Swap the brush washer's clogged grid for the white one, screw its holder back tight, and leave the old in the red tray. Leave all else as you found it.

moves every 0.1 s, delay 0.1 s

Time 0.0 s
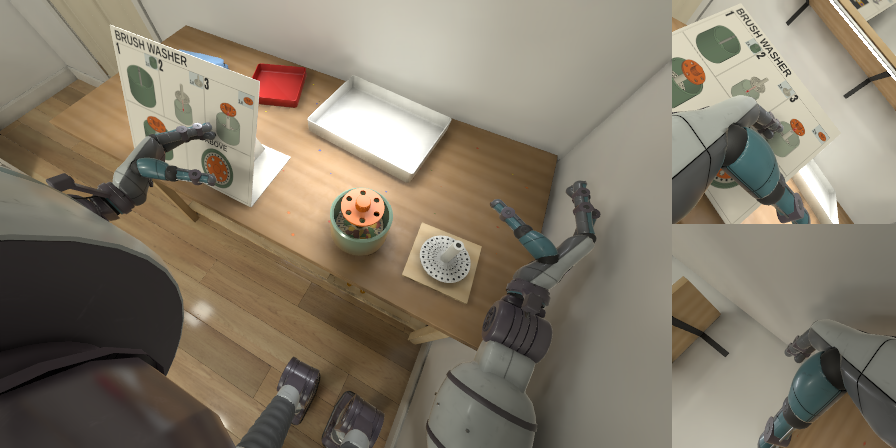C563 R596608322485492599597478513119t521486652i530630654m506630655e527648168 L430608347595515527528495404119t521513652i530370654m506370654e368608195

hold
R500496500 L500497500e504502500
R500488501e501492502 L500489501e509502500
R501478501501500499500e501484502 L501480501501500500500e511498500
R501471501e502478503 L501473501501500499500e509492501
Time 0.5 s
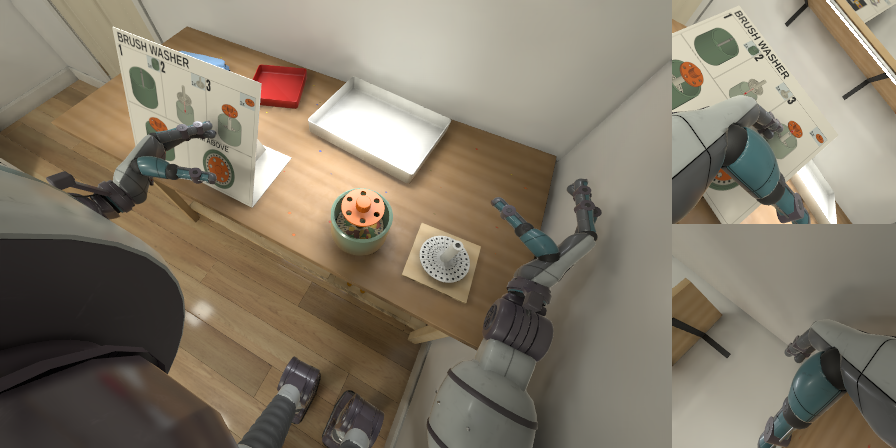C563 R596607323485491598597478513119t521486652i530630654m506630655e528650169 L430608348595514527528496404119t521513652i530370654m506370654e370611196

R501467500501500500500e502477502 L501469501501500499500e505488501
R500471500e502477501 L500471501e503487502
R500474500e501477501 L500475500e502486501
R500478500500500500500e500477500 L500478500e502486501
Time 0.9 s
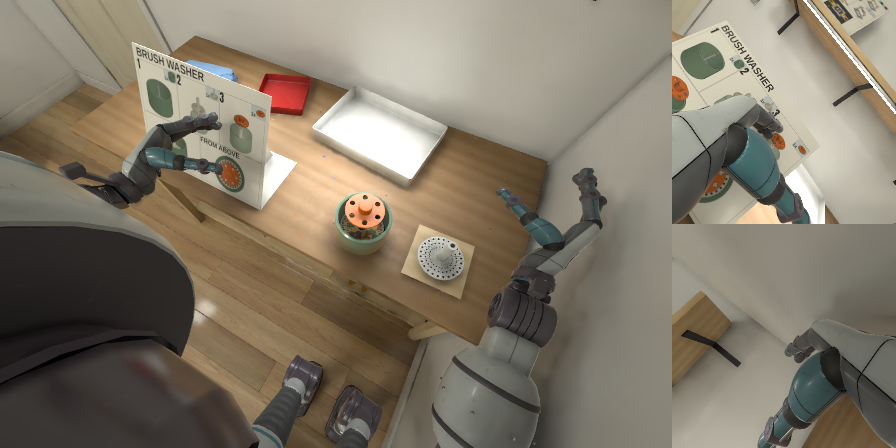C563 R599606328485490598597477512119t521486652i530630654m506630655e531652175 L433607353595513527528497404119t521513652i530370654m506370654e375618201

R500478500e500477500 L500478500e500486501
R500481500e500478499 L500480500e499486501
R499484500499500500500e499478498 L499482499e498487500
R499492499e497479496 L499489498499500501500e499488499
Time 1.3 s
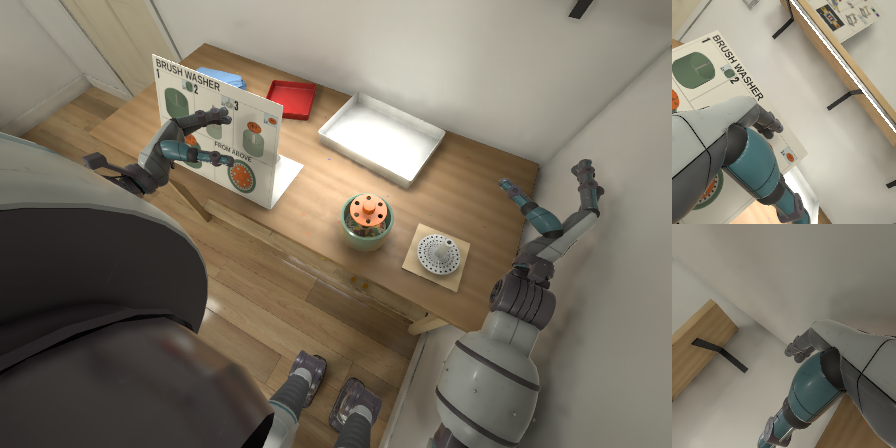C563 R603608335485489598597477512119t521486652i530630654m506630655e535654183 L437610360595513527528497404119t521513652i530370654m506370654e379624209

R499501498498500501500e497486495 L499498498498500501500e499492498
R500507498
L499504500499500501500
hold
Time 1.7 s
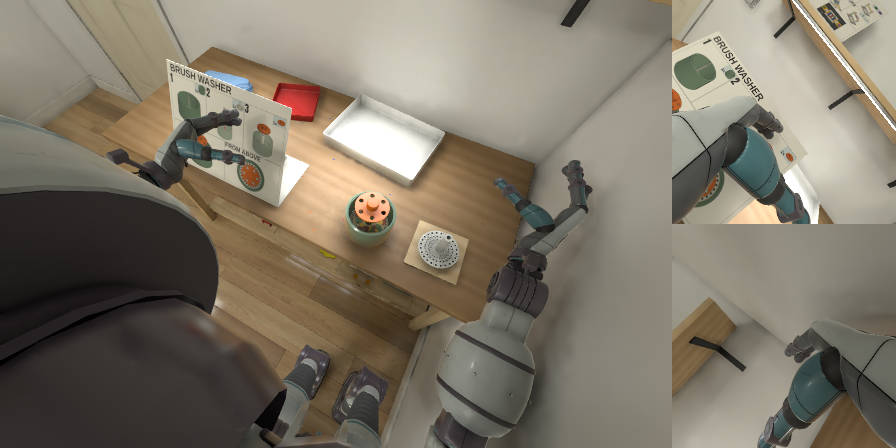C563 R605615340485492599597479513119t521486652i530630654m506630655e536654186 L439615365595514527528495404119t521514652i530370654m506370654e382627213

hold
hold
hold
B500503499
B499507499
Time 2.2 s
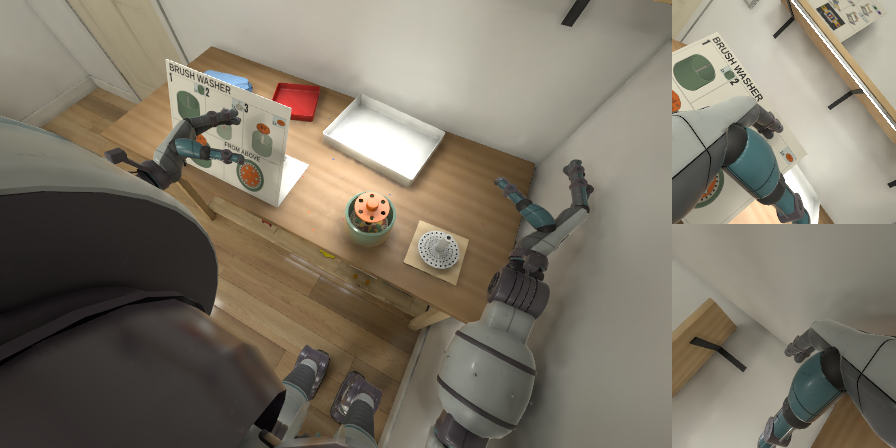C563 R605614340485491599597478513119t521486652i530630654m506630655e537654186 L439614365595514527528495404119t521514652i530370654m506370654e381626213

R499499501 B498512498
B498516497
L498500500 B498520496
B497524496
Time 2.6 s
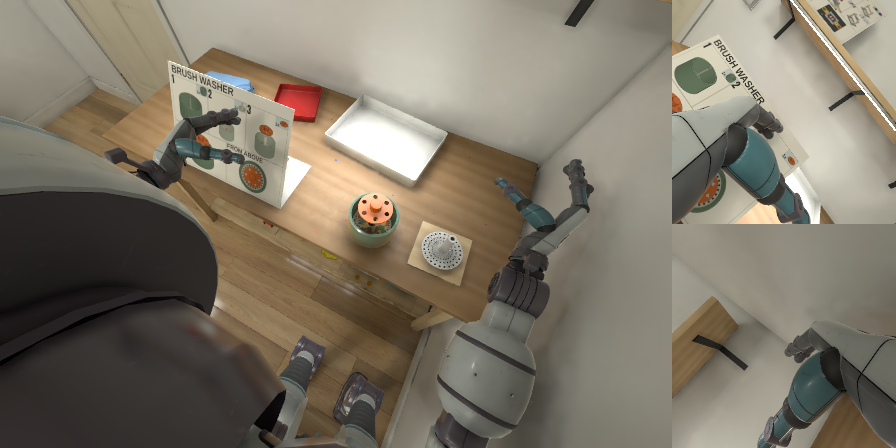C563 R605614340485491598597478513119t521486652i530630654m506630655e536654186 L439614365595515527528495404119t521514652i530370654m506370654e381626214

B497527496
B497530495
B496533494
B496536493
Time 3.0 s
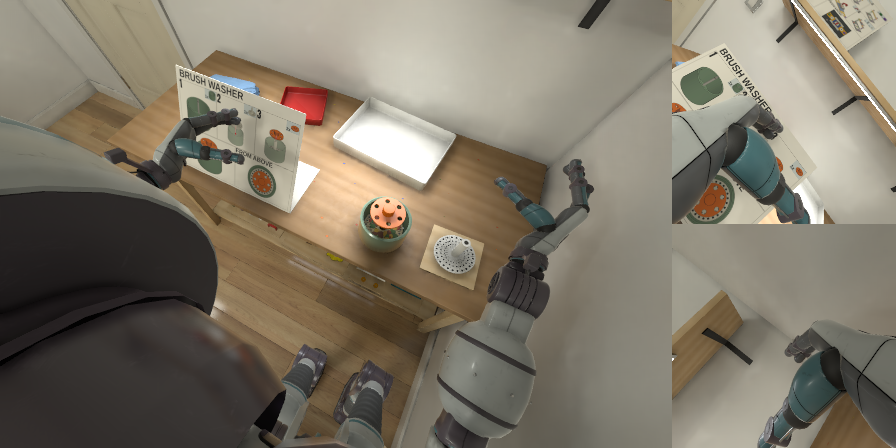C563 R605614340485491598597478513119t521486652i530630654m506630655e536654186 L439614365595514527528495404119t521514652i530370654m506370654e381626213

B495538493
B495539493
B495540493
B496541493
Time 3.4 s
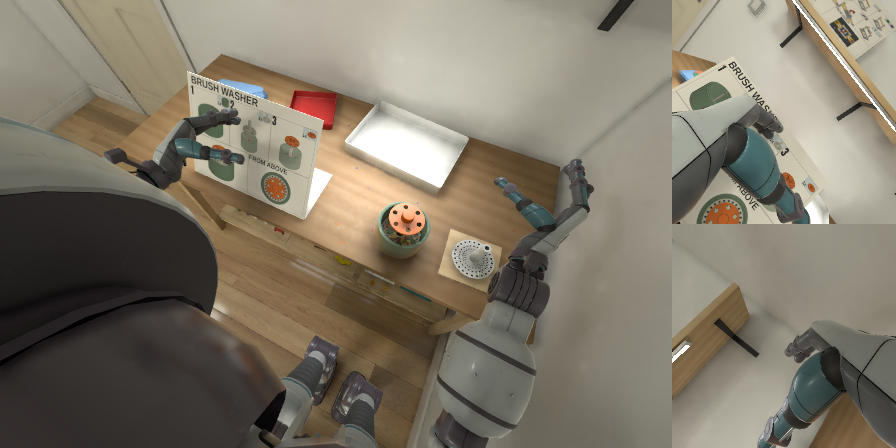C563 R605614340485491598597478513119t521486652i530630654m506630655e537654186 L439614365595514527528495404119t521514652i530370654m506370654e381626213

B496542492
B495541492
B495540493
B495539493
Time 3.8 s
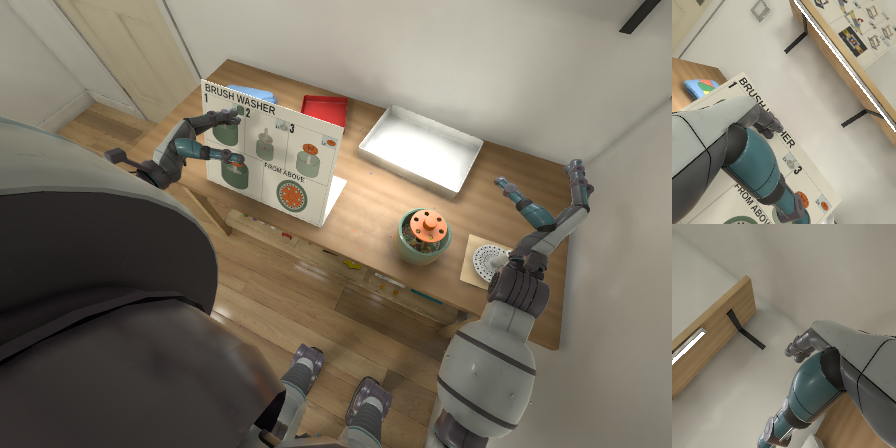C563 R605614340485491599597478513119t521486652i530630654m506630655e537654186 L439614365595514527528495404119t521513652i530370654m506370654e381626213

B496538493
B496535494
B496533495
B496530495
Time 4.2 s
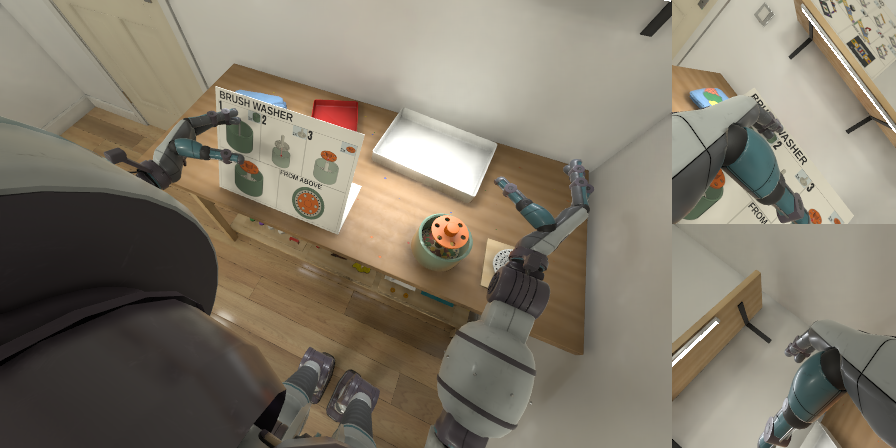C563 R605614340485491599597478513119t521486652i530630654m506630655e537654186 L439614365595514527528495404119t521514652i530370654m506370654e382626213

B497527495
B498523495
B498519496
B498515497
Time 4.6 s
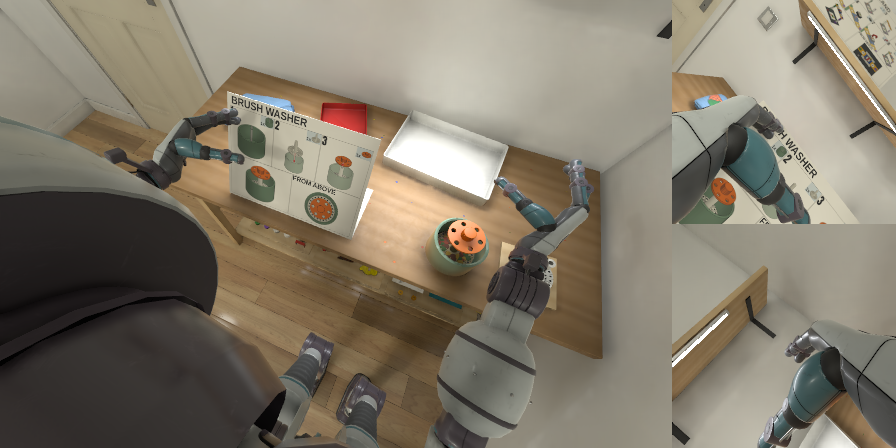C563 R605614340485491599597478513119t521486652i530630654m506630655e537654186 L439614365595514527528495404119t521514652i530370654m506370654e382626213

B498511499
B499507499
hold
hold
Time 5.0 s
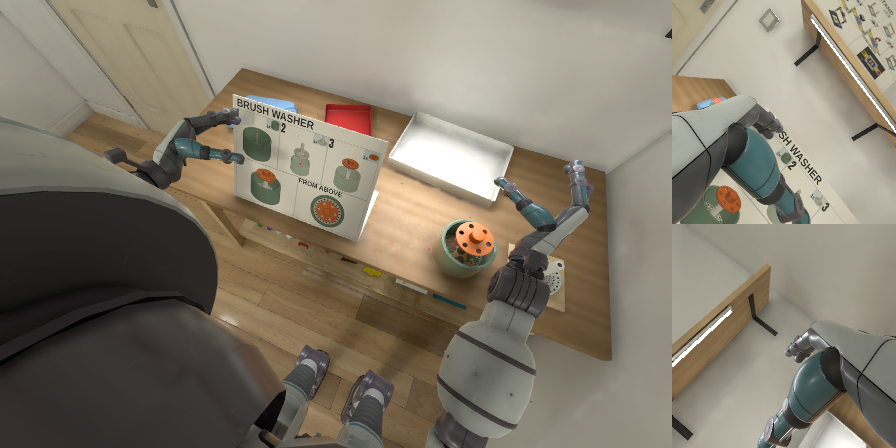C563 R605614340485491599597478513119t521486652i530630654m506630655e537654186 L439614365595514527528495404119t521514652i530370654m506370654e382626213

hold
hold
hold
hold
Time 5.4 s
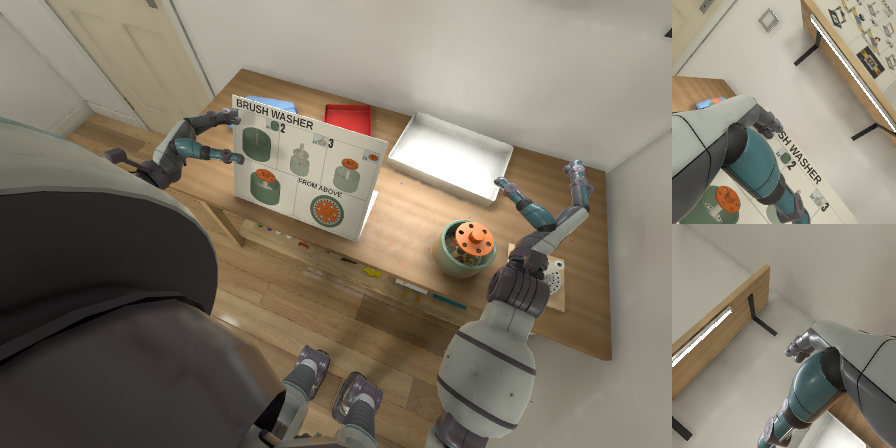C563 R605614340485491599597478513119t521486652i530630654m506630655e536654186 L439614365595514527528495404119t521514652i530370654m506370654e381626213

hold
hold
R499501499498501498500 L504501498502498501500t500499500i500501500m500501500
R496502497495502494500 L507502496504496502500t500496501i500504501m500504500
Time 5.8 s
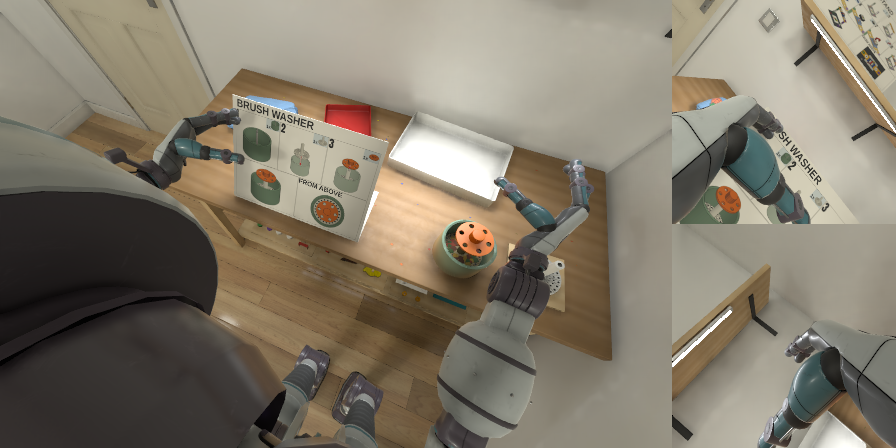C563 R605614340485491599597478513119t521486652i530630654m506630655e537654186 L439614365595514527528495404119t521514652i530370654m506370654e381626213

R493503494491503490500 L513503493506493503500t500493501i500507501m500508500
R491504493487503488500 L517503491508491504500t500491501i500509501m500510500e520504479
R488505492483504485500 L523504488510489505500t500489500i500510500m500511500e518500475
R486506491480505482500 L526505486512489506500t500489500i500510500m500511500e519499474
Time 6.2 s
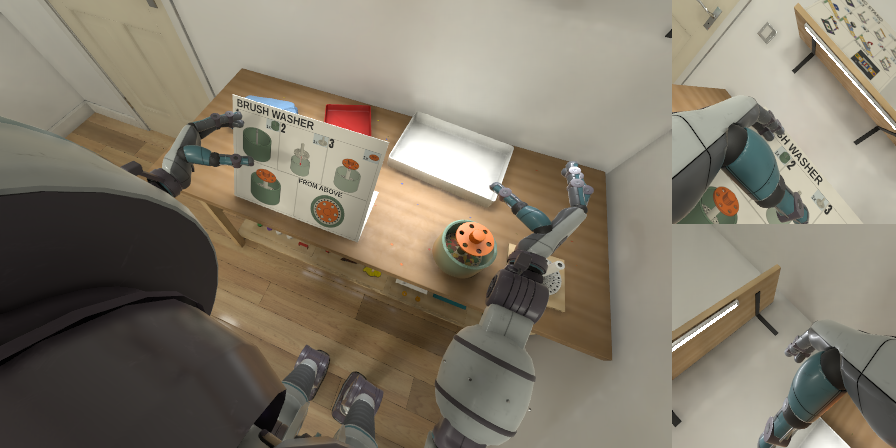C563 R603616338489504599594468512119t521486652i530630654m506630655e536654183 L443615363592516536536504407108t522507653i530378655m506377654e388629208

R485507491478506481500 L528507484512490506500t500489500i500510500m500511500e524501475
R486504492478505481500 L528505485511491506500t500489500i500511500m500511500e529504477
R486505493477505482500e515498489 L529506484509494507500t500489500i500511500m500511500
R487505494476504483500e532498489 L530506484509497507500t500489500i500510500m500511500
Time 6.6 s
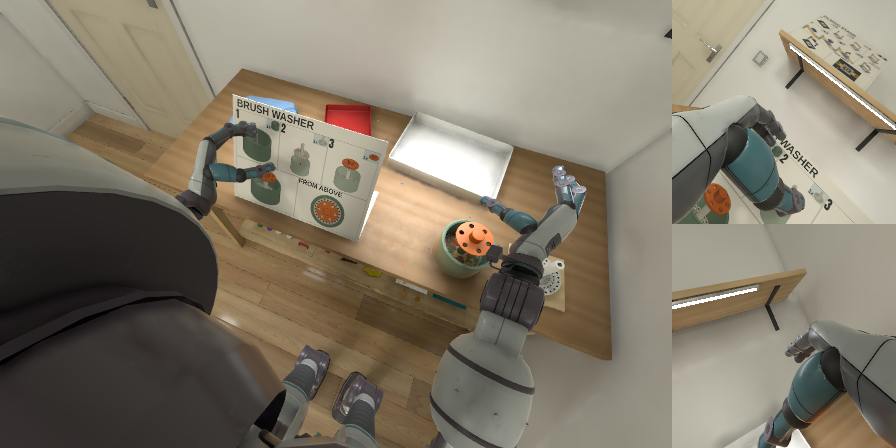C563 R598620335502534594584449517119t521486652i530630654m506630655e536653178 L454618358584517552548522415082t522493653i530391655m506391654e399629198

R488504495476504485500e549498492 L530507483508500508500t500489500i500510500m500511500
R488504496475504486500e552499501 L530508483507503508500t500490500i500511500m500511500
R489503497474504486500e540501514 L531507483507507508500t500491500i500505500m500505500
R490502498473503488500e527503525 L532507482506511508500t500498500i500505500m500505500
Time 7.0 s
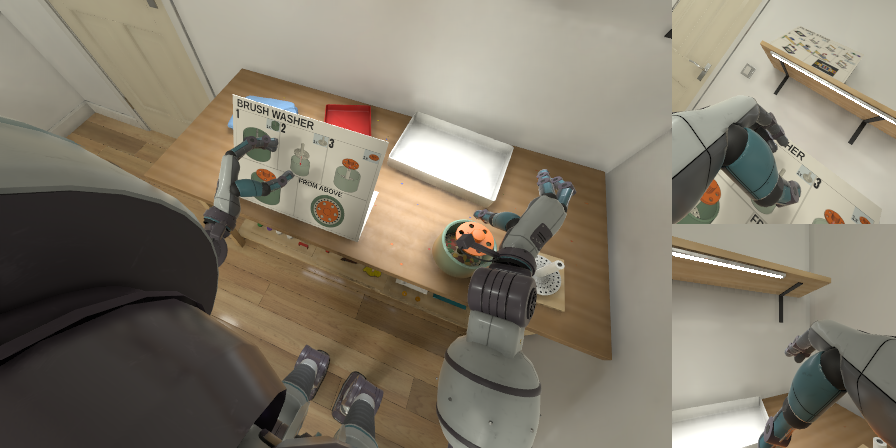C563 R594623332518560578573439530119t521486652i530630654m506630655e550652176 L466621352581520556546537419055t522480653i530404655m506404654e398627194

R491501500474502490500e521504533 L530507483505514507500t500498500i500503500e433474542
R492501501475501492500e517504537 L530508482505517507500t500501500m500501500e433473552
R495501500477501494500e514504538 L530508483505520506500t500491499i500507499m500503499e433471564
R497499501479500497500e521501538 L529506484506522506500t500498500i500501500m500501500e439470574
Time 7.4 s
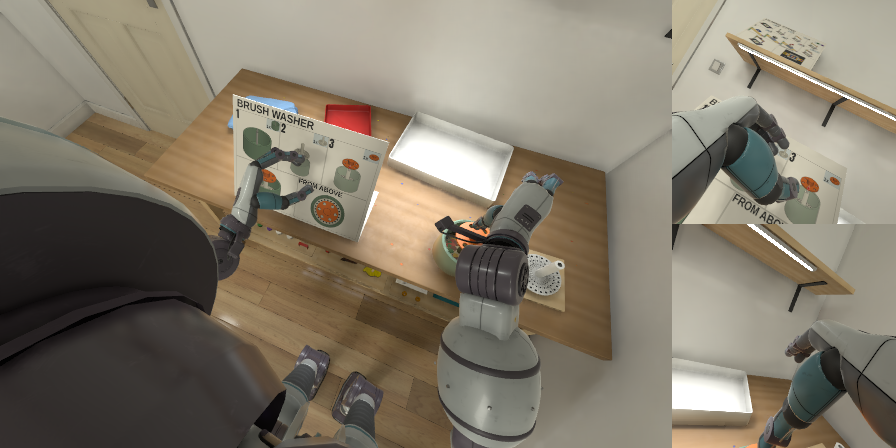C563 R591625330532579552565442549119t521486652i530630654m506630654e559653187 L479624344586525543528548417047t522477653i530409655m506409654e375618207

R498500501481499499500e525498537 L528507486505522505500t500495499i500503499m500502499e447470580
R499500502482498500500e529495535 L528507486506523505500t500502500i500497500m500499500e455470587
R499501502482497501500 L529509486507524505500e466471592
R500499502483496503500e518495533 L531508485508525506500m500499501e475471598
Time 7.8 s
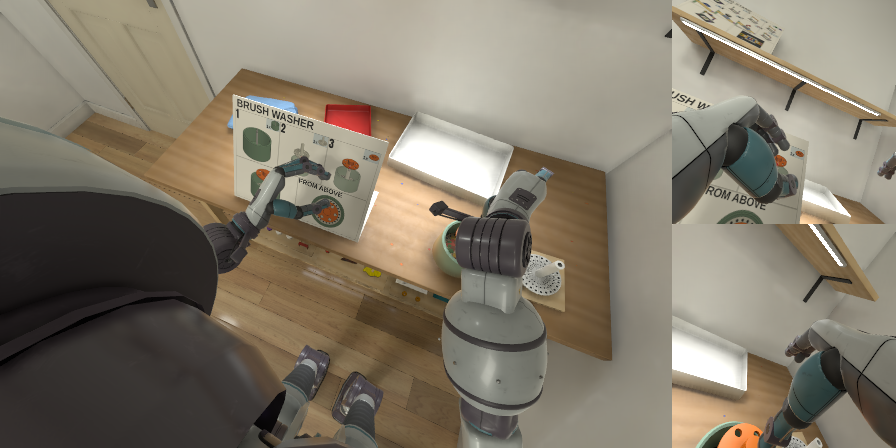C563 R590625329535589529562455564119t521486652i530630654m506630654e568653201 L491627336594530519500556417040t522472653i530412654m506411654e355607235

R500500501485495504500 L533510485509526506500e487473600
R501500500487495505500 L532510486510524506500e499480590
R500502500489494506500 L529510488510520505500e507489570
R500501499491494506500 L528509489509517505500e511494558
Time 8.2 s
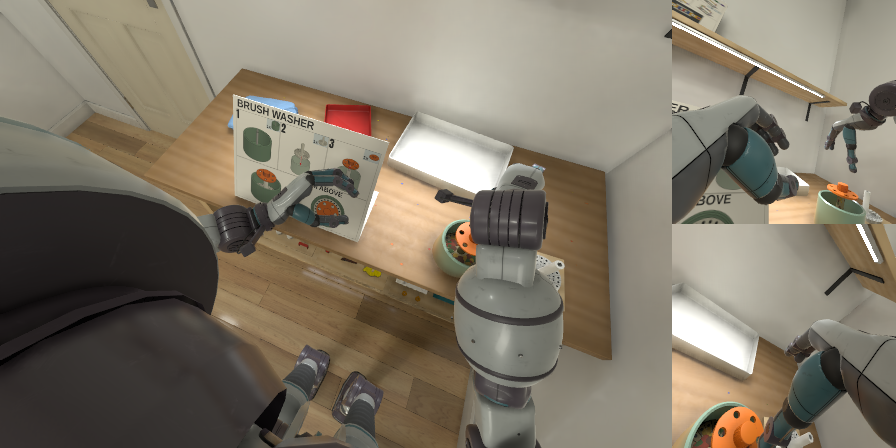C563 R590626329531594511559472575119t521486652i530630654m506630654e574651212 L505631329593536492469565430043t522474653i530410654m506409655e349599271

R499501498493494506500 L528508489510516506500e514496553
R498505497493493506500 L529510489512513507500e517498549
R498504498494492507500 L532510490513511507500e520501545
R498506497495492508500 L535512489514510509500e523504542
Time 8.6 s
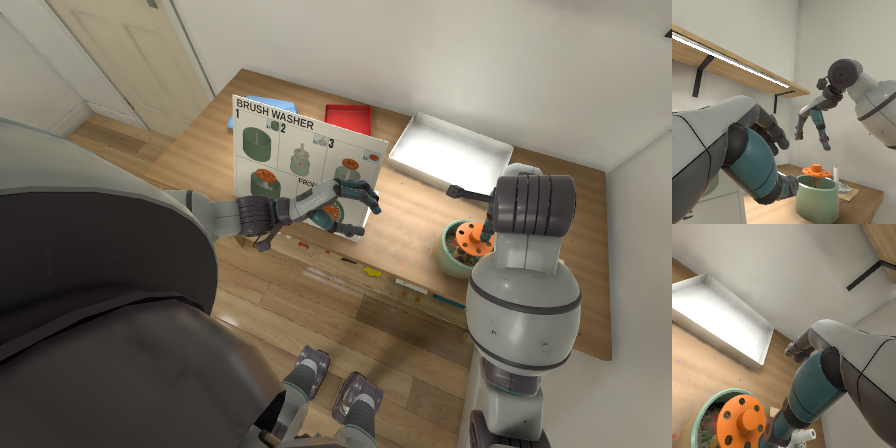C563 R589627328523597503554485583119t521486652i530630654m506630654e576650217 L516635323587545479451571449043t522474653i530410654m506409655e354599291

R496508494496491509500 L539514488516508512500
R494510492497490509500 L543515486519504514500
R493511491499490509500 L545515486521500516500
R493513491500490508500 L545515486521496517500
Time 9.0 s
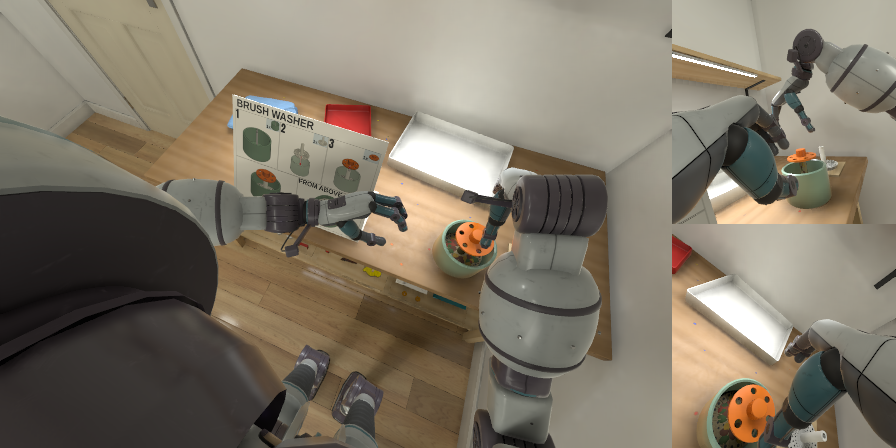C563 R586630326512599498543496590119t521486652i530630654m506630654e577650216 L531642318577561482436571470043t522474653i530410654m506409655e364603306

R493513491500492507500 L540513489518494516500
R493511492501494506500 L532510491515493514500
R495507494501496505500 L522506496511494511500
R496505497501497503500 L513504497507496507500
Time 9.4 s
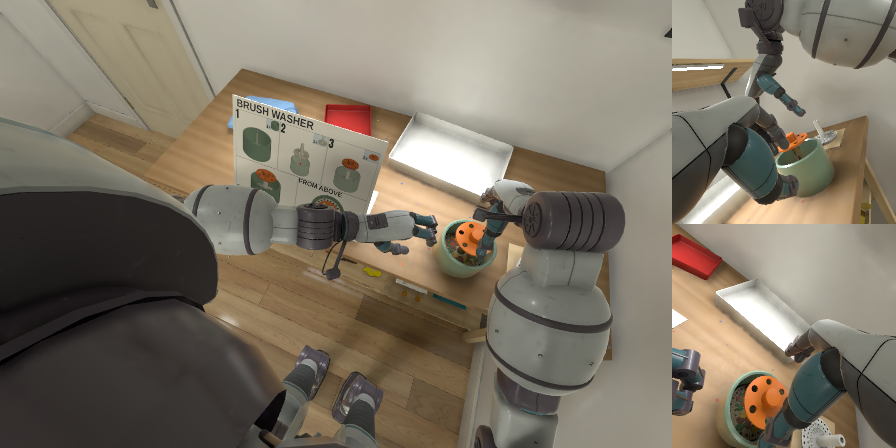C563 R583635322503600499533500594119t521486652i530630654m506630654e575651209 L547648314562578504423562483043t522474653i530410654m506410655e379612313

R498502499 L506502499
L502501500501499501500
hold
L500499500
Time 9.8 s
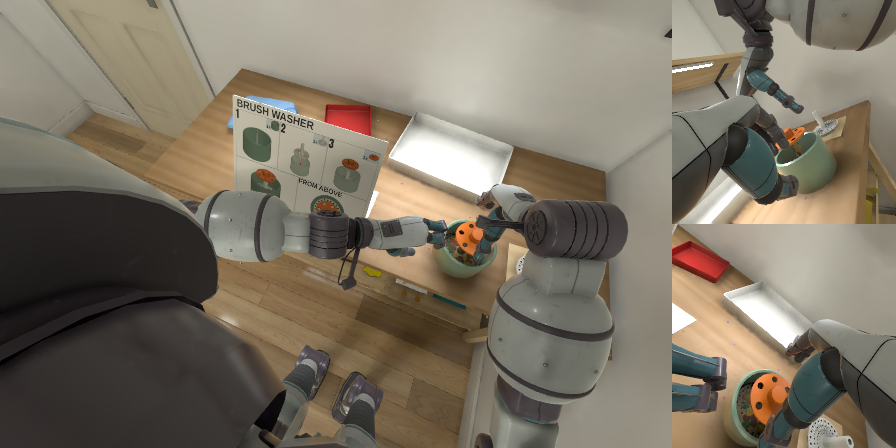C563 R582636322500600500530500595119t521486652i530630654m506630654e575651206 L550650314556582511420558484043t522474653i530410654m506410655e384616314

hold
R501503500t500502501i500498501m500497500 L503502500
R502511500t500505501i500495501m500495500 L509509501
R504520500t500504501i500496501m500495500 L518516502
R505529500t500505501i500495500m500495500 L525522503
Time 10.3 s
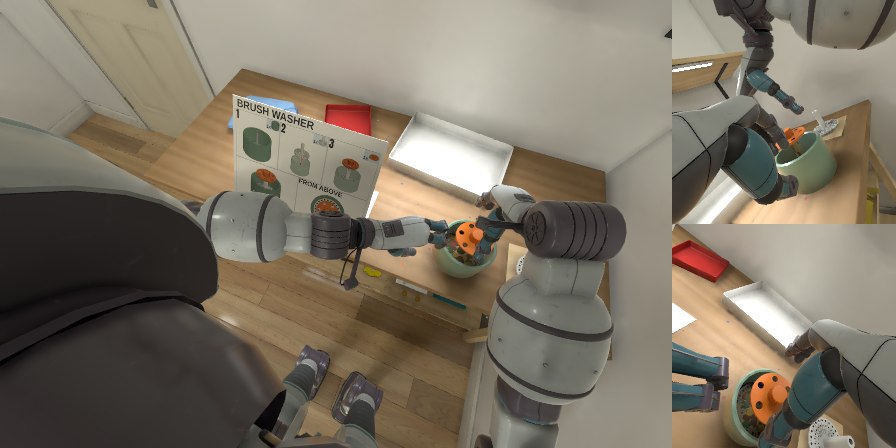C563 R583638322500600500530500595119t522489652i530627654m506628654e575651205 L552651314556582512420557483043t522474653i530410654m506410655e386617314

R505531501t500506500i500495500m500495500 L526524503
R503528500m500495500 L518524502
R501518500t500505500i500495500m500495500 L508520502
R499509499t500505500i500495500m500495500 L502517501
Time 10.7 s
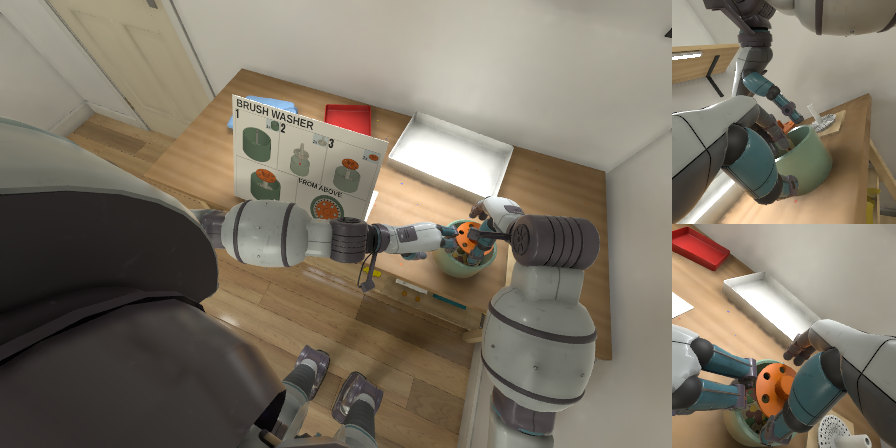C563 R584650322500600500530500595105t522496653i530620655m506622654e572652198 L560660315556582511420557483043t522474653i530410654m506409655e394625313

R499502500t500506500m500495500 L499515500
Rt500505500i500496500m500495500 L499514500
Rt500505500i500496500m500495500 Lm500505500
Rt500505500i500495500m500495500 Li500503500m500507500
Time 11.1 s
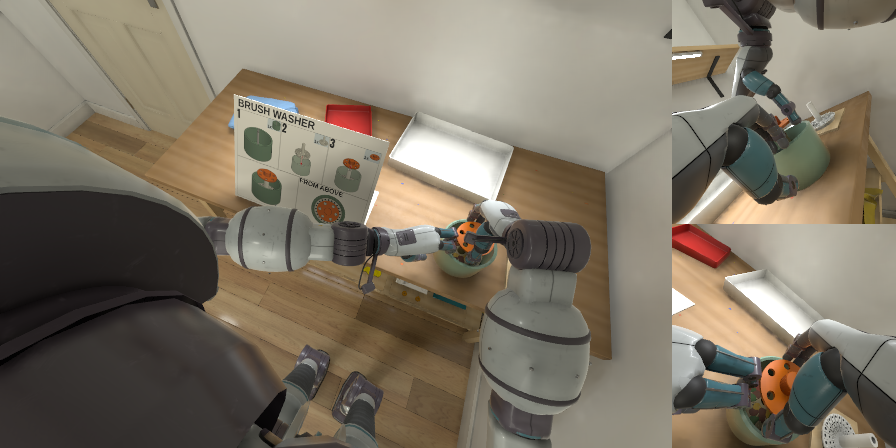C563 R584652322500600500530500595093t522502653i530615655m506616654e573652197 L561663316558580512421560484047t522474653i530407655m506404654e395627310

Rt500505500i500496500m500499500 Lm500508500
Rt500505500i500495500m500501500 Li500504500m500509501
Ri500498500m500498500 Lm500510501
Rt500517500i500489501m500492500 Li500504500m500511501
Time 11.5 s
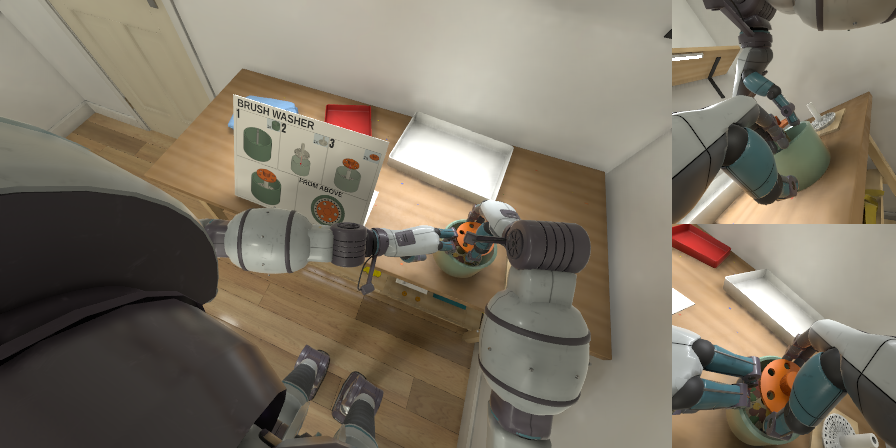C563 R584652322500600500530500595086t522506653i530611655m506614654e573652197 L561663315559580513422560484047t522474653i530408655m506405655e395627308

Rt501530498i500480500m500487499 L502511501498499504500i501504499
Rt502536496i500476499m500486499 Li501504500m500511500
Rt502537495i499476498m500486498 Lm500512499
Ri499476498 Lm501512499
Ri499476498
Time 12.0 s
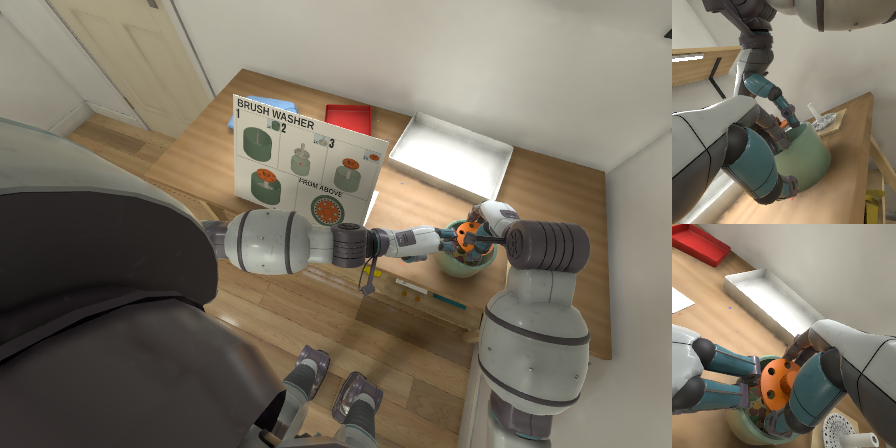C563 R584652322500600500530500595081t521509653i530609655m505611654e572652197 L561663315559580514422560484045t522474653i530410655m505407655e395628308

Rm501487499 Li500503499m501512498
Lm500513498
Li499503499
R502497502 L500513501
Lm500513498
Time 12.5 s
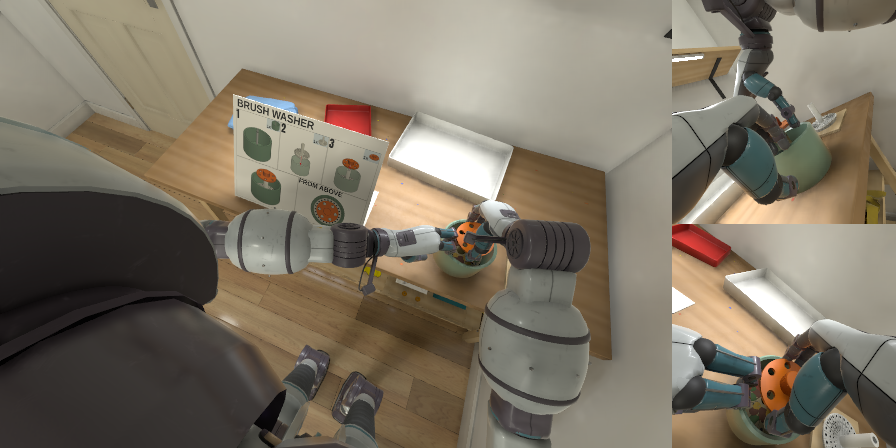C563 R584652322500600499530501595081t522508653i530609655m506610654e572652197 L562663315559580514422560484044t522474653i530411654m506408655e395628308

Lm501514498
Li500502500
hold
Lm501515498
hold
R501499501 L500514501i500501499
R501500501501498500500 Lm500516497
R502500501501495500500 L500515501i500501500
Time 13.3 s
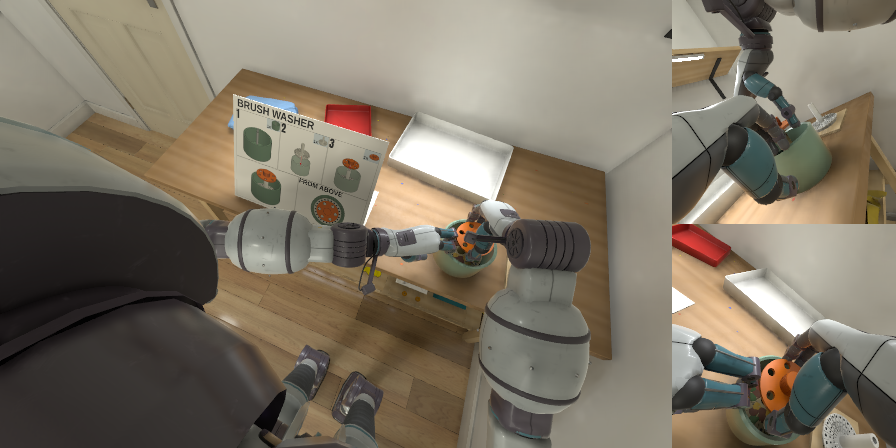C563 R584652322500600499530501595081t522508653i530609655m506610655e573652197 L562663316559580514422561484044t522474653i530411654m506408655e395628308

R502499501501490500500
R501499501501485500500 L500515501
R501499500501478500500 Li499500500m500517496
R501499499501471501500
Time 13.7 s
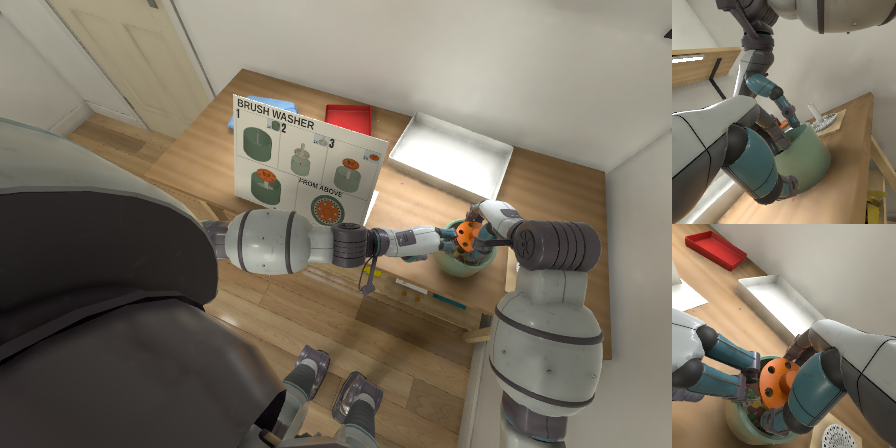C563 R585652322500600499516500599080t527509653i529610654m505609655e577650196 L562663315559579514422561485044t522474653i530411655m506408655e395628308

R501498498501467501500t493535495i501473499
R502498497501465501500e543482498
R502497497501466501500t490534495 Li501500500
R502497498501467502500
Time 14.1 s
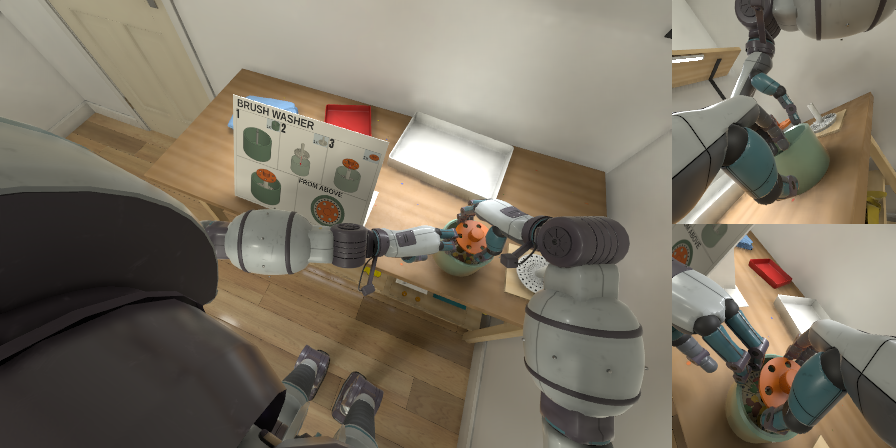C563 R584652322501600499473501596080t526511653i529612654m505611655e593644195 L562663315559579514422561485044t522474653i529411654m506409654e395628307

R503497499501472502500 Li501500500
R504496499500478501500 Lm500517497
R503496500500486501500t501534496m501485498
Lm500518497
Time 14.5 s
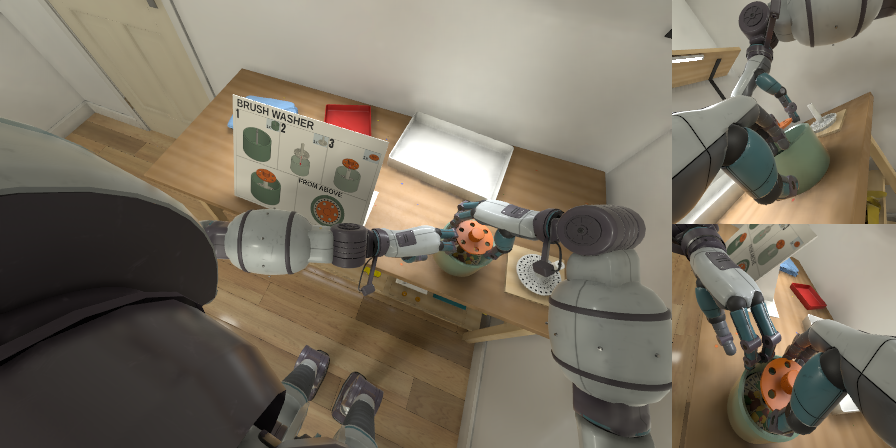C563 R585652321501600499442501581081t519511653i531611654m506612655e605638197 L562662315559579514422561485044t522474653i530410654m506408654e395628307

hold
Lm501518497
Rt503534495
Rt502524498i499481500m500489499
R502497500501499501500t500507500i500495500m500497500 Lm500518497
R502498500t499500500i500501500m500501500
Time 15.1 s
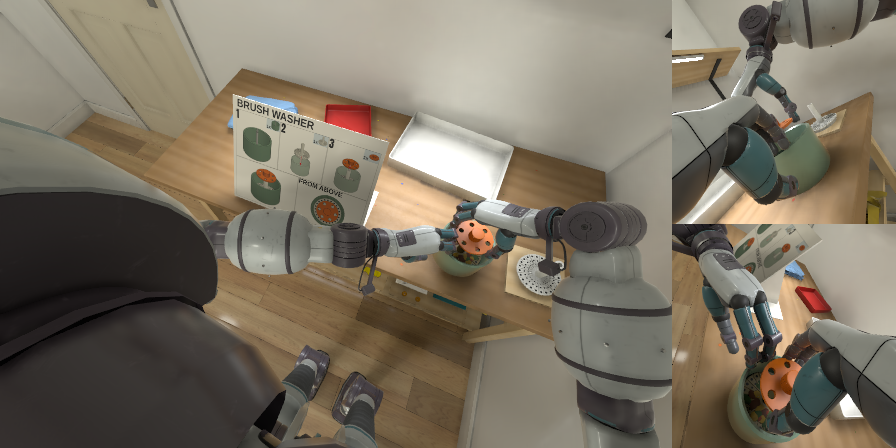C563 R585652321500600499439501580081t520510653i531611655m506612655e607637199 L562662315559579514422561485044t522474653i530410654m506409654e395628308

R502499500501498500500t499499500 Li500499500m500519497
R502497500
R502489500500500500500t500499500i500499500m500499500
R502480500500503501500t500497500i500501500m500502500 Li500501500
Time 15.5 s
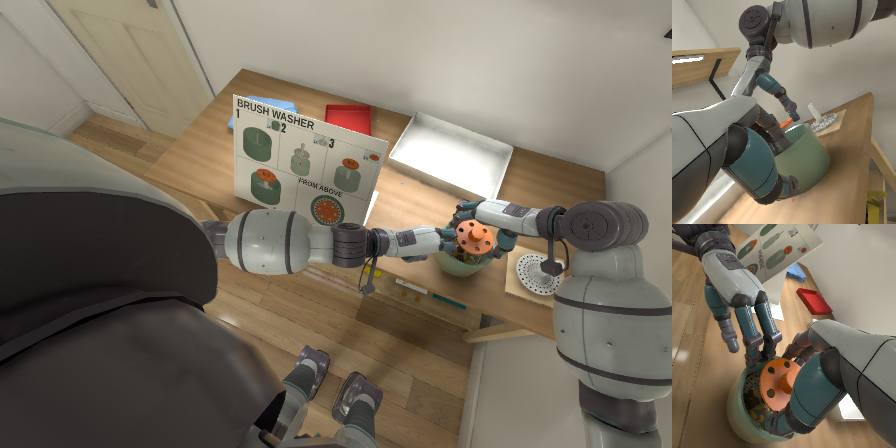C563 R585651321501600500438501578087t519508653i531614654m506616655e608637199 L562662315559579514422561485044t522474653i530409655m506409655e395628308

R504476497501508501500t501492500i499505501m500505500e498501498 Li500501500
R506481493502512501500t501488500i499509500m500509499 L500516501m501519496
R507489491503515501500t502488500i499509500m500510499
R508495491503518501500i499505500m500506500
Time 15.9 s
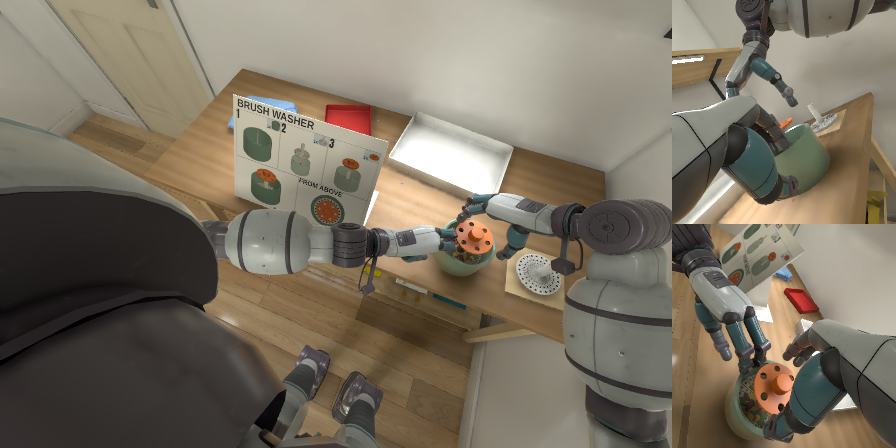C563 R587643320500600502448498585103t520499653i530621655m506622655e607637198 L562663316559579514422561485044t522474653i530410654m506409655e395628308

R509500490503519502500i500501500m500501500
R509499491503519501500i500498500m500498500 Lm500519495
R509499491503518500500i500497500m500497500
R507499493502516500500m500497500
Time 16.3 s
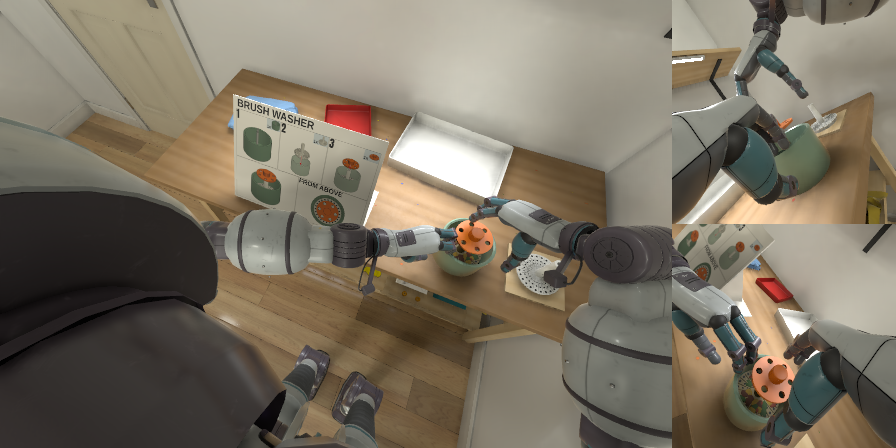C563 R590642316498600506472493596110t521493653i530623655m506625655e601640189 L562662315560579514422561485044t522474653i530410654m506409655e395628307

R506500494501512500500e483507489
R504500497501508500500
hold
Lm501519495
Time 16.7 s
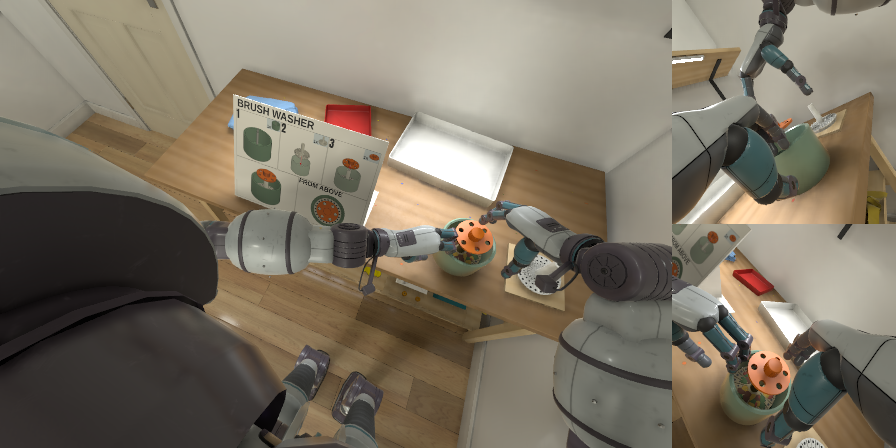C563 R592641313499600509487491599108t521493653i530622655m506622655e594642184 L562663315559579514422561485044t522474653i530410654m505409654e395628308

R502500502500500500500
hold
R501501501
hold
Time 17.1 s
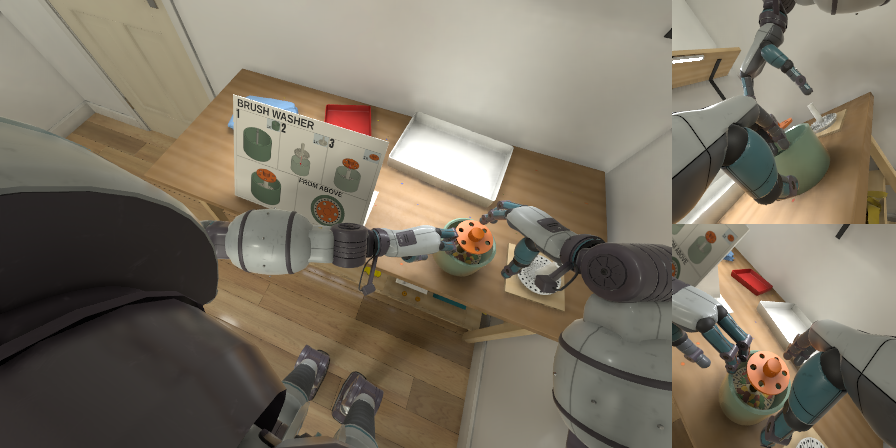C563 R592641313499600509488491599108t521493653i530622655m506622655e594642184 L562663315559579514422561485044t522474653i530410654m505409654e395628308

Rt501501500i500501500
Rt525515502i501510497m500506500
Rt561548493i503531486m500521498 Li499500500
Rt572582471i506543475m500549486 Lm501520495
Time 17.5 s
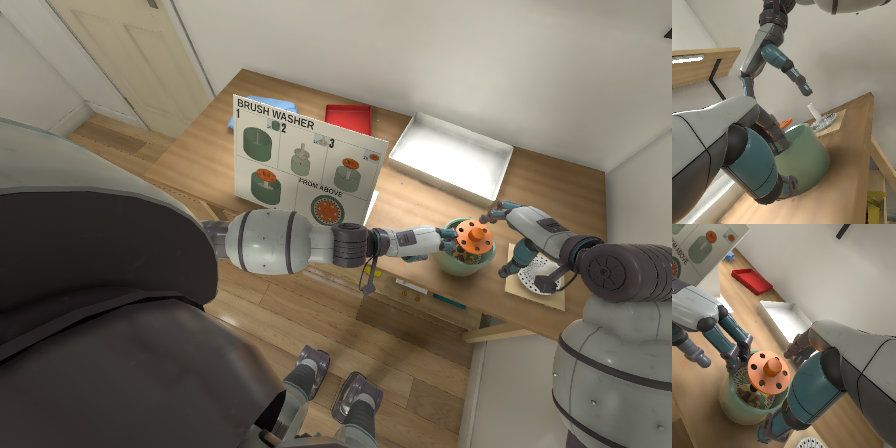C563 R592641313499600509487491599106t534500655i530627653m506625655e594642183 L562663315559579514422561485044t522474653i530410654m506409654e395628308

Rt544603448i506541472m500557474 Lm501520496
Rt494594444m501540479
Rm501519485 Lm501520496
Rt478526484i501505495m500507493 Li501500500
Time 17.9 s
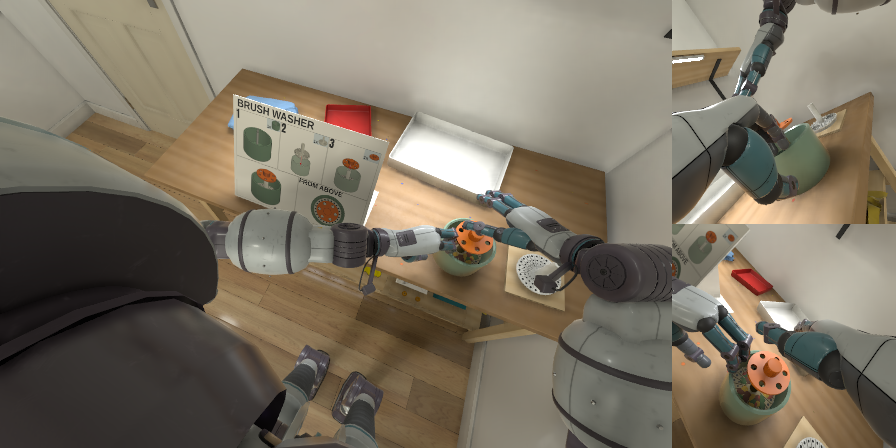C563 R592641313499600509488491599046t589612602i537673625m506684632e594642183 L562663316559579514422561485044t522474653i529410654m506409654e395628308

Rt491504499i502497503m500489508
Rt495490512i503485513m500429527
Rt488481520i503472523m501374498
Rt477475519i502474519m501381446
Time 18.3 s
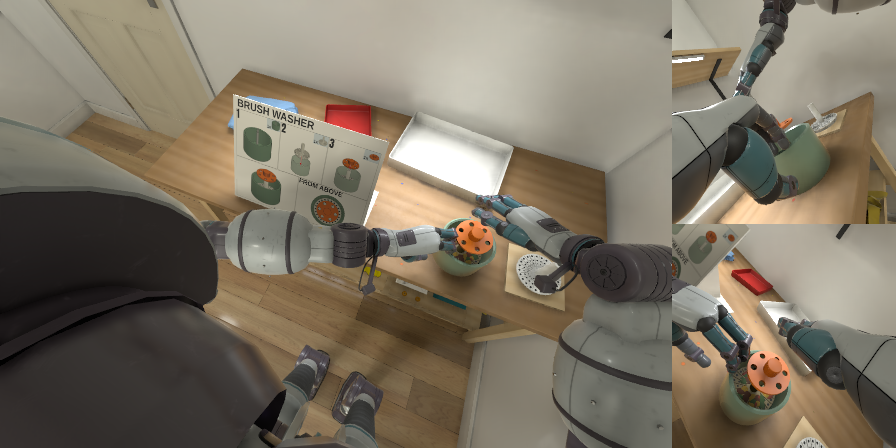C563 R592641313499600509487491599015t571621601i539666631m507646652e594642183 L562663316559579514422561485044t522474653i530410655m506409654e395628308

Rt476480512i501481511m499432427
Rt483489504i500485507
Rt491497500m501499484
Rt498497502m500500495
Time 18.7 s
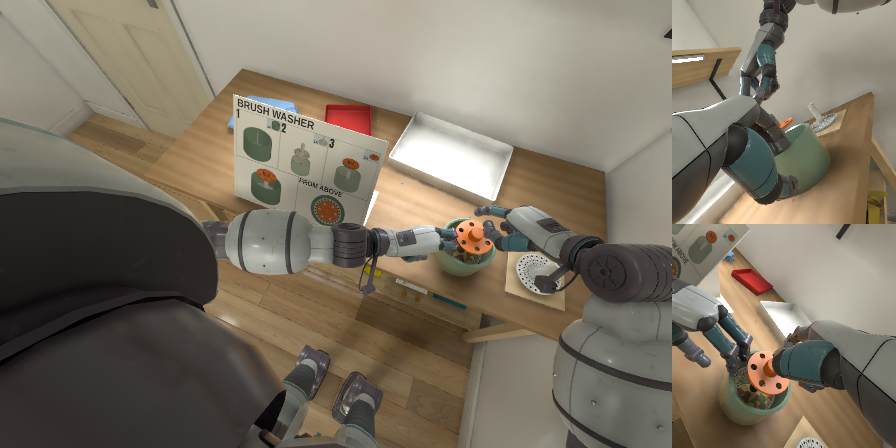C563 R592641313499600509487491599000t546599616i540640648m507550584e594642183 L562663316559579514422561485044t522474653i530410655m506409654e395628308

Rt501492508 Lm500521495
Rt505481517
Rt505476521
Rt505477517
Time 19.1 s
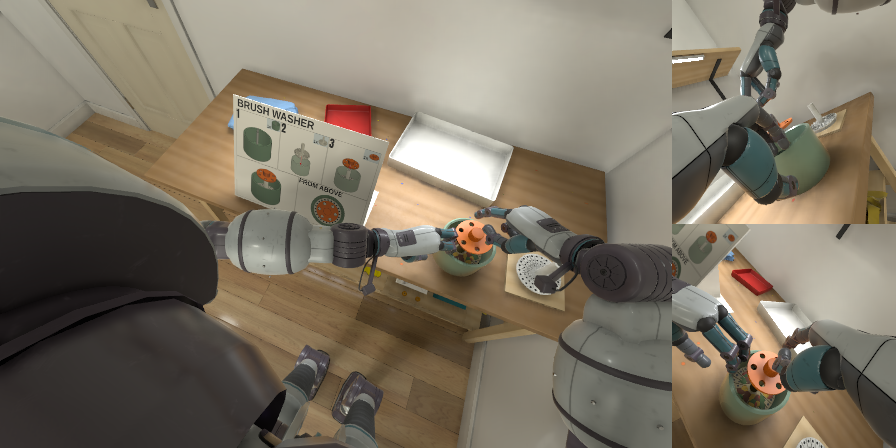C563 R592641313499600509487491599000t547587627i540636650m507550581e594642183 L562663315559579514422561485044t522474653i530410655m506409654e395628308

Rt504471517
Rt502467515
Rt501466513
Rt500464508 Lm501521495
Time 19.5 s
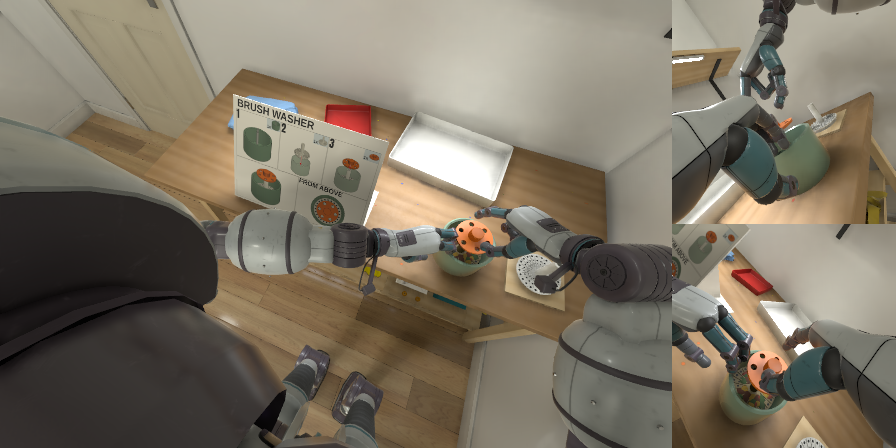C563 R592641313499600509487491599021t552552649i540636650m507550581e594642183 L562663315559579514422561485044t522474653i530410655m505409654e395628308

Rt499464504
Rt499468501
Rt499472498
Rt499474496
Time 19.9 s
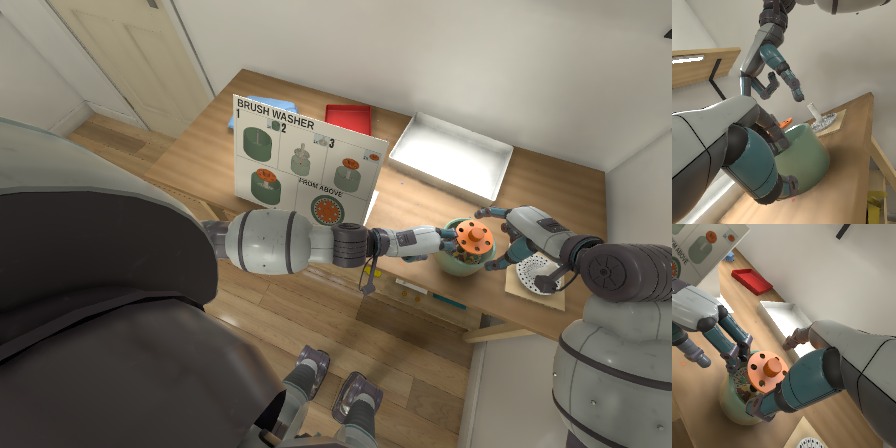C563 R592641313499600509487491599062t551511655i540636650m507550581e594642183 L562663316559579514422561485044t522474653i530410655m506409654e395628308

Rt499478496
Rt499485497
Rt499492498
hold
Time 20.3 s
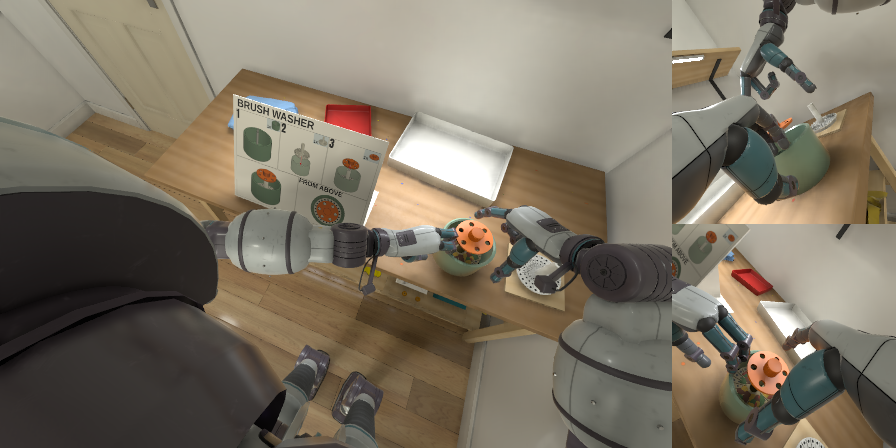C563 R592641313499600509487491599088t550485650i540636650m507550581e594642183 L562663316559579514422561485044t522474653i530410655m506409654e395628308

R501503501
hold
R500503501 Lm501522495
hold
hold
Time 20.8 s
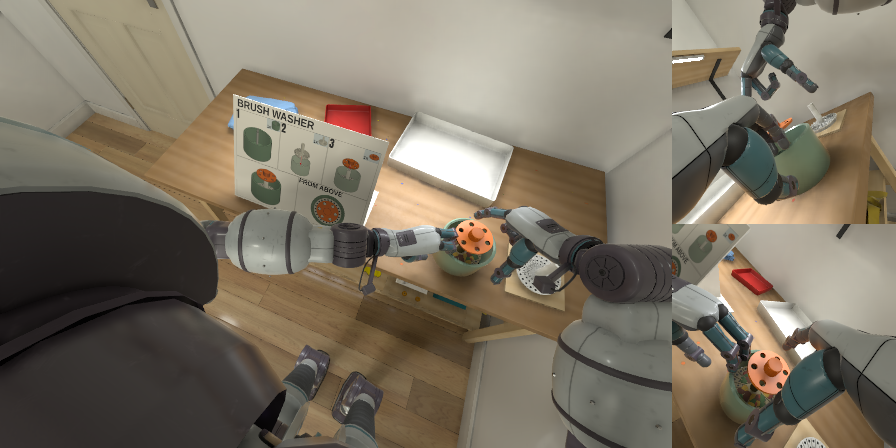C563 R592642313499600509487491599089t550484650i540636650m507550581e594642183 L562663316559579514422561485044t522474653i530410655m506409654e395628308

R501502502
R501508502
R501515503
R500522504
R500524504
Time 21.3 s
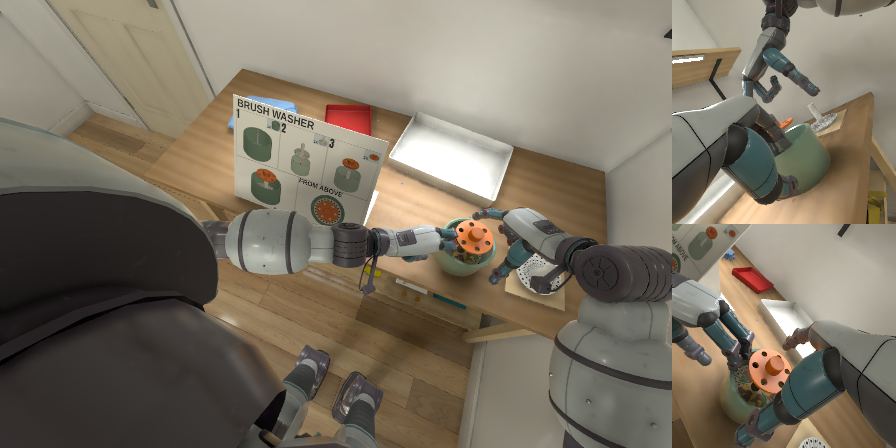C563 R592645314499600509487491599089t550484650i540636650m507550581e593643182 L562662316559579514422561485044t522474653i530410655m506410654e395628308

R500522503
R501516502
R501511501 Lm500521495
hold
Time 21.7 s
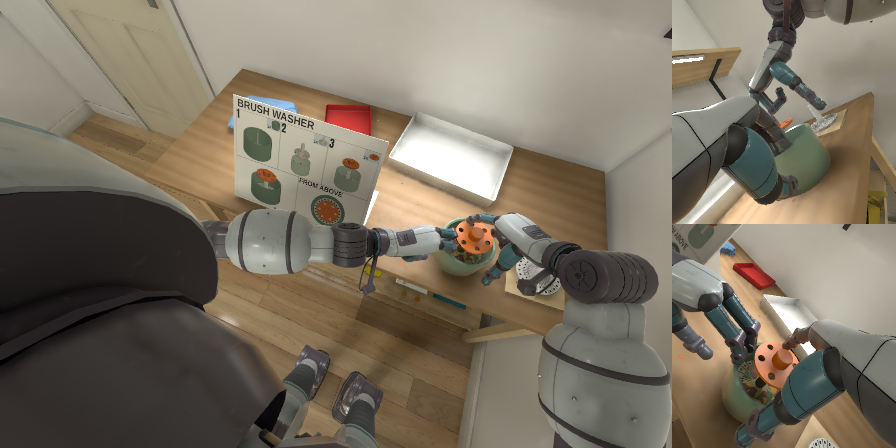C563 R592652315498599510487490599089t550484650i540637649m507550581e591643180 L562663316559579514422561485044t522474653i530410655m506409655e395628308

hold
hold
R501507502 Lm501522494
R497507501
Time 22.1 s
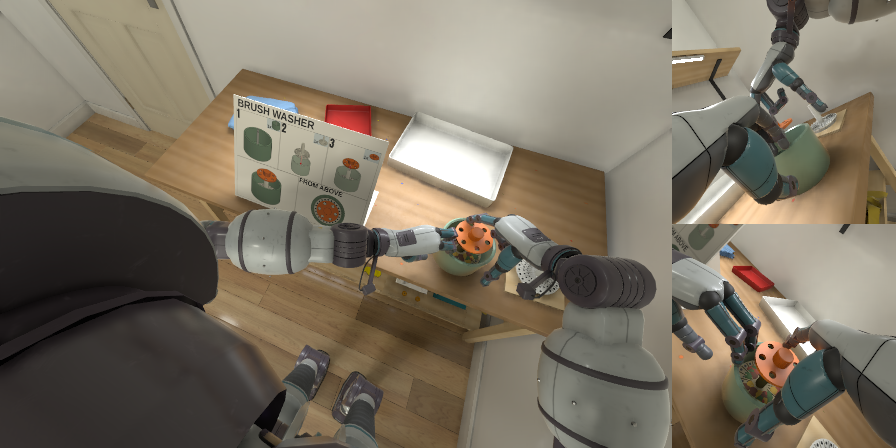C563 R592652315498599512487488598089t550484650i540638649m507550581e590643179 L562663316559579514422561485044t522474653i530410655m505409655e395628308

R489507499
R481507492e489504497
R477506482e486502487
R481506472e489497476
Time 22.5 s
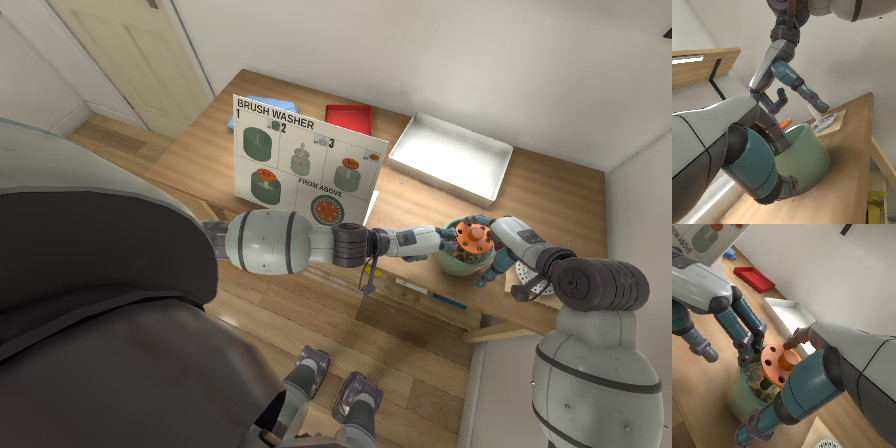C563 R588652313498599512488487598090t550484650i539639648m507550581e587644177 L562663316559579514422561485044t522474653i530410655m505410654e395628308

R492505465e496491467
R508505465
R522504469
R532504480
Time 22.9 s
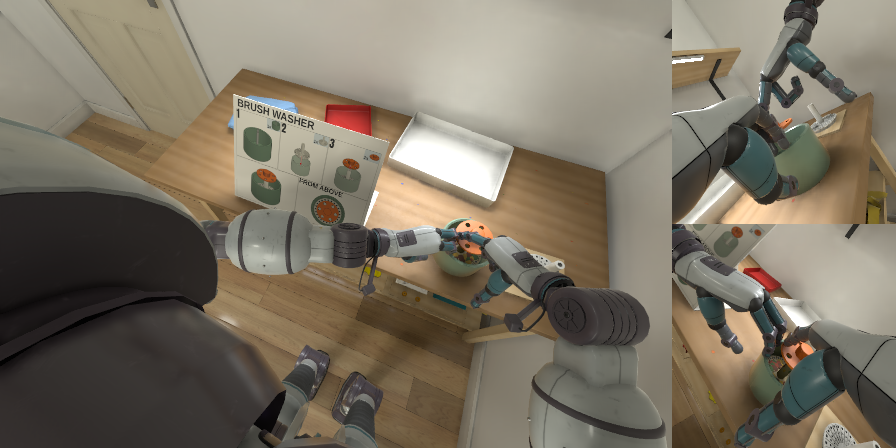C563 R584653300498599512488488599093t550484650i542645646m507550581e584641163 L562662315560579514422561485044t522474653i530410655m505409655e395628308

R538504493
R538504508e521496512
R534505521
R523506531
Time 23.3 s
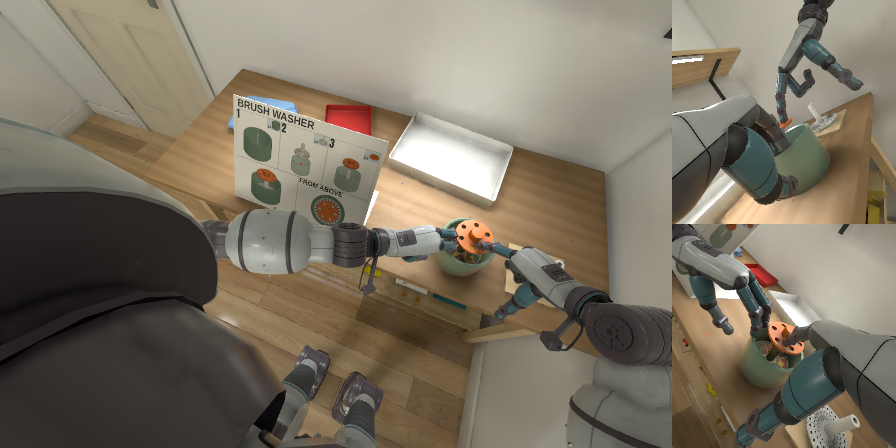C563 R597652297498599512486488598091t550484650i544642647m507550581e591636159 L562662316559579514422561485044t522474653i530410655m505409655e395628308

R511506537 Lm502521494
R496506537
R483506532496502498500
R473506522e486514528
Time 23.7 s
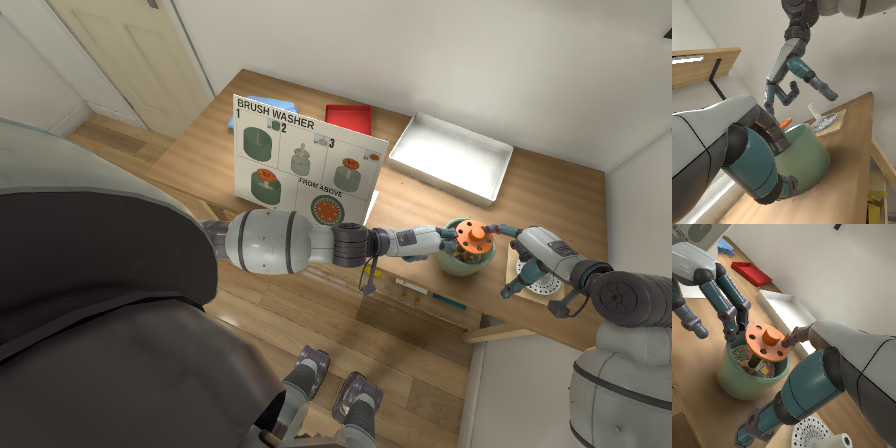C563 R601652309497599512486488598090t550484650i544639648m507550581e596639173 L562662316559579514422561485044t522474653i530410655m506410654e395628308

R466507510e481513516 Lm500521494
R466508496e480509501
R469508483e483504487
R479507473e488498475
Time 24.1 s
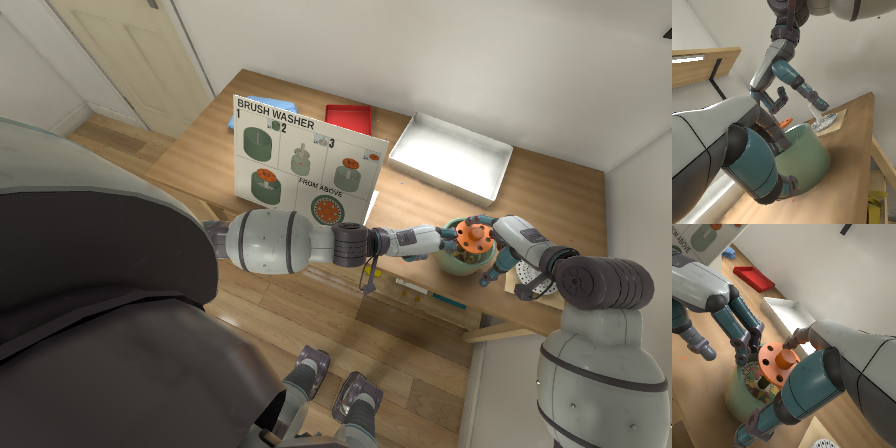C563 R589652314498599512488488598089t550484650i538637649m507550581e589643177 L562663316559579514422561484044t522474653i530410655m506410654e395628308

R490506466e495492467
R505505465e503487466
R519504469 Lm500521495
R530504479
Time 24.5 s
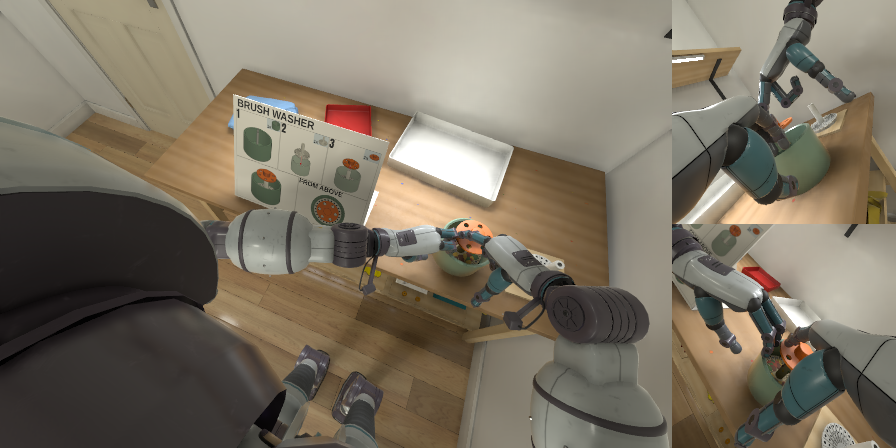C563 R584653301499599511489489599093t550484650i540645646m507550581e585641164 L562663316559579514422561485044t522474653i530410655m506410654e395628308

R537504491 Lm500521495
R538505505
R535505519
R525506530e516507535
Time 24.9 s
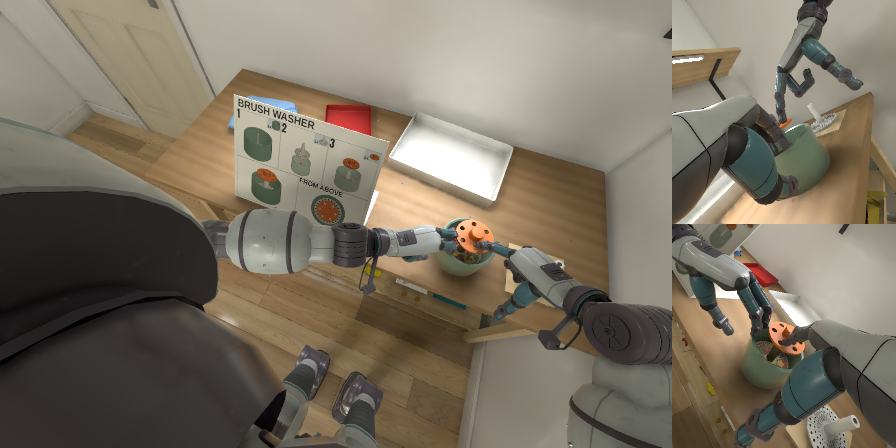C563 R596652297498599511487489598092t550484650i544643647m507550581e593635159 L562663316559579514422561485044t522474653i530410655m505409654e396628308

R512506537
R498506537
R485506532
R474507523
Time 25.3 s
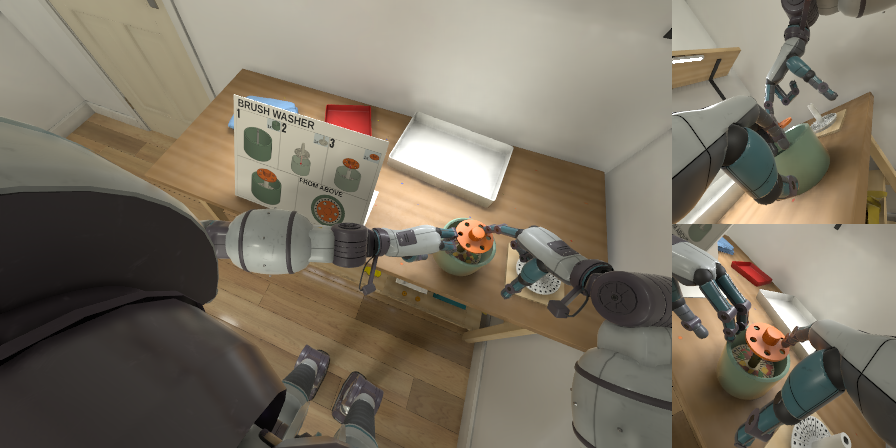C563 R601652309498599512486488598090t550484650i544639648m507550581e597638172 L562663316559579514422561485044t522474653i530410655m505409654e396628308

R466508511
R465508498e480511503
R468508484e480506489
R477507473e486500477
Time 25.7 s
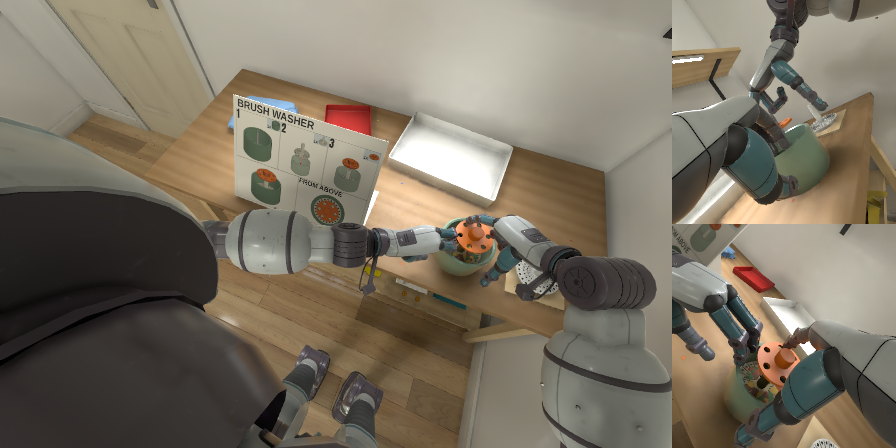C563 R589652314498599512488488598089t550484650i539638649m507550581e591642177 L562663316559579514422561485044t522474653i530410655m505410654e395628308

R489506466
R505506465 Lm501521495
R519505468
R530505478
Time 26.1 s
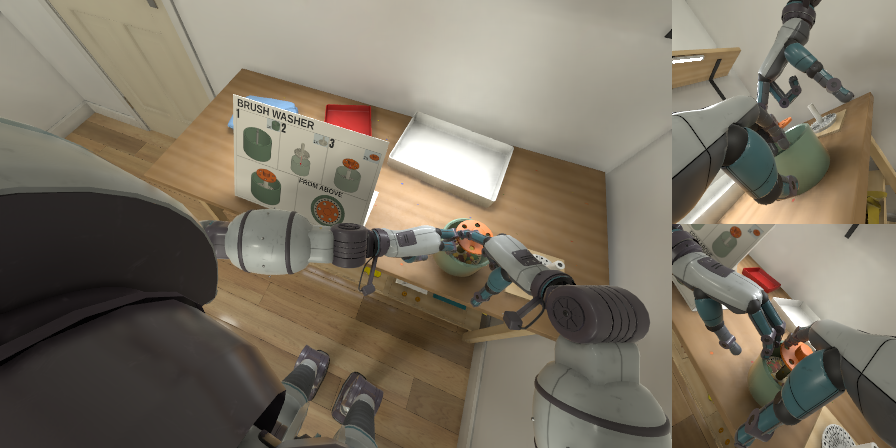C563 R584652301499599512488488599093t550484650i541645646m507550581e587640163 L562662315559579514422561485044t522474653i530410655m506409654e395628308

R537504490
R539504505e520493507
R536505518e519500523
R526507530e516507535
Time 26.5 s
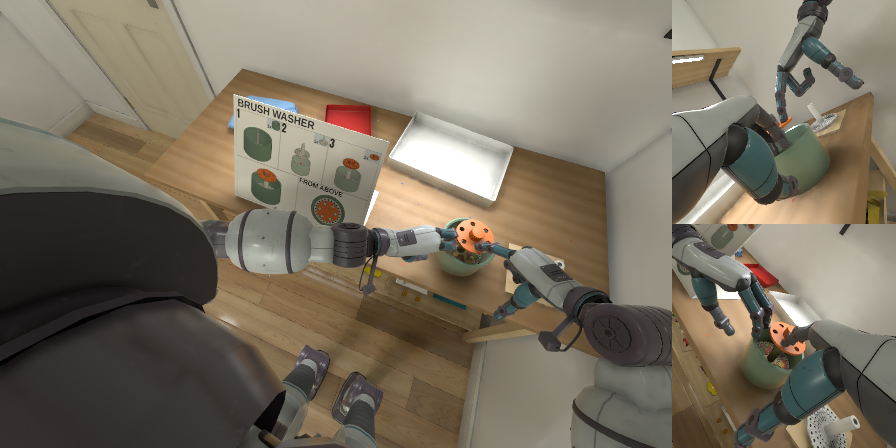C563 R596652296498599512486488598090t550484650i545639648m507550581e594634158 L562662316559579514422561485044t522474653i530410655m506409655e396628308

R513507537e512511542
R498507537e505514543
R484506533e497515539
R478507524
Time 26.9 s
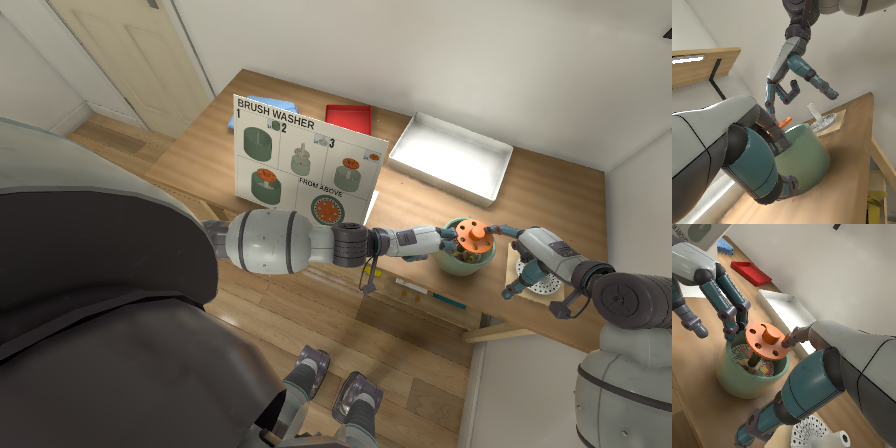C563 R601652309498599512486488598090t550484650i545639648m507550581e598637171 L562663316559579514422561485044t522474653i530410655m506410654e395628308

R477508515
R483509507
R490509504
hold
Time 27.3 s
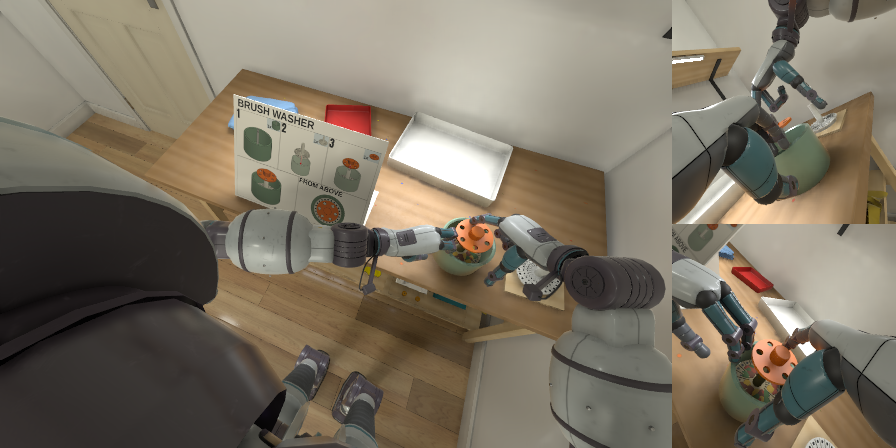C562 R593651315498599513487487598087t550484650i540634650m507550581e595641177 L562663316559579514422561485044t522474653i530410655m506409655e395628308

Lm501521494
hold
R499509503
R492508502
R484508499
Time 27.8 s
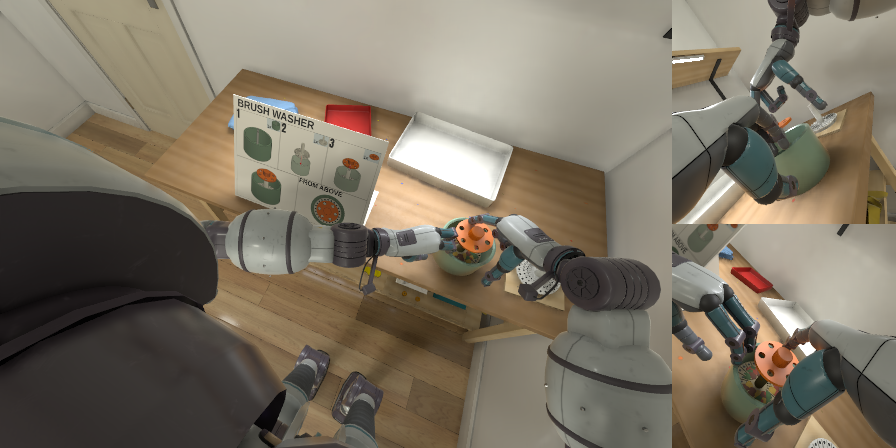C562 R592651315498599513488487598087t550484650i539634650m507550581e594641177 L562663316559579514422561485044t522474653i530410655m506410654e395628308

R478508490
R477507479
R485507470e492496474 Lm501520495
R496506466e497490468
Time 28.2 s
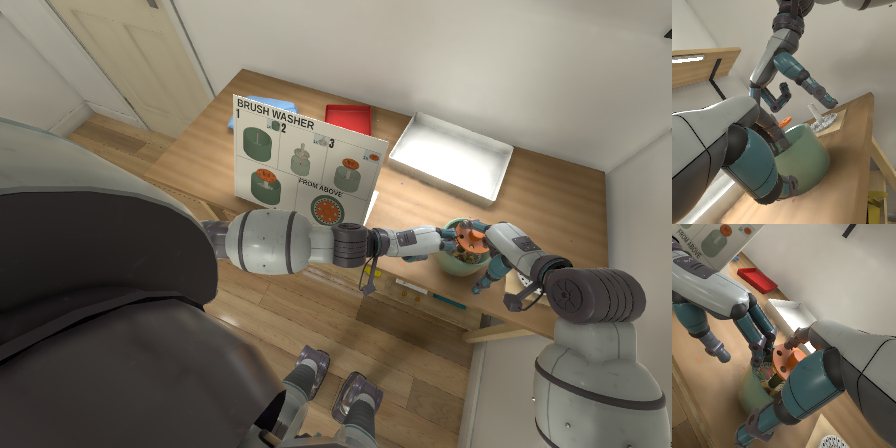C563 R584651308499599512489488599091t550484650i538641648m507550581e590641172 L562662315559579514422561485044t522474653i530410655m506410654e395628308

R511505468e505485468
R523504473e513482472
R533504483e518484484
R537504495
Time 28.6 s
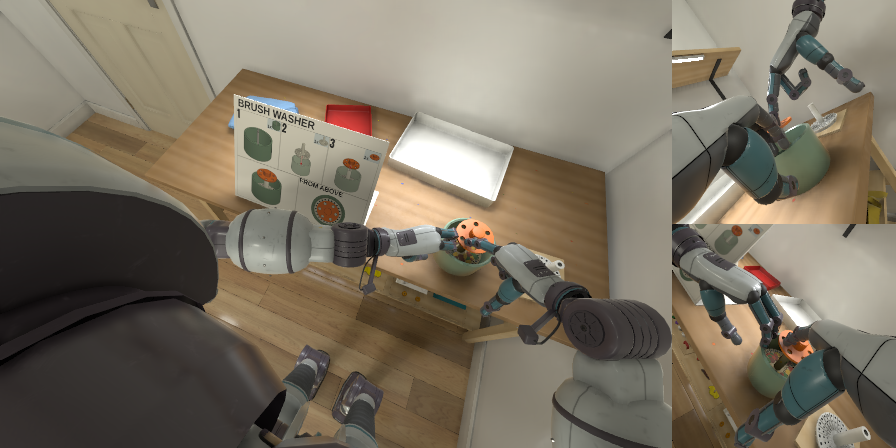C563 R589652297499599511488489599092t550484650i543644646m507550581e590636159 L562663316559579514422561485044t522474653i530410655m506410654e396628308

R537505510
R532505521
R521505530
R510506535
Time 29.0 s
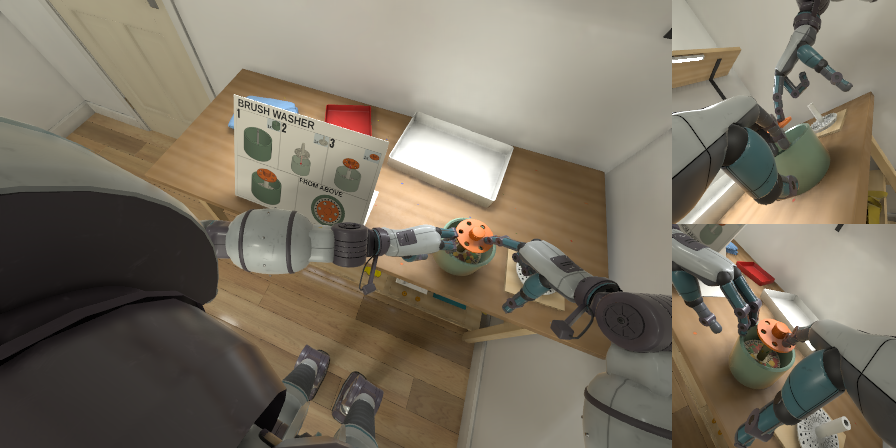C563 R601651301498599511486489598091t550484650i544641647m507550581e598633161 L562663316559579514422561485044t522474653i530410655m506410654e396628308

R496506535 Lm500520495
R485506531e494516538
R474506522
R468507512
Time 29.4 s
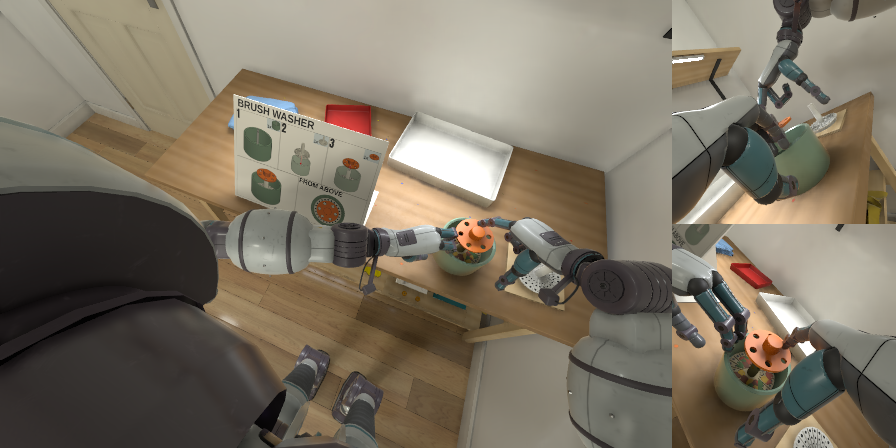C563 R597651313498599512486488598088t549484650i544635650m507550581e600637175 L562663316559579514422561485044t522474653i530410655m505410654e395628308

R467508499
R470508488
R478508481
R486505481
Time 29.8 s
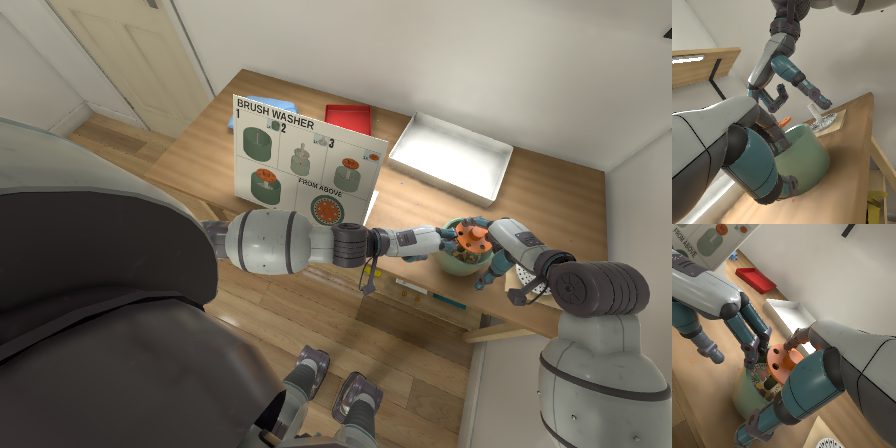C563 R585651311498599512488488599090t549484650i538639649m507550581e593641175 L562662316559579514422561485044t522474653i530410655m506410654e395628308

R494496487
R498486496e505500508
R501478505496504500500e503505521
R501476511497510500500e498510530
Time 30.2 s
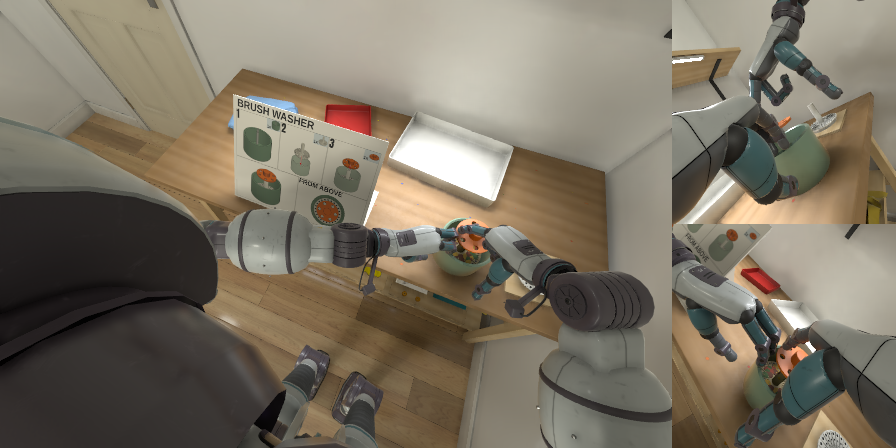C563 R583647306499600510488490599089t549484650i540637650m507550581e592640171 L562662316559579514422561485044t522474653i530410655m506410654e395628308

R501485515497515500500e491513533
R501493518497518500500e482516535 Lm501519496
R502497521497520500500
R502499520496521500500
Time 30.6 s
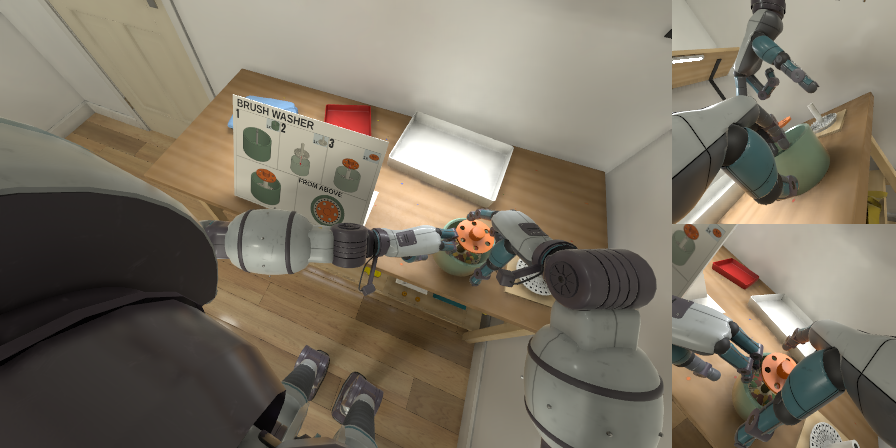C563 R583641312500600506510494599089t549484650i540636650m507550581e588645182 L562662315559579514422561485044t522474653i530410655m506410654e395628308

R501500520496521500500
R502499520497520500500
R502499519498519500500
R502499517498517500500 Lm500519496
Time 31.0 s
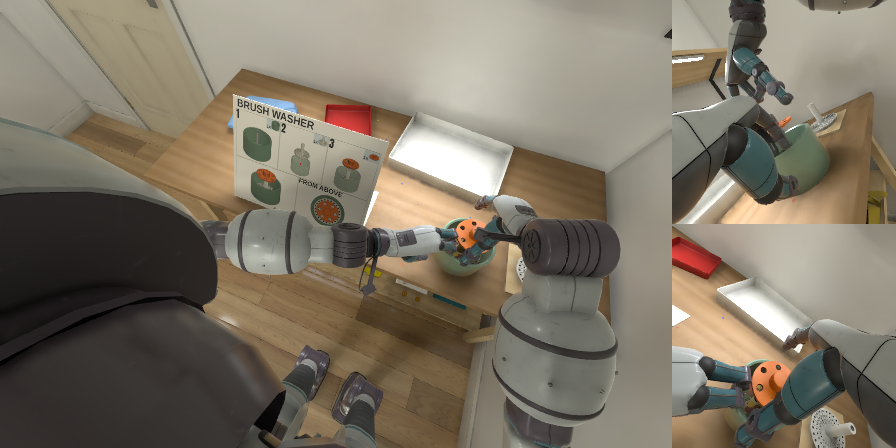C563 R584640319500600502538498592089t549484650i540636650m507550581e579650198 L562662315559579514422561485044t522474653i530410655m506410654e395628308

R501500513498514500500
R501501509498509499500
R500501505499505499500
R501501503
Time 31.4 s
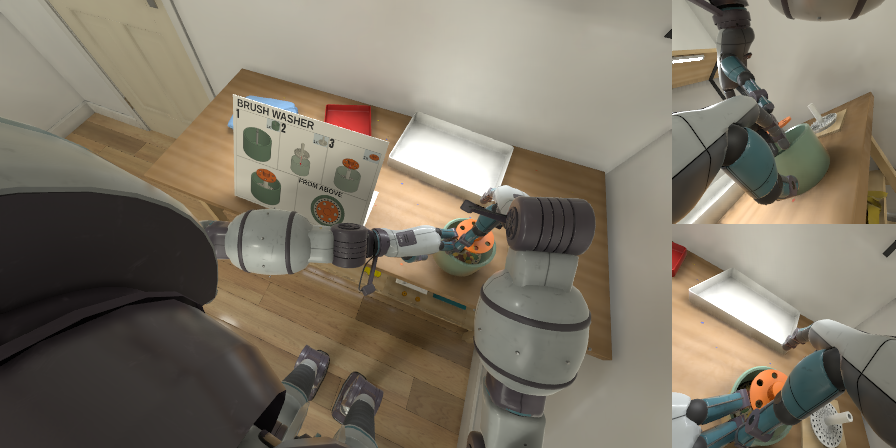C563 R584640324500600500553500585089t549484650i540636650m507550581e573652208 L562662315559579514422561485044t522474653i530410655m506410654e395628308

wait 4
Li499500500m501519496
R501503501
hold
hold
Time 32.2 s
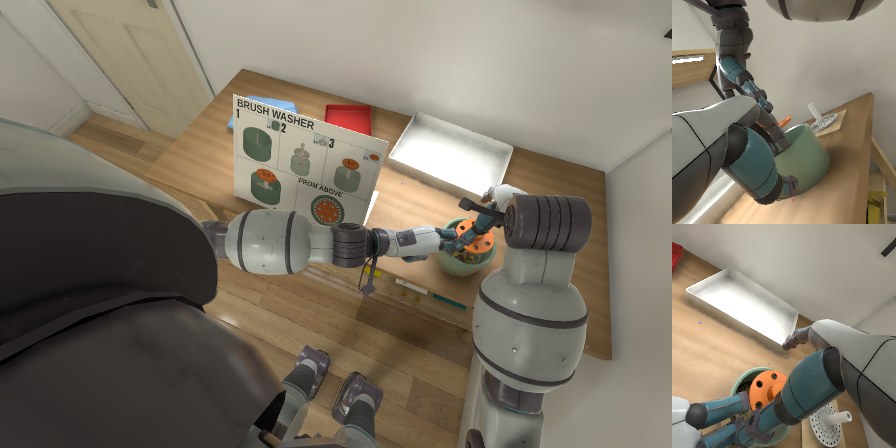C563 R584640324500600500554500584089t549484650i540636650m507550581e572652209 L562662315559579514422561485044t522474653i529410654m506409654e395628308

hold
Rt502500500i499499500 Li501499500
Rt496501501i497498502m500498514
Rt487501502i493496503m500513549
Rt477502502i491493504m499552569
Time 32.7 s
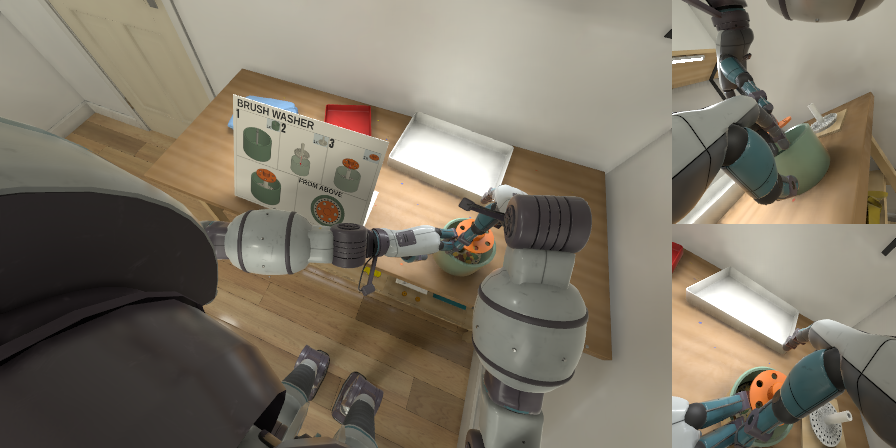C563 R584640324500600500554500584088t548484650i538636651m507548588e572652209 L562662315559579514422561485044t522474653i530410654m506409655e395628307

Ri493495502m499579557
Rt486502500i496497501m499568527
Rt492501500m499537504 Lm500519495
Rm500513499
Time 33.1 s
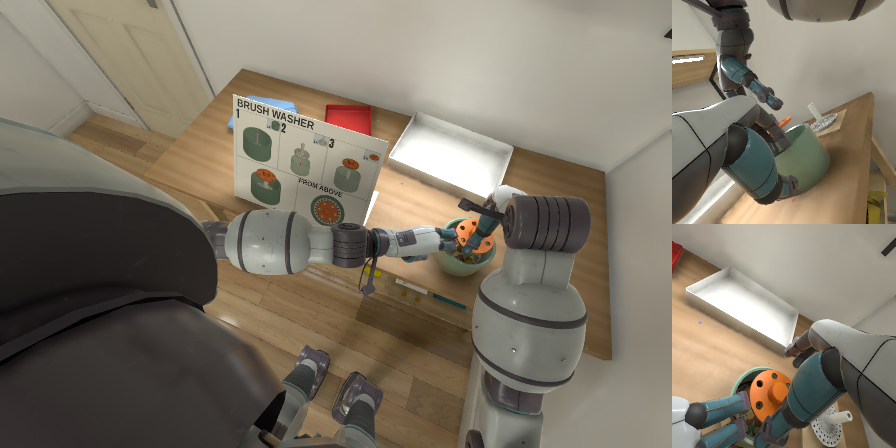C563 R584640324500600500554500584119t525486652i530628654m506623655e572652208 L562662315559579514422561485044t522474653i530409655m506409655e395628307

hold
R501504501t499504501i500497500m500495500
R501510501i500495500m500494500
R501517500t500504501i500496500
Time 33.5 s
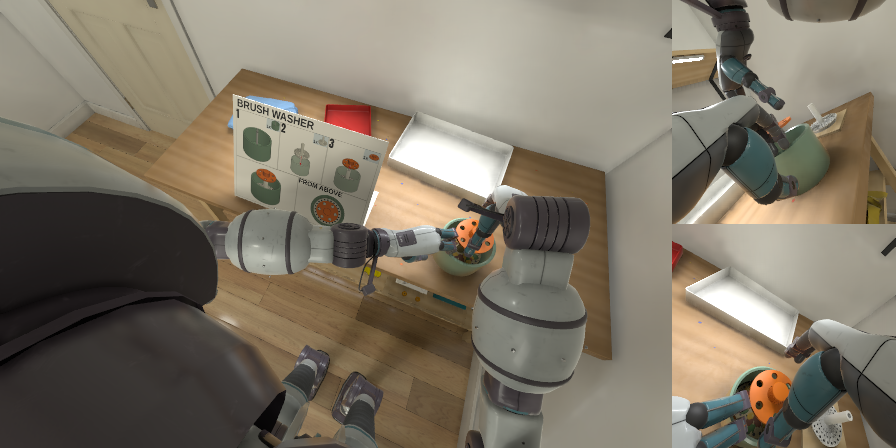C563 R584641324500600500554500584117t521488652i530624655m506626654e572652208 L562662315559579514422561485044t522474653i530409655m506410654e395628308

R501522500499500501500t500505501i500501499m500495501
R501522500t500506500i500504498m500494500
R501519501i500505498 Lm501518496
R500513501t500504500i500510498m500496500
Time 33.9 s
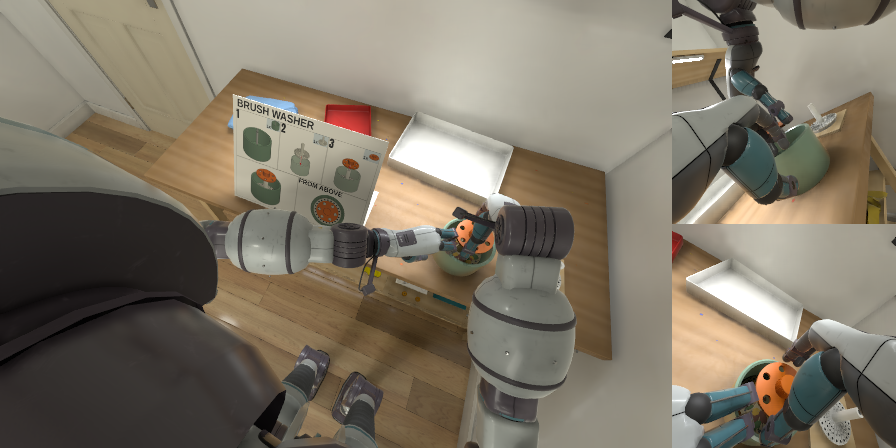C563 R584649323499600499554501584103t522495653i529618657m506619655e571653204 L562662315559579514422561485044t522474653i530409655m506410654e395628308

Rt500505500m500495500
Rt500506500m500495500
R501501501m500495500
Rt500504500m500495500
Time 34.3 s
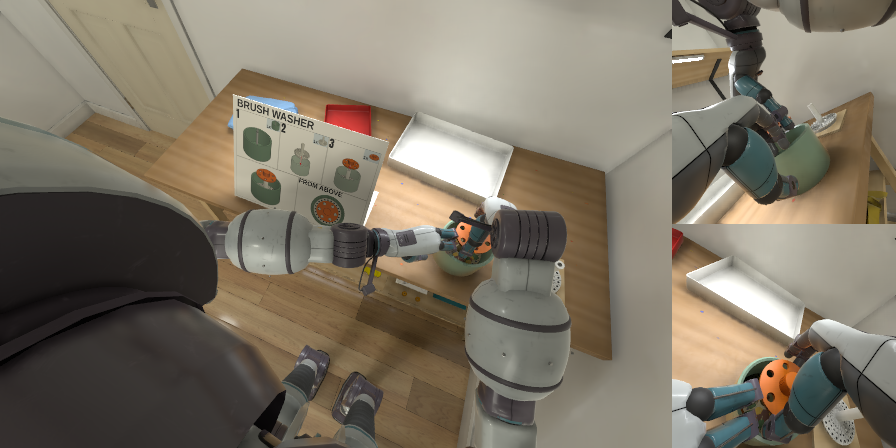C563 R584651324500600499554501584099t522501653i530627654m506614654e570653202 L562662315559579514422561485044t522474653i530409655m506410654e395628308

Rt500505500m500495500
Rt500505500m499500500
Rt500501500
Rt500504501i500494502m500498500
Rt500510501i500491503m500495500
Rt500515501i500488503m500494500
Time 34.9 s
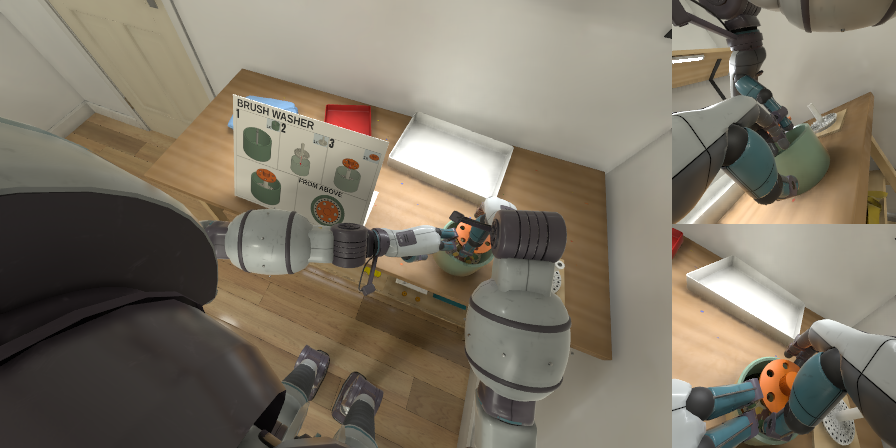C563 R584651324500600499554501584093t522505654i530625655m506612655e570653202 L562662315559579514422561485044t522474653i530409655m506410654e395628308

Rt500514500
R501501501500497500500 Lm500518496
R502501502500493500500
R502501502500487500500t500511500
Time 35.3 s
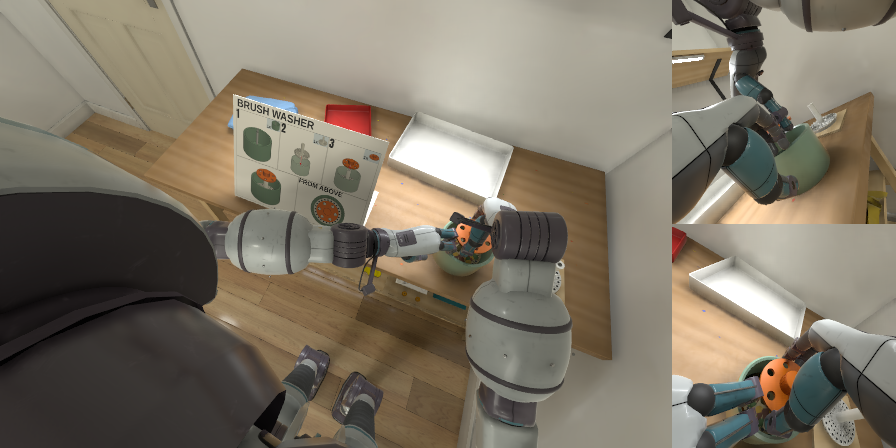C563 R584651323500600499552501585085t522508654i529614657m505611655e570653202 L562662315559579514422561485044t522474653i530409655m506409654e395628308

R502500501500481500500m501493499 Li500501500
R502500501500475501500
R502500501500470501500 Lm501518496
R502499501501468501500
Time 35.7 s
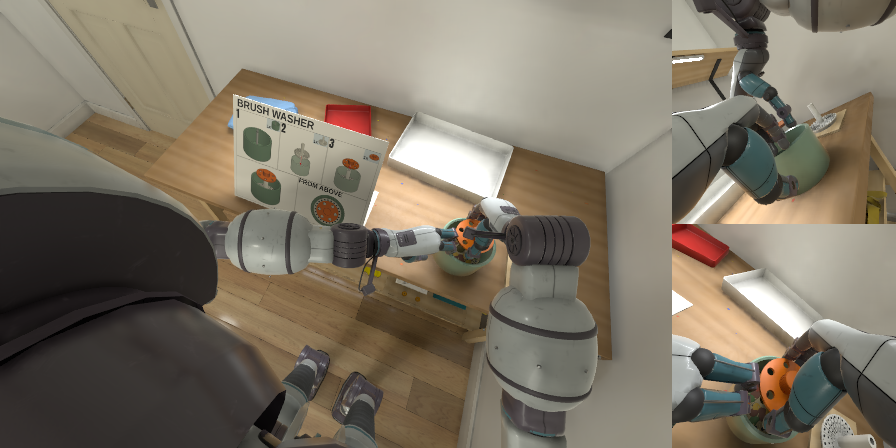C563 R584651323500600499526501596085t523508654i530615657m505611654e580650198 L562662315559579514422561485044t522474653i530410655m505409654e395628308

R502499501501468501500t498511500 Lm501518497
R502499501500468502500
R502498501500467502500
R502498501500467502500
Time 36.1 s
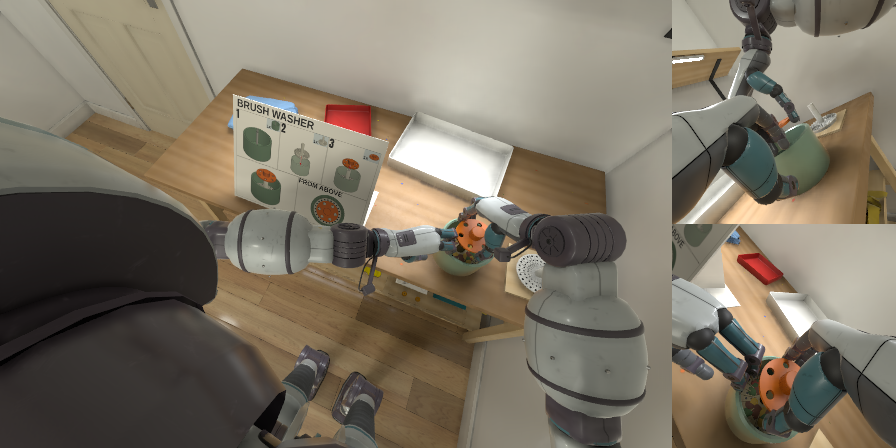C563 R584651323501600499482502598085t523508654i530615657m505611654e597643195 L562662315559579514422561485044t522474653i530410655m506409655e395628308

R502498501501467502500
R502497501501468502500
R502497501500469501500e524484515
R502497501500473501500t497511499i500499499
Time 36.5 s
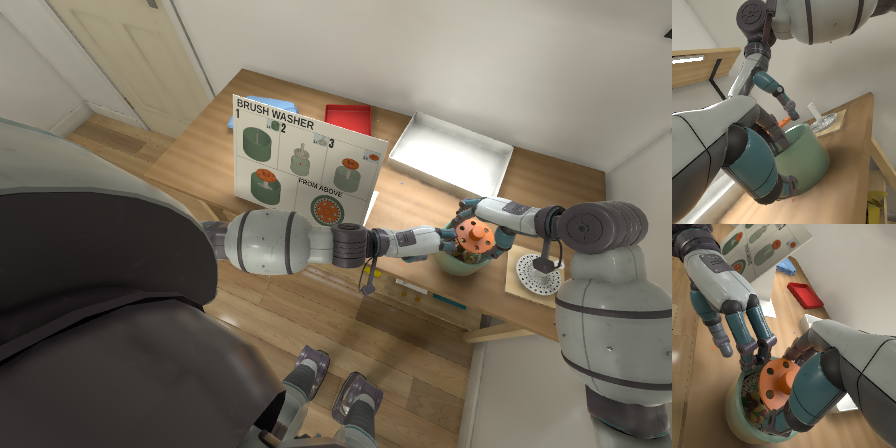C563 R585650322501600500441501581085t523508654i530615657m505612655e611635198 L561662315559579514422561485044t522474653i530410655m506409655e395628307

R501497501500479501500
R501497501500486502500
Rt497511499i500498500m501490499
Rt499512499i500497500
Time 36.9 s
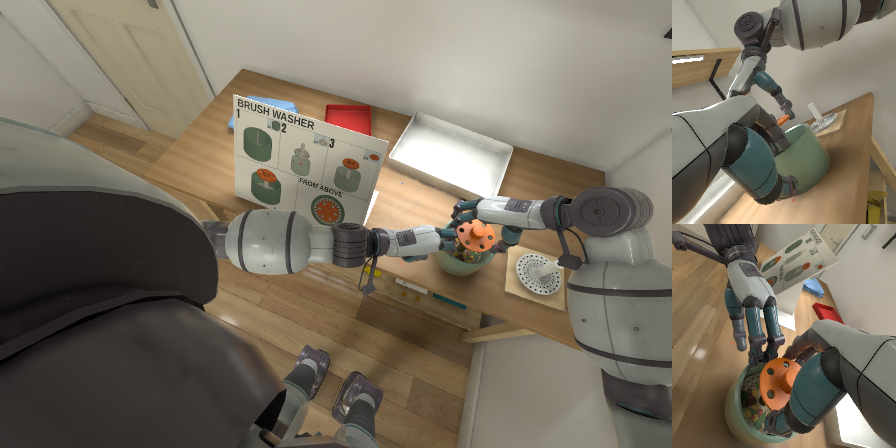C563 R585649322501600500422500563084t521509653i530614656m505612654e617631203 L562663316559579514422561485044t522474653i530410655m506409655e395628308

Rt499512500m501489500 Lm500519496
Rt500513500i500497500
hold
hold
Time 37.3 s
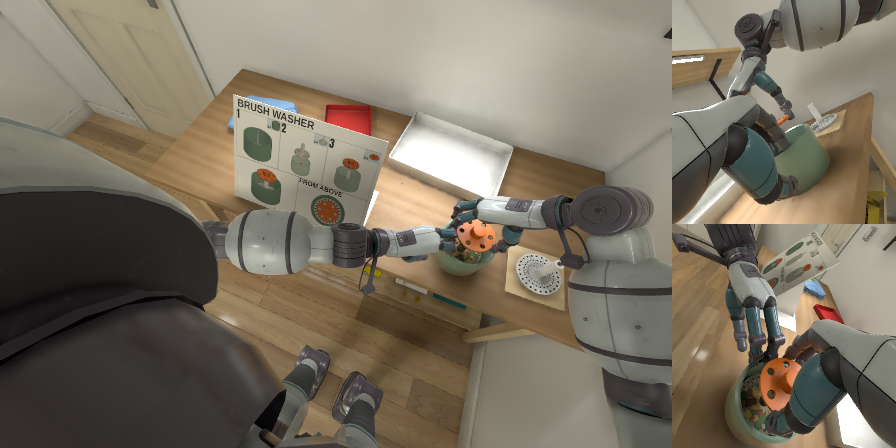C563 R585650322500600500422500563082t521509653i530613656m506611655e617631204 L562663315559579514422561485044t522474653i530410655m505409655e395628308

hold
R501500502
Lm501519495
hold
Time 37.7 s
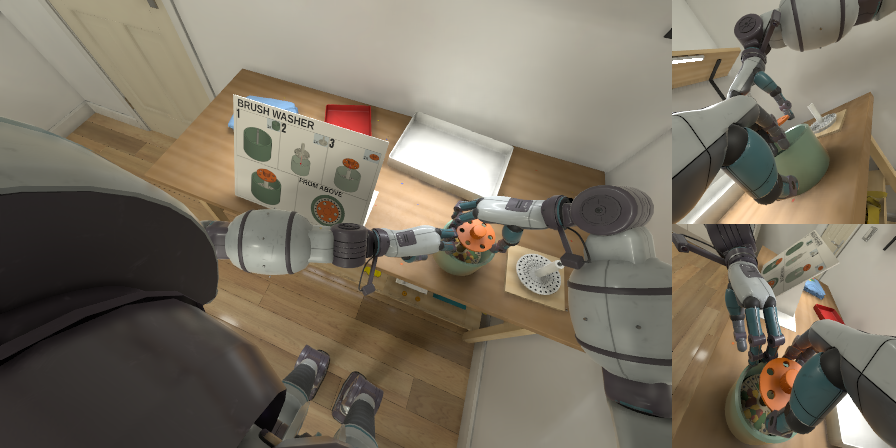C563 R585649322500600500422500563082t521509653i530613656m506610655e617631204 L562663315559579514422561485044t522474653i530410655m505409655e395628308

Lm502519495
hold
R500499501
R500493501
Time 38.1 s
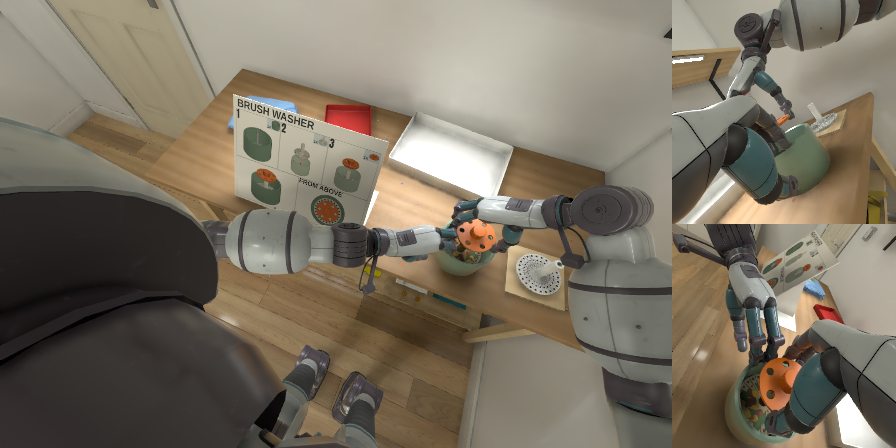C563 R585649322500600500422500563082t521509653i530613656m506609655e617631204 L562663316559579514422561485044t522474653i530410655m506410654e395628308

R502484502 L498515500
R506474505501501499500t501513499i499493500 L494508500
R512469511503504499500 L488498500e492485517
R521469521506509498500 L481482500m500519495e484477521
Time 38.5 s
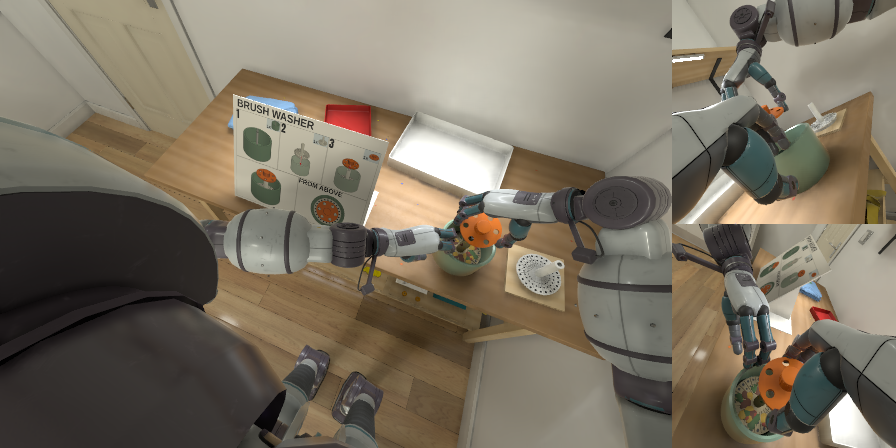C563 R586642323501600501423500563078t521511653i530614655m506606655e618629206 L560662315559580514422560484043t522474653i530410655m507410655e394628308

R529473529508513498500 L477467500m499509497
R534475533510514498500e500498512 L485457499501502504500m499488503
R536478532511514497500e498500511 L497463497505505507500m499484504
R538479532511515497500t501513500i500492501m500495499 L513477497508507511500m500487503
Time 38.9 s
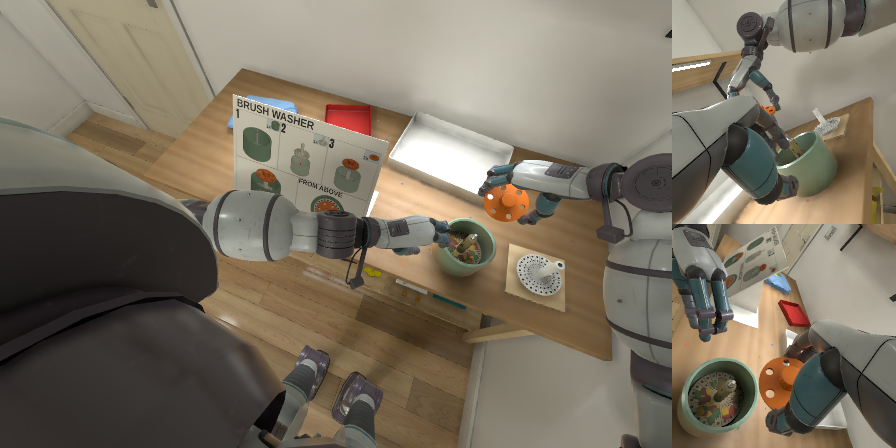C563 R598630335504599512435494575078t521512653i530614655m506605655e621627211 L554649315555583513419556485038t522474653i530410655m506420652e388618316

R539480531511515497500 L523491498510509514500m500493501
R541480528511514497500 L529499499511510515500
R542479525511514496500 L528500500511510515500
R544479521511514496500e498501506 L527500499511510515500
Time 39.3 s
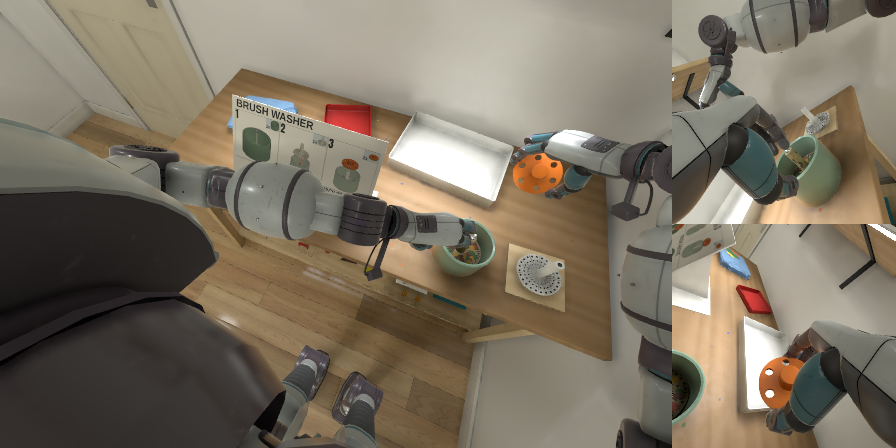C563 R614620348511596525450484585076t521512653i530615655m506604654e620626215 L562645314541589520409541503043t522474653i530410655m506410654e402611334

R545480518511513496500e497501505 L527499498511510515500
R548481516511512497500e499500504 L528500498511510514500
R549481514511512497500e500499504 L529499498510509514500
R549482513510512497500e500499504 L527501498510509514500
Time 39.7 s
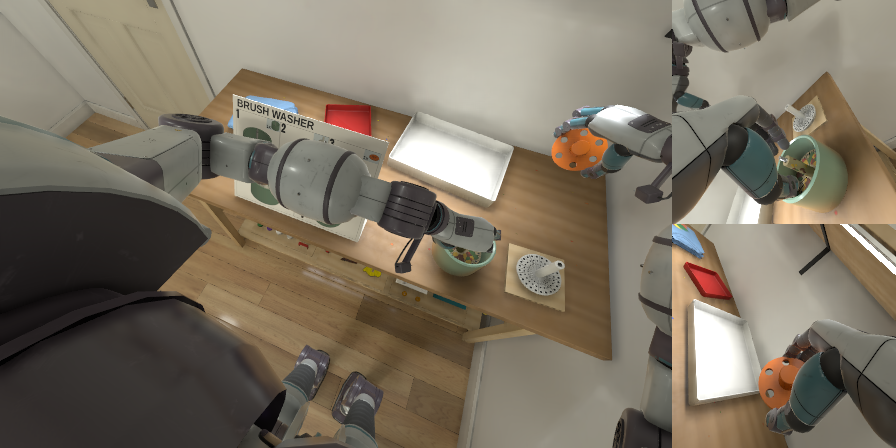C563 R633610356520591536465472590076t521512653i530615655m506603654e621626219 L572645315527591530405521521044t522474653i530410655m506409654e425604349

R548482512510511496500t502512499i499490501m500498500e500499506 L524499498509508513500
R546483511509510496500 L517500499507506510500
R540486509508510497500 L512501499505504507500
R531488507507508497500
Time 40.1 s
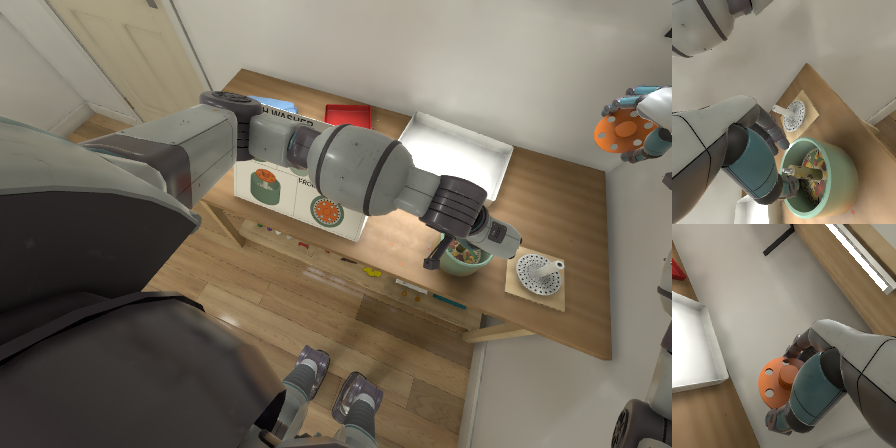C563 R652603361529585543477462590076t522512653i529614655m506603654e621625221 L580645315515591539405502532044t522474653i530410655m506409654e445598356

R521492505505505498500
R510498502
R503499501501501499500
R500502500500501499500
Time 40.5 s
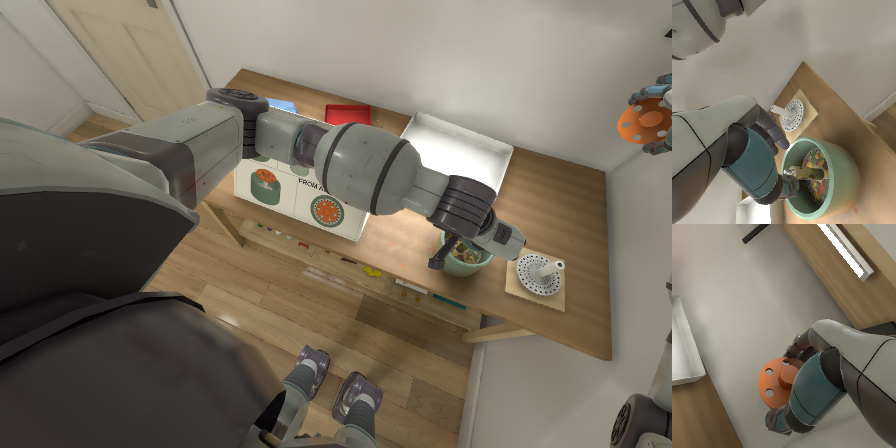C563 R660599363533582546482457589076t522512653i529614655m506603654e622624223 L581645315514590540406500533044t522474653i530410655m506409654e449597357

R500502500
hold
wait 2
R499501499
hold
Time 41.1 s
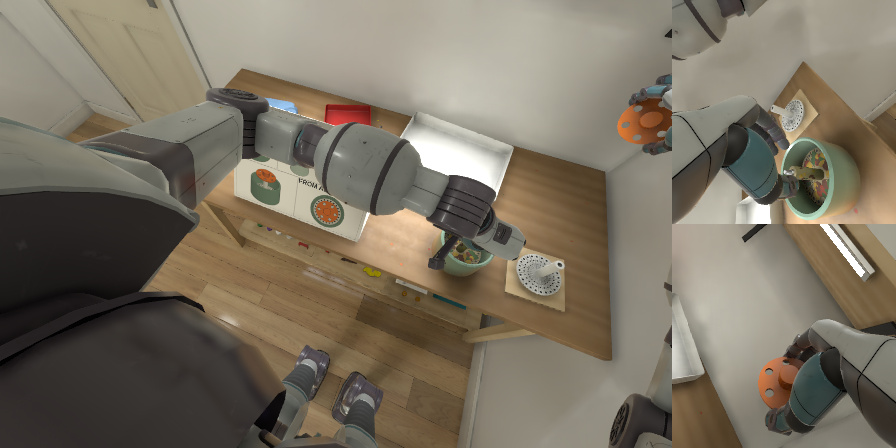C563 R660599363534582546483457589076t522512653i529614655m506603654e622624223 L581645315514591540406500533044t522474653i530410655m506409654e449597357

hold
hold
L504508503t500497500i500503500m500503500
L507517506500501500500t500495500i500505500m500504500
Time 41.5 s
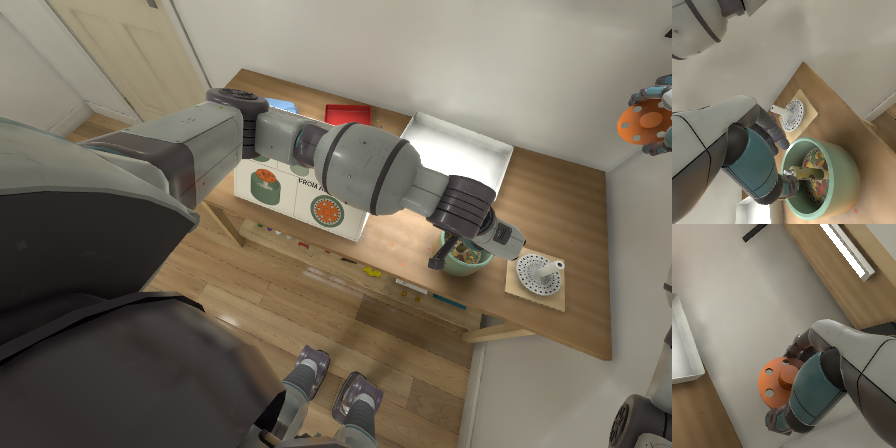C563 R660599363534582546483457589076t522512653i529614655m506603654e621624223 L581645315514591540406500533044t522474653i530410655m506409654e449597357

L508526509m500504500
L507528511t500496500i500505500m500504500
L505526511i500505500m500504500
L503520509t499497500i500505500m500504500
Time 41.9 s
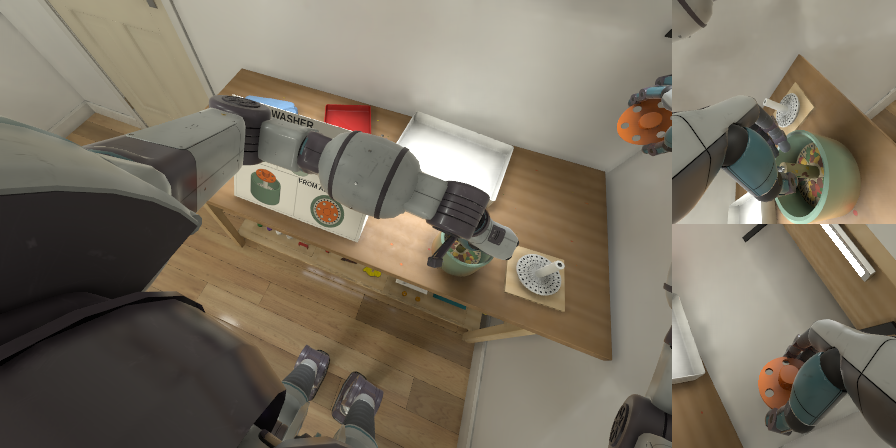C563 R659600363534582546483458589076t522512653i529614655m506603654e621624223 L584655319514591540406500534033t522469653i530416655m506414654e449599355

L502511505i500505500m500504500
Lt500497500i500505500m500504500e501498501
L500501499t500497500i500505500m500504500
Lt500501500i500505500m500504500
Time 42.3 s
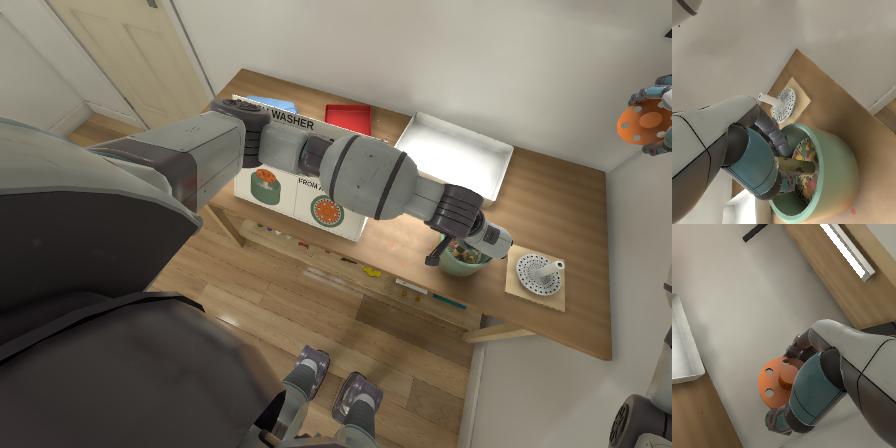C563 R660599363534582546483458589076t522512653i529614655m506603654e622624223 L585659321514591540406500534025t521467653i530422655m506419654e449601354

Li500505500m500504500
Li500505500m500504500
Li500505500m500504500
Li500505500m500504500
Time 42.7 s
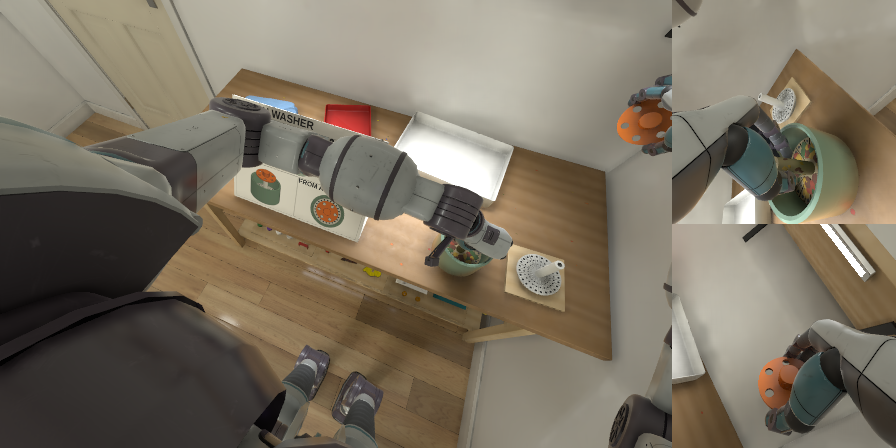C563 R659600363534582546483458589076t522512653i529614655m506603654e621624223 L585659321515591540406500534021t521468653i530428655m506424654e449600354

Li500501499m500504500
Lm500504500
Lm500504500
Li500499500m500504500
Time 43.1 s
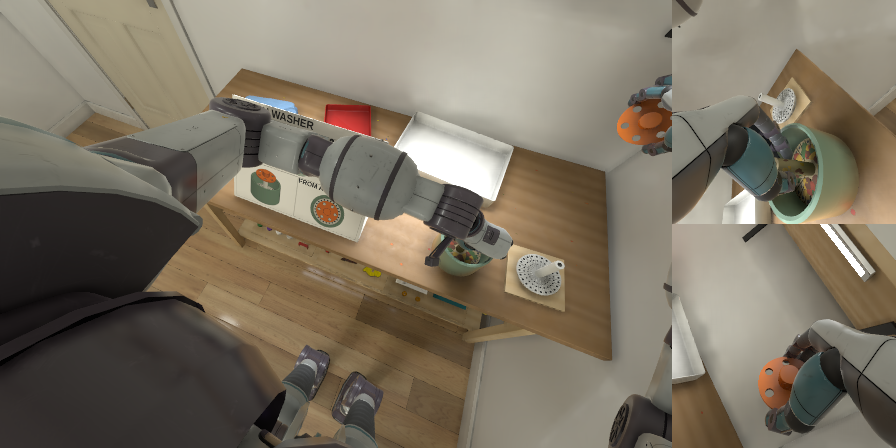C563 R659600363534582546483458589076t522512653i529614655m506603654e621624223 L585659321515591540406500534018t521468653i530430654m506429654e449600354

Li500498500m500504500
Lm500505500
Lt501496500i499500500m500500499
Rt500512499i500490501 Lt501492499i500503500m500500499
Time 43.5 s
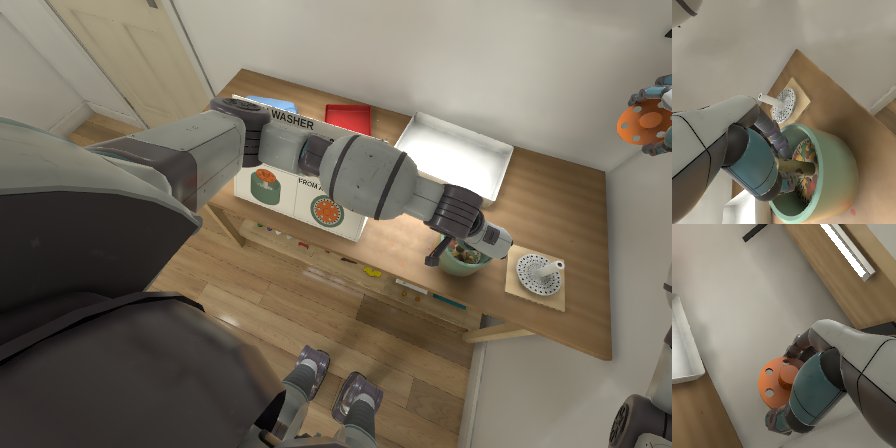C563 R659600363534582546483458589076t522512653i529614655m506603654e621624223 L585659321515591540406500534017t521468653i530428654m506433655e449600354

Lt501493499
Lt500495499m500502499
Lt500494499i500503499m500503499
Li499504499m500504499
Lt500493499
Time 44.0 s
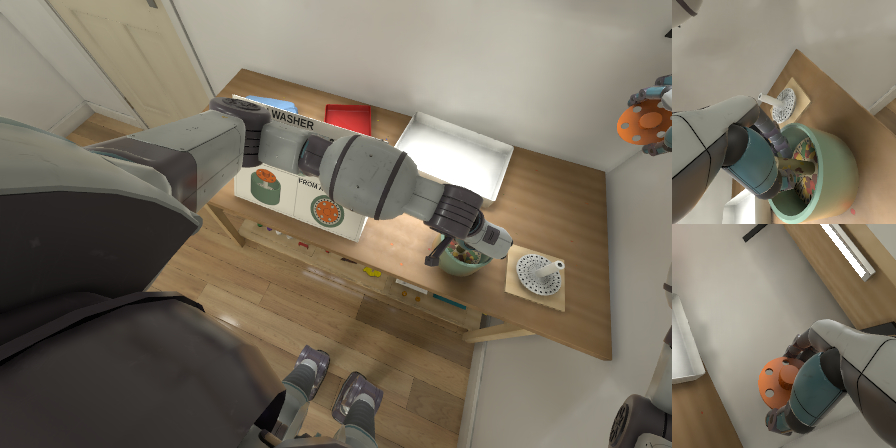C563 R659600363534582546483458589076t521512653i530614655m506603654e621624223 L585659321515591540406500534014t521465653i530430654m506432654e449600354

L500496500t500492499i500505499
L500488500
L500477500i500505498
L500465500
L500455500t501491498m500504498
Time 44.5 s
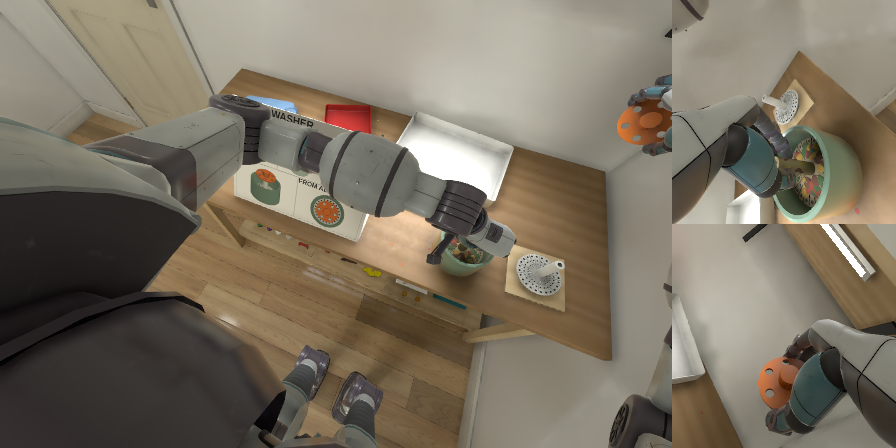C563 R659599363534582546483458589076t521512653i530614655m506603654e621624223 L585654320515591540406500534013t521465654i530430655m506432655e449599355

L500446500t501490497i500505498e509472515
L499444503t501489497i500506498
L496447513500501501500m501504498
L492459526500503501500i499507498
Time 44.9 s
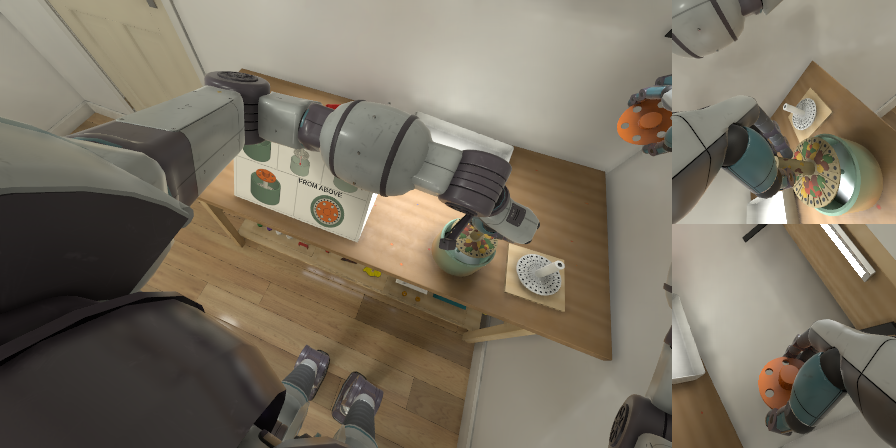C563 R659599363534582546483458589076t521512653i530614655m506603654e621624223 L585634321515590540406501534012t521464653i530430654m505433654e451589361

L487477542500505501500
L484492553499506500500
L482499559499507500500
L482500559500507500500
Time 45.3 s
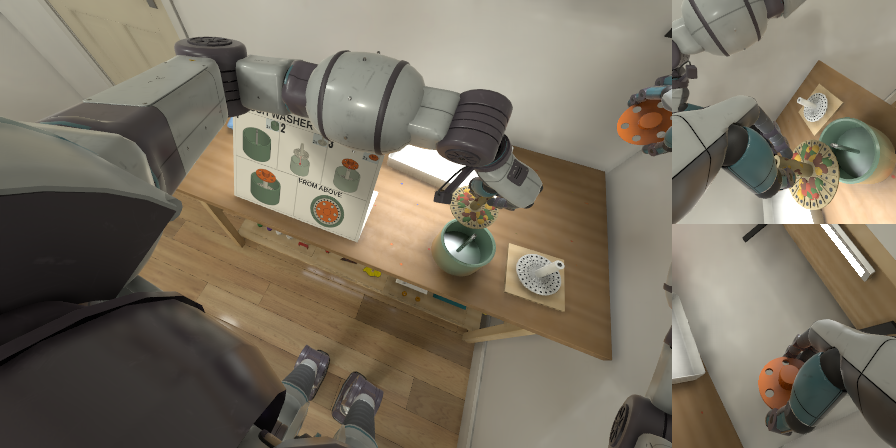C563 R659600363534582546483457589076t521512653i530614655m506603654e621624223 L580623335517591539408500540012t521464653i530430655m506433654e442577366

L483499558500507500500
L482500557500507500500e472477503
L481500557500507500500
L478502557500507501500
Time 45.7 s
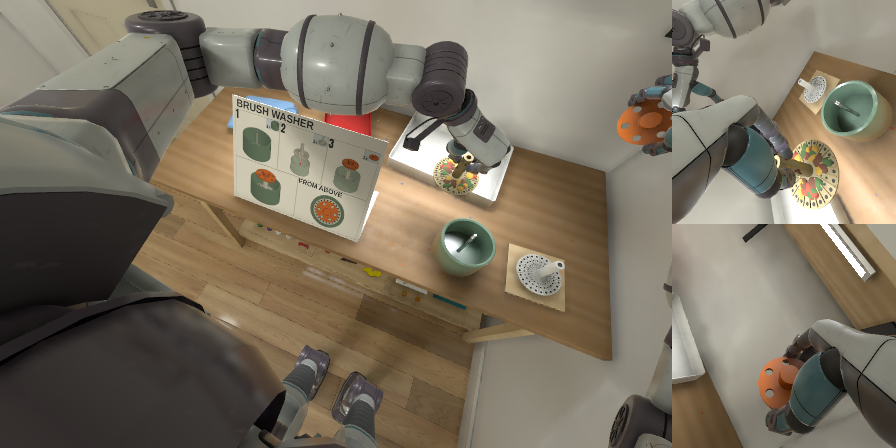C563 R659599363534582546483457589076t521512653i530614655m506603654e621624223 L573623358521591537413500549012t521464653i530430655m506433654e428568367

L476502556500507501500
L474503555500507500500
L472504552500507500500
L470506551500507500500
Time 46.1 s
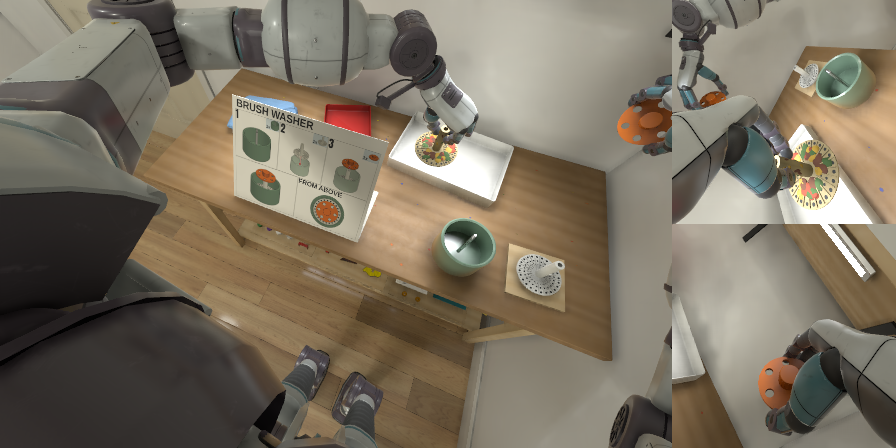C563 R659599363534582546483457589076t521512653i530614655m506603654e621624223 L564624381524591535418500558012t521464653i530430655m506433654e420564366

L468506550500507500500e487501496
L466508549500507501500e489501496
L464508547501506501500e491502496
L462511545501506501500e492505496
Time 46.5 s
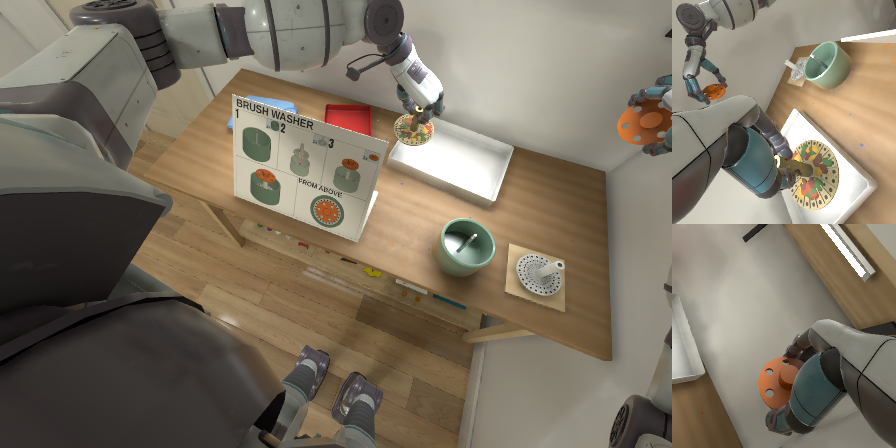C563 R659599363534582546483457589076t521512653i530614655m506603654e621624223 L551626401528591531425501566012t521464653i530430655m506433654e414565364

L460511544500506501500e493504497
L459511542500506501500t502490498i500508497m500503499e495504498
L458511541500506501500e497503498
L458511541501506501500e501502499
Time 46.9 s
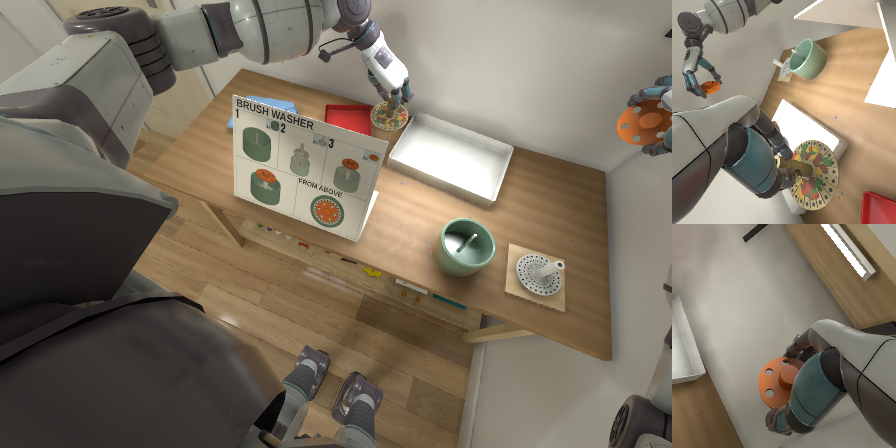C563 R659600363534582546483458589076t521512653i530614655m506603654e621624223 L534630418531591529431500572012t521464653i530430655m506433654e411567363

L459511541501506500500e505501501
L459512541500506501500e510502503
L458513541500506501500e515502505
L463517538501506501500e519503505
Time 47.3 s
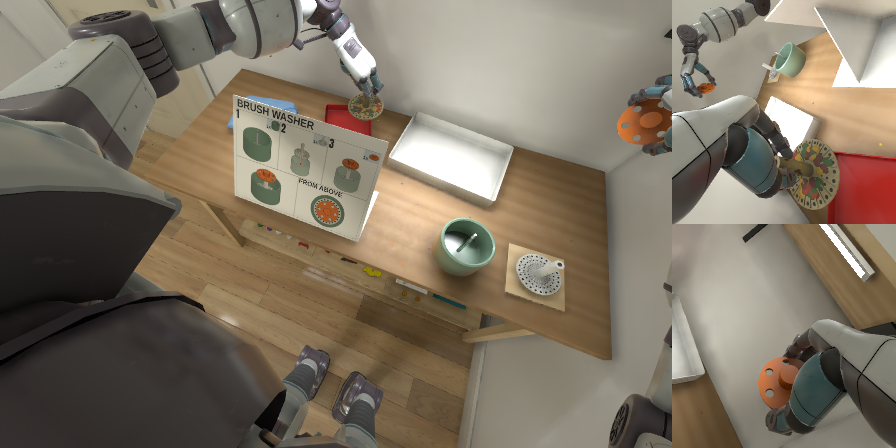C563 R660600363534582546483458589076t521512653i530614655m506603654e622624223 L517635435534590526438501578012t521464653i530431654m506433654e413568363

L473526528501504501500e522507503
L485536515e521512502
L494533506
L499522502501500502500
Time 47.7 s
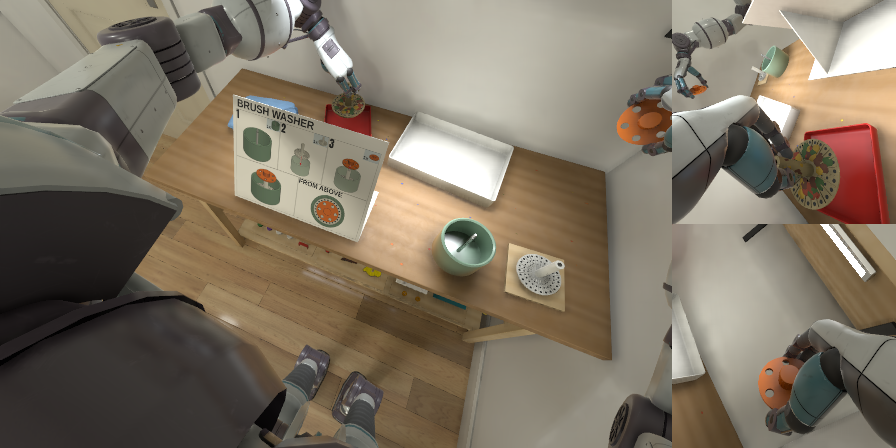C563 R660600363534582546483458589076t521512653i530614655m506603654e622624223 L505645446536590523443501582012t521464653i530431654m506433654e421571364

L501509500
hold
hold
hold
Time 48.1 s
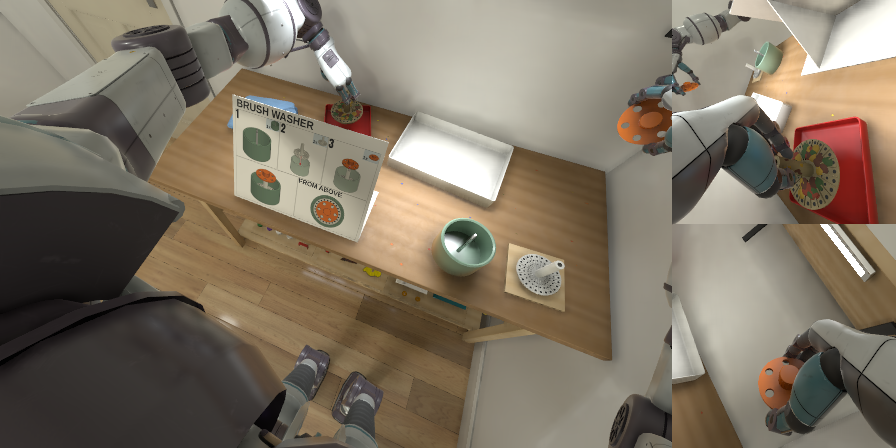C563 R660599363534582546483458589076t521512653i530614655m506603654e621624223 L505651446535591524443500582012t521464653i530431654m506433654e423573364

L502507496499500501500
L504514493498500502500
L505522492498500503500
L504525494498500502500
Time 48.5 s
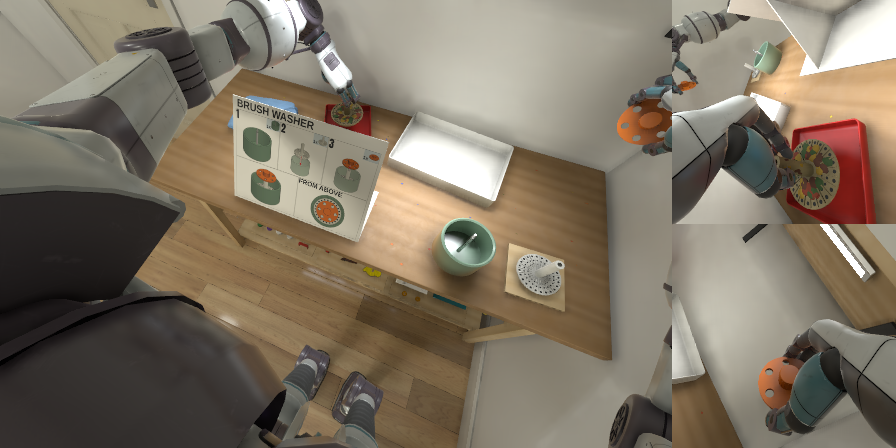C563 R660600363534582546483458589076t521512653i530614655m506603654e622624223 L506654445533592523443500582012t521464653i530431654m506433654e424575364

L502523496
L500517499
hold
Rt502512500 L500502500t503489497m500502499
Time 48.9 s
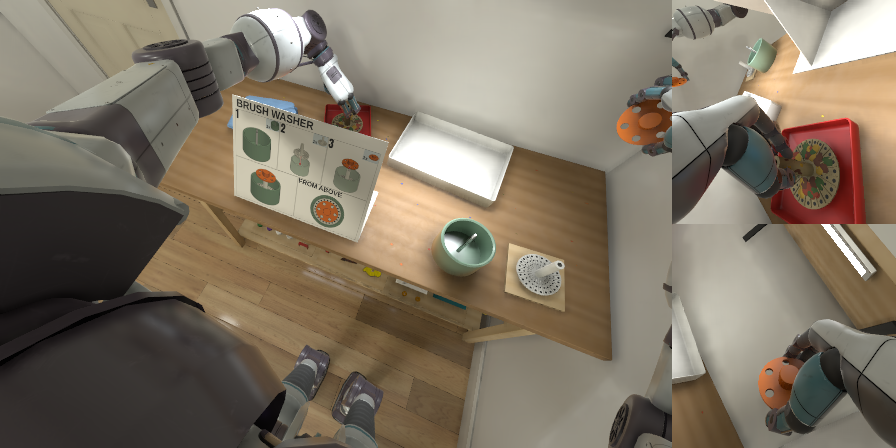C563 R659600363534582546483458589076t521512653i530614655m506603654e621624223 L506662443532593521443501582012t521464653i530431654m506433654e428579363

hold
hold
L500502500
L500500500
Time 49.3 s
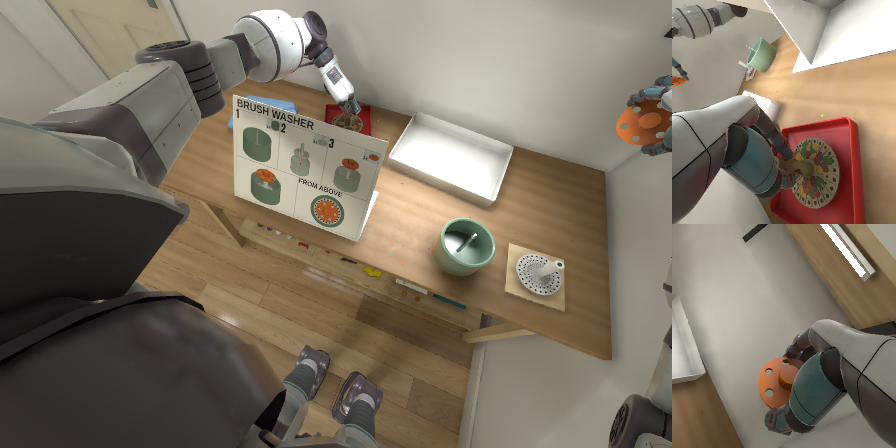C563 R660600363534582546483458589076t522512653i530614655m506603654e621624223 L507663444532592521443501582012t521464653i530431654m506433654e429579364

hold
hold
hold
L500500500
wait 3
L500501500500499500500t502492498i499505498m500501500
Rt500513499i500491501m500498499 L500502500t501498500i500501500m500501500
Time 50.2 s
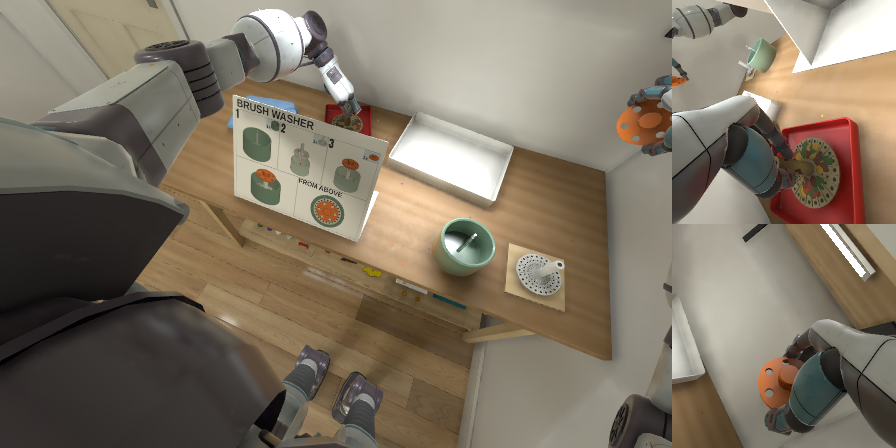C563 R660600363534582546483458589076t522512653i530614655m506603654e621624223 L507663443532593521443501582012t521464653i530431654m506433654e429579363

L500502500500498500500t500501500i500499500m500499500
L500501500
L498493499500500500500t500501500i500499500m500499500
L497481497500502500500t500501500i500499500m500499500
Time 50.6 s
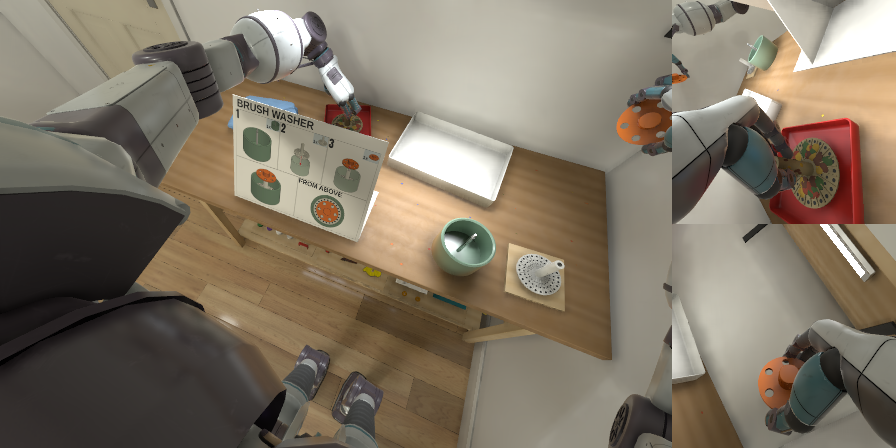C563 R660600363534582546483458589076t522513653i530615655m506602653e621624223 L506663443531593522441501581014t521466653i530429654m505432654e428579363

L497465494t500503500i500496500m500496500
L501458487500501500500t500506500i500490500m500489500
L516466476500501499500t500509500i500487500m500484500e476486499
L532479465500502499500t500510500i500486500m500484500
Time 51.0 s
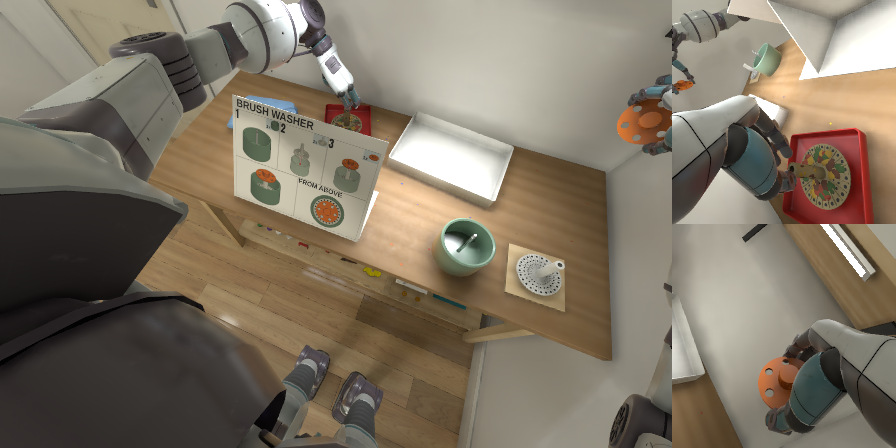C563 R660599363534582546483457589075t522513653i530615655m505602653e621624223 L506651441531593522443500582021t521469653i530425654m505428654e420575363

L542489460i500489500m500487500
L544492459500501499500t501503500
L544493460500501498500t501500500e501501500
L543492459t500498500e505500501
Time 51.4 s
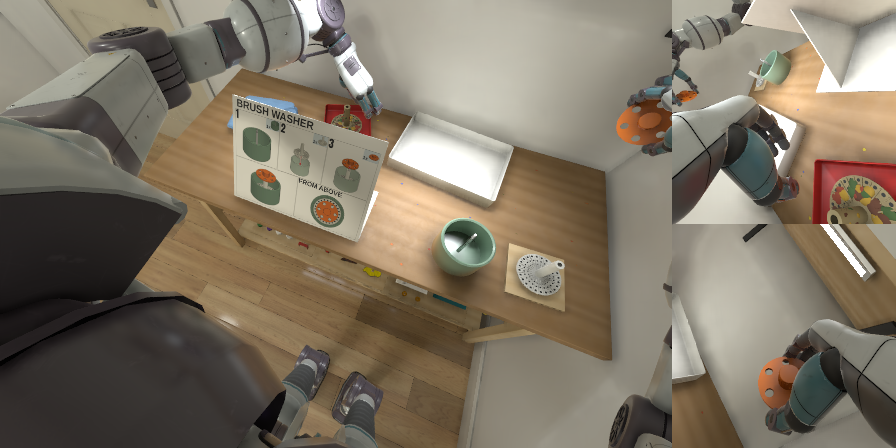C563 R659600363534582546483458589075t522513653i530615655m505602653e621624223 L521645426532592522444500583047t521478653i530411654m505410654e415573362

L543491459500502499500t500497500e508500502
L544493459500502499500t500497500e511503502
L545494459e514503503
L545493459500501498500e515502503
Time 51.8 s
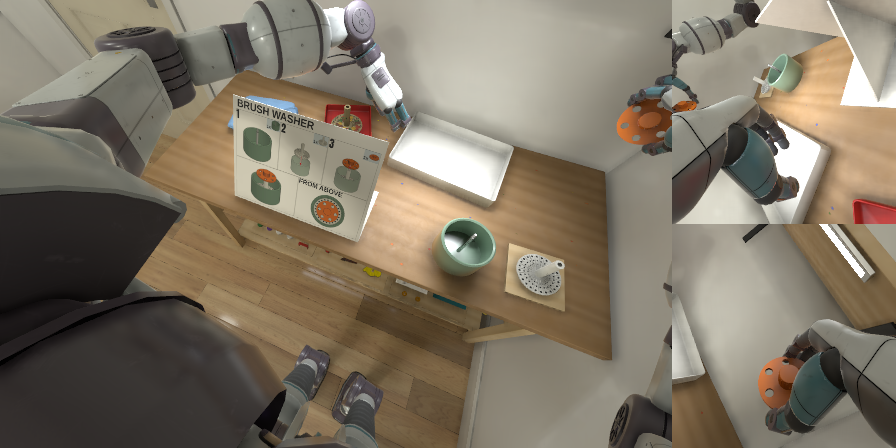C563 R660600363534582546483458589075t522513653i530615655m505602653e622624223 L539642410533592522446500584045t521475653i530410654m505409654e418573363

L543492459
L542495458500502499500
L541495457500502499500e522504503
L541496456e523502503
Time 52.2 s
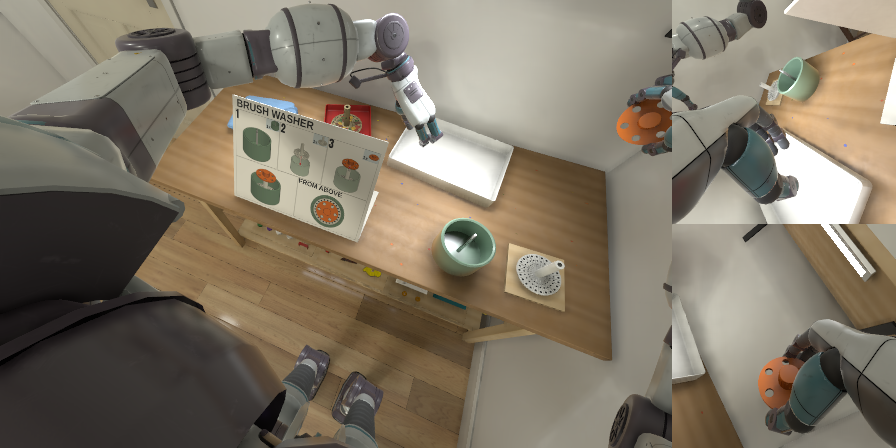C563 R660600363534582546483458589075t522513653i530615655m505602653e622624223 L557639393534591522447500585044t522474653i530410654m505409654e425575364

L540498456500501499500e524502503
L540500455e527504502
L539501454500502499500e528505501
L538500453e529505500
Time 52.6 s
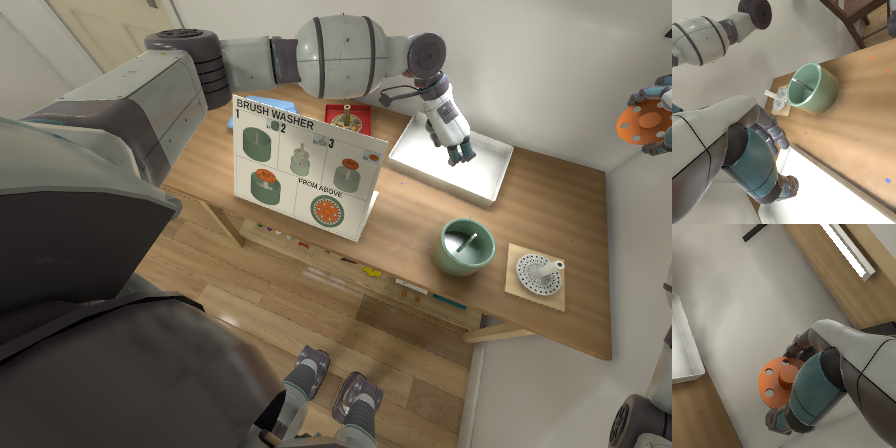C563 R659600363534582546483458589075t522513653i530615655m505602653e621624223 L573638376535591522448500585044t522474653i530410654m505409654e436576366

L537502453e531506499
L537504452500501499500e532506498
L536505452500502499500e533506497
L535506451e534507496
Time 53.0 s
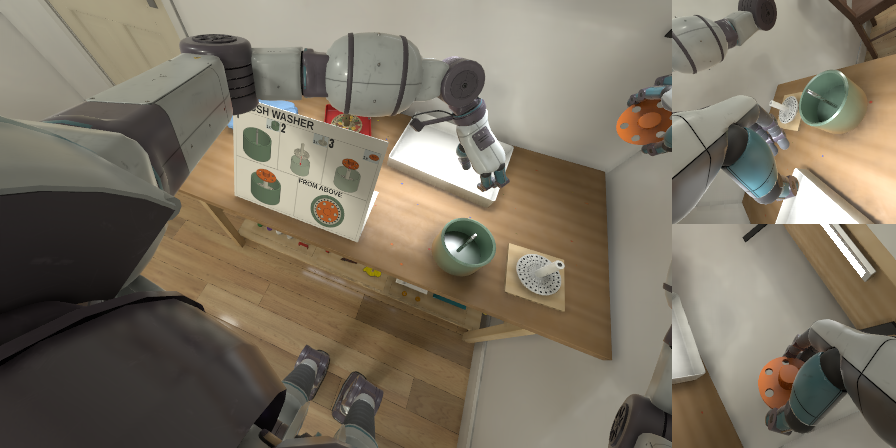C563 R660600363534582546483458589075t522513653i530615655m505602653e621624223 L589639357536591521449500586044t522474653i530410654m505409654e448578366

L533508451e535508495
L533509450500501499500e536509493
L533507451500502499500e537508491
L532508450e539508489
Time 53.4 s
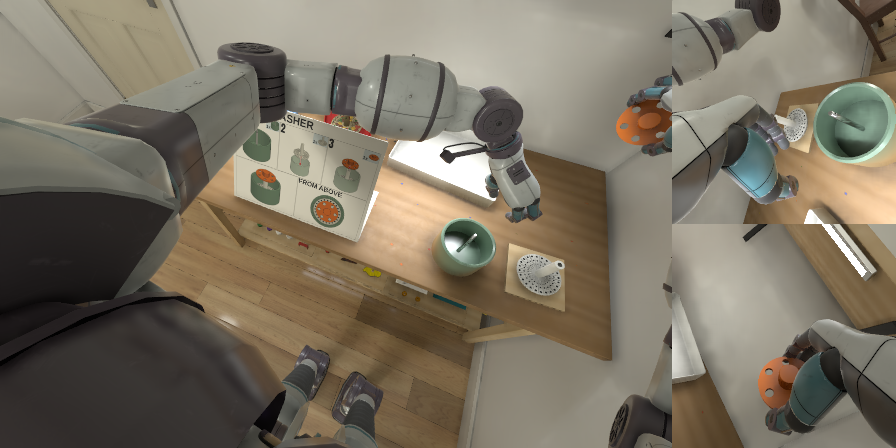C563 R659600363534582546483458589075t522513653i530615655m505602653e621624223 L603642337536591521451500587044t522474653i530410654m505409654e463580364

L532509450500502500500
L532510450
L531509453
L527508458500501499500
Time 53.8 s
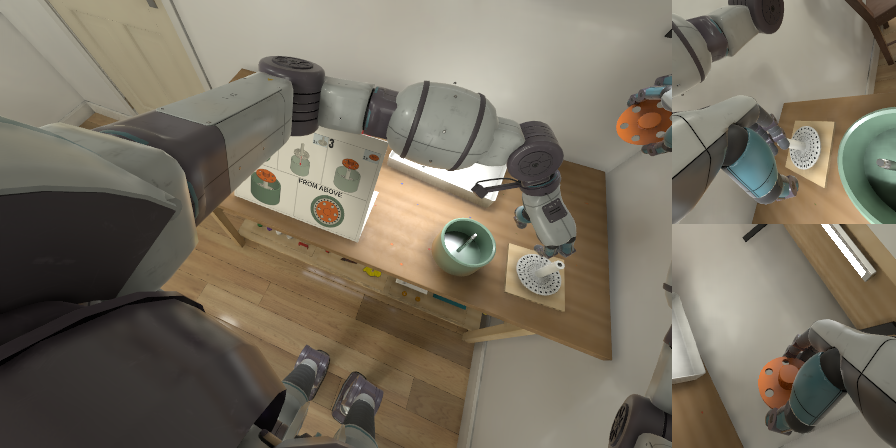C563 R660600363534582546483458589075t522513653i530615655m505602653e621624223 L617646317537591520453500588044t522474653i530410654m505409654e479584359

L520506467
L514504478e518502492
L507502489
L503500496
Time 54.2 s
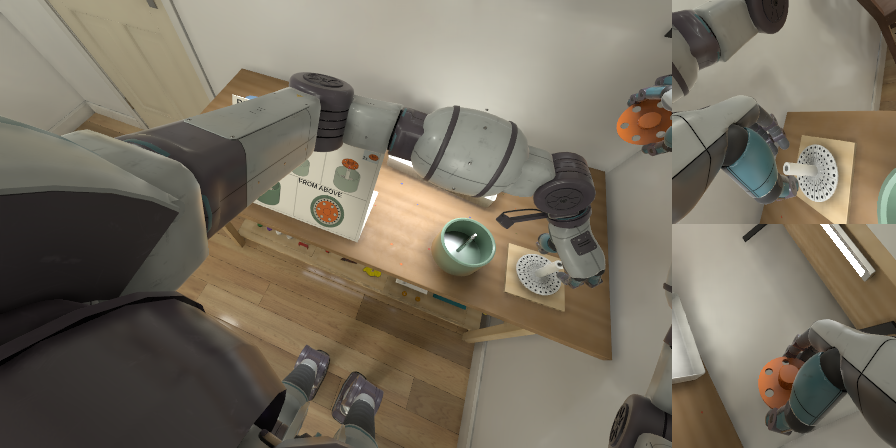C563 R659600363534582546483458589075t522513653i530615655m505602653e621624223 L626648304537591520453500588044t522474653i530410654m505409654e490587354

hold
hold
L506506500500501500500t500497500i500503500m500503500
L512514501t500495500i500504500m500505500
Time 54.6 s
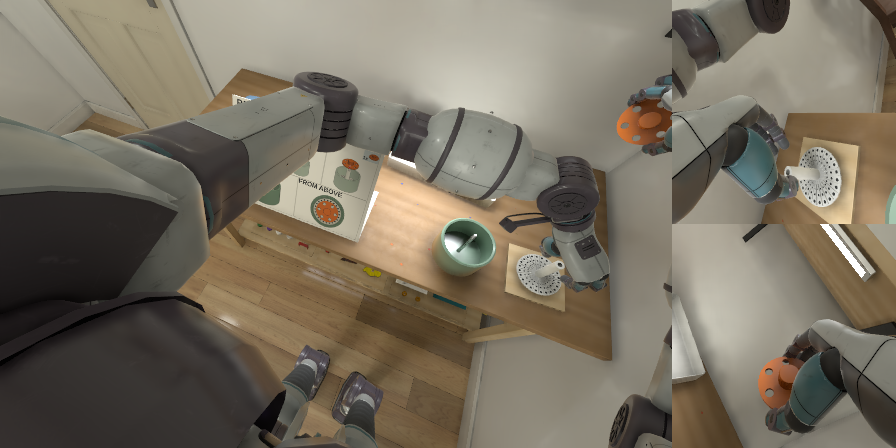C563 R659599363534582546483458589075t522513653i530615655m505602653e621624223 L627648302538590520454500589044t522474653i530410654m505409654e492586353

L516522502i500504500
L516526504t500496500i500504500m500505500
L513524504t500496500i500504500m500505500
L509519503t500496500i500504500m500505500
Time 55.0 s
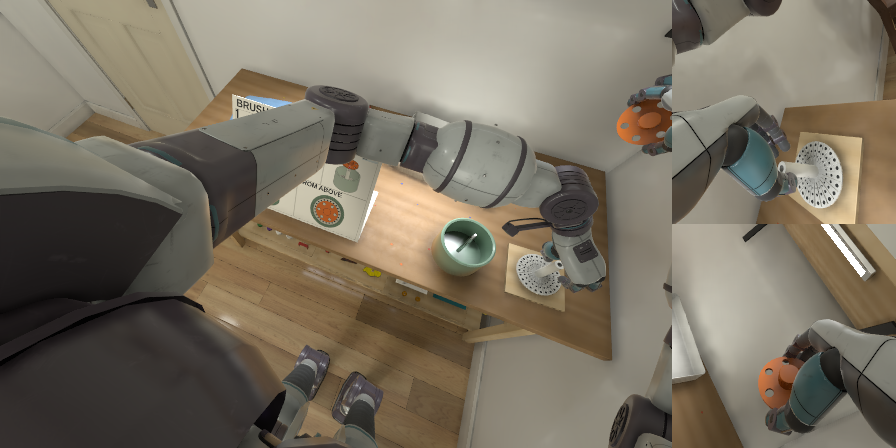C563 R659600363534582546483458589075t522513653i530615655m505602653e621624223 L633658304537591519454500589034t522469653i530415654m505415654e496590349

L505510502t500496500i500504500m500505500
Lt500496500i500504500m500505500
Lt500496500i500504500m500505500
Lt499496500i500504500m500505500
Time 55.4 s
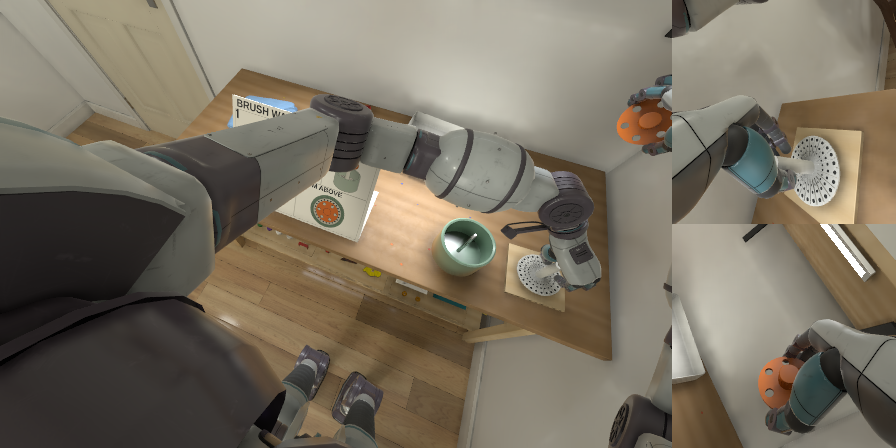C563 R659599363534582546483458589075t522513653i530615655m505602653e621624223 L635661304538591519454500589024t522465653i530420654m505422654e498593347

Lt499496500i500504500m500505500
Lt500495500i500504500m500505500
Lt500495500i500504500m500505500
Lt500500499i500505500m501500500
Lt500497499i500501500m501501499
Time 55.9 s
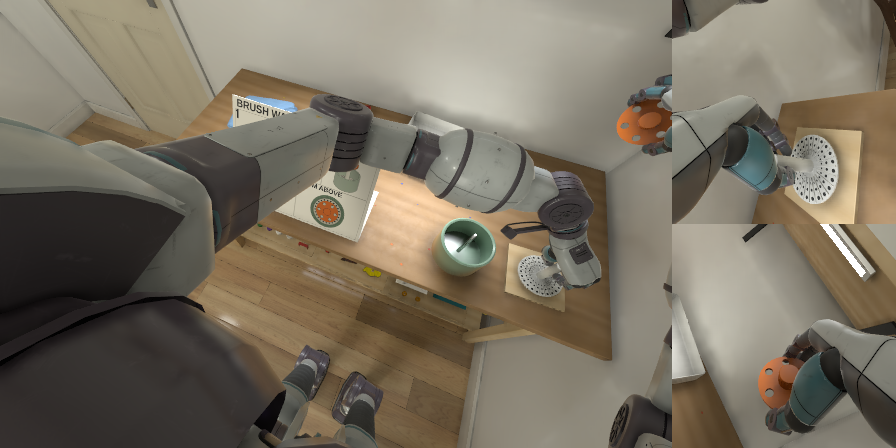C563 R659600363534582546483458589075t522513653i530615655m505602653e621624223 L635661304538591519454500589015t521461654i530424655m505427655e498593347

Lt500493498i499503499m500503499
Lt501488497i499504498m500504498
L500496500t501491498i500503499
L500487500
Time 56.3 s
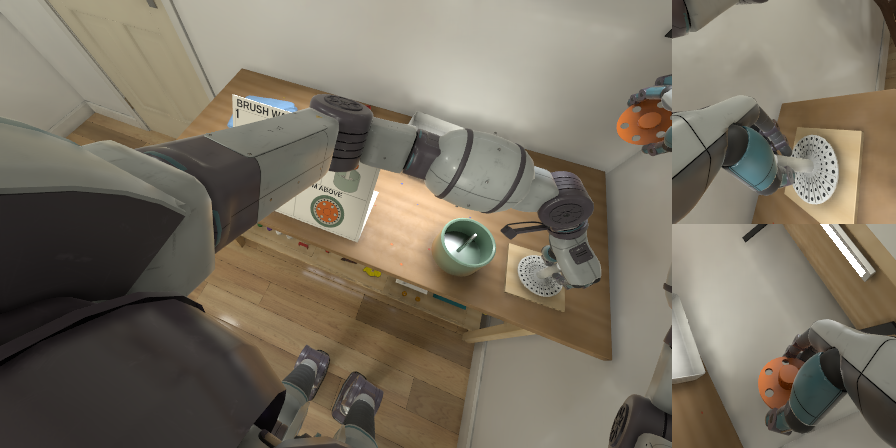C563 R659600363534582546483458589075t522513653i530615655m505602653e621624223 L635661304538591519454500589013t521460653i530426655m506427655e498593347

L500475500m500503499
L500464499e501479510
L498455500500499500500e500474513
L494448501500497501500t500492498i499505498e497472516
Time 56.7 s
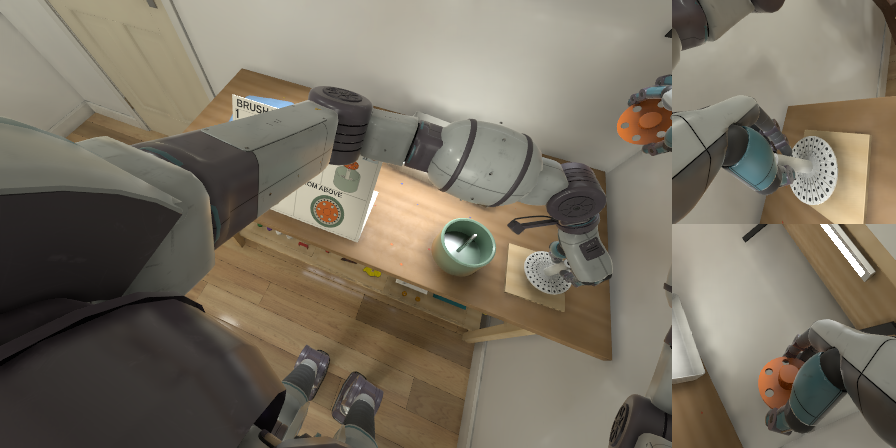C563 R660600363534582546483458589075t522513653i530615655m505602653e621624223 L635653304538590519454500589013t522460653i530425655m505427655e498589349

L485452504500493501500t500491498i499506498m501504499e487476518
L473459508500489500500t501490497m501504498e475481521
L464468512500485500500
L459477513499482500500m500504498
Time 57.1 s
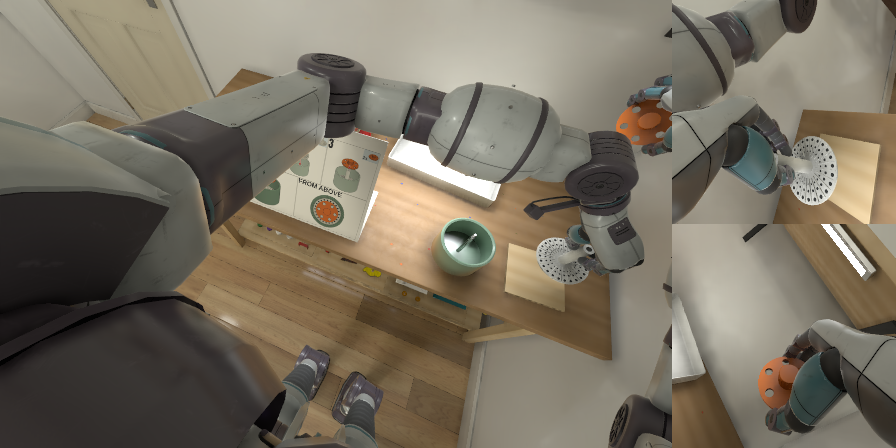C563 R659600363534582546483457589075t522513653i530615655m505602653e621624223 L629633306536590523446499584012t521459653i530425654m506427655e493578356

L459483513499481500500
L461487513500481500500
L463490512500481500500
L466492511500481500500
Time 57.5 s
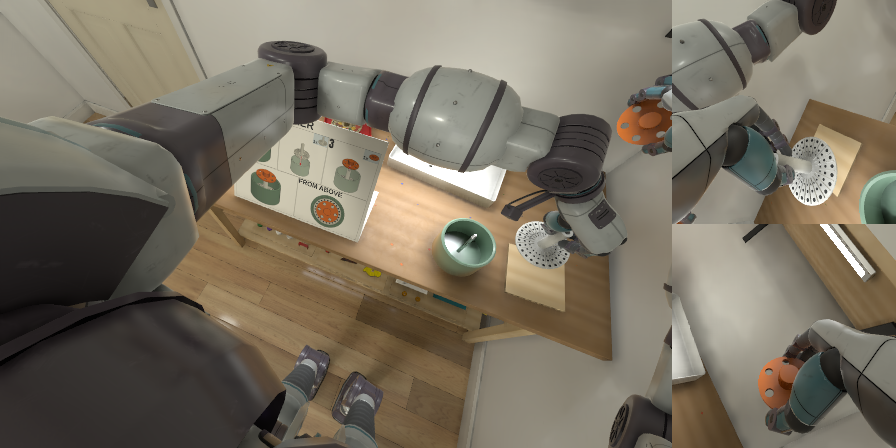C563 R660599363534582546482457589075t522513653i530615655m505602653e622624223 L612626311529591531427500568012t521459653i530425654m506428654e477578362

L468493511500481500500
L469496510500481501500
L469500511500483501500e477507500
L468507511500487501500
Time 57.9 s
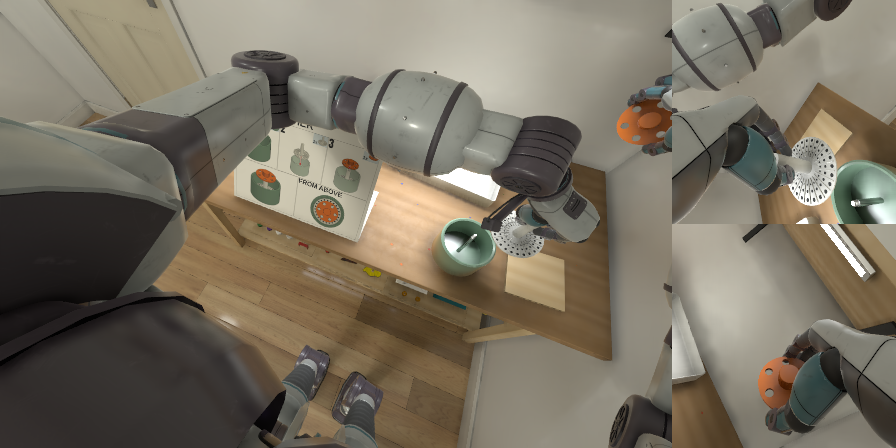C563 R659600363534582546482457589075t522513653i530615655m505602653e621624223 L598623316520591537411501546012t521459653i530425654m506428654e465583362

L470511510501492500500
L477513507
L486509504
L495504502500500501500
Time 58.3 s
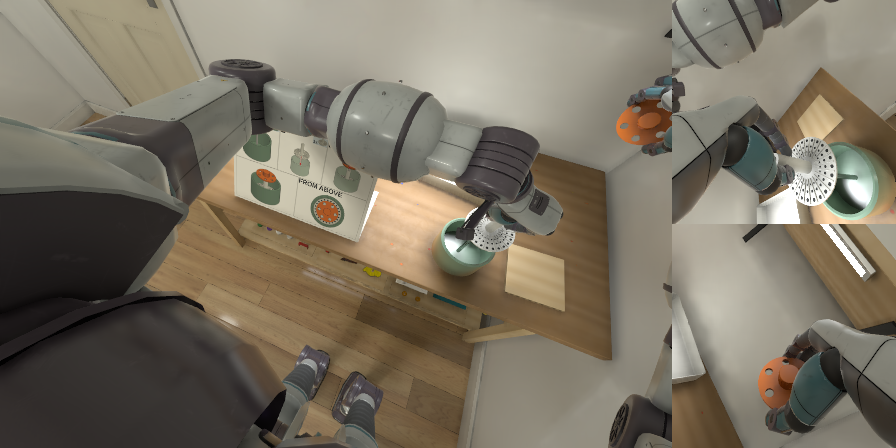C563 R660600363534582546483458589075t522513653i530615655m505602653e622624223 L587626320515591540406501534012t521459653i530425654m506428654e454586362

hold
L501501500
hold
hold
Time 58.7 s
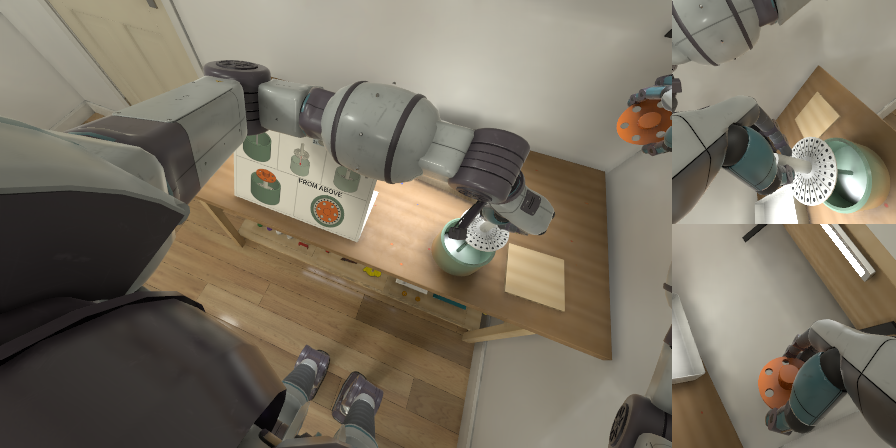C563 R660600363534582546483458589075t522513653i530615655m505602653e621624223 L585627321514591540406500534012t521459653i530425654m506428654e453586362

L499501501499500500500
L499503501497500501500
L498505502496500501500
L498505502496500501500
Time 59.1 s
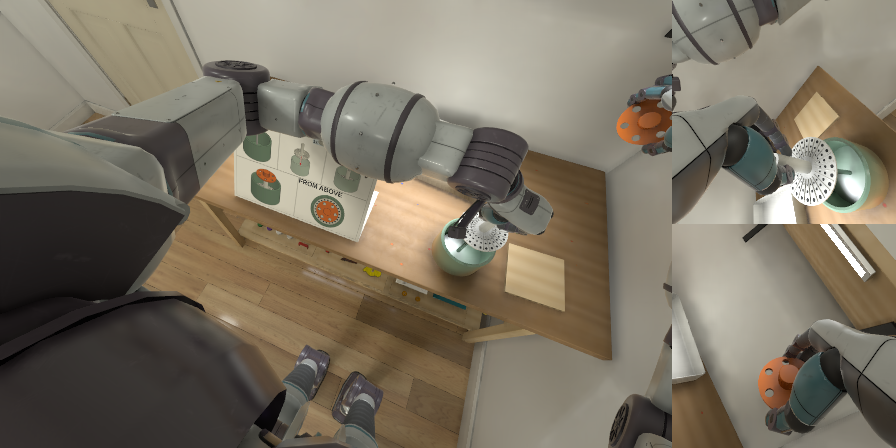C563 R660600363534582546483458589075t522513653i530615655m505602653e622624223 L585628321514592538406500534012t521459653i530425654m506428654e452586362

L498505502496500501500
L499505502496500501500
L499505501
L500505501
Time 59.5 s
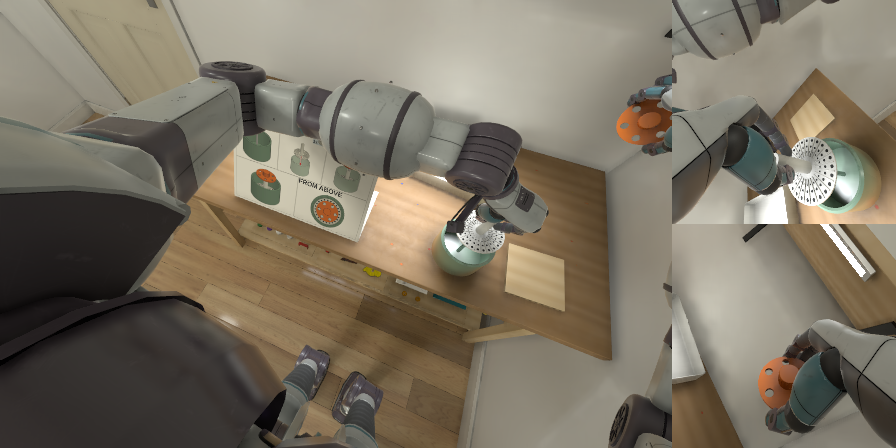C563 R660600363534582546483458589075t522513653i530615655m505602653e621624223 L584630321513594533406501534012t521459653i530425654m506428654e450587362

L500505500
L500506500
Ri499490500m501498500 L500506499
L500505499
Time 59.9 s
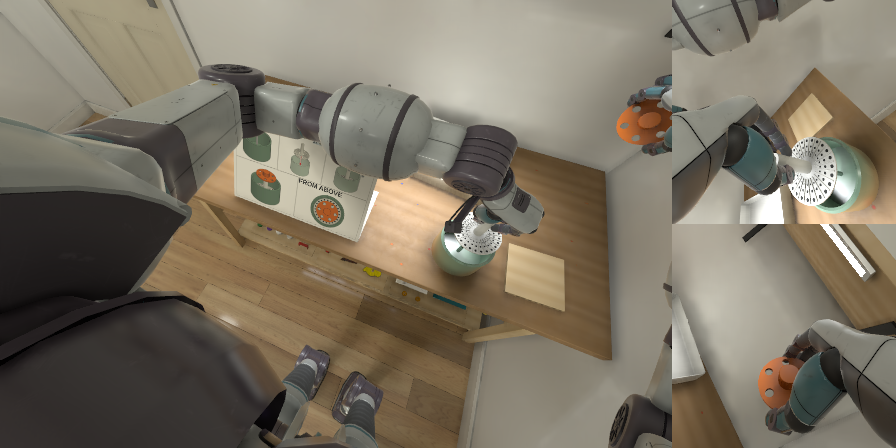C563 R660600363534582546483458589075t522513653i530615655m505602653e621624223 L584633322512594532406501534012t521459653i530425654m506428654e450588361

hold
L500501500
hold
hold
hold
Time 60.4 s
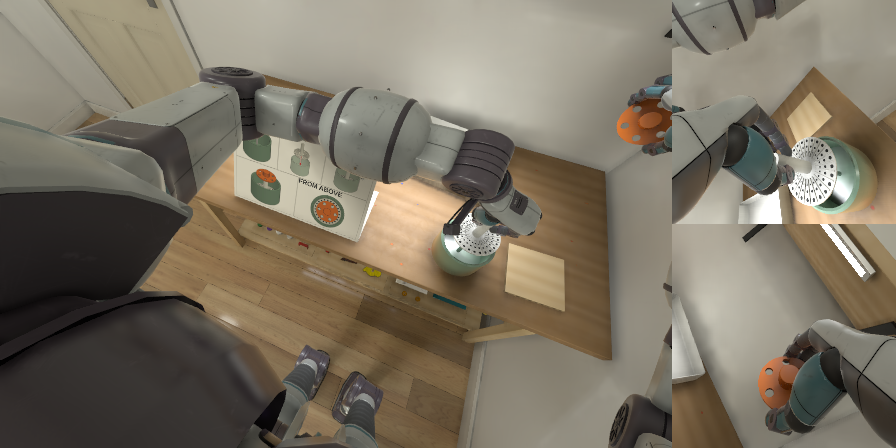C563 R660600363534582546483458589075t522513653i530614655m506602653e621624223 L584634321512594532406501534012t521459653i530425654m506428654e450589361

L500507500
L500514500
L499524500
L500530500t501491498i500507498e497512494
L500534500
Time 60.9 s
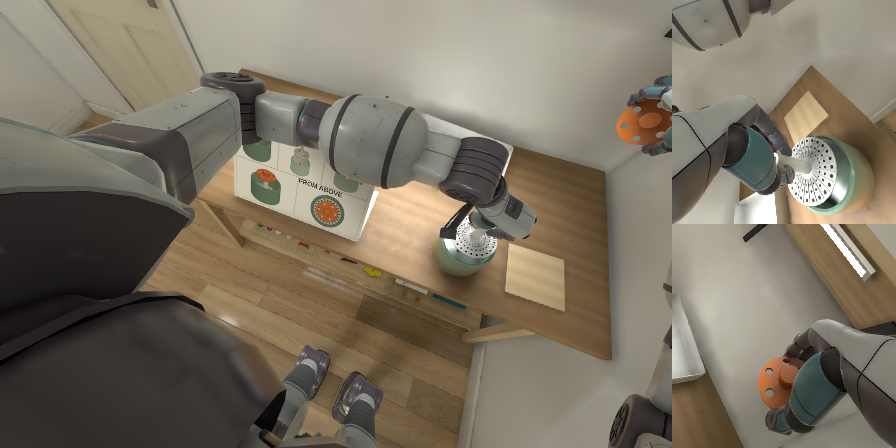C563 R660600363534582546483458589075t522513653i530614655m506602653e621624223 L584639321512594532406501534012t521459653i530425654m506428654e449591360

L500534500
L500531500
L499527500500500500500
L500521500
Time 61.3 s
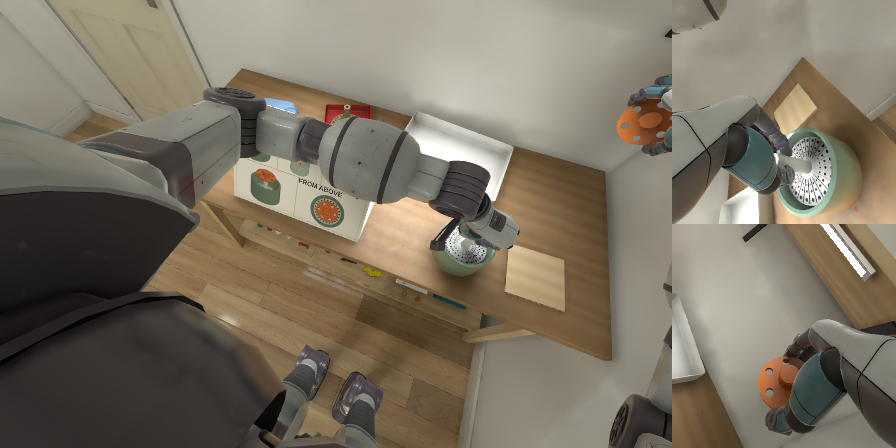C563 R660600363534582546483458589075t522513653i530614655m506602653e621624223 L584653321512594532406501534012t521459653i530426654m506428654e448597356

L499514500
L500507500
hold
hold
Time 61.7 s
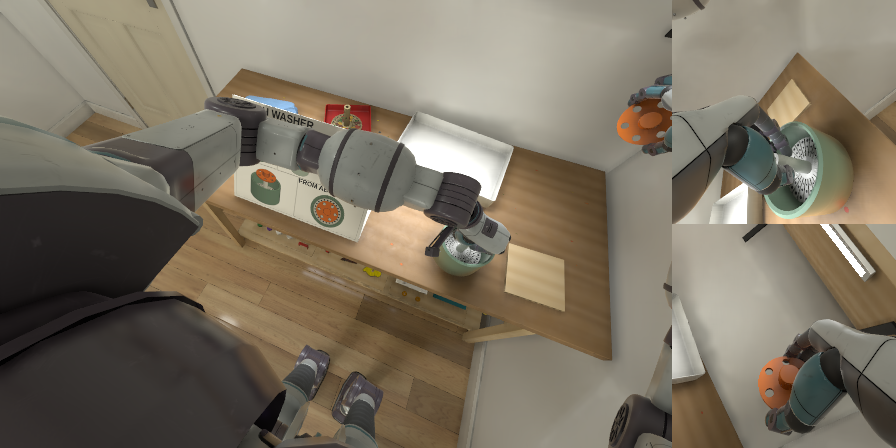C563 R660600363534582546483458589075t522513653i530614655m506602653e621624223 L584659321512594532406501534012t521459653i530426654m506428654e447600354

hold
R492503498499499501500 L500501500500499500500t501495499i500503499m500502500
R484506496497497501500 Lt501500500i500500501m500501500
R472511493495495502500 L500500500500498500500t500501500i500499500m500499500
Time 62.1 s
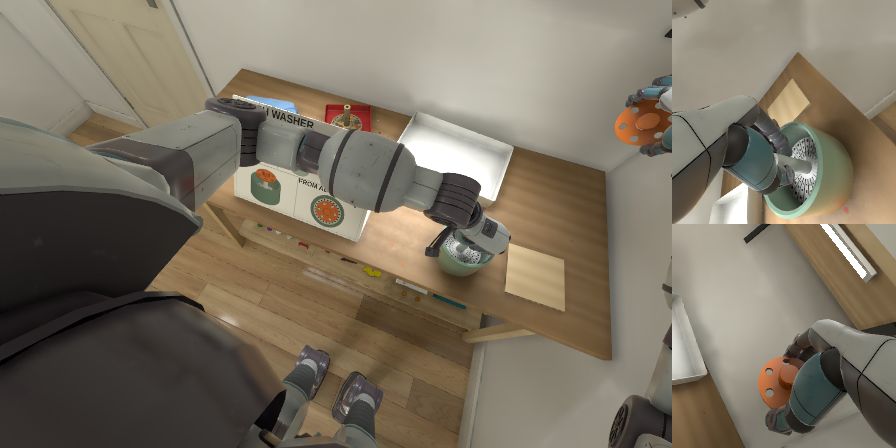C563 R657600363533583545482458589075t522513653i530614655m506602653e621624223 L584659321512594532406501533012t521460653i530426654m506428655e447600354

R465514491493494503500 L500499500
R457518490492493504500 L499492497500500500500t500501499i500499499m500499499
R454518489492492504500 L497482495500502500500t500501500i500498500m500498500
R451519488491491504500 L494468491499501499500t500505500i500495500m500494500e498486509
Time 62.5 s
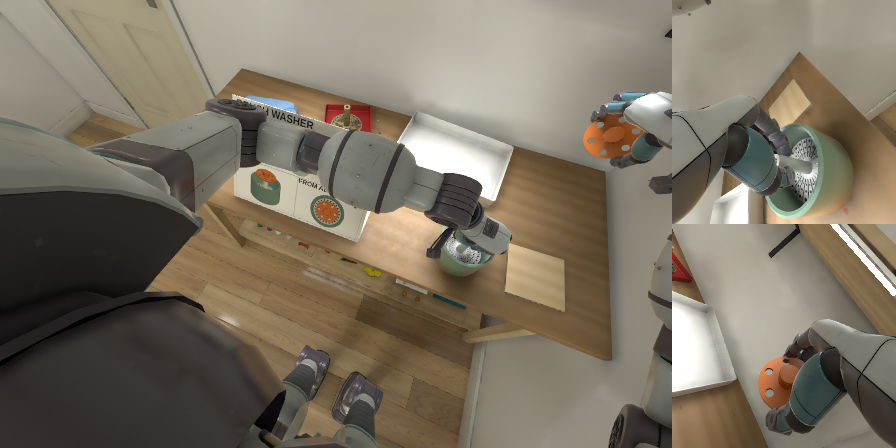C563 R642607359526588540476466591075t522513653i530614655m506602653e620626220 L584657320512594532405501532015t521461653i530424654m505426654e447601354

R452520486490491505500 L490462488498499497500t500508500i500492500m500489499e492487508
R453520485489491506500 L483470490495495493500t500510500i500489500m501486499
R455521483488491508500e495504499 L476486495492492489500t500510500i499489500
R457522481487490509500 L471499498490490487500t500506500i499493500
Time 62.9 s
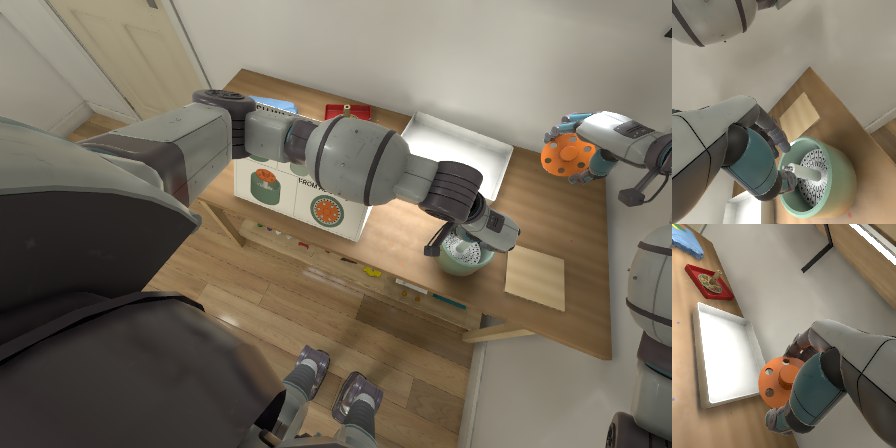C563 R623615352517594530466476591075t522513653i530614655m506602653e619628217 L579645317517594528405508529035t521470653i530415654m506413654e443597356

R459521480487490510500 L471501499490490485500
R465520478486491511500 L471503499491489485500
R470520477486492512500 L472503498491489485500
R475519477486492512500 L472504498491490485500
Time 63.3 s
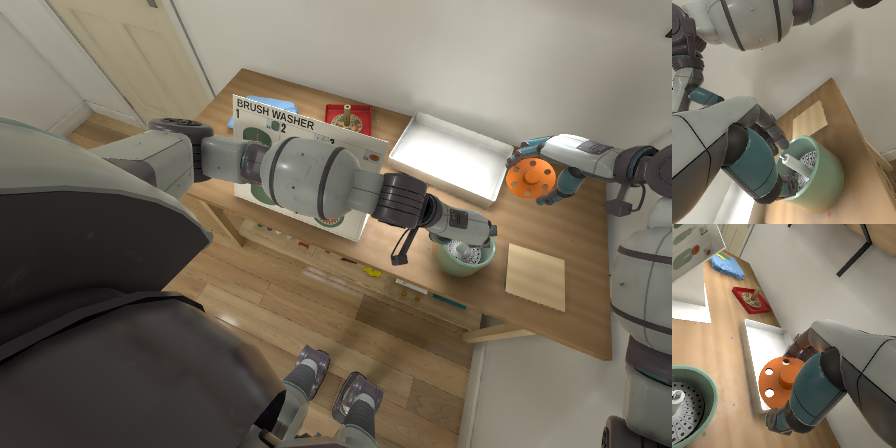C563 R607624343501599514457488589075t522513653i530614655m506602653e618629216 L568645315532593519405530512044t521474653i530410654m506410654e420605346

R477519477486492513500e496503501 L472504499490490485500
R478519477486492513500 L471504499490489486500
R477519477486493513500 L473506499491489486500e452515453
R478518477486493512500 L481515499493491488500e464517454
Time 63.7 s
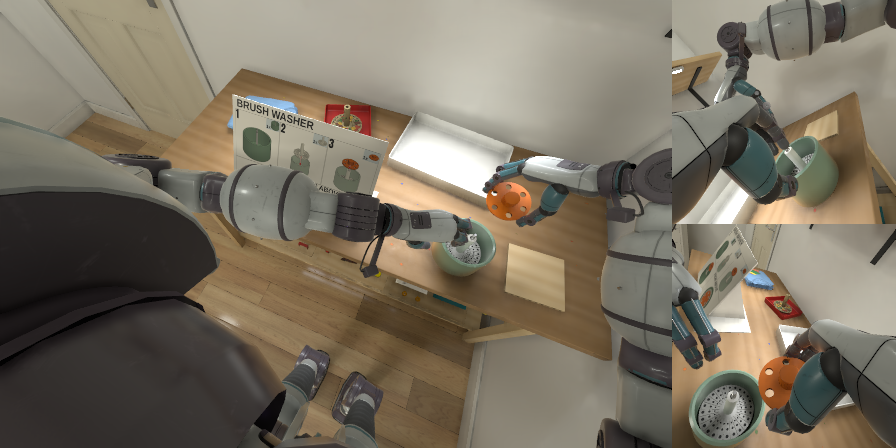C563 R596632332484599495448496586075t522513653i530614655m506602653e616630215 L558645314547587513413549493044t521474653i530410654m506410654e398612330

R478519478486493512500 L490525499495494490500e477520457
R481522481487493511500 L498529500497496495500
R484524484489494509500 L503525501499498498500
R491522491 L504513502
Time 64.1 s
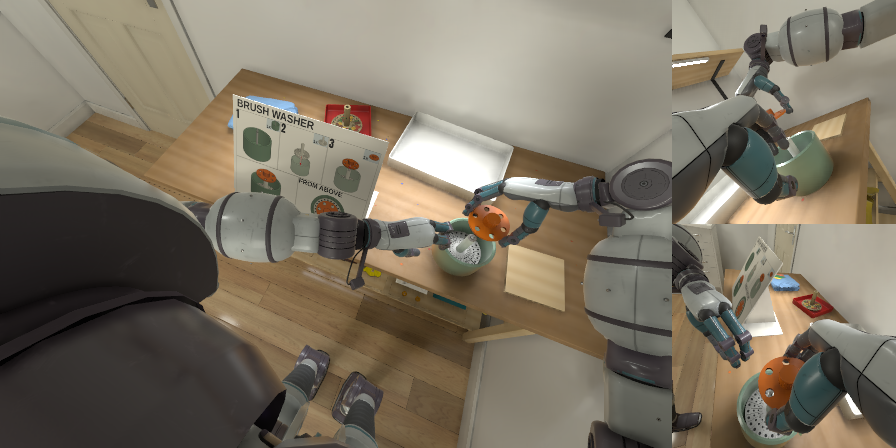C563 R587640323471593475440503580075t522513653i530614655m506602653e614632214 L554654314556582511420557483044t521474653i530410654m506410654e388619315

R497520496497499502500
R500512499499500501500
hold
hold
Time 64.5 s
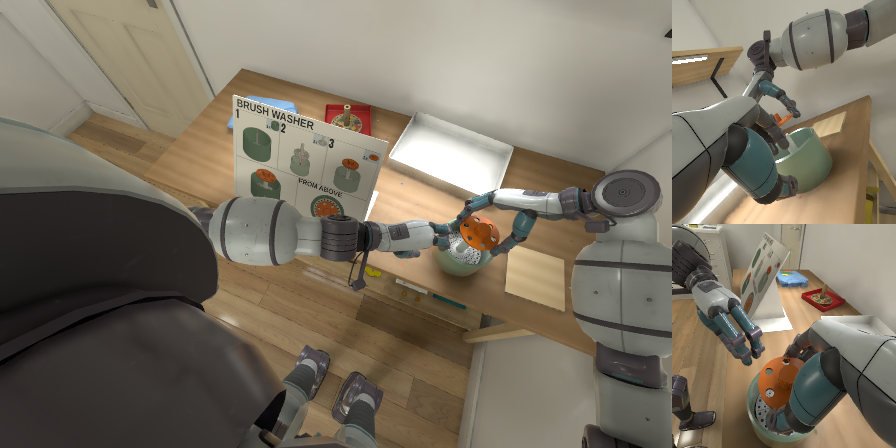C563 R586647321469590471439504579075t522513653i530614655m506602653e612633213 L555656315556582511420557483044t521474653i530410654m506410654e389621313

hold
hold
hold
R500499501
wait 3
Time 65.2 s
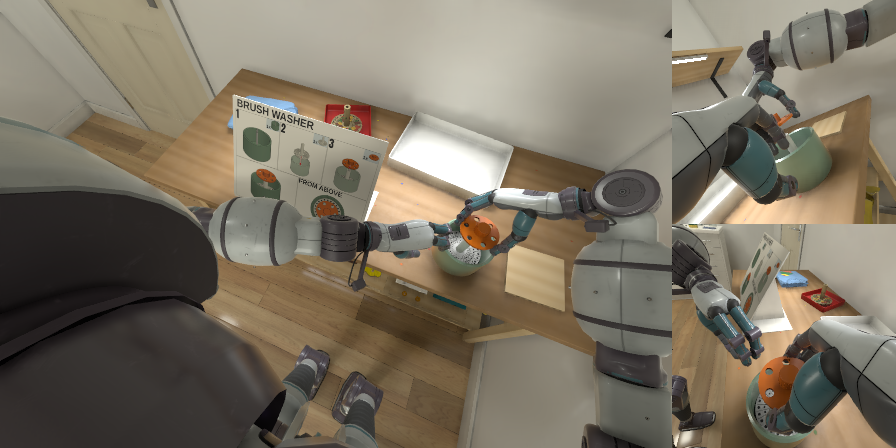C563 R586647321469590471439504579075t522513653i530614655m506602653e612633213 L555656315556582511420557483044t521474653i530410654m506410654e389621313

R500501500
R499503500501500500500
R499505500
R499505500
R499505500501500499500
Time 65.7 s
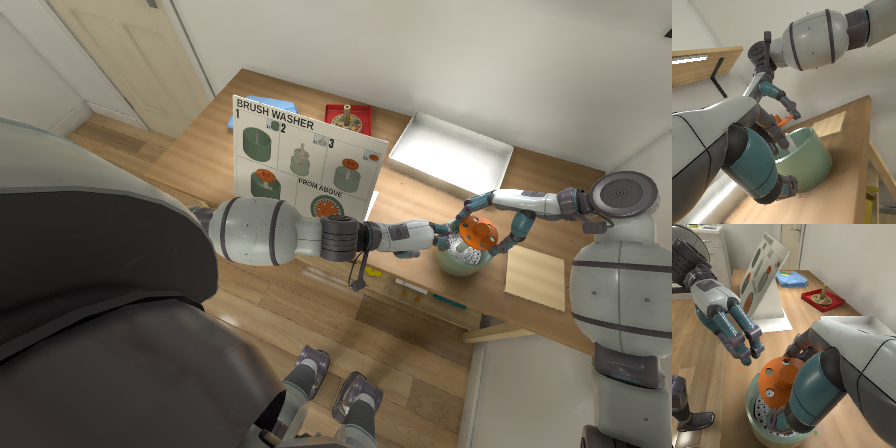C563 R585647321469591472439503579075t522513653i530614655m506602653e612634212 L555656315556582511420557483044t521474653i530410654m506410654e389621313

R499506500
R499506499
R500506499
R500506500
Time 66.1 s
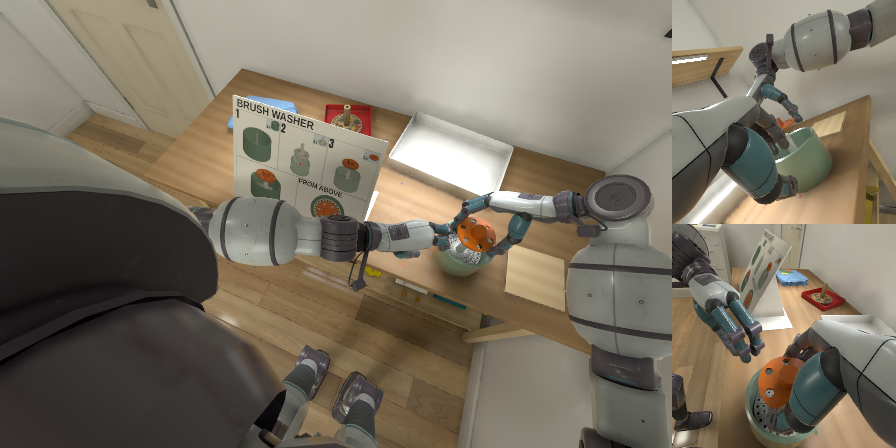C563 R585650321469591473439503579075t522513653i530614655m506602653e611634211 L555656315556582511420557483044t521474653i530410654m506410654e389621313

R500506500
R500504500
hold
hold
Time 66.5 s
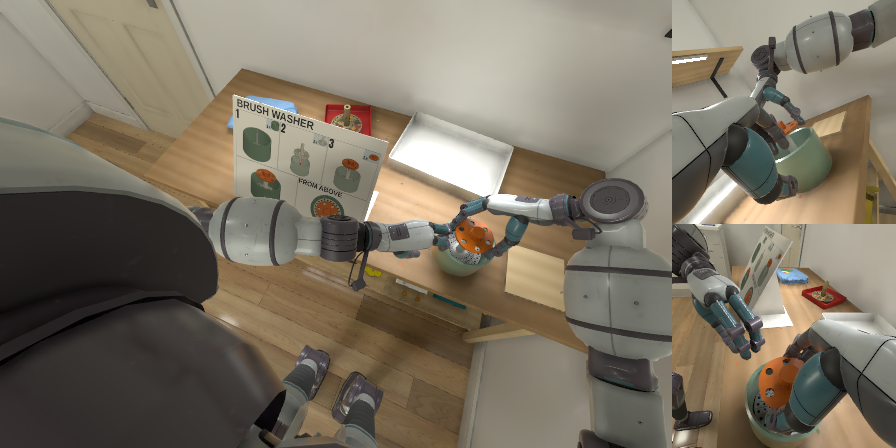C563 R585652321469591472439503579075t522513653i530614655m506602653e611635211 L555656315556582511420557483044t521474653i530410654m506410654e389621313

R500502500 L505503501
R500503500501501501500 L511506503
R500503500501505501500 L514511504
R500503499500510500500 L513513504
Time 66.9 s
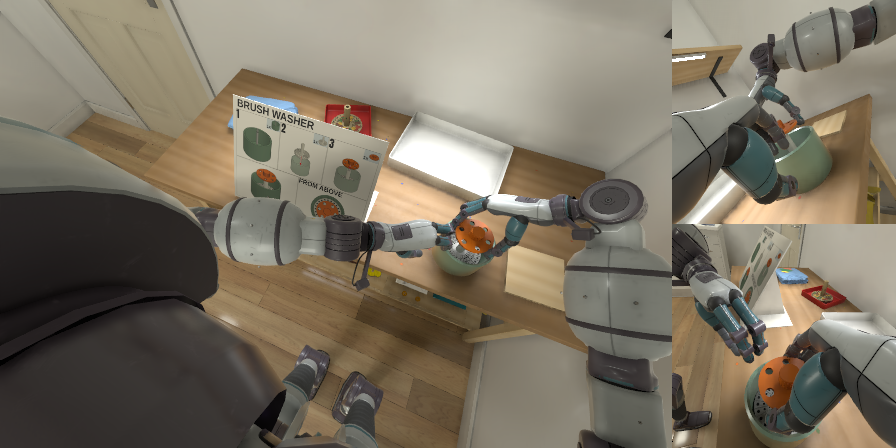C563 R585653322469591473440503580075t522513653i530614655m506602653e611635211 L558658316556582511420557483044t521474653i530410654m506410654e391622313

R499502499500515500500 L508515503
R499502499500519500500t501514499i500488501m499496500e485510479 L503513501
R499502498500520500500 L500512500
R499502498500521500500 L499514500m499501501
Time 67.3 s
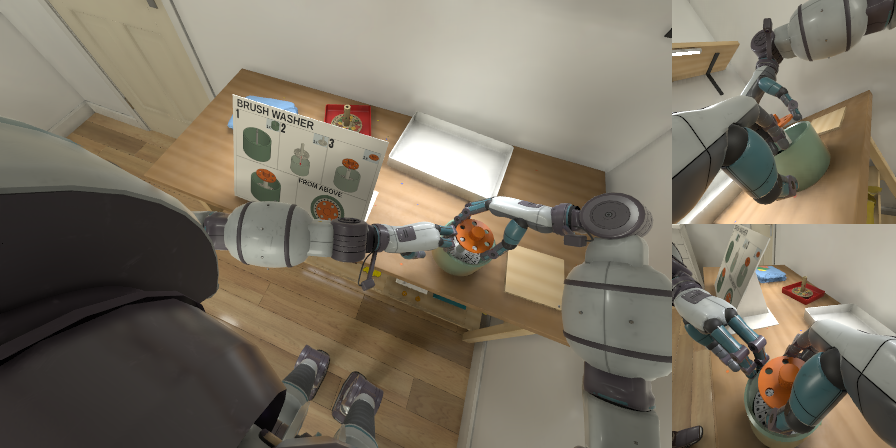C563 R585653322464591480458503591074t522513653i530614655m506601653e607637205 L560662317557581512420558483045t521474653i530410654m506408653e395625312

R499502499500521500500 Lm499503501
R499502499500521500500 L501512501
R499502499500521499500e476512481 Li501503500m500506501
R498502499500521499500 Lm500507502
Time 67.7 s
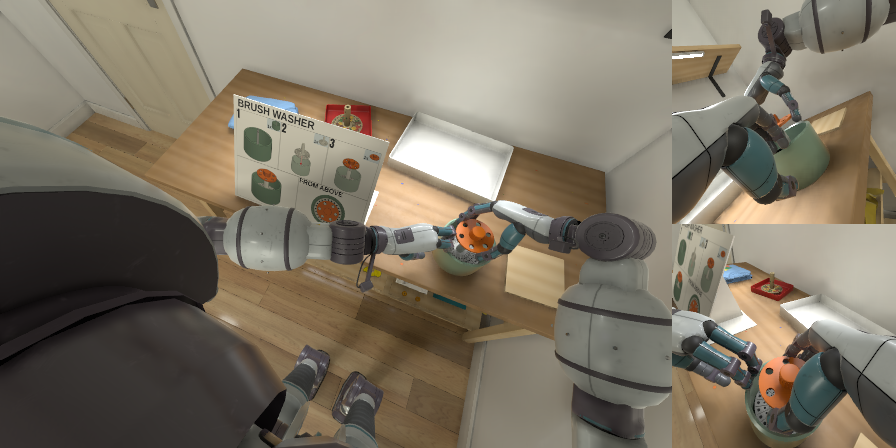C563 R585653322459591491485503599073t521514653i531614655m505600654e601640197 L560663317559580512422560484047t521474653i529408655m505405653e394627310

R498502499500521500500 Li501504500m500508502
R498502500500521500500
R498502499500521500500 Lm500509501
R498502500500520499500t504514499i499487501 Li500503500
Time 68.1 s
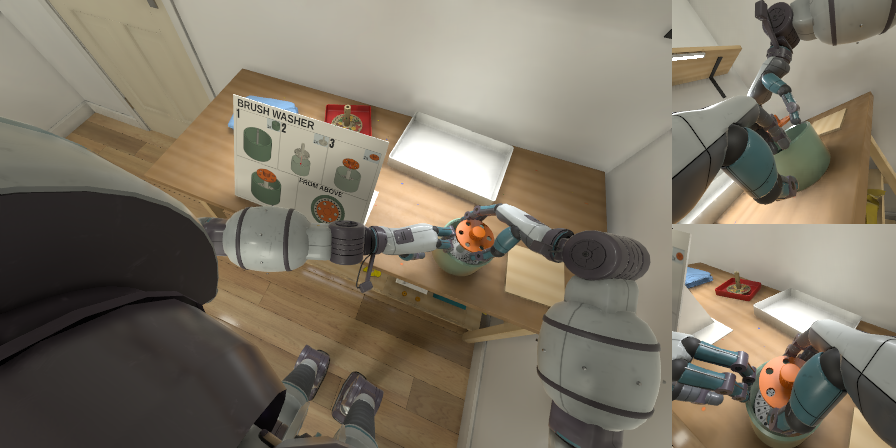C563 R584653322458591503514503599073t521514653i531614655m505600654e591645190 L560663316559580513422560484046t521474653i530409655m505407655e394627309

R498502500500518499500i499488501 Lm501509501
R498502500500516499500 Lm501510501
R499500500500510500500 Lm501510500
R499498501
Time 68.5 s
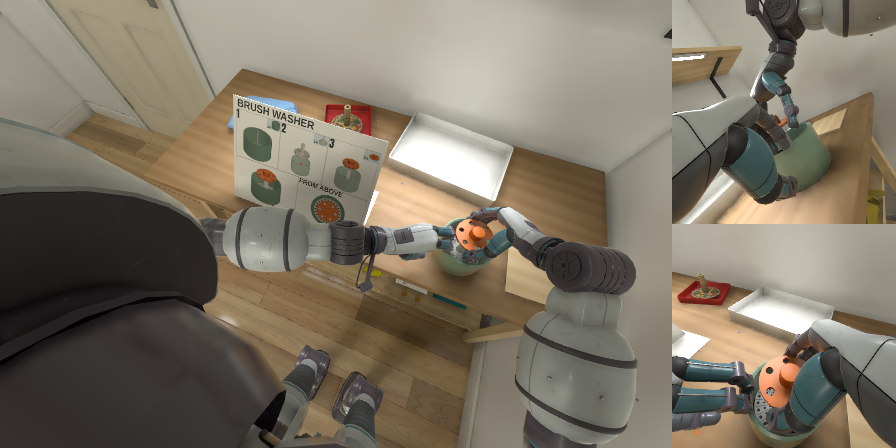C563 R584653322461591513537503593073t522515653i530615655m505601654e581648187 L560663317559580513422561484045t521474653i530411655m506407655e394627309

R499498501 Li499502499m500511499
Li499501499
hold
Lm500511499
hold
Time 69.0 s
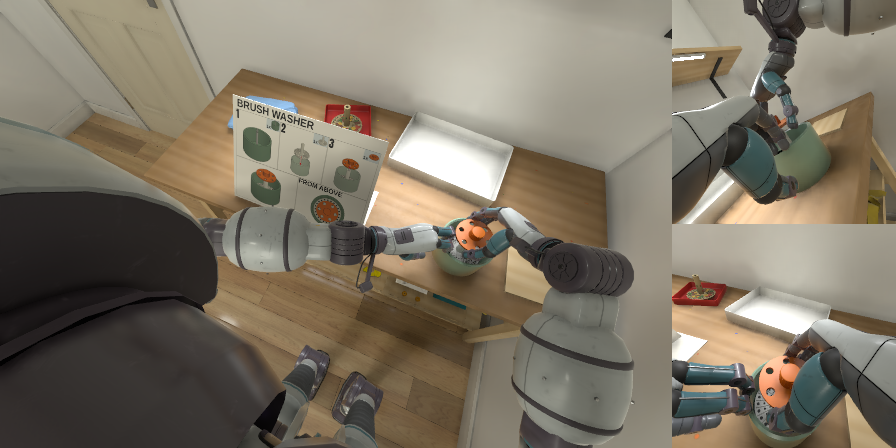C563 R584652322461591513538503593073t521514653i530615655m505601654e579649186 L560662316559580513422561484044t521474653i529411654m506408655e394627308

R501501501 Li500500501
Li500499501m501512499
Ri499486501
R500500501
R501501501 Li501499500
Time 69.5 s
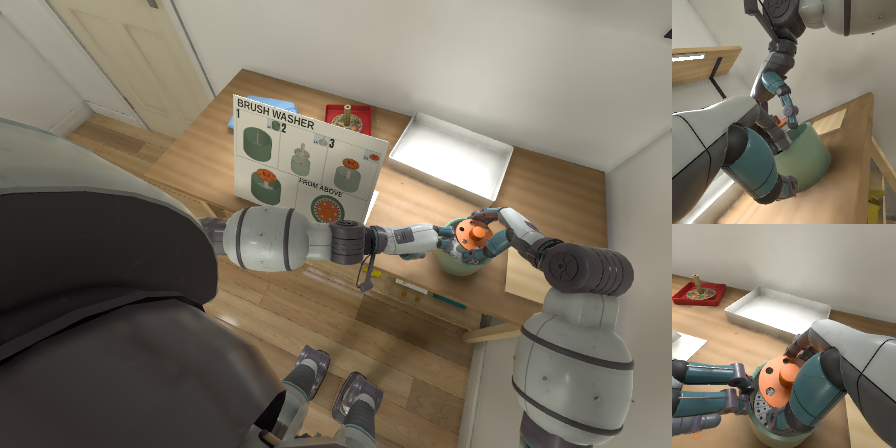C563 R584653322461591513538503593073t522514653i530614655m505601654e579649186 L561662317559580513422561484044t521474653i529411655m506408655e394627309

Ri499487501
Lm500513498
Li500499500
hold
R500500501t501507500i499494501m501498500 Lm500514498
R499499501t499500500i500499500m500499500
R499498501t500499500i500501500m500501500
hold
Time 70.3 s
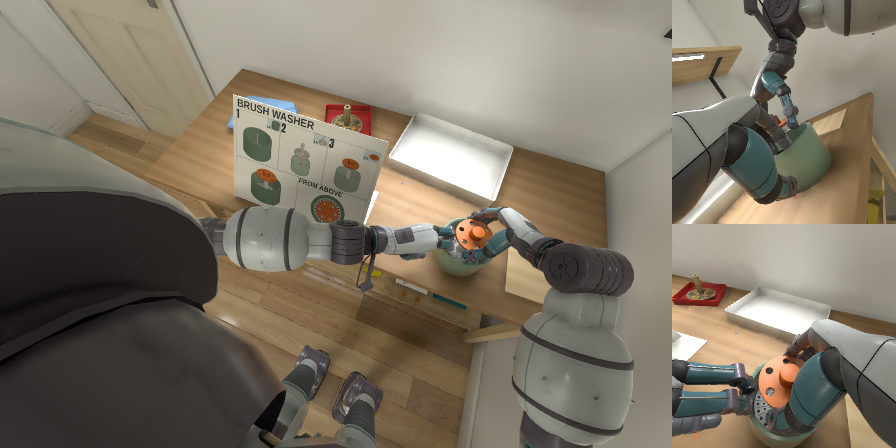C563 R584652322461591513538503593074t522513653i530615655m505601654e579649186 L561662316559580513422561484045t521474653i530410655m506409655e394627309

Rt501499500m500501500
Ri500501500m500501500
Rt501495500i500504500m500505500 Lm501514498
Rt501487500i500508500m501514500
Rt500485500m502519500
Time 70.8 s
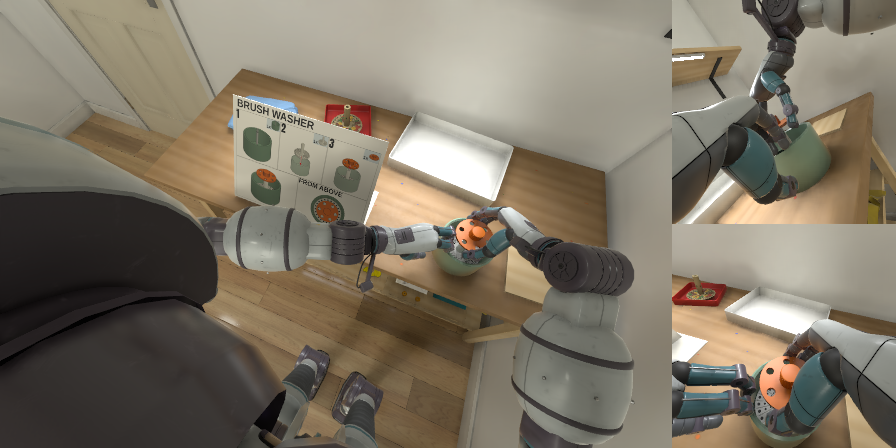C563 R583652322460591513538503592080t522511653i530618655m504604654e579649187 L561662317559580513422561485044t521474653i530409655m506409654e394627309

Rt500486500i500505500m502520500 Lm500515498
Rt499489500i500505499m501512500
Rt500491499m500507500
hold
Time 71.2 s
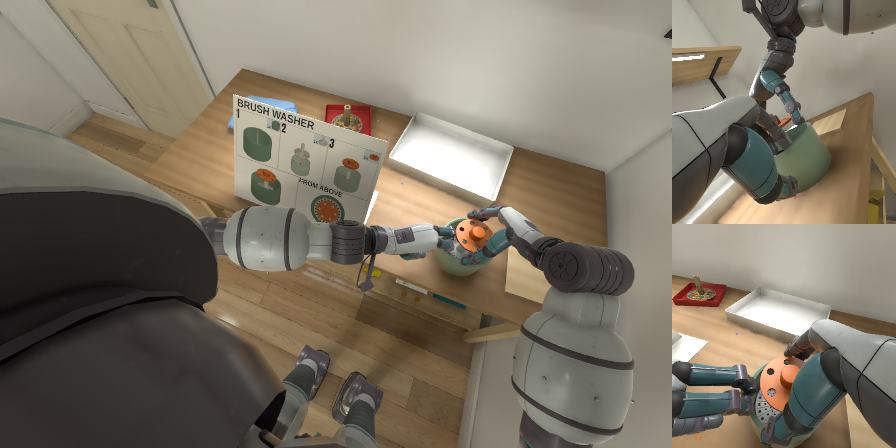C563 R583652322461591513538503592113t522494653i530627654m506626654e579649187 L561662317559580513422561484044t521474653i530409655m506409655e394627309

hold
Rt500499500 Lm501515497
hold
hold
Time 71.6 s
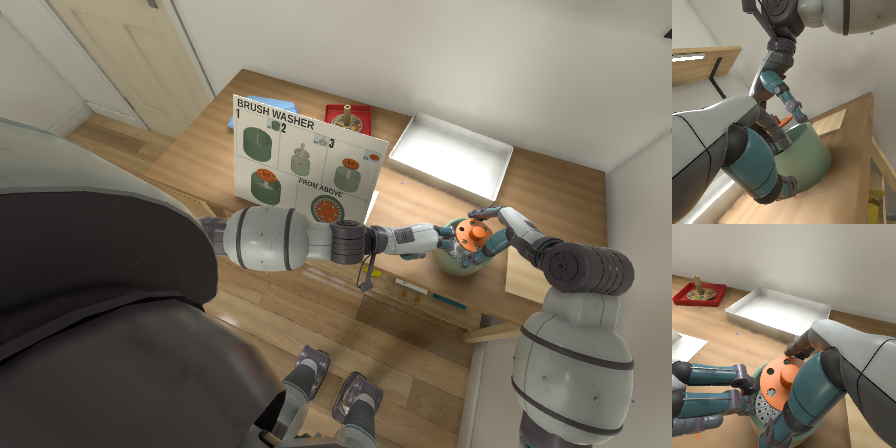C563 R583652322461591513538503592119t521488652i530629654m506628654e579649187 L561662317559580513422561485044t521474653i530409655m506409655e394627309

hold
Lm500515497
hold
R501501501500499500500
hold
Ri500499500 Lm501516497
hold
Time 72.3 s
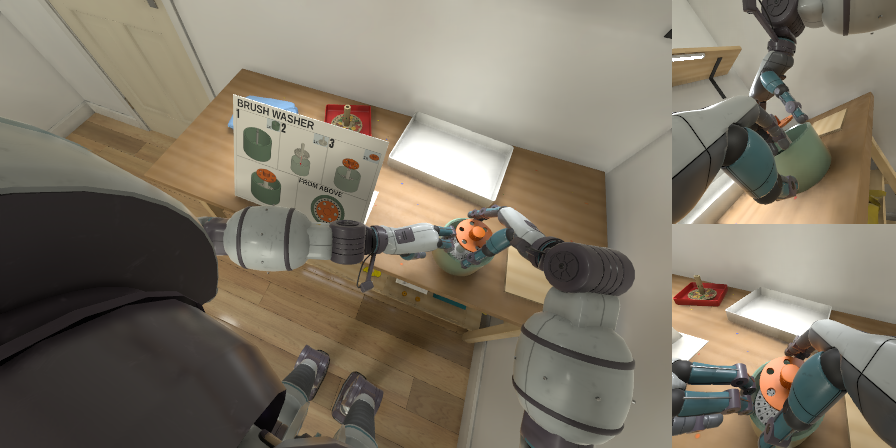C563 R584652322461591513537503593119t521488652i530629654m506628654e580649187 L561662317559580513422561485044t521474653i530409655m506409654e394627309

R500497501
R500488501
R502479500500499498500
R503474499500496496500
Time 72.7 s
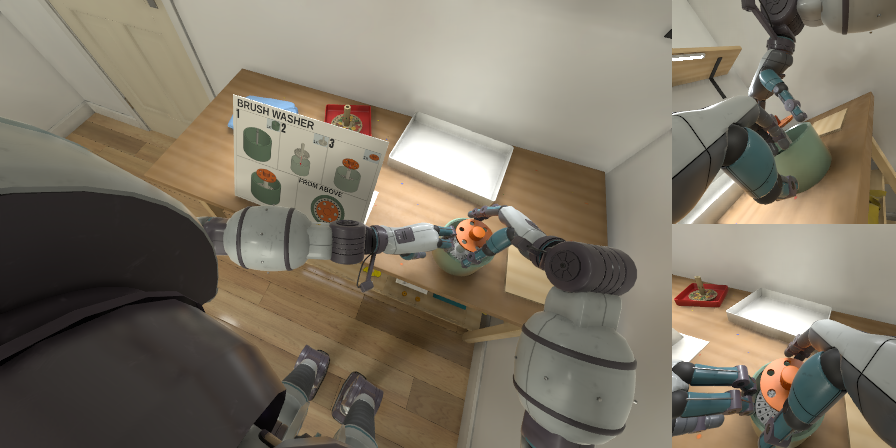C563 R583650322461591513537503593119t521488652i530628654m506628654e580649187 L561662317559580513422561484044t521474653i530409655m506409654e394627309

R504478496500492493500
R505487495501488490500 Lm500516497
R507496494501486488500
R507500493502485487500
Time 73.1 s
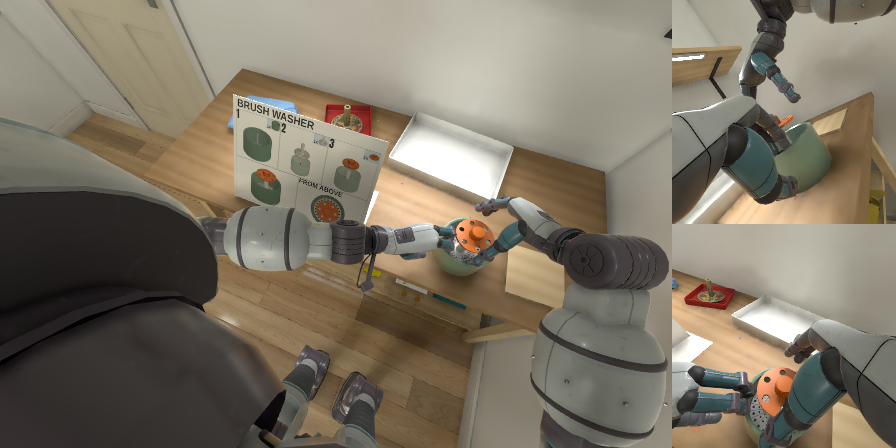C563 R585641320469594511528498596119t521488652i530628654m506628654e589646189 L561662317559580513422561484044t521474653i530409655m506409654e394627309

R507500493502485487500
R506500493502485487500
R506499494501486488500
R505499494501486489500
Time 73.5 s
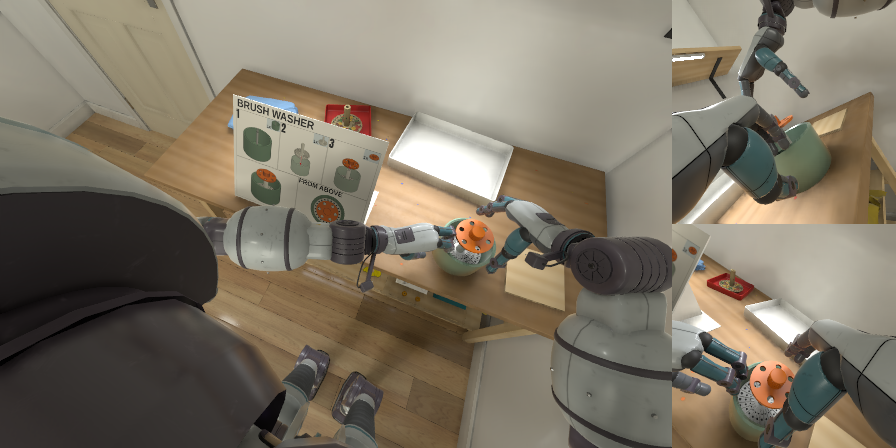C563 R588641317485599509507492599119t521488652i530628654m506628654e598640184 L561662317559580513422561485044t521474653i530409655m506409654e394627309

R504500495501489491500
R504500497501492493500
R503500498501495496500e504497497
hold
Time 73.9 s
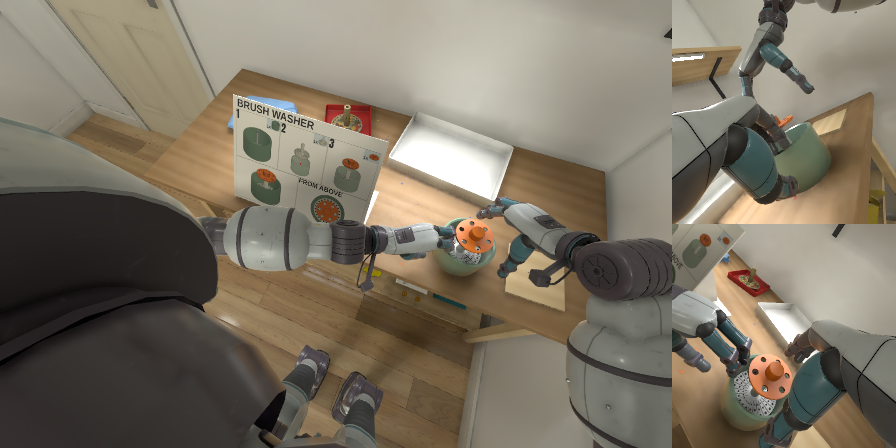C563 R590641314498600509490491599119t521488652i530628654m506628654e605636181 L561662317559580513422561485044t521474653i530409655m506409654e394627309

hold
hold
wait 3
R501502502
hold
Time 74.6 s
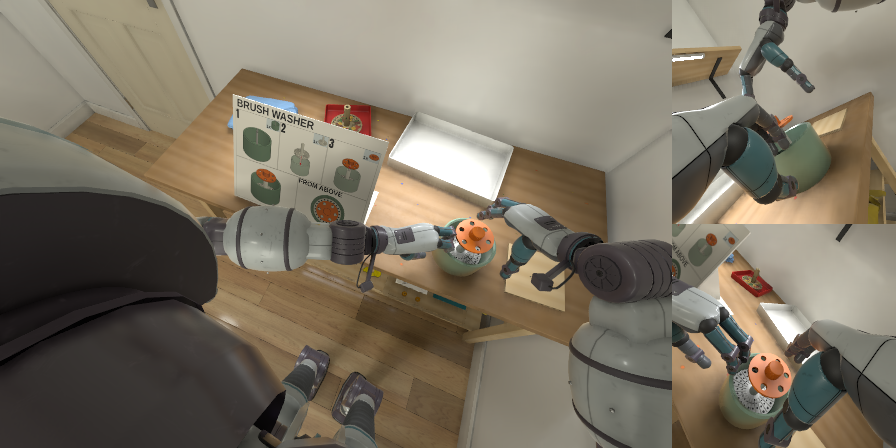C563 R590640314499600509487490599119t521488652i530628654m506628654e606635181 L561662316559580513422561485044t521474653i530409655m506409654e394627309

Lm501517497
R501501501
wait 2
Rt506503501i500503499
Rt539526502i502514494m500510499
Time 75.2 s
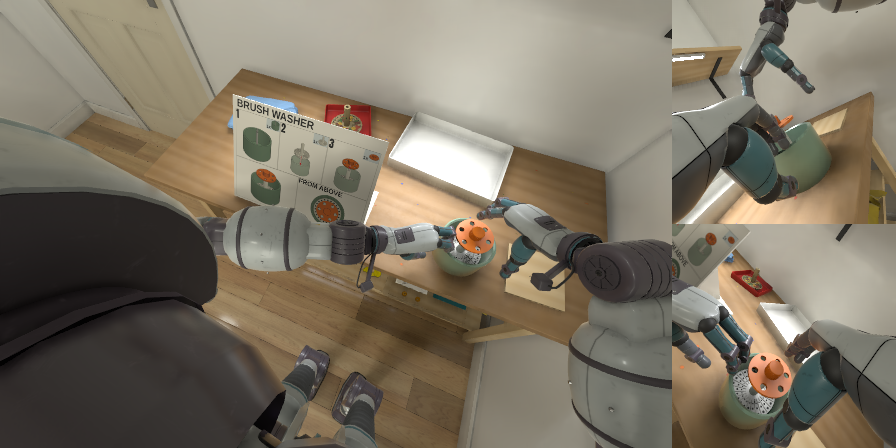C563 R590641314499600510487490599119t521488652i530628654m506628654e605636181 L561662316559580513422561485044t521474653i530409655m506409655e394627309

Rt569563487i504533482m500528494
Rt568595463i506540473m500547483
Rt526608443i506534472m500544479
Rt486585449m500528483
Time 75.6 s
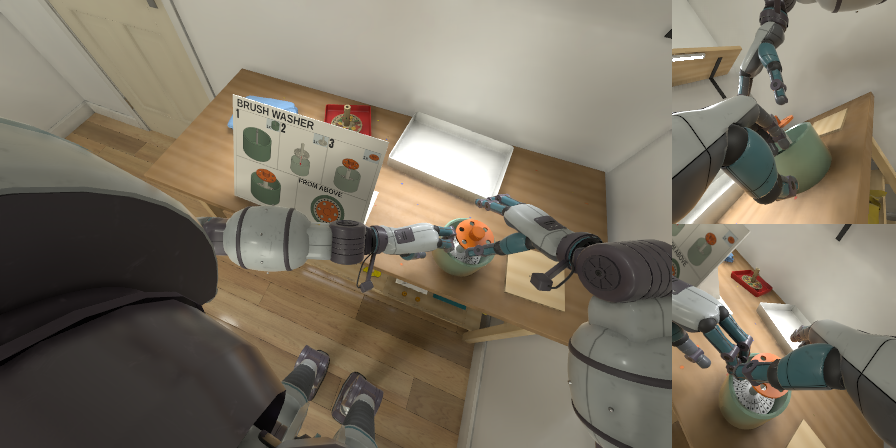C563 R590641314499600510488490599085t598560633i535664633m506665645e605636181 L561662316559580513422561484044t521474653i530409655m506409655e394627309

Rt473549469i502508491m500514488
Rt483518489i501501499m500504496
Rt493499505i501492508m500472518
Rt492486517i502476521m501401519
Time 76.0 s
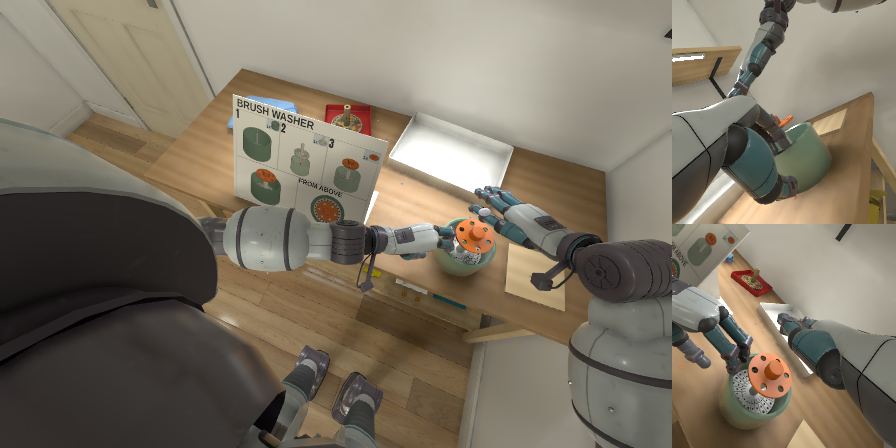C563 R590641314499600510488490599034t576626592i538676621m506685630e605636181 L561662316559580513422561484044t521474653i530409655m506409655e394627309

Rt482477522i502469524m501369472
Rt473475520i502475518m501398435
Rt476482511m501457436
Rt487492502i500489505 Lm500517496
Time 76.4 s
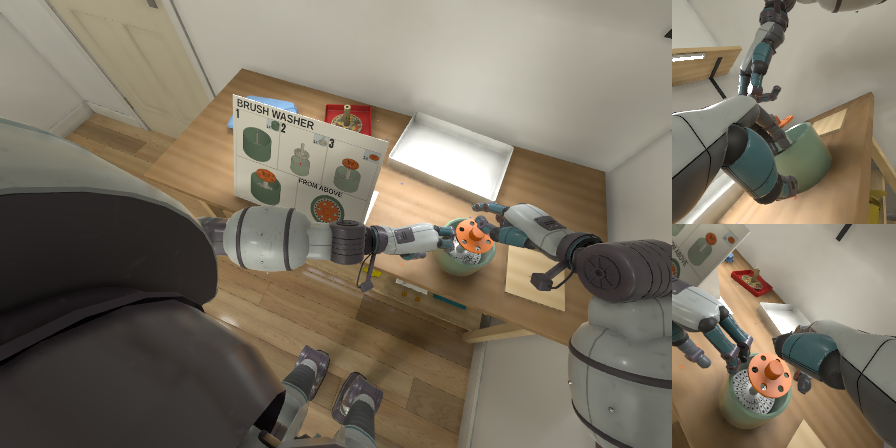C563 R590641314499600510487490599000t553602617i540645646m507550601e605636181 L561662316559580513422561484044t521474653i530409655m506409655e394627309

Rt495497499m500499491
Rt500498500m500501493
Rt503483516i500498501
Rt505475522
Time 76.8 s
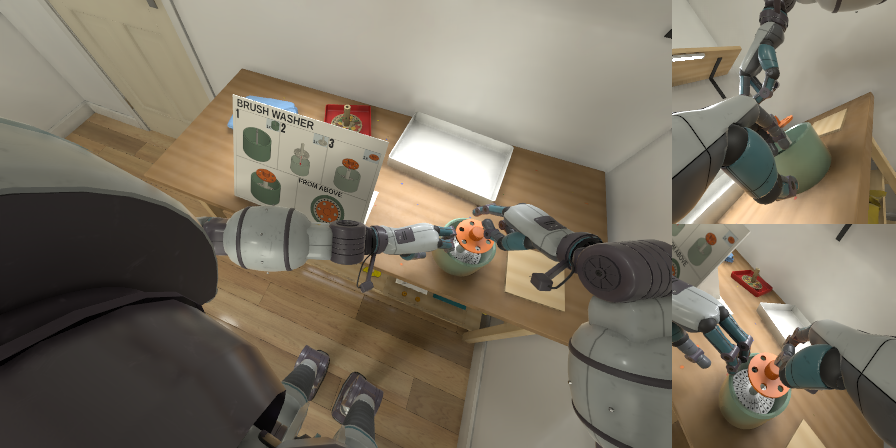C563 R590641314499600510487490599000t545597618i540637649m508549582e605636181 L561662316559580513422561485044t521474653i530409655m506410654e394627309

Rt505477519
Rt504474516
Rt503467515 Lm501516496
Rt501466513
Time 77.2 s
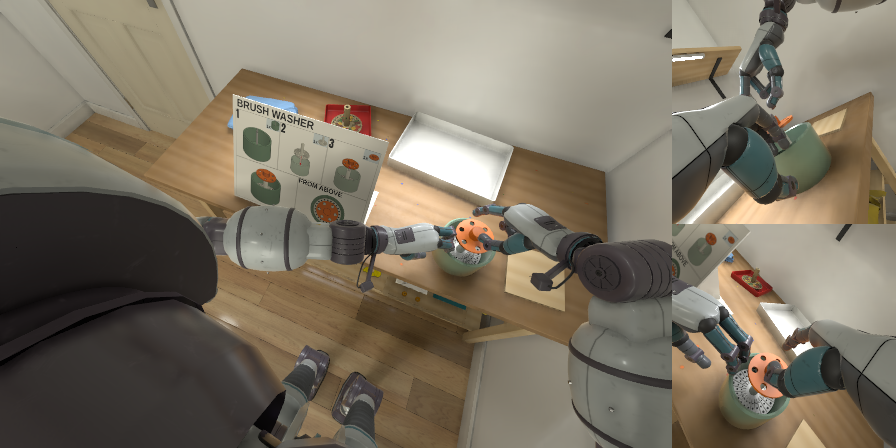C563 R590641314499600510487490599006t551567642i540636650m508550580e605636181 L561662316559580513422561485044t521474653i530409655m506410654e394627309

Rt500465510
Rt499463505 Lm500516497
Rt499467502
Rt499471499
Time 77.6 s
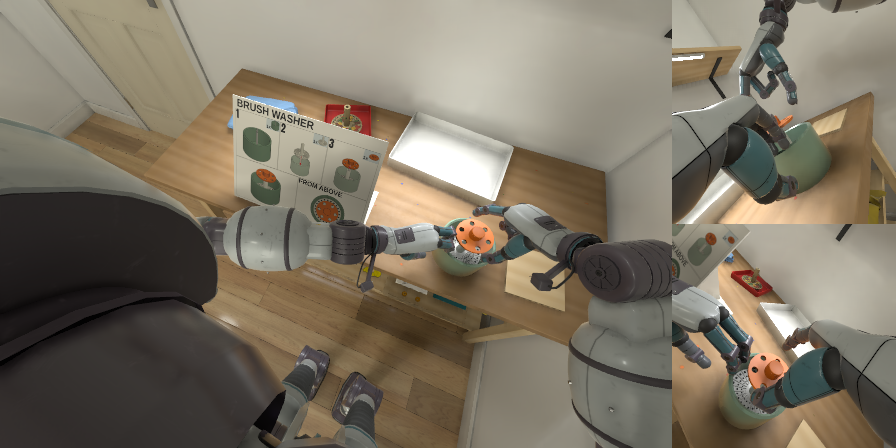C563 R590641314499600510487490599050t551522655i540636650m508550580e605636181 L561662316559580513422561485044t521474653i530409655m506410654e394627309

Rt499473496
Rt499477496
Rt499483496 Lm501516497
R501502501
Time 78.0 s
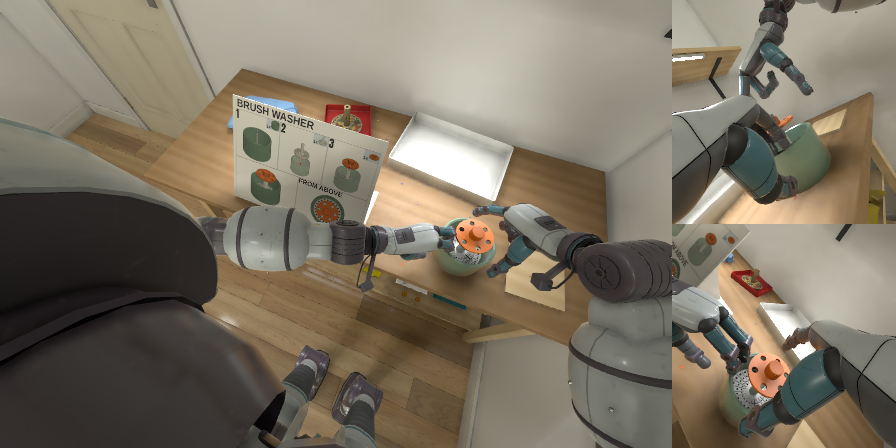C563 R590641314499600510487490599082t550490652i540636650m508550580e605636181 L561662316559580513422561485044t521474653i530409655m505409654e394627309

R501507501499500500500
R502514501
R503520502
R503523502
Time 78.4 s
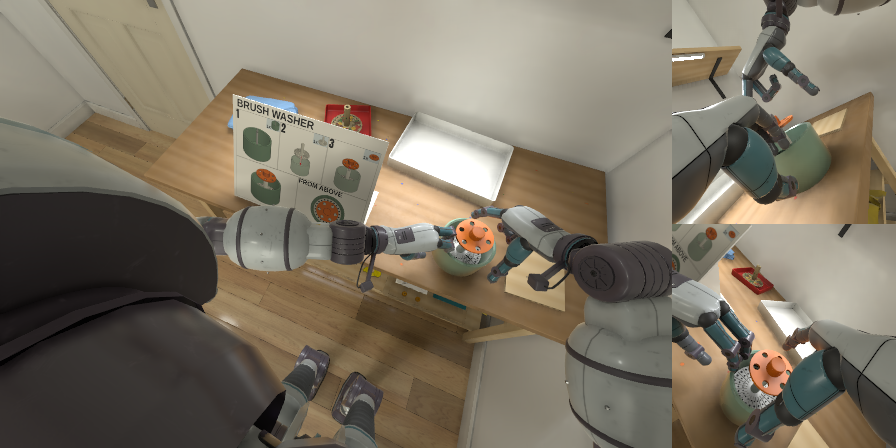C563 R591644314499600509488491599088t549484650i540636650m508550580e605636180 L561662316559580513422561485044t521474653i530409655m506409654e394627309

R502521501
R502517500
R509510500
R517509498
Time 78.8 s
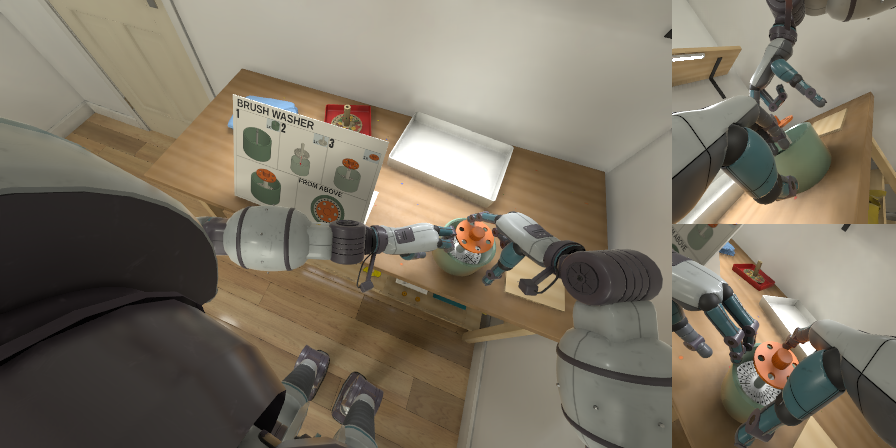C563 R592650315499599510487490599089t549484650i541638649m508550580e603636178 L561662317559580513422560485044t521474653i530409655m506409654e394627309

R526507491
R529506482e510487481 Lm501517496
R523506472e505486472
R511505465
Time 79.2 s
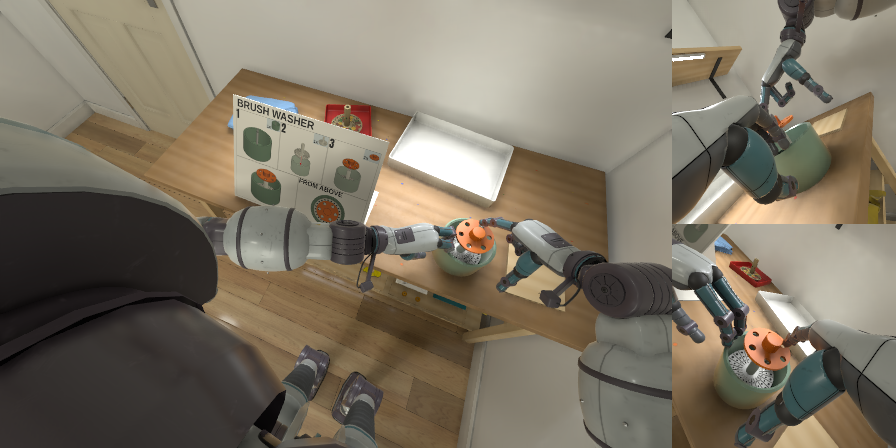C563 R600651310498599511487489599092t549484650i543643647m508550580e606633171 L561662316559580513422561485044t521474653i530409655m506409654e394627309

R495504464
R482504469
R471503480
R464503492 Lm500517497
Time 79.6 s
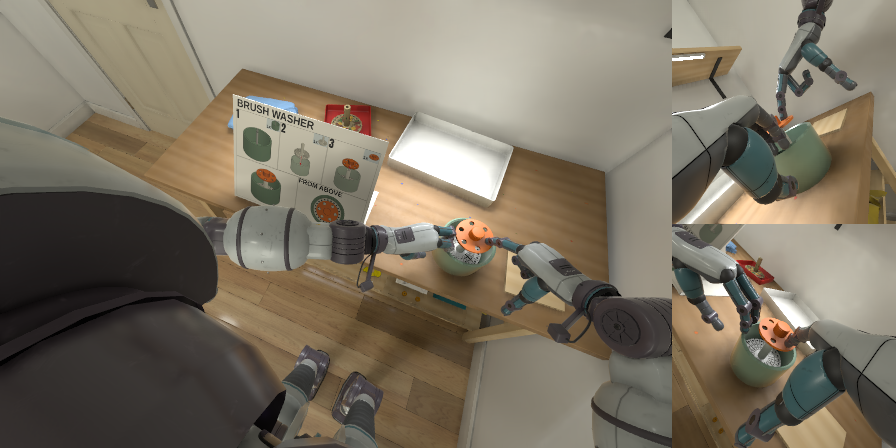C563 R598652297499599511488489599092t549484650i539643647m508550580e604628157 L561662317559580513422561484044t521474653i530409655m506409654e394627309

R463504507e485517515
R468505519e488521530
R478505531e495521542 L499514501498500504500
R491505537e502517547
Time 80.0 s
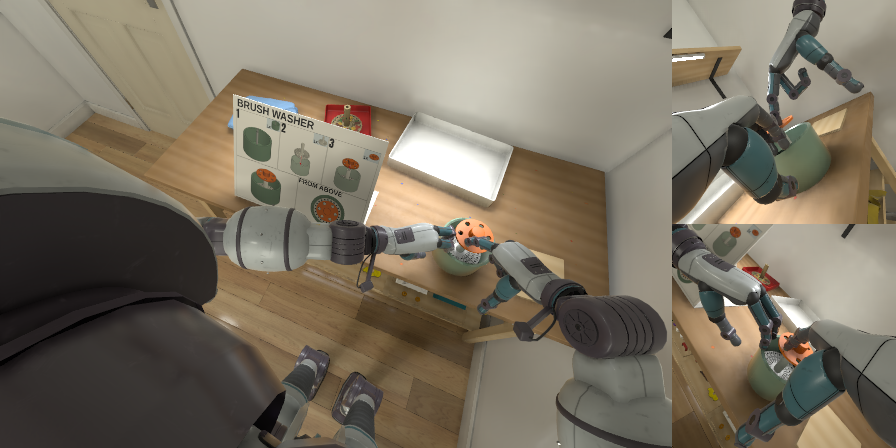C563 R585651300499599512489488599090t549484650i537639648m508550580e597633159 L561662317559580513422561485044t521474653i530409655m505409655e394627309

R506506537496499500500e509511545
R518506532e514505539
R529507522 Lm501517496
R535507511
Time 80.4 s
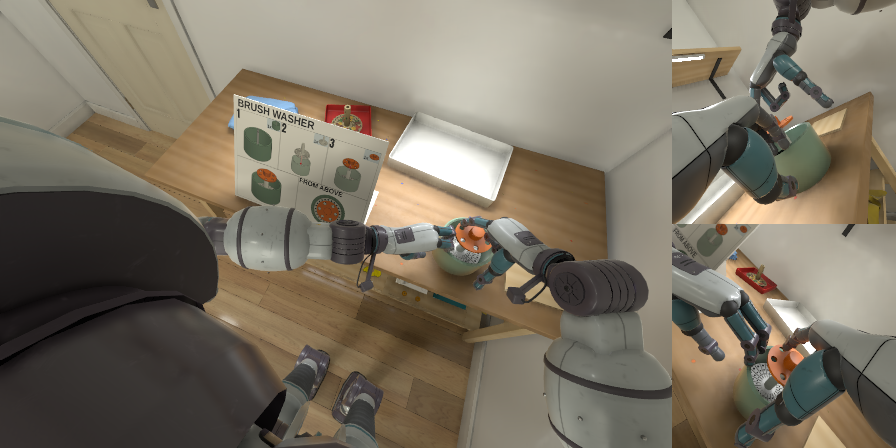C563 R587651313498599511488488599088t549484650i540636650m508550580e598638174 L561663317559580513422561485044t521474653i530409655m505409655e394627310

R537507497
R535507484 Lm501518495
R524506472
R512505466e501486466 Lm501518495
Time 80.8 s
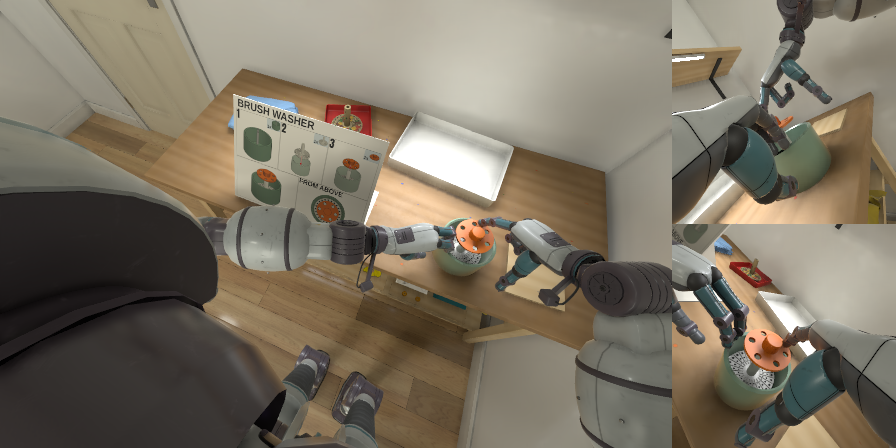C563 R600652310498599511487489599091t549484650i543642647m508550580e605634172 L561662316559579513422561485044t521474653i530409655m506409655e394627309

R496504464e493490466
R483504468e488494470
R472504478e485500481
R465504490e484507495
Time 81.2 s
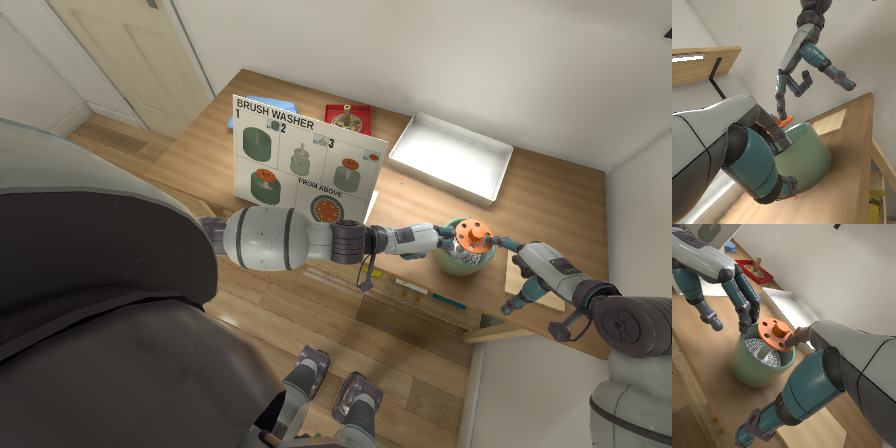C563 R598652297498599511489489599092t549484650i538643647m508550580e602629158 L561662317559580513422561485044t521474653i530409655m506410654e394627309

R463504505e486514512
R466505518e490519527 Lm501517496
R477505530e496520540
R490506536e502518546
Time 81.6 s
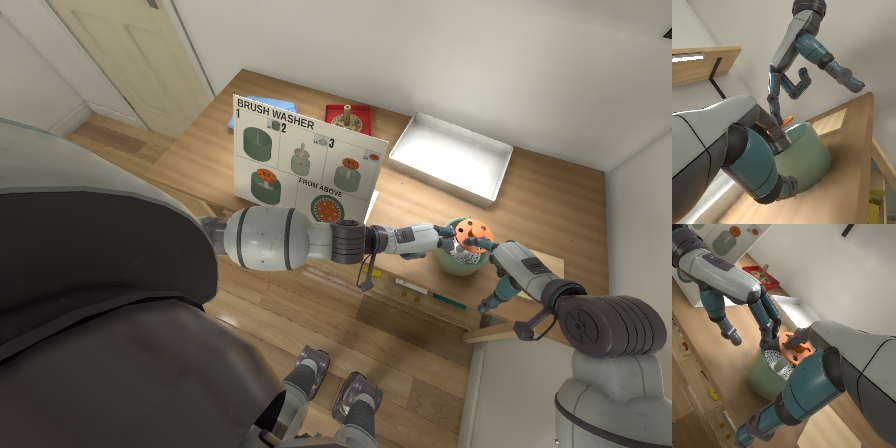C563 R585651300498599511489489599090t549484650i538639648m508550580e595634159 L561662317559580513422561485044t521474653i530409655m506409654e394627310

R505505537e509512545
R517506533e514505539 Lm501518496
R528506523e518498527
R535507512
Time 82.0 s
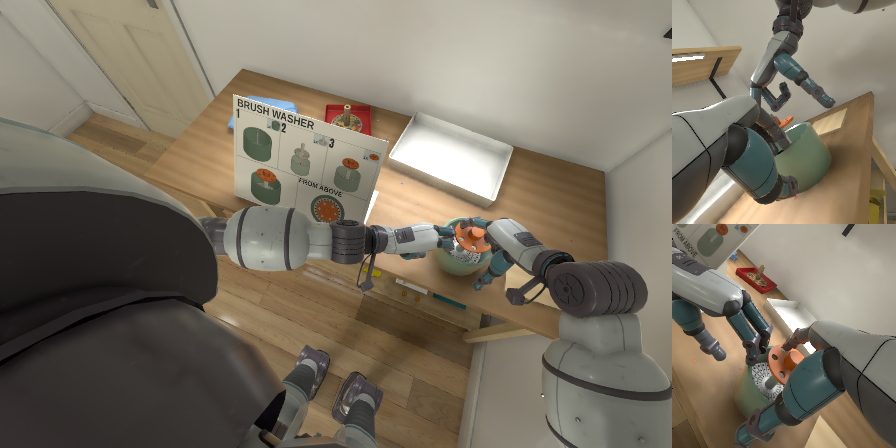C563 R587651313498599512488488599088t549484650i539635650m508550580e597639174 L561662317559580513422561485044t521474653i530409655m506409654e394627310

R537507498
R534507485 Lm500518496
R525506473
R514505466 Lm500519496
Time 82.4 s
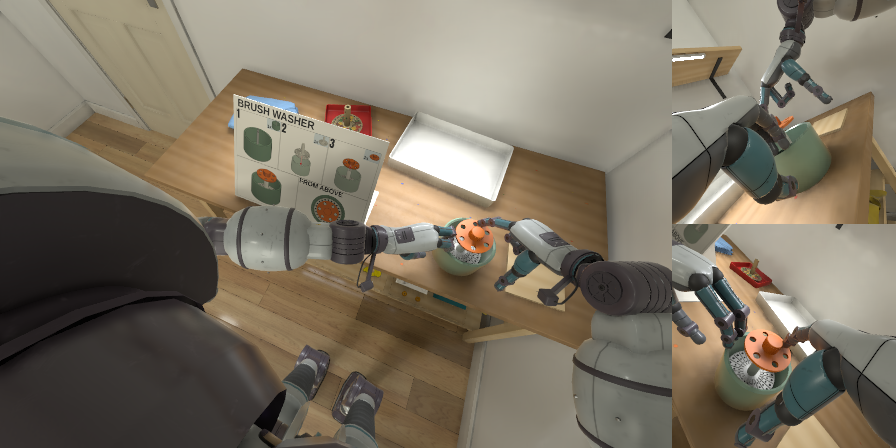C563 R600652310498599511487489599091t549484650i543641647m508550580e604635173 L561662317559580513422561485044t521474653i530409655m506409654e394627309

R498505465e494490466
R485504468e487494469
R473504477e483500480
R465504488e484506492
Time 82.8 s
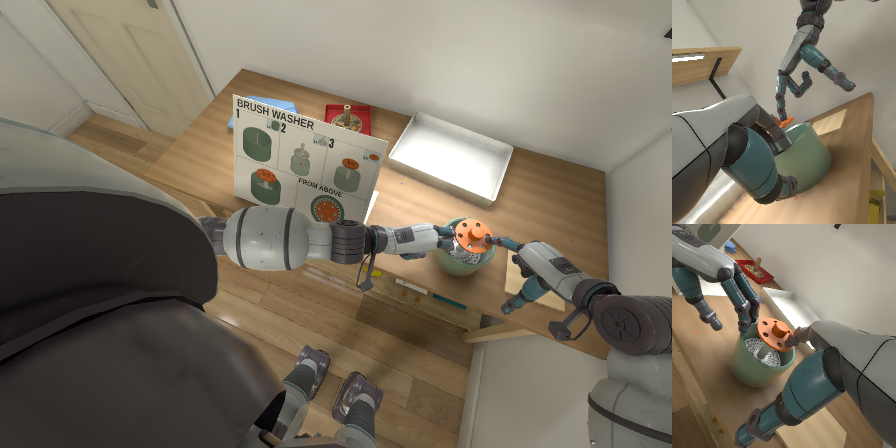C563 R598652298498599511488489599092t549484650i539643647m508550580e602630159 L561662317559580513422561485044t521474653i530409655m506410654e394627309

R464505504e486513510
R467505517e489518525
R477505529e495520539
R488506535e501518545
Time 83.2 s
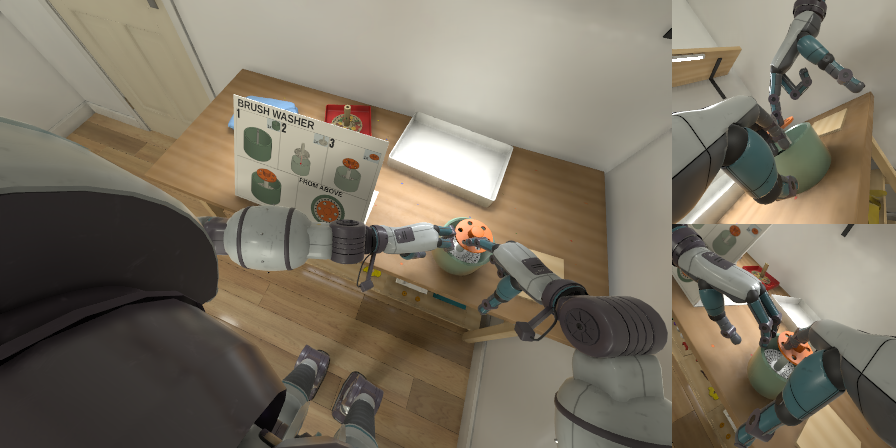C563 R585652300498599511489489599090t549484650i538639648m508550580e595634159 L561662317559580513422561485044t521474653i530409655m506410655e394627310

R503506536e508512544 Lm501518496
R515505533e513506539
R521506523e515501528
R521507514
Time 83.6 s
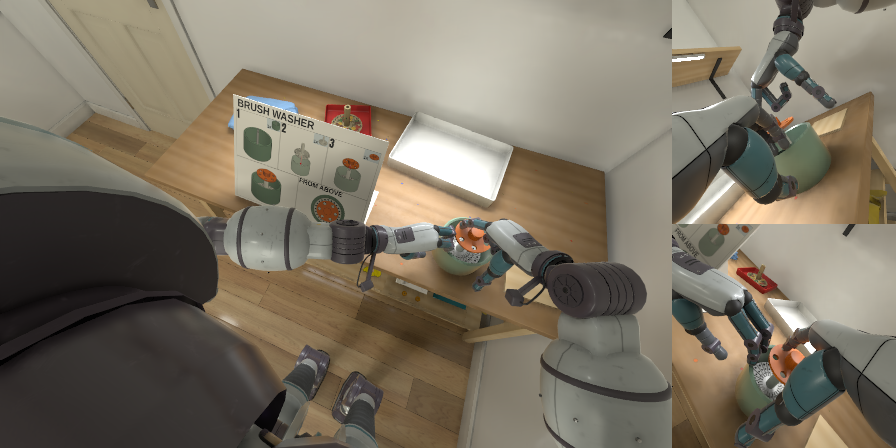C563 R587651313498599511488488599088t549484650i539635650m508550580e595639174 L561662317559580513422561485044t521474653i530409655m506410655e394627310

R515507507
R508507504
hold
Lm500518495
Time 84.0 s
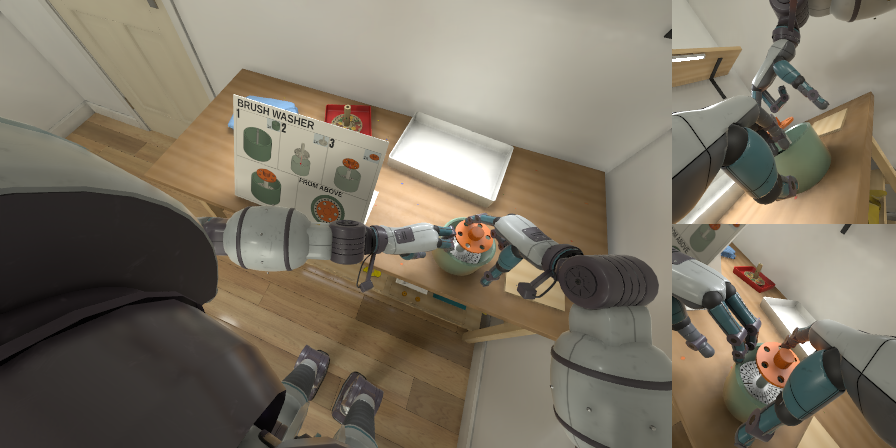C563 R591651315498599512487488598088t549484650i542635650m508550580e599638177 L561662317559579513422561485044t521474653i530409655m506409655e394627309

hold
R507507503
R514506503 Lm501518495
R522506498
R528506490
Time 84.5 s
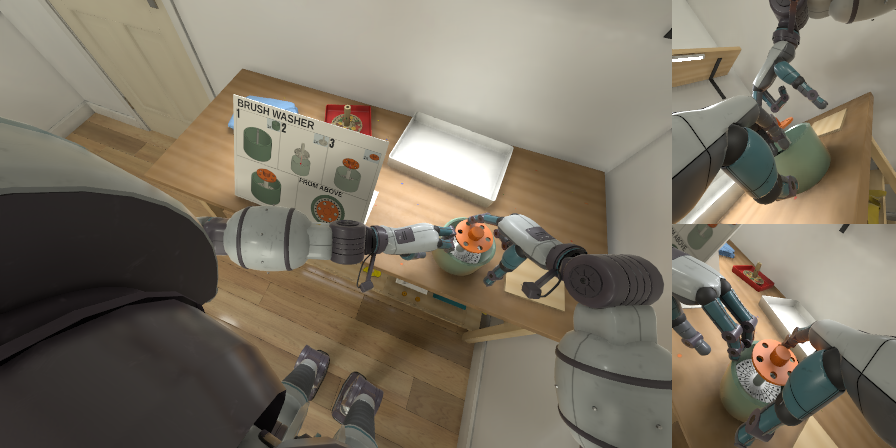C563 R594651315498599511487488598089t549484650i543637649m508550580e600638177 L561662317559580513422561485044t521474653i530409655m505409655e395627310

R527506479
R518505470 Lm501518495
R505505465e496489466
R491504466e489492467
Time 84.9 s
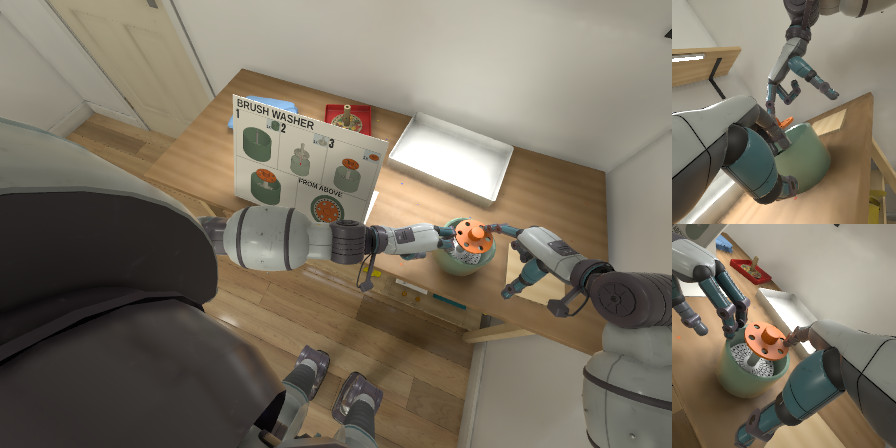C563 R602652306498599511487489599092t549484650i541643647m508550580e604633168 L561662316559580513422561485044t521474653i530409655m506410654e394627309

R479504472e486496474 Lm501517496
R469504482e485501484
R465504495e485509499
R464504508e486515515
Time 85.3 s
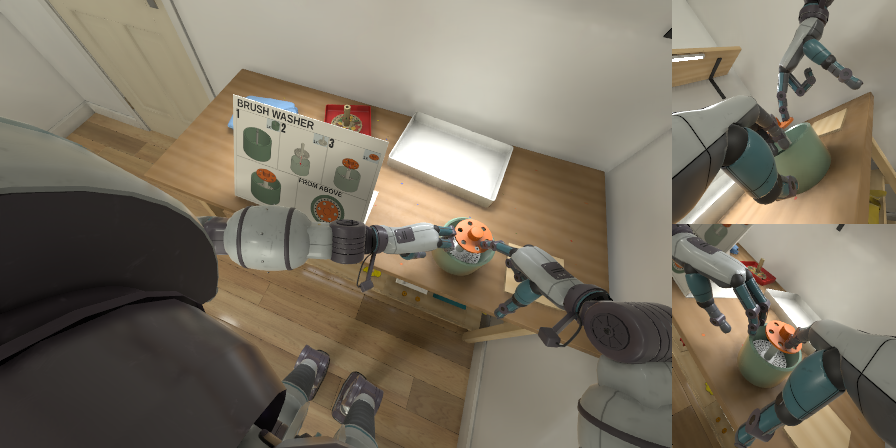C563 R593652296498599511489489599091t549484650i538641648m508550580e598631157 L561662317559580513422561485044t521474653i530409655m506410654e394627310

R470505520e491518529
R480505530e497518539 Lm501517496
R493505535e503515544
R505506536
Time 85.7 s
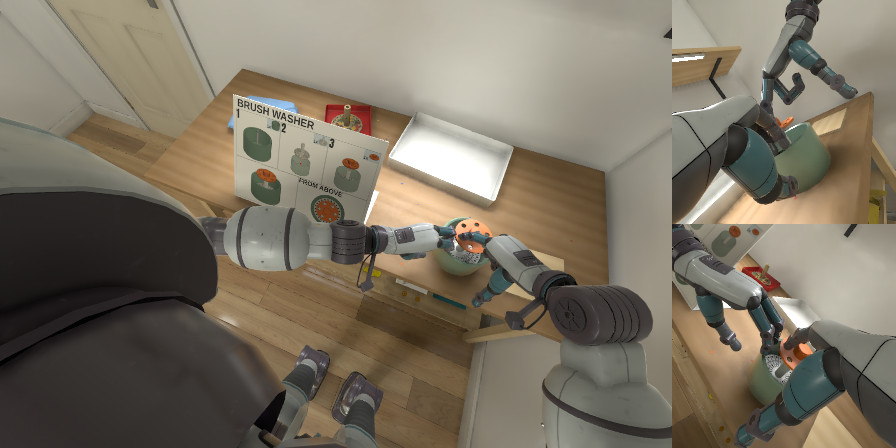C563 R583652304498599511489489599089t549484650i538638649m508550580e592637164 L561662317559580513422561485044t521474653i530409655m506410654e394627309

R518506531
R527507523
R533507512
R536507499 Lm501517496
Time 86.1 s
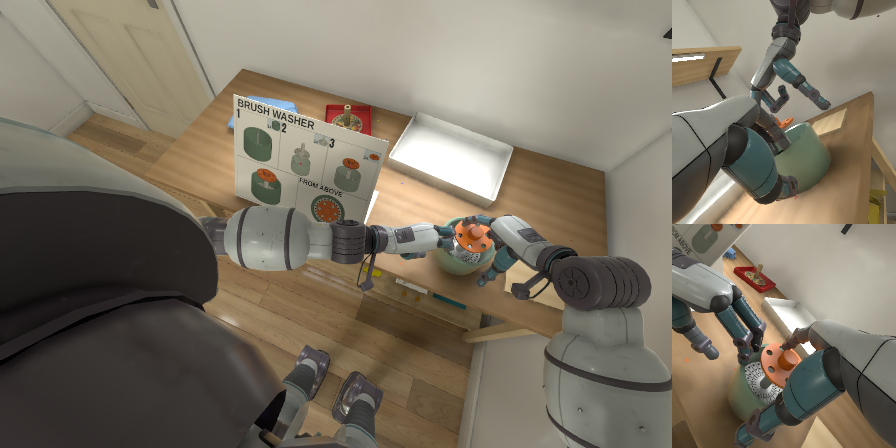C563 R590652315498599512488488599088t549484650i541635650m508550580e596640177 L561663317559580513422561485044t521474653i530409655m506409654e395627310

R534506486e515488487
R527506475e509487476
R515505468e502488469
R501504465e496489465
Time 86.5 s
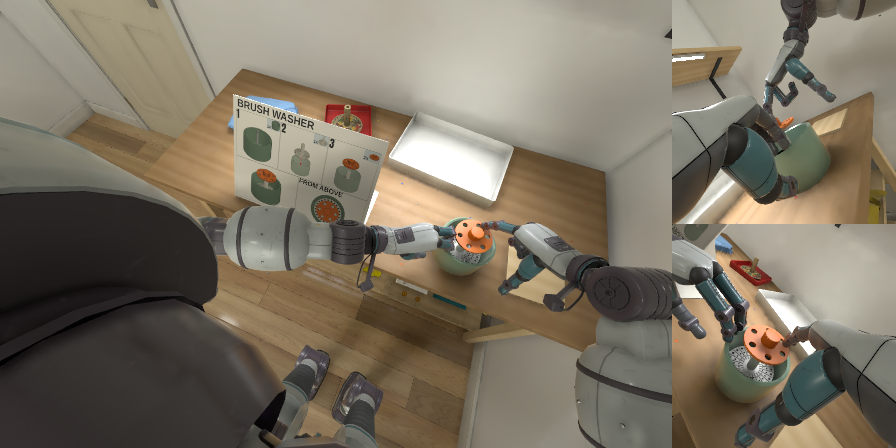C563 R601652308498599511487489599091t549484650i543642647m508550580e602635171 L561662317559580513422561485044t521474653i530409655m506409654e394627309

R487504468e490492469
R476504474e486497476 Lm501517497
R468504486e484503489
R464504498e484510503
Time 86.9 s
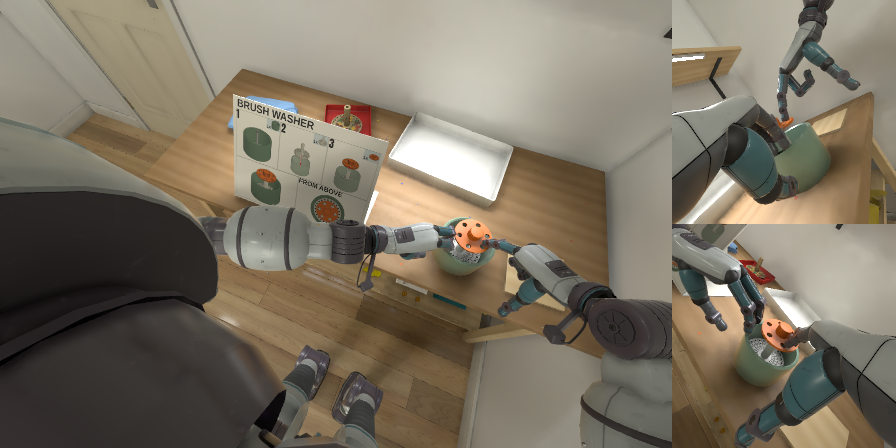C563 R596652296498599511489489599091t549484650i539642647m508550580e598632158 L561662317559580513422561485044t521474653i530409655m506410654e394627309

R466504512e488515519
R471505524e493518532
R482506532e499517541 L500514500
R495506536e505514545 Lm500516496
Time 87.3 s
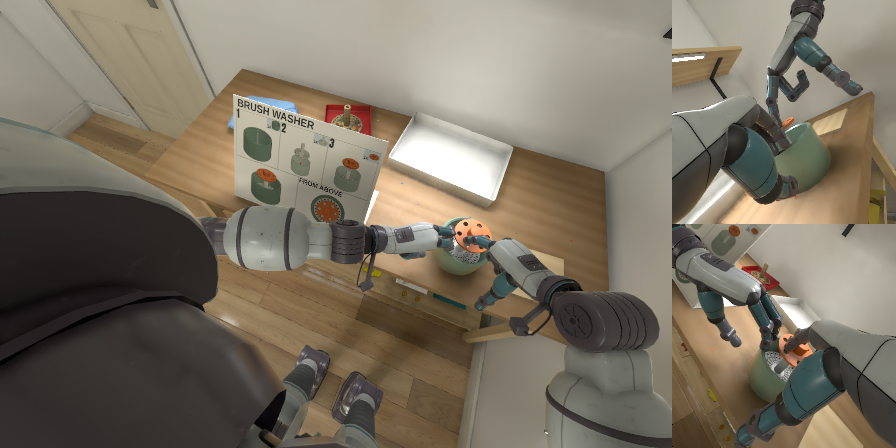C563 R584652302498599511489488599088t549484650i536636650m508550580e592637162 L561662317559580513422561485044t521474653i530409655m506410655e394627310

R509507535e512509542
R522508530e517503535
R529510523e518499526
R532511515e515497517
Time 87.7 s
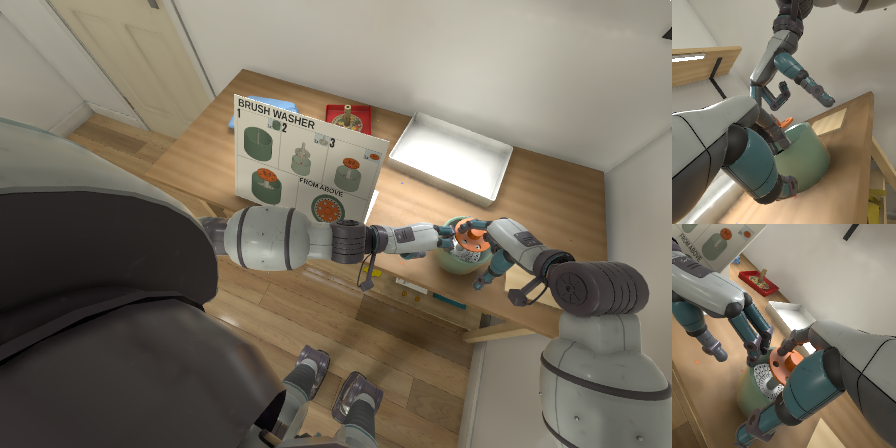C562 R587651313497599512486487598080t549484650i547620653m508550580e595640175 L561663318559580514422560484045t521474653i530409655m505408655e395627310

R529507510 Lm501518496
R522499507 Lm501519495
R515487509496506497500
R509476510497503497500 Lm502521494
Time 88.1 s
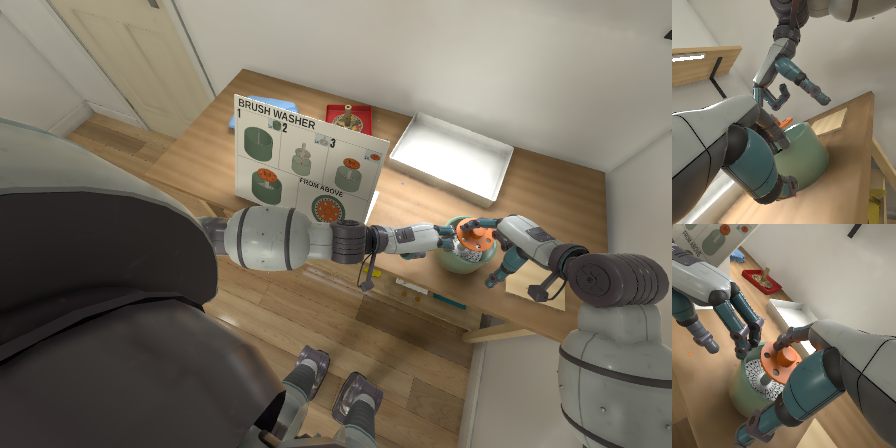C563 R592650314496599509481490598083t549484650i555626651m508550580e601638177 L561662317559580513422560484045t521474653i530409655m505407655e395627310

R499476510497498499500
R490487509496490499500
R486494511496486499500
R487497513496483499500
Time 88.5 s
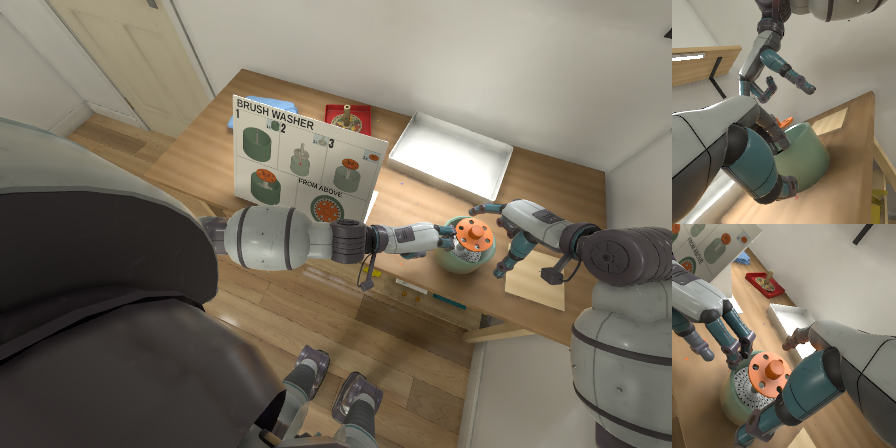C563 R591643317499600506473494596088t549484650i540636650m508550580e607636186 L561663317559580513422560485044t521474653i530409655m506409654e395627309

R488498513497483499500e513495528 Lm501519495
R489498512497485499500
R490499509497488500500
R493498507498491500500 Lm501519496
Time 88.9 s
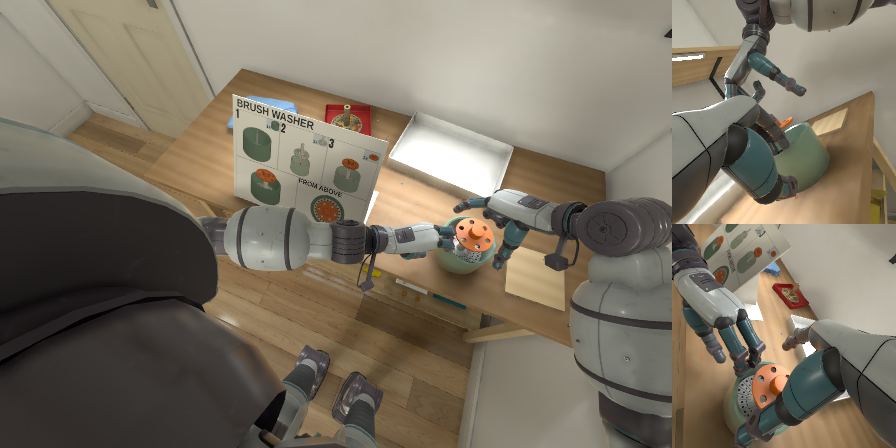C563 R586641322501600501453499588088t549484650i540636650m508550580e612634197 L561662317559580513422560485044t521474653i530409655m506409654e394627309

R496500504499494501500
hold
hold
hold
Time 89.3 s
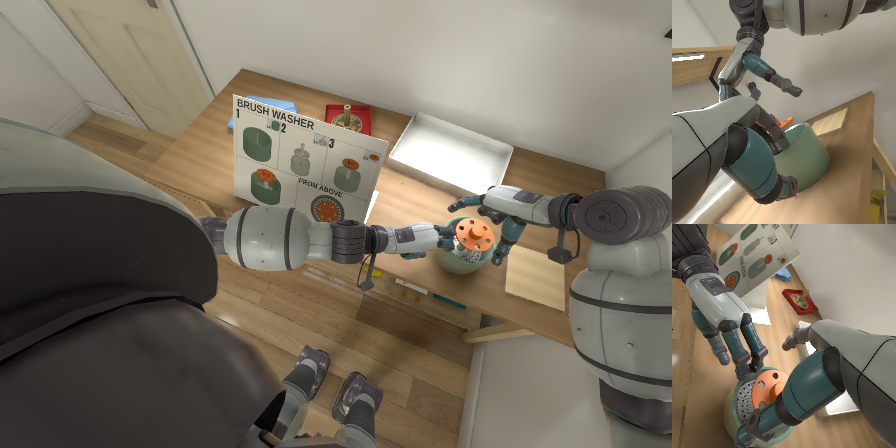C563 R584641323500600500446500584088t549484650i540636650m508550580e614632201 L561662317559580513422561485044t521474653i530409655m506409654e394627309

Rt502500500
Rt500499500i499500500m500500502
Rt492500501i496498502m500499521
Rt481501502i493496503m499520556
Ri491494503m499554569
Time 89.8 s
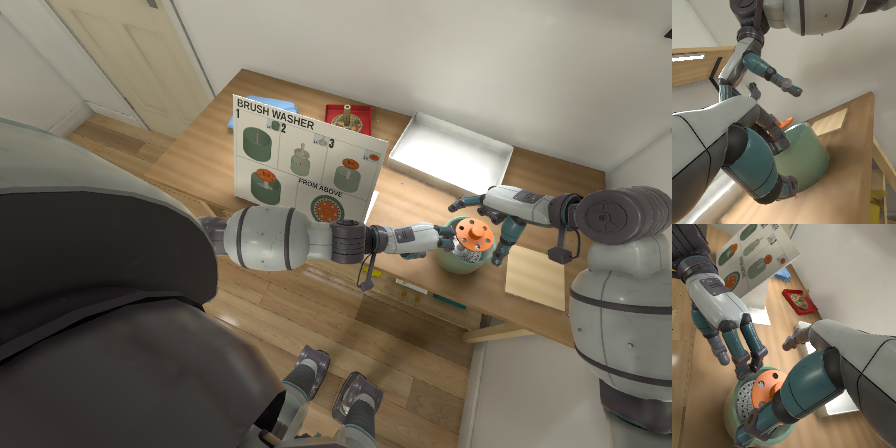C563 R584641323500600500446500584088t549484650i539636650m508549585e614633201 L561662317559580513422561485044t521474653i530409655m506409654e394627309

Rt479502501m498578552
Rm499563521
Ri499499501
Rm500512499
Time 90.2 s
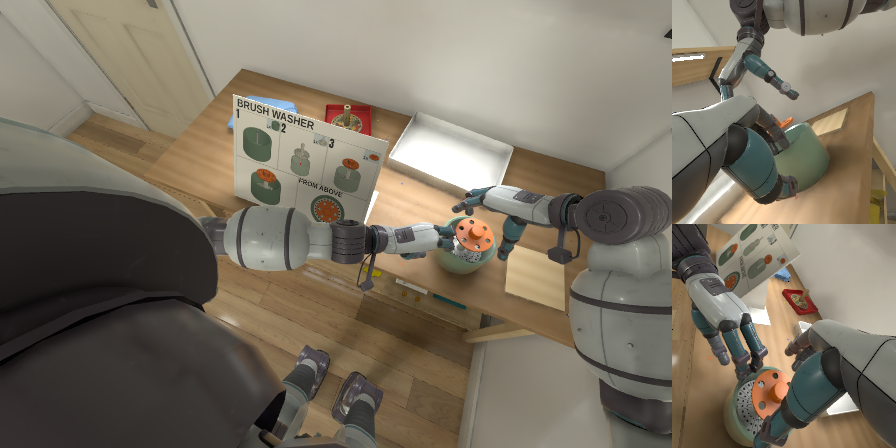C563 R584641323500600500446500584118t524486652i530630653m506618655e614633201 L561662317559580513422561485044t521474653i530409655m506409654e394627309

Ri500496501m500500499
R501505502500501500500t500504501i500491501m500495500 L499515499m501520496
R501511503500502500500m500495500 L499517499
R501519503500503500500t500505501i500494500m500494500 L499518499
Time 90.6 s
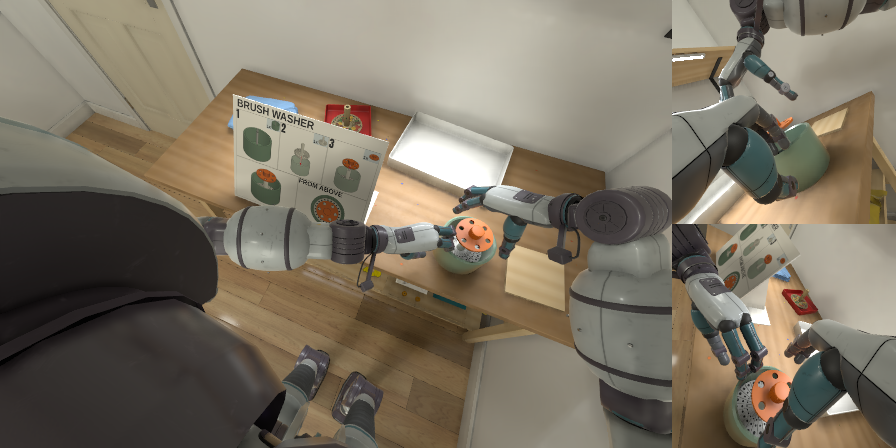C563 R584641323500600500447500585118t521487652i530626654m506626654e614633201 L561662317559580513422561485044t521474653i530409655m506409654e394627309

R501523503t500506500i500494500m500495500 L499520499
R501523503500502500500t500506500i500494500m500495500
R502519502t500505500i500494500m500494500 L500520500m501521495
R502511501t500506500i500494500m500495500
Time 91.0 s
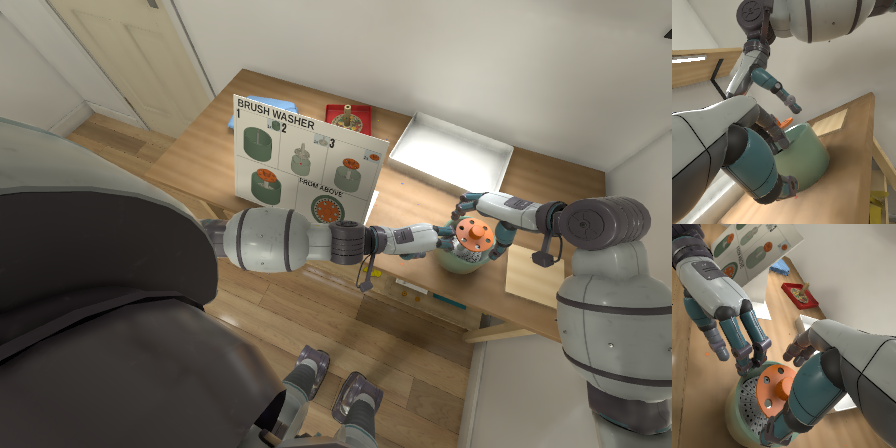C563 R584649324500600500449500586103t522495653i530617654m506619654e611634199 L561663317560579514423562485045t521474653i530409655m506408655e394627308

Rt500506500i500494500m500495500
Rt500506500i500494500m500495500 L501519500m501522495
R501501502t500506500i500494500m500495500
Rt499505500i500498500m500495500 Lm501523495
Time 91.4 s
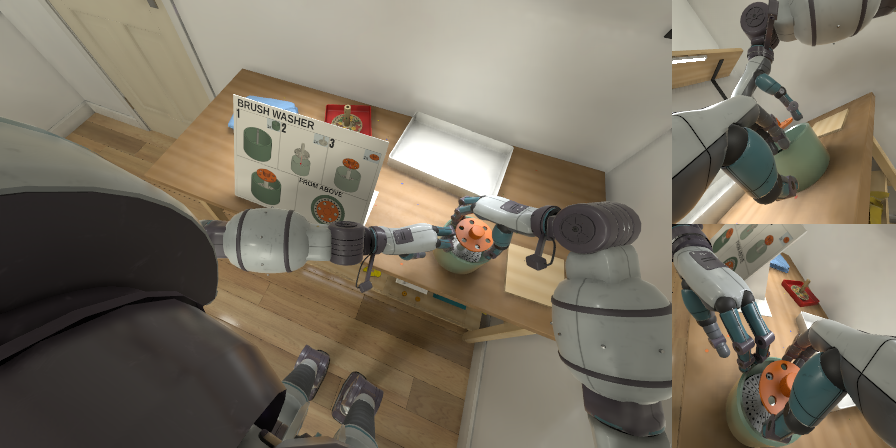C563 R585652324500600500450500587089t522502653i530610654m506613654e611635198 L561663317560578514423562485045t521474653i530409655m506408655e394628307

Rt499501500m500495500
Rm500499500
Rt500511501i500492501m500497500 Lm501523494
Rt501525500i500483500m500493500 Lm501524494
Rt502538497i500475498m500488499
Rt502538496
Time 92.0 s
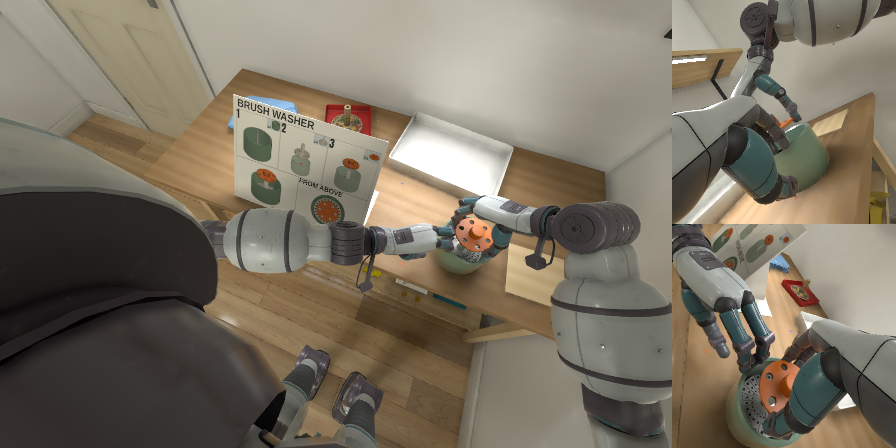C563 R584652324500600500450500587081t522506654i530606655m506608655e610635198 L561663317560578514423562485045t521474653i530409655m505408654e394628307

Ri499476497m500488498
R502500502500503500500
R501501502500508500500 Lm502524494
R501501502500513500500t501537496e485509495
R501502502500517500500 Lm502525494
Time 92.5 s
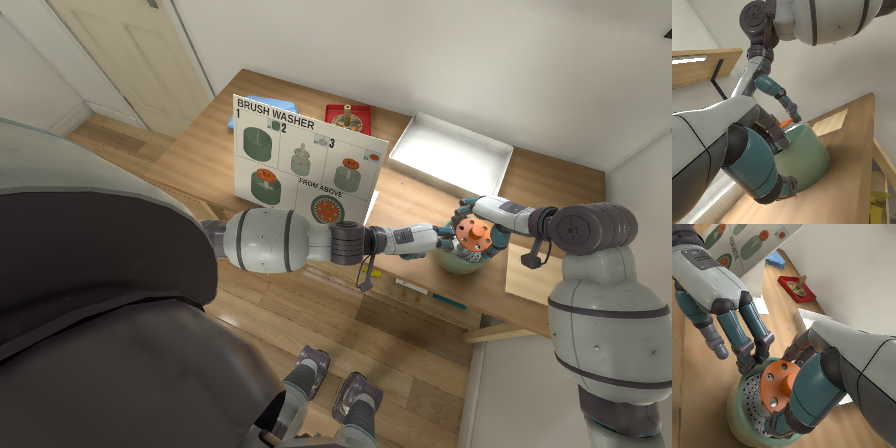C563 R584652324500600499456501590079t519507653i531605654m506607654e610636198 L561663317560578514423562485045t521474653i530409655m506408654e394628307

R502502503501520500500t507537496 Lm501525494
R503501503501521500500t511538496
R503500504501521499500t514537496i496479498
R504500504500522499500t516537496 Lm500526494
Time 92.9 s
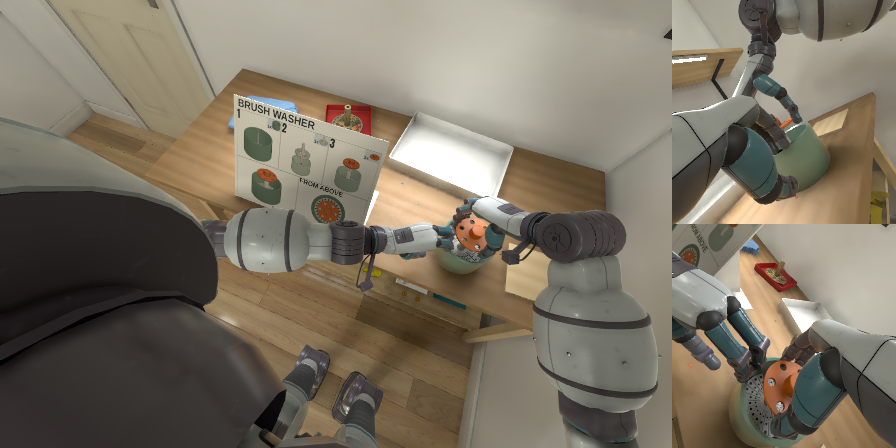C563 R584653324499600499477501597076t512508653i534602654m507607654e603640196 L561663317560578514423562485045t521474653i530409655m507408655e395628308

R504499504501523499500t518536497
R505498504501523499500t520536497m499490499
R505498504501519499500t522537497 Lm501526493
Rt523538496i494482498 Lm502527493
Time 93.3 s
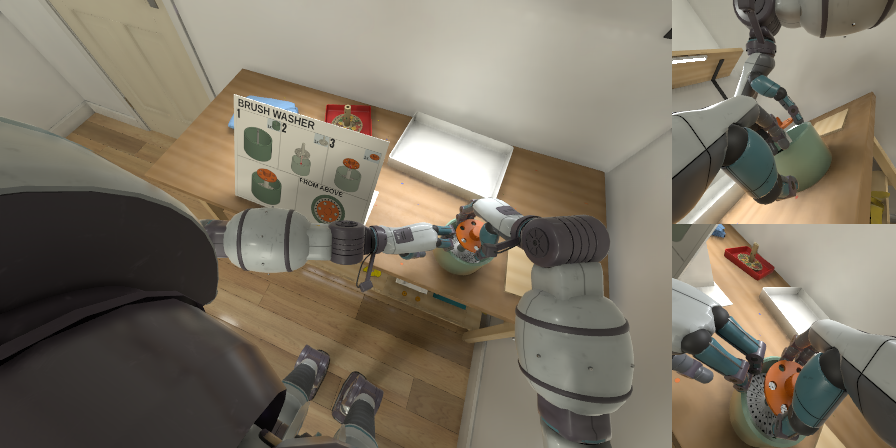C563 R584653324500600499500501600075t511507652i534600654m507605654e595644195 L561663318560578514423562485045t521474653i530409655m505408655e395628308

Rt525539496i494483498m498492499
Rt511537497i496483498m499492499
hold
Rt507525500i497489499m500495500
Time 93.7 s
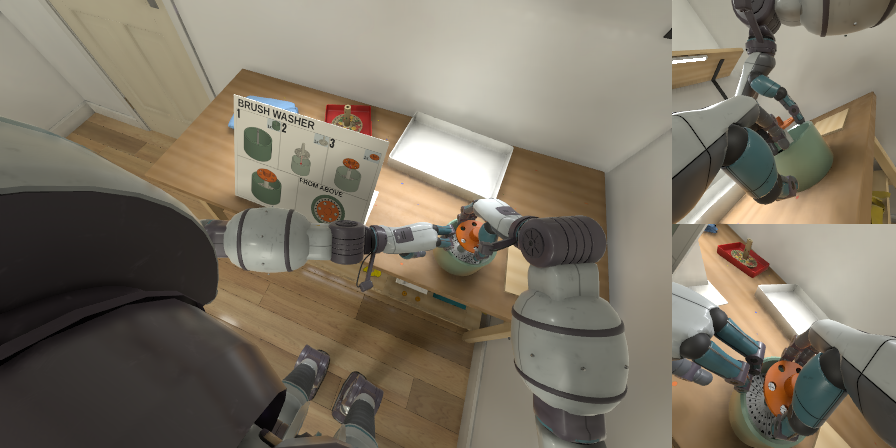C563 R583654324500600499502501600075t511506652i534599655m507603654e593644195 L561663318560578514423562485044t521474653i530409655m505409655e394628308

R505497506501504500500t503506501i499498500m500499500 Lm502527492
R506497506501502500500t503500500i500501500m500501500
R505497505501500500500t503500500
R504497503501499500500i499502500m500502500
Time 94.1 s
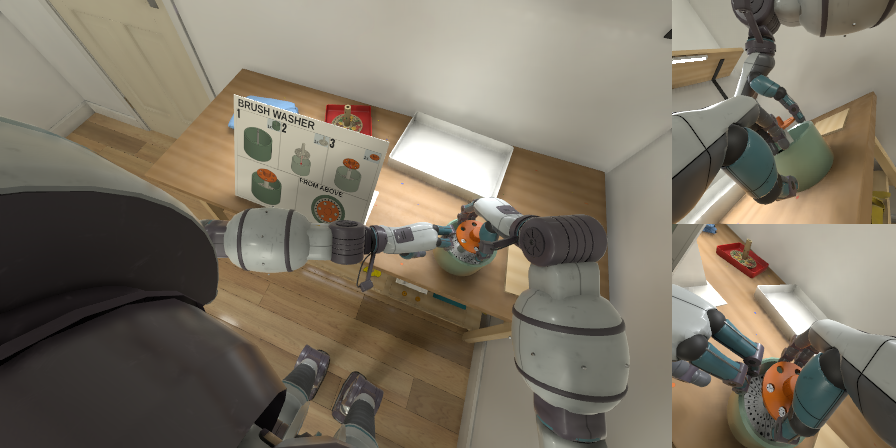C563 R584653325500600499502501600080t511501652i535600655m507604655e594644196 L561663318560578514423562485044t521474653i530409655m506409654e394628307

R502497502501497500500t500503501
R502495502500497500500t499500501i499504500m500504500 L498517497
R502488503t503497501i498510500m499510500 L495510498
R503480503501500500500t507494501i497519499m499515499 L490499498
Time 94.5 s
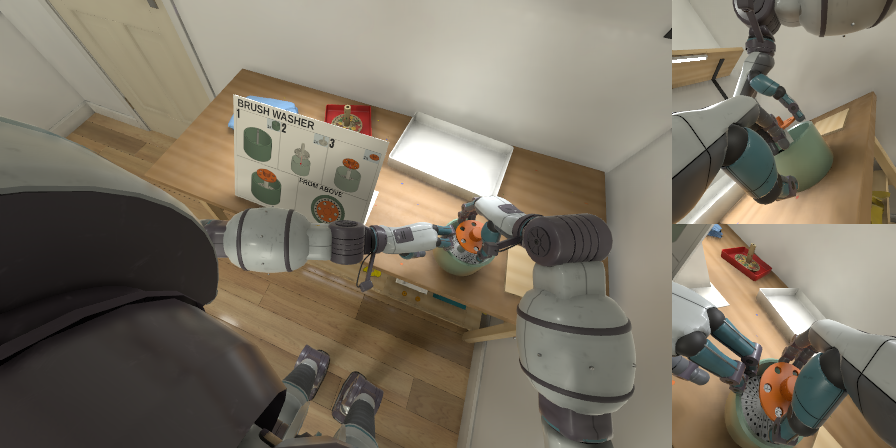C563 R584652325500600500498500600086t512499652i534603655m507607655e595644195 L561663317560579514423562485044t521474653i530409655m506409655e394628307

R506470506503502500500t510490500i496520499m499513500e503500512 L484483498
R511466509506505499500t507490499m499510500 L479462499m499496501
R516467514510508498500t503495499i499505500 L475451497i500501500m499482506
R521474517513510498500t501500500 L473452495m499480506
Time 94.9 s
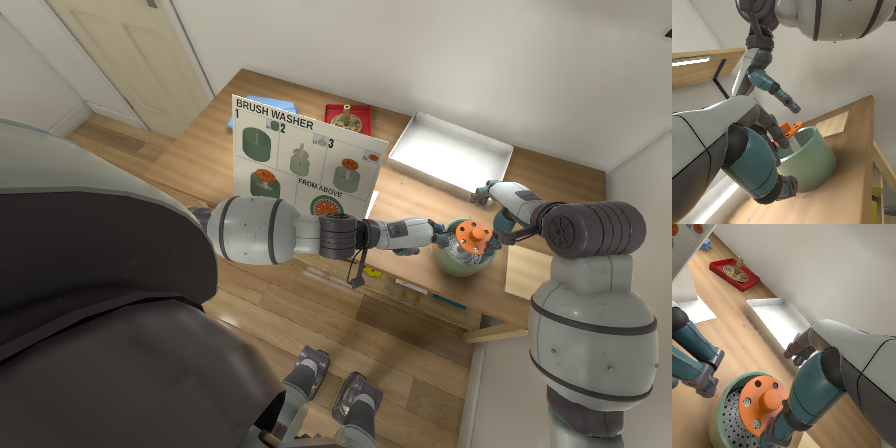C563 R587639327501600506502494600115t521489652i530625654m506623655e596643200 L553653316557581512420558484034t521474653i530409655m507429649e388621312

R523476519515511498500t500502501i500499501m500501500 L475455494m499485504
R524476519515511497500t500503501 L479460495e480471513
R523477520515511497500 L484470497e486477511
R523477520515511497500 L489481498
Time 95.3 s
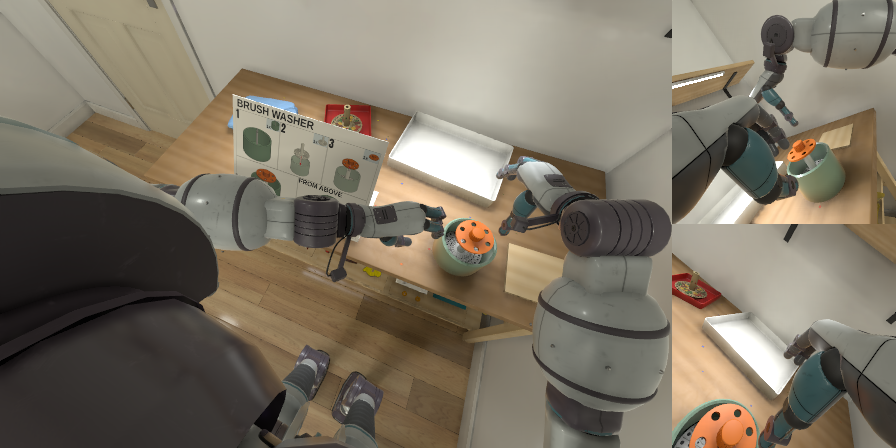C563 R597628336506597525516474595114t522490653i530624655m506624655e594645202 L544635314556582512420558484043t521474653i530410655m506411655e379609318

R520480518513510497500 L495493499
R518482515512509497500 L499497500
R513487512509507498500
R509493508506505498500
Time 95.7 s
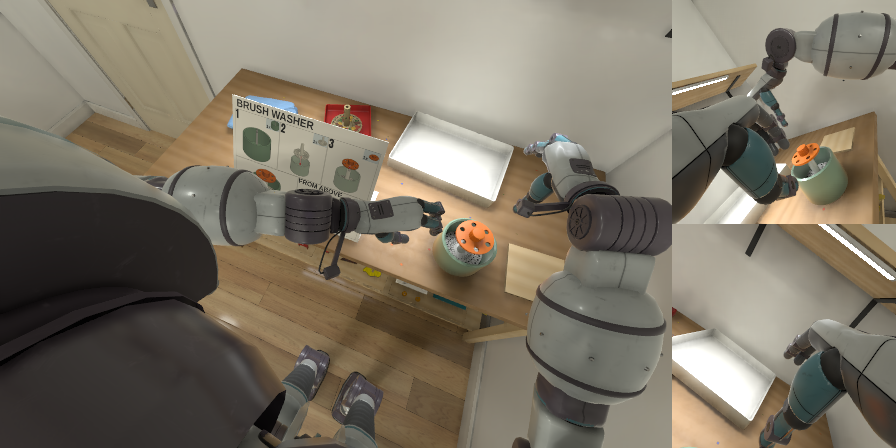C563 R605619344513590541528457586112t522491653i530624655m506624655e588647205 L542631314556582512420558483043t521474653i530410655m506410655e376605319

R504497504
hold
L500501499
hold
hold
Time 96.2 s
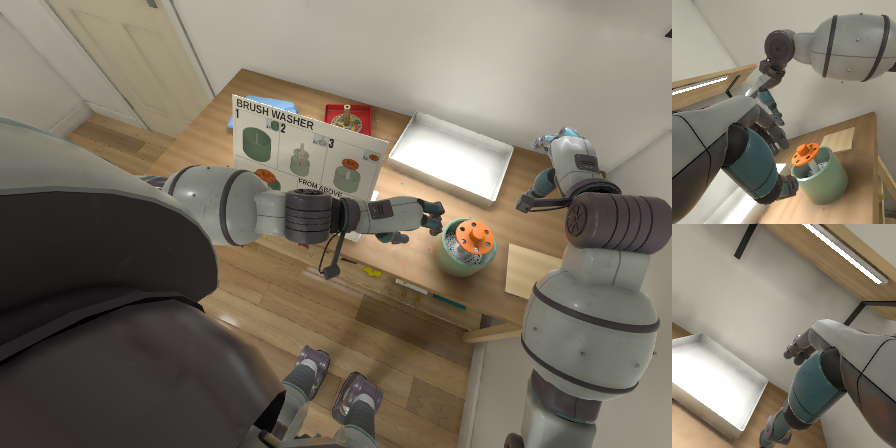C563 R607617345516589544530454583112t522491653i530624655m506624655e586648206 L542631314556582512420558484043t521474653i530410655m506410655e376605319

hold
hold
R499501500 L500502500
hold
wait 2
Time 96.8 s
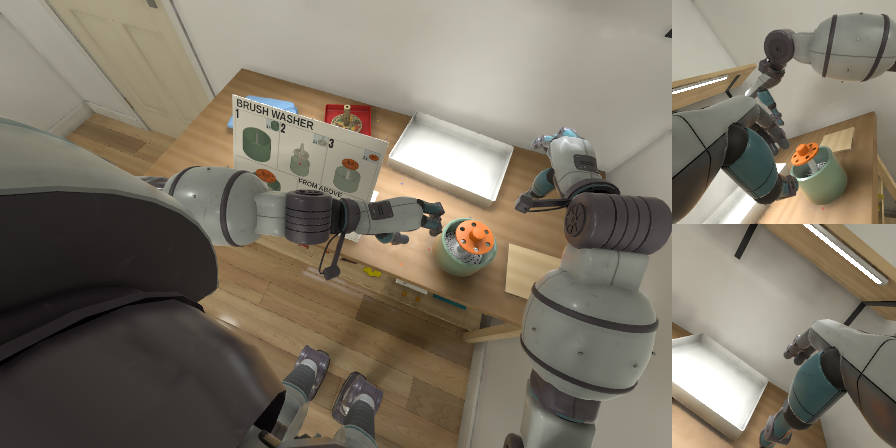C563 R606617345516589544530454584112t522491653i530624655m506624655e586648206 L542631314556582512420558484043t521474653i530410655m506410655e376605319

hold
hold
hold
hold
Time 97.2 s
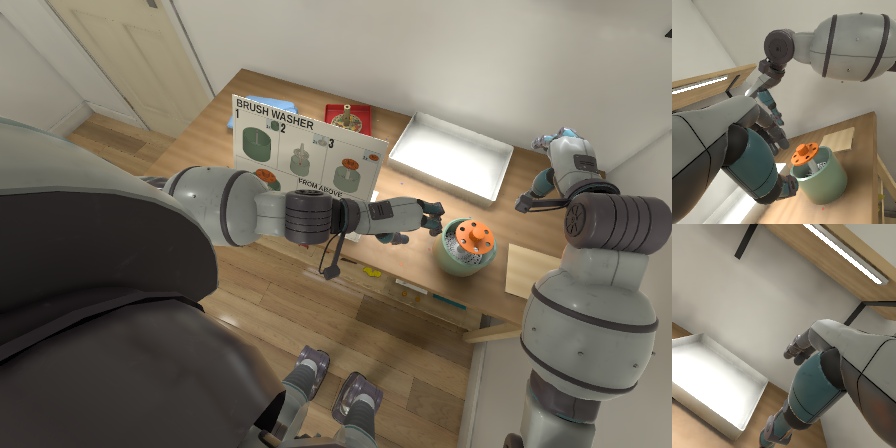C563 R606617345516589544530454584112t522491653i530624655m506624655e586648206 L542631314556582512420558483043t521474653i530410655m506410655e376605319

hold
hold
hold
hold
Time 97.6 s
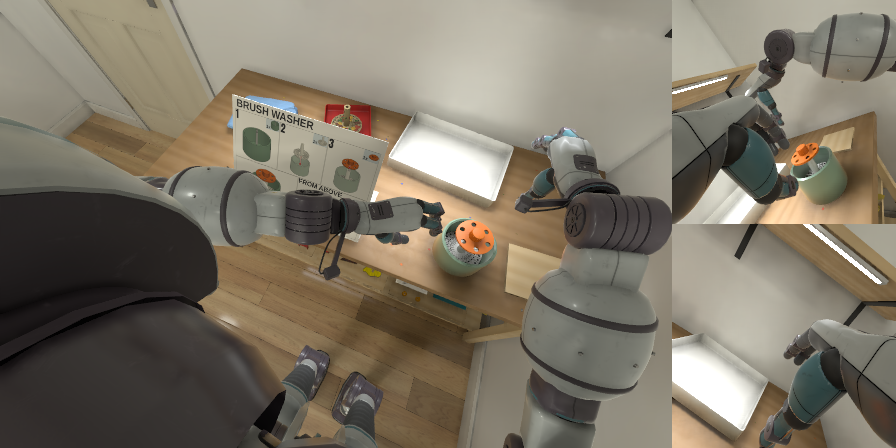C563 R606617345516589544530454584112t522491653i530624655m506624655e586648206 L542631314556582512420558483043t521474653i530410655m506410655e376605319

done
